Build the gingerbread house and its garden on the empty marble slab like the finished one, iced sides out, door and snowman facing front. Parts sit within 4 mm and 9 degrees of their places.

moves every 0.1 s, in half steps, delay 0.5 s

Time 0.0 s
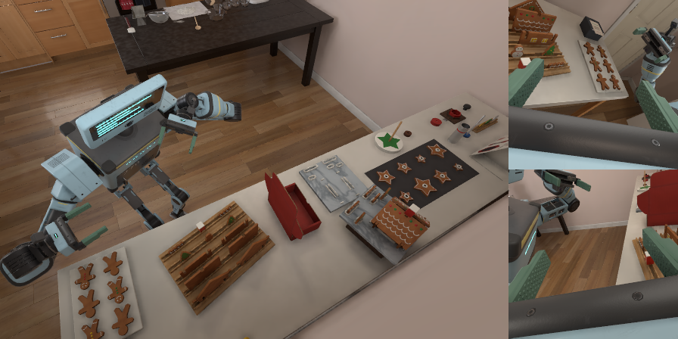C554 R367692345569508572572501431110e288749326 L419686414486530406409459501110e469718508

hold
R500496500 L500496500
R500486500e500486500 L498486500e498486502
R498474500e498474502 L498474502e496472506
R498462502e498462502 L498462502e494460508
R500454502e498454500 L500452500500500498500e494452506
R500442500498500498500e498444496 L500442500e496444502
R498444500e498446496 L500446500e494448504
R498450500e498450498 L498450502e494452504
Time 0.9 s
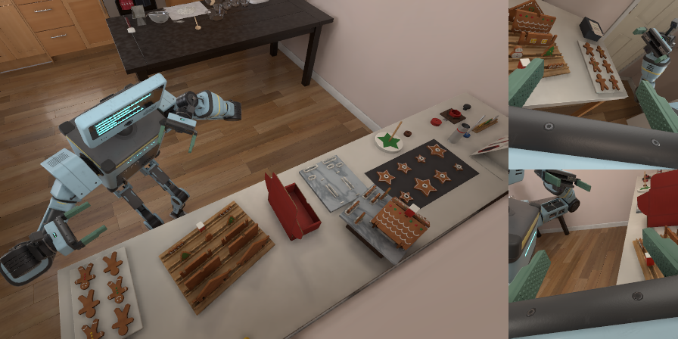C554 R367689345569508572572501431110e288748326 L418684414486529406409459501110e469717508

R500458500e500458502 L500456502e492458508
R500458500e500458504 L500458500498500500500e492458510
R500456500e498456504 L500456500e492456510
R498456502e498456504 L498456500e490456508
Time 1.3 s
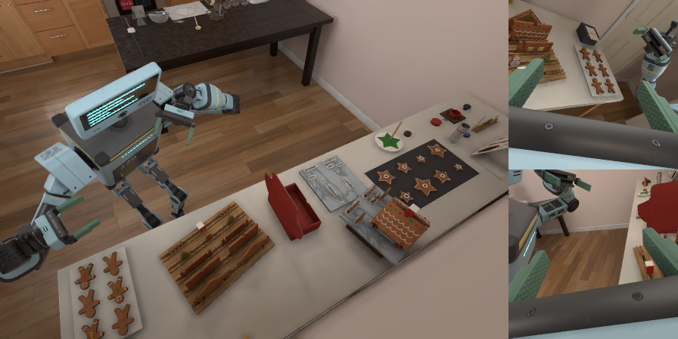C554 R367680345569508572572501431110e288738326 L418674414486529405408460501110e468707509

R498456502e498456506 L498456502e490454508
R500458500e498456506 L500458502e488456510
R500458500e496456506 L500458500e488456512
R500460500500500498500e496458508 L500462500500500498500e486458512
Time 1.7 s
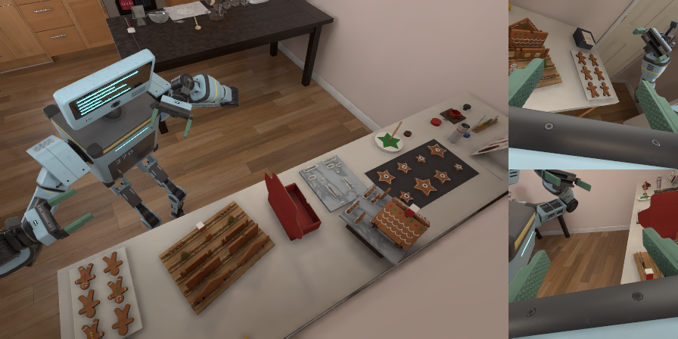C554 R367668345569508572572500431110e288727326 L418663414486529405408460502110e466697511

R500462500e496458510 L500462500e484460514
R502464500e496456510 L500462500e482458516
R502468498500500502500e494456512 L502468498500500502500e478462519
R504482496e492464516 L506482498502500504500e477472523
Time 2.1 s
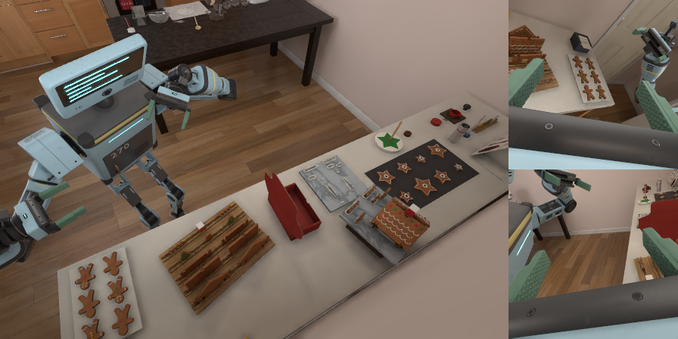C554 R367659345569508572572500431110e288718326 L418653415486529405408460502110e464687513

R506496496502500504500e492478512 L506496496e484488514
L506506498e494502504
R502506498 Le500506496
hold
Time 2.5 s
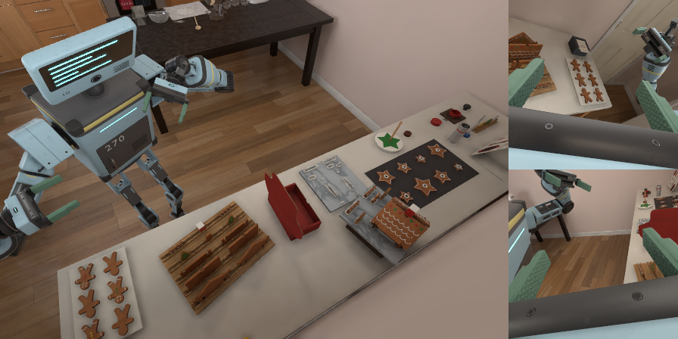C554 R367651345569507572572499431110e287708328 L418645415486529405408461502110e461678516

L496492500500500500500
L498498500
B502499496
B506497487
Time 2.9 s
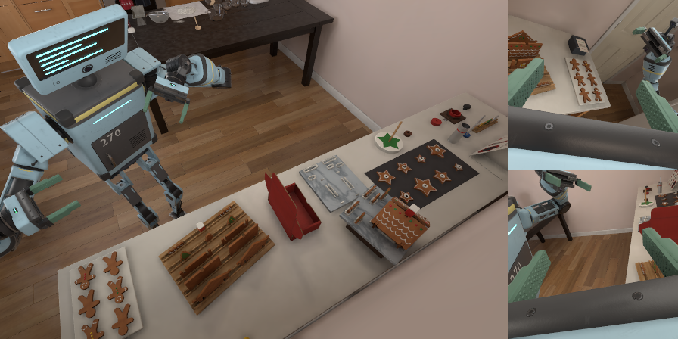C554 R368650344569508572572503431110e286704331 L419645414485530406409459501110e457675519

B511494474
B517491461
B523488449
B527486440
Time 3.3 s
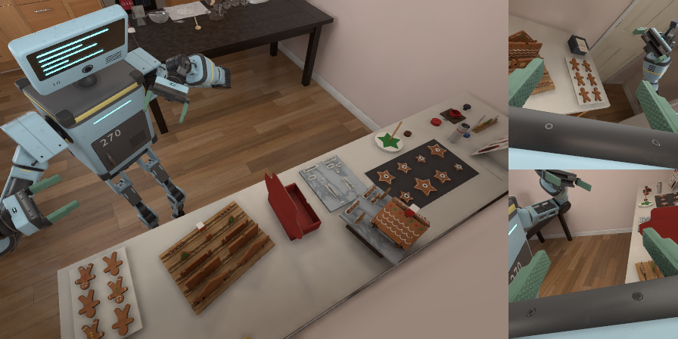C554 R367650344569508572572502431110e286703330 L419644414485530406409459501110e458675518

B529484432
B531482427
R498498500 B533481424
B533481423
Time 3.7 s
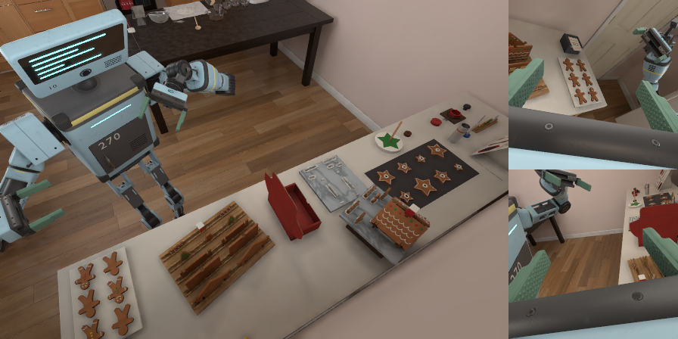C554 R360650337575508566566502425110e279703330 L417644401477529407409459509110e464675505

B532482425
B530483429
B528485436
B524487444
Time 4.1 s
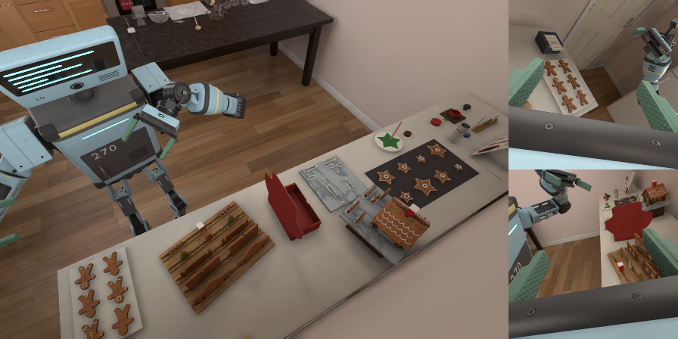C554 R344650323585508551551502414110e261703330 L411644376461530413412459525110e476675466

B520489455
B515492467
B509496479
hold
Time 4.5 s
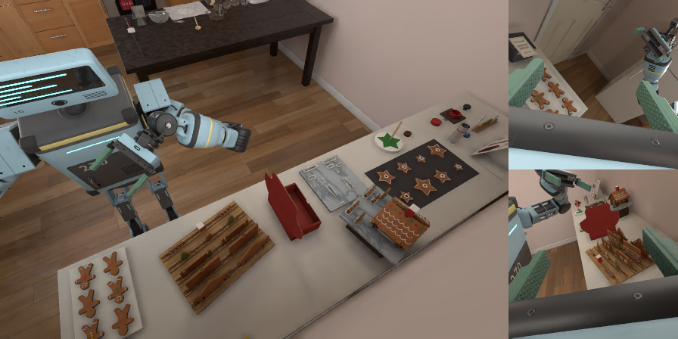C554 R317650308596508529529502404110e241703335 L395644343441530425421459546110e481675420

hold
hold
hold
hold
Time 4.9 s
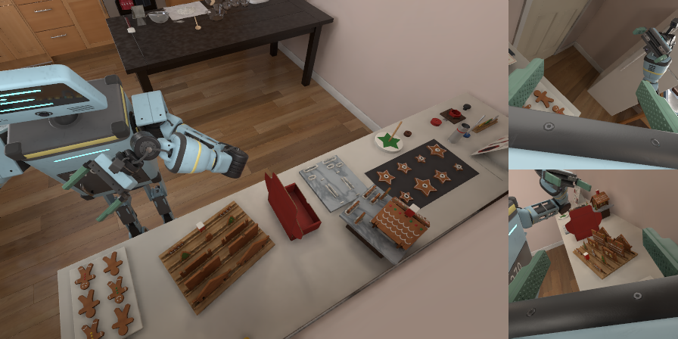C554 R302650303598508517517502401110e228703340 L384644328432530433428459555110e478675390

hold
hold
L500498498500498502500
L500494494500498504500
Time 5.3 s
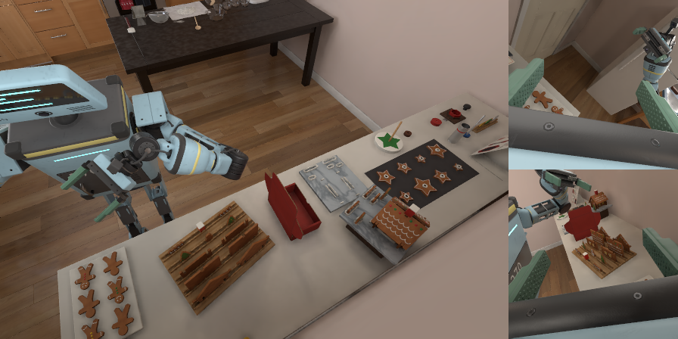C554 R301650304598508516516502401110e227703341 L384644328431529433428459556110e478675388

L502492492500496508500e502498502
L502490490500494510500e502496504
L504490488500492512500e502494504
L504484484500492514500e502494502
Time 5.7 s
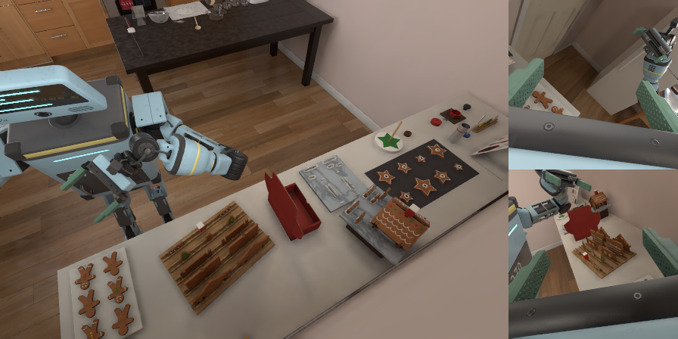C554 R301650303598508516516502401110e227703341 L384644328431529433428459556110e478675388

L504486482502492516500e502496502
L502480482500492518500e502494502
L503480480501492520500e502494504
L505480480501492522500e502496504
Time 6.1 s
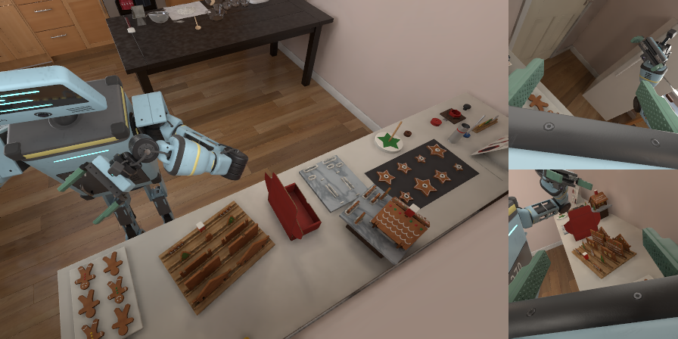C554 R301650303598508516516502401110e227703341 L384642326432526431429454553110e478675388

L505476480499492524500e502494504
L505476480499492526500e504494504
L506474482499494528500e504494506
L506472482499496530500e504492506
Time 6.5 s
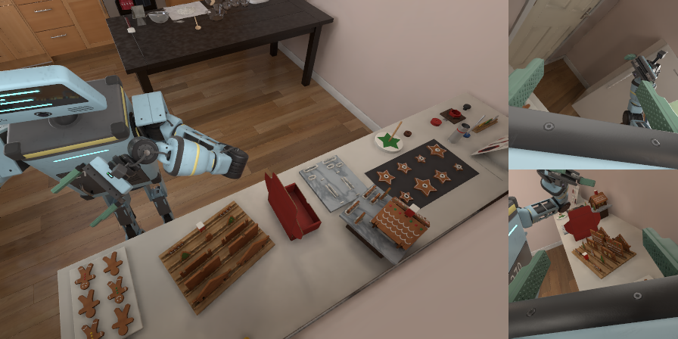C554 R301650303598508516516502401110e227703341 L385639322434518427432445548110e478674388

L504472484499498530500e502490506
L504474486499500530500e502492506
L502472490499502530500e504490506
L500478492499506528500e504492506
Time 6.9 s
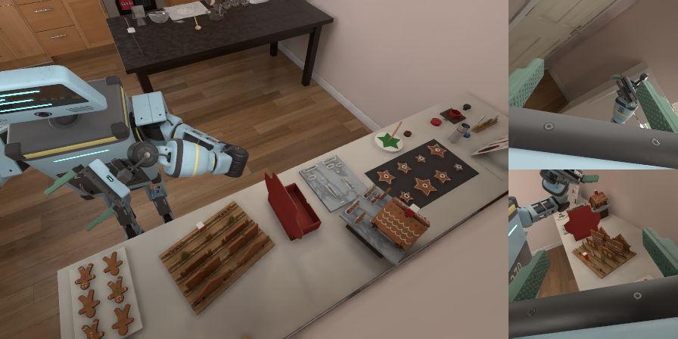C554 R301650303598508516516502401110e227703341 L386634318436506423440433545110e479673389

L500478496499510528500e504492506
L498478500499512528500e504490508
L494486502501514526500e504492508
L490488508503518522500e502490508
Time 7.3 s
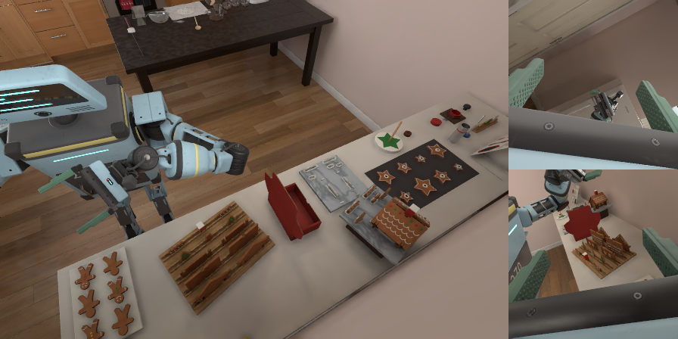C554 R301649303598508516516502401110e227703341 L387628314437491423456422545110e480671390

L490498510505522520500e504490510
L488504510506524518500e504490510
L484512514510528514500e504490508
L483516520512530510500e504488510
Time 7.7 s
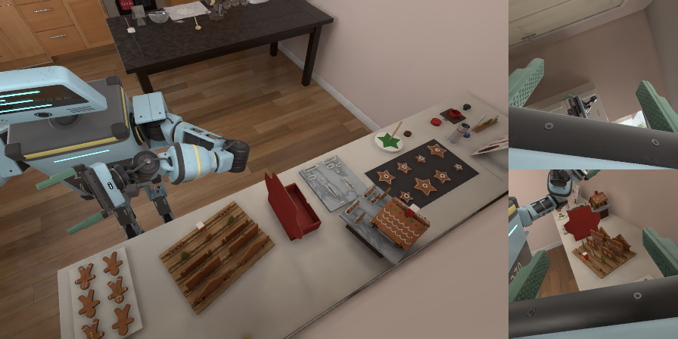C554 R301650303598508516516502401110e227703341 L386623313435478428477415547110e481669392

L484532518516530508500e504492510
L485536520520530501500e504488512
L485548520524530497500e504488512
L485566524532532491500e504488512
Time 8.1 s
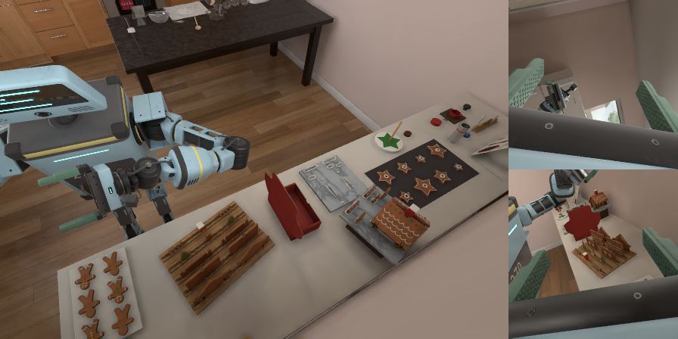C554 R301650303598508516516502401110e227703341 L384623316427470438497411546110e481667394

L491574522536530487500e506490512
L497578520538526485500e504490512
L501584522541522481500e504488512
L509590522545518477500e504488514
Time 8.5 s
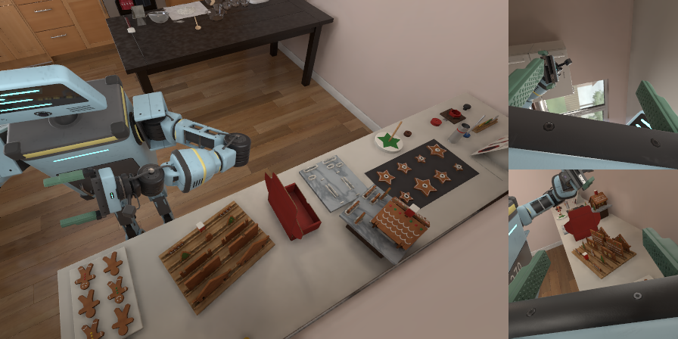C554 R301650303598508516516502401110e227703341 L381629320417473451509407535110e482665396

L516600518547512473500e504492512
L525600519549508471500e502490512
L535608519553504469500e502492512
L545606519553498465500e502490512
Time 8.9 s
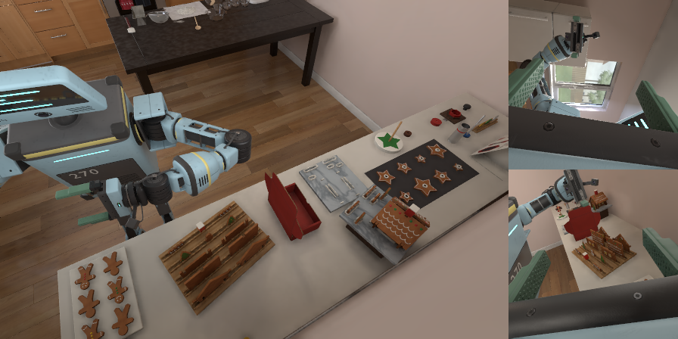C554 R301649303598508516516502401110e227703341 L379645325406493466505400507110e483663398

L553606519553492463500e504492512
L563606518555486460500e504492512
L571600518553480461500e502492510
L577592520551476459500e502492512
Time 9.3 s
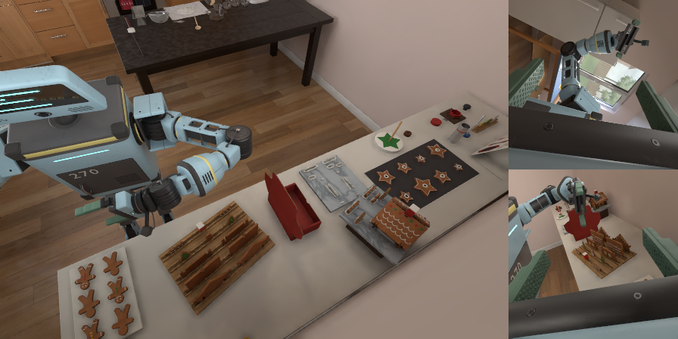C554 R301650303598508516516502401110e227703341 L383667329405523477484405472110e484661401

L583592522549472459500e502496510
L589582522545468457500e502494510
L595576523543466457500
L597566525539462457500
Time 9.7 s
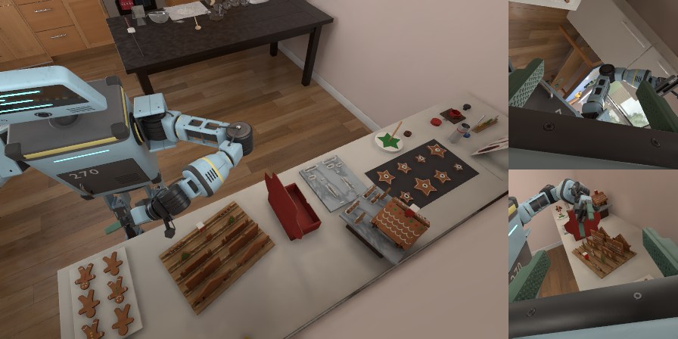C554 R301650303598508516516502401110e227703341 L393687333415551485466427441110e485660404

L597558525535460457500
L595550527531460457500
L595542527529460457500
L591534528525460459500
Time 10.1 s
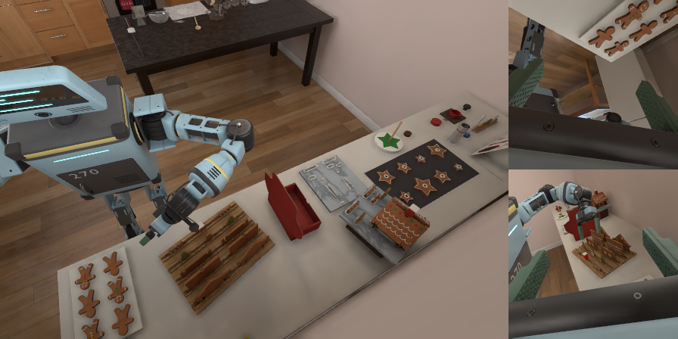C554 R301650303598508516516502401110e227703341 L413708338441581495465469411110e486659406

L589528528521460459500
L585522528517462460500
L579516528515462462500
L573510526513464464500
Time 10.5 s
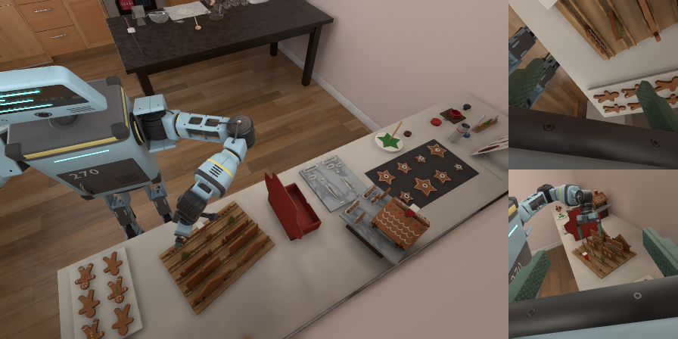C554 R301650303598508516516502401110e227703341 L434720344469595504489501401110e486658409

L569506526509468466500
L563502524507470468500
L557500522507472470500
L551498521505476474500
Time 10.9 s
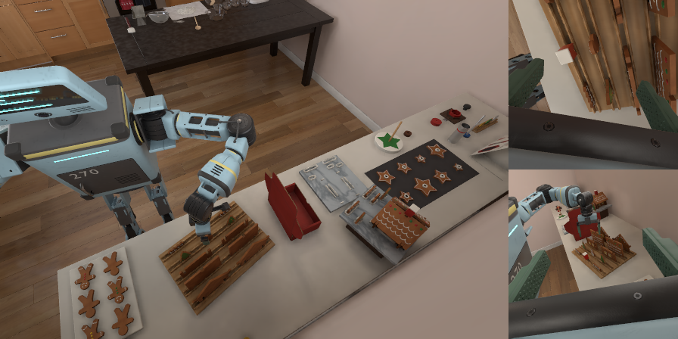C554 R301650303598508516516502401110e227703341 L451726349493599513517514402110e487657411

L543498519503480476500
L536496517503482478500
L530496513502484482500
L526496511500486486500
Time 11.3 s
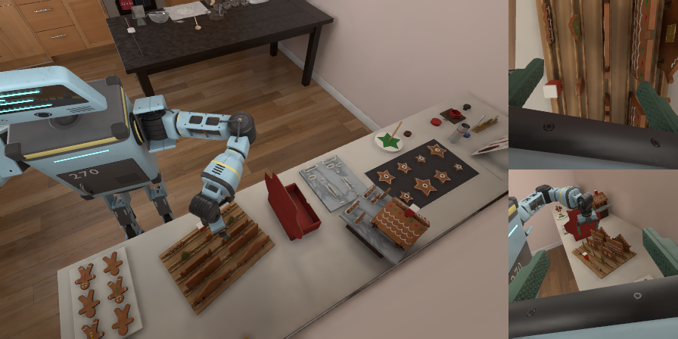C554 R301650303598508516516502401110e227703341 L466727354514597521544513411110e487657413

L520498509502490488500
L514498506502494492500e498492496
L506498504500496496500
hold
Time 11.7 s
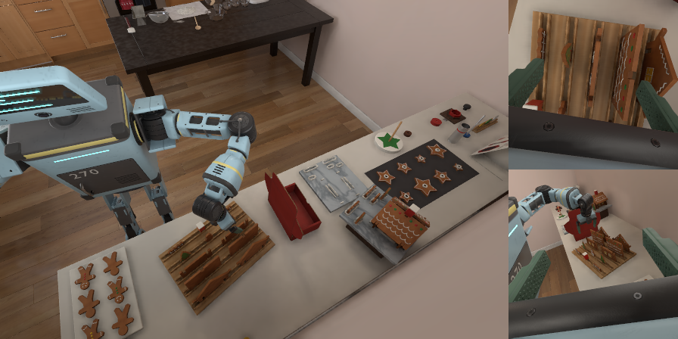C554 R301650303598508516516502401110e227703341 L476726359529592528561505421110e487658414

L500502500
hold
hold
L498504500500500500479
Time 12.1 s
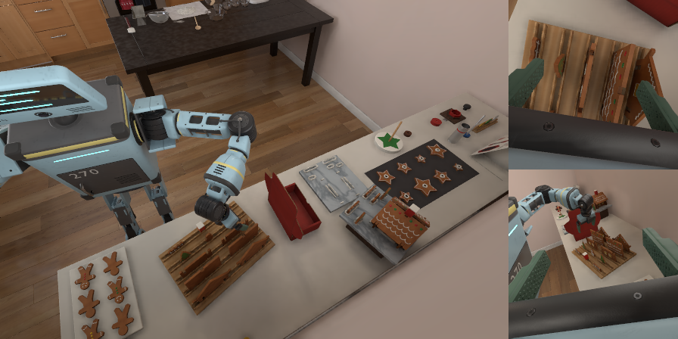C554 R301649303598508516516502401110e227703341 L480726360533589530566500425110e487657414

L498510500500500500460
L498518500502502500462
L500522500502502500460
L500526500500500500469
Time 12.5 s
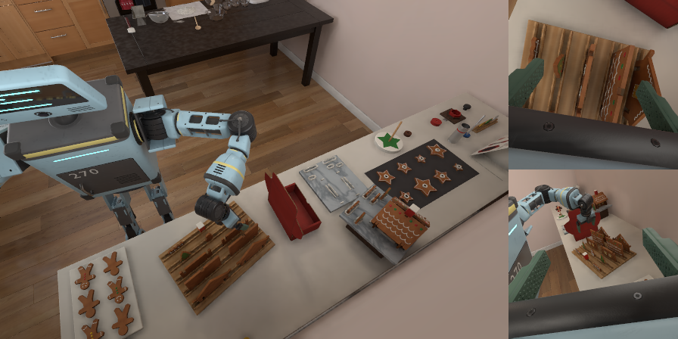C554 R301650303598508516516502401110e227703341 L481726361533589530567500426110e487657415

L498528498500500500467
L498530498
L498532500
L498538500
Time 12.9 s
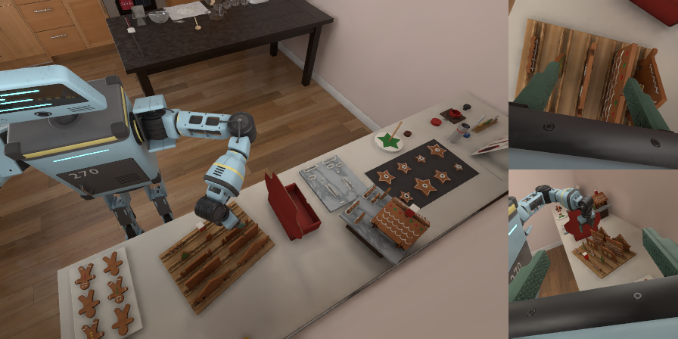C554 R301650303598508516516502401110e227703341 L480728360534589531566501425070e487658414

L498544500
L500550498
L500554500
L502552500
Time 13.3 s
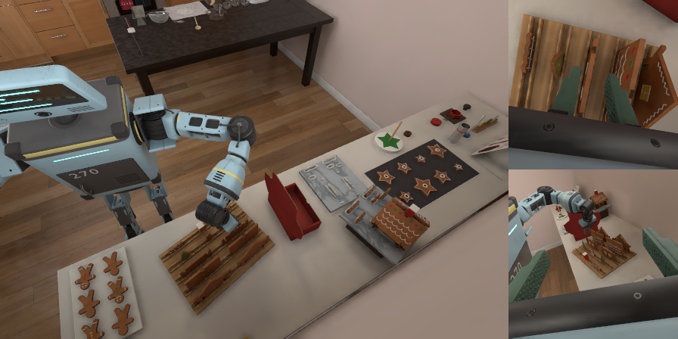C554 R301650303598508516516502401110e227703341 L480735360534589531566501425030e487659412

L500546500
L500532500e498520494
L500520500
L500510500500500500500
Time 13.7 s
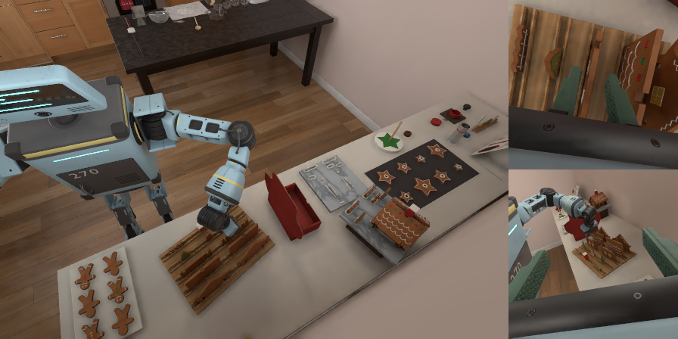C554 R301650303598508516516502401110e227703341 L480743360534589531566501425030e486663409

hold
hold
L500498500500500500478
hold
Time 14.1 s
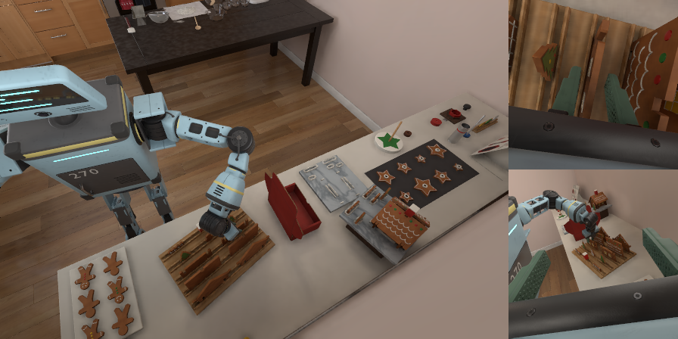C554 R301650303598508516516502401110e227703341 L480753360534589531566501425030e486667407

hold
hold
L500500500500500500497
hold
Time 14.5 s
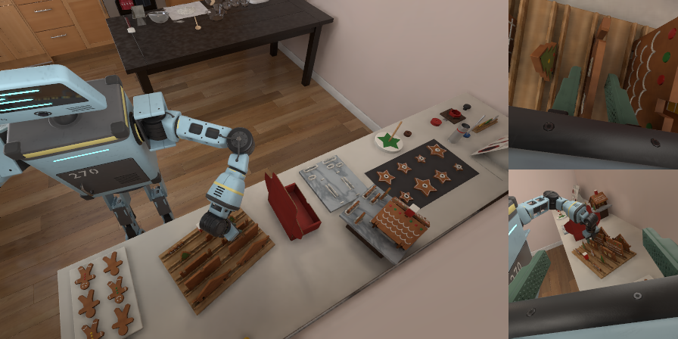C554 R301650303598508516516502401110e227703341 L480754360534589531566501425030e486668406

hold
L500492500
L500480502
L504460508500504500500
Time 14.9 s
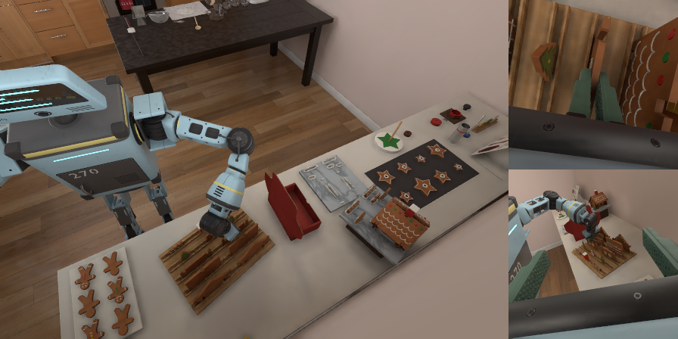C554 R301650303598508516516502401110e227703341 L480754360534589531566501425008e486668407

L508444518500510500500
L513428534500520500500
L519418549500530500500
L526412569502538500500
L530410581502542498500
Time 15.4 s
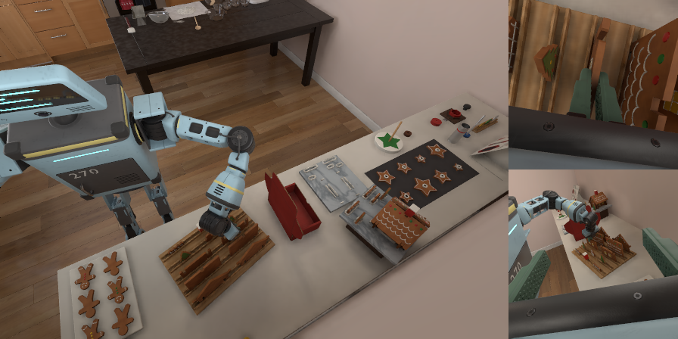C554 R301650303598508516516502401110e227703341 L480751361534589531566501425007e486667407

L530412587500544498500
L530412589500546500500
L530414589502548500500e448556641
L530416587502548498500e437562628
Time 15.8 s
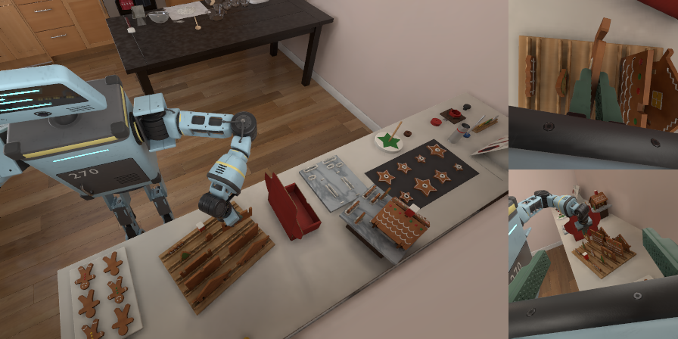C554 R301650303598508516516502401110e227703341 L483735369539589524552501414007e488663421

L532422583502548498500e433542610
L534426581502548498500e427508606
L536436575502548500500e427486594
L540444569502548500500e430488578
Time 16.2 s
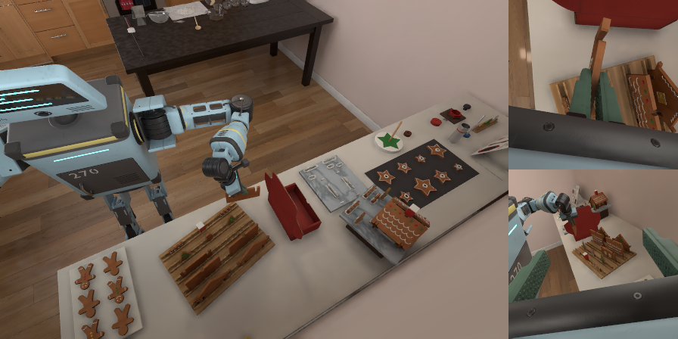C554 R301650303598508516516502401110e228703341 L490716387544589510520500402007e484668453

L546454557500548498500
L551474549500548498500
L557492534500548498500
L561510522500550500500e486518508
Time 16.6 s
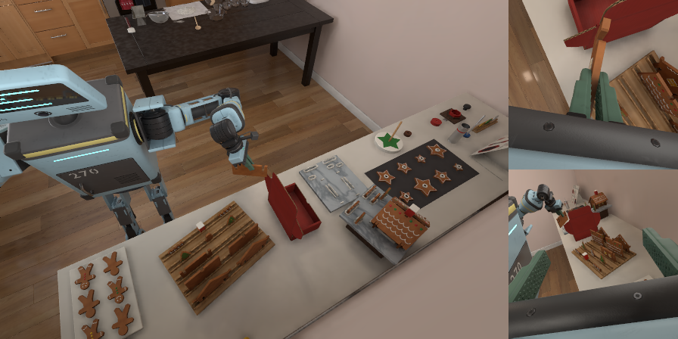C554 R301650303598508516516502401110e227703341 L497700405546589494485501401007e470677479

L566532508500548500500e502520494
L572550496500546498500
L573570480500542498500
L571580470500538500500
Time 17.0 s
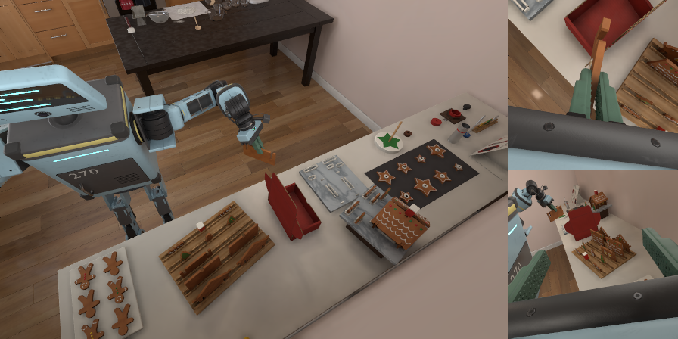C554 R301650303598508516516502401110e227703341 L505692415542589480455500411007e457677492

L561582466502530500500e535506467
L549572469500522498500e531506469
L533552475500514498500e521504477
L518534484502508498500e516500484
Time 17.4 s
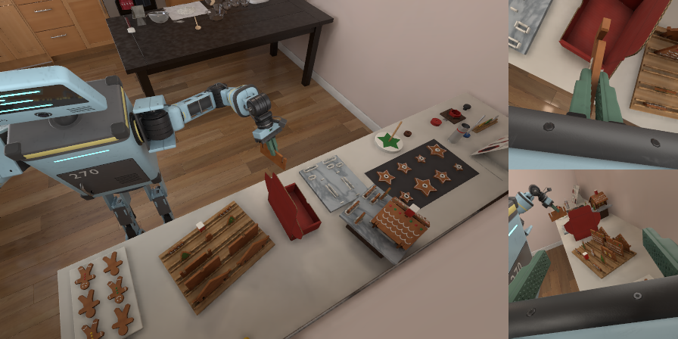C554 R301650303598508516516502401110e227704341 L521699417531588465425500434007e457680492

L506518490
L502504498500502500500
L500500500
hold
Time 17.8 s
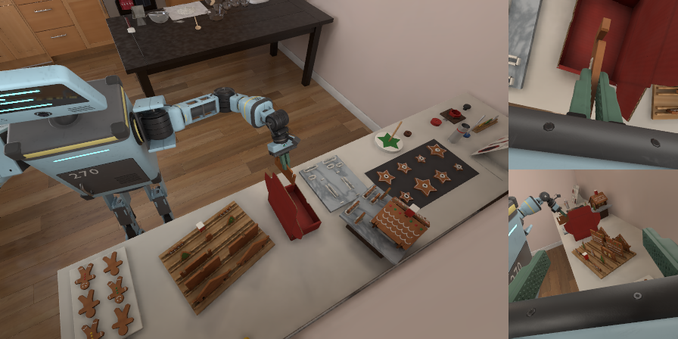C554 R301649303598508516516502401110e227703341 L533714412523588459414500450007e464681485

hold
B499502500
B499506500
B498510500
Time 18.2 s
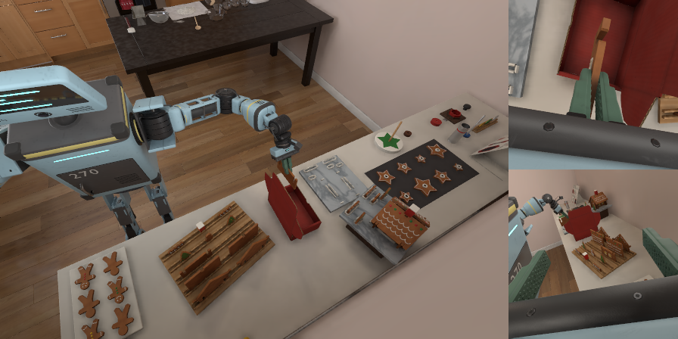C554 R301650303598508516516502401110e227703341 L535719410522588459412500453007e466681483

B497514500
B497517500
B496521500
B496524500
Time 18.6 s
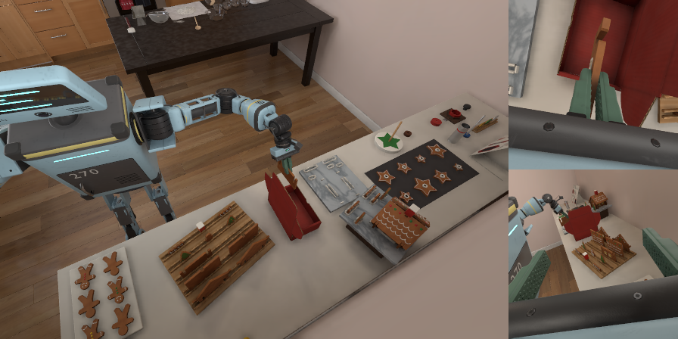C554 R301650303598508516516502401110e228703341 L535719410522588459412500453007e466681483

B495527500
B495530500
B494533500
B494535501
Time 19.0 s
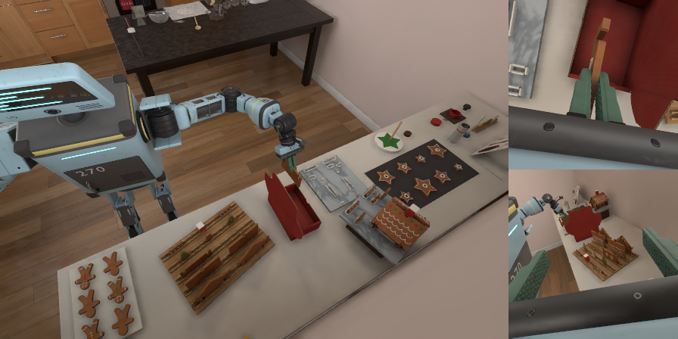C554 R307650307598508516516502401110e233703344 L541719413522588459412500453007e471681486

B493536501
B493538500
B493538500
B493539500
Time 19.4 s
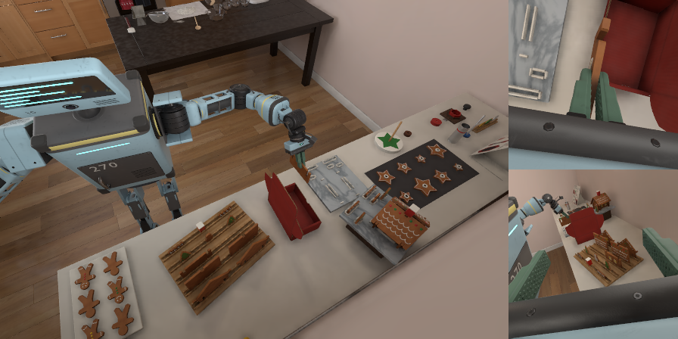C554 R318650313598508516516502401110e243703350 L552719419522588459412500453007e481681491

B493539500
B493539500
B493538500
B493536500
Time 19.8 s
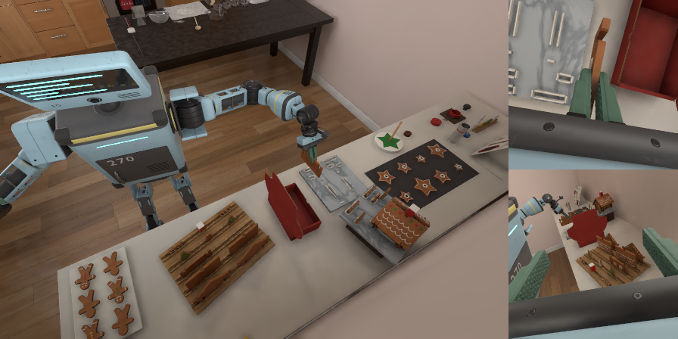C554 R332650320598508516516502401110e257703357 L566719427522588459412500453007e495681499

B494535500
B494533500
B495531500
B495528500
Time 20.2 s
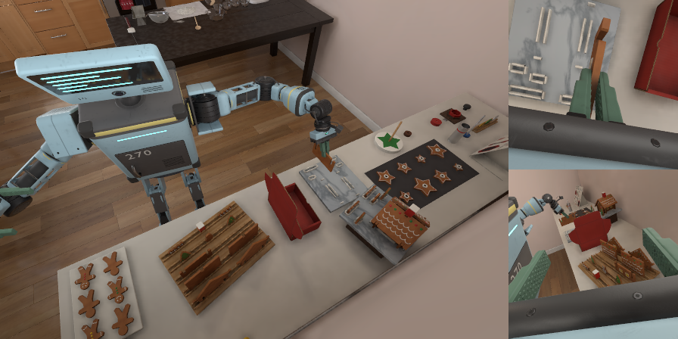C554 R347650328598508516516502401110e272703365 L581719435522588459412500453007e510681507

B495525500
B496521500
B497518500
B498514500
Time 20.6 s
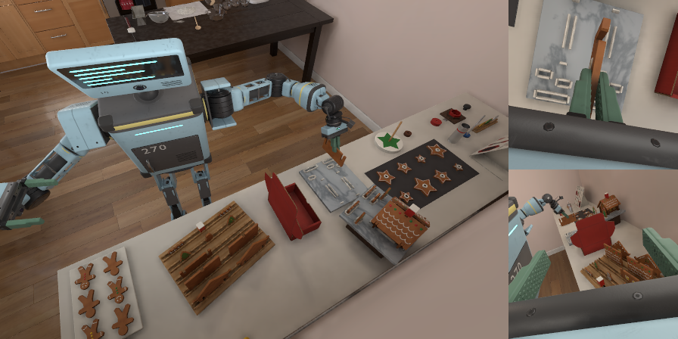C554 R361650335598508516516502401110e285703372 L594719442522588459412500453007e523681515

B498510500
B499507500
hold
hold
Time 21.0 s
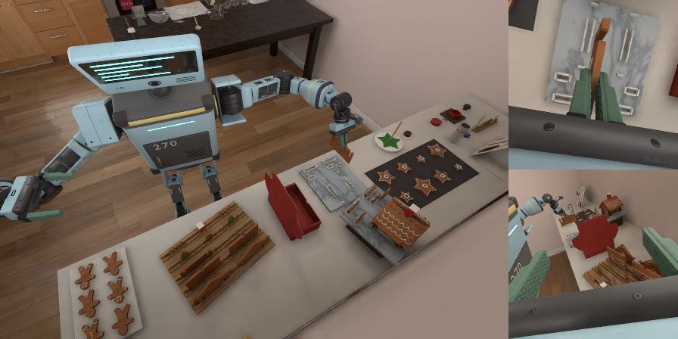C554 R369650340598508516516502401110e295703378 L603719447522588459412500453007e533681520

hold
hold
hold
hold
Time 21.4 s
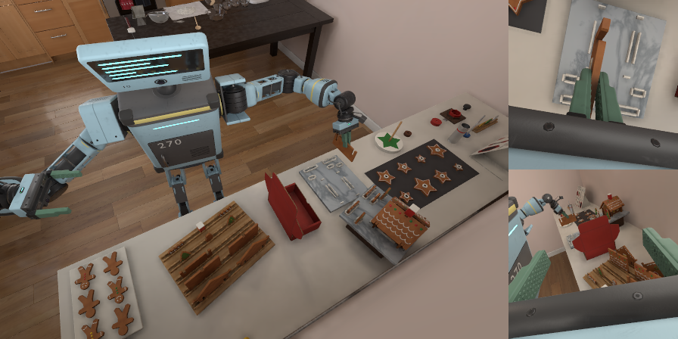C554 R373650342598508516516502401110e299703380 L607719449522588459412500453007e537681522

hold
hold
L504506490
L511516480
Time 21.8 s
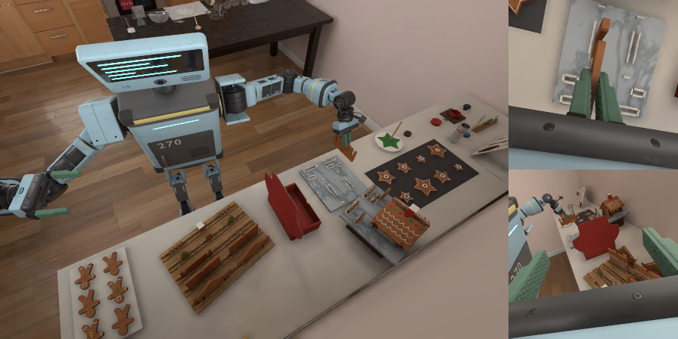C554 R373650342598508516516502401110e299703380 L607719448522588459412500453007e538681522

L519532463
L527548449
L532566435
Re500500500 L534578429e546488435
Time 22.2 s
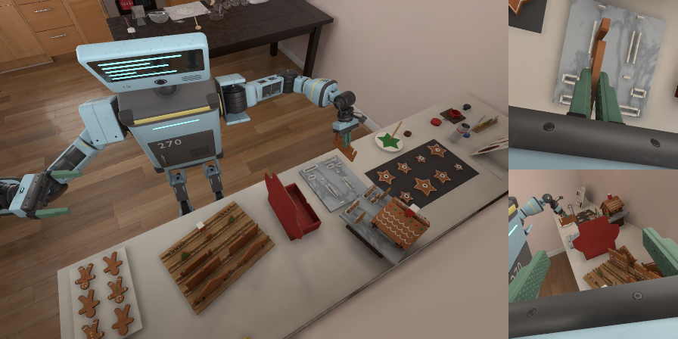C554 R373650342598508516516502401110e300703380 L607719448522588459412500453007e538681522

L532576437500500500500e540488431
L527564449
L517546468502500500500
L511526480e517480468
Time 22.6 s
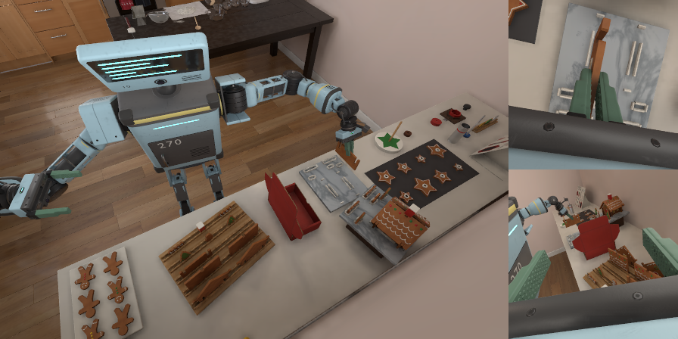C554 R373650342598508516516502401110e300703380 L612727440522589459412500453007e542679517

L506516492e510484482
hold
hold
hold
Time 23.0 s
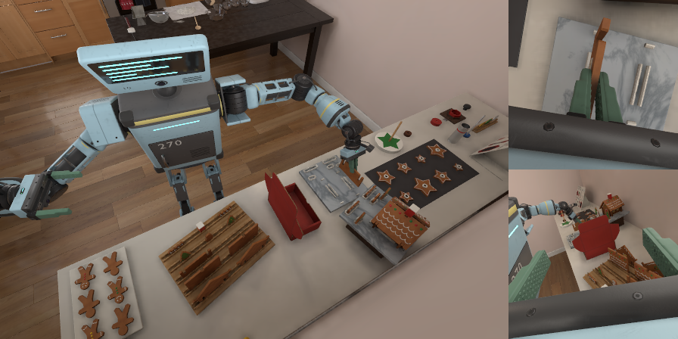C554 R373650342598508516516502401110e299704380 L618742427521589459412500453007e551676503

L498502500
L498508498
L496516498
L496518498e504492494
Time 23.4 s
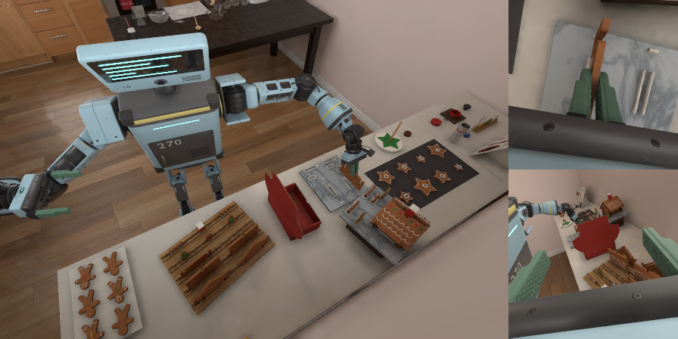C554 R373650342598508516516502401110e299703380 L619745426521589460412500453007e554673499

L496520498e506492490
L498518498e506492490
L500518500e504492492
L500514500
L500512500
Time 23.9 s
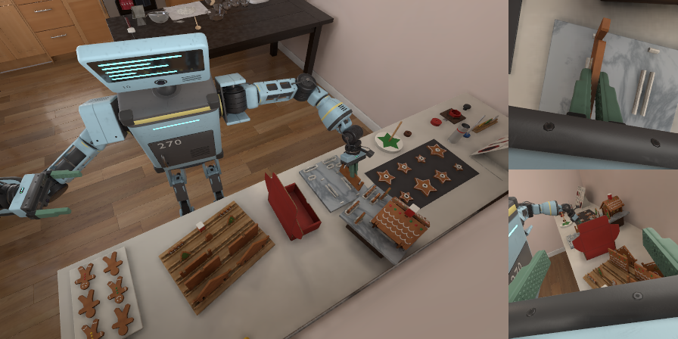C554 R373650342598508516516502401110e299703380 L619746425522589460412500453007e554673498

L500508500
hold
hold
L500502500500500500514
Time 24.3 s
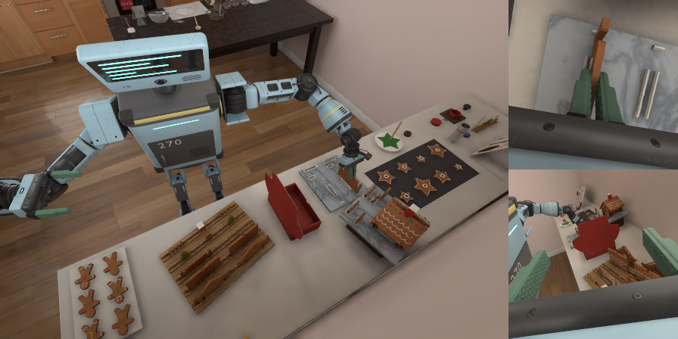C554 R373650342598508516516502401110e300703380 L618751425522589460412500453007e555671496

hold
hold
hold
L500494500
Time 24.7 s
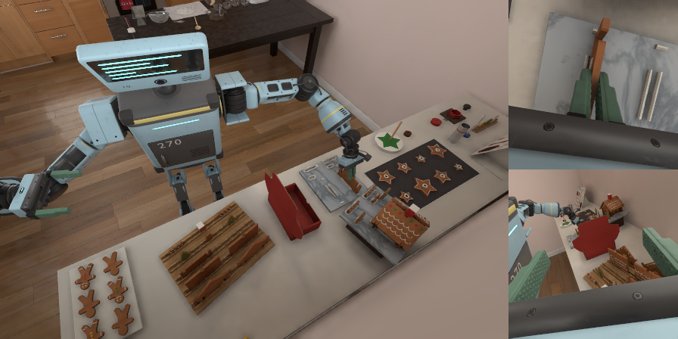C554 R373650342598508516516502401110e300703380 L618753425522589460412500453007e555671495

L500486500
L498472500
L498458500
L494440496
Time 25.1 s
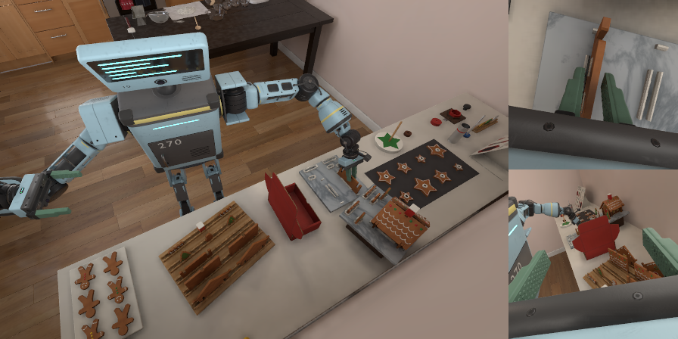C554 R373650342598508516516502401110e300703380 L618753425521589460412500453021e555671495

L486424490
L472412483
L455408475
L441410466
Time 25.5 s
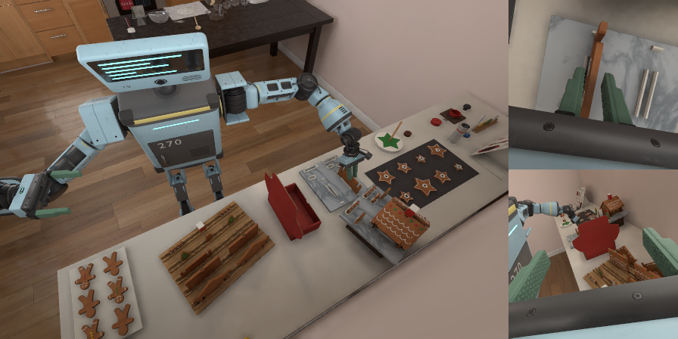C554 R373650342598508516516502401110e300703380 L618749425522589460412500453021e555671497

L429412456
L419418450500500500507e498502504
L411426446
L406430443498502502500
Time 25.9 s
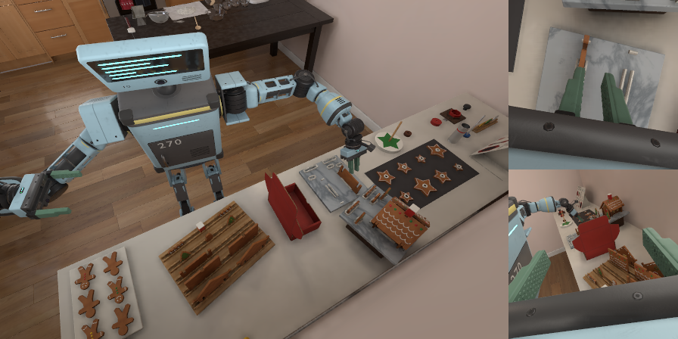C554 R373650342598508516516502401110e300703380 L615735423522589460412500453021e552670502

L402438443500504502500
L400444441500510502500
L398448437498518500500
L394452437498526500503
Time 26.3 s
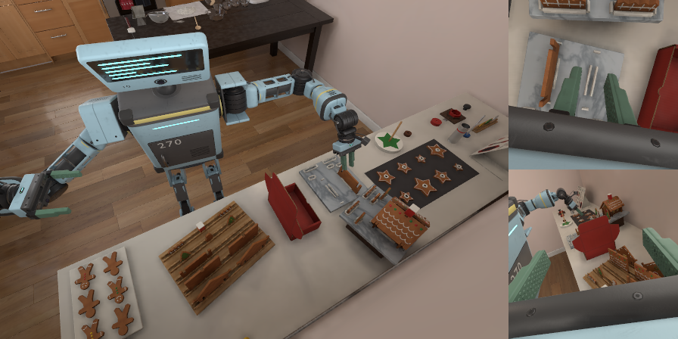C554 R373650342598508516516502401110e300703380 L600716415522589460412501453028e551670505

L390458437498536500500
L388466435498542500500
L388472433498544502500
L386480433498546502500
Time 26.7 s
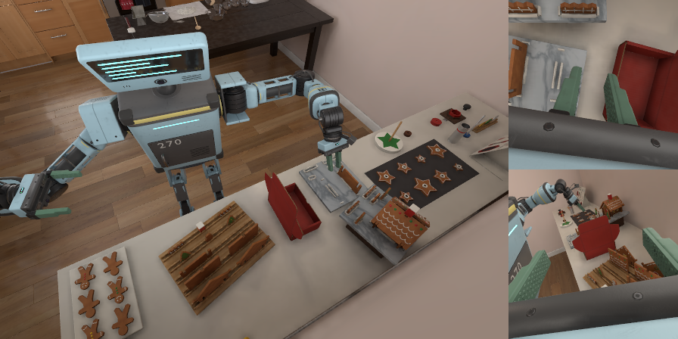C554 R373650342598508516516502401110e300703380 L579702403520589459410500456028e554668500

L384486433498546500500e514474424
L382492435498546500500
L384496435498546500500
L384506437498548502500
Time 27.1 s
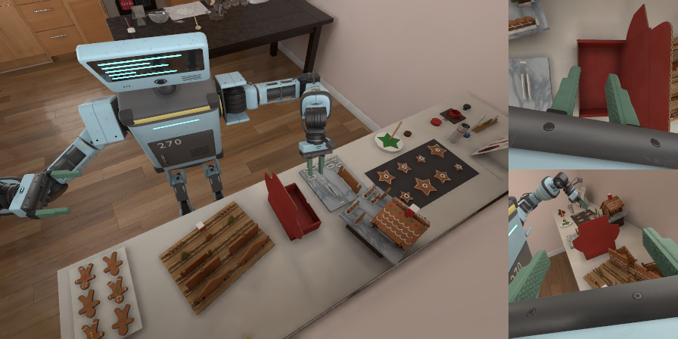C554 R373650342598508516516502401110e300703380 L556693389510588454402501479031e557664489

L386512435498546502500
L386520437498546502500
L386526439498546502500e477490397
L388532439498544502500e471494399
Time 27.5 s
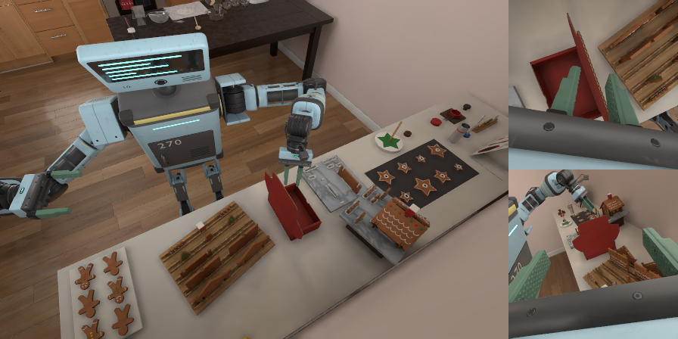C554 R373650342598508516516502401110e300703380 L528689374492588453401500517031e560659472

L390538439498538500500
L392546441498532500500
L396552443498524502500
L400556443498516502500
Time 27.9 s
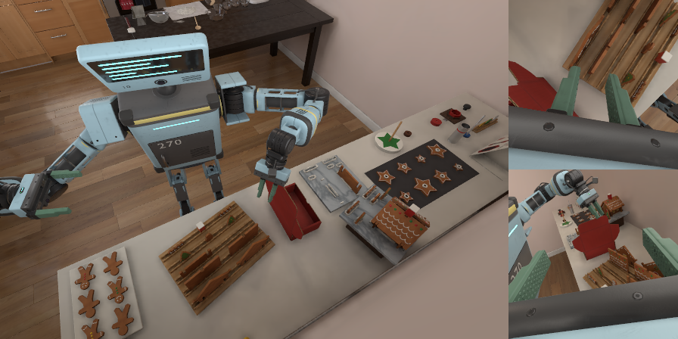C554 R373650342598508516516502401110e299703380 L503693360475587458413499550031e558656451

L404560443500508500500e438518414
L408568444500502500500e432520418
L410572444
L415582448
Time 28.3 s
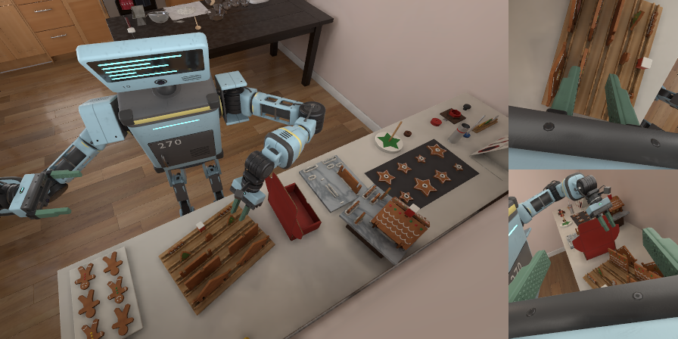C554 R373650342598508516516502401110e299703380 L480701347464587465430499571031e551657428

L423582450
L433582458
L445574465
L461558475
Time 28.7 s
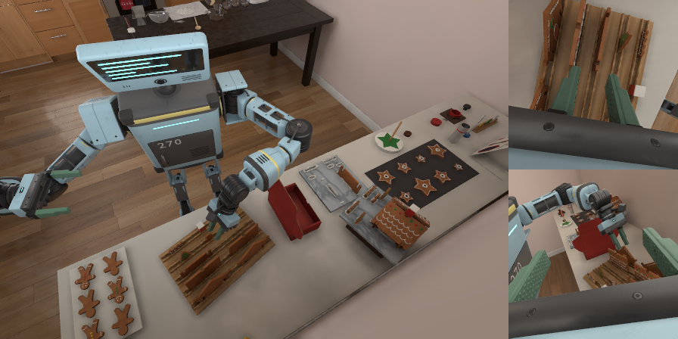C554 R373650342598508516516502401110e300703380 L459715336462587468434499575031e537661409

L478540483
L490522490
L496510496
L500502498
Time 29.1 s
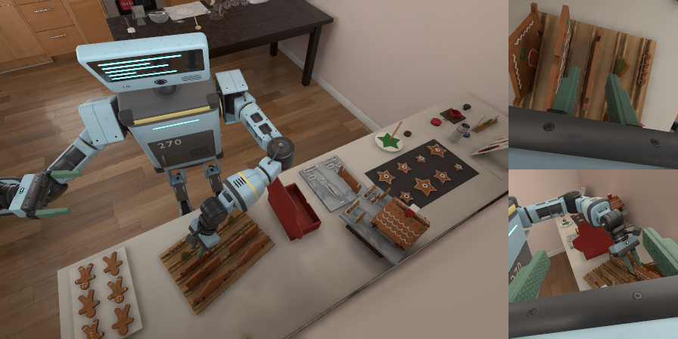C554 R373650342598508516516502401110e300703380 L444730327462587468434499575031e522671396

hold
hold
L502508500
L502520502500500498500
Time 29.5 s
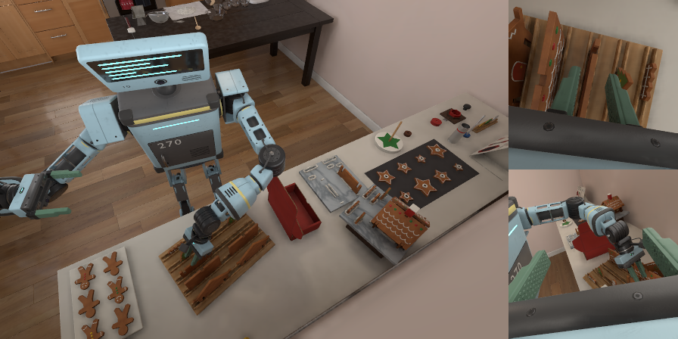C554 R373650342598508516516502401110e300703380 L437739323462587467434499575031e514676393

L502536504
L500546504498500498500
L500548504
L500542502e492516500
L500532500
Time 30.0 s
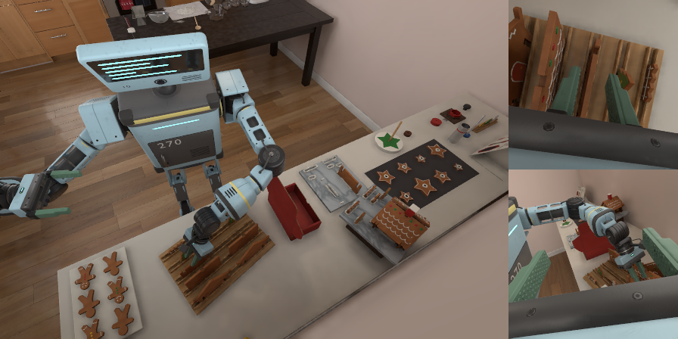C554 R373650342598508516516502401110e300703380 L437741323462586467434499575031e514677392

L500520500
L502510500
hold
L500500500
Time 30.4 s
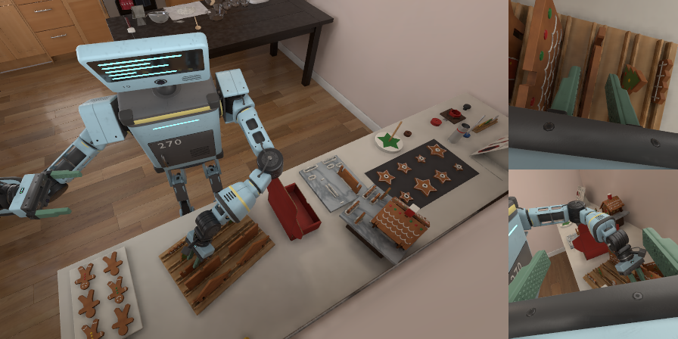C554 R373650342598508516516502401110e300703380 L438750324463587466434501575031e513681393

L500500500500500500477
hold
hold
hold
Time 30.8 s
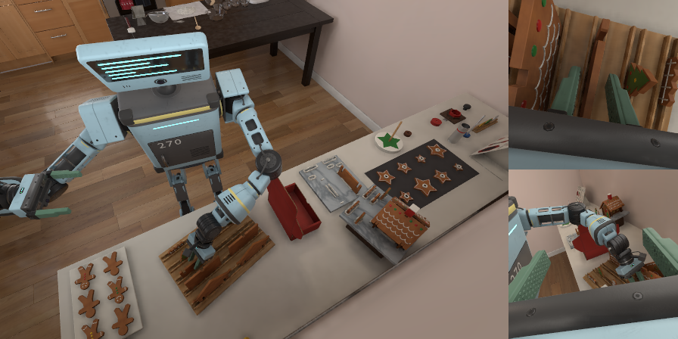C554 R373650342598508516516502401110e300703380 L438754323463587466434501575031e512683393

L500500500500500500497
hold
hold
L500492500
L500480500
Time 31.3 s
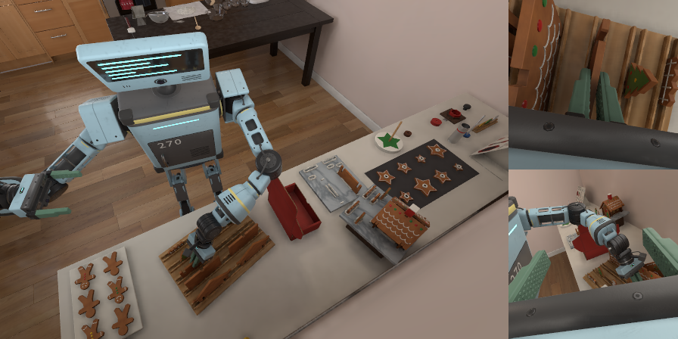C554 R373650342598508516516502401110e300703380 L438754323463587466434501575008e512683393

L504458502
L512440506500498500500
L522418513500494500500
L533406519500492500500
L547396527500490500500
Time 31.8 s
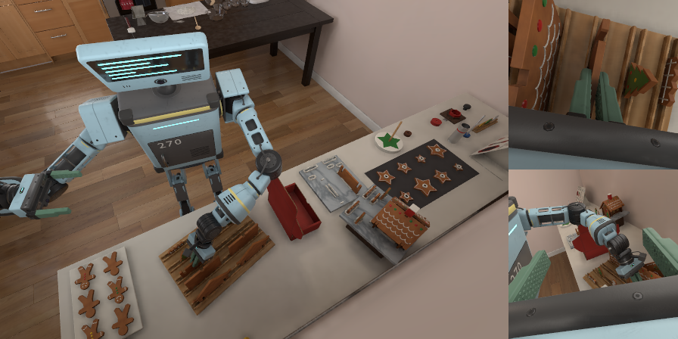C554 R373650342598508516516502401110e300703380 L438754324463587466434501575007e512683393

L559394534500486500500e561432536
L569396538500482500500e563432546
L575402542502482500500e563440554
L581408546502480500500
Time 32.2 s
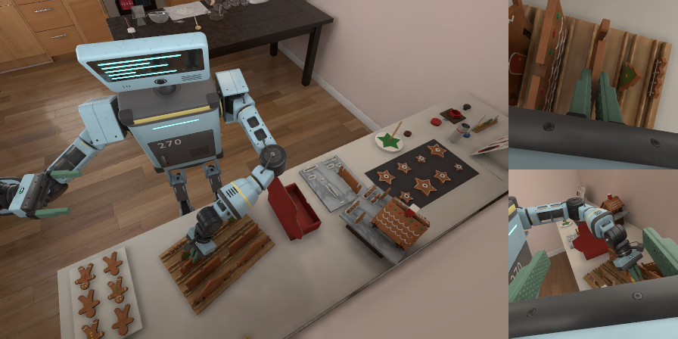C554 R373650342598508516516502401110e300703380 L440741325464587466432501573007e517676394

L587414550502478500500
L591418552500478500500
L596426555500478500500
L600434557500476500500e553474593
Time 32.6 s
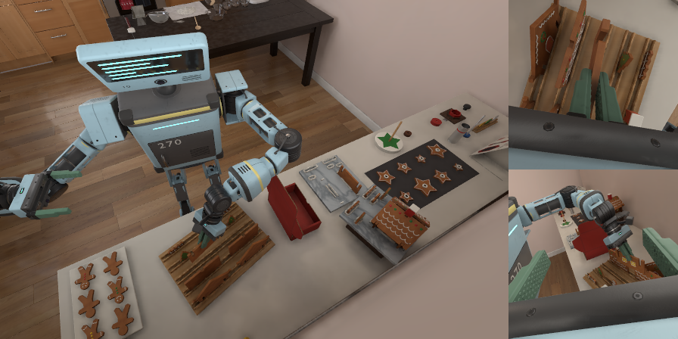C554 R373650342598508516516502401110e300703380 L452719332468586462425501566007e529663402

L604440557502474502500e549480597
L608448559502474502500e543488601
L612460563502474500500
L616466563500472500500
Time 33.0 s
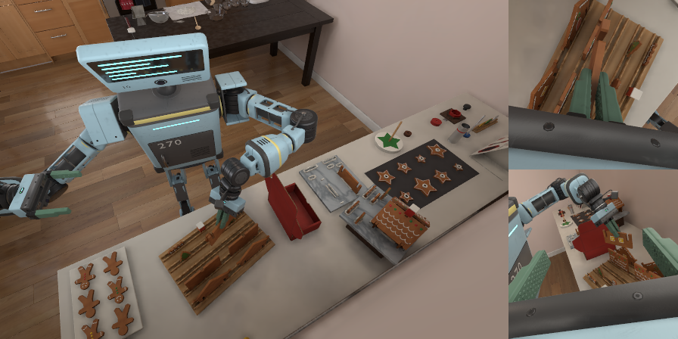C554 R373650342598508516516502401110e300703380 L470700342474587457416501554007e543653417

L616482565502472500500
L618492565500472500500
L618500565500472500500
L616514567502472500500
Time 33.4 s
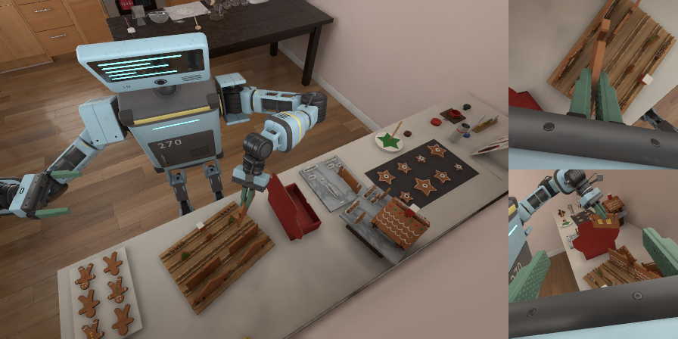C554 R373650342598508516516502401110e300704380 L492688354481587454407500538007e554649437

L614524565502472500500
L612536563500472500500
L610546563500474500500
L606556561500474498500
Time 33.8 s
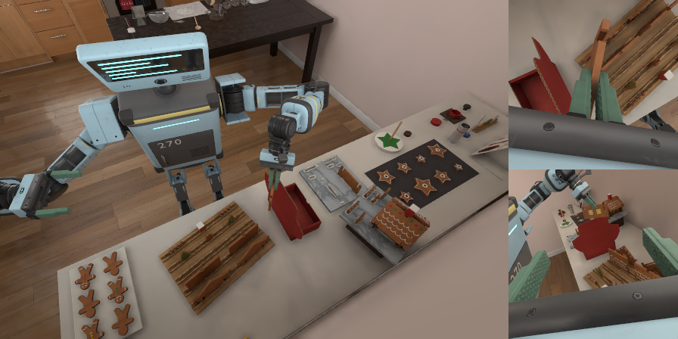C554 R373650342598508516516502401110e300703380 L517682368491586450402500518007e559654460

L602562559500476498500e482530571
L598570557502476500500e480528563
L596574555500476500500e479526553
L591578552500478500500
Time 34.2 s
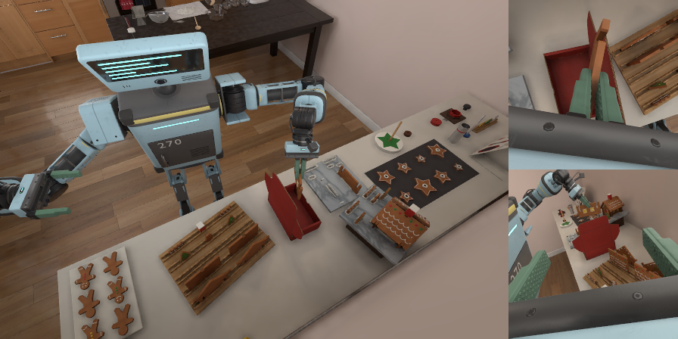C554 R373650342598508516516502401110e300703380 L541687382501586450400500498007e559662481

L585590550500480500500
L579596548500480500500
L573598544500482498500
L565600538500484498500e498506504
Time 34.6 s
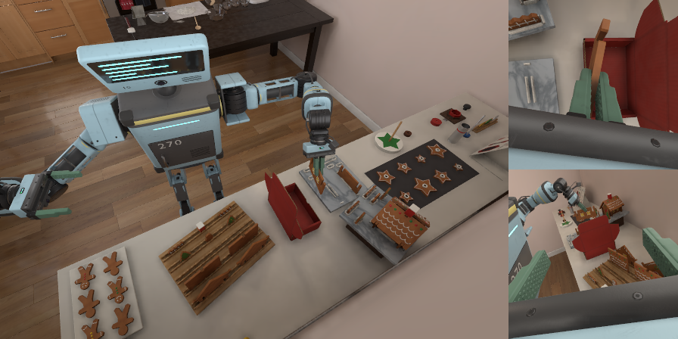C554 R373650342598508516516502401110e299704380 L563701394510587451402500480007e555668497

L555600533500486500500e502506496
L541588523500490500500e508502486
L526576517502494500500e510498482
L516546508500496498500e508500486
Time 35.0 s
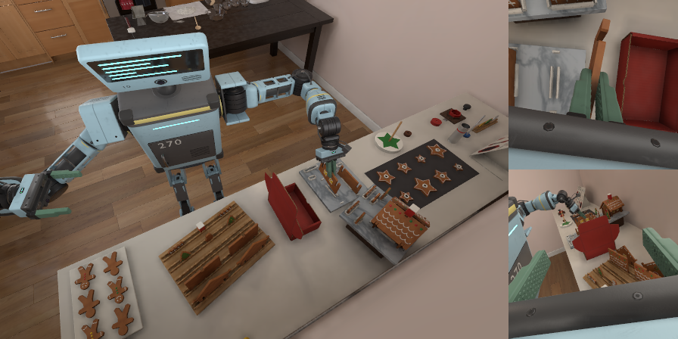C554 R373650342598508516516502401110e300703380 L582719405517587453407500464007e551670505

L506530504
L502512500
hold
hold
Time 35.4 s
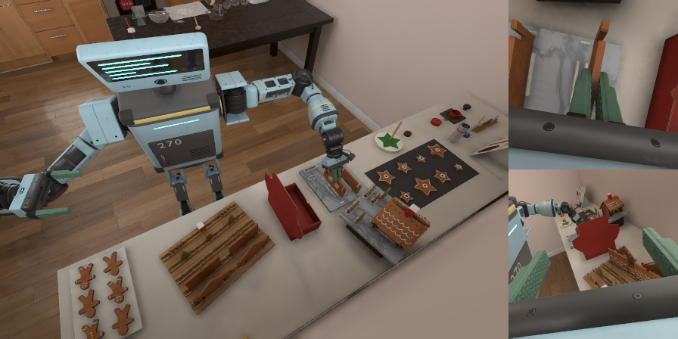C554 R373650342598508516516502401110e300704380 L594740412522587455411500455007e551671505

hold
L500502500
L498508500
L498514500
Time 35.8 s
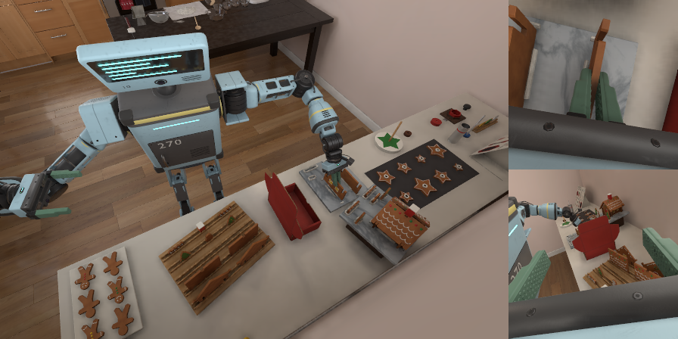C554 R373650342598508516516502401110e300703380 L596748413524587456411500454007e552671502

L500518500
L500518500
L500516500
L500512500
L500508500
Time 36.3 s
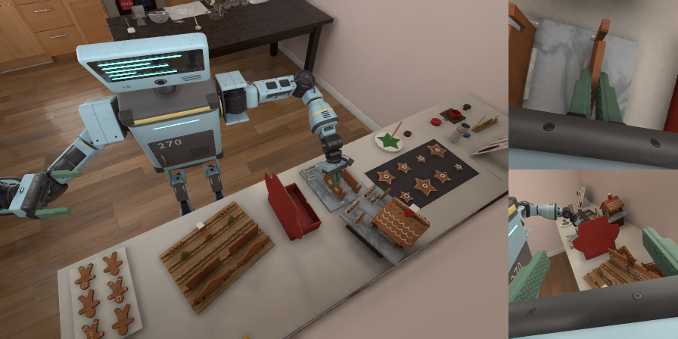C554 R373650342598508516516502401110e300703380 L596749413524586456411500454007e552671502

hold
hold
L500500500
hold
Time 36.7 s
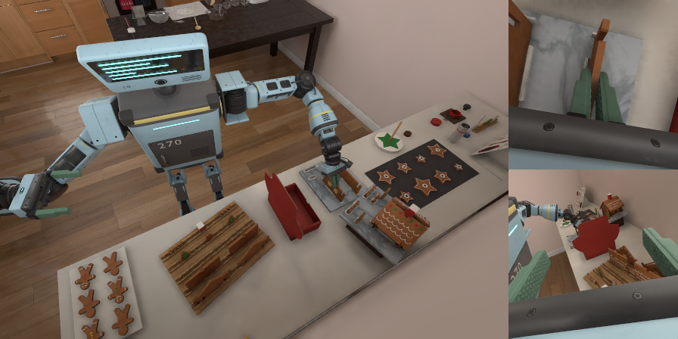C554 R373650342598508516516502401110e300703380 L596752413524587456411500454007e553671501

hold
hold
L500500500500500500514
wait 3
L500496500
L500488500
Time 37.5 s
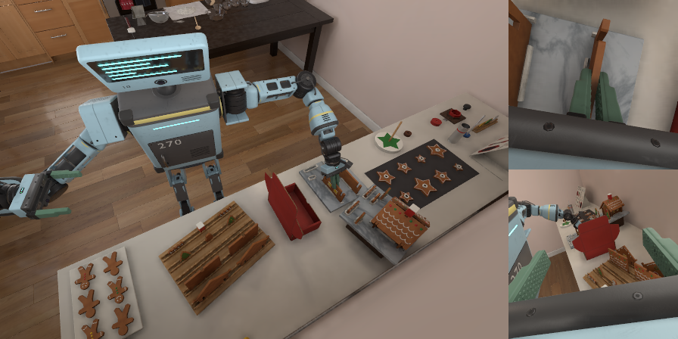C554 R373650342598508516516502401110e300703380 L596753413524587456411501454007e553671500

L500474500
L498454498
L492438490500504502500
L481434474502512502500
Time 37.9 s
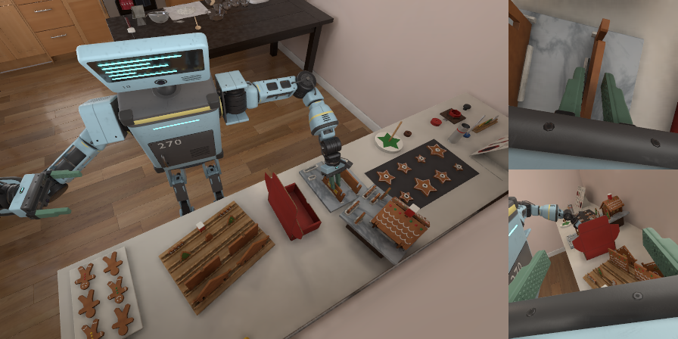C554 R373650342598508516516502401110e300703380 L596753413524587456411501454021e553671500

L467438451504520502507
L448446425504530502500
L437454408506538502503
L431460396506542502500
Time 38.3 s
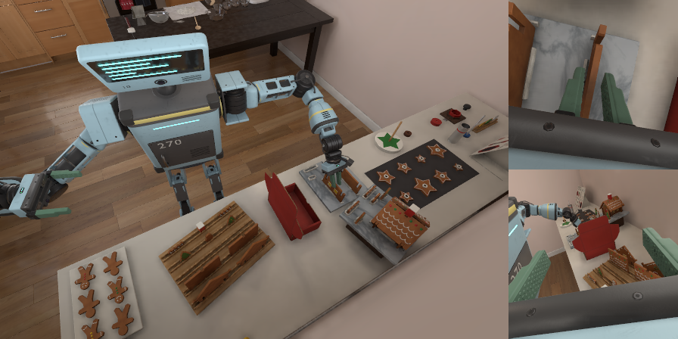C554 R373650342598508516516502401110e300703380 L596747413524587456411501454021e552671502

L431460392506544502500
L431460392508544500500
L429462392508546500500e517474391
L427464392506546500500
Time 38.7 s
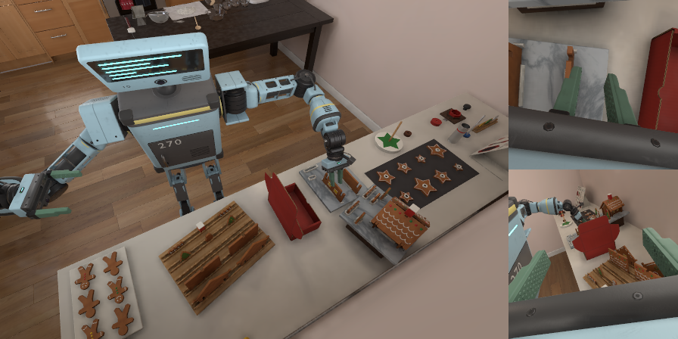C554 R373650342598508516516502401110e300703380 L589734403516588455406500467028e554669499

L427464396506544498500
L423468400508546498500
L419472404508546498500
L416476410506546498500
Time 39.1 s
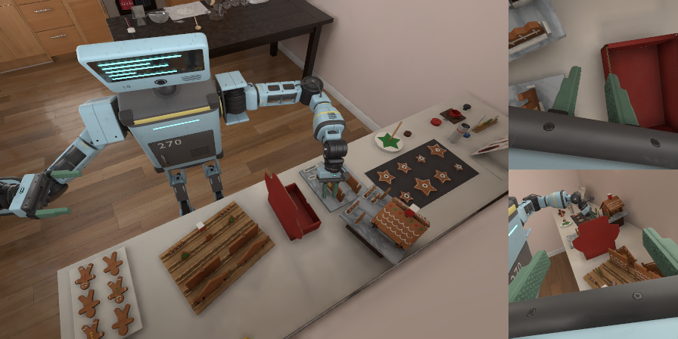C554 R373650342598508516516502401110e300703380 L574725381501590457400500498030e559666480

L412482416506546498500e465482393
L408490426506544496500
L402496437506540496500
L395510451504532496500
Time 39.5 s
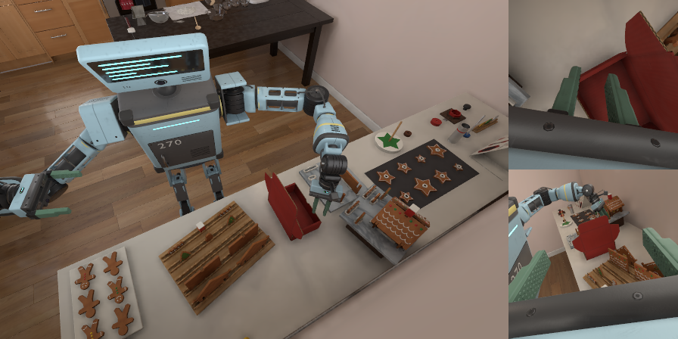C554 R373650342598508516516502401110e299703380 L560719361490592463404501528030e560660456

L387518463502522498500
L383530479e471500455
L386538493500504500500
L396542507
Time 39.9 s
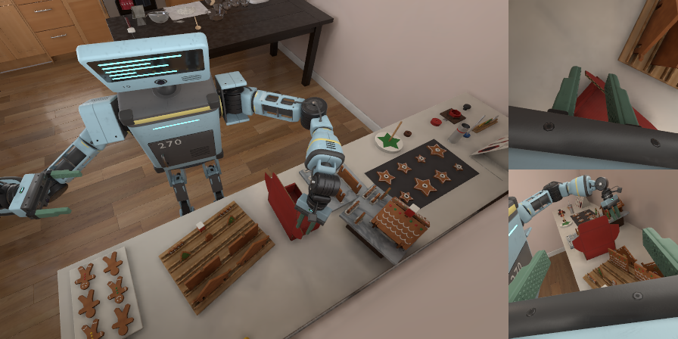C554 R373649342598508516516502401110e300703380 L539714341479594474422500562030e553657432

L416542514
L442532514
L466518509
L486508504
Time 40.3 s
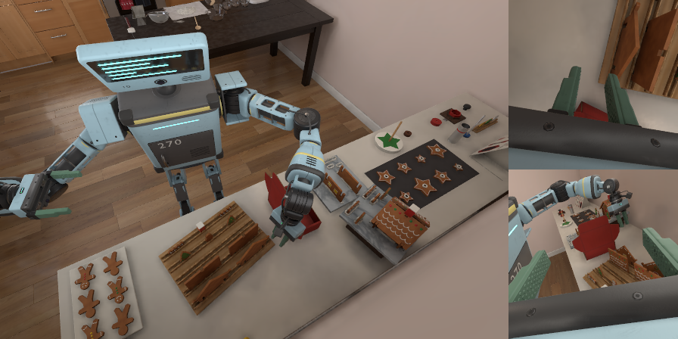C554 R373650342598508516516502401110e300703380 L515718333477595480433499575030e545657419

hold
hold
hold
hold
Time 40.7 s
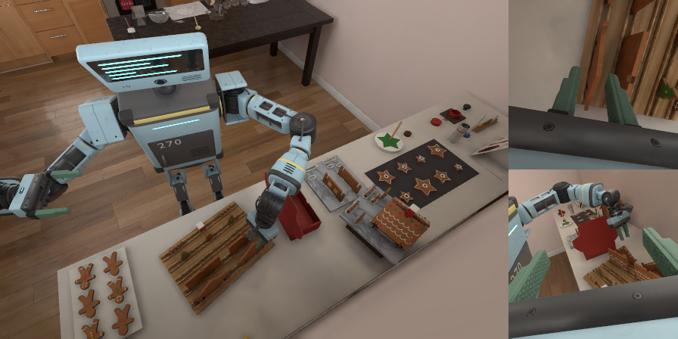C554 R373650342598508516516502401110e300703380 L498725334477595480434500575030e542659414

L500510502
L500522502
L500540502
L500552500
L500556500
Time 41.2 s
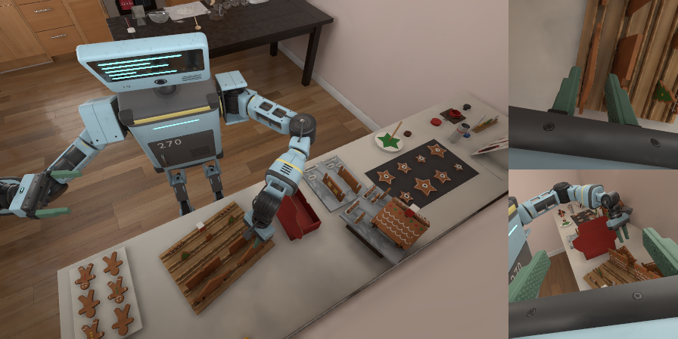C554 R373650342598508516516502401110e300703380 L495727335477595480434500575030e542659414

L500550500498500500500e496518494
L500536500
L500522500
L500512500
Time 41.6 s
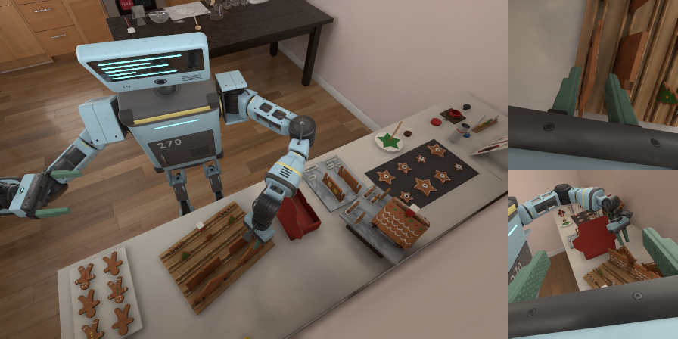C554 R373650342598508516516502401110e300703380 L495733336477595480434499575030e542661414

hold
hold
L500498500500500500497
hold
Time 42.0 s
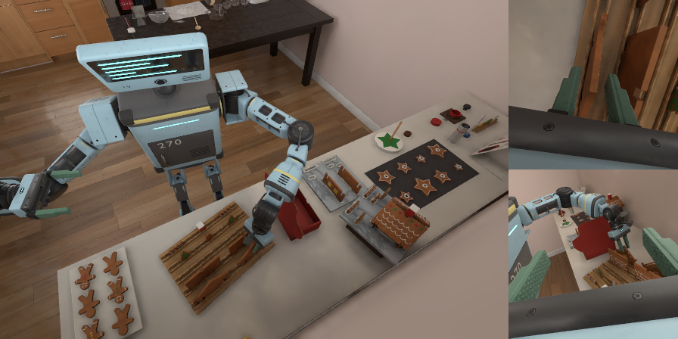C554 R373650342598508516516502401110e300703380 L495742336477595480434500575030e541666413

L500500500500500500497
hold
L500500500500500500497
hold
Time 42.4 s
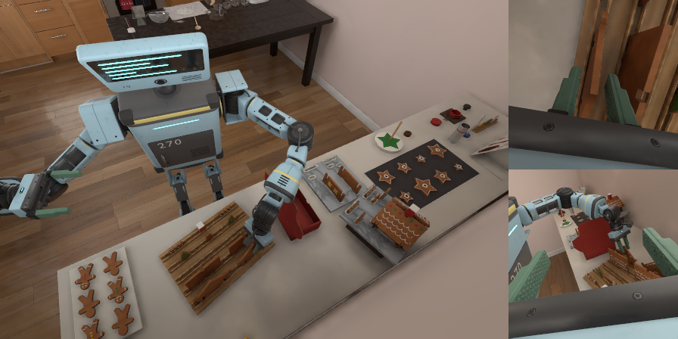C554 R373650342598508516516502401110e300703380 L495743336477595480434500575028e541667413

L500500500500500500497
hold
L500500500500500500497
hold
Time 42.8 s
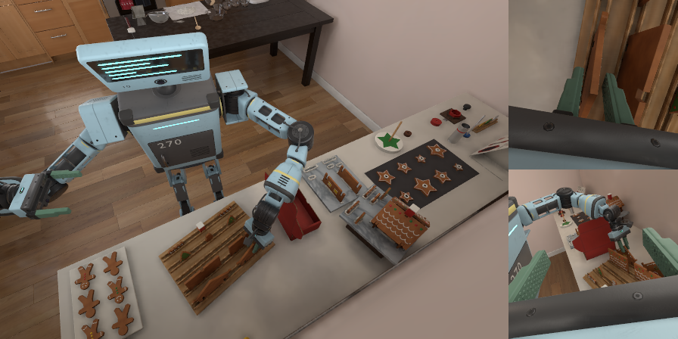C554 R373650342598508516516502401110e300703380 L495743336477595480434500575021e541667413

L500500500500500500497
hold
L500500500500500500497
hold
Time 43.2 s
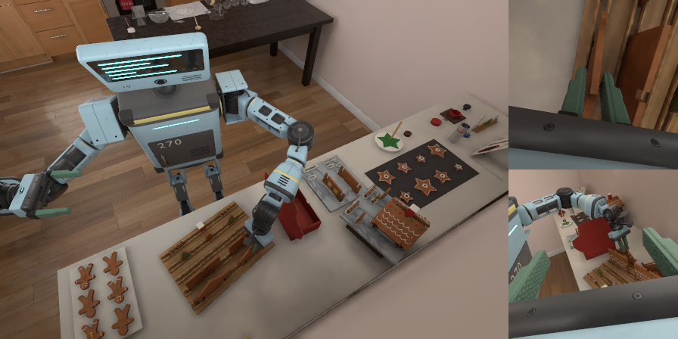C554 R373650342598508516516502401110e300703380 L495743336477595480434500575018e541667413

L500500500500500500497
hold
hold
hold
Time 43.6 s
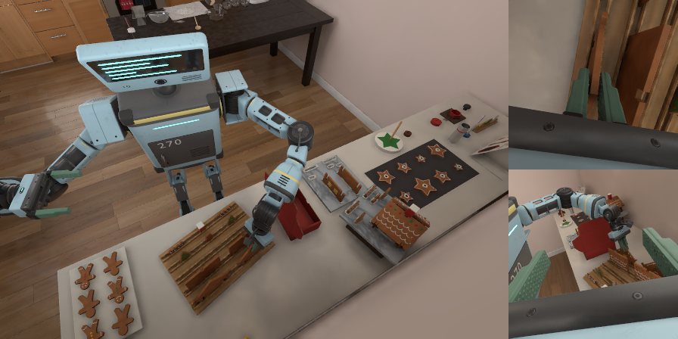C554 R373650342598508516516502401110e300703380 L495743336477595480434500575008e541667413

L500488502
L500474504500498500500
L504446506500496500500
L508422510500492500500
L512396518500490500500
L515382524500486500500
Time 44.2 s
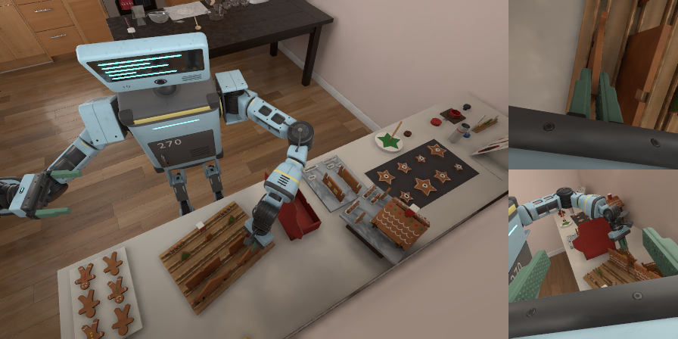C554 R373650342598508516516502401110e300703380 L495743336477595480434500575007e541667413

L517374528500482500500e517436540
L521374529500480500500e515436544
L531378535500474502500e517444552
L541384543502466502500
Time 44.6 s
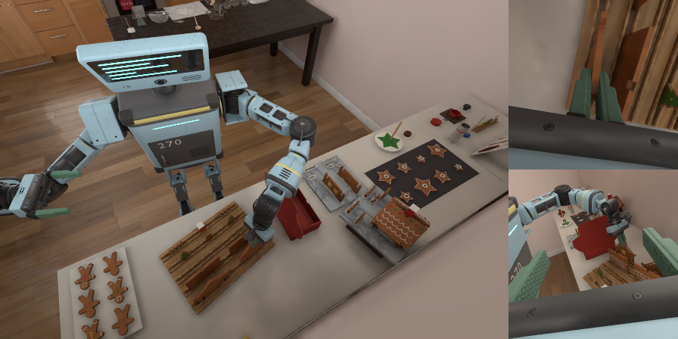C554 R373650342598508516516502401110e300703380 L496733337477595479432500573007e543661415

L555394551502458500500
L565402554500450500500
L578418560500442500500
L586432562500436500500
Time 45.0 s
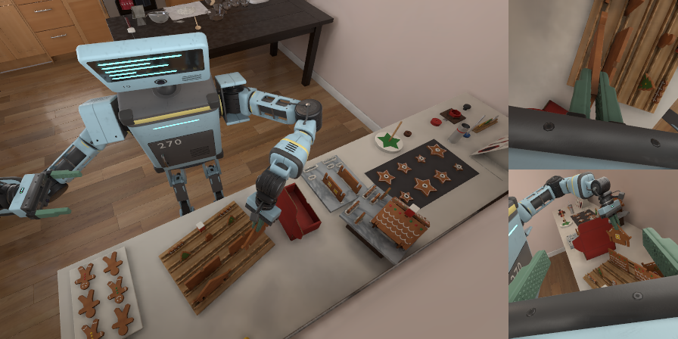C554 R373650342598508516516502401110e300703380 L500707342481595476423501564007e547649424

L594452563500434500500e520496573
L598466563500432500500e516504572
L602482563500430500500e512510562
L604494561500430500500e512518556
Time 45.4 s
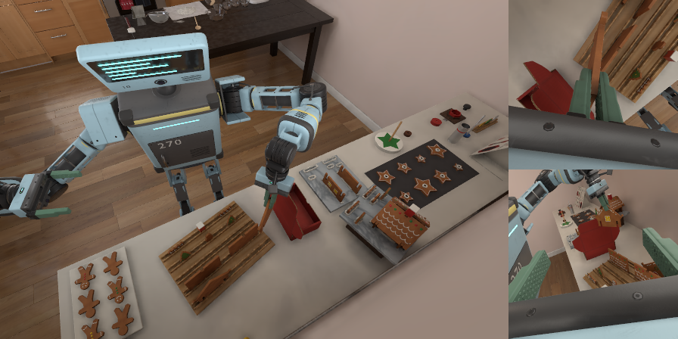C554 R373650342598508516516502401110e300703380 L509686351487595472410500543007e551640438

L606510559502430500500e511526548
L606520557502430500500e511532544
L604528555500430500500e507528542
L606540555500430500500
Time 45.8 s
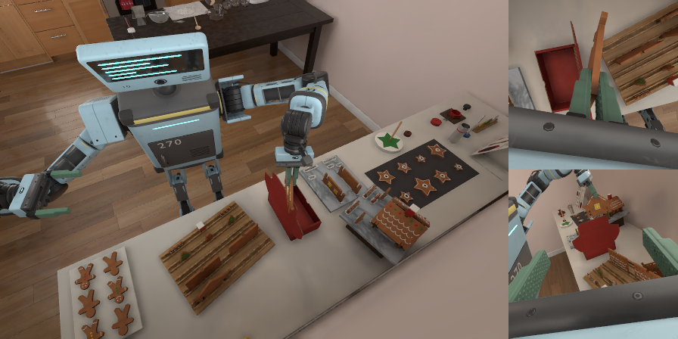C554 R373650342598508516516502401110e300703380 L531672366503595469400500491007e555639454

L606548555502430498500
L604554555502430498500
L601562553500432500500
L601570553500432500500
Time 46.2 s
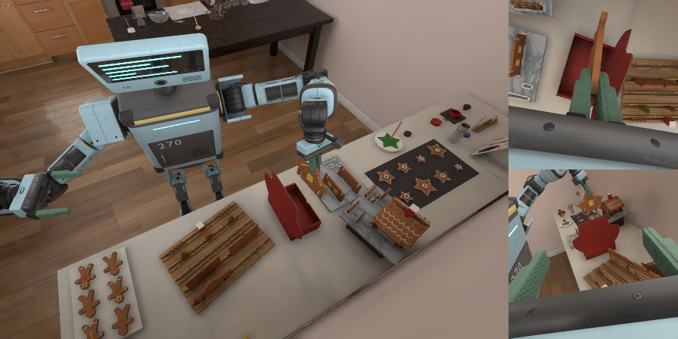C554 R373650342598508516516502401110e299703380 L553673379518595474418500442007e558645465

L599576551502434500500
L593580547500436498500
L587588546500440498500
L581592542500446500500e504506484
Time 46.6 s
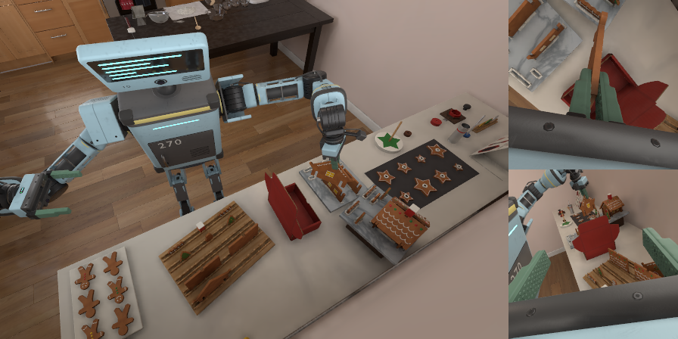C554 R373650342598508516516502401110e300703380 L575683391528595487458500409007e559652472

L569588534500454500500
L555578527500464498500
L534560517500476498500
L520536509500486500500
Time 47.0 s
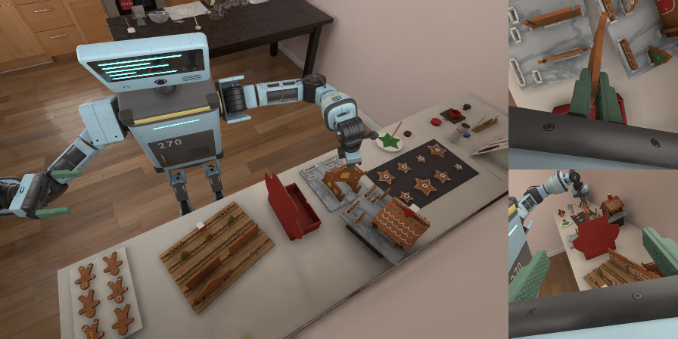C554 R373650342598508516516502401110e300703380 L596699402531595502506500400007e560657475

L510516504500494500500
L502506500500498500500
hold
hold
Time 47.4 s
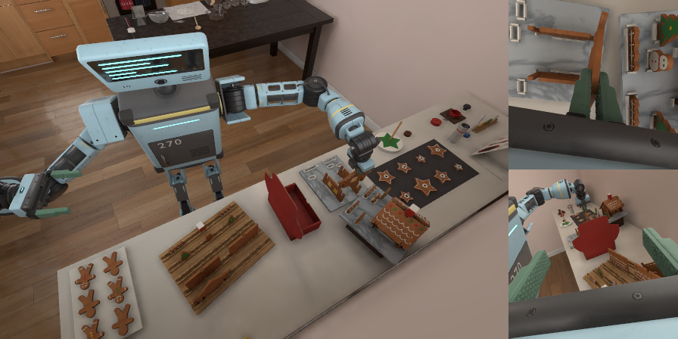C554 R373650342598508516516502401110e300703380 L611718410528595513540501409007e560659471

hold
hold
L500502498
L500506498
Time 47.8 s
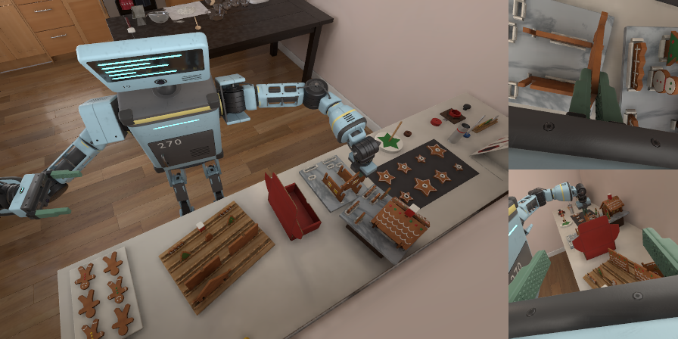C554 R373650342598508516516502401110e300703380 L614723411527595515547501412007e560660469

L500512498
L500518500
L500526500
L502530500
L500532500
L500532500
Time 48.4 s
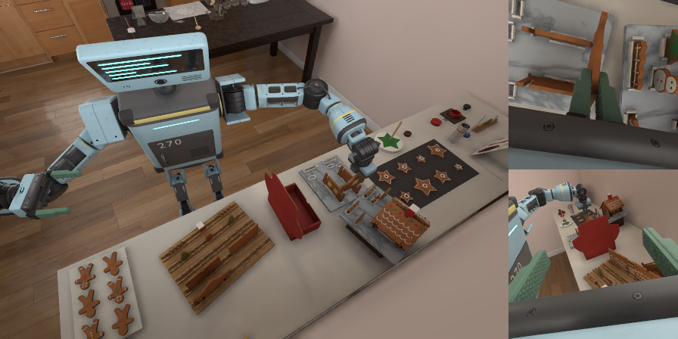C554 R373650342598508516516502401110e300703380 L614724411527595515547501412007e560660469

L500530500
L500526500
L500526500
L500528500
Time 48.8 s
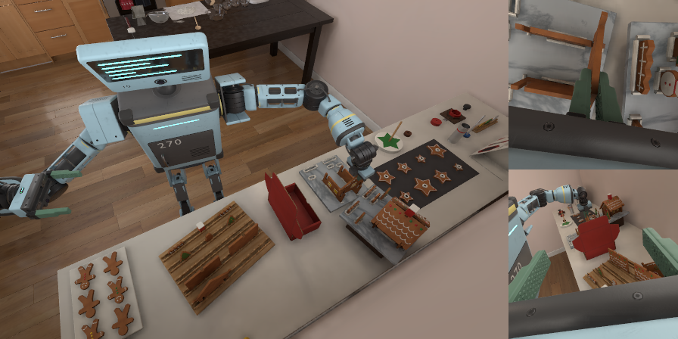C554 R373650342598508516516502401110e300703380 L614729411527595515547501412007e560661468

L500528500
L500524500
L500518500498502500500
L500510500
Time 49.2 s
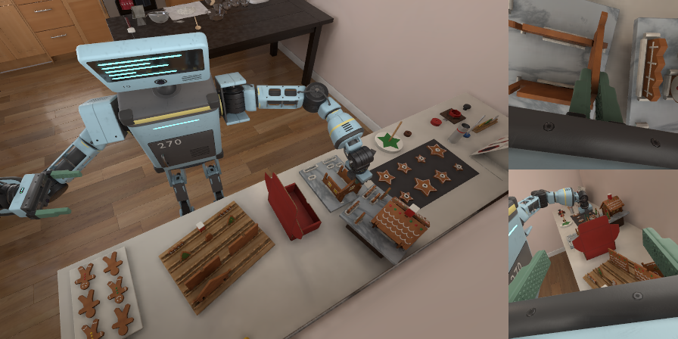C554 R373650342598508516516502401110e300703380 L614735411527595515547501412007e560662466

L500504500500500500500
L500502500
hold
hold
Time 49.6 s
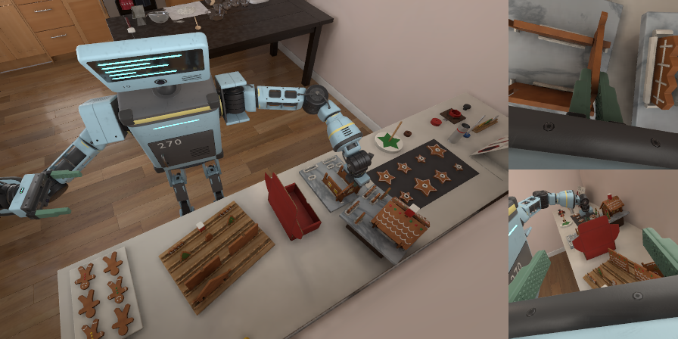C554 R373650342598508516516502401110e300703380 L614741410527595515547501412007e560664465

L500500500
hold
hold
hold
L500500500500500500514
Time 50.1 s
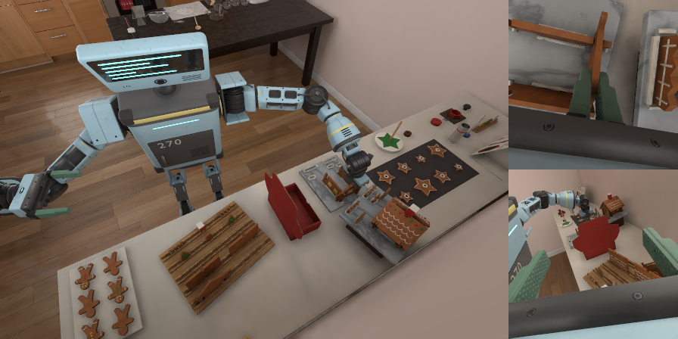C554 R373650342598508516516502401110e300703380 L614742411527595515546500411007e560664464

hold
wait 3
L500494500
L500486500
L498470500
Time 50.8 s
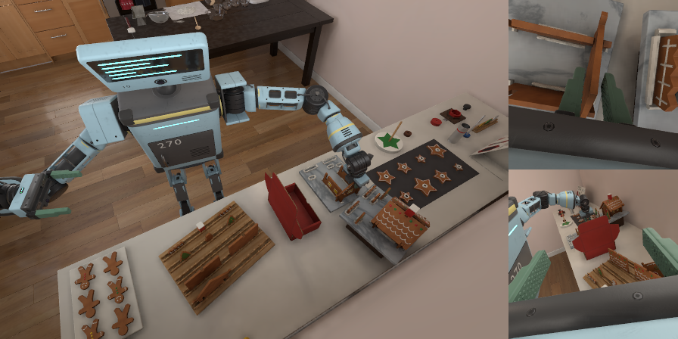C554 R373650342598508516516502401110e300703380 L614742411527595515546500411021e561664464

L498454498
L490440488500506500500
L479432475500514500500
L465434457500524498500
L450442439502532498507
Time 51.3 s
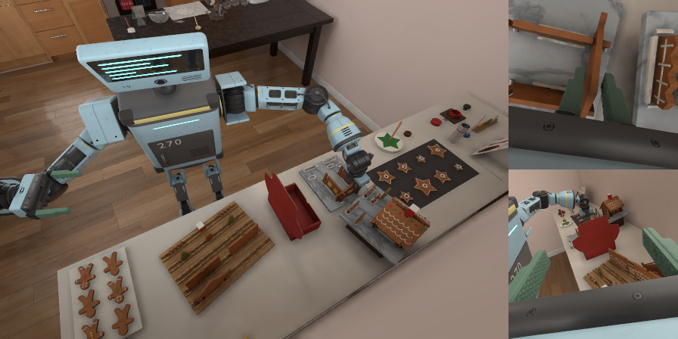C554 R373650342598508516516502401110e300703380 L614741410527595514546500411021e561664465

L436452422502542496500
L424460410500550496500
L417468404500552496500
L415474404500554496500
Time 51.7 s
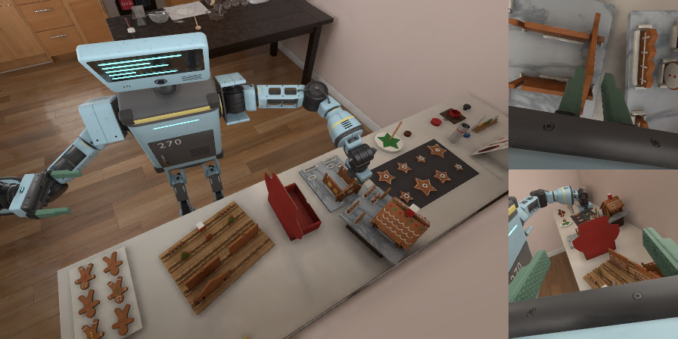C554 R373650342598508516516502401110e300703380 L612729408528595513542500409021e560662468

L411478404500554496500
L409480404500554496500
L407482404498556498500
L405484409498556498500e486480444
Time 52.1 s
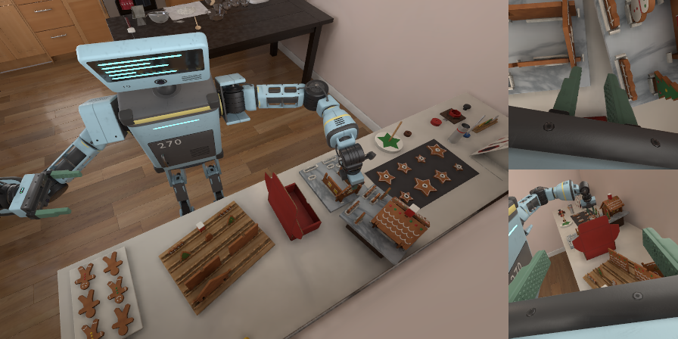C554 R373650342598508516516502401110e300703380 L599718392533594504513500401028e560659464

L404488411498556496500
L402490413498556496500
L398494415498558498500
L394496419496558498500
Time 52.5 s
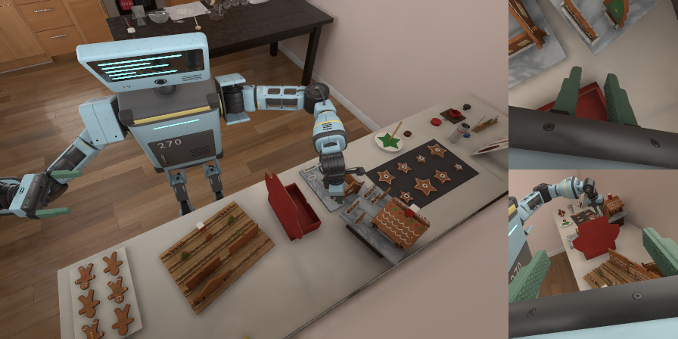C554 R373650342598508516516502401110e300703380 L580713372535593491473500404028e559655454

L392498421496558498500e474492443
L390502425496558498500e470492439
L386504427496558498500e468498441
L384510433496556500500e468508441
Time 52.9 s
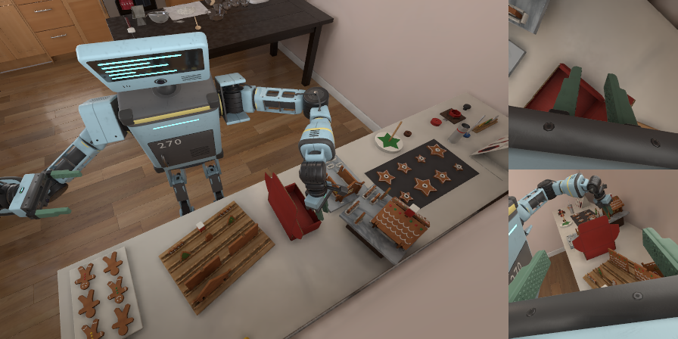C554 R373650342598508516516502401110e300703380 L562710355531592477440501420028e556652442

L382510435494556500500e464510441
L382516439494558500500e460516441
L380514443494558500500e456518441
L381522447496558500500e450524439
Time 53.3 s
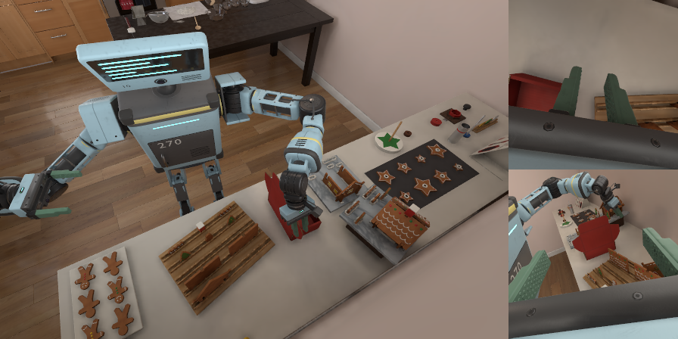C554 R373650342598508516516502401110e300703380 L539710338520591464412500452028e550651429

L379528449496556502500e446530437
L379526451496556502500
L381534457496556502500
L385532459496554502500
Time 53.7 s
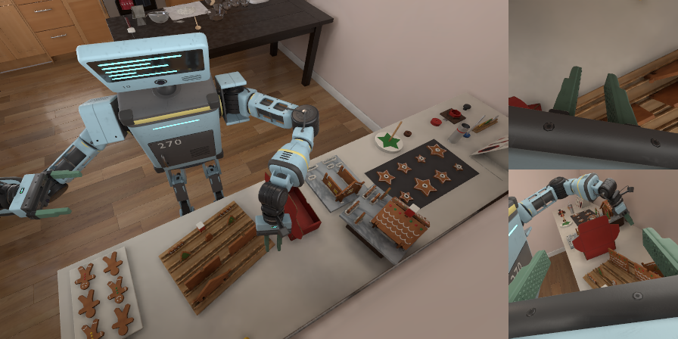C554 R373649342598508516516502401110e300703380 L510712322501590456400500498028e542653416

L397536467496548502500
L415534472496540502500
L439526480498528500500
L462516487498518500500
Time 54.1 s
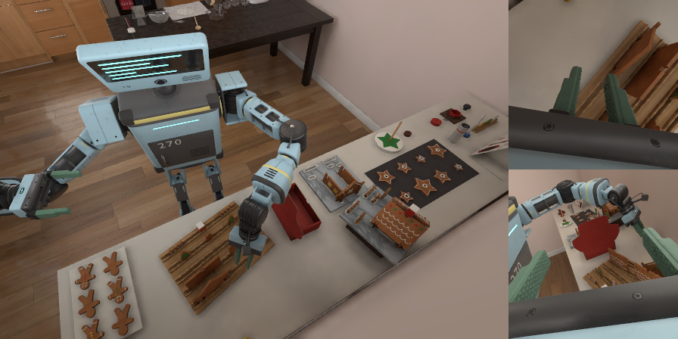C554 R373650342598508516516502401110e300703380 L484718311481589457408499539028e530659403

L482508494
L494504500500502500500
L500500500
hold
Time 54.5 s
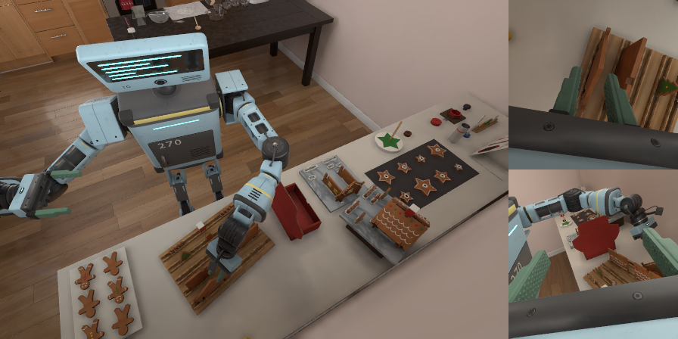C554 R373650342598508516516502401110e300703380 L462725303465587465428499569028e515668392

hold
L500508500
L502520500
L502536500
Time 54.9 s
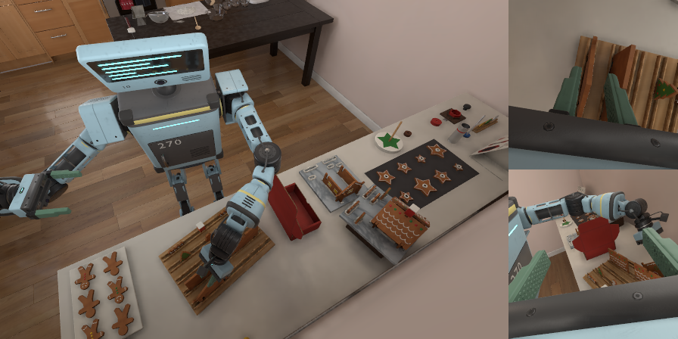C554 R373650342598508516516502401110e300703380 L457727302463587467434500575028e510671390

L500550500
L500556500500502500500
L500552500
L500538500
L500526500
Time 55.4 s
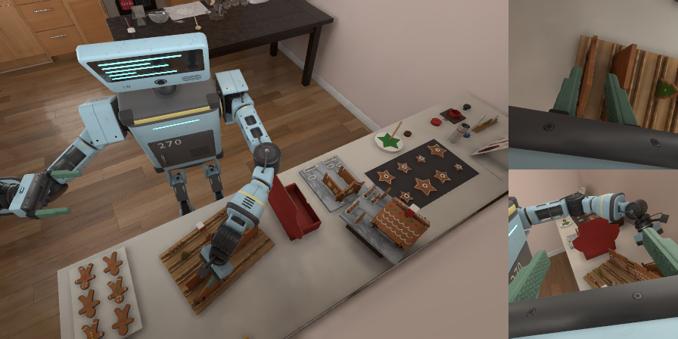C554 R373650342598508516516502401110e300703380 L457729302463587467434500575028e509672390

L502512500
hold
L500502500
L500502500500500500480
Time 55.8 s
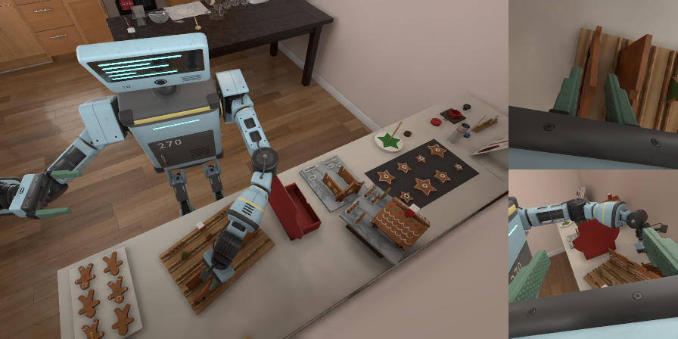C554 R373650342598508516516502401110e300703380 L457740302462587468434500575028e507678390

L500500500
hold
hold
L500500500500500500497
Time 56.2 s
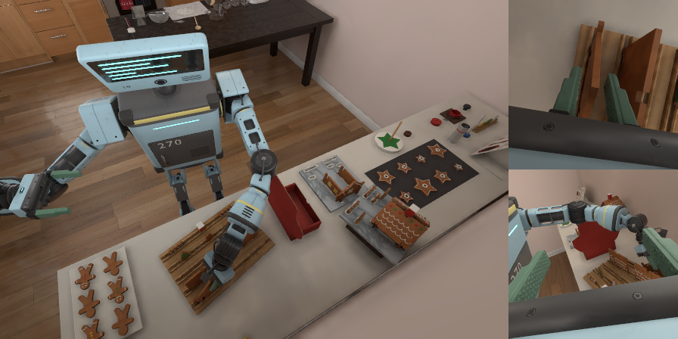C554 R373650342598508516516502401110e300703380 L457743302462587468434500575028e507680390

hold
hold
hold
L500490500
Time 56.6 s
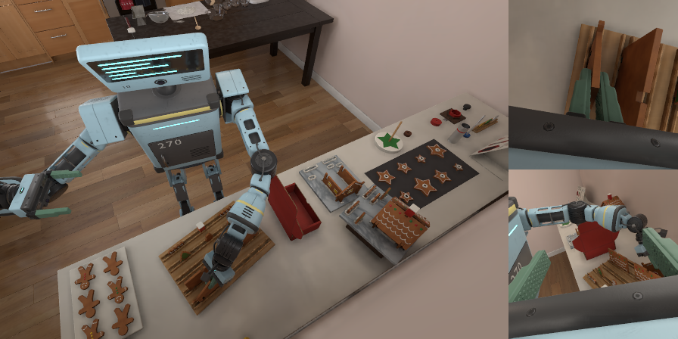C554 R373650342598508516516502401110e300703380 L457743302462587468434500575008e507680390

L502478500
L510458500
L522442499
L540426499
L558418500500502500500
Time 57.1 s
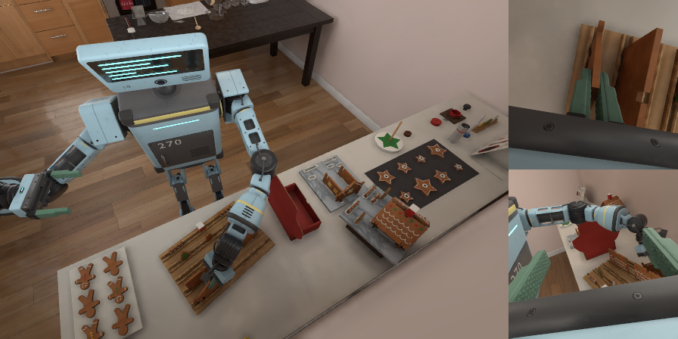C554 R373650342598508516516502401110e300703380 L457743302462587468434500575007e507680390

L580416504500504500500
L596420509500504500500
L607426517500504500500
L609432525500504500500
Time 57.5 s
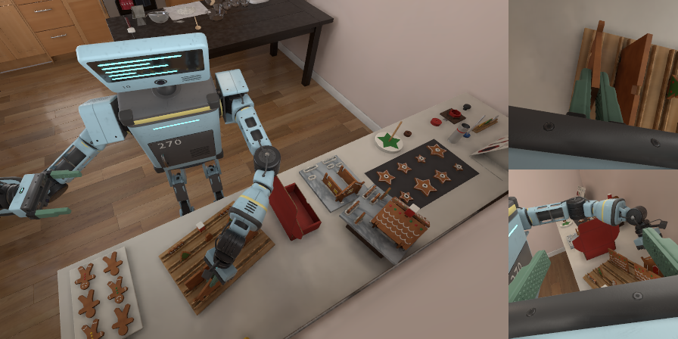C554 R373650342598508516516502401110e300703380 L460734302463587468434500575007e509676390

L611438533500504500500
L611440539500504500500e553470545
L611448547500504500500e553472547
L609452551500504500500
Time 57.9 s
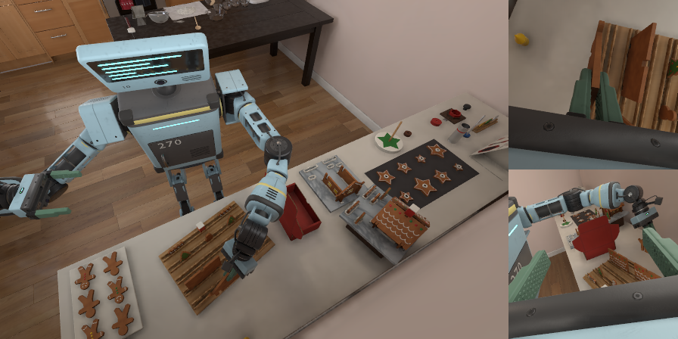C554 R373650342598508516516502401110e300703380 L478716303462587468436500577007e519668394

L610462559502504500500
L608462563500506500500
L606470571500506500500
L604478577500504500500
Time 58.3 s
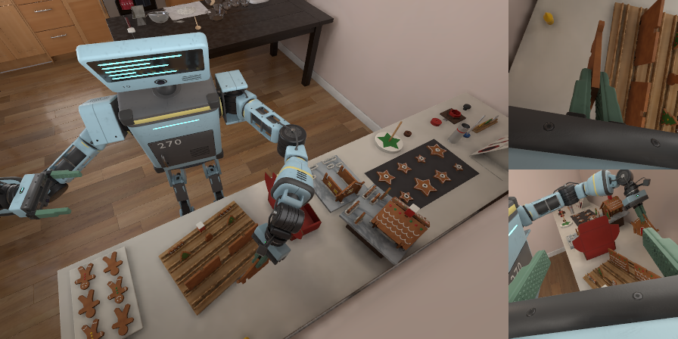C554 R373649342598508516516502401110e300703380 L502703310461587469438500579007e531662403

L600482583500504500500
L596488587502506500500
L593496592
L591502596500504500500
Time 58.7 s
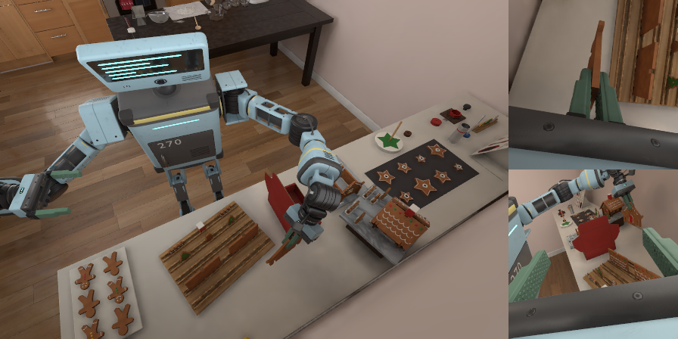C554 R373650342598508516516502401110e300703380 L526694323460587471441500581007e542658414

L587508600500504500500e530504577
L581512604500506500500e526504577
L575518606e522508579
L573524608502504500500
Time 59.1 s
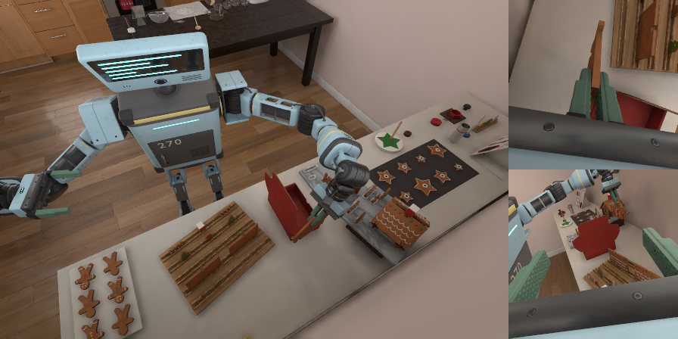C554 R373650342598508516516502401110e300703380 L544691339459587472444500583007e551658428

L569526608502504500500
L565534610500504502500
L561538612500504500500
L557540614500504500500
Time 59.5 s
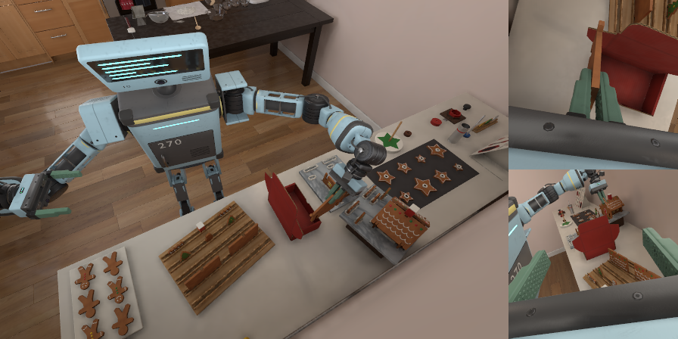C554 R373650342598508516516502401110e300703380 L563692360458586473447501585007e557660445

L551544613502504500500
L547548613502504500500
L541554611500504500500
L537556609
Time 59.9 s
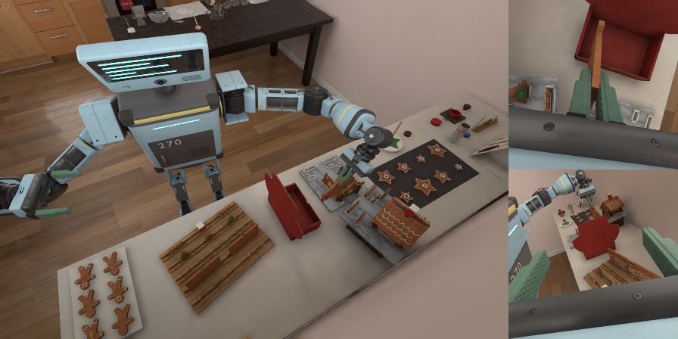C554 R373650342598508516516502401110e300703380 L580700386456586474449500586007e560663461

L529554597502502500500
L522546579
L514536556500502500500
L509522534
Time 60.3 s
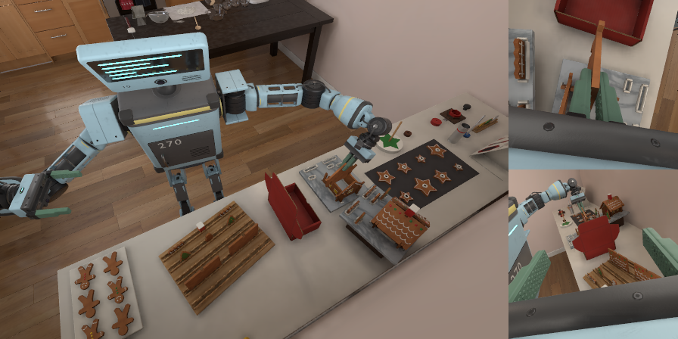C554 R373650342598508516516502401110e300703380 L591709410456586476452500588007e560665476

L504510516
hold
hold
hold
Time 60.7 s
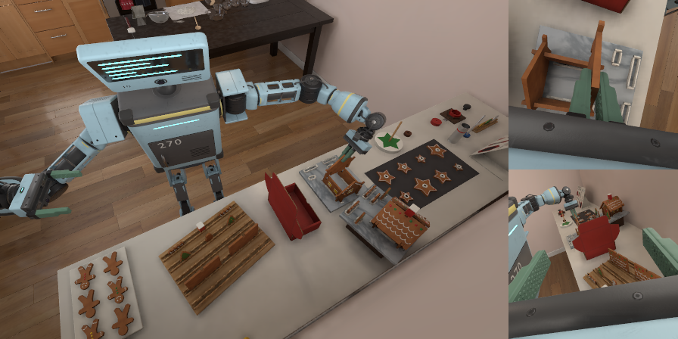C554 R373650342598508516516502401110e300703380 L596719428455586477453499588007e558666486

hold
L500502500
L500506500
L500514500
L500518498502500498500
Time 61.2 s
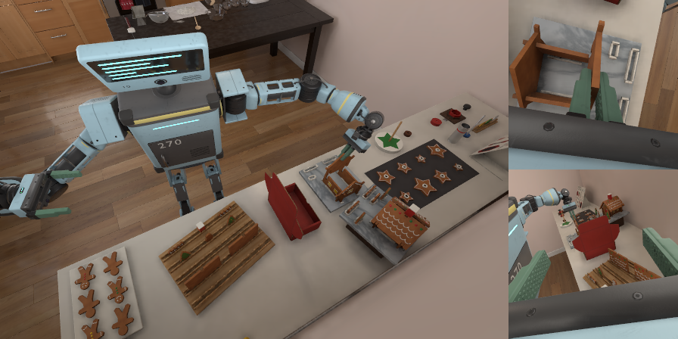C554 R373650342598508516516502401110e300703380 L597722433455586476453500588007e558666488

L500524498
L500530500500500500500
L502534502
L502534500
L500530498
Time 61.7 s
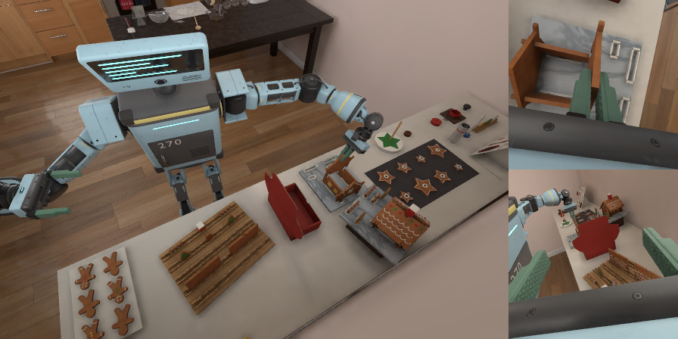C554 R373650342598508516516502401110e300703380 L597724433455586477453500588007e558667488

L500528500
L500528500
L500530500
L500530500
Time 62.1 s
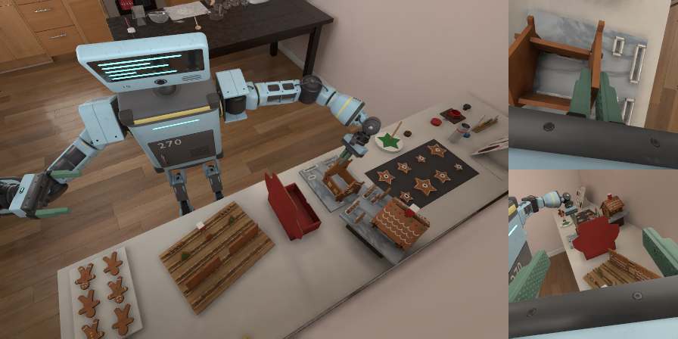C554 R373650342598508516516502401110e300703380 L597731433455587477453500588007e558667486

L500526502
L500518500
L500512500
hold
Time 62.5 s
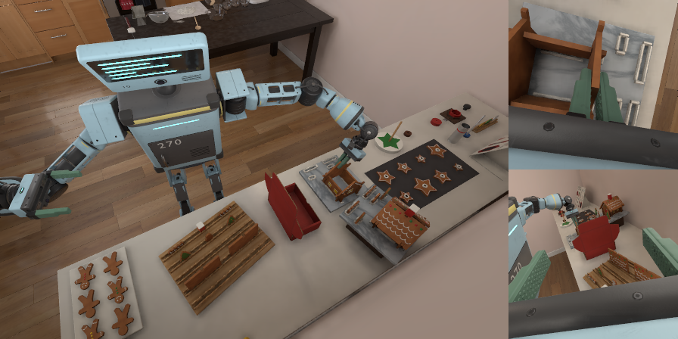C554 R373650342598508516516502401110e300703380 L597738432455587477453500588007e559669485

hold
hold
L502500500
hold
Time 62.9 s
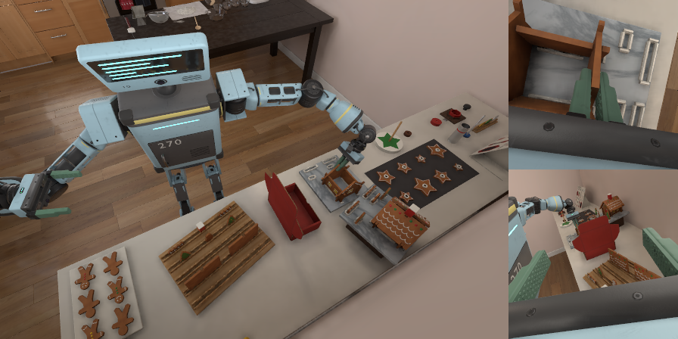C554 R373650342598508516516502401110e300703380 L597742432455586477453500588007e559670483

hold
hold
L500500500500500500514
hold
hold
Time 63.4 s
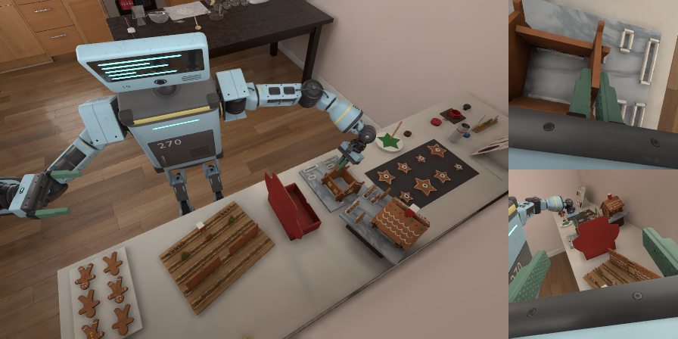C554 R373650342598508516516502401110e300703380 L597742432455586477453500588007e559670483

hold
hold
L500494500
L500484500
L500462500
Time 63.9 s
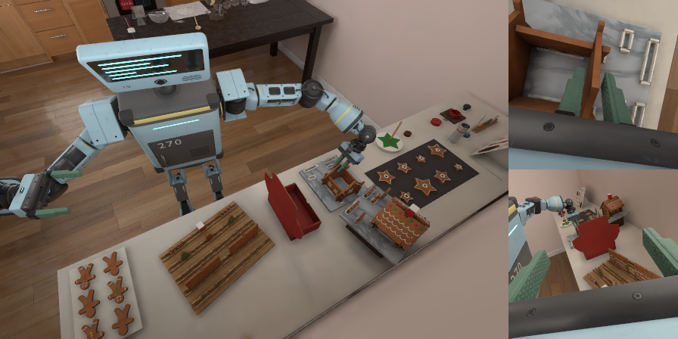C554 R373650342598508516516502401110e300703380 L597743432455586477453499588021e559670482

L498442498
L494424488500500498500
L487412476
L479406459502498498500
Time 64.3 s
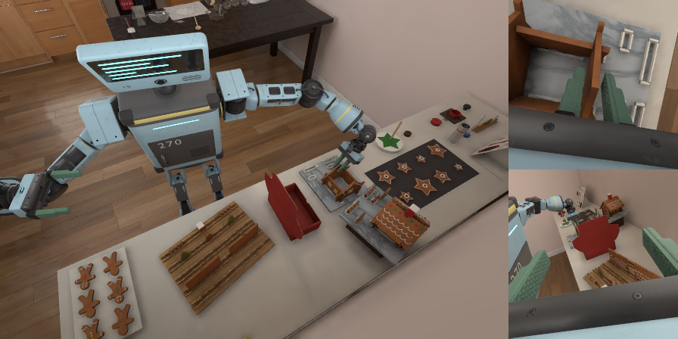C554 R373650342598508516516502401110e300703380 L597742432455587477453499588021e559670483

L470404443502498496506
L460406429502496496500
L450410423504496496508
L440418420504496494500
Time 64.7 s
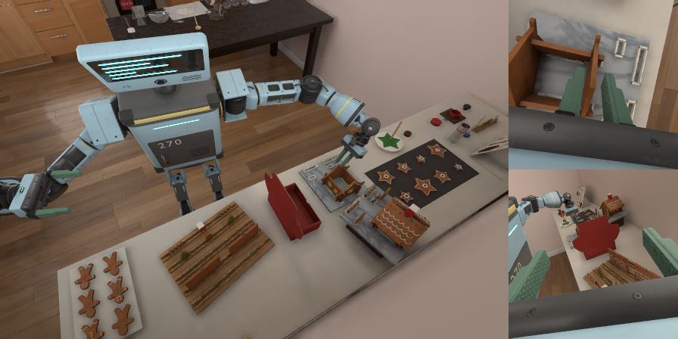C554 R373650342598508516516502401110e300703380 L597728431456587477453500588021e558667486

L432424418504496494500
L426432418504494494500
L420442418504494492500
L410452420506494492500e505490454
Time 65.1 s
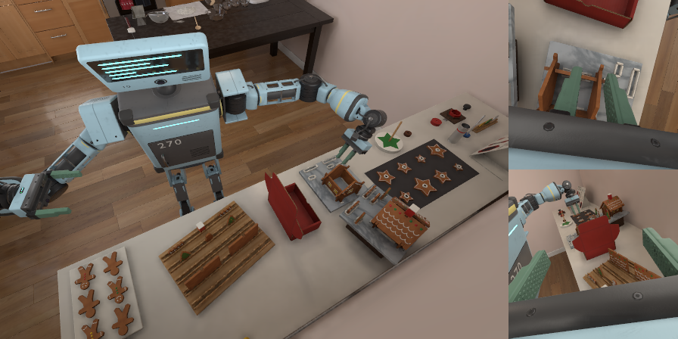C554 R373650342598508516516502401110e300703380 L590708418460589477451500587030e558665487

L404462425506494492500e505482446
L398476429506494492500
L392490433506494492500
L388504439506494492500
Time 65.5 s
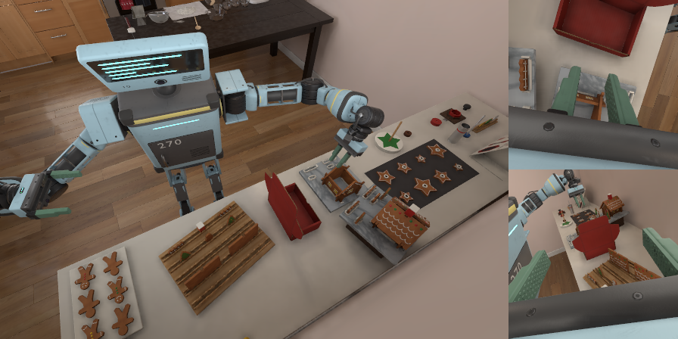C554 R373650342598508516516502401110e300703380 L575692401465591479448500586030e560664479

L387516447506494492500
L385530455506494494500
L385542463504494494500
L387554471506494494500
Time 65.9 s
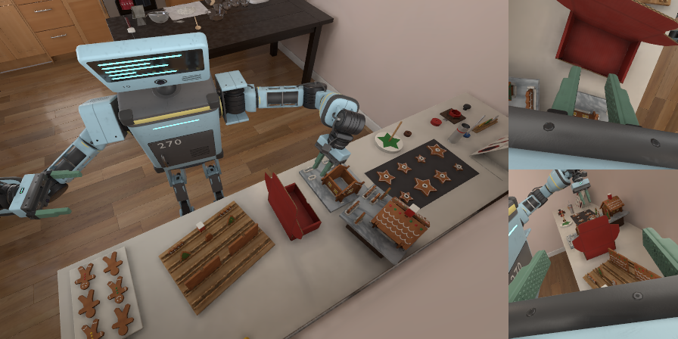C554 R373650342598508516516502401110e300703380 L554685385473595482445500583030e560661468

L389562477506494494500e486506438
L391570483504494494500e482508436
L396574487504496494500e478516435
L400582493506496494500e474524431
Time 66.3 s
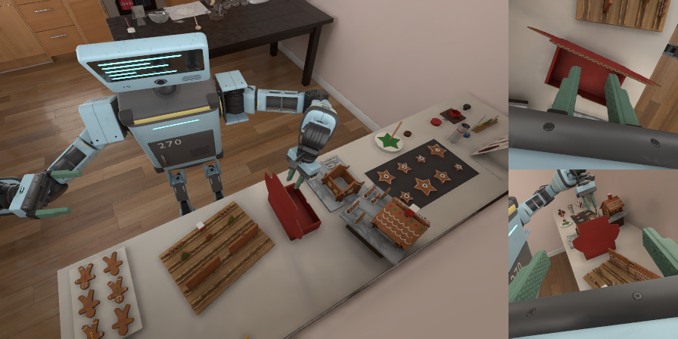C554 R373650342598508516516502401110e300703380 L532688375479597485442500581030e560661455

L402586497504496494500
L408594502504496496500
L412596506504496496500
L424594510
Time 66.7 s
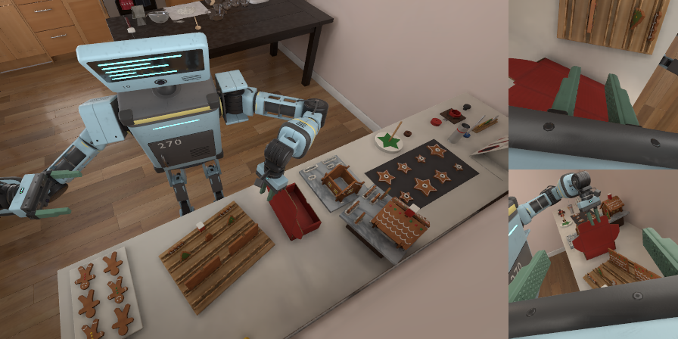C554 R373650342598508516516502401110e300703380 L505704370485598488438500578030e557663441

L436584512502498498500
L454564509502498498500
L470542507e481518478
L486522504
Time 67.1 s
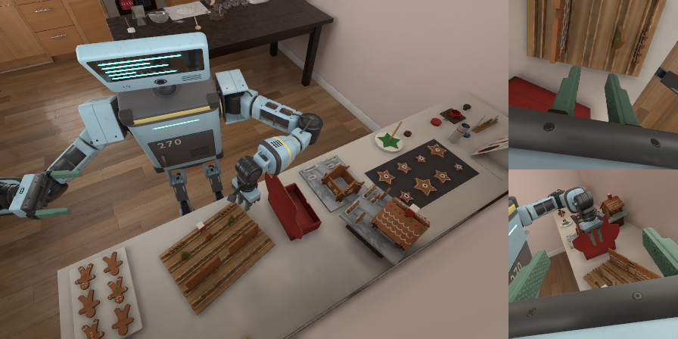C554 R373650342598508516516502401110e300703380 L487720370490599491436500577030e550669426

hold
hold
hold
hold
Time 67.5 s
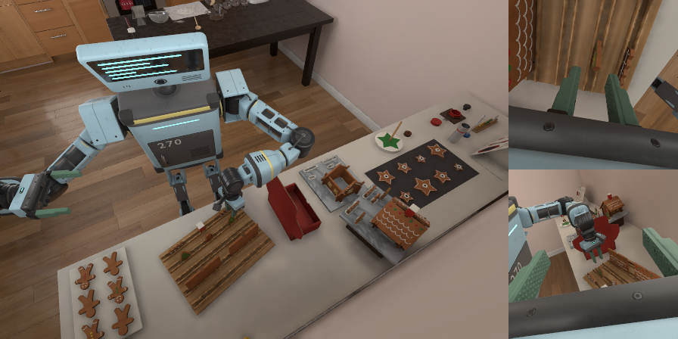C554 R373650342598508516516502401110e300703380 L473738372492599494434500575030e543679417

Le500480496
Le498456490
L498498498e496442486
Le494440486
Le492440486
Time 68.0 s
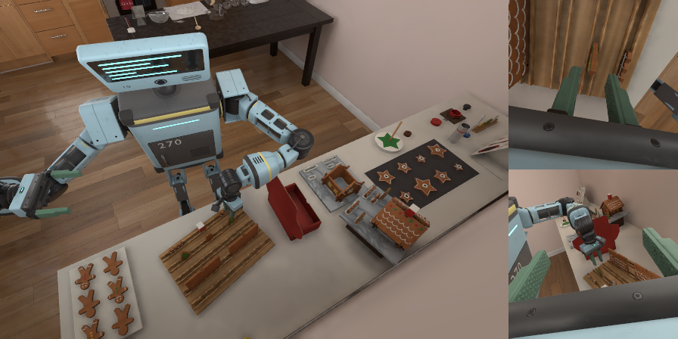C554 R373650342598508516516502401110e300703380 L471741373492599493434500575030e542679416

Le488440486
Le486442486
Le482440486
Le480444489
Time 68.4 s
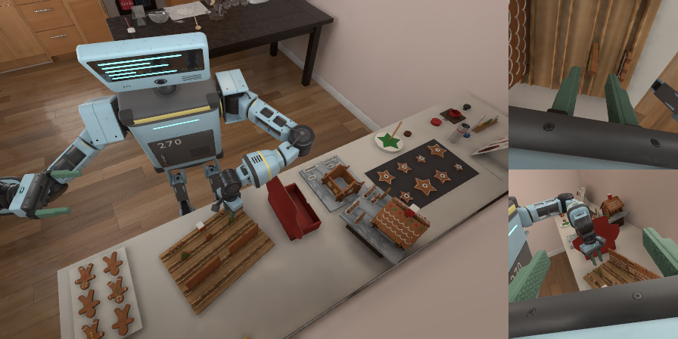C554 R373649342598508516516502401110e300703380 L472741373492599493434500575030e542672414

hold
hold
hold
hold
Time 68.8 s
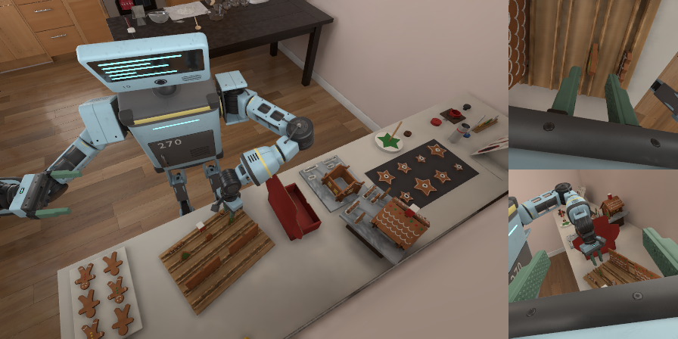C554 R373650342598508516516502401110e300703380 L471741372492599493434500575030e539659411

hold
L500508500
L500520502
L500536502e494514490
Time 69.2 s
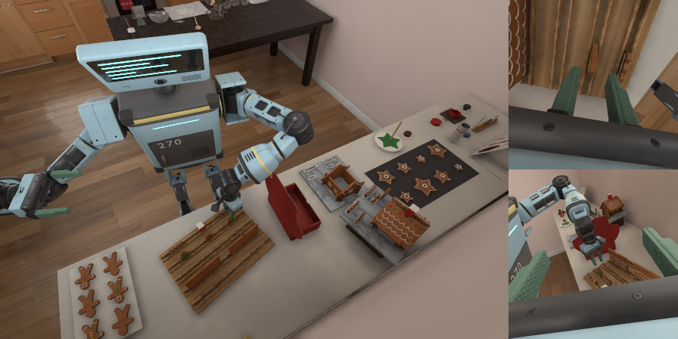C554 R373650342598508516516502401110e300703380 L471740372492599493434500575030e537652410

L502544500
L502546500
L500542502
L500532500
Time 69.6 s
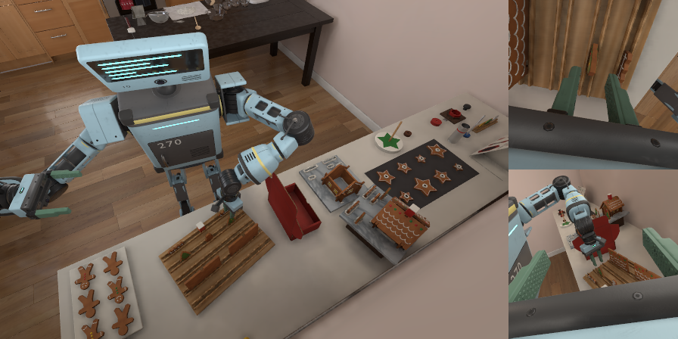C554 R373650342598508516516502401110e300703380 L471742373492599494434500575030e537652410

L500520500
hold
L500502500
hold
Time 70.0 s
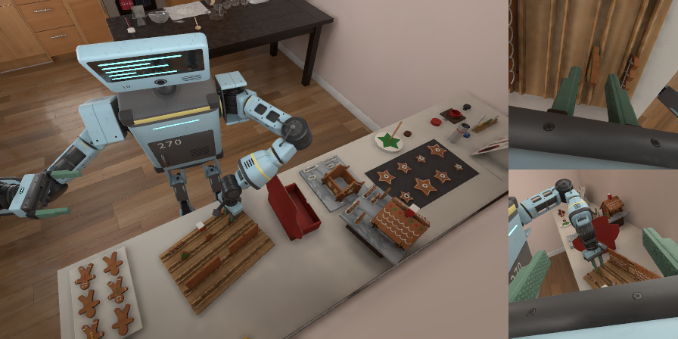C554 R373650342598508516516502401110e300703380 L472751373492600494434500575030e536657408

L500500500500500500497
hold
L500500500500500500497
hold
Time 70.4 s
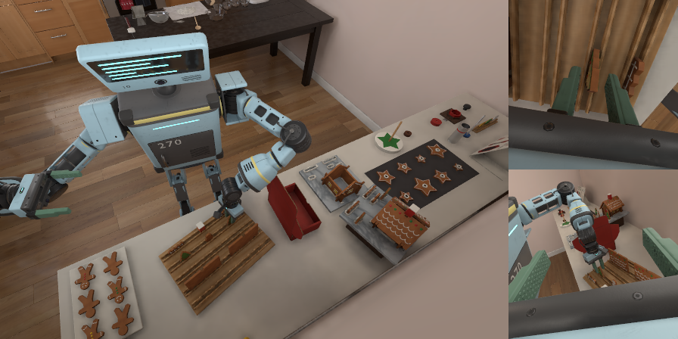C554 R373650342598508516516502401110e300703380 L472755373492599494434500575030e535660407

L500500500500500500497
hold
L500500500500500500497
hold
L500500500500500500497
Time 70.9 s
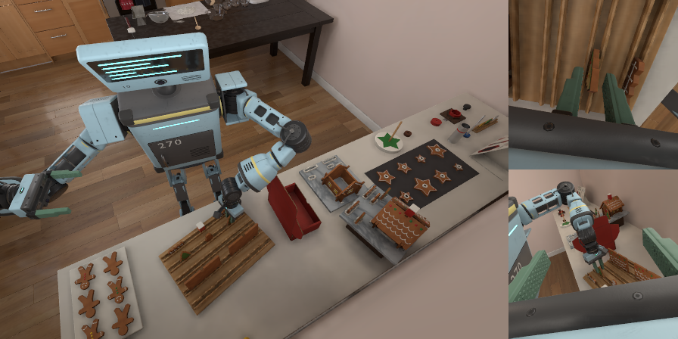C554 R373650342598508516516502401110e300703380 L472755373492599494434500575024e535660407

hold
L500500500500500500497
hold
L500500500500500500497
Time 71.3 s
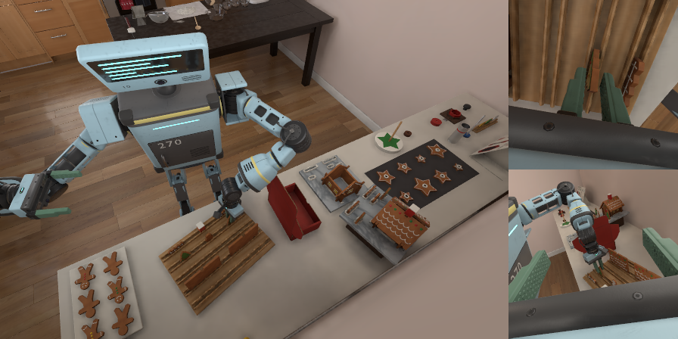C554 R373650342598508516516502401110e300703380 L472755373492599494434500575018e535660407

hold
L500500500500500500497
hold
hold
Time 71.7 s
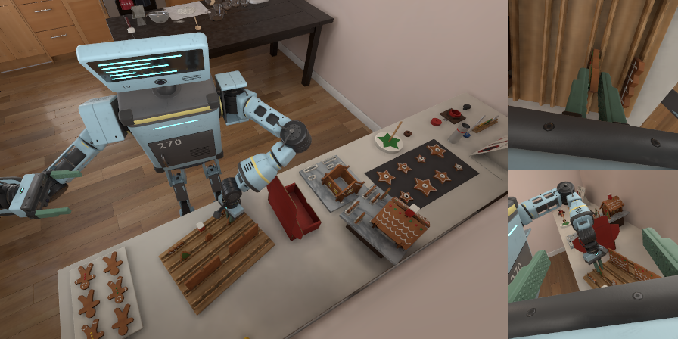C554 R373650342598508516516502401110e300703380 L472755373492599494434500575012e535660407

hold
hold
hold
L500492500
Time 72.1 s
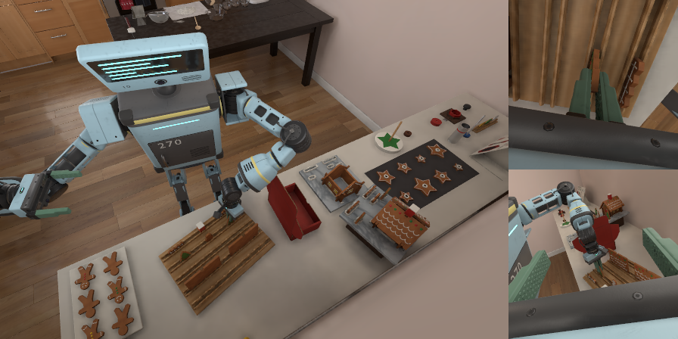C554 R373650342598508516516502401110e300703380 L472755373492599494434500575007e535660407

L500480500
L502458504
L504440508e510458518
L510418514
L517400522
L523390529502502500500
L531386537e532440569
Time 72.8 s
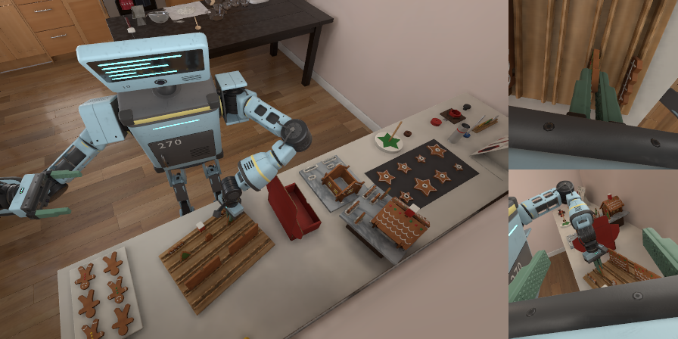C554 R373650342598508516516502401110e300703380 L472752373492599494434500575007e535659407

L541390545500504500500e538450585
L551398553e543466599
L566412560502504500500e547484613
L578424564502504500500
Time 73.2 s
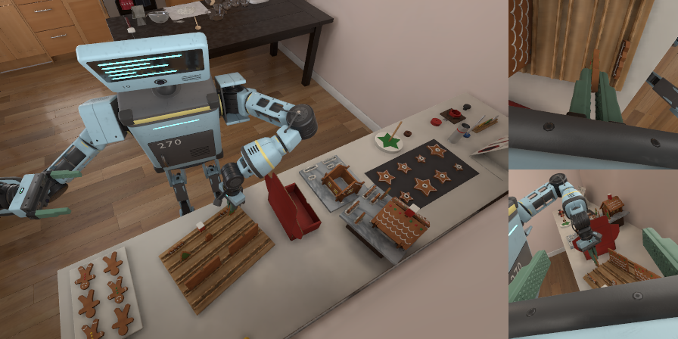C554 R373650342598508516516502401110e300703380 L474733376492599493434500575007e540649414

L590444568502504500500
L598458571502504500500
L606470573500506500500
L610484571500506498500
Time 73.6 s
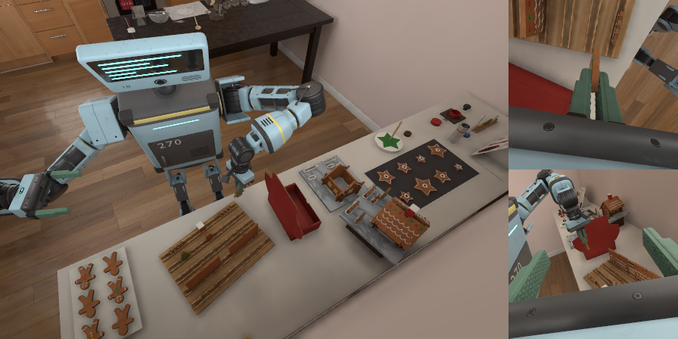C554 R373650342598508516516502401110e300703380 L482713385492599493436500577007e548639432

L612498569502504498500
L614506567502504498500
L616518565502506500500
L618526563502506498500e472580583
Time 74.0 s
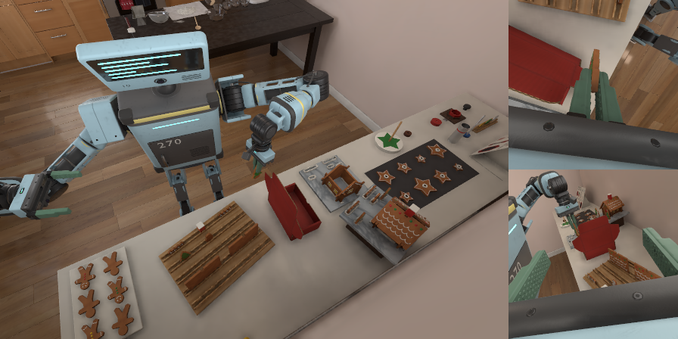C554 R373650342598508516516502401110e300703380 L503698401491599494439499579007e557644459

L616534561502504498500e470568573
L616538559502504498500e470544565
L616544559502504498500e470514561
Re502498502 L614550559502504498500e473498551
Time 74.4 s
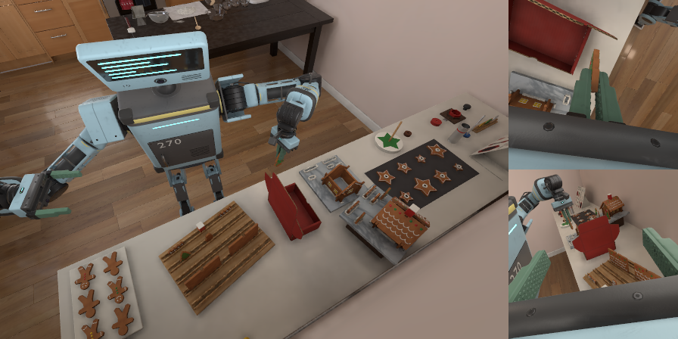C554 R373650342598508516516502401110e300703380 L526698415491599493442500581007e558662486

L614552555502504498500e479500537
L612562555502506498500
L609562551500506498500
L609562551500504498500
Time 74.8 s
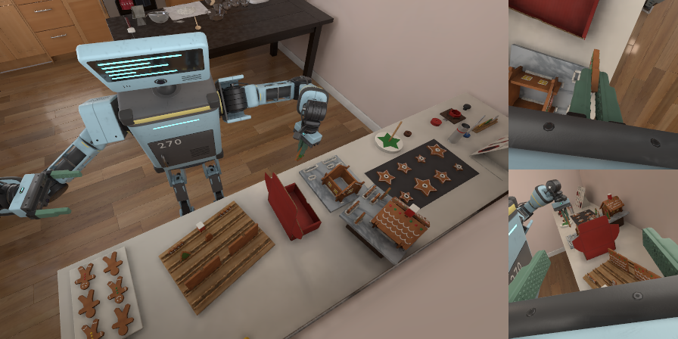C554 R373650342598508516516502401110e300703380 L548704426490599494445500583007e552676502

L607572551502504498500e506496494
L603576547502504498500e512500482
L599580545502504498500e519496473
L591584544502504498500
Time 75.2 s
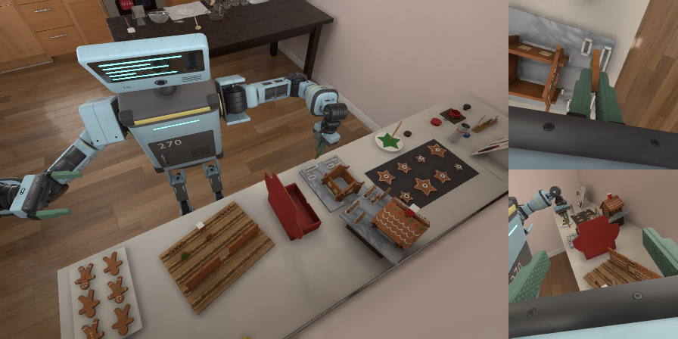C554 R373650342598508516516502401110e300704380 L574716439490599494449500586007e547677510

L577574536500504498500
L561568530
L545548523
L528530513502502496500
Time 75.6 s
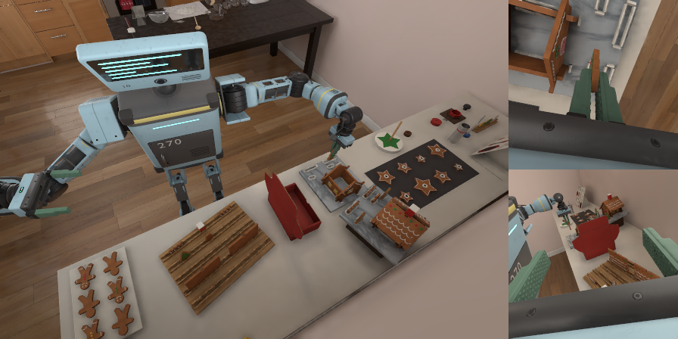C554 R373650342598508516516502401110e300703380 L595731448489599495451500587007e548676509

L514514508
hold
hold
hold
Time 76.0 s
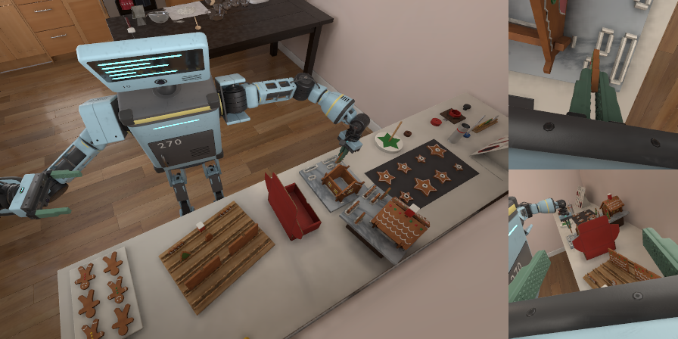C554 R373650342598508516516502401110e300703380 L609745455489599495453500588007e553674501

L500504500
L500510500
L500514500
L500516502
L502516500e506490490
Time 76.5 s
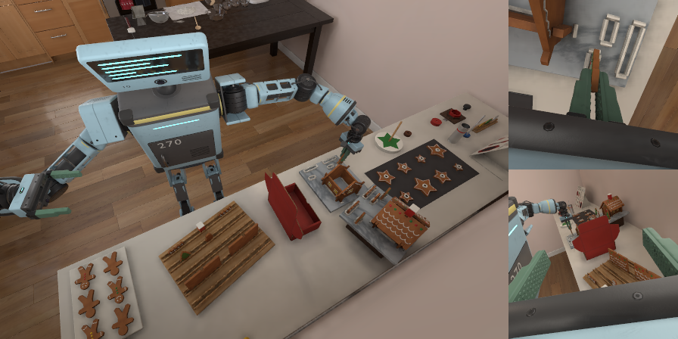C554 R373650342598508516516502401110e300703380 L613748456491599495454500589007e554673498

L502514500e508488488
L500512500
L498508500
L500504500498500500500
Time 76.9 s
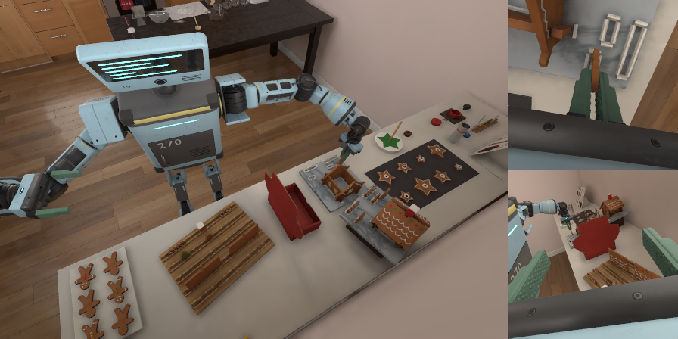C554 R373650342598508516516502401110e300703380 L613750457491599496454500589007e555672497

hold
hold
L500500500
hold
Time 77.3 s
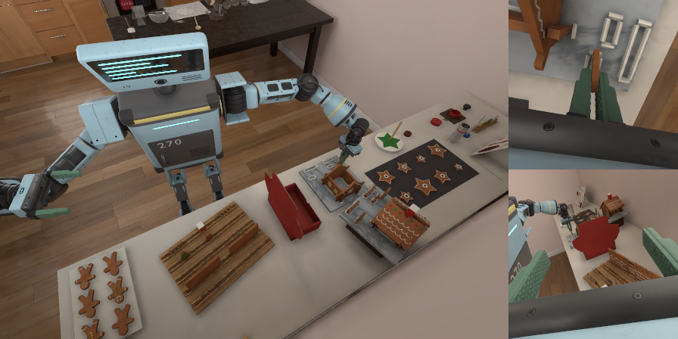C554 R373650342598508516516502401110e300704380 L613753457491599496454499589007e555671495

hold
hold
L500500500500500500514
hold
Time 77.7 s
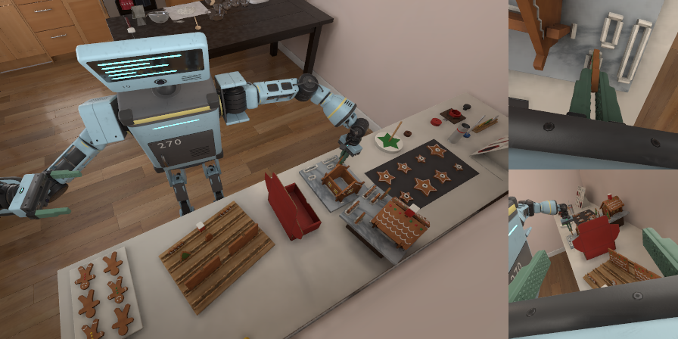C554 R373650342598508516516502401110e300703380 L613753457491599495454500589007e555671495

hold
hold
hold
L500494500
L500486500
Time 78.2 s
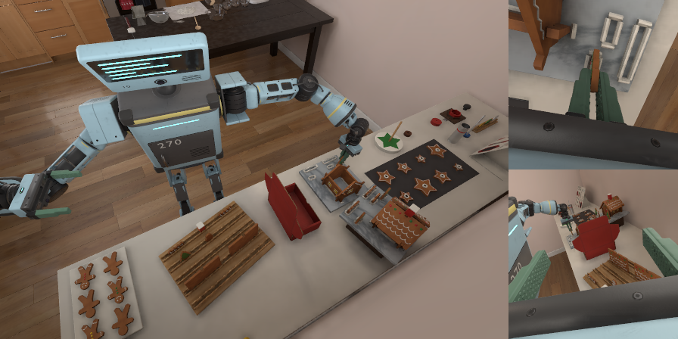C554 R373650342598508516516502401110e300703380 L613753457491599495454500589015e555671495

L498472498
L496456496
L490440488500498502500
L479430479
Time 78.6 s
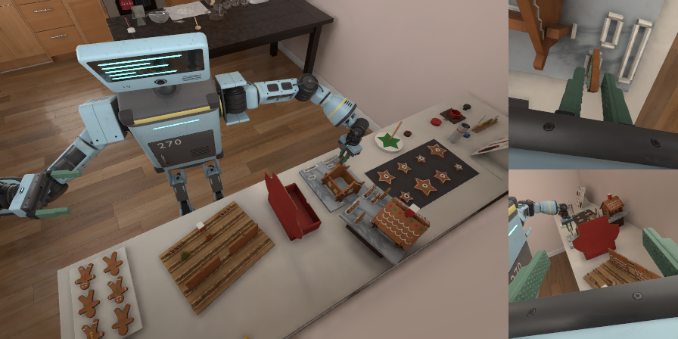C554 R373650342598508516516502401110e300703380 L613753457490599495454500589021e555671495

L465428459498498502500
L450430443498498502504
L438434428498496504500e500504504
L430436418498496504505
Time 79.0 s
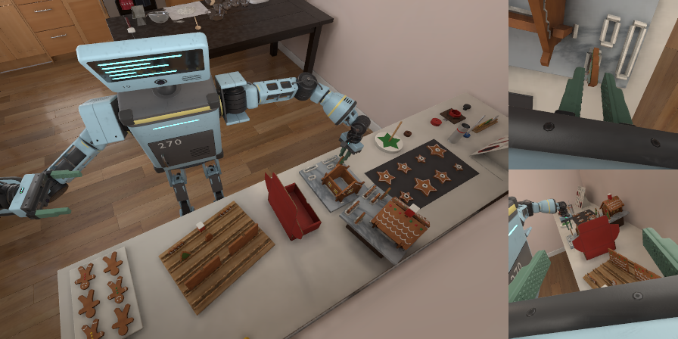C554 R373650342598508516516502401110e300703380 L612748456491599495454500589021e554671498

L430438412498496504500
L428438410498496506500
L430436410498498506500
L430436410498498504500
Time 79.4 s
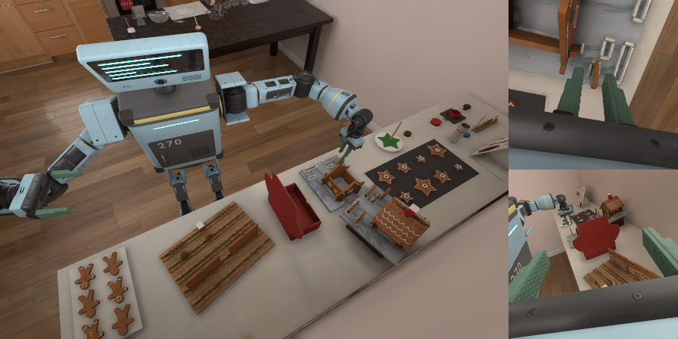C554 R373650342598508516516502401110e300703380 L605732448489599494452500588025e553670502

L430436410496496504500
L430436410496496506500
L430438410496496506500
L428440410498496504500
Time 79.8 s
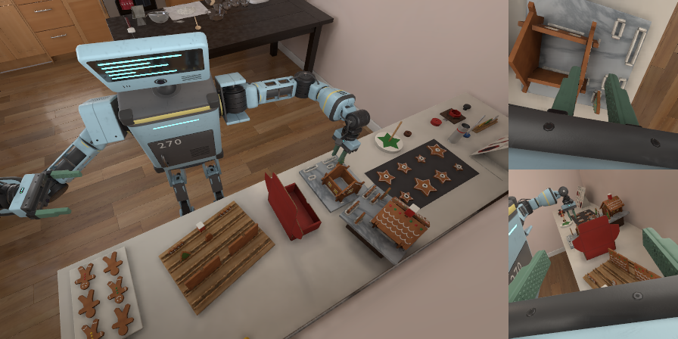C554 R373650342598508516516502401110e300703380 L590719430487599492450500586030e554669498

L426442410498496504500
L424444410496496504500e506462428
L422448410496496504500
L418450410496496504500
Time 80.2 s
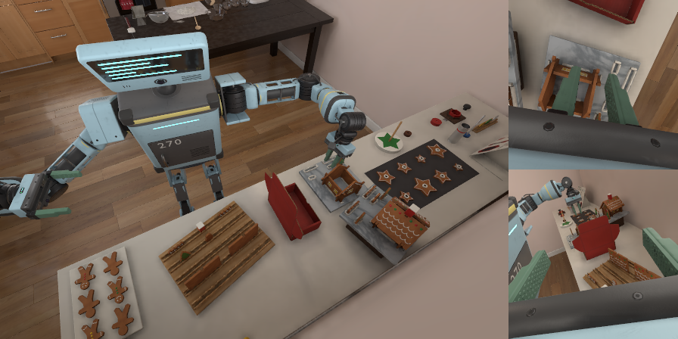C554 R373650342598508516516502401110e300703380 L575705411484598490448500585030e558665488

L414460412496496506500
L410462414496496506500e488466424
L406472419496496504500e482462420
L402480421496496504500
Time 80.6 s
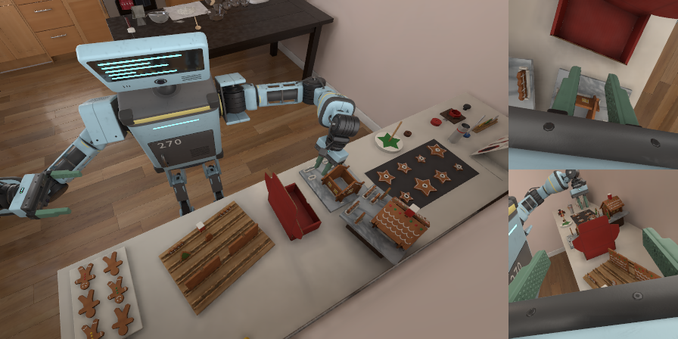C554 R373650342598508516516502401110e300703380 L559693392482598488445500584030e560659473

L396490427494496504500
L394508433496496506500
L392520441496496506500
L391532449496496504500e472492439
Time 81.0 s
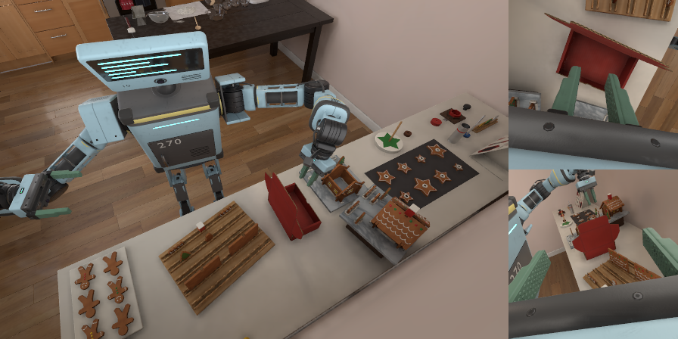C554 R373650342598508516516502401110e300703380 L540683373479597486442499582030e558651455

L389546459496496504500e472496445
L391556469496496504500e472506445
L395568477496496504500e475514449
L400578485496498504500
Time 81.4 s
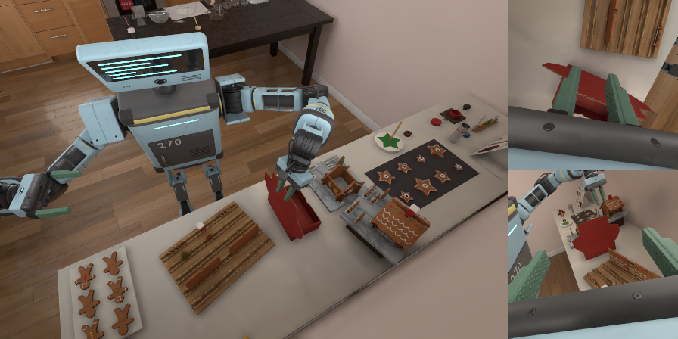C554 R373650342598508516516502401110e300703380 L518681357476596483440500580030e553646439

L404582493496498504500
L408588500
L414594506498496502500
L418598510496496504500e469532457
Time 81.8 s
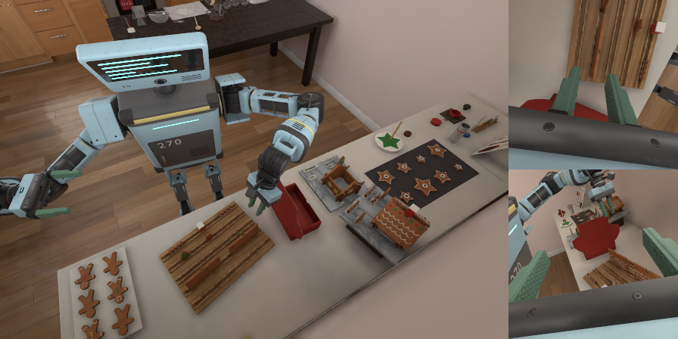C554 R373650342598508516516502401110e300703380 L495690348474595480438500578030e547646426

L424600514
L430600518
L441592520498498502500
L450578517
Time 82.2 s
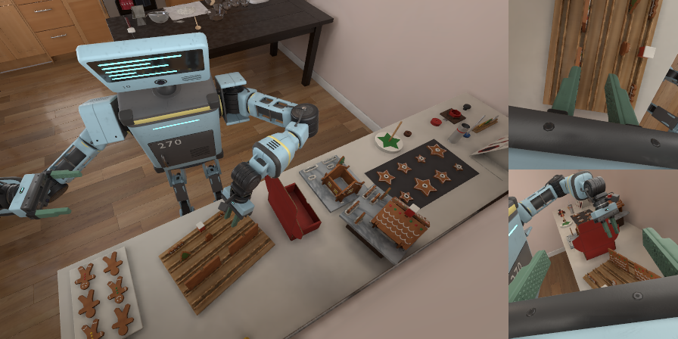C554 R373650342598508516516502401110e300703380 L476706346473594478436500577030e541651415

L464556511
L478536507
L490516502
L496508502
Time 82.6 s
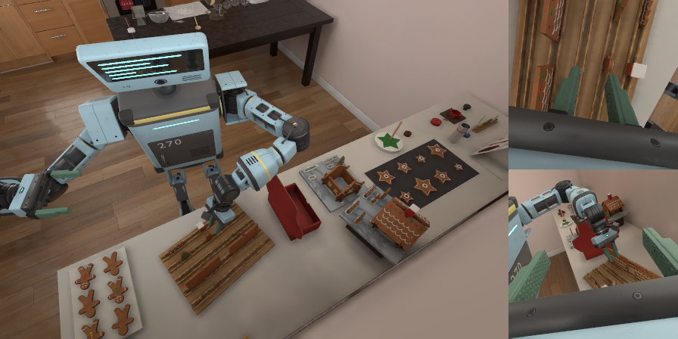C554 R373650342598508516516502401110e300703380 L459727349472593476435500576030e534659406

hold
hold
L502508500
L502518502
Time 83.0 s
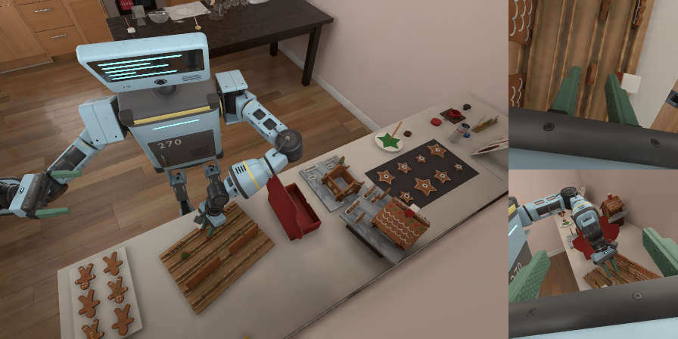C554 R373650342598508516516502401110e300703380 L449742352471592475434500575030e529667401

L502534502e496514498
L502544502502500502500e494520496
L500546500
L500542500
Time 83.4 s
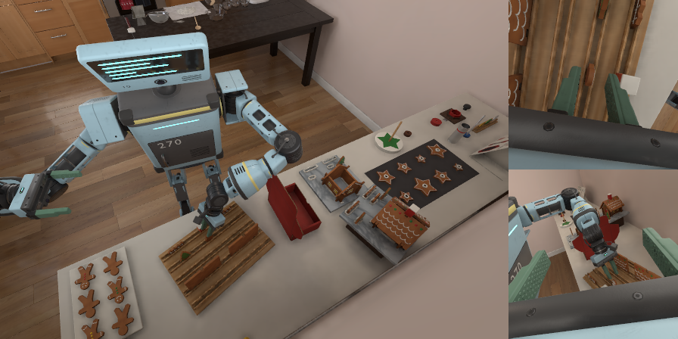C554 R373650342598508516516502401110e300703380 L449743352471592475434500575030e529667401

L500530500
L500520502
L500508500
hold
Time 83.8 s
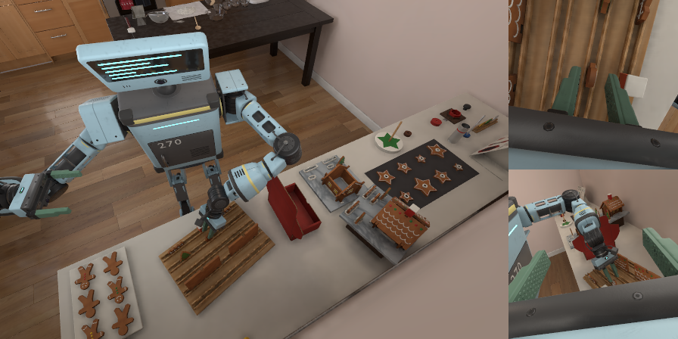C554 R373650342598508516516502401110e300703380 L449750353471592475434499575030e528670401

hold
L500500500500500500478
hold
hold
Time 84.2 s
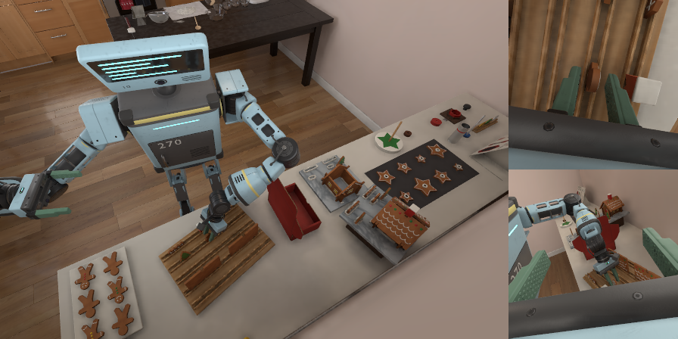C554 R373650342598508516516502401110e300703380 L449757353470592476434498575030e527675401

hold
hold
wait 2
L500500500500500500497
hold
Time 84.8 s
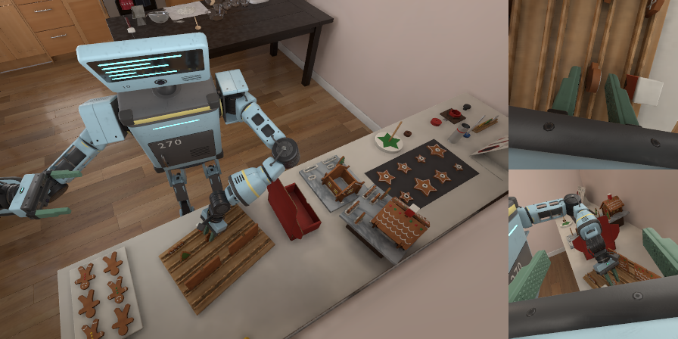C554 R373650342598508516516502401110e300703380 L449757353470592476434499575030e527675401

hold
hold
hold
L500490500
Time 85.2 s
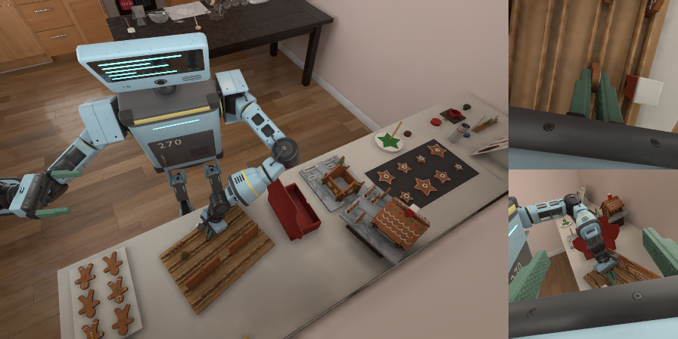C554 R373650342598508516516502401110e300703380 L449757353470592476434499575007e527675401

L500480500
L504462504
L512446512
L523426519e531448523
L533414531500502500500e541440535
L547408543e553440553
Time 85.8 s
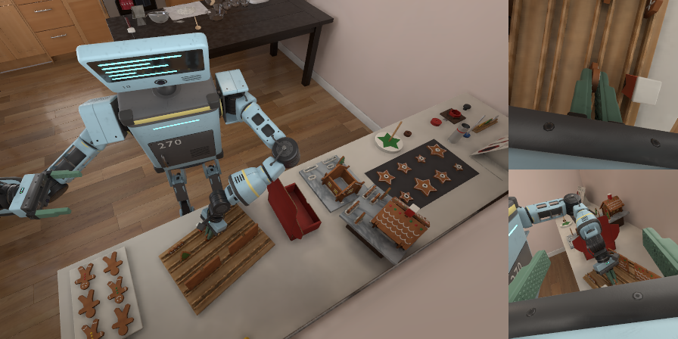C554 R373650342598508516516502401110e300704380 L449756353470592476434499575006e528675401

L559410554500504500500e560448570
L568414562500504500500e564452586
L574420566500504500500e563462600
L580430570502504500500e561476612
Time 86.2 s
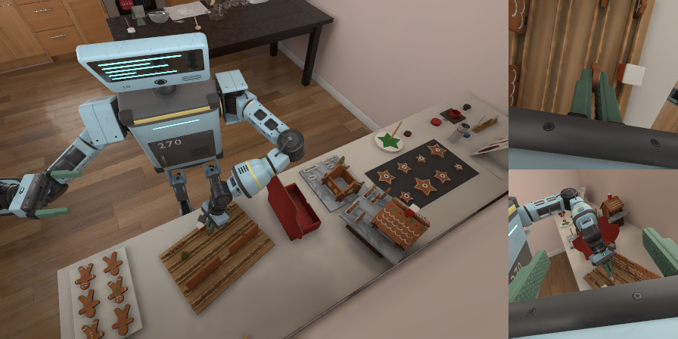C554 R373650342598508516516502401110e300703380 L452743356470592475434499575006e532668403

L584432572502504500500e555484623
L586442576502504500500e548498631
L590446576500506500500e538510639
L594452575500506500500
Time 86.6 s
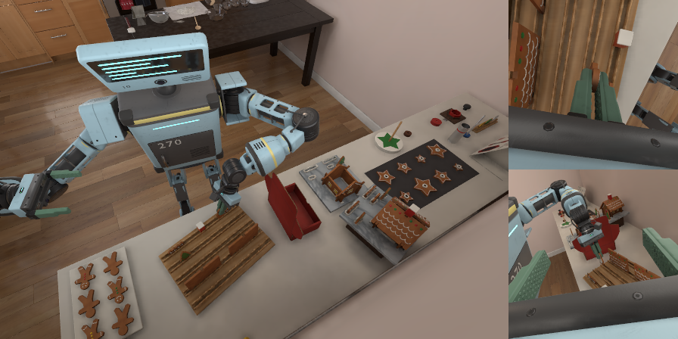C554 R373649342598508516516502401110e300703380 L463725366470592475436499576006e544656418

L596462577502504500500
L598468577502504498500
L602476577502506498500
L604486575502506500500
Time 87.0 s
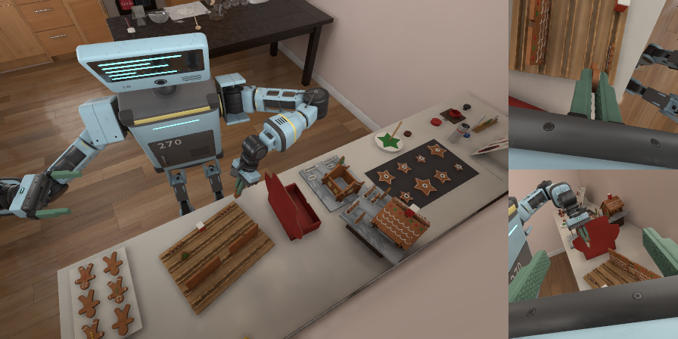C554 R373650342598508516516502401110e300704380 L481711381469592476438499578006e556653444

L606494575500506500500
L608502573e469548595
L610508571502504500500e468546577
L610518569502506500500e468540561
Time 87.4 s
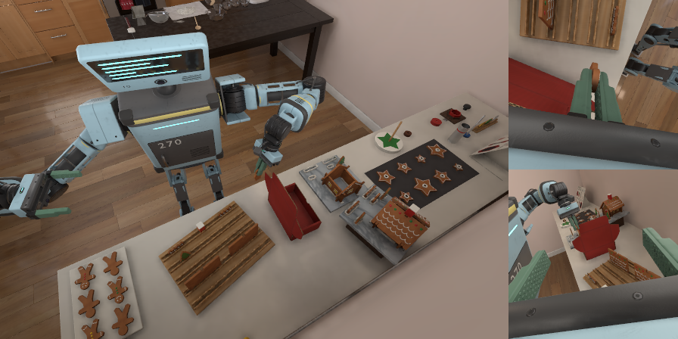C554 R373650342598508516516502401110e300704380 L504701399468592477441500581006e560659474

L610528567e467532555
L610538565502504498500e473524541
L610544561502506498500e479516531
L608552559e486510518
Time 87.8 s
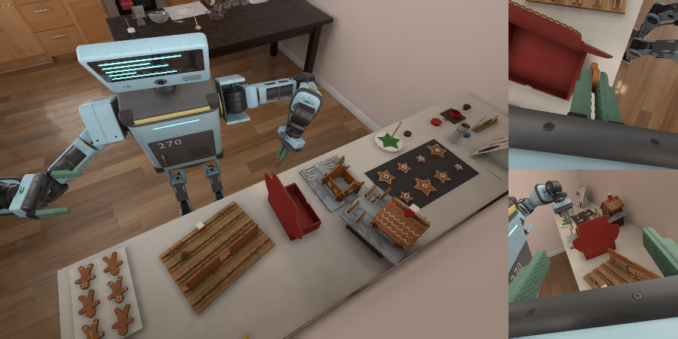C554 R373650342598508516516502401110e300704380 L526700414467592478444500583006e554670498

L606558557502504500500e492506510
L603564553500504500500e496500506
L601574553502504498500e504496496
L597578549502504498500e510496488
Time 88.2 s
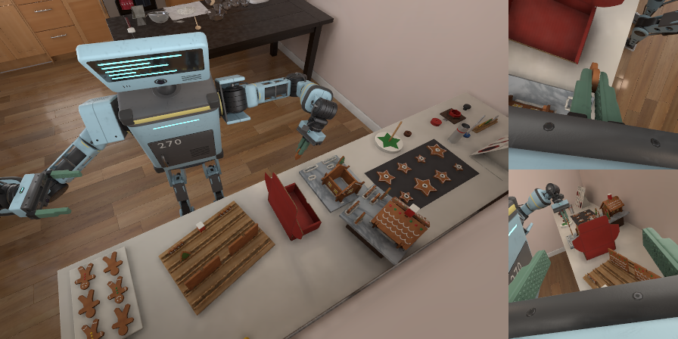C554 R373650342598508516516502401110e300703380 L549706428466592479447500585006e547677510

L593582545502504498500e517496478
L587588542500504498500
L579592538
L567586534502502498500
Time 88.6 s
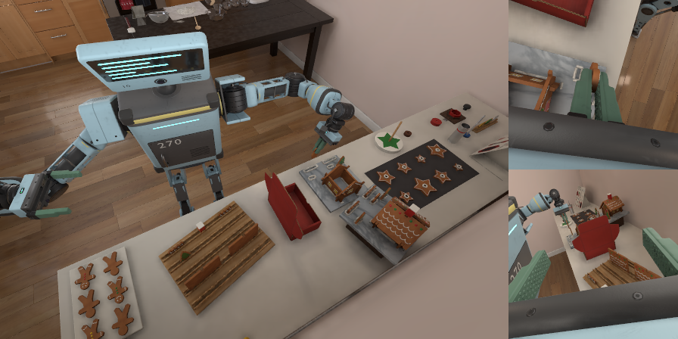C554 R373650342598508516516502401110e300703380 L570718439465591480450500586006e545679513

L553572527502502498500
L539552519502502498500
L524532513e517480468
L512516508
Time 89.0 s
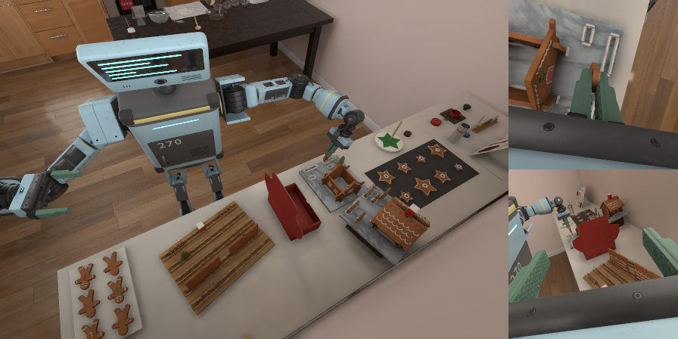C554 R373650342598508516516502401110e300703380 L589736448464591480452500588006e548678509

hold
hold
hold
L502504500
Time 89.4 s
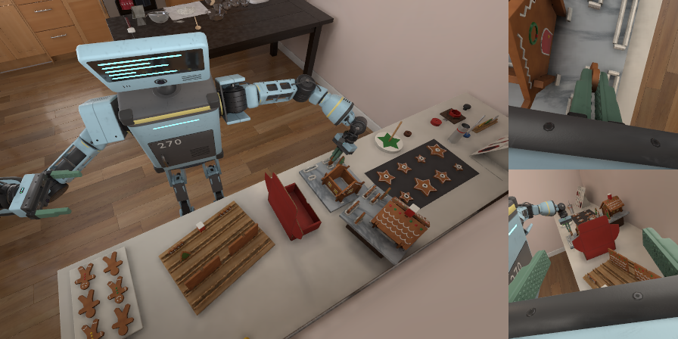C554 R373650342598508516516502401110e300703380 L599749453464591481454500589006e554674499

L502508500
L502512500
L502516500500500498500
L500518500
L500516500
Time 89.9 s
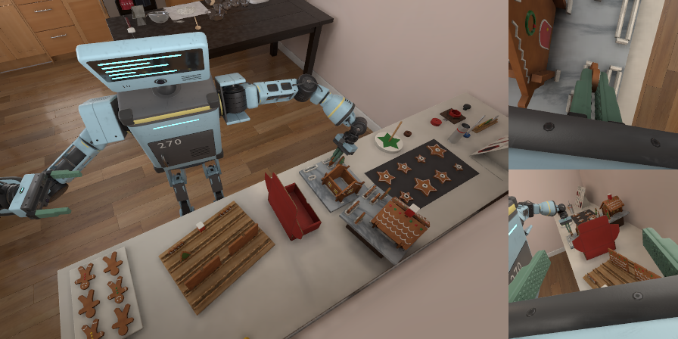C554 R373650342598508516516502401110e300703380 L600751454464592481453500589006e555672496

L500512500
L500508500e506492492
hold
L500502500
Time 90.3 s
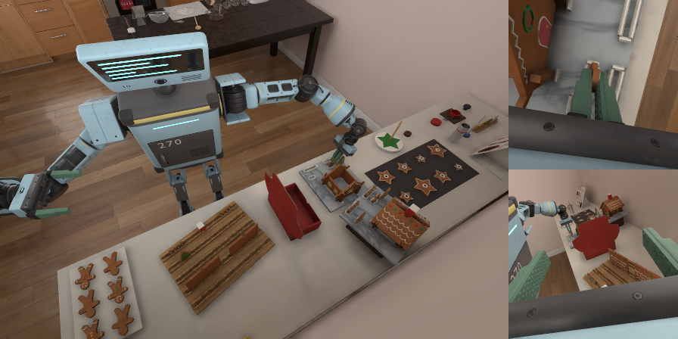C554 R373650342598508516516502401110e300703380 L600753454465592482453500589006e555672495

hold
hold
L500502500500500500515
hold
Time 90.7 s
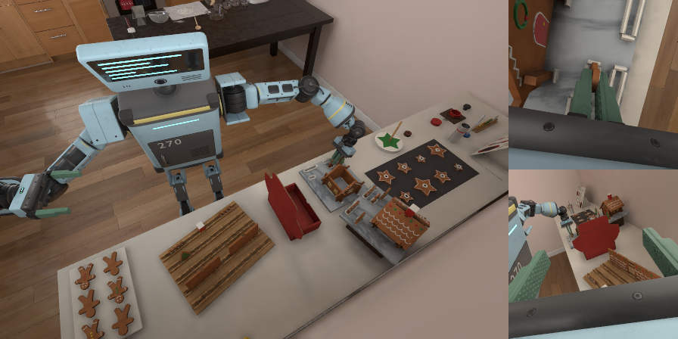C554 R373650342598508516516502401110e300703380 L600756454465592481453500589006e556671493

hold
hold
L500498500
L500490500
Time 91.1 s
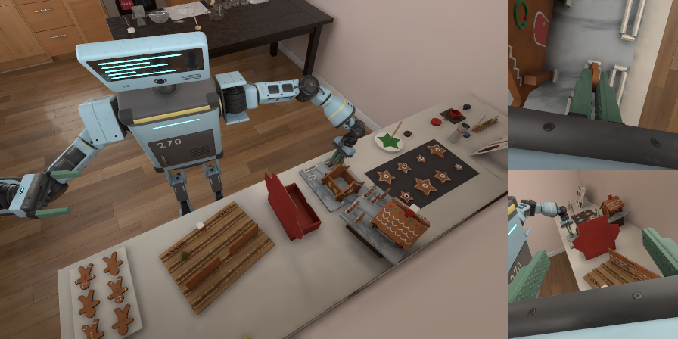C554 R373650342598508516516502401110e300703380 L600756454465592481453500589006e556671493

L500480500
L498464500
L496448498
Re500500498 L490430492e487492534
L478416485e485492536
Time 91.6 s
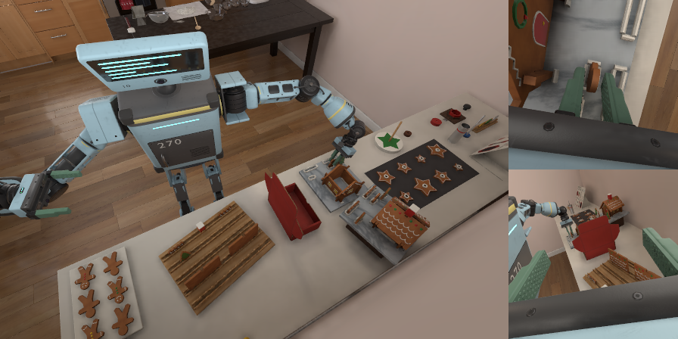C554 R373650342598508516516502401110e300703380 L600756454465592482454500589021e556671493

L461408475500498502500e481498541
L449406463500496502503e479500539
L433410452e483502530
L422414444500498502505
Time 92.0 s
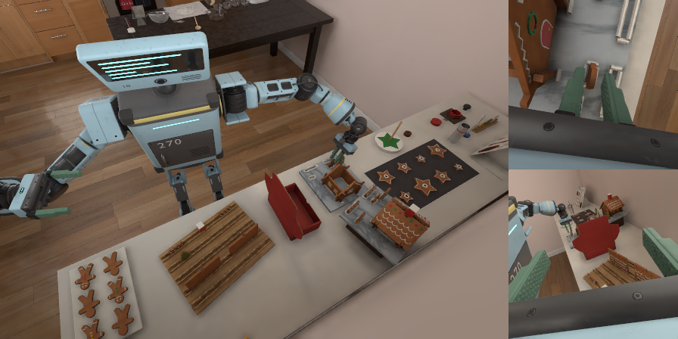C554 R373650342598508516516502401110e300703380 L600749454465592481454500589021e554671498

L414420438498496502500
L408428436498496504500
L404434435498498504500
L404440431498498504500e508500488
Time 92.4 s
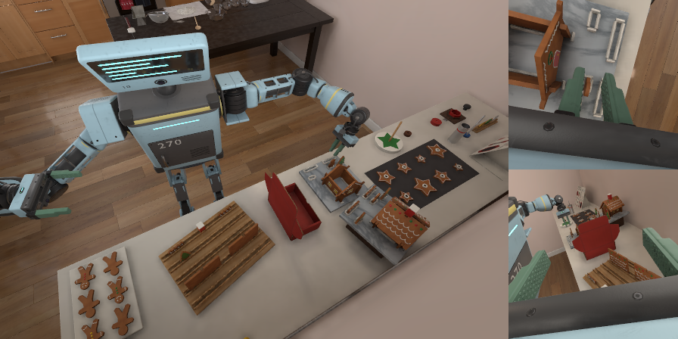C554 R373650342598508516516502401110e300704380 L592730448465592481452500588024e550670506

L400446429498496504500e513500478
L400450427498496504500e517494470
L396456427498496504500e521490459
L394462425498496504500
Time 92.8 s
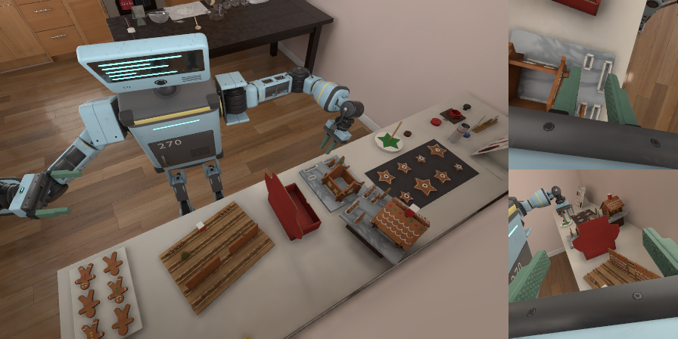C554 R373650342598508516516502401110e300704380 L577714438466592480450500587029e548670510

L394466425498496504500
L394474425498496504500
L394482425498496502500
L392488423498496502500
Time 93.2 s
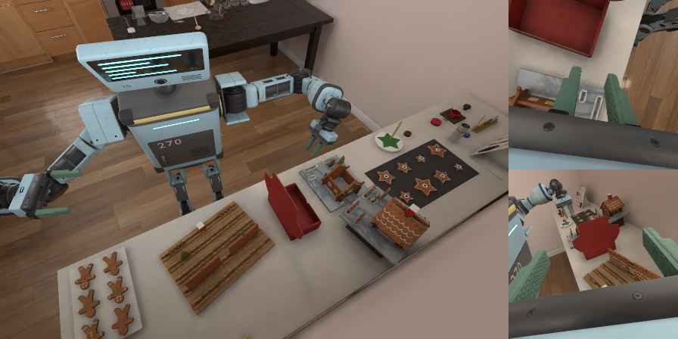C554 R373649342598508516516502401110e300703380 L554700421465591478448500585029e551669505

L392494423498496504500
L392500423498496504500e511470394
L392508423498494502500
L394514421498494502500
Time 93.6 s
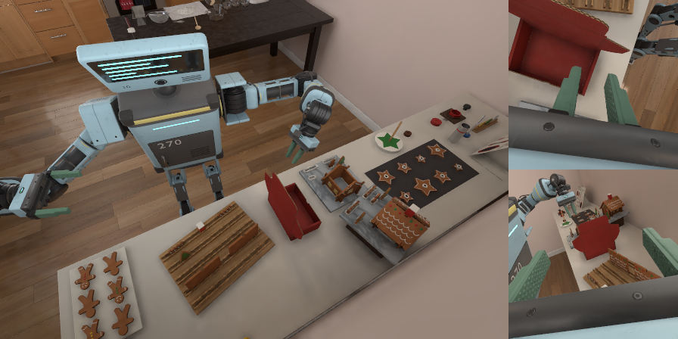C554 R373650342598508516516502401110e300704380 L534694408464590477446500584029e556665493

L394524423498496504500
L394528425498496502500e475482379
L396536425496496502500e465484381
L398540425496496502500
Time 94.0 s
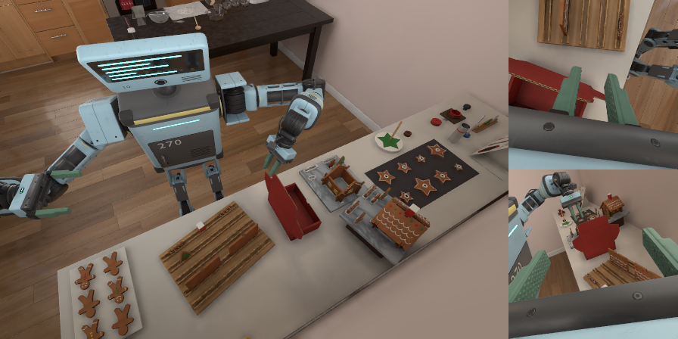C554 R373650342598508516516502401110e300704380 L511692392463590475443499582029e560660472

L400550427498496502500
L402552427498494502500
L404560429
L406566431498496502500e427524406
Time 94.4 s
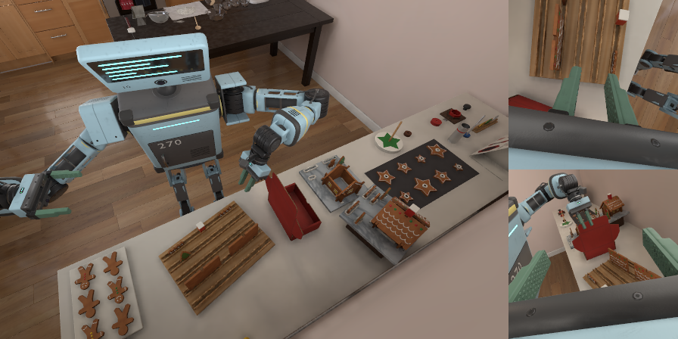C554 R373650342598508516516502401110e300703380 L485696374463589474440499580029e557655445

L410570432498496502500e424528414
L414576434498496502500e420538424
L420582436496496500500
L426584442496496500500
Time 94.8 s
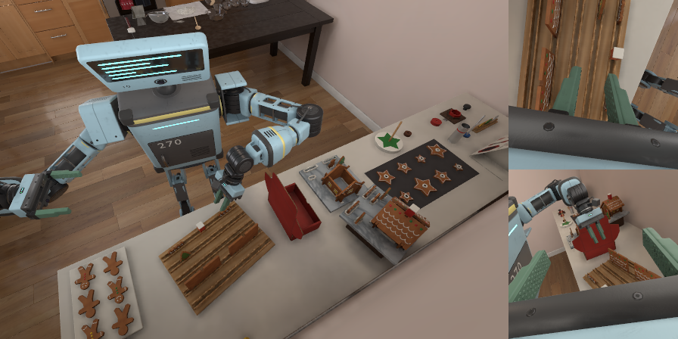C554 R373650342598508516516502401110e300703380 L463706359463588471438499578029e546656420

L439584452498496500500
L453572461
L469550473498498500500
L484534482
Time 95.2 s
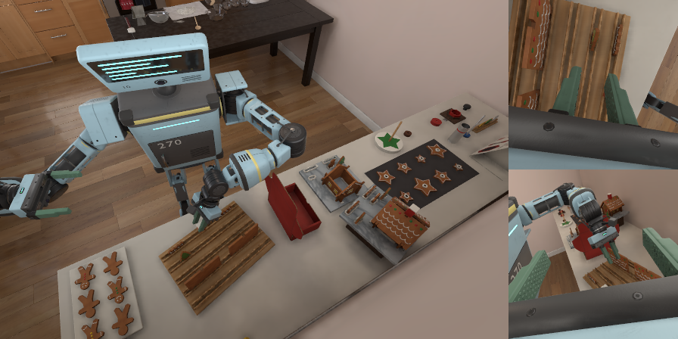C554 R373650342598508516516502401110e300704380 L445718347462588470436499577029e529662402

L494518490
hold
hold
hold
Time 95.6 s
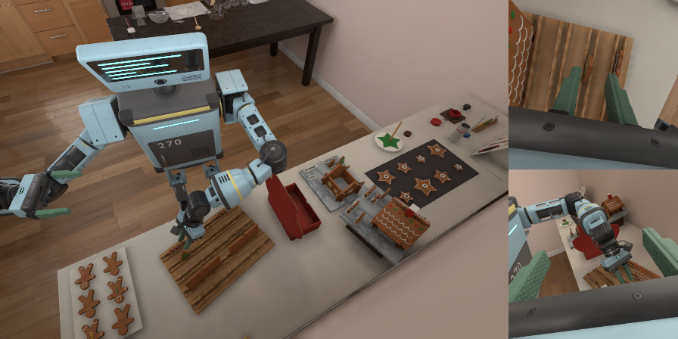C554 R373650342598508516516502401110e300703380 L429736335463587469434499576029e514673392

L502510500
L502520498
L502534498
L500542498
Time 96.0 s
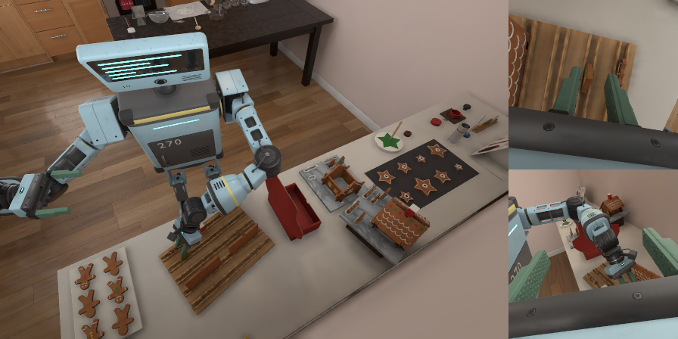C554 R373650342598508516516502401110e300703380 L426741333463587468434499575029e511676391

L500546498
L500542500e494518500
L502532500e496510500
L502518500
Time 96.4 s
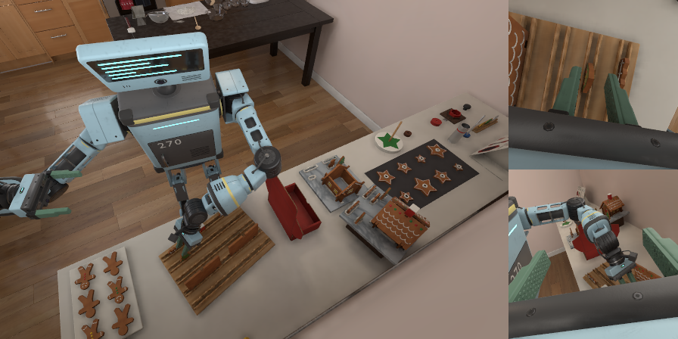C554 R373650342598508516516502401110e300703380 L426744333463587468434499575029e511677391

L500508500
hold
hold
L500500500500500500479
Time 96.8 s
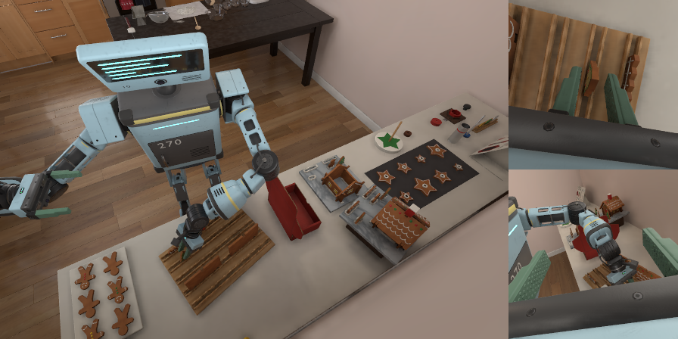C554 R373650342598508516516502401110e300704380 L426753333463587468434499575029e509682391

hold
hold
hold
L500498500500500500497
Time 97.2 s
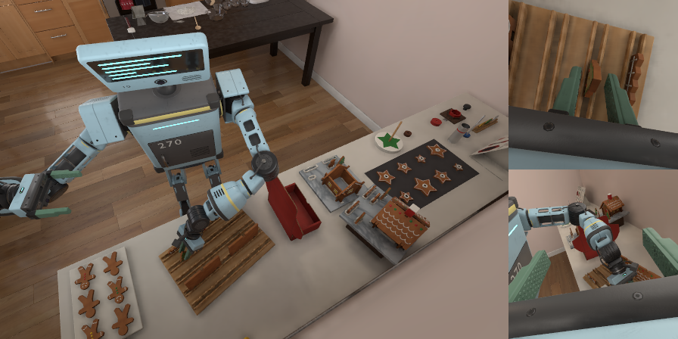C554 R373650342598508516516502401110e300703380 L426755333463587468434500575029e508683391

hold
hold
hold
L502492502
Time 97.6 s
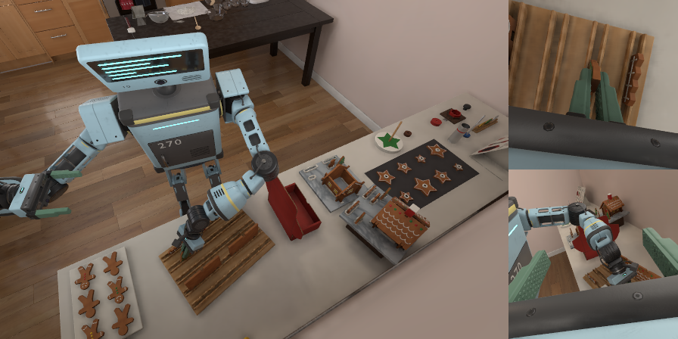C554 R373650342598508516516502401110e300704380 L426755333463587468434500575008e508683391

L506482506
L520466513
L535454525500502500500
L551442541
L565432552500504500500
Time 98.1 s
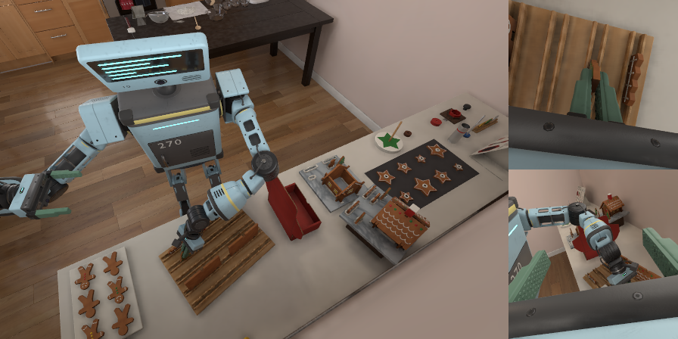C554 R373650342598508516516502401110e300704380 L427755333463587468434500575007e509683391

L578426562500504500500e588448556
L582426568500504500500e590446566
L584426570500504500500e586450576
L582428570502504500500e580456584
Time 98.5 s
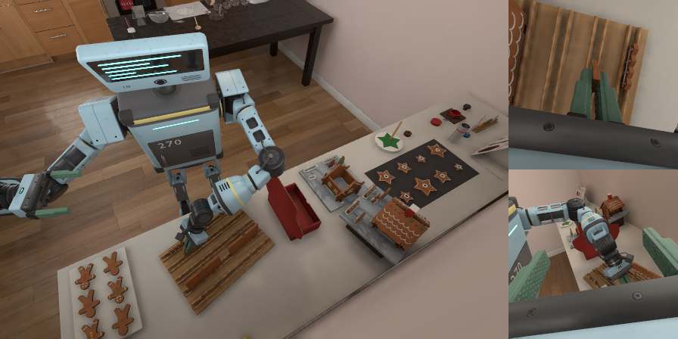C554 R373650342598508516516502401110e300704380 L432746337462587468435500576006e514679393

L582422570500506500500e575458594
L582426572e569464602
L584428574502504500500e561470610
L584428574502506500500e551476617
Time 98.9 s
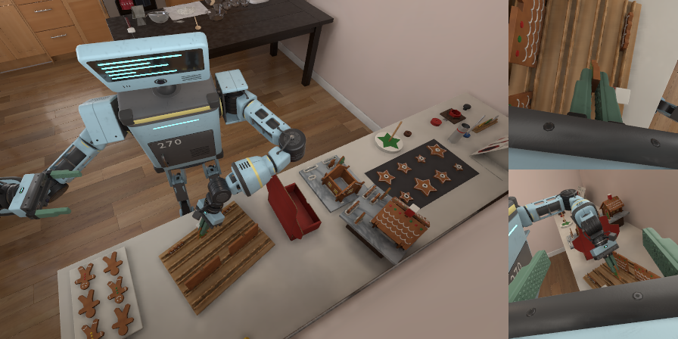C554 R373650342598508516516502401110e300703380 L448731350462587468436500577006e532668404

L584430574
L586434574502504500500
L588438576502506500500
L590444578
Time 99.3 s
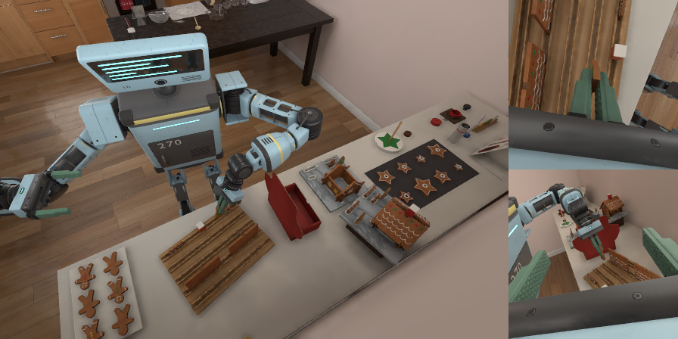C554 R373650342598508516516502401110e300704380 L466715365461587469439500579006e549660424

L594450577500504500500
L598456577500506500500
L600468577502506500500
L604480575502506500500
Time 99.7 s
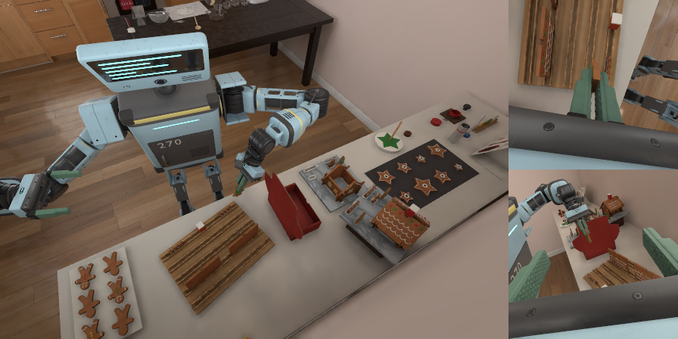C554 R373650342598508516516502401110e300704380 L482702379460587470441500581006e558657450

L606494573502506500500
L606508573e472532583
L606528569502504500500e470534573
L606544563500506500500e470530563
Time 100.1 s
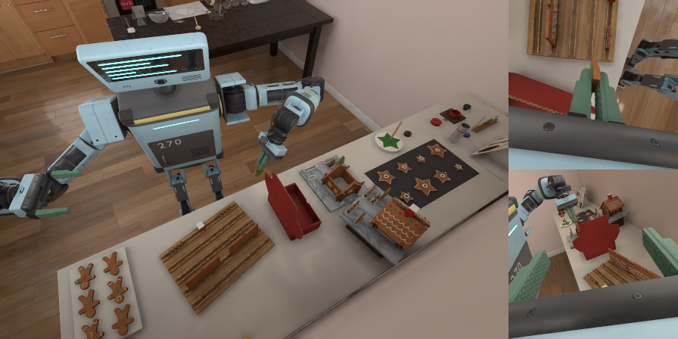C554 R373650342598508516516502401110e300704380 L504690397458586472444500583006e560661477

L602560557e473522547
L595574551502504498500e477516539
L591584546502504498500e483508528
L585592540502504498500e488508518
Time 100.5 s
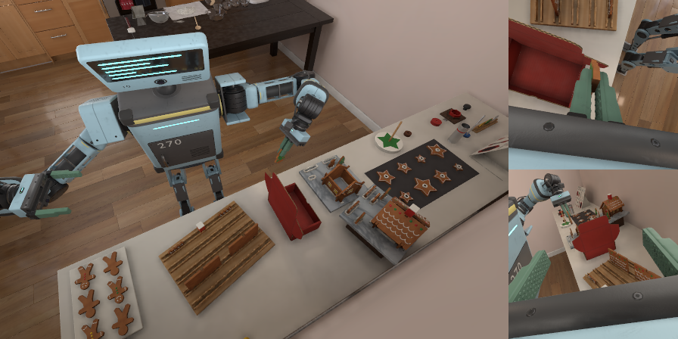C554 R373650342598508516516502401110e300704380 L526690413457586473447500585006e554667498

L577602536500504500500
L569608530
L561610526500502498500
L555610523502502498500
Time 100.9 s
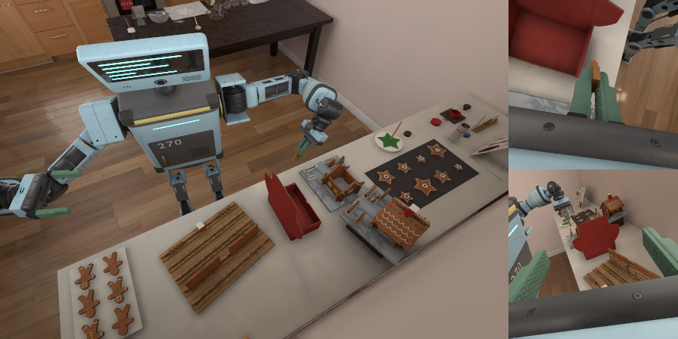C554 R373650342598508516516502401110e300704380 L544701423456586475450500586006e548672509

L545600519502502498500e515502476
L534584513e513504476
L524558507e511502480
L514538506
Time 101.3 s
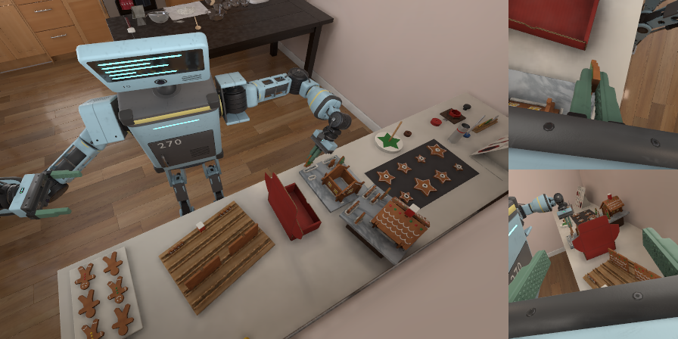C554 R373650342598508516516502401110e300704380 L561722431455586476452500588006e547673511

L508514500
L502506502
hold
hold
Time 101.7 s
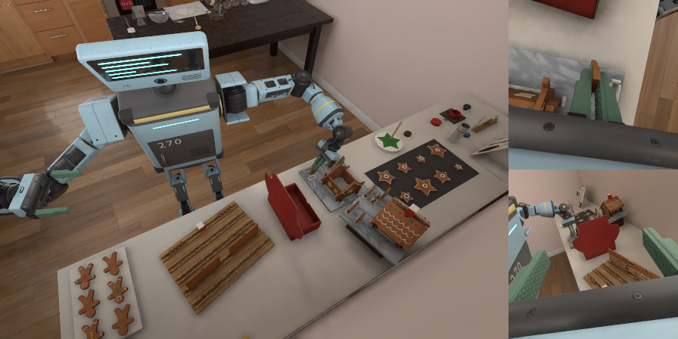C554 R373649342598508516516501401110e300703380 L571743435455586477453500588006e550673506

L500504500
L498508500
L498512500
L498516500
L500518500
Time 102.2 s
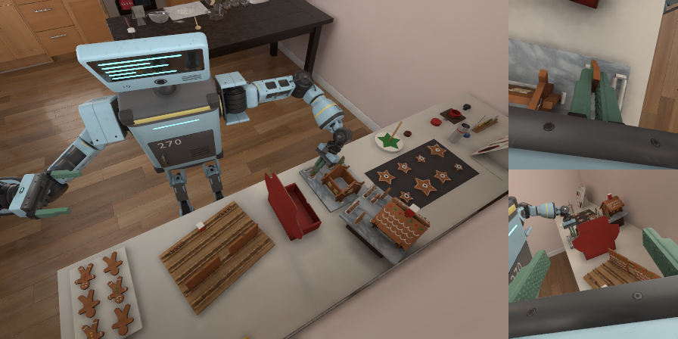C554 R373650342598508516516502401110e300703380 L573748436456587477453500588006e551673504

L500516500
L500512500
L500508500e502494494
L500504500e502492494
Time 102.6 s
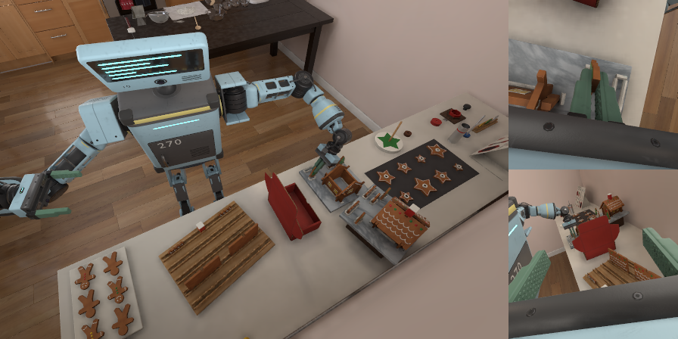C554 R373650342598508516516502401110e300704380 L573750436456587477453500588006e551673504

hold
hold
hold
L500500500500502500514
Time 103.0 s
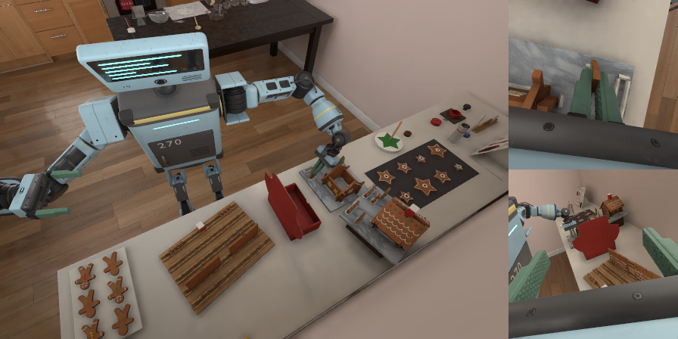C554 R373650342598508516516502401110e300704380 L572753436456587477453500588006e552673502

hold
hold
hold
hold
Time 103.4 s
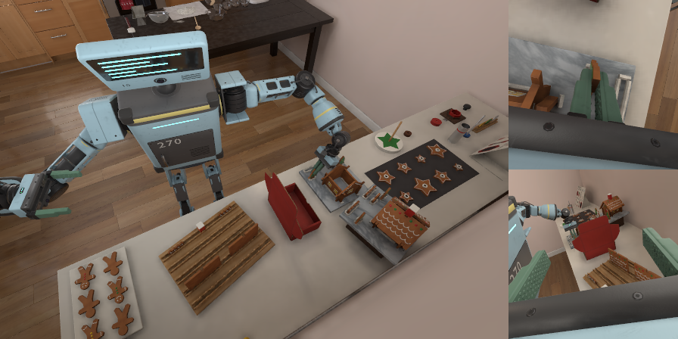C554 R373650342598508516516502401110e300703380 L572754436456587477453500588006e553671502

L500492500
L500480500
L500464500
L496450498500498500500
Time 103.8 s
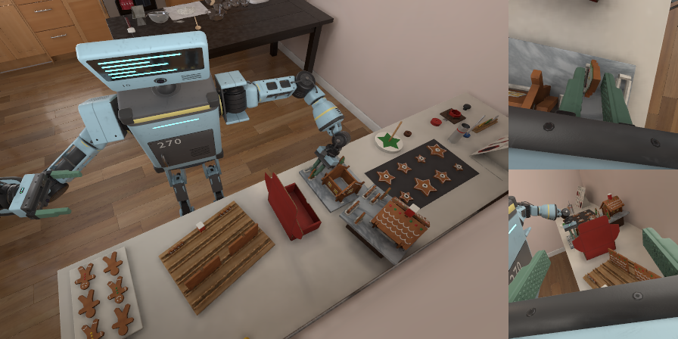C554 R373650342598508516516502401110e300703380 L573754436456587477454500589020e553671502

L486436490500498498500
L472426483500498496507
L453422469502498496500
L439424460504496494505
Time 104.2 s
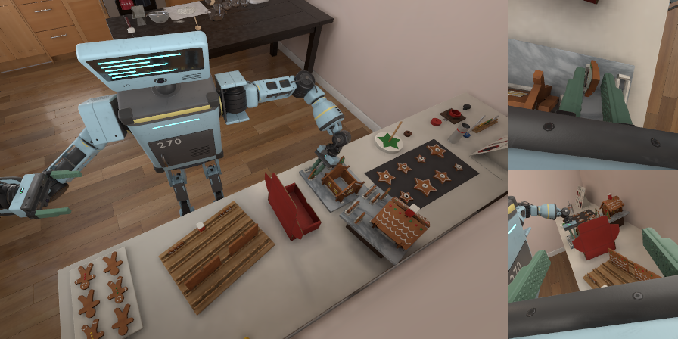C554 R373650342598508516516502401110e300703380 L572752436456587477454500589020e552671502

L429426448506494494500e500498500
L420428440506494492500e508498486
L418428434504494492500e515496472
L418428432504494492500e523492457
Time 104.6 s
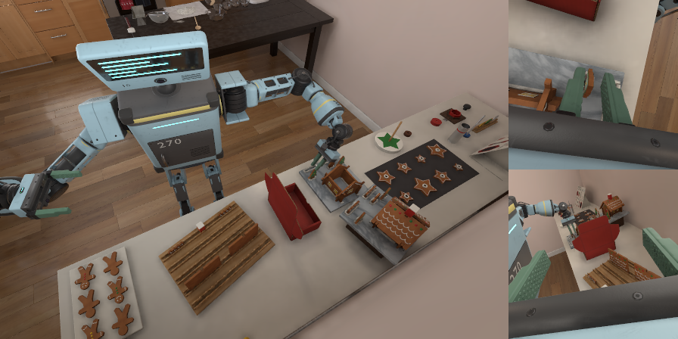C554 R373650342598508516516502401110e300703380 L570741434457587477453500588020e550671508

L418428430506494494500
L416432430506494494500
L412442430506494492500
L410446430506494492500
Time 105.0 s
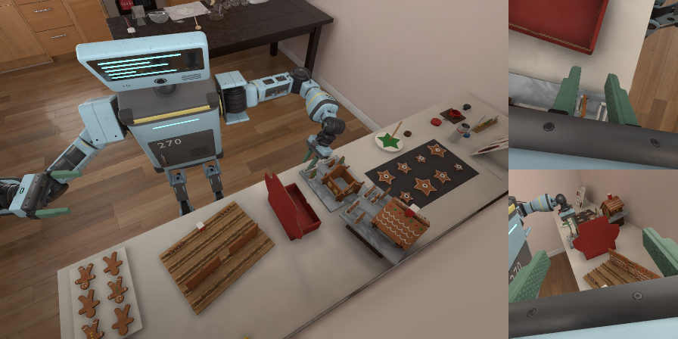C554 R373650342598508516516502401110e300704380 L555723423463591479450500586030e549670508

L406458431506494492500
L400472435506492492500
L394492441506492492500e505462380
L393510449506492492500e493460378
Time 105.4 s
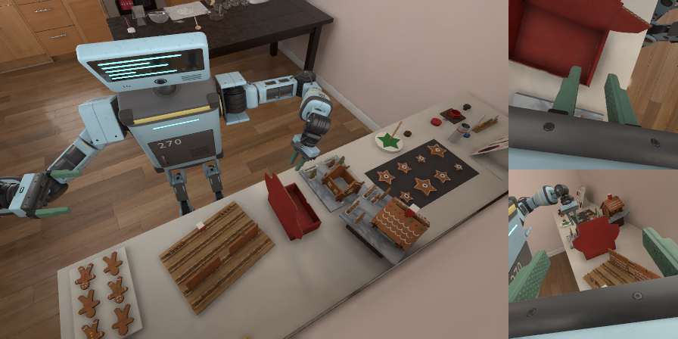C554 R373650342598508516516502401110e300703380 L537708409470593481446500584030e555667496

L395534461506494492500
L397554469506494494500
L403574481506494494500
L408584486506494494500
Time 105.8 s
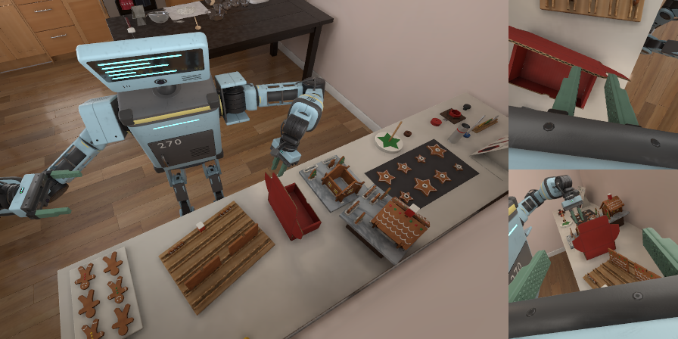C554 R373650342598508516516502401110e300703380 L520699396477596484443500582030e560661472

L416594494504496496500
L424602498504496496500e460534411
L436608502504496496500e456542421
L444608502e456554433
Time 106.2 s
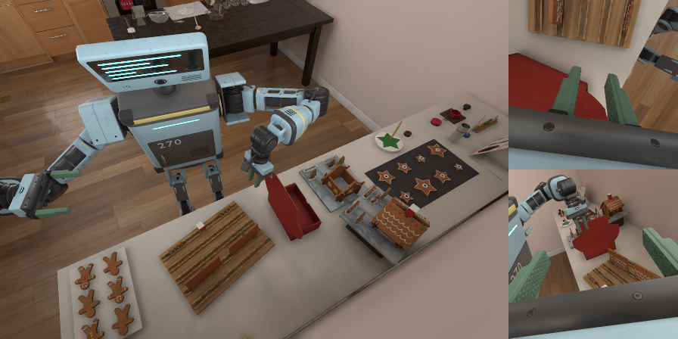C554 R373650342598508516516502401110e300703380 L494705386485598488439500579030e557655447

L454596503502498498500e463556449
L464582503502498498500e467550461
L476558501
L486538500
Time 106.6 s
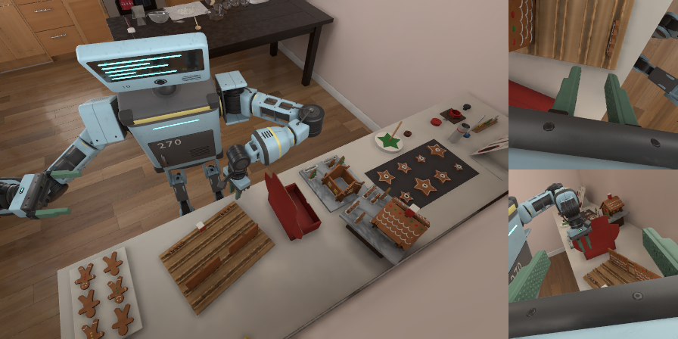C554 R373650342598508516516502401110e300704380 L476725384490599492436500577030e549660425

L494518502
hold
hold
hold
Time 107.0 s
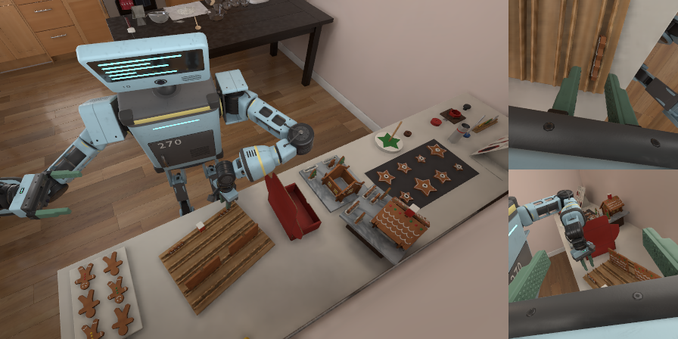C554 R373650342598508516516502401110e300703380 L465745385492599494435499576030e540671413

Le496484492
Le490458484
Le483440478
L500498498e477432477
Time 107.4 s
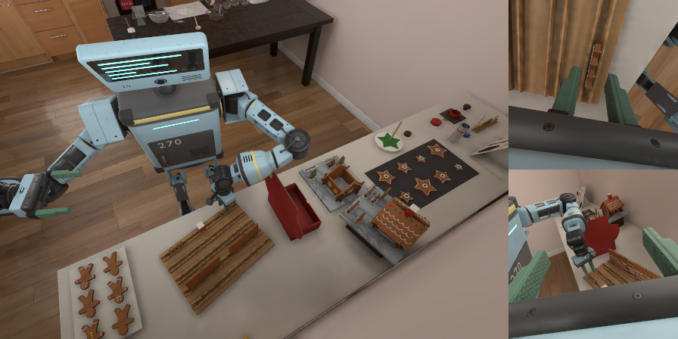C554 R373650342598508516516502401110e300703380 L463751385492599494434500575030e539674411

Le473434477
Le467434479
L498498500e463436479
Le461436481
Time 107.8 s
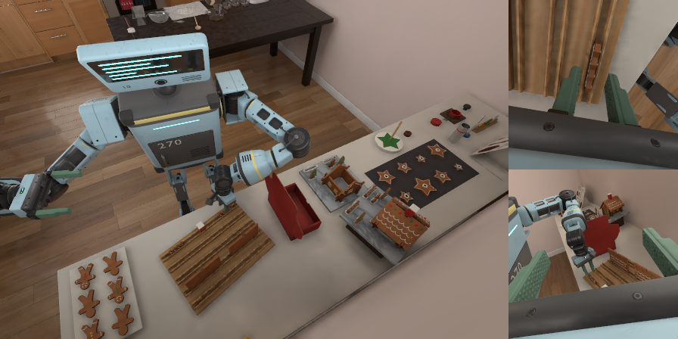C554 R373650342598508516516502401110e300704380 L463750385492599493434500575030e538671409

Le460444483
hold
hold
hold
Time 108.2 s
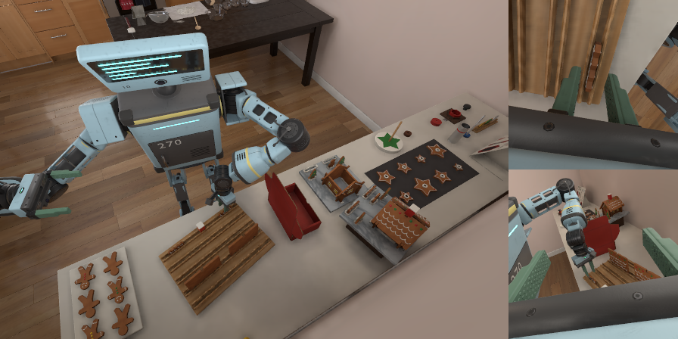C554 R373649342598508516516502401110e300704380 L464750385492599493434500575030e532656405

hold
L500500500
L500502500
L500510502
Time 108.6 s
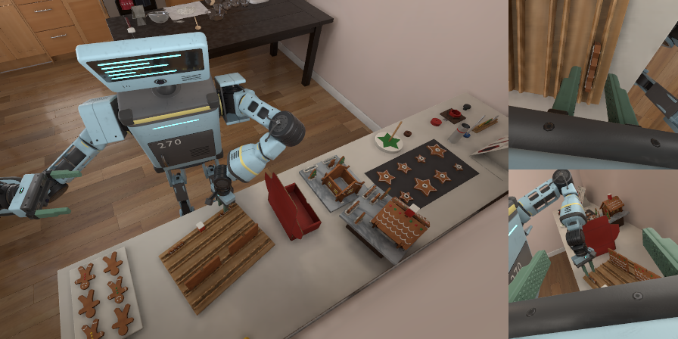C554 R373650342598508516516502401110e300703380 L463750385492599494434500575030e525645401

L502518502e510526500
L502528502e518546502
L502536502e518558502
L502538502e516560504
L502534500e514554506
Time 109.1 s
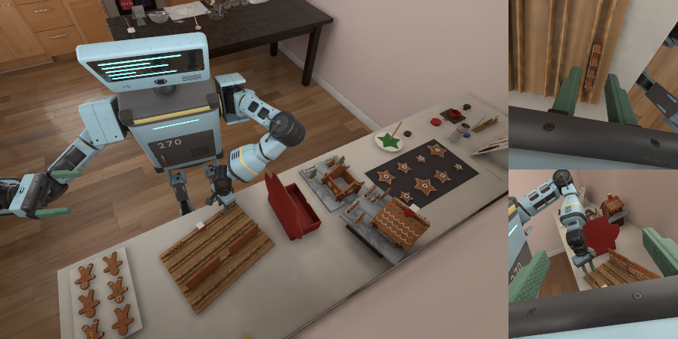C554 R373650342598508516516502401110e300704380 L463751385492599493434500575030e525646401

L502524500e510542506
L500514500e508530506
L500506500
L500502498500498500500
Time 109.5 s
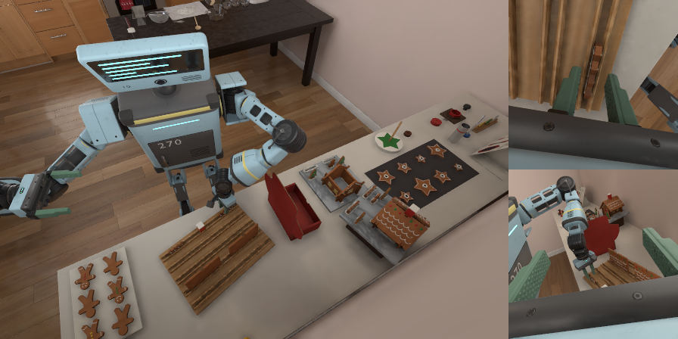C554 R373650342598508516516502401110e300704380 L464757385492599494434500575030e528654401

hold
L500500500502500500478
hold
hold
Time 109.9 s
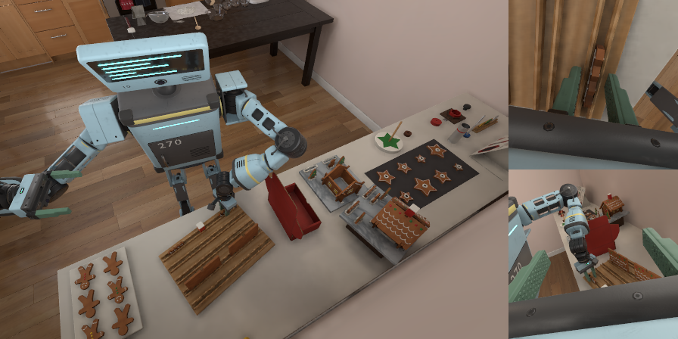C554 R373650342598508516516502401110e300704380 L464762385492599494434500575030e531663403

hold
hold
L500500500500500500497
hold
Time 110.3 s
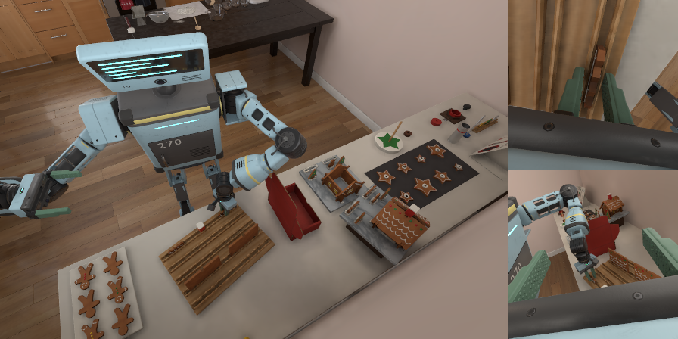C554 R373650342598508516516502401110e300704380 L464762385492600494434499575015e531664403

hold
L498492500
L500480502
L504460502
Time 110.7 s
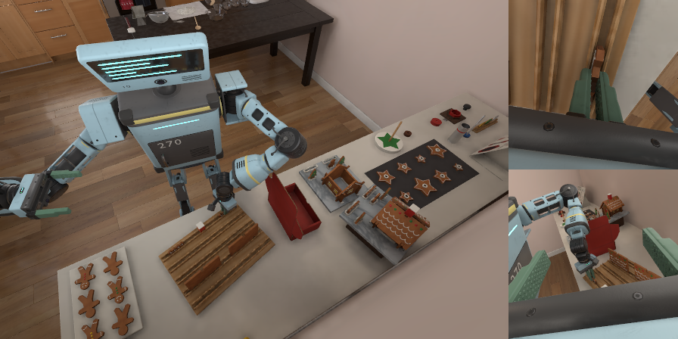C554 R373650342598508516516502401110e300704380 L464762385492600494434499575007e531664403

L508442500
L514420502
L522402503e527428539
L532390507500502500500e532420555
L542386509
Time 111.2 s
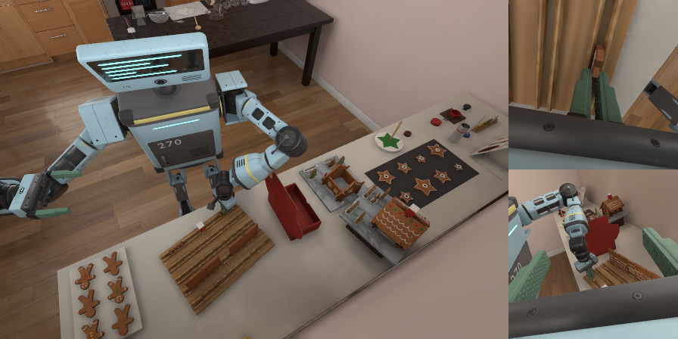C554 R373650342598508516516502401110e300704380 L464759385492600495434499575006e531663403

L552390515500502500500
L563400520500504500500
L577412528500504498500
L589424536502504498500e553494623
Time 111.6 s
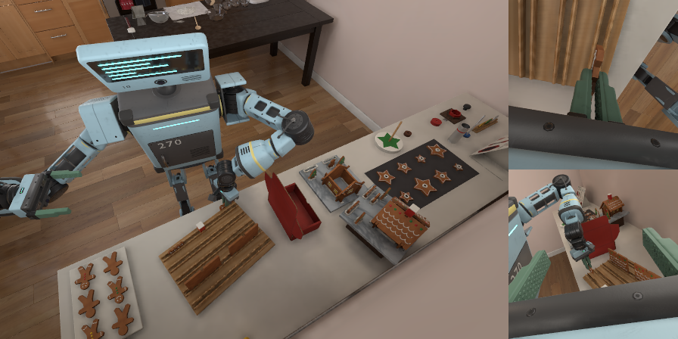C554 R373650342598508516516502401110e300704380 L468741386492600494434499575006e536651409

L599440543502504500500e550514633
L605454551500504500500
L610472557500506498500
L612486559502506498500
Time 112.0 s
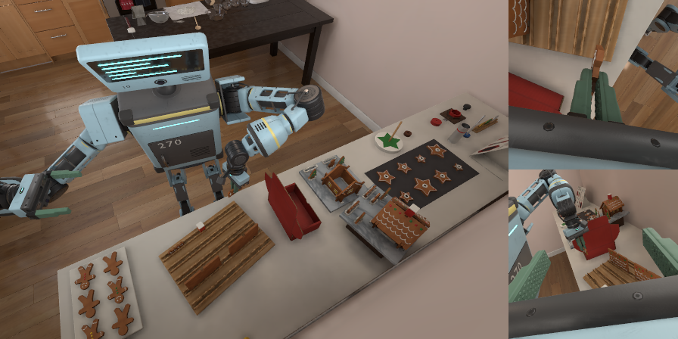C554 R373650342598508516516502401110e300704380 L478720388492599494436499576006e546639427

L614496563502504498500
L614506565502504498500
L612518567502506498500
L610528569502506498500
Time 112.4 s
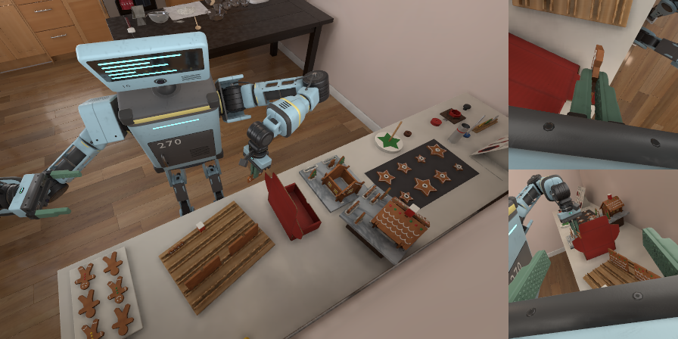C554 R373650342598508516516502401110e300703380 L501705399491599493438500579006e556642456

L608534569502504498500
L606540569502504498500
L604546569502504498500
L604550571502504498500e464520563
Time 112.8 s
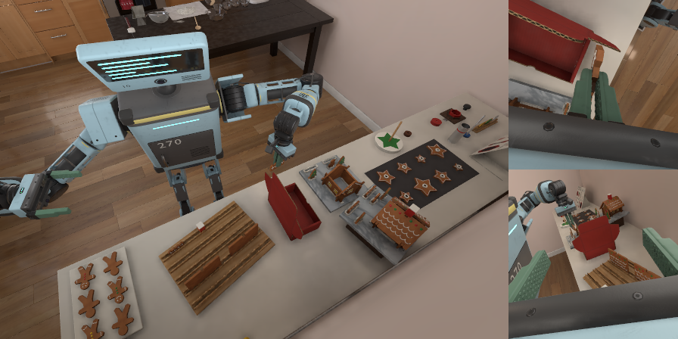C554 R373650342598508516516502401110e300704380 L524705412491599494442500581006e559661483

L602554571504504498500e465512553
L600558569502504496500e471514541
L596562567502504496500e477514531
L594566569502504498500e481510525
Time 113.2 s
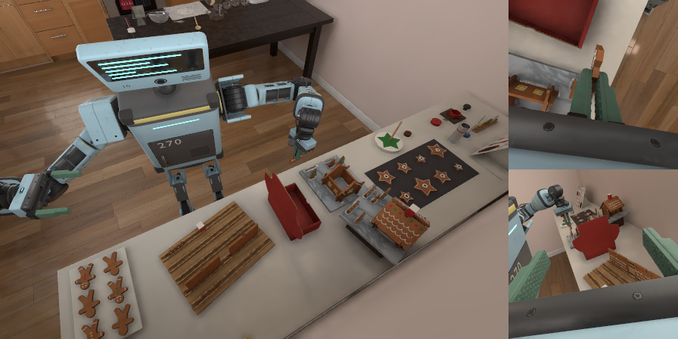C554 R373650342598508516516502401110e300703380 L546712426490599494446500584006e552677502

L592570568502504498500e488506514
L590576566502504498500e496504506
L586580562502504498500e504504498
Re500500500 L580582558502504498500e508502490
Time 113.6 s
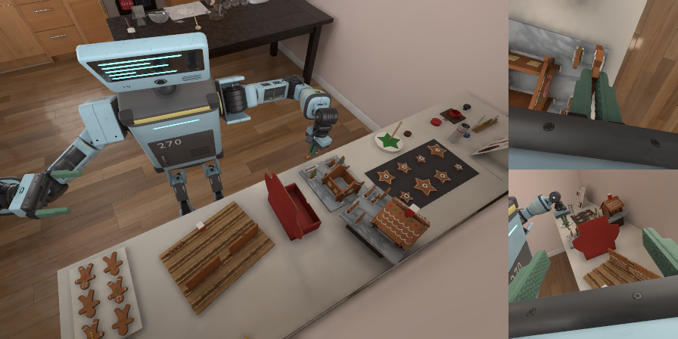C554 R373650342598508516516502401110e300704380 L567723440491599494448500586006e544682513

L567576550502504498500e512500484
L555562541e512498484
L537550529e510500486
L522532517502502498500e506502490
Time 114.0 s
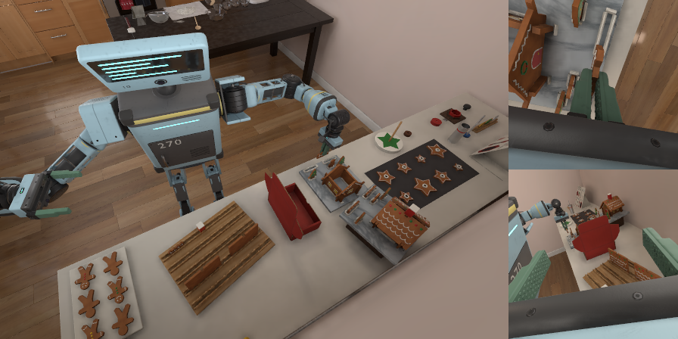C554 R373650342598508516516502401110e300704380 L585738454490599494451500587006e541684516

L510516510
hold
hold
L502504502
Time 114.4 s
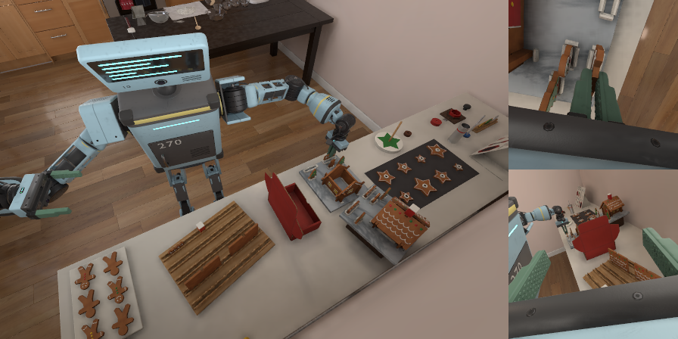C554 R373650342598508516516502401110e300704380 L598752463490599495453500588006e544684514

L502510502
L502514500
L500516500498500500500
L500518500
L500518502
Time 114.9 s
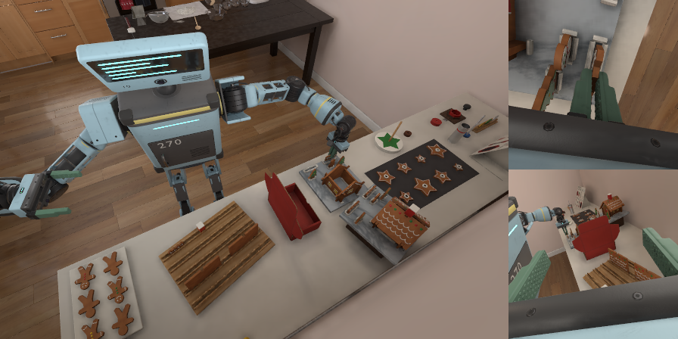C554 R373650342598508516516502401110e300704380 L600755464491599495454500589006e544685512

L500512500
L500508500
hold
hold
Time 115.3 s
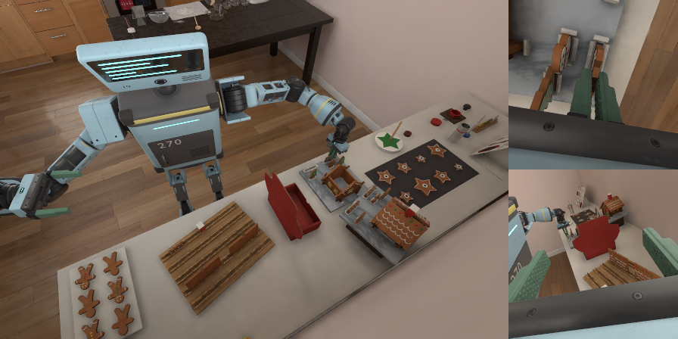C554 R373650342598508516516502401110e300704380 L600758465491599495454500589006e545685512

hold
hold
L500500500
hold
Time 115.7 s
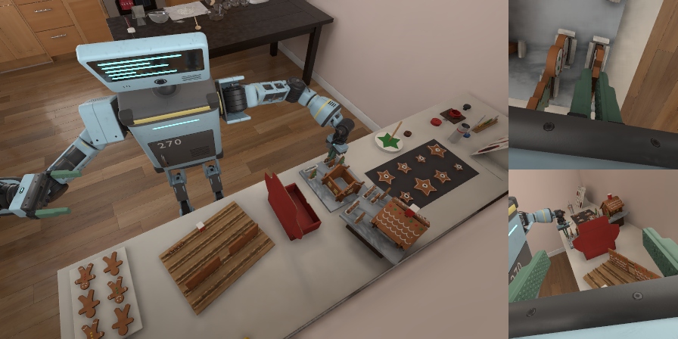C554 R373650342598508516516502401110e300704380 L600760465491599495454500589006e545685511

hold
hold
L500500500500500500515
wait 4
L500492500
L500480500
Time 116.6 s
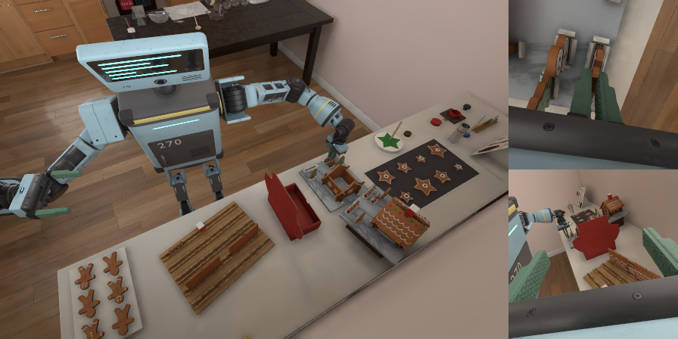C554 R373650342598508516516502401110e300704380 L600760465491599495454500589007e545685511

L500460500
L500440500e494492512
L496424498e494496512
L492416494e494494514
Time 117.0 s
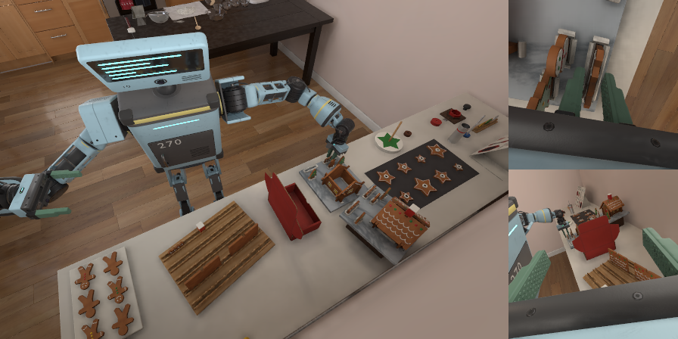C554 R373650342598508516516502401110e300704380 L600760465491599495454500589021e545685511

Re502498502 L480410487e492492512
L465408477e492492510
L445412465
L429412454500500500503e496474512
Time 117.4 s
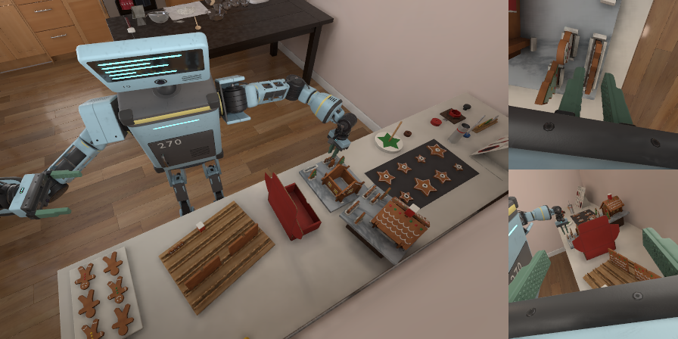C554 R373650342598508516516502401110e300704380 L600750465491599495454500589021e544683513

L416416444e498456514
L410426438500500502506e506450504
L404434433
L400440431e516468484
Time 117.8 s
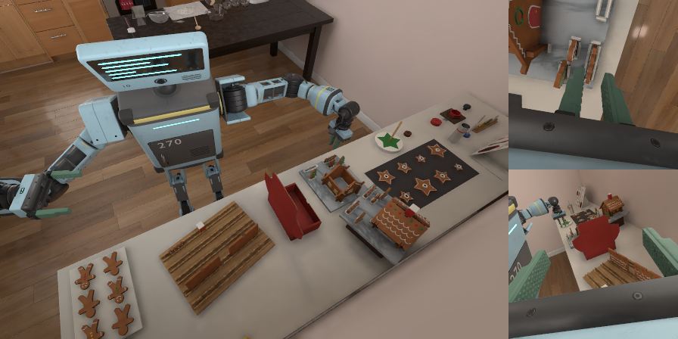C554 R373650342598508516516502401110e300704380 L595731461491599495454500589021e543682516

L396448431
L394454429498498504500
L392458427496496506500
L390464425496496508500
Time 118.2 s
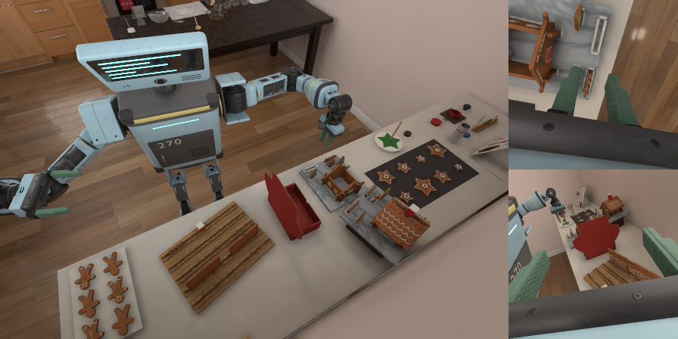C554 R373649342598508516516502401110e300704380 L577714449492600495454501589030e542675518

L388470423494496510500
L386476423494496512500
L386482423494494512500
L386488421494494512500
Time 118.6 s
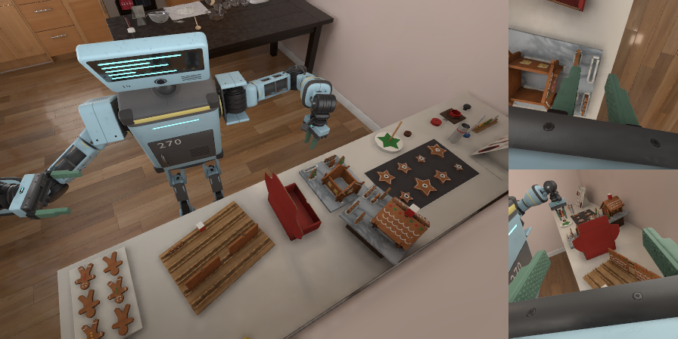C554 R373650342598508516516502401110e300704380 L558704437491599495454501589030e547669513

L384494421492494512500
L382500421492494512500e521478389
L384508423494494512500e513478384
L386512423494494510500e505480378
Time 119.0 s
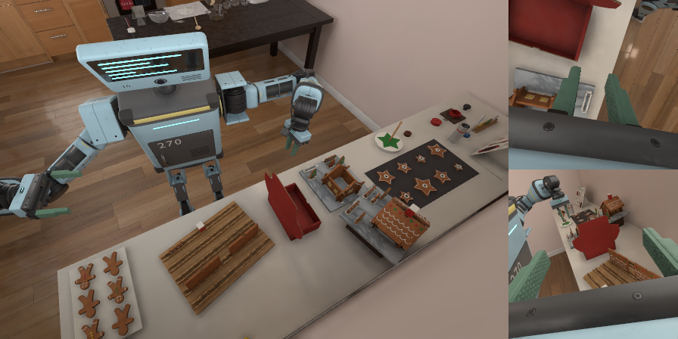C554 R373650342598508516516502401110e300704380 L532697419485599491450500587030e554665499

L386520423492494510500e493482374
L386526423492496512500e483486374
L386532423494496512500
L388538425494494510500
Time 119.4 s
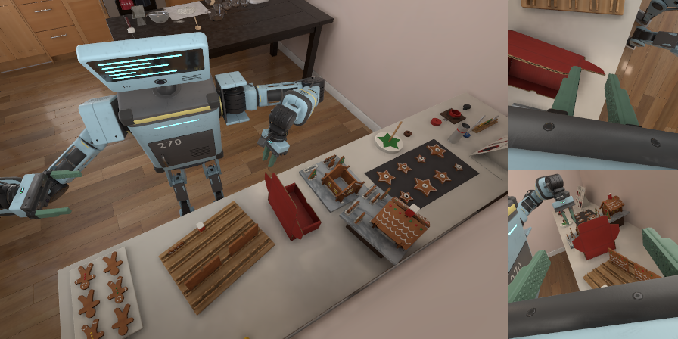C554 R373650342598508516516502401110e300704380 L508696403479597486446501584030e560661477

L390544427492494510500
L392550427492494510500
L394554429494494510500e437524394
L396560431494494508500e431528402
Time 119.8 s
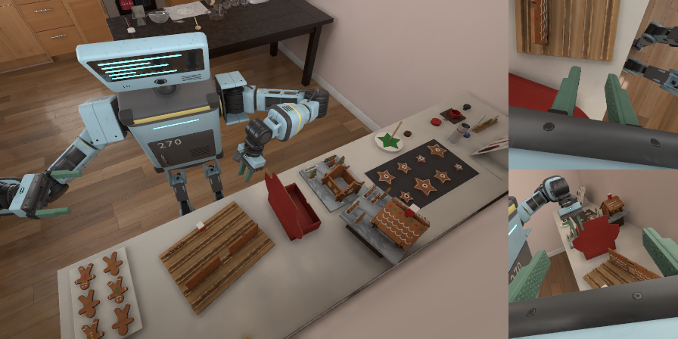C554 R373650342598508516516502401110e300704380 L484700388473595481443500582030e559657451

L400564431492496508500e428536412
L402570433492496508500e426548422
L404574437494494508500e422554430
L406580439494494508500e418558440
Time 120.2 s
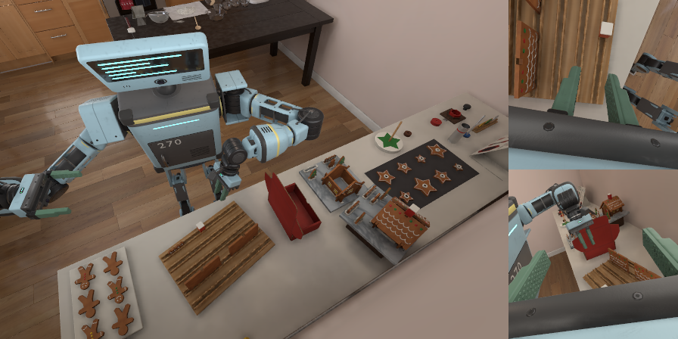C554 R373650342598508516516502401110e300704380 L461710372468592476440500580030e549660424

L412588440494496506500e419562452
L420590444494496506500e421564464
L431588454494496506500e429562474
L445578463494498504500
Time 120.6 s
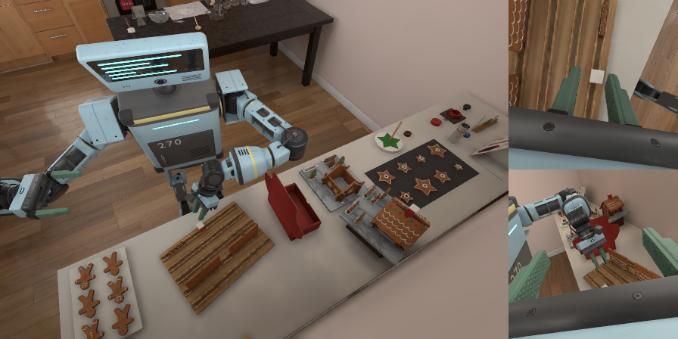C554 R373650342598508516516502401110e300704380 L440723358464589471437500578030e534668405

L461556473496498502500
L478536483
L490520492498500502500
hold
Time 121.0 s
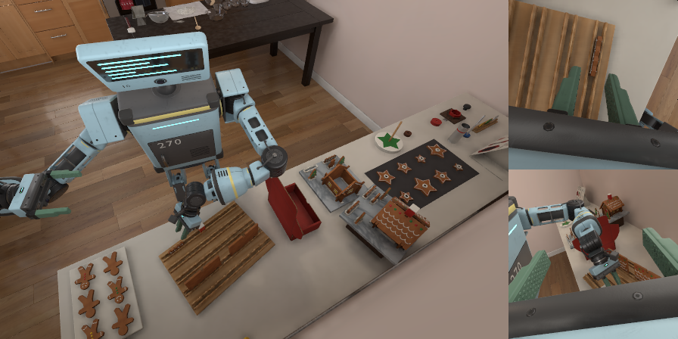C554 R373650342598508516516502401110e300703380 L422741346461586467434499575030e516680395

hold
hold
Le498492496
Le496470490
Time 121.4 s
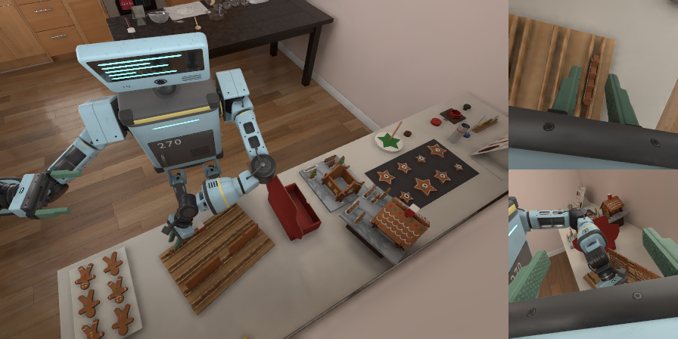C554 R373650342598508516516502401110e300704380 L415751342460585465434500575030e506689392

L498498500e492450484
Le488440482
Le484440482
Le482440484
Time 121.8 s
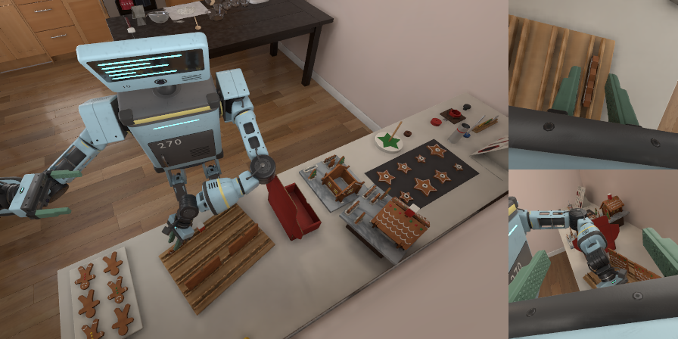C554 R373650342598508516516502401110e300704380 L415752341459584465434500575030e506690392

Le480444487
hold
hold
hold
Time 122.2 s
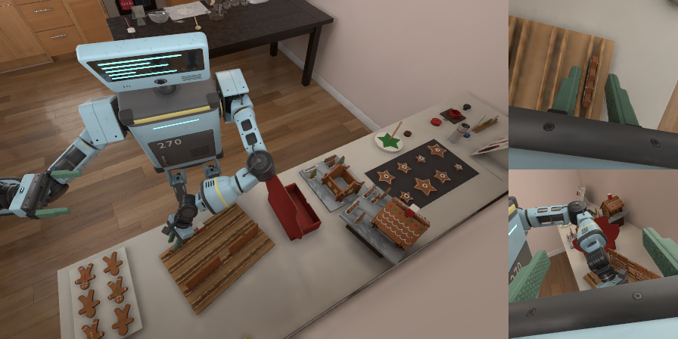C554 R373650342598508516516502401110e300704380 L415752342460584465434500575030e505681389

hold
L500510500
L500522502
L500536502e492520500
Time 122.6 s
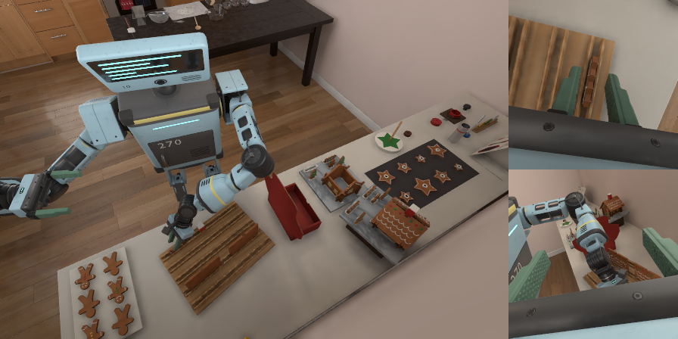C554 R373650342598508516516502401110e300704380 L415752341460584465434500575030e501670387

L500542500
L500538500
L500526502
L500512500
hold
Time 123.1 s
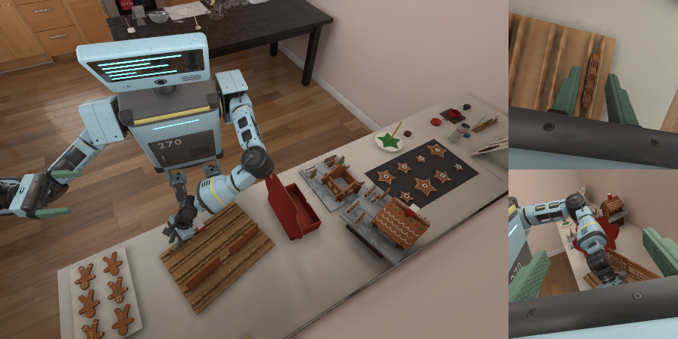C554 R373650342598508516516502401110e300704380 L415755342460584465434500575030e501672387

hold
L500500500500500500477
hold
hold
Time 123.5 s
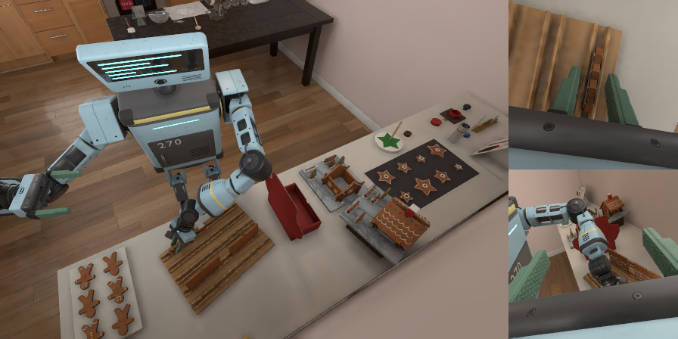C554 R373650342598508516516502401110e300704380 L415762342460584465434500575030e500677387

hold
hold
hold
L500490500
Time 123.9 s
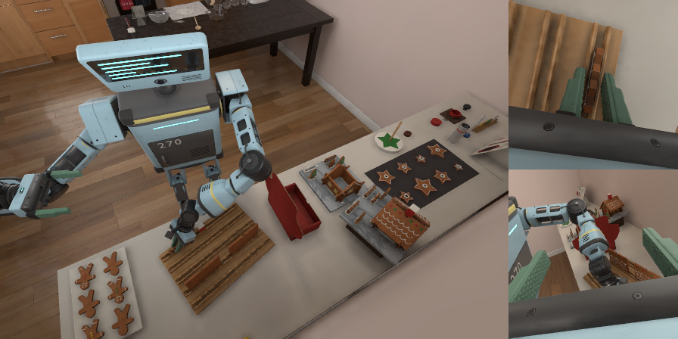C554 R373650342598508516516502401110e300704380 L415762342460584465434500575020e499677387

L500478502
L504458504
L512440508500502500500e522450501
L524418515e536432507
L535404525e548424517
L549396533500502500500e563420530
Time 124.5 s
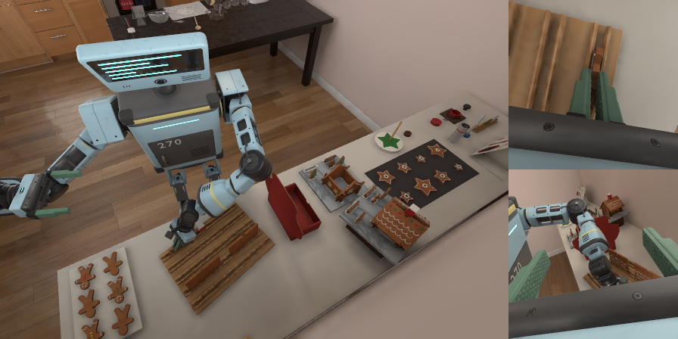C554 R373650342598508516516502401110e300704380 L415761342460584465434500575007e500677387

L559396542e571418542
L569402548500504500500e577422554
L575406554e582428566
L582412556502504500500e584436580
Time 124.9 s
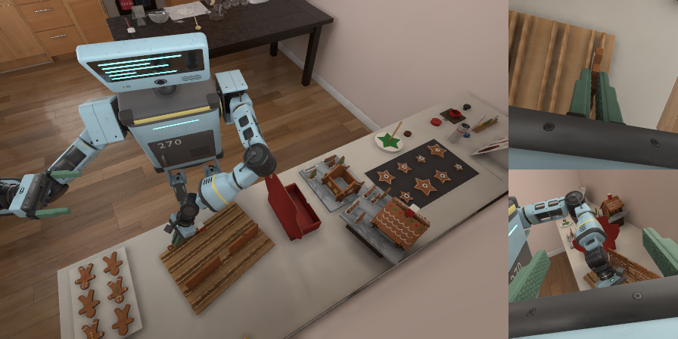C554 R373650342598508516516502401110e300704380 L417749344459584465434500575007e505667388

L586418560502504500500e587448592
L590422562500504500500e585460604
L594434565500504500500e583478614
L596436565500506500500
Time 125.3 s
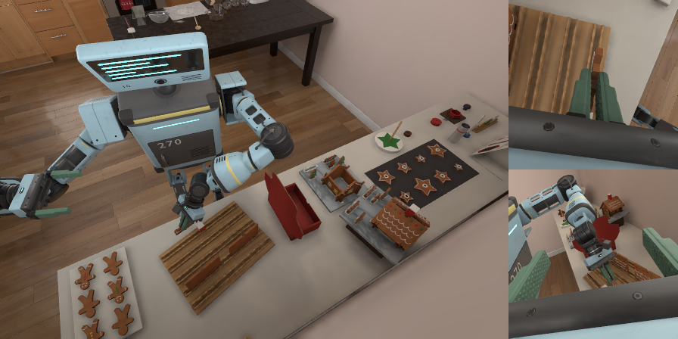C554 R373650342598508516516502401110e300704380 L430727352459584465435500576007e519650396

L600444569
L602454571502504500500
L606462571502506500500
L608472573500506498500e542556651
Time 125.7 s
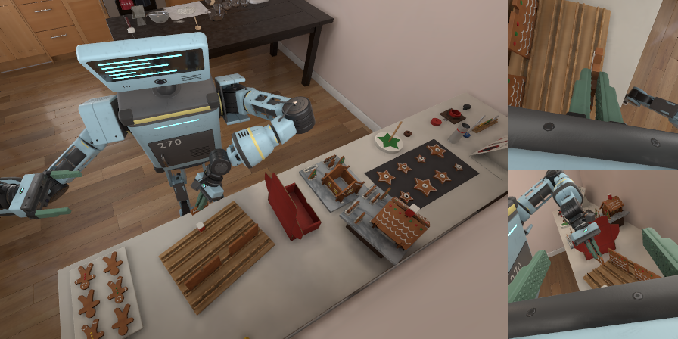C554 R373650342598508516516502401110e300704380 L445711363458584466437500578007e537639415

L608482575500506498500e524564645
L608492575
L610502575502504500500
L610514575502506500500
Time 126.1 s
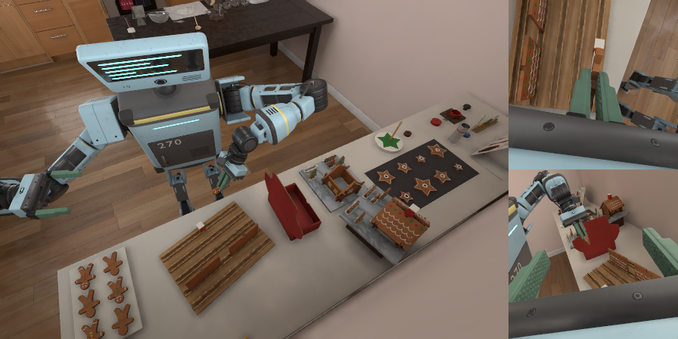C554 R373650342598508516516502401110e300704380 L466698377457584467439500580007e554642444

L610524575502506500500
L610534573502504500500e461578595
L606542573502504498500e456574585
L604552571502504498500e456558569
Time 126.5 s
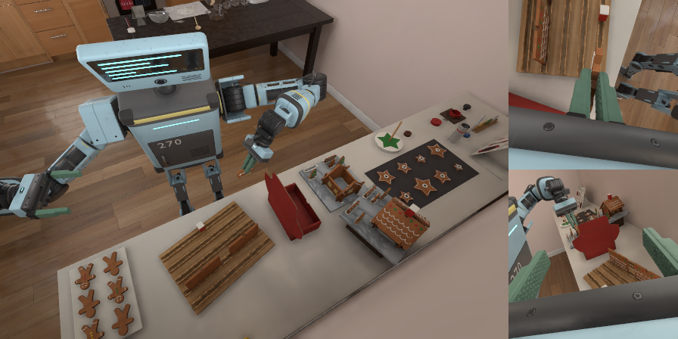C554 R373650342598508516516502401110e300704380 L491692395456584468443501582007e560656475

L602558569502504500500e456546563
L600568569502504500500e459538549
L596572567502504498500e463528543
L592582566502504498500e471518531
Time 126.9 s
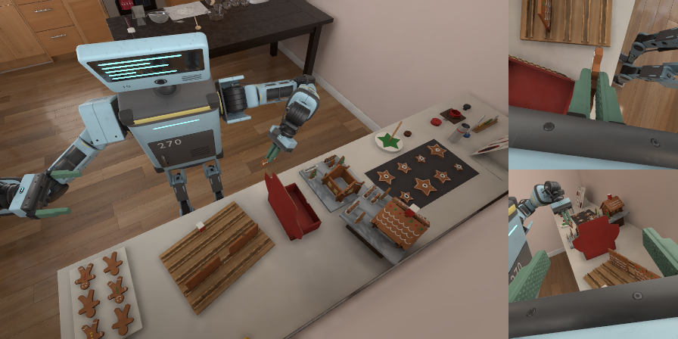C554 R373650342598508516516502401110e300704380 L514696410454583470446500584007e554674499

L590584562502504498500e479516521
L586592560502504500500e486510512
L580598556502504500500e494506504
L573600552e500508496
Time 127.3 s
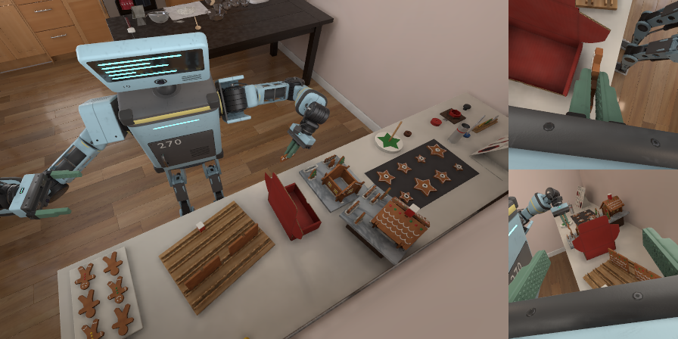C554 R373650342598508516516502401110e300704380 L535707424453583471449501586007e544685512

L567604546502502498500e506506490
L555596539e510504486
L545582531500502498500e512502484
L531558521500502498500e510502486
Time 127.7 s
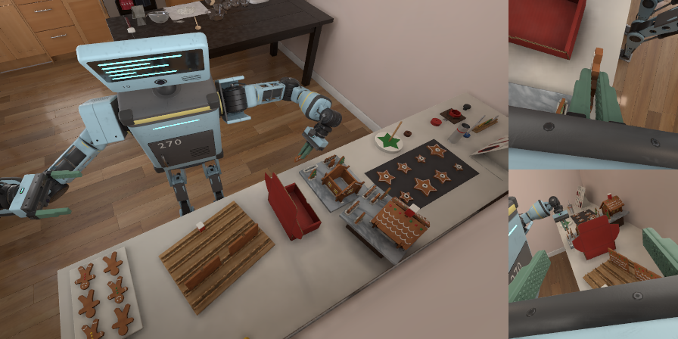C554 R373650342598508516516502401110e300704380 L554725437452583473451501587007e539688517

L518536514e506504490
L508518508
hold
L500500500
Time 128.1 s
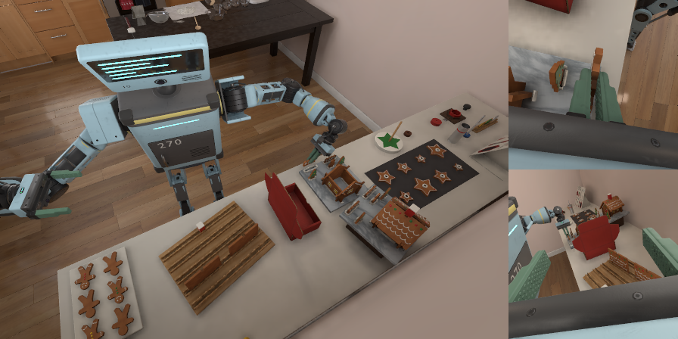C554 R373650342598508516516502401110e300704380 L568746447451583474453500588007e540690516

hold
hold
L500504500
L500510500
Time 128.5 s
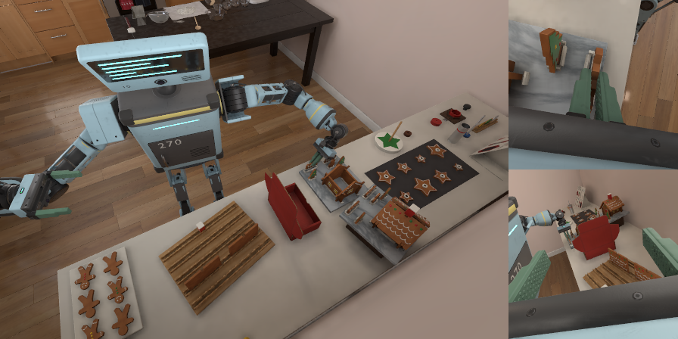C554 R373650342598508516516502401110e300704380 L572755450452584474454501589007e542691513

L500516500500500498500
L500518500
L500520500
L500518500
L500514500
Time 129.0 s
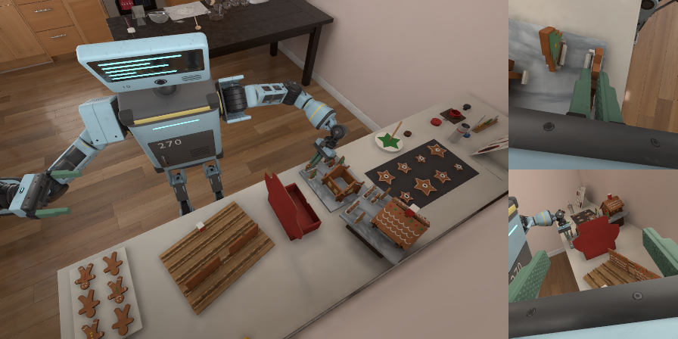C554 R373650342598508516516502401110e300704380 L573756450452584474454501589007e542690513

L500508500
L500506500
hold
hold
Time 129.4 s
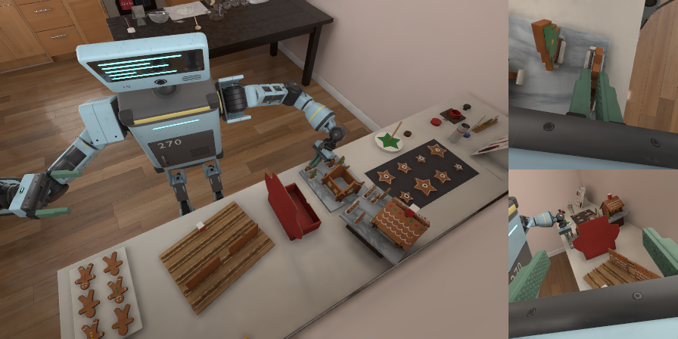C554 R373650342598508516516502401110e300704380 L572760450453584474454501589007e542691512

L502502500
hold
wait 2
L500500500
hold
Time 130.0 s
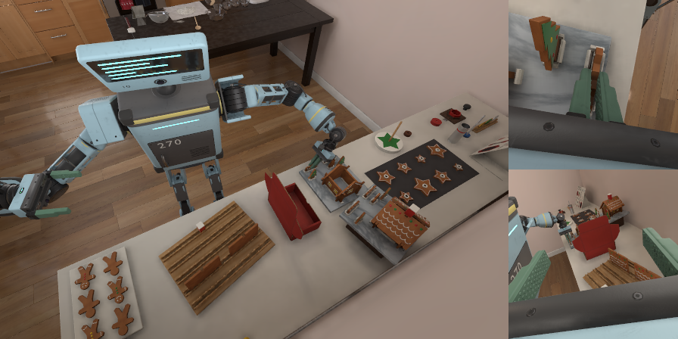C554 R373650342598508516516502401110e300704380 L572760450453584474454501589007e542691512

hold
hold
L500500500500500500513
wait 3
L500498500
L500492500
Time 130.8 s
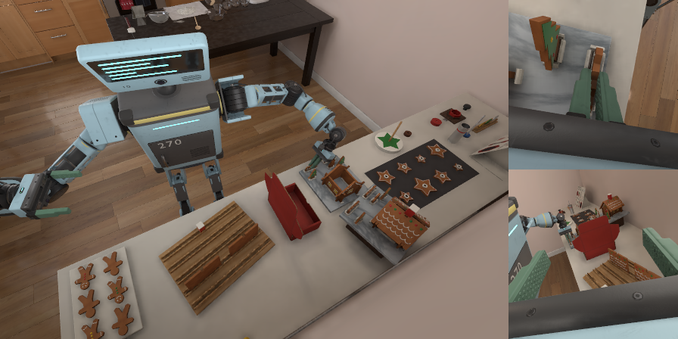C554 R373650342598508516516502401110e300704380 L573760450453584474454501589009e542691512

L500482500
L498460498
L496440494502494500500
L487428480502484500500e487496520
L479422465500472498504e481502525
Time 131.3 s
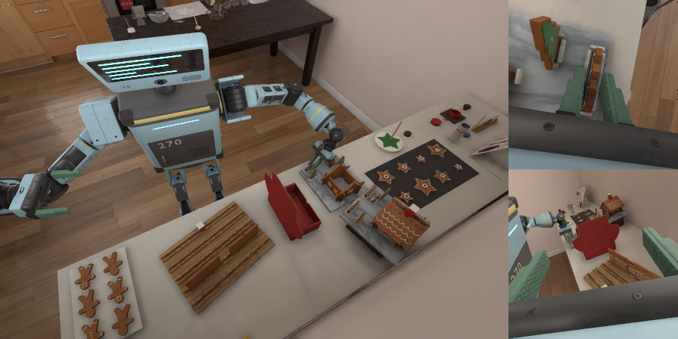C554 R373650342598508516516502401110e300704380 L573760450453584474454501589020e542691512

L466422443500458498500e477506527
L458424423502444498506e481504523
L452428411502436500500e488500514
L453422407500432500500e500480506
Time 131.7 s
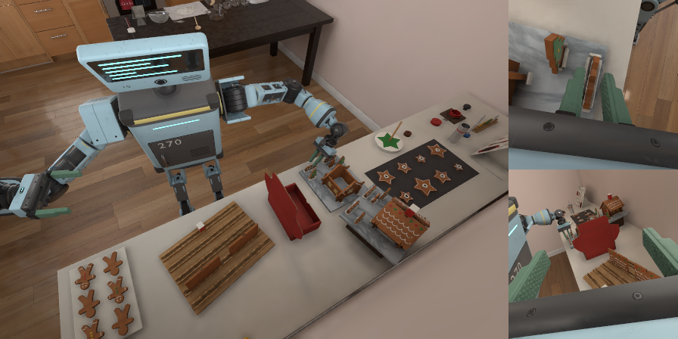C554 R373650342598508516516502401110e300704380 L572750449454585473451500587020e542689514

L458426411500436500500e516448502
L460438417502440500500e530440485
L460440417502442500500e537458467
L462438419500444502500e543468451
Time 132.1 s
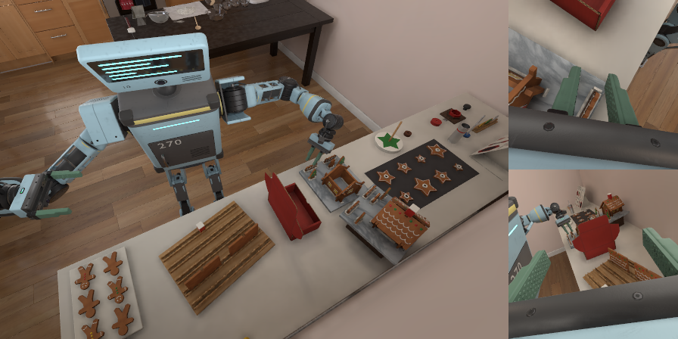C554 R373650342598508516516502401110e300704380 L565736438464586463429501570030e537689519

L464442421500444502500e550468433
L464444423502442502500e556464412
L462442421502440502500
L460444421502438502500
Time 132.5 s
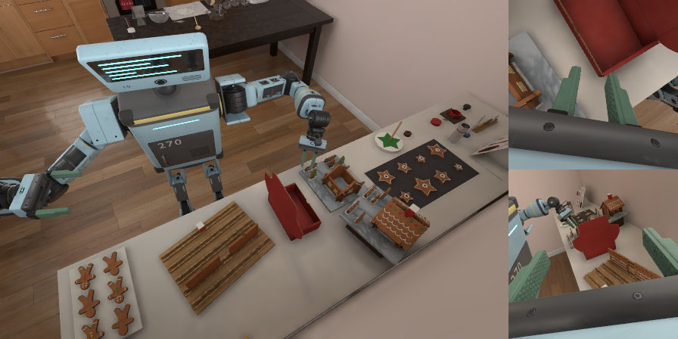C554 R373650342598508516516502401110e300704380 L556721419486587452405501530030e540681519

L456442419502438502500
L454448417502434502500
L450450415502430502500
L444456417502430504500e483418330
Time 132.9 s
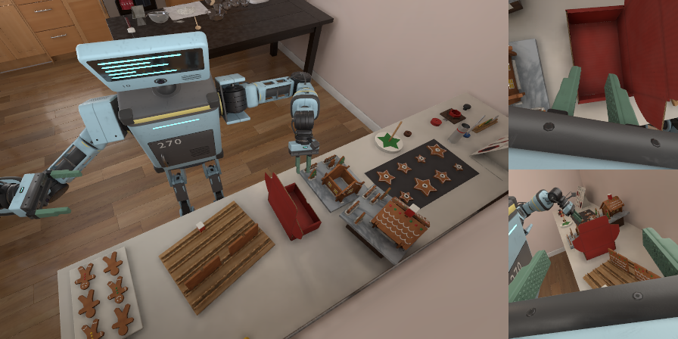C554 R373650342598508516516502401110e300704380 L547707400508588452401501484030e551673505

L440462422500430504500e462420341
L438472428500430502500e446436349
L434482434500430504500e434450362
L430496438500430504500e425456376
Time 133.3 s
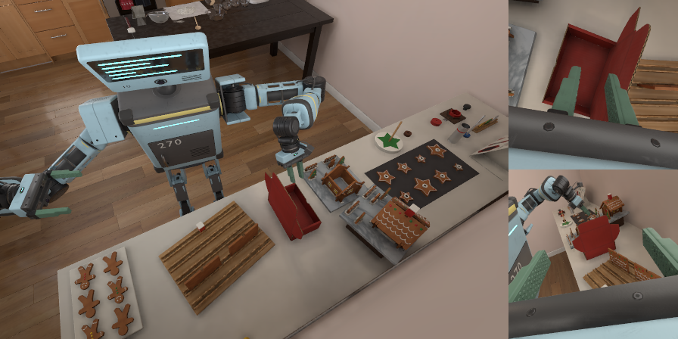C554 R373650342598508516516502401110e300704380 L537695383528588463419501441030e560659475

L426504442500430504500e413448392
L423520450500430504500e407454404
L419532456498430504500e412480412
L417550460498432504500e416504418
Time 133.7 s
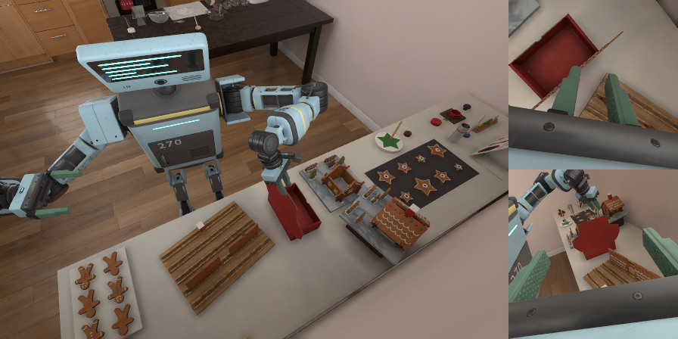C554 R373650342598508516516502401110e300704380 L525688367541589483459501409030e553643440

L419568466500436504500e416514424
L425582472498442502500e428528436
L435592478498450502500
L452596485498464502500
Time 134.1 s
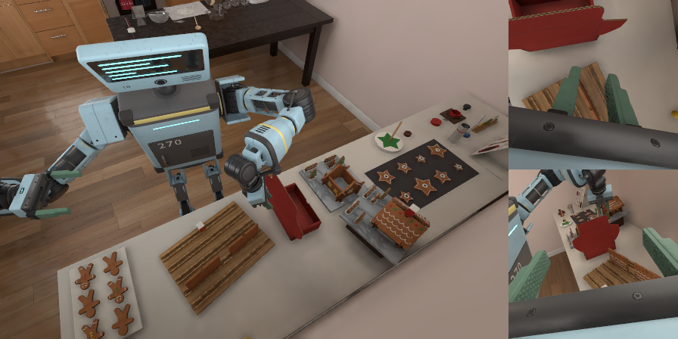C554 R373650342598508516516502401110e300704380 L509690355542591505510501401030e535633416

L470598491498476502500
L484590494498488502500
L494576498
L498558500500500500500
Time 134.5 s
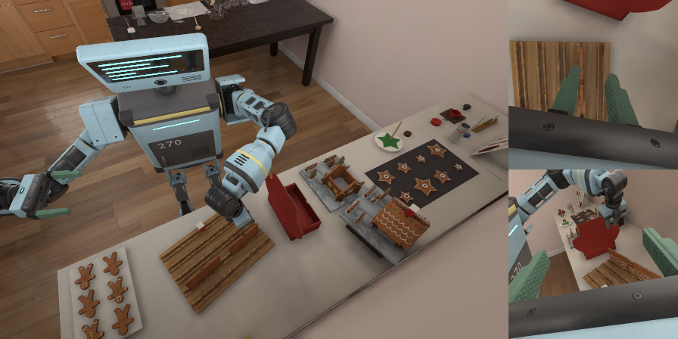C554 R373650342598508516516502401110e300704380 L492705349534591523553501416030e517636400

L500540500
L500520500
hold
L502500500
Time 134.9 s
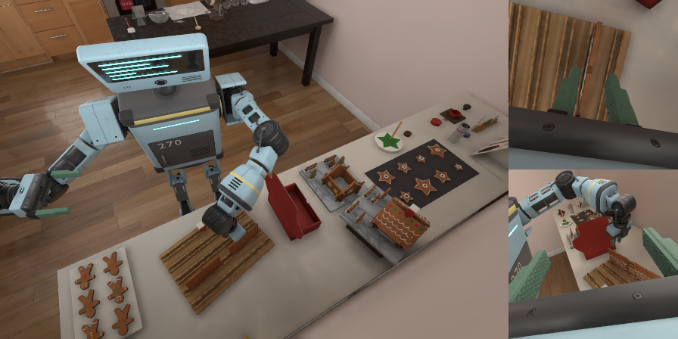C554 R373650342598508516516502401110e300704380 L486725347529592527566501425030e512648392

hold
L500500500
L500506500
L498514500
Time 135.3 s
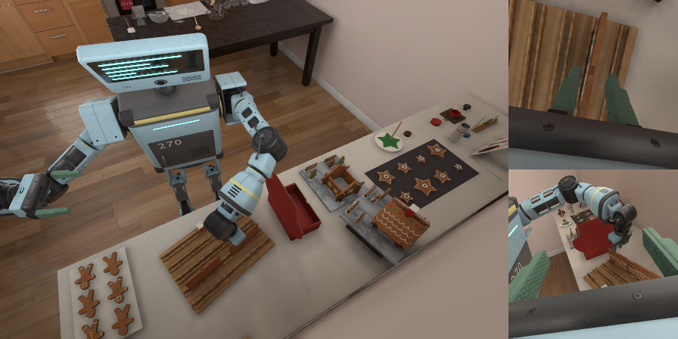C554 R373650342598508516516502401110e300704380 L486732347529592527566501425030e511654391

L498530498
L498544498498500500500
L500550498
L500546500
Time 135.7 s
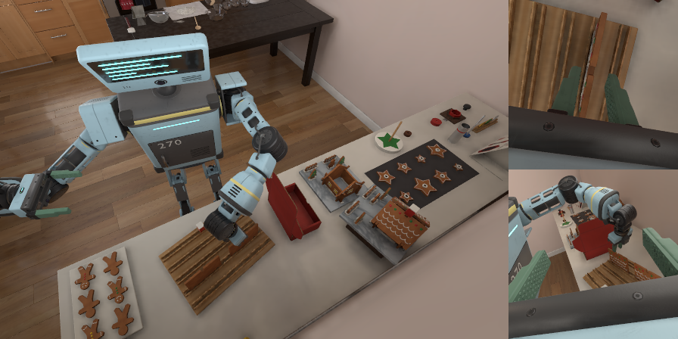C554 R373650342598508516516502401110e300704380 L486732347529592527566501425030e511654391

L500538500
L500526500
L500514500
L500506500
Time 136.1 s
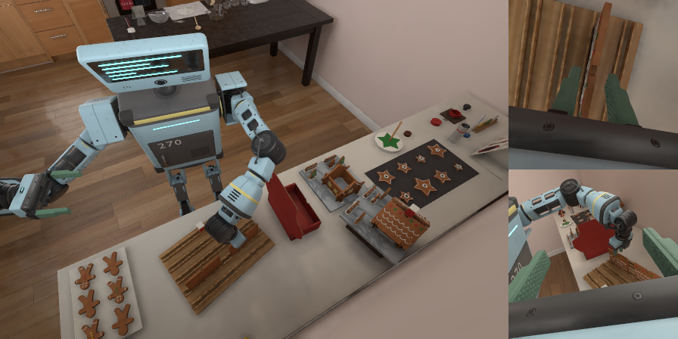C554 R373650342598508516516502401110e300704380 L486740346529592527566501425030e510657390

hold
L500500500500500500477
hold
hold
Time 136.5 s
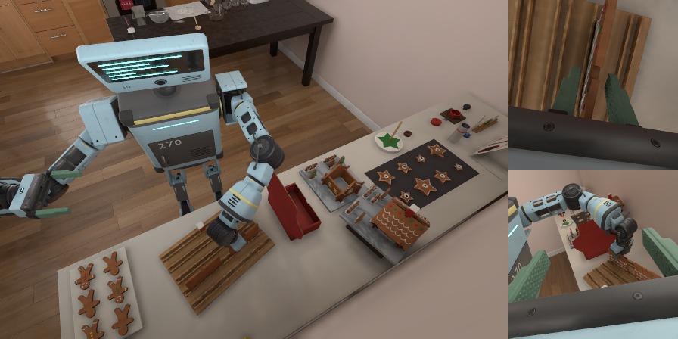C554 R373650342598508516516502401110e300704380 L486747346529592527566501425030e509662389

hold
hold
L500500500500500500497
L500500500500500500504
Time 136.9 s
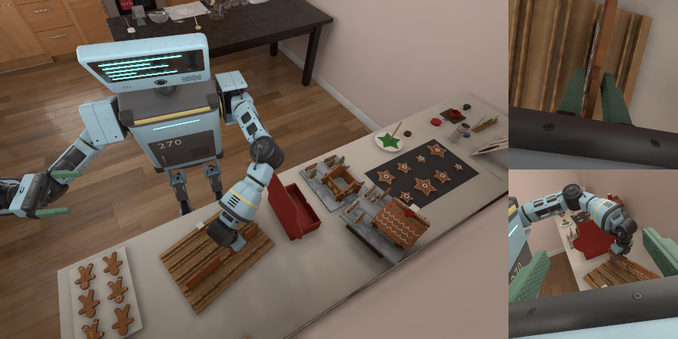C554 R373650342598508516516502401110e300704380 L486747346529592526566501425013e509662389

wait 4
L500490500
L500480500
L500462500
L498448500
L498432500
L500422500
L500414500
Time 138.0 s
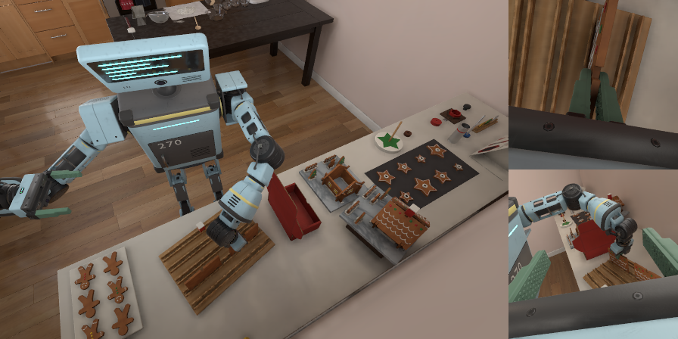C554 R373650342598508516516502401110e300704380 L486746346529592526566501425008e509662389

L500412500
L500414500
L502414500
L508410502502502502500e500448518
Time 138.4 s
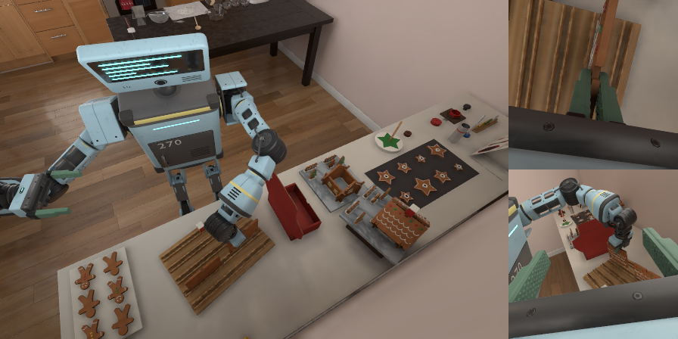C554 R373650342598508516516502401110e300704380 L486734346529592526566500425008e511656391

L514406504502504502500e497438522
L526400507504508502500e499434528
L536400511506514502500e501434532
L554402517508520504500e513438542
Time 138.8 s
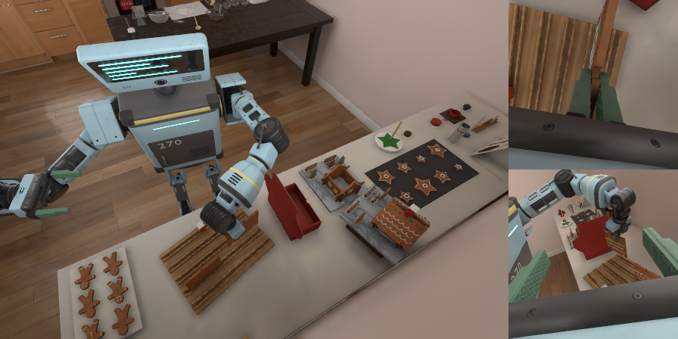C554 R373650342598508516516502401110e300704380 L486718346529592526566500425008e512646393

L571408526510524504500e527452543
L587426536514530506500e545470549
L595448545516536506500
L603464553518538504500
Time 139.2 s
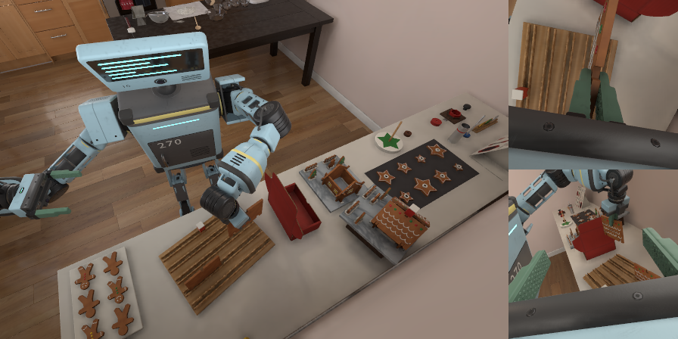C554 R373650342598508516516502401110e300704380 L490695347529592527562503422008e512633398

L606482559518540504500
L608498563520542503500
L608508567520542501500
L606518569520542499500
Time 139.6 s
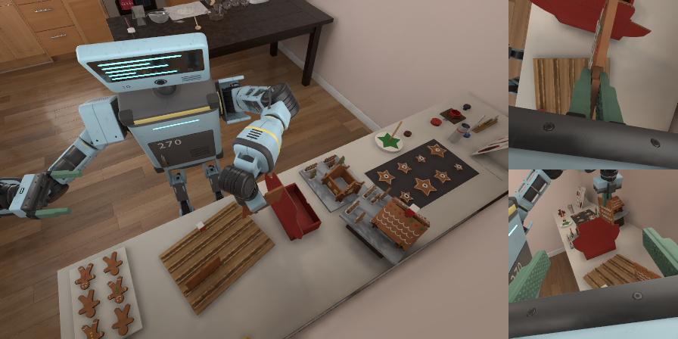C554 R373650342598508516516502401110e300704380 L506677354531591529545513412008e518623407

L604526569520542499500e556518575
L602534569520542497500
L600540569520542495500
L598544571520540495500
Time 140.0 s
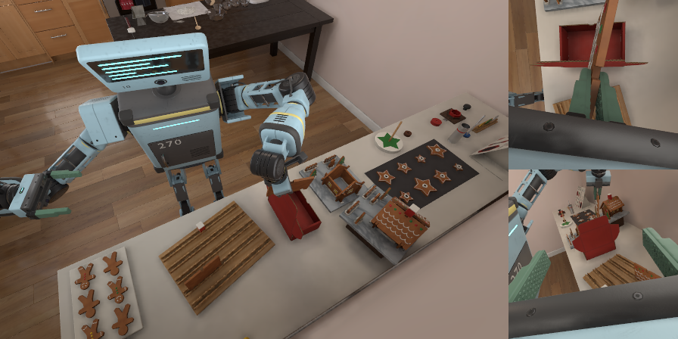C554 R373650342598508516516502401110e300704380 L526674365536588530520524405008e532623421

L598548571520540495500
L594550569518540494500
L592554570518538492500e541582593
L590558568516538492500e533600597
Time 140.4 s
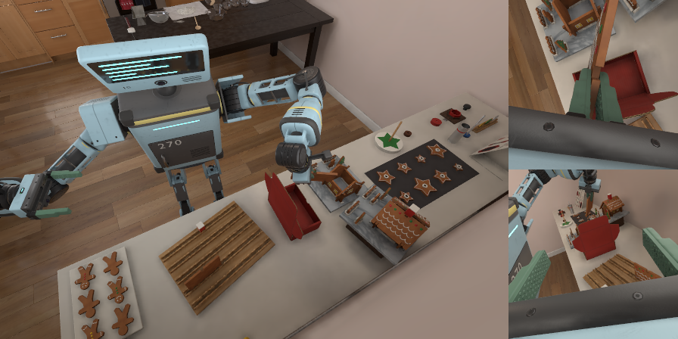C554 R373650342598508516516502401110e300704379 L548679379546584530491538408008e545628437

Re500502500 L592562568516538492500e521604601
L590564566516538490500e505598602
L588562566514536488500e493582600
L584570564514534488500e485570596
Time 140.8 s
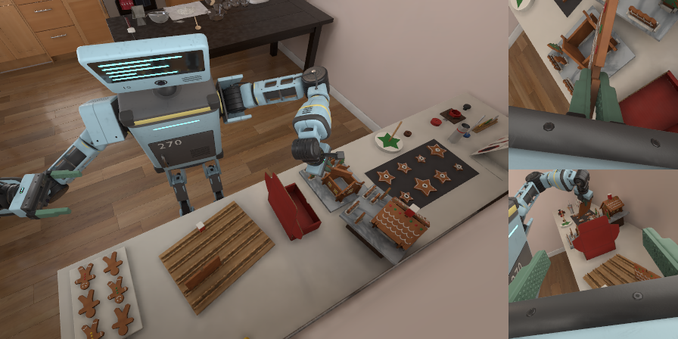C554 R373650342598508516516502401110e300704379 L569690395557578525466551421008e555638456

L582574562512534488500e476554591
L576578556510532488500e476532577
L565578548510528490500e482516557
L549572535508522492500e489504532
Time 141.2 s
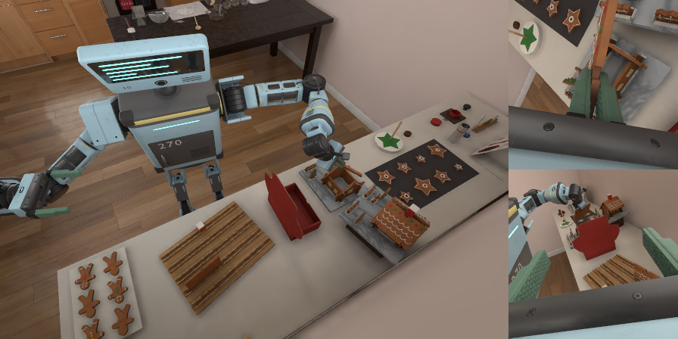C554 R373649342598508516516501401110e300704379 L591705411569571515448563442008e560660477

L535560523504516494500e494498516
L520540511500508496500
L508530506
L502514500500502500500
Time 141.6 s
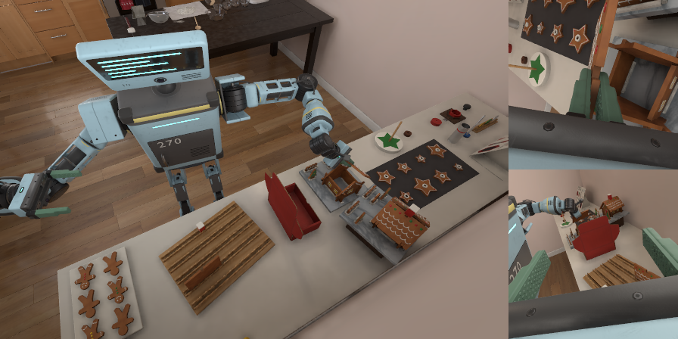C554 R373649342598508516516502401110e300703380 L608721423577564503442571460008e555671496

hold
hold
hold
L498502498
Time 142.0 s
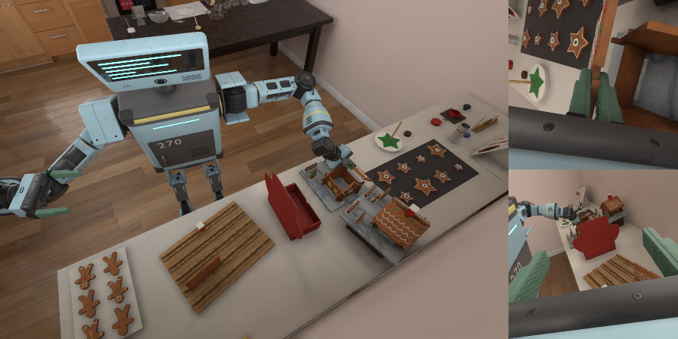C554 R373650342598508516516502401110e300704380 L614732428579561497441574468008e553671500

L494506496502500500500
L490510496
L490512496502500502500
L490512496
L490512496
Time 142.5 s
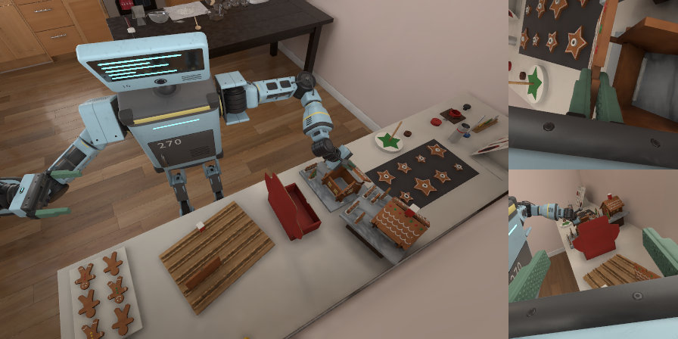C554 R373650342598508516516502401110e300704380 L614733428579561497441574468008e553671500

L490512496
L492510496
L496508496
L498508498
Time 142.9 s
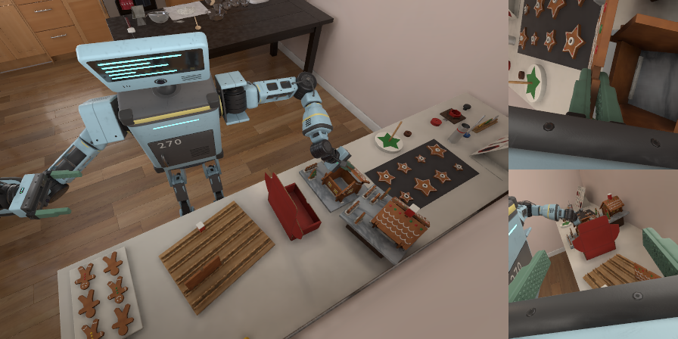C554 R373650342598508516516502401110e300704380 L613735428579562497441574469008e554671498

L500506500
L500504500
hold
hold
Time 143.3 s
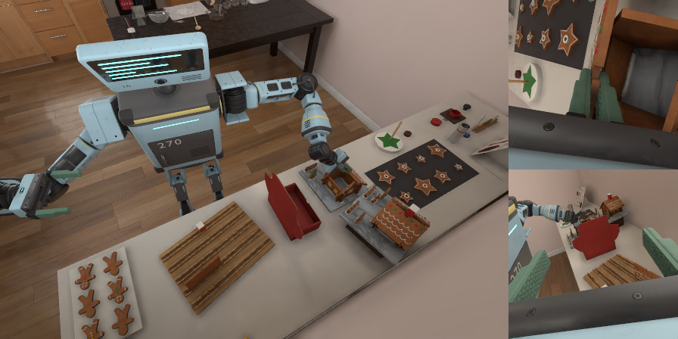C554 R373650342598508516516502401110e300704380 L611738427579562498440574469008e555671497

L500500500
hold
hold
hold
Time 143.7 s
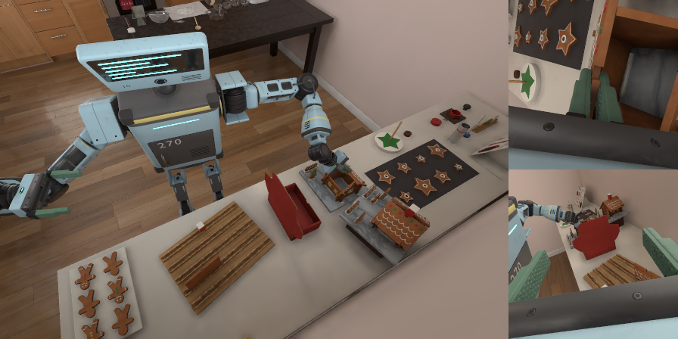C554 R373650342598508516516502401110e300704380 L611739427578562498440574470008e555671496

hold
hold
hold
hold
L500500500500500500513
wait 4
L494496498
L488492494
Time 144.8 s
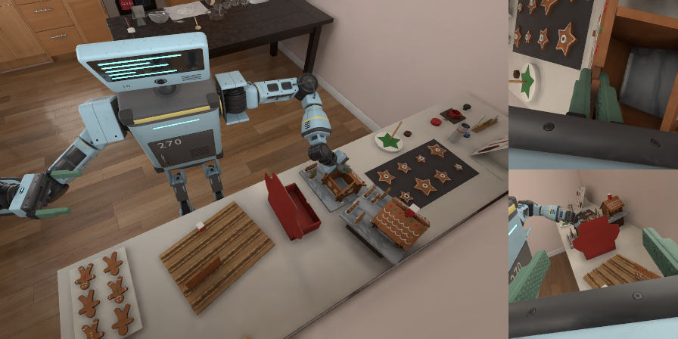C554 R373650342598508516516502401110e300704380 L611739426578562498440574469015e555671496

L480482489
L474472485
L470462483
L467456477498502502500
L461450463496510504500
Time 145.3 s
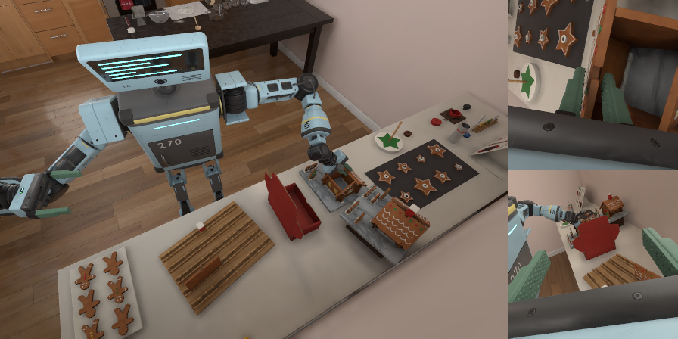C554 R373650342598508516516502401110e300704380 L610739426578562498440574470021e555671496

L451448447494518508504
L438450426490526512500
L425452406488532516508
L419454396488536518500
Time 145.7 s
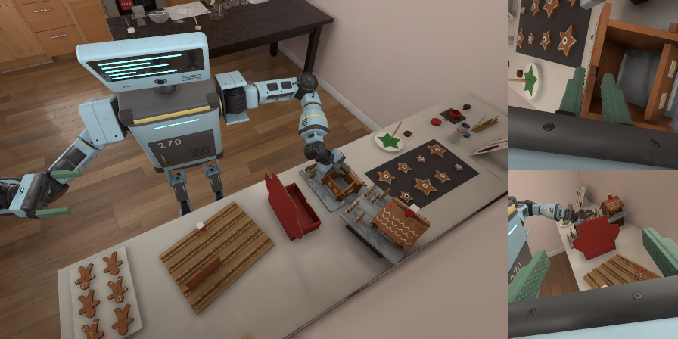C554 R373650342598508516516502401110e300704380 L604732423578562497440574470021e555670496

L419454394491538520500
L417454394491538522500
L417454394493538522500
L415456396495538522500
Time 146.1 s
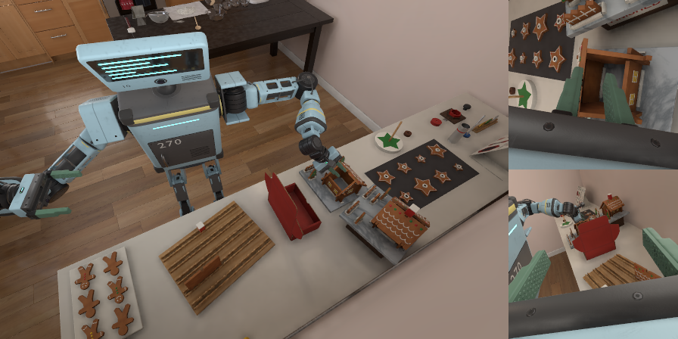C554 R373650342598508516516502401110e300704380 L592721410572567482431568475029e555670496

L413458398497538524500
L411458398497538524500
L409460400499538524500e502462416
L407464402503540524500
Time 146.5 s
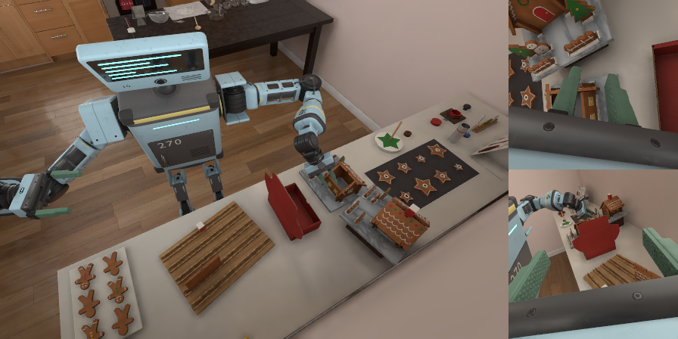C554 R373650342598508516516502401110e300704380 L574711387553575460417555492030e558667487

L405468407505540524500
L400478411507540524500
L396484417507540524500
L392492423509542524500
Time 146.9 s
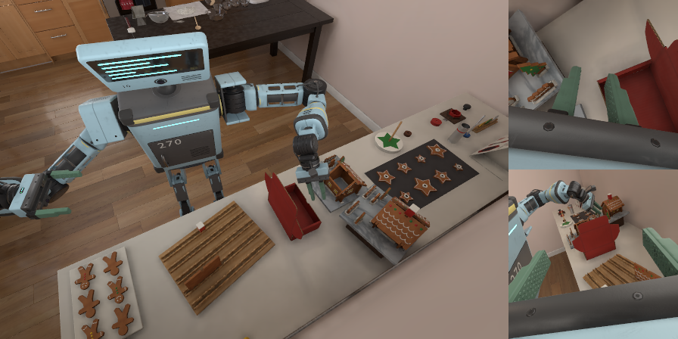C554 R373650342598508516516502401110e300704380 L556702366526581447410540516030e560662472

L390502429513542522500e465496399
L388514437512538518500e457498399
L387526447510532516500e455508407
L385540457508522512500e456516419
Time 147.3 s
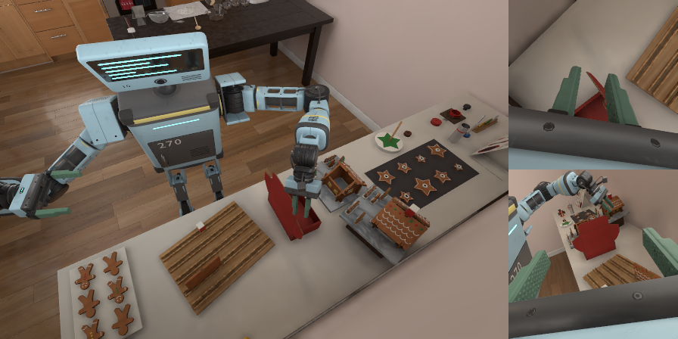C554 R373650342598508516516502401110e300704380 L538697348499584447412525540030e558655452

L387554465506514508500e456522429
L391558471e458520441
L395570481500502500500e461522449
L400584493e465528455
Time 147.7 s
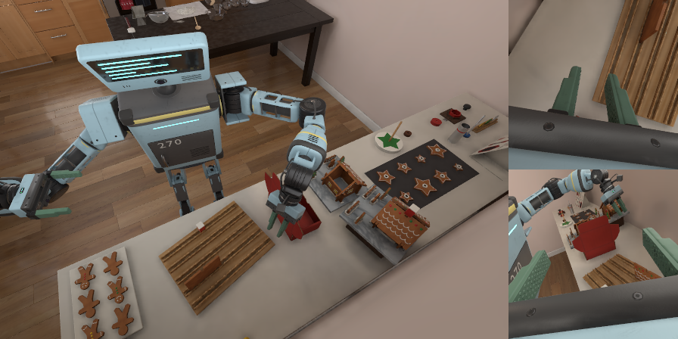C554 R373650342598508516516502401110e300704380 L511697331469586460427506568030e551653430

L406586501e467530461
L418586508e469530469
L432576510e471528475
L452556509e480522483
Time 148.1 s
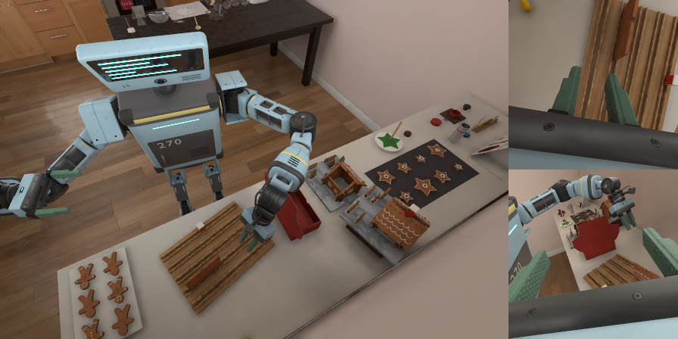C554 R373649342598508516516502401110e300704380 L490707325461586466434500575030e541657414

L472538507e488516488
L488516502e496506496
Le500502500
hold
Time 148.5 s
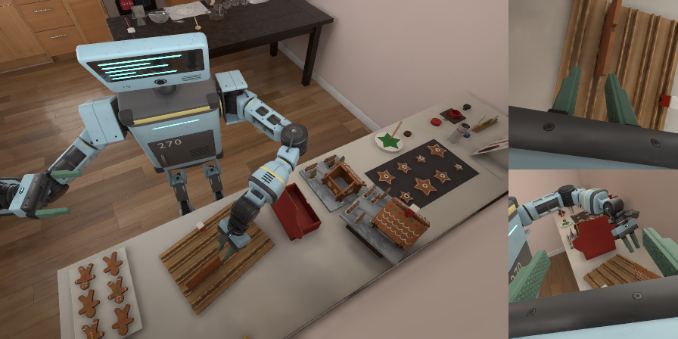C554 R373649342598508516516502401110e300704380 L468727325462586467434500575030e534663405

hold
L502510502
L502522502
L502538502
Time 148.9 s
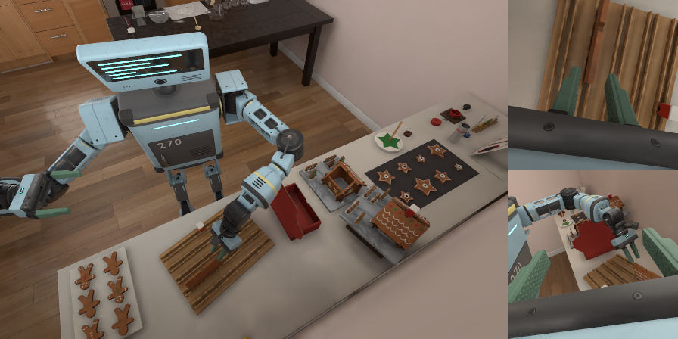C554 R373650342598508516516502401110e300704380 L462734326462586466434500575030e531667403

L502546502
L502550502
L502546500
L500534500
L500522502
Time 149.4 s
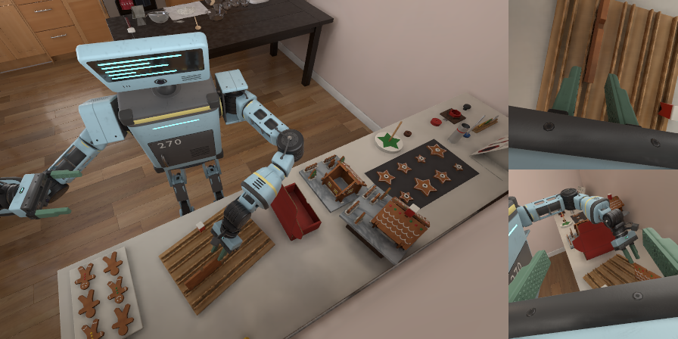C554 R373650342598508516516502401110e300704380 L463736326462586466434500575030e531668403

L500510500
hold
hold
L500498500500500500477
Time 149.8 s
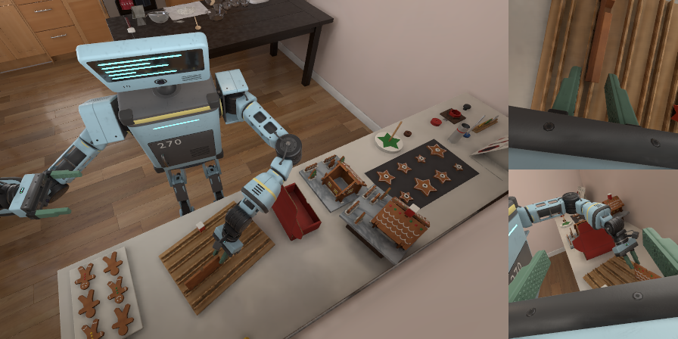C554 R373650342598508516516502401110e300704380 L463745326462586466434500575030e530674402

hold
hold
hold
hold
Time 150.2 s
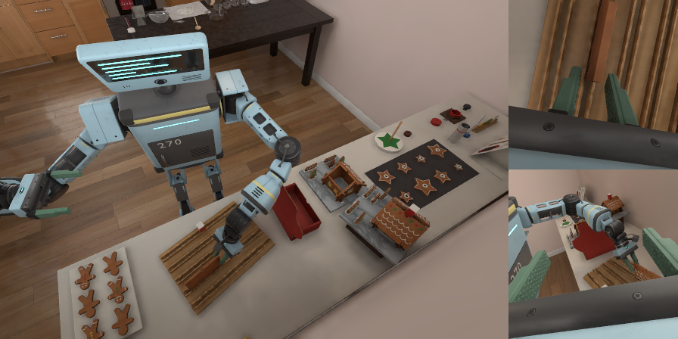C554 R373650342598508516516502401110e300704380 L463749326462586466434500575030e529675402

hold
L500492500500500500497
L500480500500500500504
L500462500e504472502
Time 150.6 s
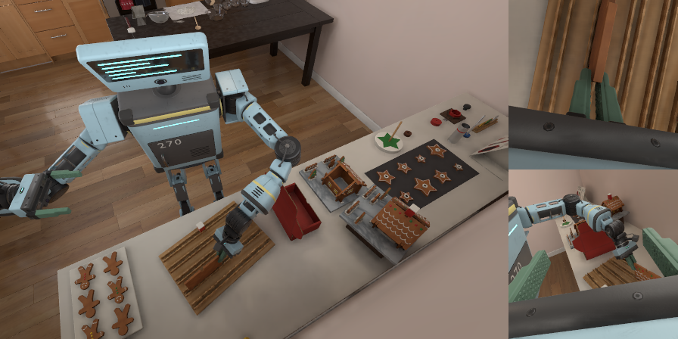C554 R373650342598508516516502401110e300704380 L463749326462586466434500575008e529675402

L502446502
L508426508502498502500
L516414516502494504500
L527404523504488506500
L539402535506484510500
L551402547508478512500
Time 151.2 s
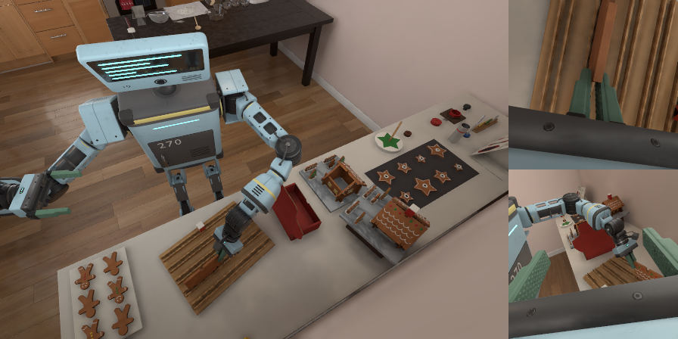C554 R373650342598508516516502401110e300704380 L463745327462586467434500575008e530673402

L561404554508474514500e556454575
L570410560510472516500e556460585
L574418566510470518500e555474595
L578424570510468518500e551486603
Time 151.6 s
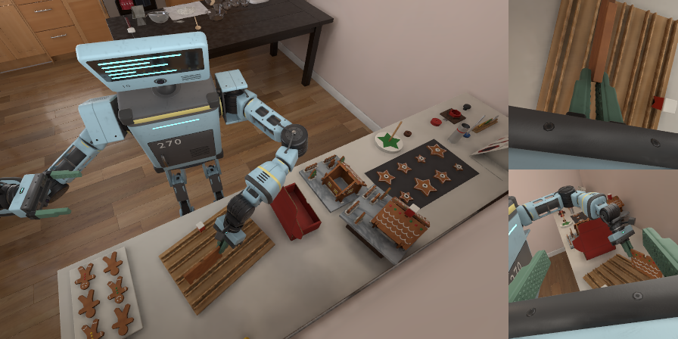C554 R373650342598508516516502401110e300704380 L466730329462586466431498573008e535663407

L582430572509468520500e545494611
L586440574509466522500e539506615
L588446574507464522500e531510619
L590456578507462524500
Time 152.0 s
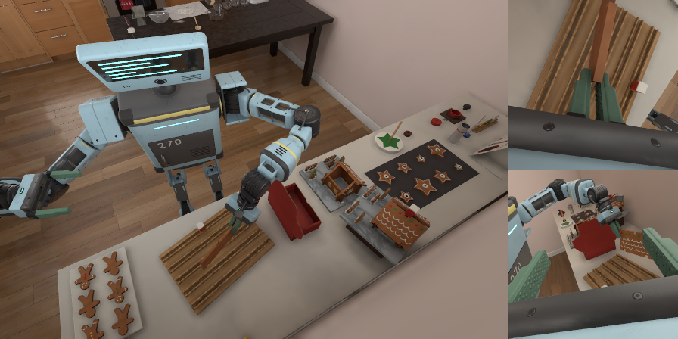C554 R373650342598508516516502401110e300704380 L477709339460585465421488560008e547654422

L592462580505462524500
L596474579503462524500
L598484579503462524500
L598494581501462526500
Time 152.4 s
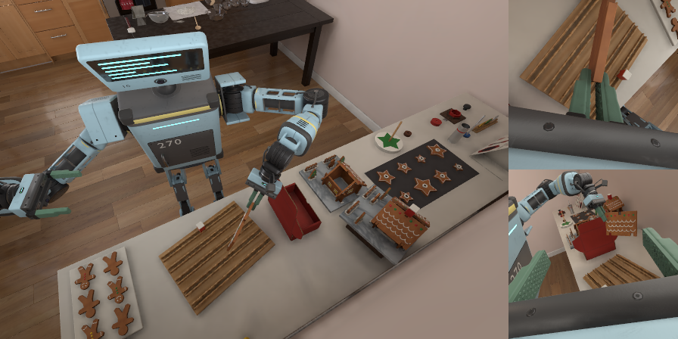C554 R373649342598508516516502401110e300704380 L494694354458582461412473539008e557652446

L596502581501462526500
L596514579499462524500e465546609
L596524577497462522500e457548603
L596534577495464522500e452548589
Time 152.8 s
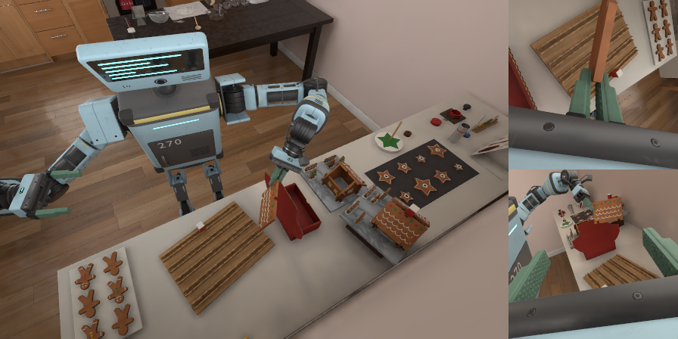C554 R373650342598508516516502401110e300704380 L513684370456576452411457512008e560658472

L592540576495468520500e452538577
L590554574496476514500e456530563
L586560572496482510500e463528545
L582570570500490506500e473528529
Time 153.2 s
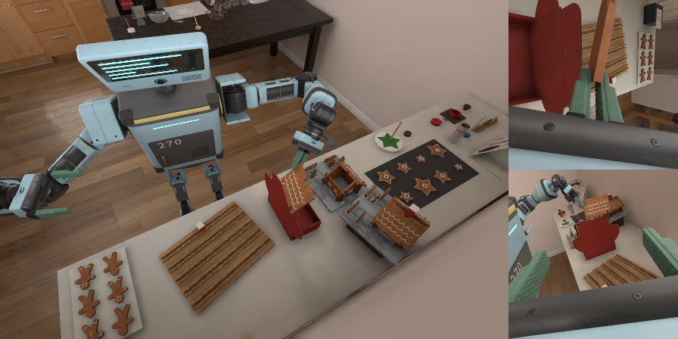C554 R373650342598508516516502401110e300704380 L537684389459567439422439485008e555668498

L578572568500496502500
L574582564500498500500
L570590560
L559594554e500522494
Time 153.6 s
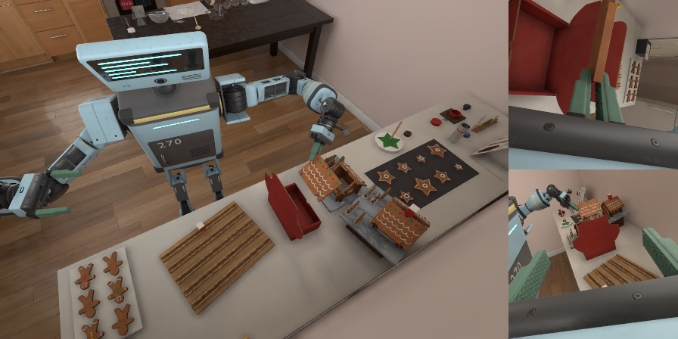C554 R373649342598508516516501401110e300704380 L557692406465559427437428471008e545677515

L551592545
L537584533
L527568523
L514548514
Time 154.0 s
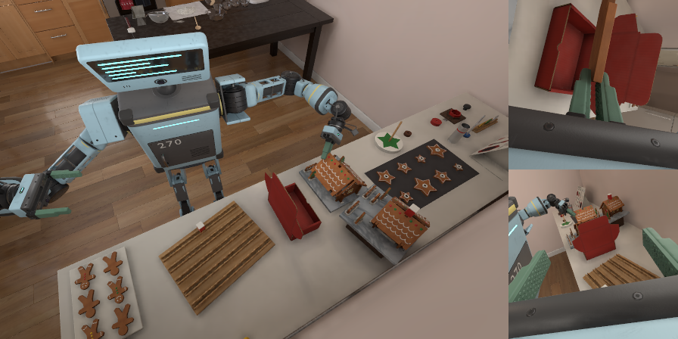C554 R373650342598508516516502401110e300704380 L574709420467558425441426468008e540681519

L506528506
L502512500
hold
hold
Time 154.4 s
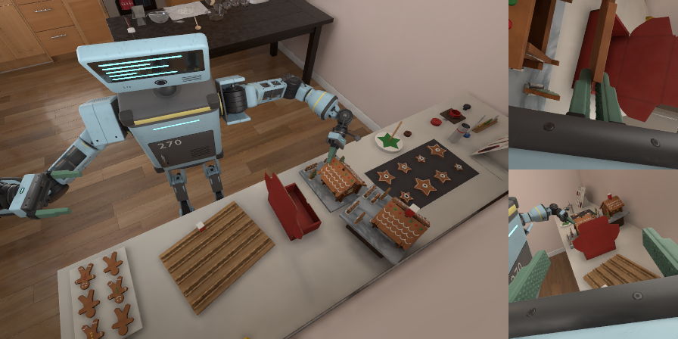C554 R373650342598508516516502401110e300704379 L585728430467558425441426468008e541685517

hold
L502500502
L504502504498500500500
L508506504
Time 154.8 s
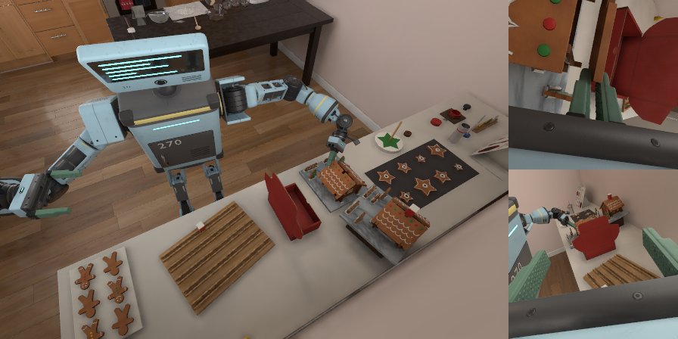C554 R373650342598508516516502401110e300704379 L587735432468558425441426468008e542686515

L510508504498502500500
L510510504
L508510504e500510494
L506510504
L506510504
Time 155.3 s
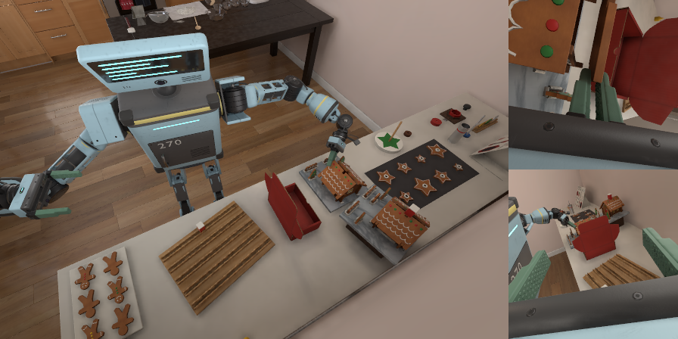C554 R373650342598508516516502401110e300704379 L588736432468558425441426468008e542686515

L504512504
L502506500
L500504500
L500504500
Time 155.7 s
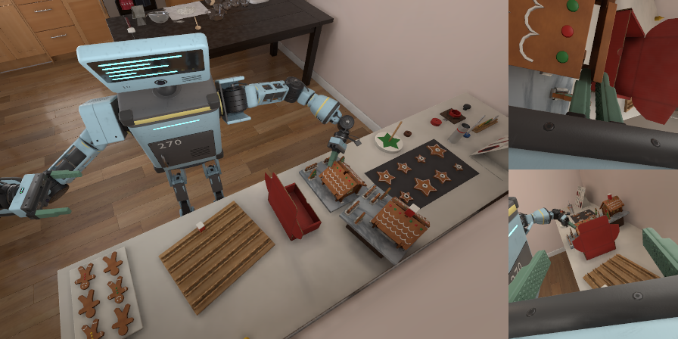C554 R373650342598508516516502401110e300704380 L589737433467557425441426469008e543687513

hold
hold
hold
L500500500500500500500
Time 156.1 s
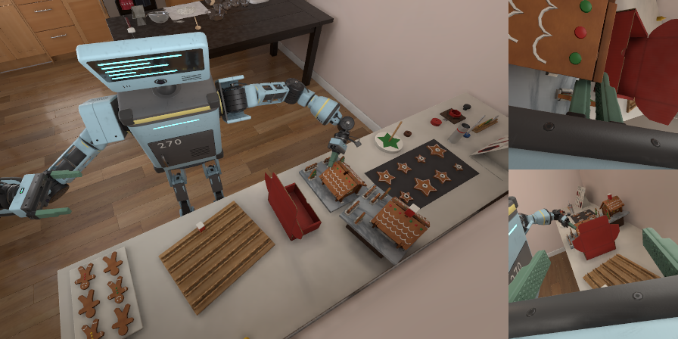C554 R373650342598508516516502401110e300704380 L590740434467557425441426469008e544688512

hold
hold
hold
L500500500500500500513
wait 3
L500500502
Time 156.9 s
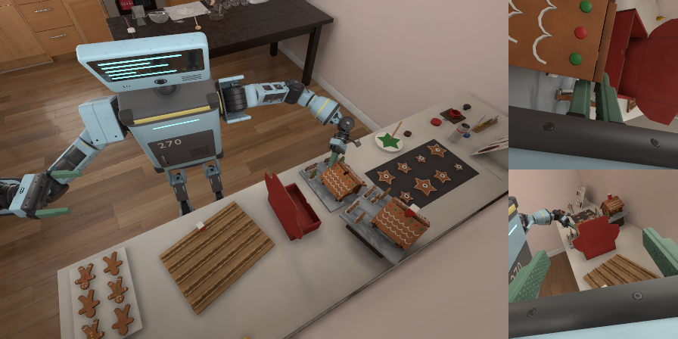C554 R373650342598508516516502401110e300704380 L590740434467557425441426469008e544688512

L498500506
L496498514
L493492522
L489482524
L481464521
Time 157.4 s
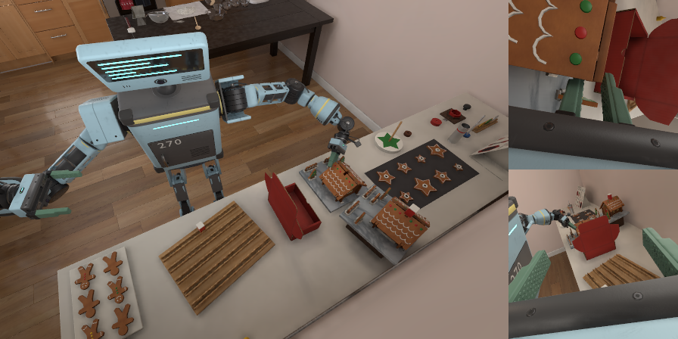C554 R373650342598508516516502401110e300704380 L590740434467557425441426469021e544688512

L472444509
L462426493e473490535
L449414479500500500512
L435408468
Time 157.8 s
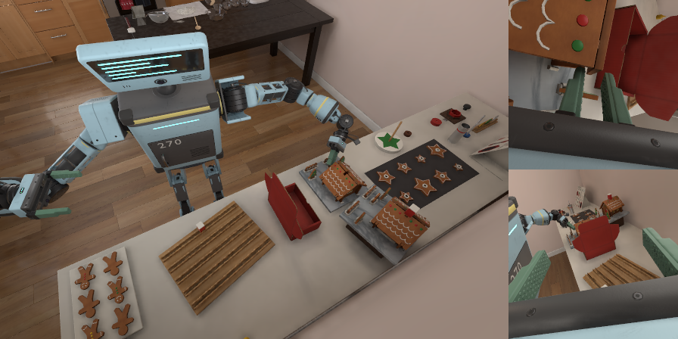C554 R373650342598508516516502401110e300704380 L589739437467557425441426469021e542687514

L423410458500500500529
L415416452e481486523
L411424450500502500500e486492514
L407430449500506498500e496488506
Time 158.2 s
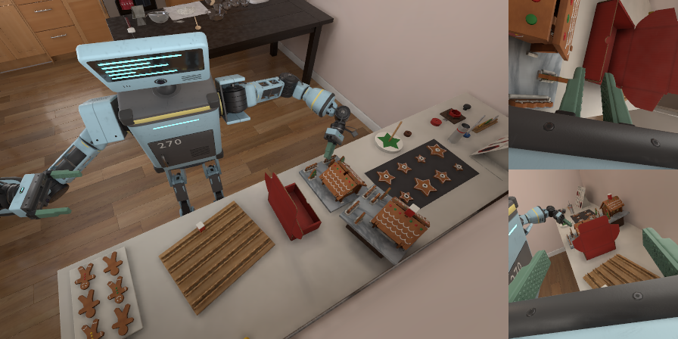C554 R373650342598508516516502401110e300704380 L583726438467557425441426469021e537685521

L401440447502512494500e510482494
L397444447504520490500e524476483
L393456447508528488500e539476467
L390464445510534484500e553474449
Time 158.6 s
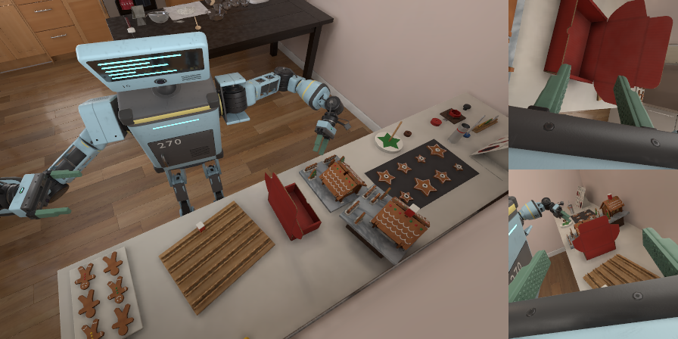C554 R373649342598508516516502401110e300704380 L566707429468558425440426469052e532681527

L388474443509538480500e562472430
L388482443509540478500e568470414
L388492445507540478500
L388502445507540478500
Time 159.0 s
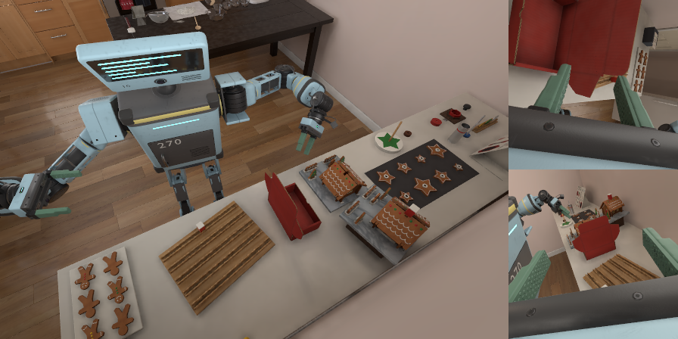C554 R373649342598508516516502401110e300704380 L547696419465561429434430472052e534677527

L388512445505538478500
L388520443503538478500
L390530443501540478500
L392538445501540476500e513468332
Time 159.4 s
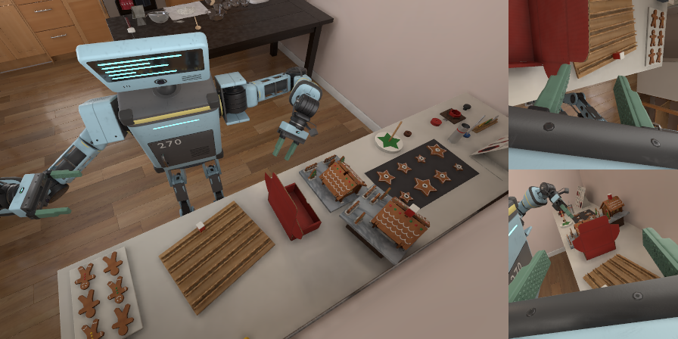C554 R373649342598508516516502401110e300704380 L520690406457573447418444490052e547671512

L397546447499538476500e493470332
L399552447497536478500
L401562449497534480500
L407568449497534480500
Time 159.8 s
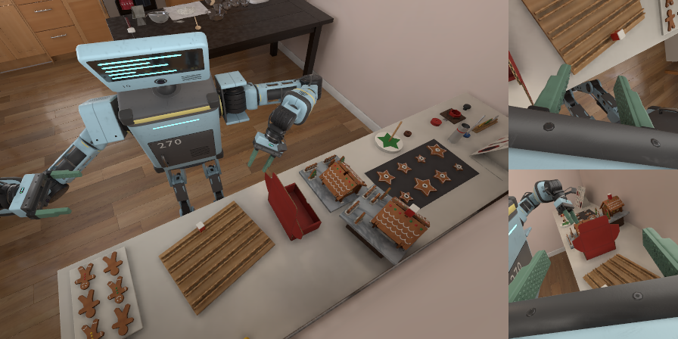C554 R373650342598508516516502401110e300704380 L496693394457582463410459513052e559663484

L411574450495534480500e432510362
L415580452493532480500e425516376
L419586454494528482500e421526392
L425592456494526484500e419538408
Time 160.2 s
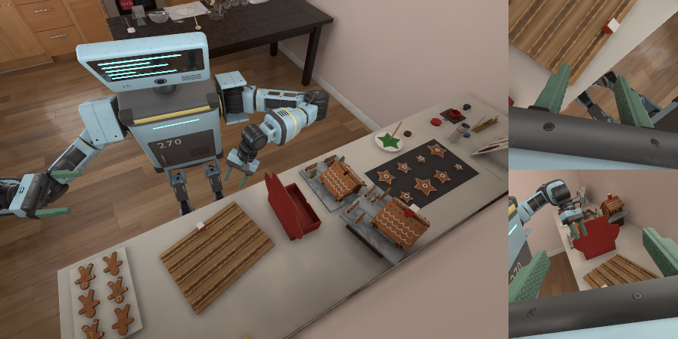C554 R373650342598508516516502401110e300704380 L477702384462588473411473536052e558657447

L435590460494524486500e426542426
L449582467496520490500e437542446
L463568477496516492500e451536463
L478546483496510494500
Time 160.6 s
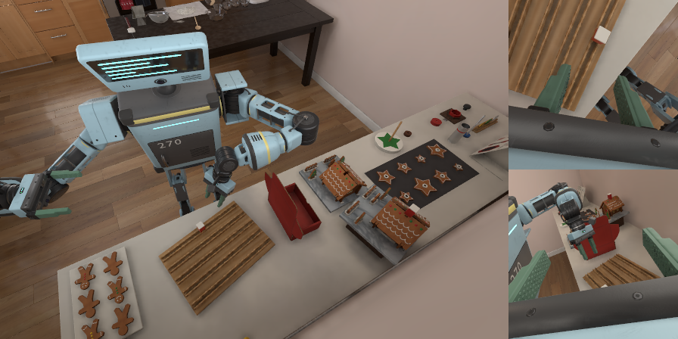C554 R373650342598508516516502401110e300704380 L455720373471593479421488560052e544659417

L488530490
L496512496498502498500
hold
L500500500500500500500
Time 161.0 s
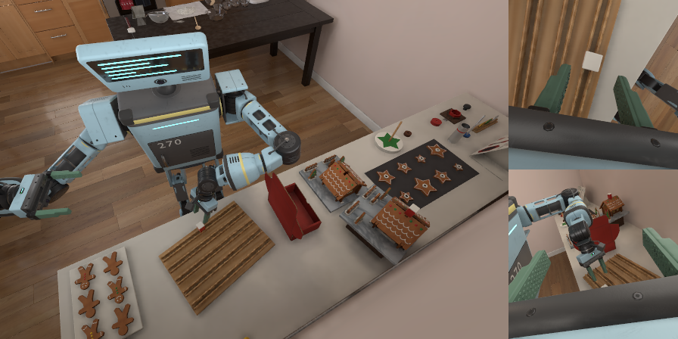C554 R373650342598508516516502401110e300704380 L441738365476595481431497573052e528668400

L500500500
L500504500
L500510498
L502524500
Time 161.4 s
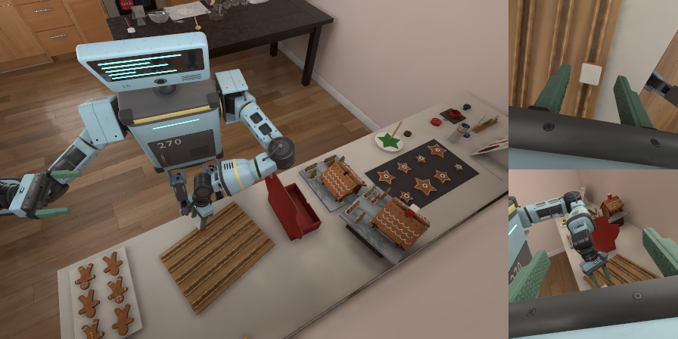C554 R373650342598508516516502401110e300704380 L439743364478595480434501575052e523671397

L502536500
L502546500
L500546500
L500540500500500502500
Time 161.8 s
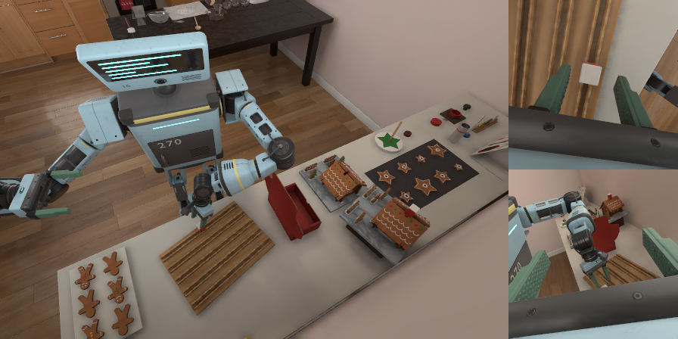C554 R373650342598508516516502401110e300704380 L439744364478595480434500575052e523672397

L500526500
L500516500
hold
L500502500
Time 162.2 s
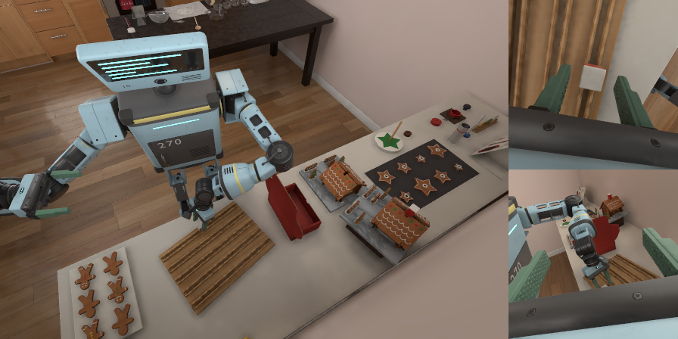C554 R373650342598508516516502401110e300704380 L439750363478595480434500575052e522676397

L500500500500500500497
L500500500500500500496
hold
L500500500500500500497
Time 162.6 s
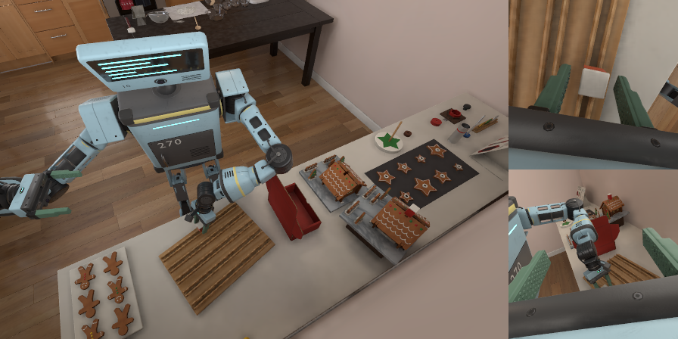C554 R373650342598508516516502401110e300704380 L439757363477595480434500575052e522680398

hold
L500500500500500500497
hold
L500500500500500500497
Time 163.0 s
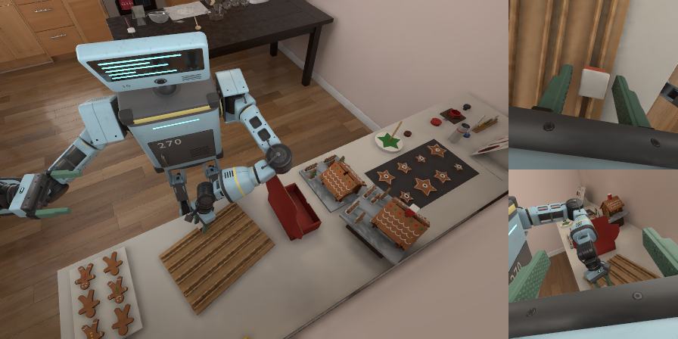C554 R373650342598508516516502401110e300704380 L439757363477595480434500575048e522681398

hold
L500500500500500500497
hold
L500500500500500500497
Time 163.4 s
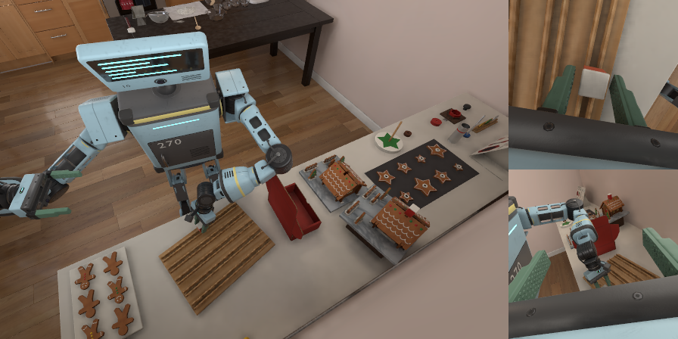C554 R373650342598508516516502401110e300704380 L439757363477595480434500575042e522681398

hold
L500500500500500500497
hold
L500500500500500500497
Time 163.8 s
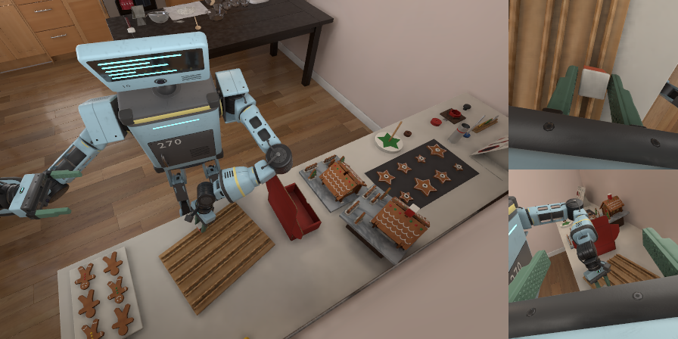C554 R373650342598508516516502401110e300704380 L439757363477595480434500575036e522681398

hold
L500500500500500500497
hold
hold
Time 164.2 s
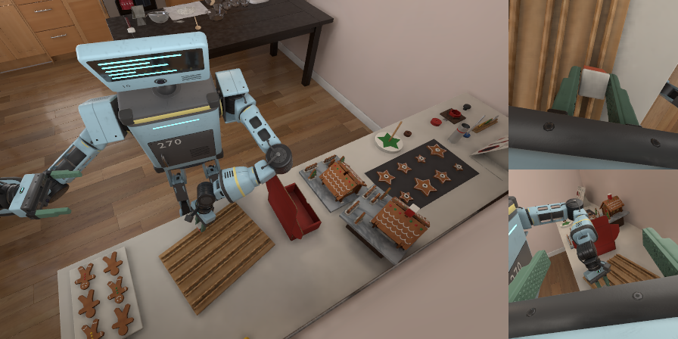C554 R373650342598508516516502401110e300704380 L439757363477595480434500575030e522681398

L502500500500500500496
L502500500500500500509
L500500500
hold
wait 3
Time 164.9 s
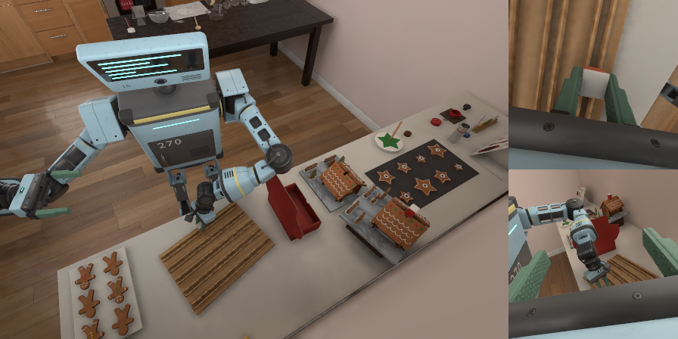C554 R373650342598508516516502401110e300704380 L439757363477595480434500575027e522681398

L500490500e500486496
L500478500
L506458502
L516438506
L528416511500502500500
L542402515
L559396520500502500500e557430544
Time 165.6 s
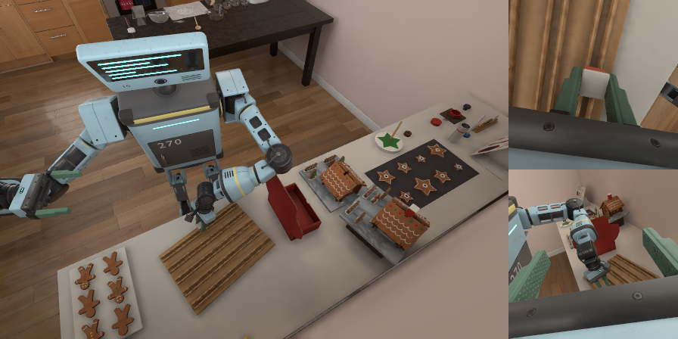C554 R373650342598508516516502401110e300704380 L439757363477595480434500575027e522680398

L573398526502504500500e564432560
L583402530e568442576
L587406532500504500500e566452586
L593414533500504498500e565464596
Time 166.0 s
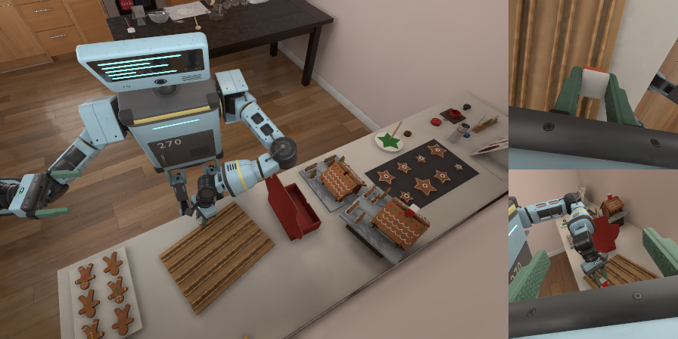C554 R373650342598508516516502401110e300704380 L442743365477595480434500575027e526672400

L597418535502504498500e561476602
L603420535502504500500e553482609
L607430537502504500500e545494609
L609434537500504500500e537500611
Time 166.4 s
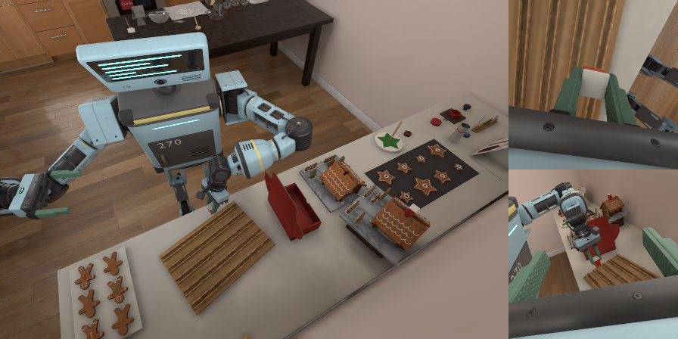C554 R373650342598508516516502401110e300704380 L455724369476595480436500577027e540658412

L613440539500504500500e527504607
L615446541502506500500e521510603
L617454541502506498500
L621462541500504498500
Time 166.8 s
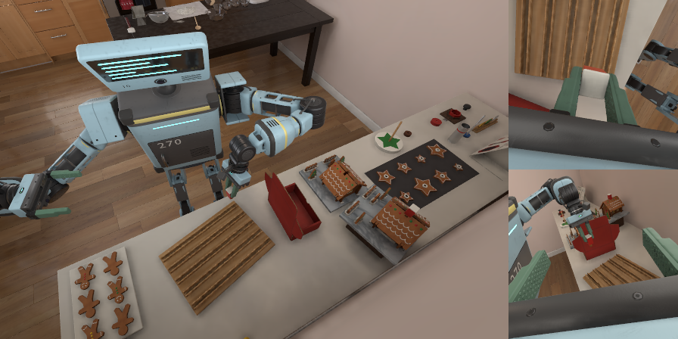C554 R373650342598508516516502401110e300704380 L477704377476595481438500579027e553652434

L625474543502504500500
L627482545502504500500
L627492545502506498500
L627502545500506498500
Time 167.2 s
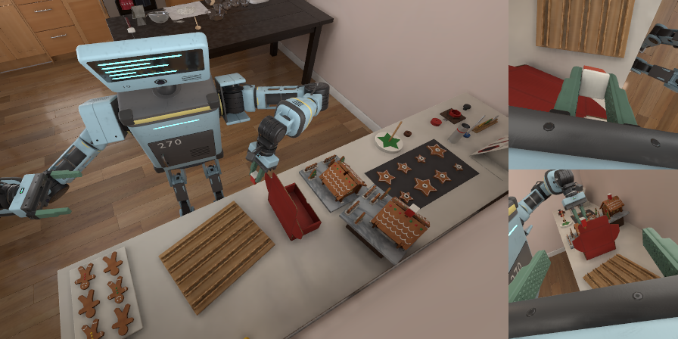C554 R373650342598508516516502401110e300704380 L501691385475595482441500581027e559653457

L627512545
L625522545502504500500
L625530543502506498500
L623542541
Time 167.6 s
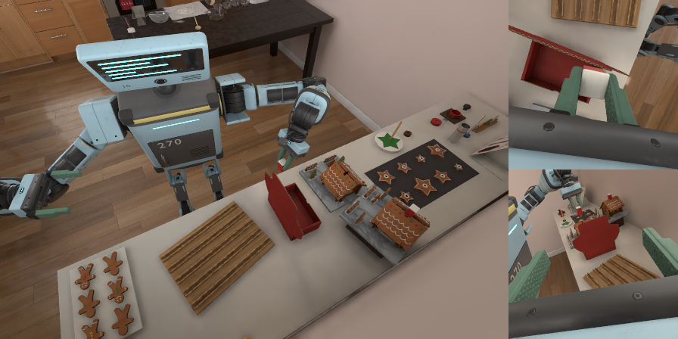C554 R373650342598508516516502401110e300704380 L523684393474595483444500583027e560658474

L619550541502504498500
L615560541
L611568539500504498500
L605578537500504498500
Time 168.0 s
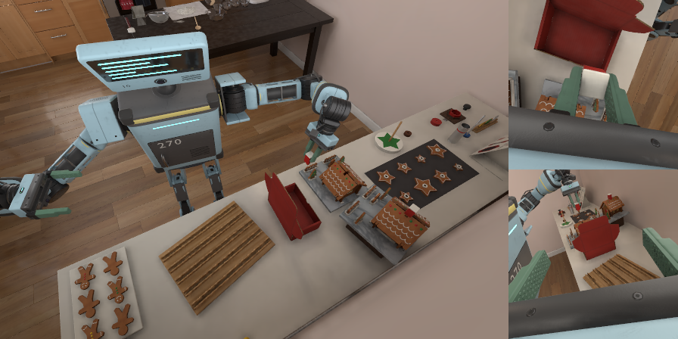C554 R373650342598508516516502401110e300704380 L553685404473595483447500585027e559662484

L597584533502504498500
L583584530502504498500
L567574522
L544556515
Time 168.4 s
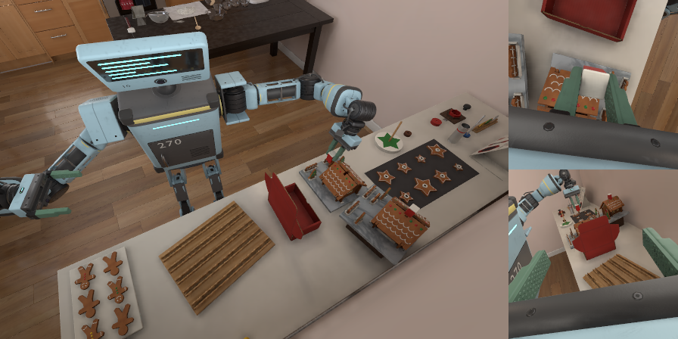C554 R373650342598508516516502401110e300704380 L578695412472595485450500587027e558664486

L528538509
L514520506
hold
hold
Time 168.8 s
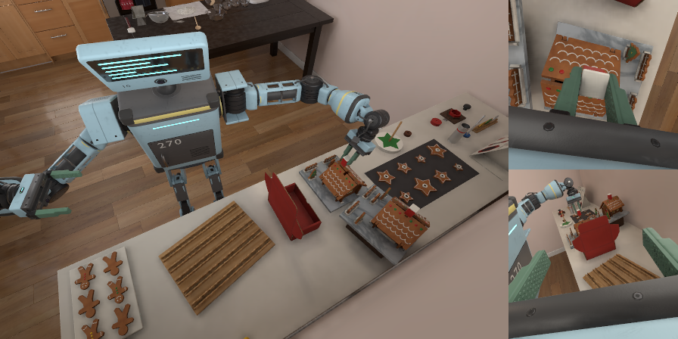C554 R373650342598508516516502401110e300704380 L596709418472595485453500588027e559665482

L500500500500502500500
hold
hold
L500504500
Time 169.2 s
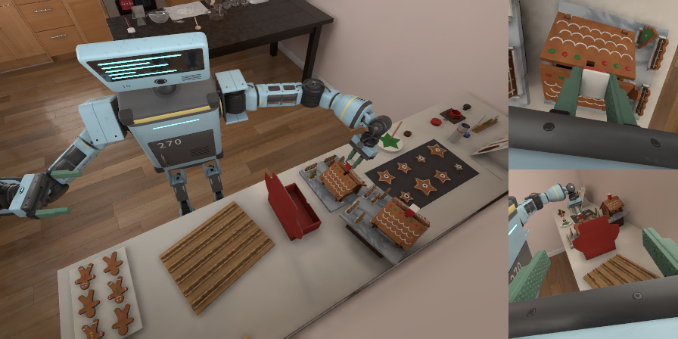C554 R373650342598508516516502401110e300704380 L605720421473595485453500588027e560666478

L500508500
L500514500
L500520498
L502522498
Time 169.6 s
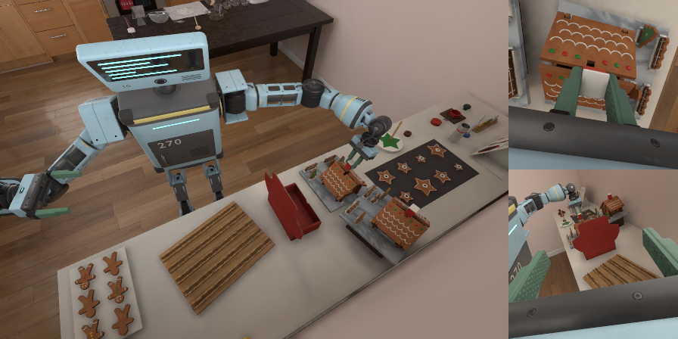C554 R373650342598508516516502401110e300704380 L605720421473595486454500589027e560666478

L502522500
L500522502
L500522500
L500516500
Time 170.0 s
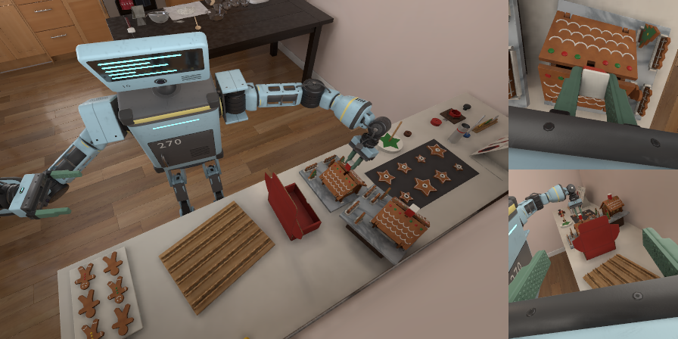C554 R373650342598508516516502401110e300704380 L605722421473595486454500589027e560666478

L500510500
hold
hold
L500504500500500500516
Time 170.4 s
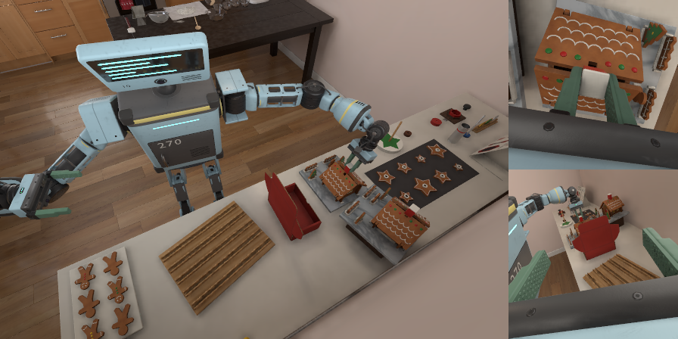C554 R373650342598508516516502401110e300704380 L605727421473595486454500589027e560667477

hold
hold
L500498500
L500496500500500500514
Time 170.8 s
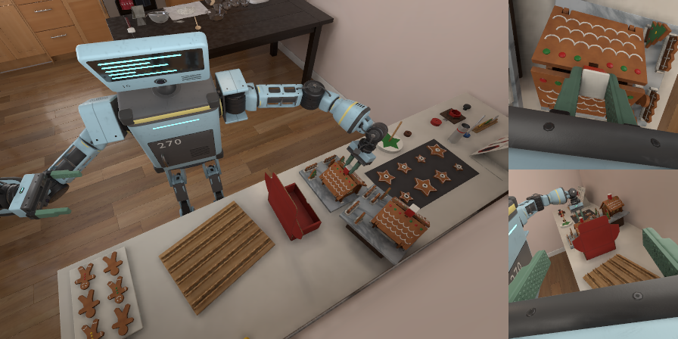C554 R373650342598508516516502401110e300704380 L605729421473595485454500589027e560667477

L500488500
L500476500500500500503
L500450500
L500428500
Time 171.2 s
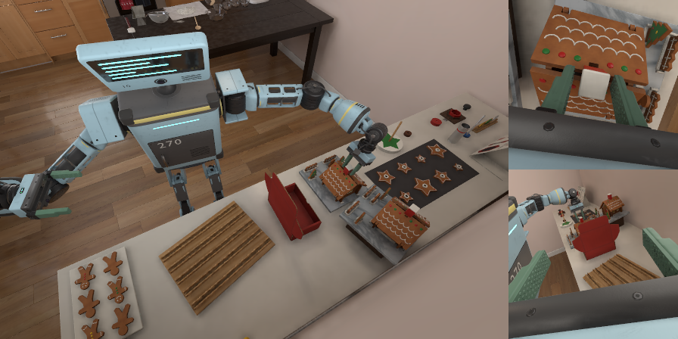C554 R373650342598508516516502401110e300704380 L605729421473595485454500589043e560668477

L500416500
L498416500
L498434500
L500458500
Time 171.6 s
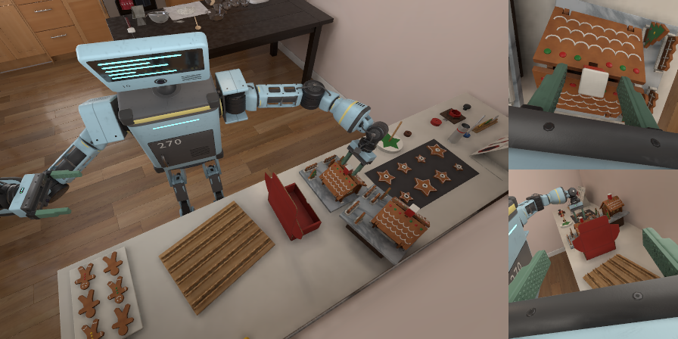C554 R373650342598508516516502401110e300704380 L605727421473595485454500589060e560667477

L500480500
hold
hold
hold
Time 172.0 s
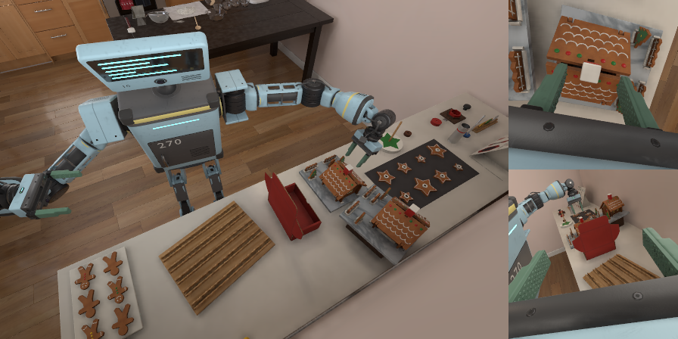C554 R373650342598508516516502401110e300704380 L605710421473595485454501589060e560664478

hold
hold
hold
hold
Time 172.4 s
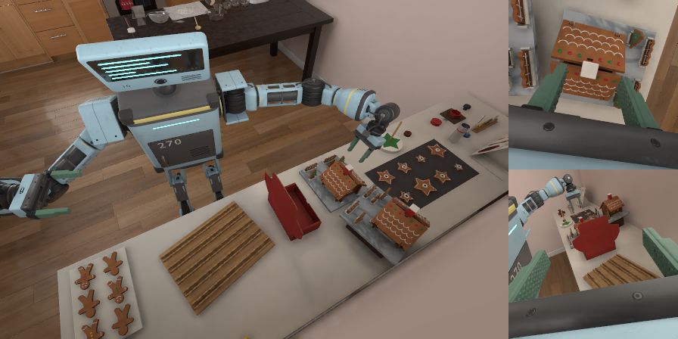C554 R373650342598508516516502401110e300704380 L605704421473595485454500589060e560663477

hold
hold
hold
hold
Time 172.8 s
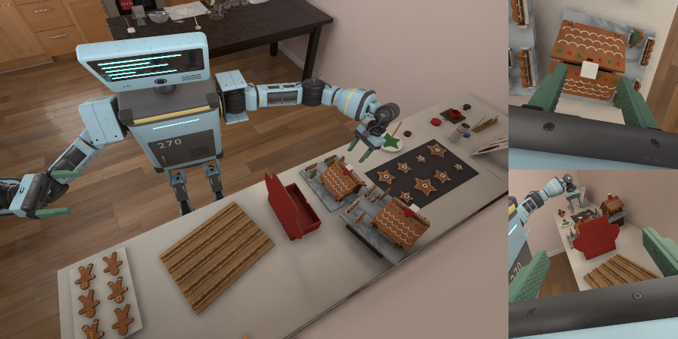C554 R373650342598508516516502401110e300704380 L605704421473595486454500589060e560663477

hold
hold
hold
hold
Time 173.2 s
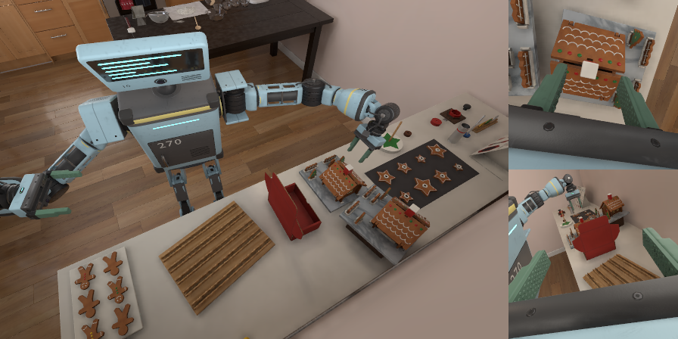C554 R373650342598508516516502401110e300704380 L605704421473595486454500589060e560663477

done
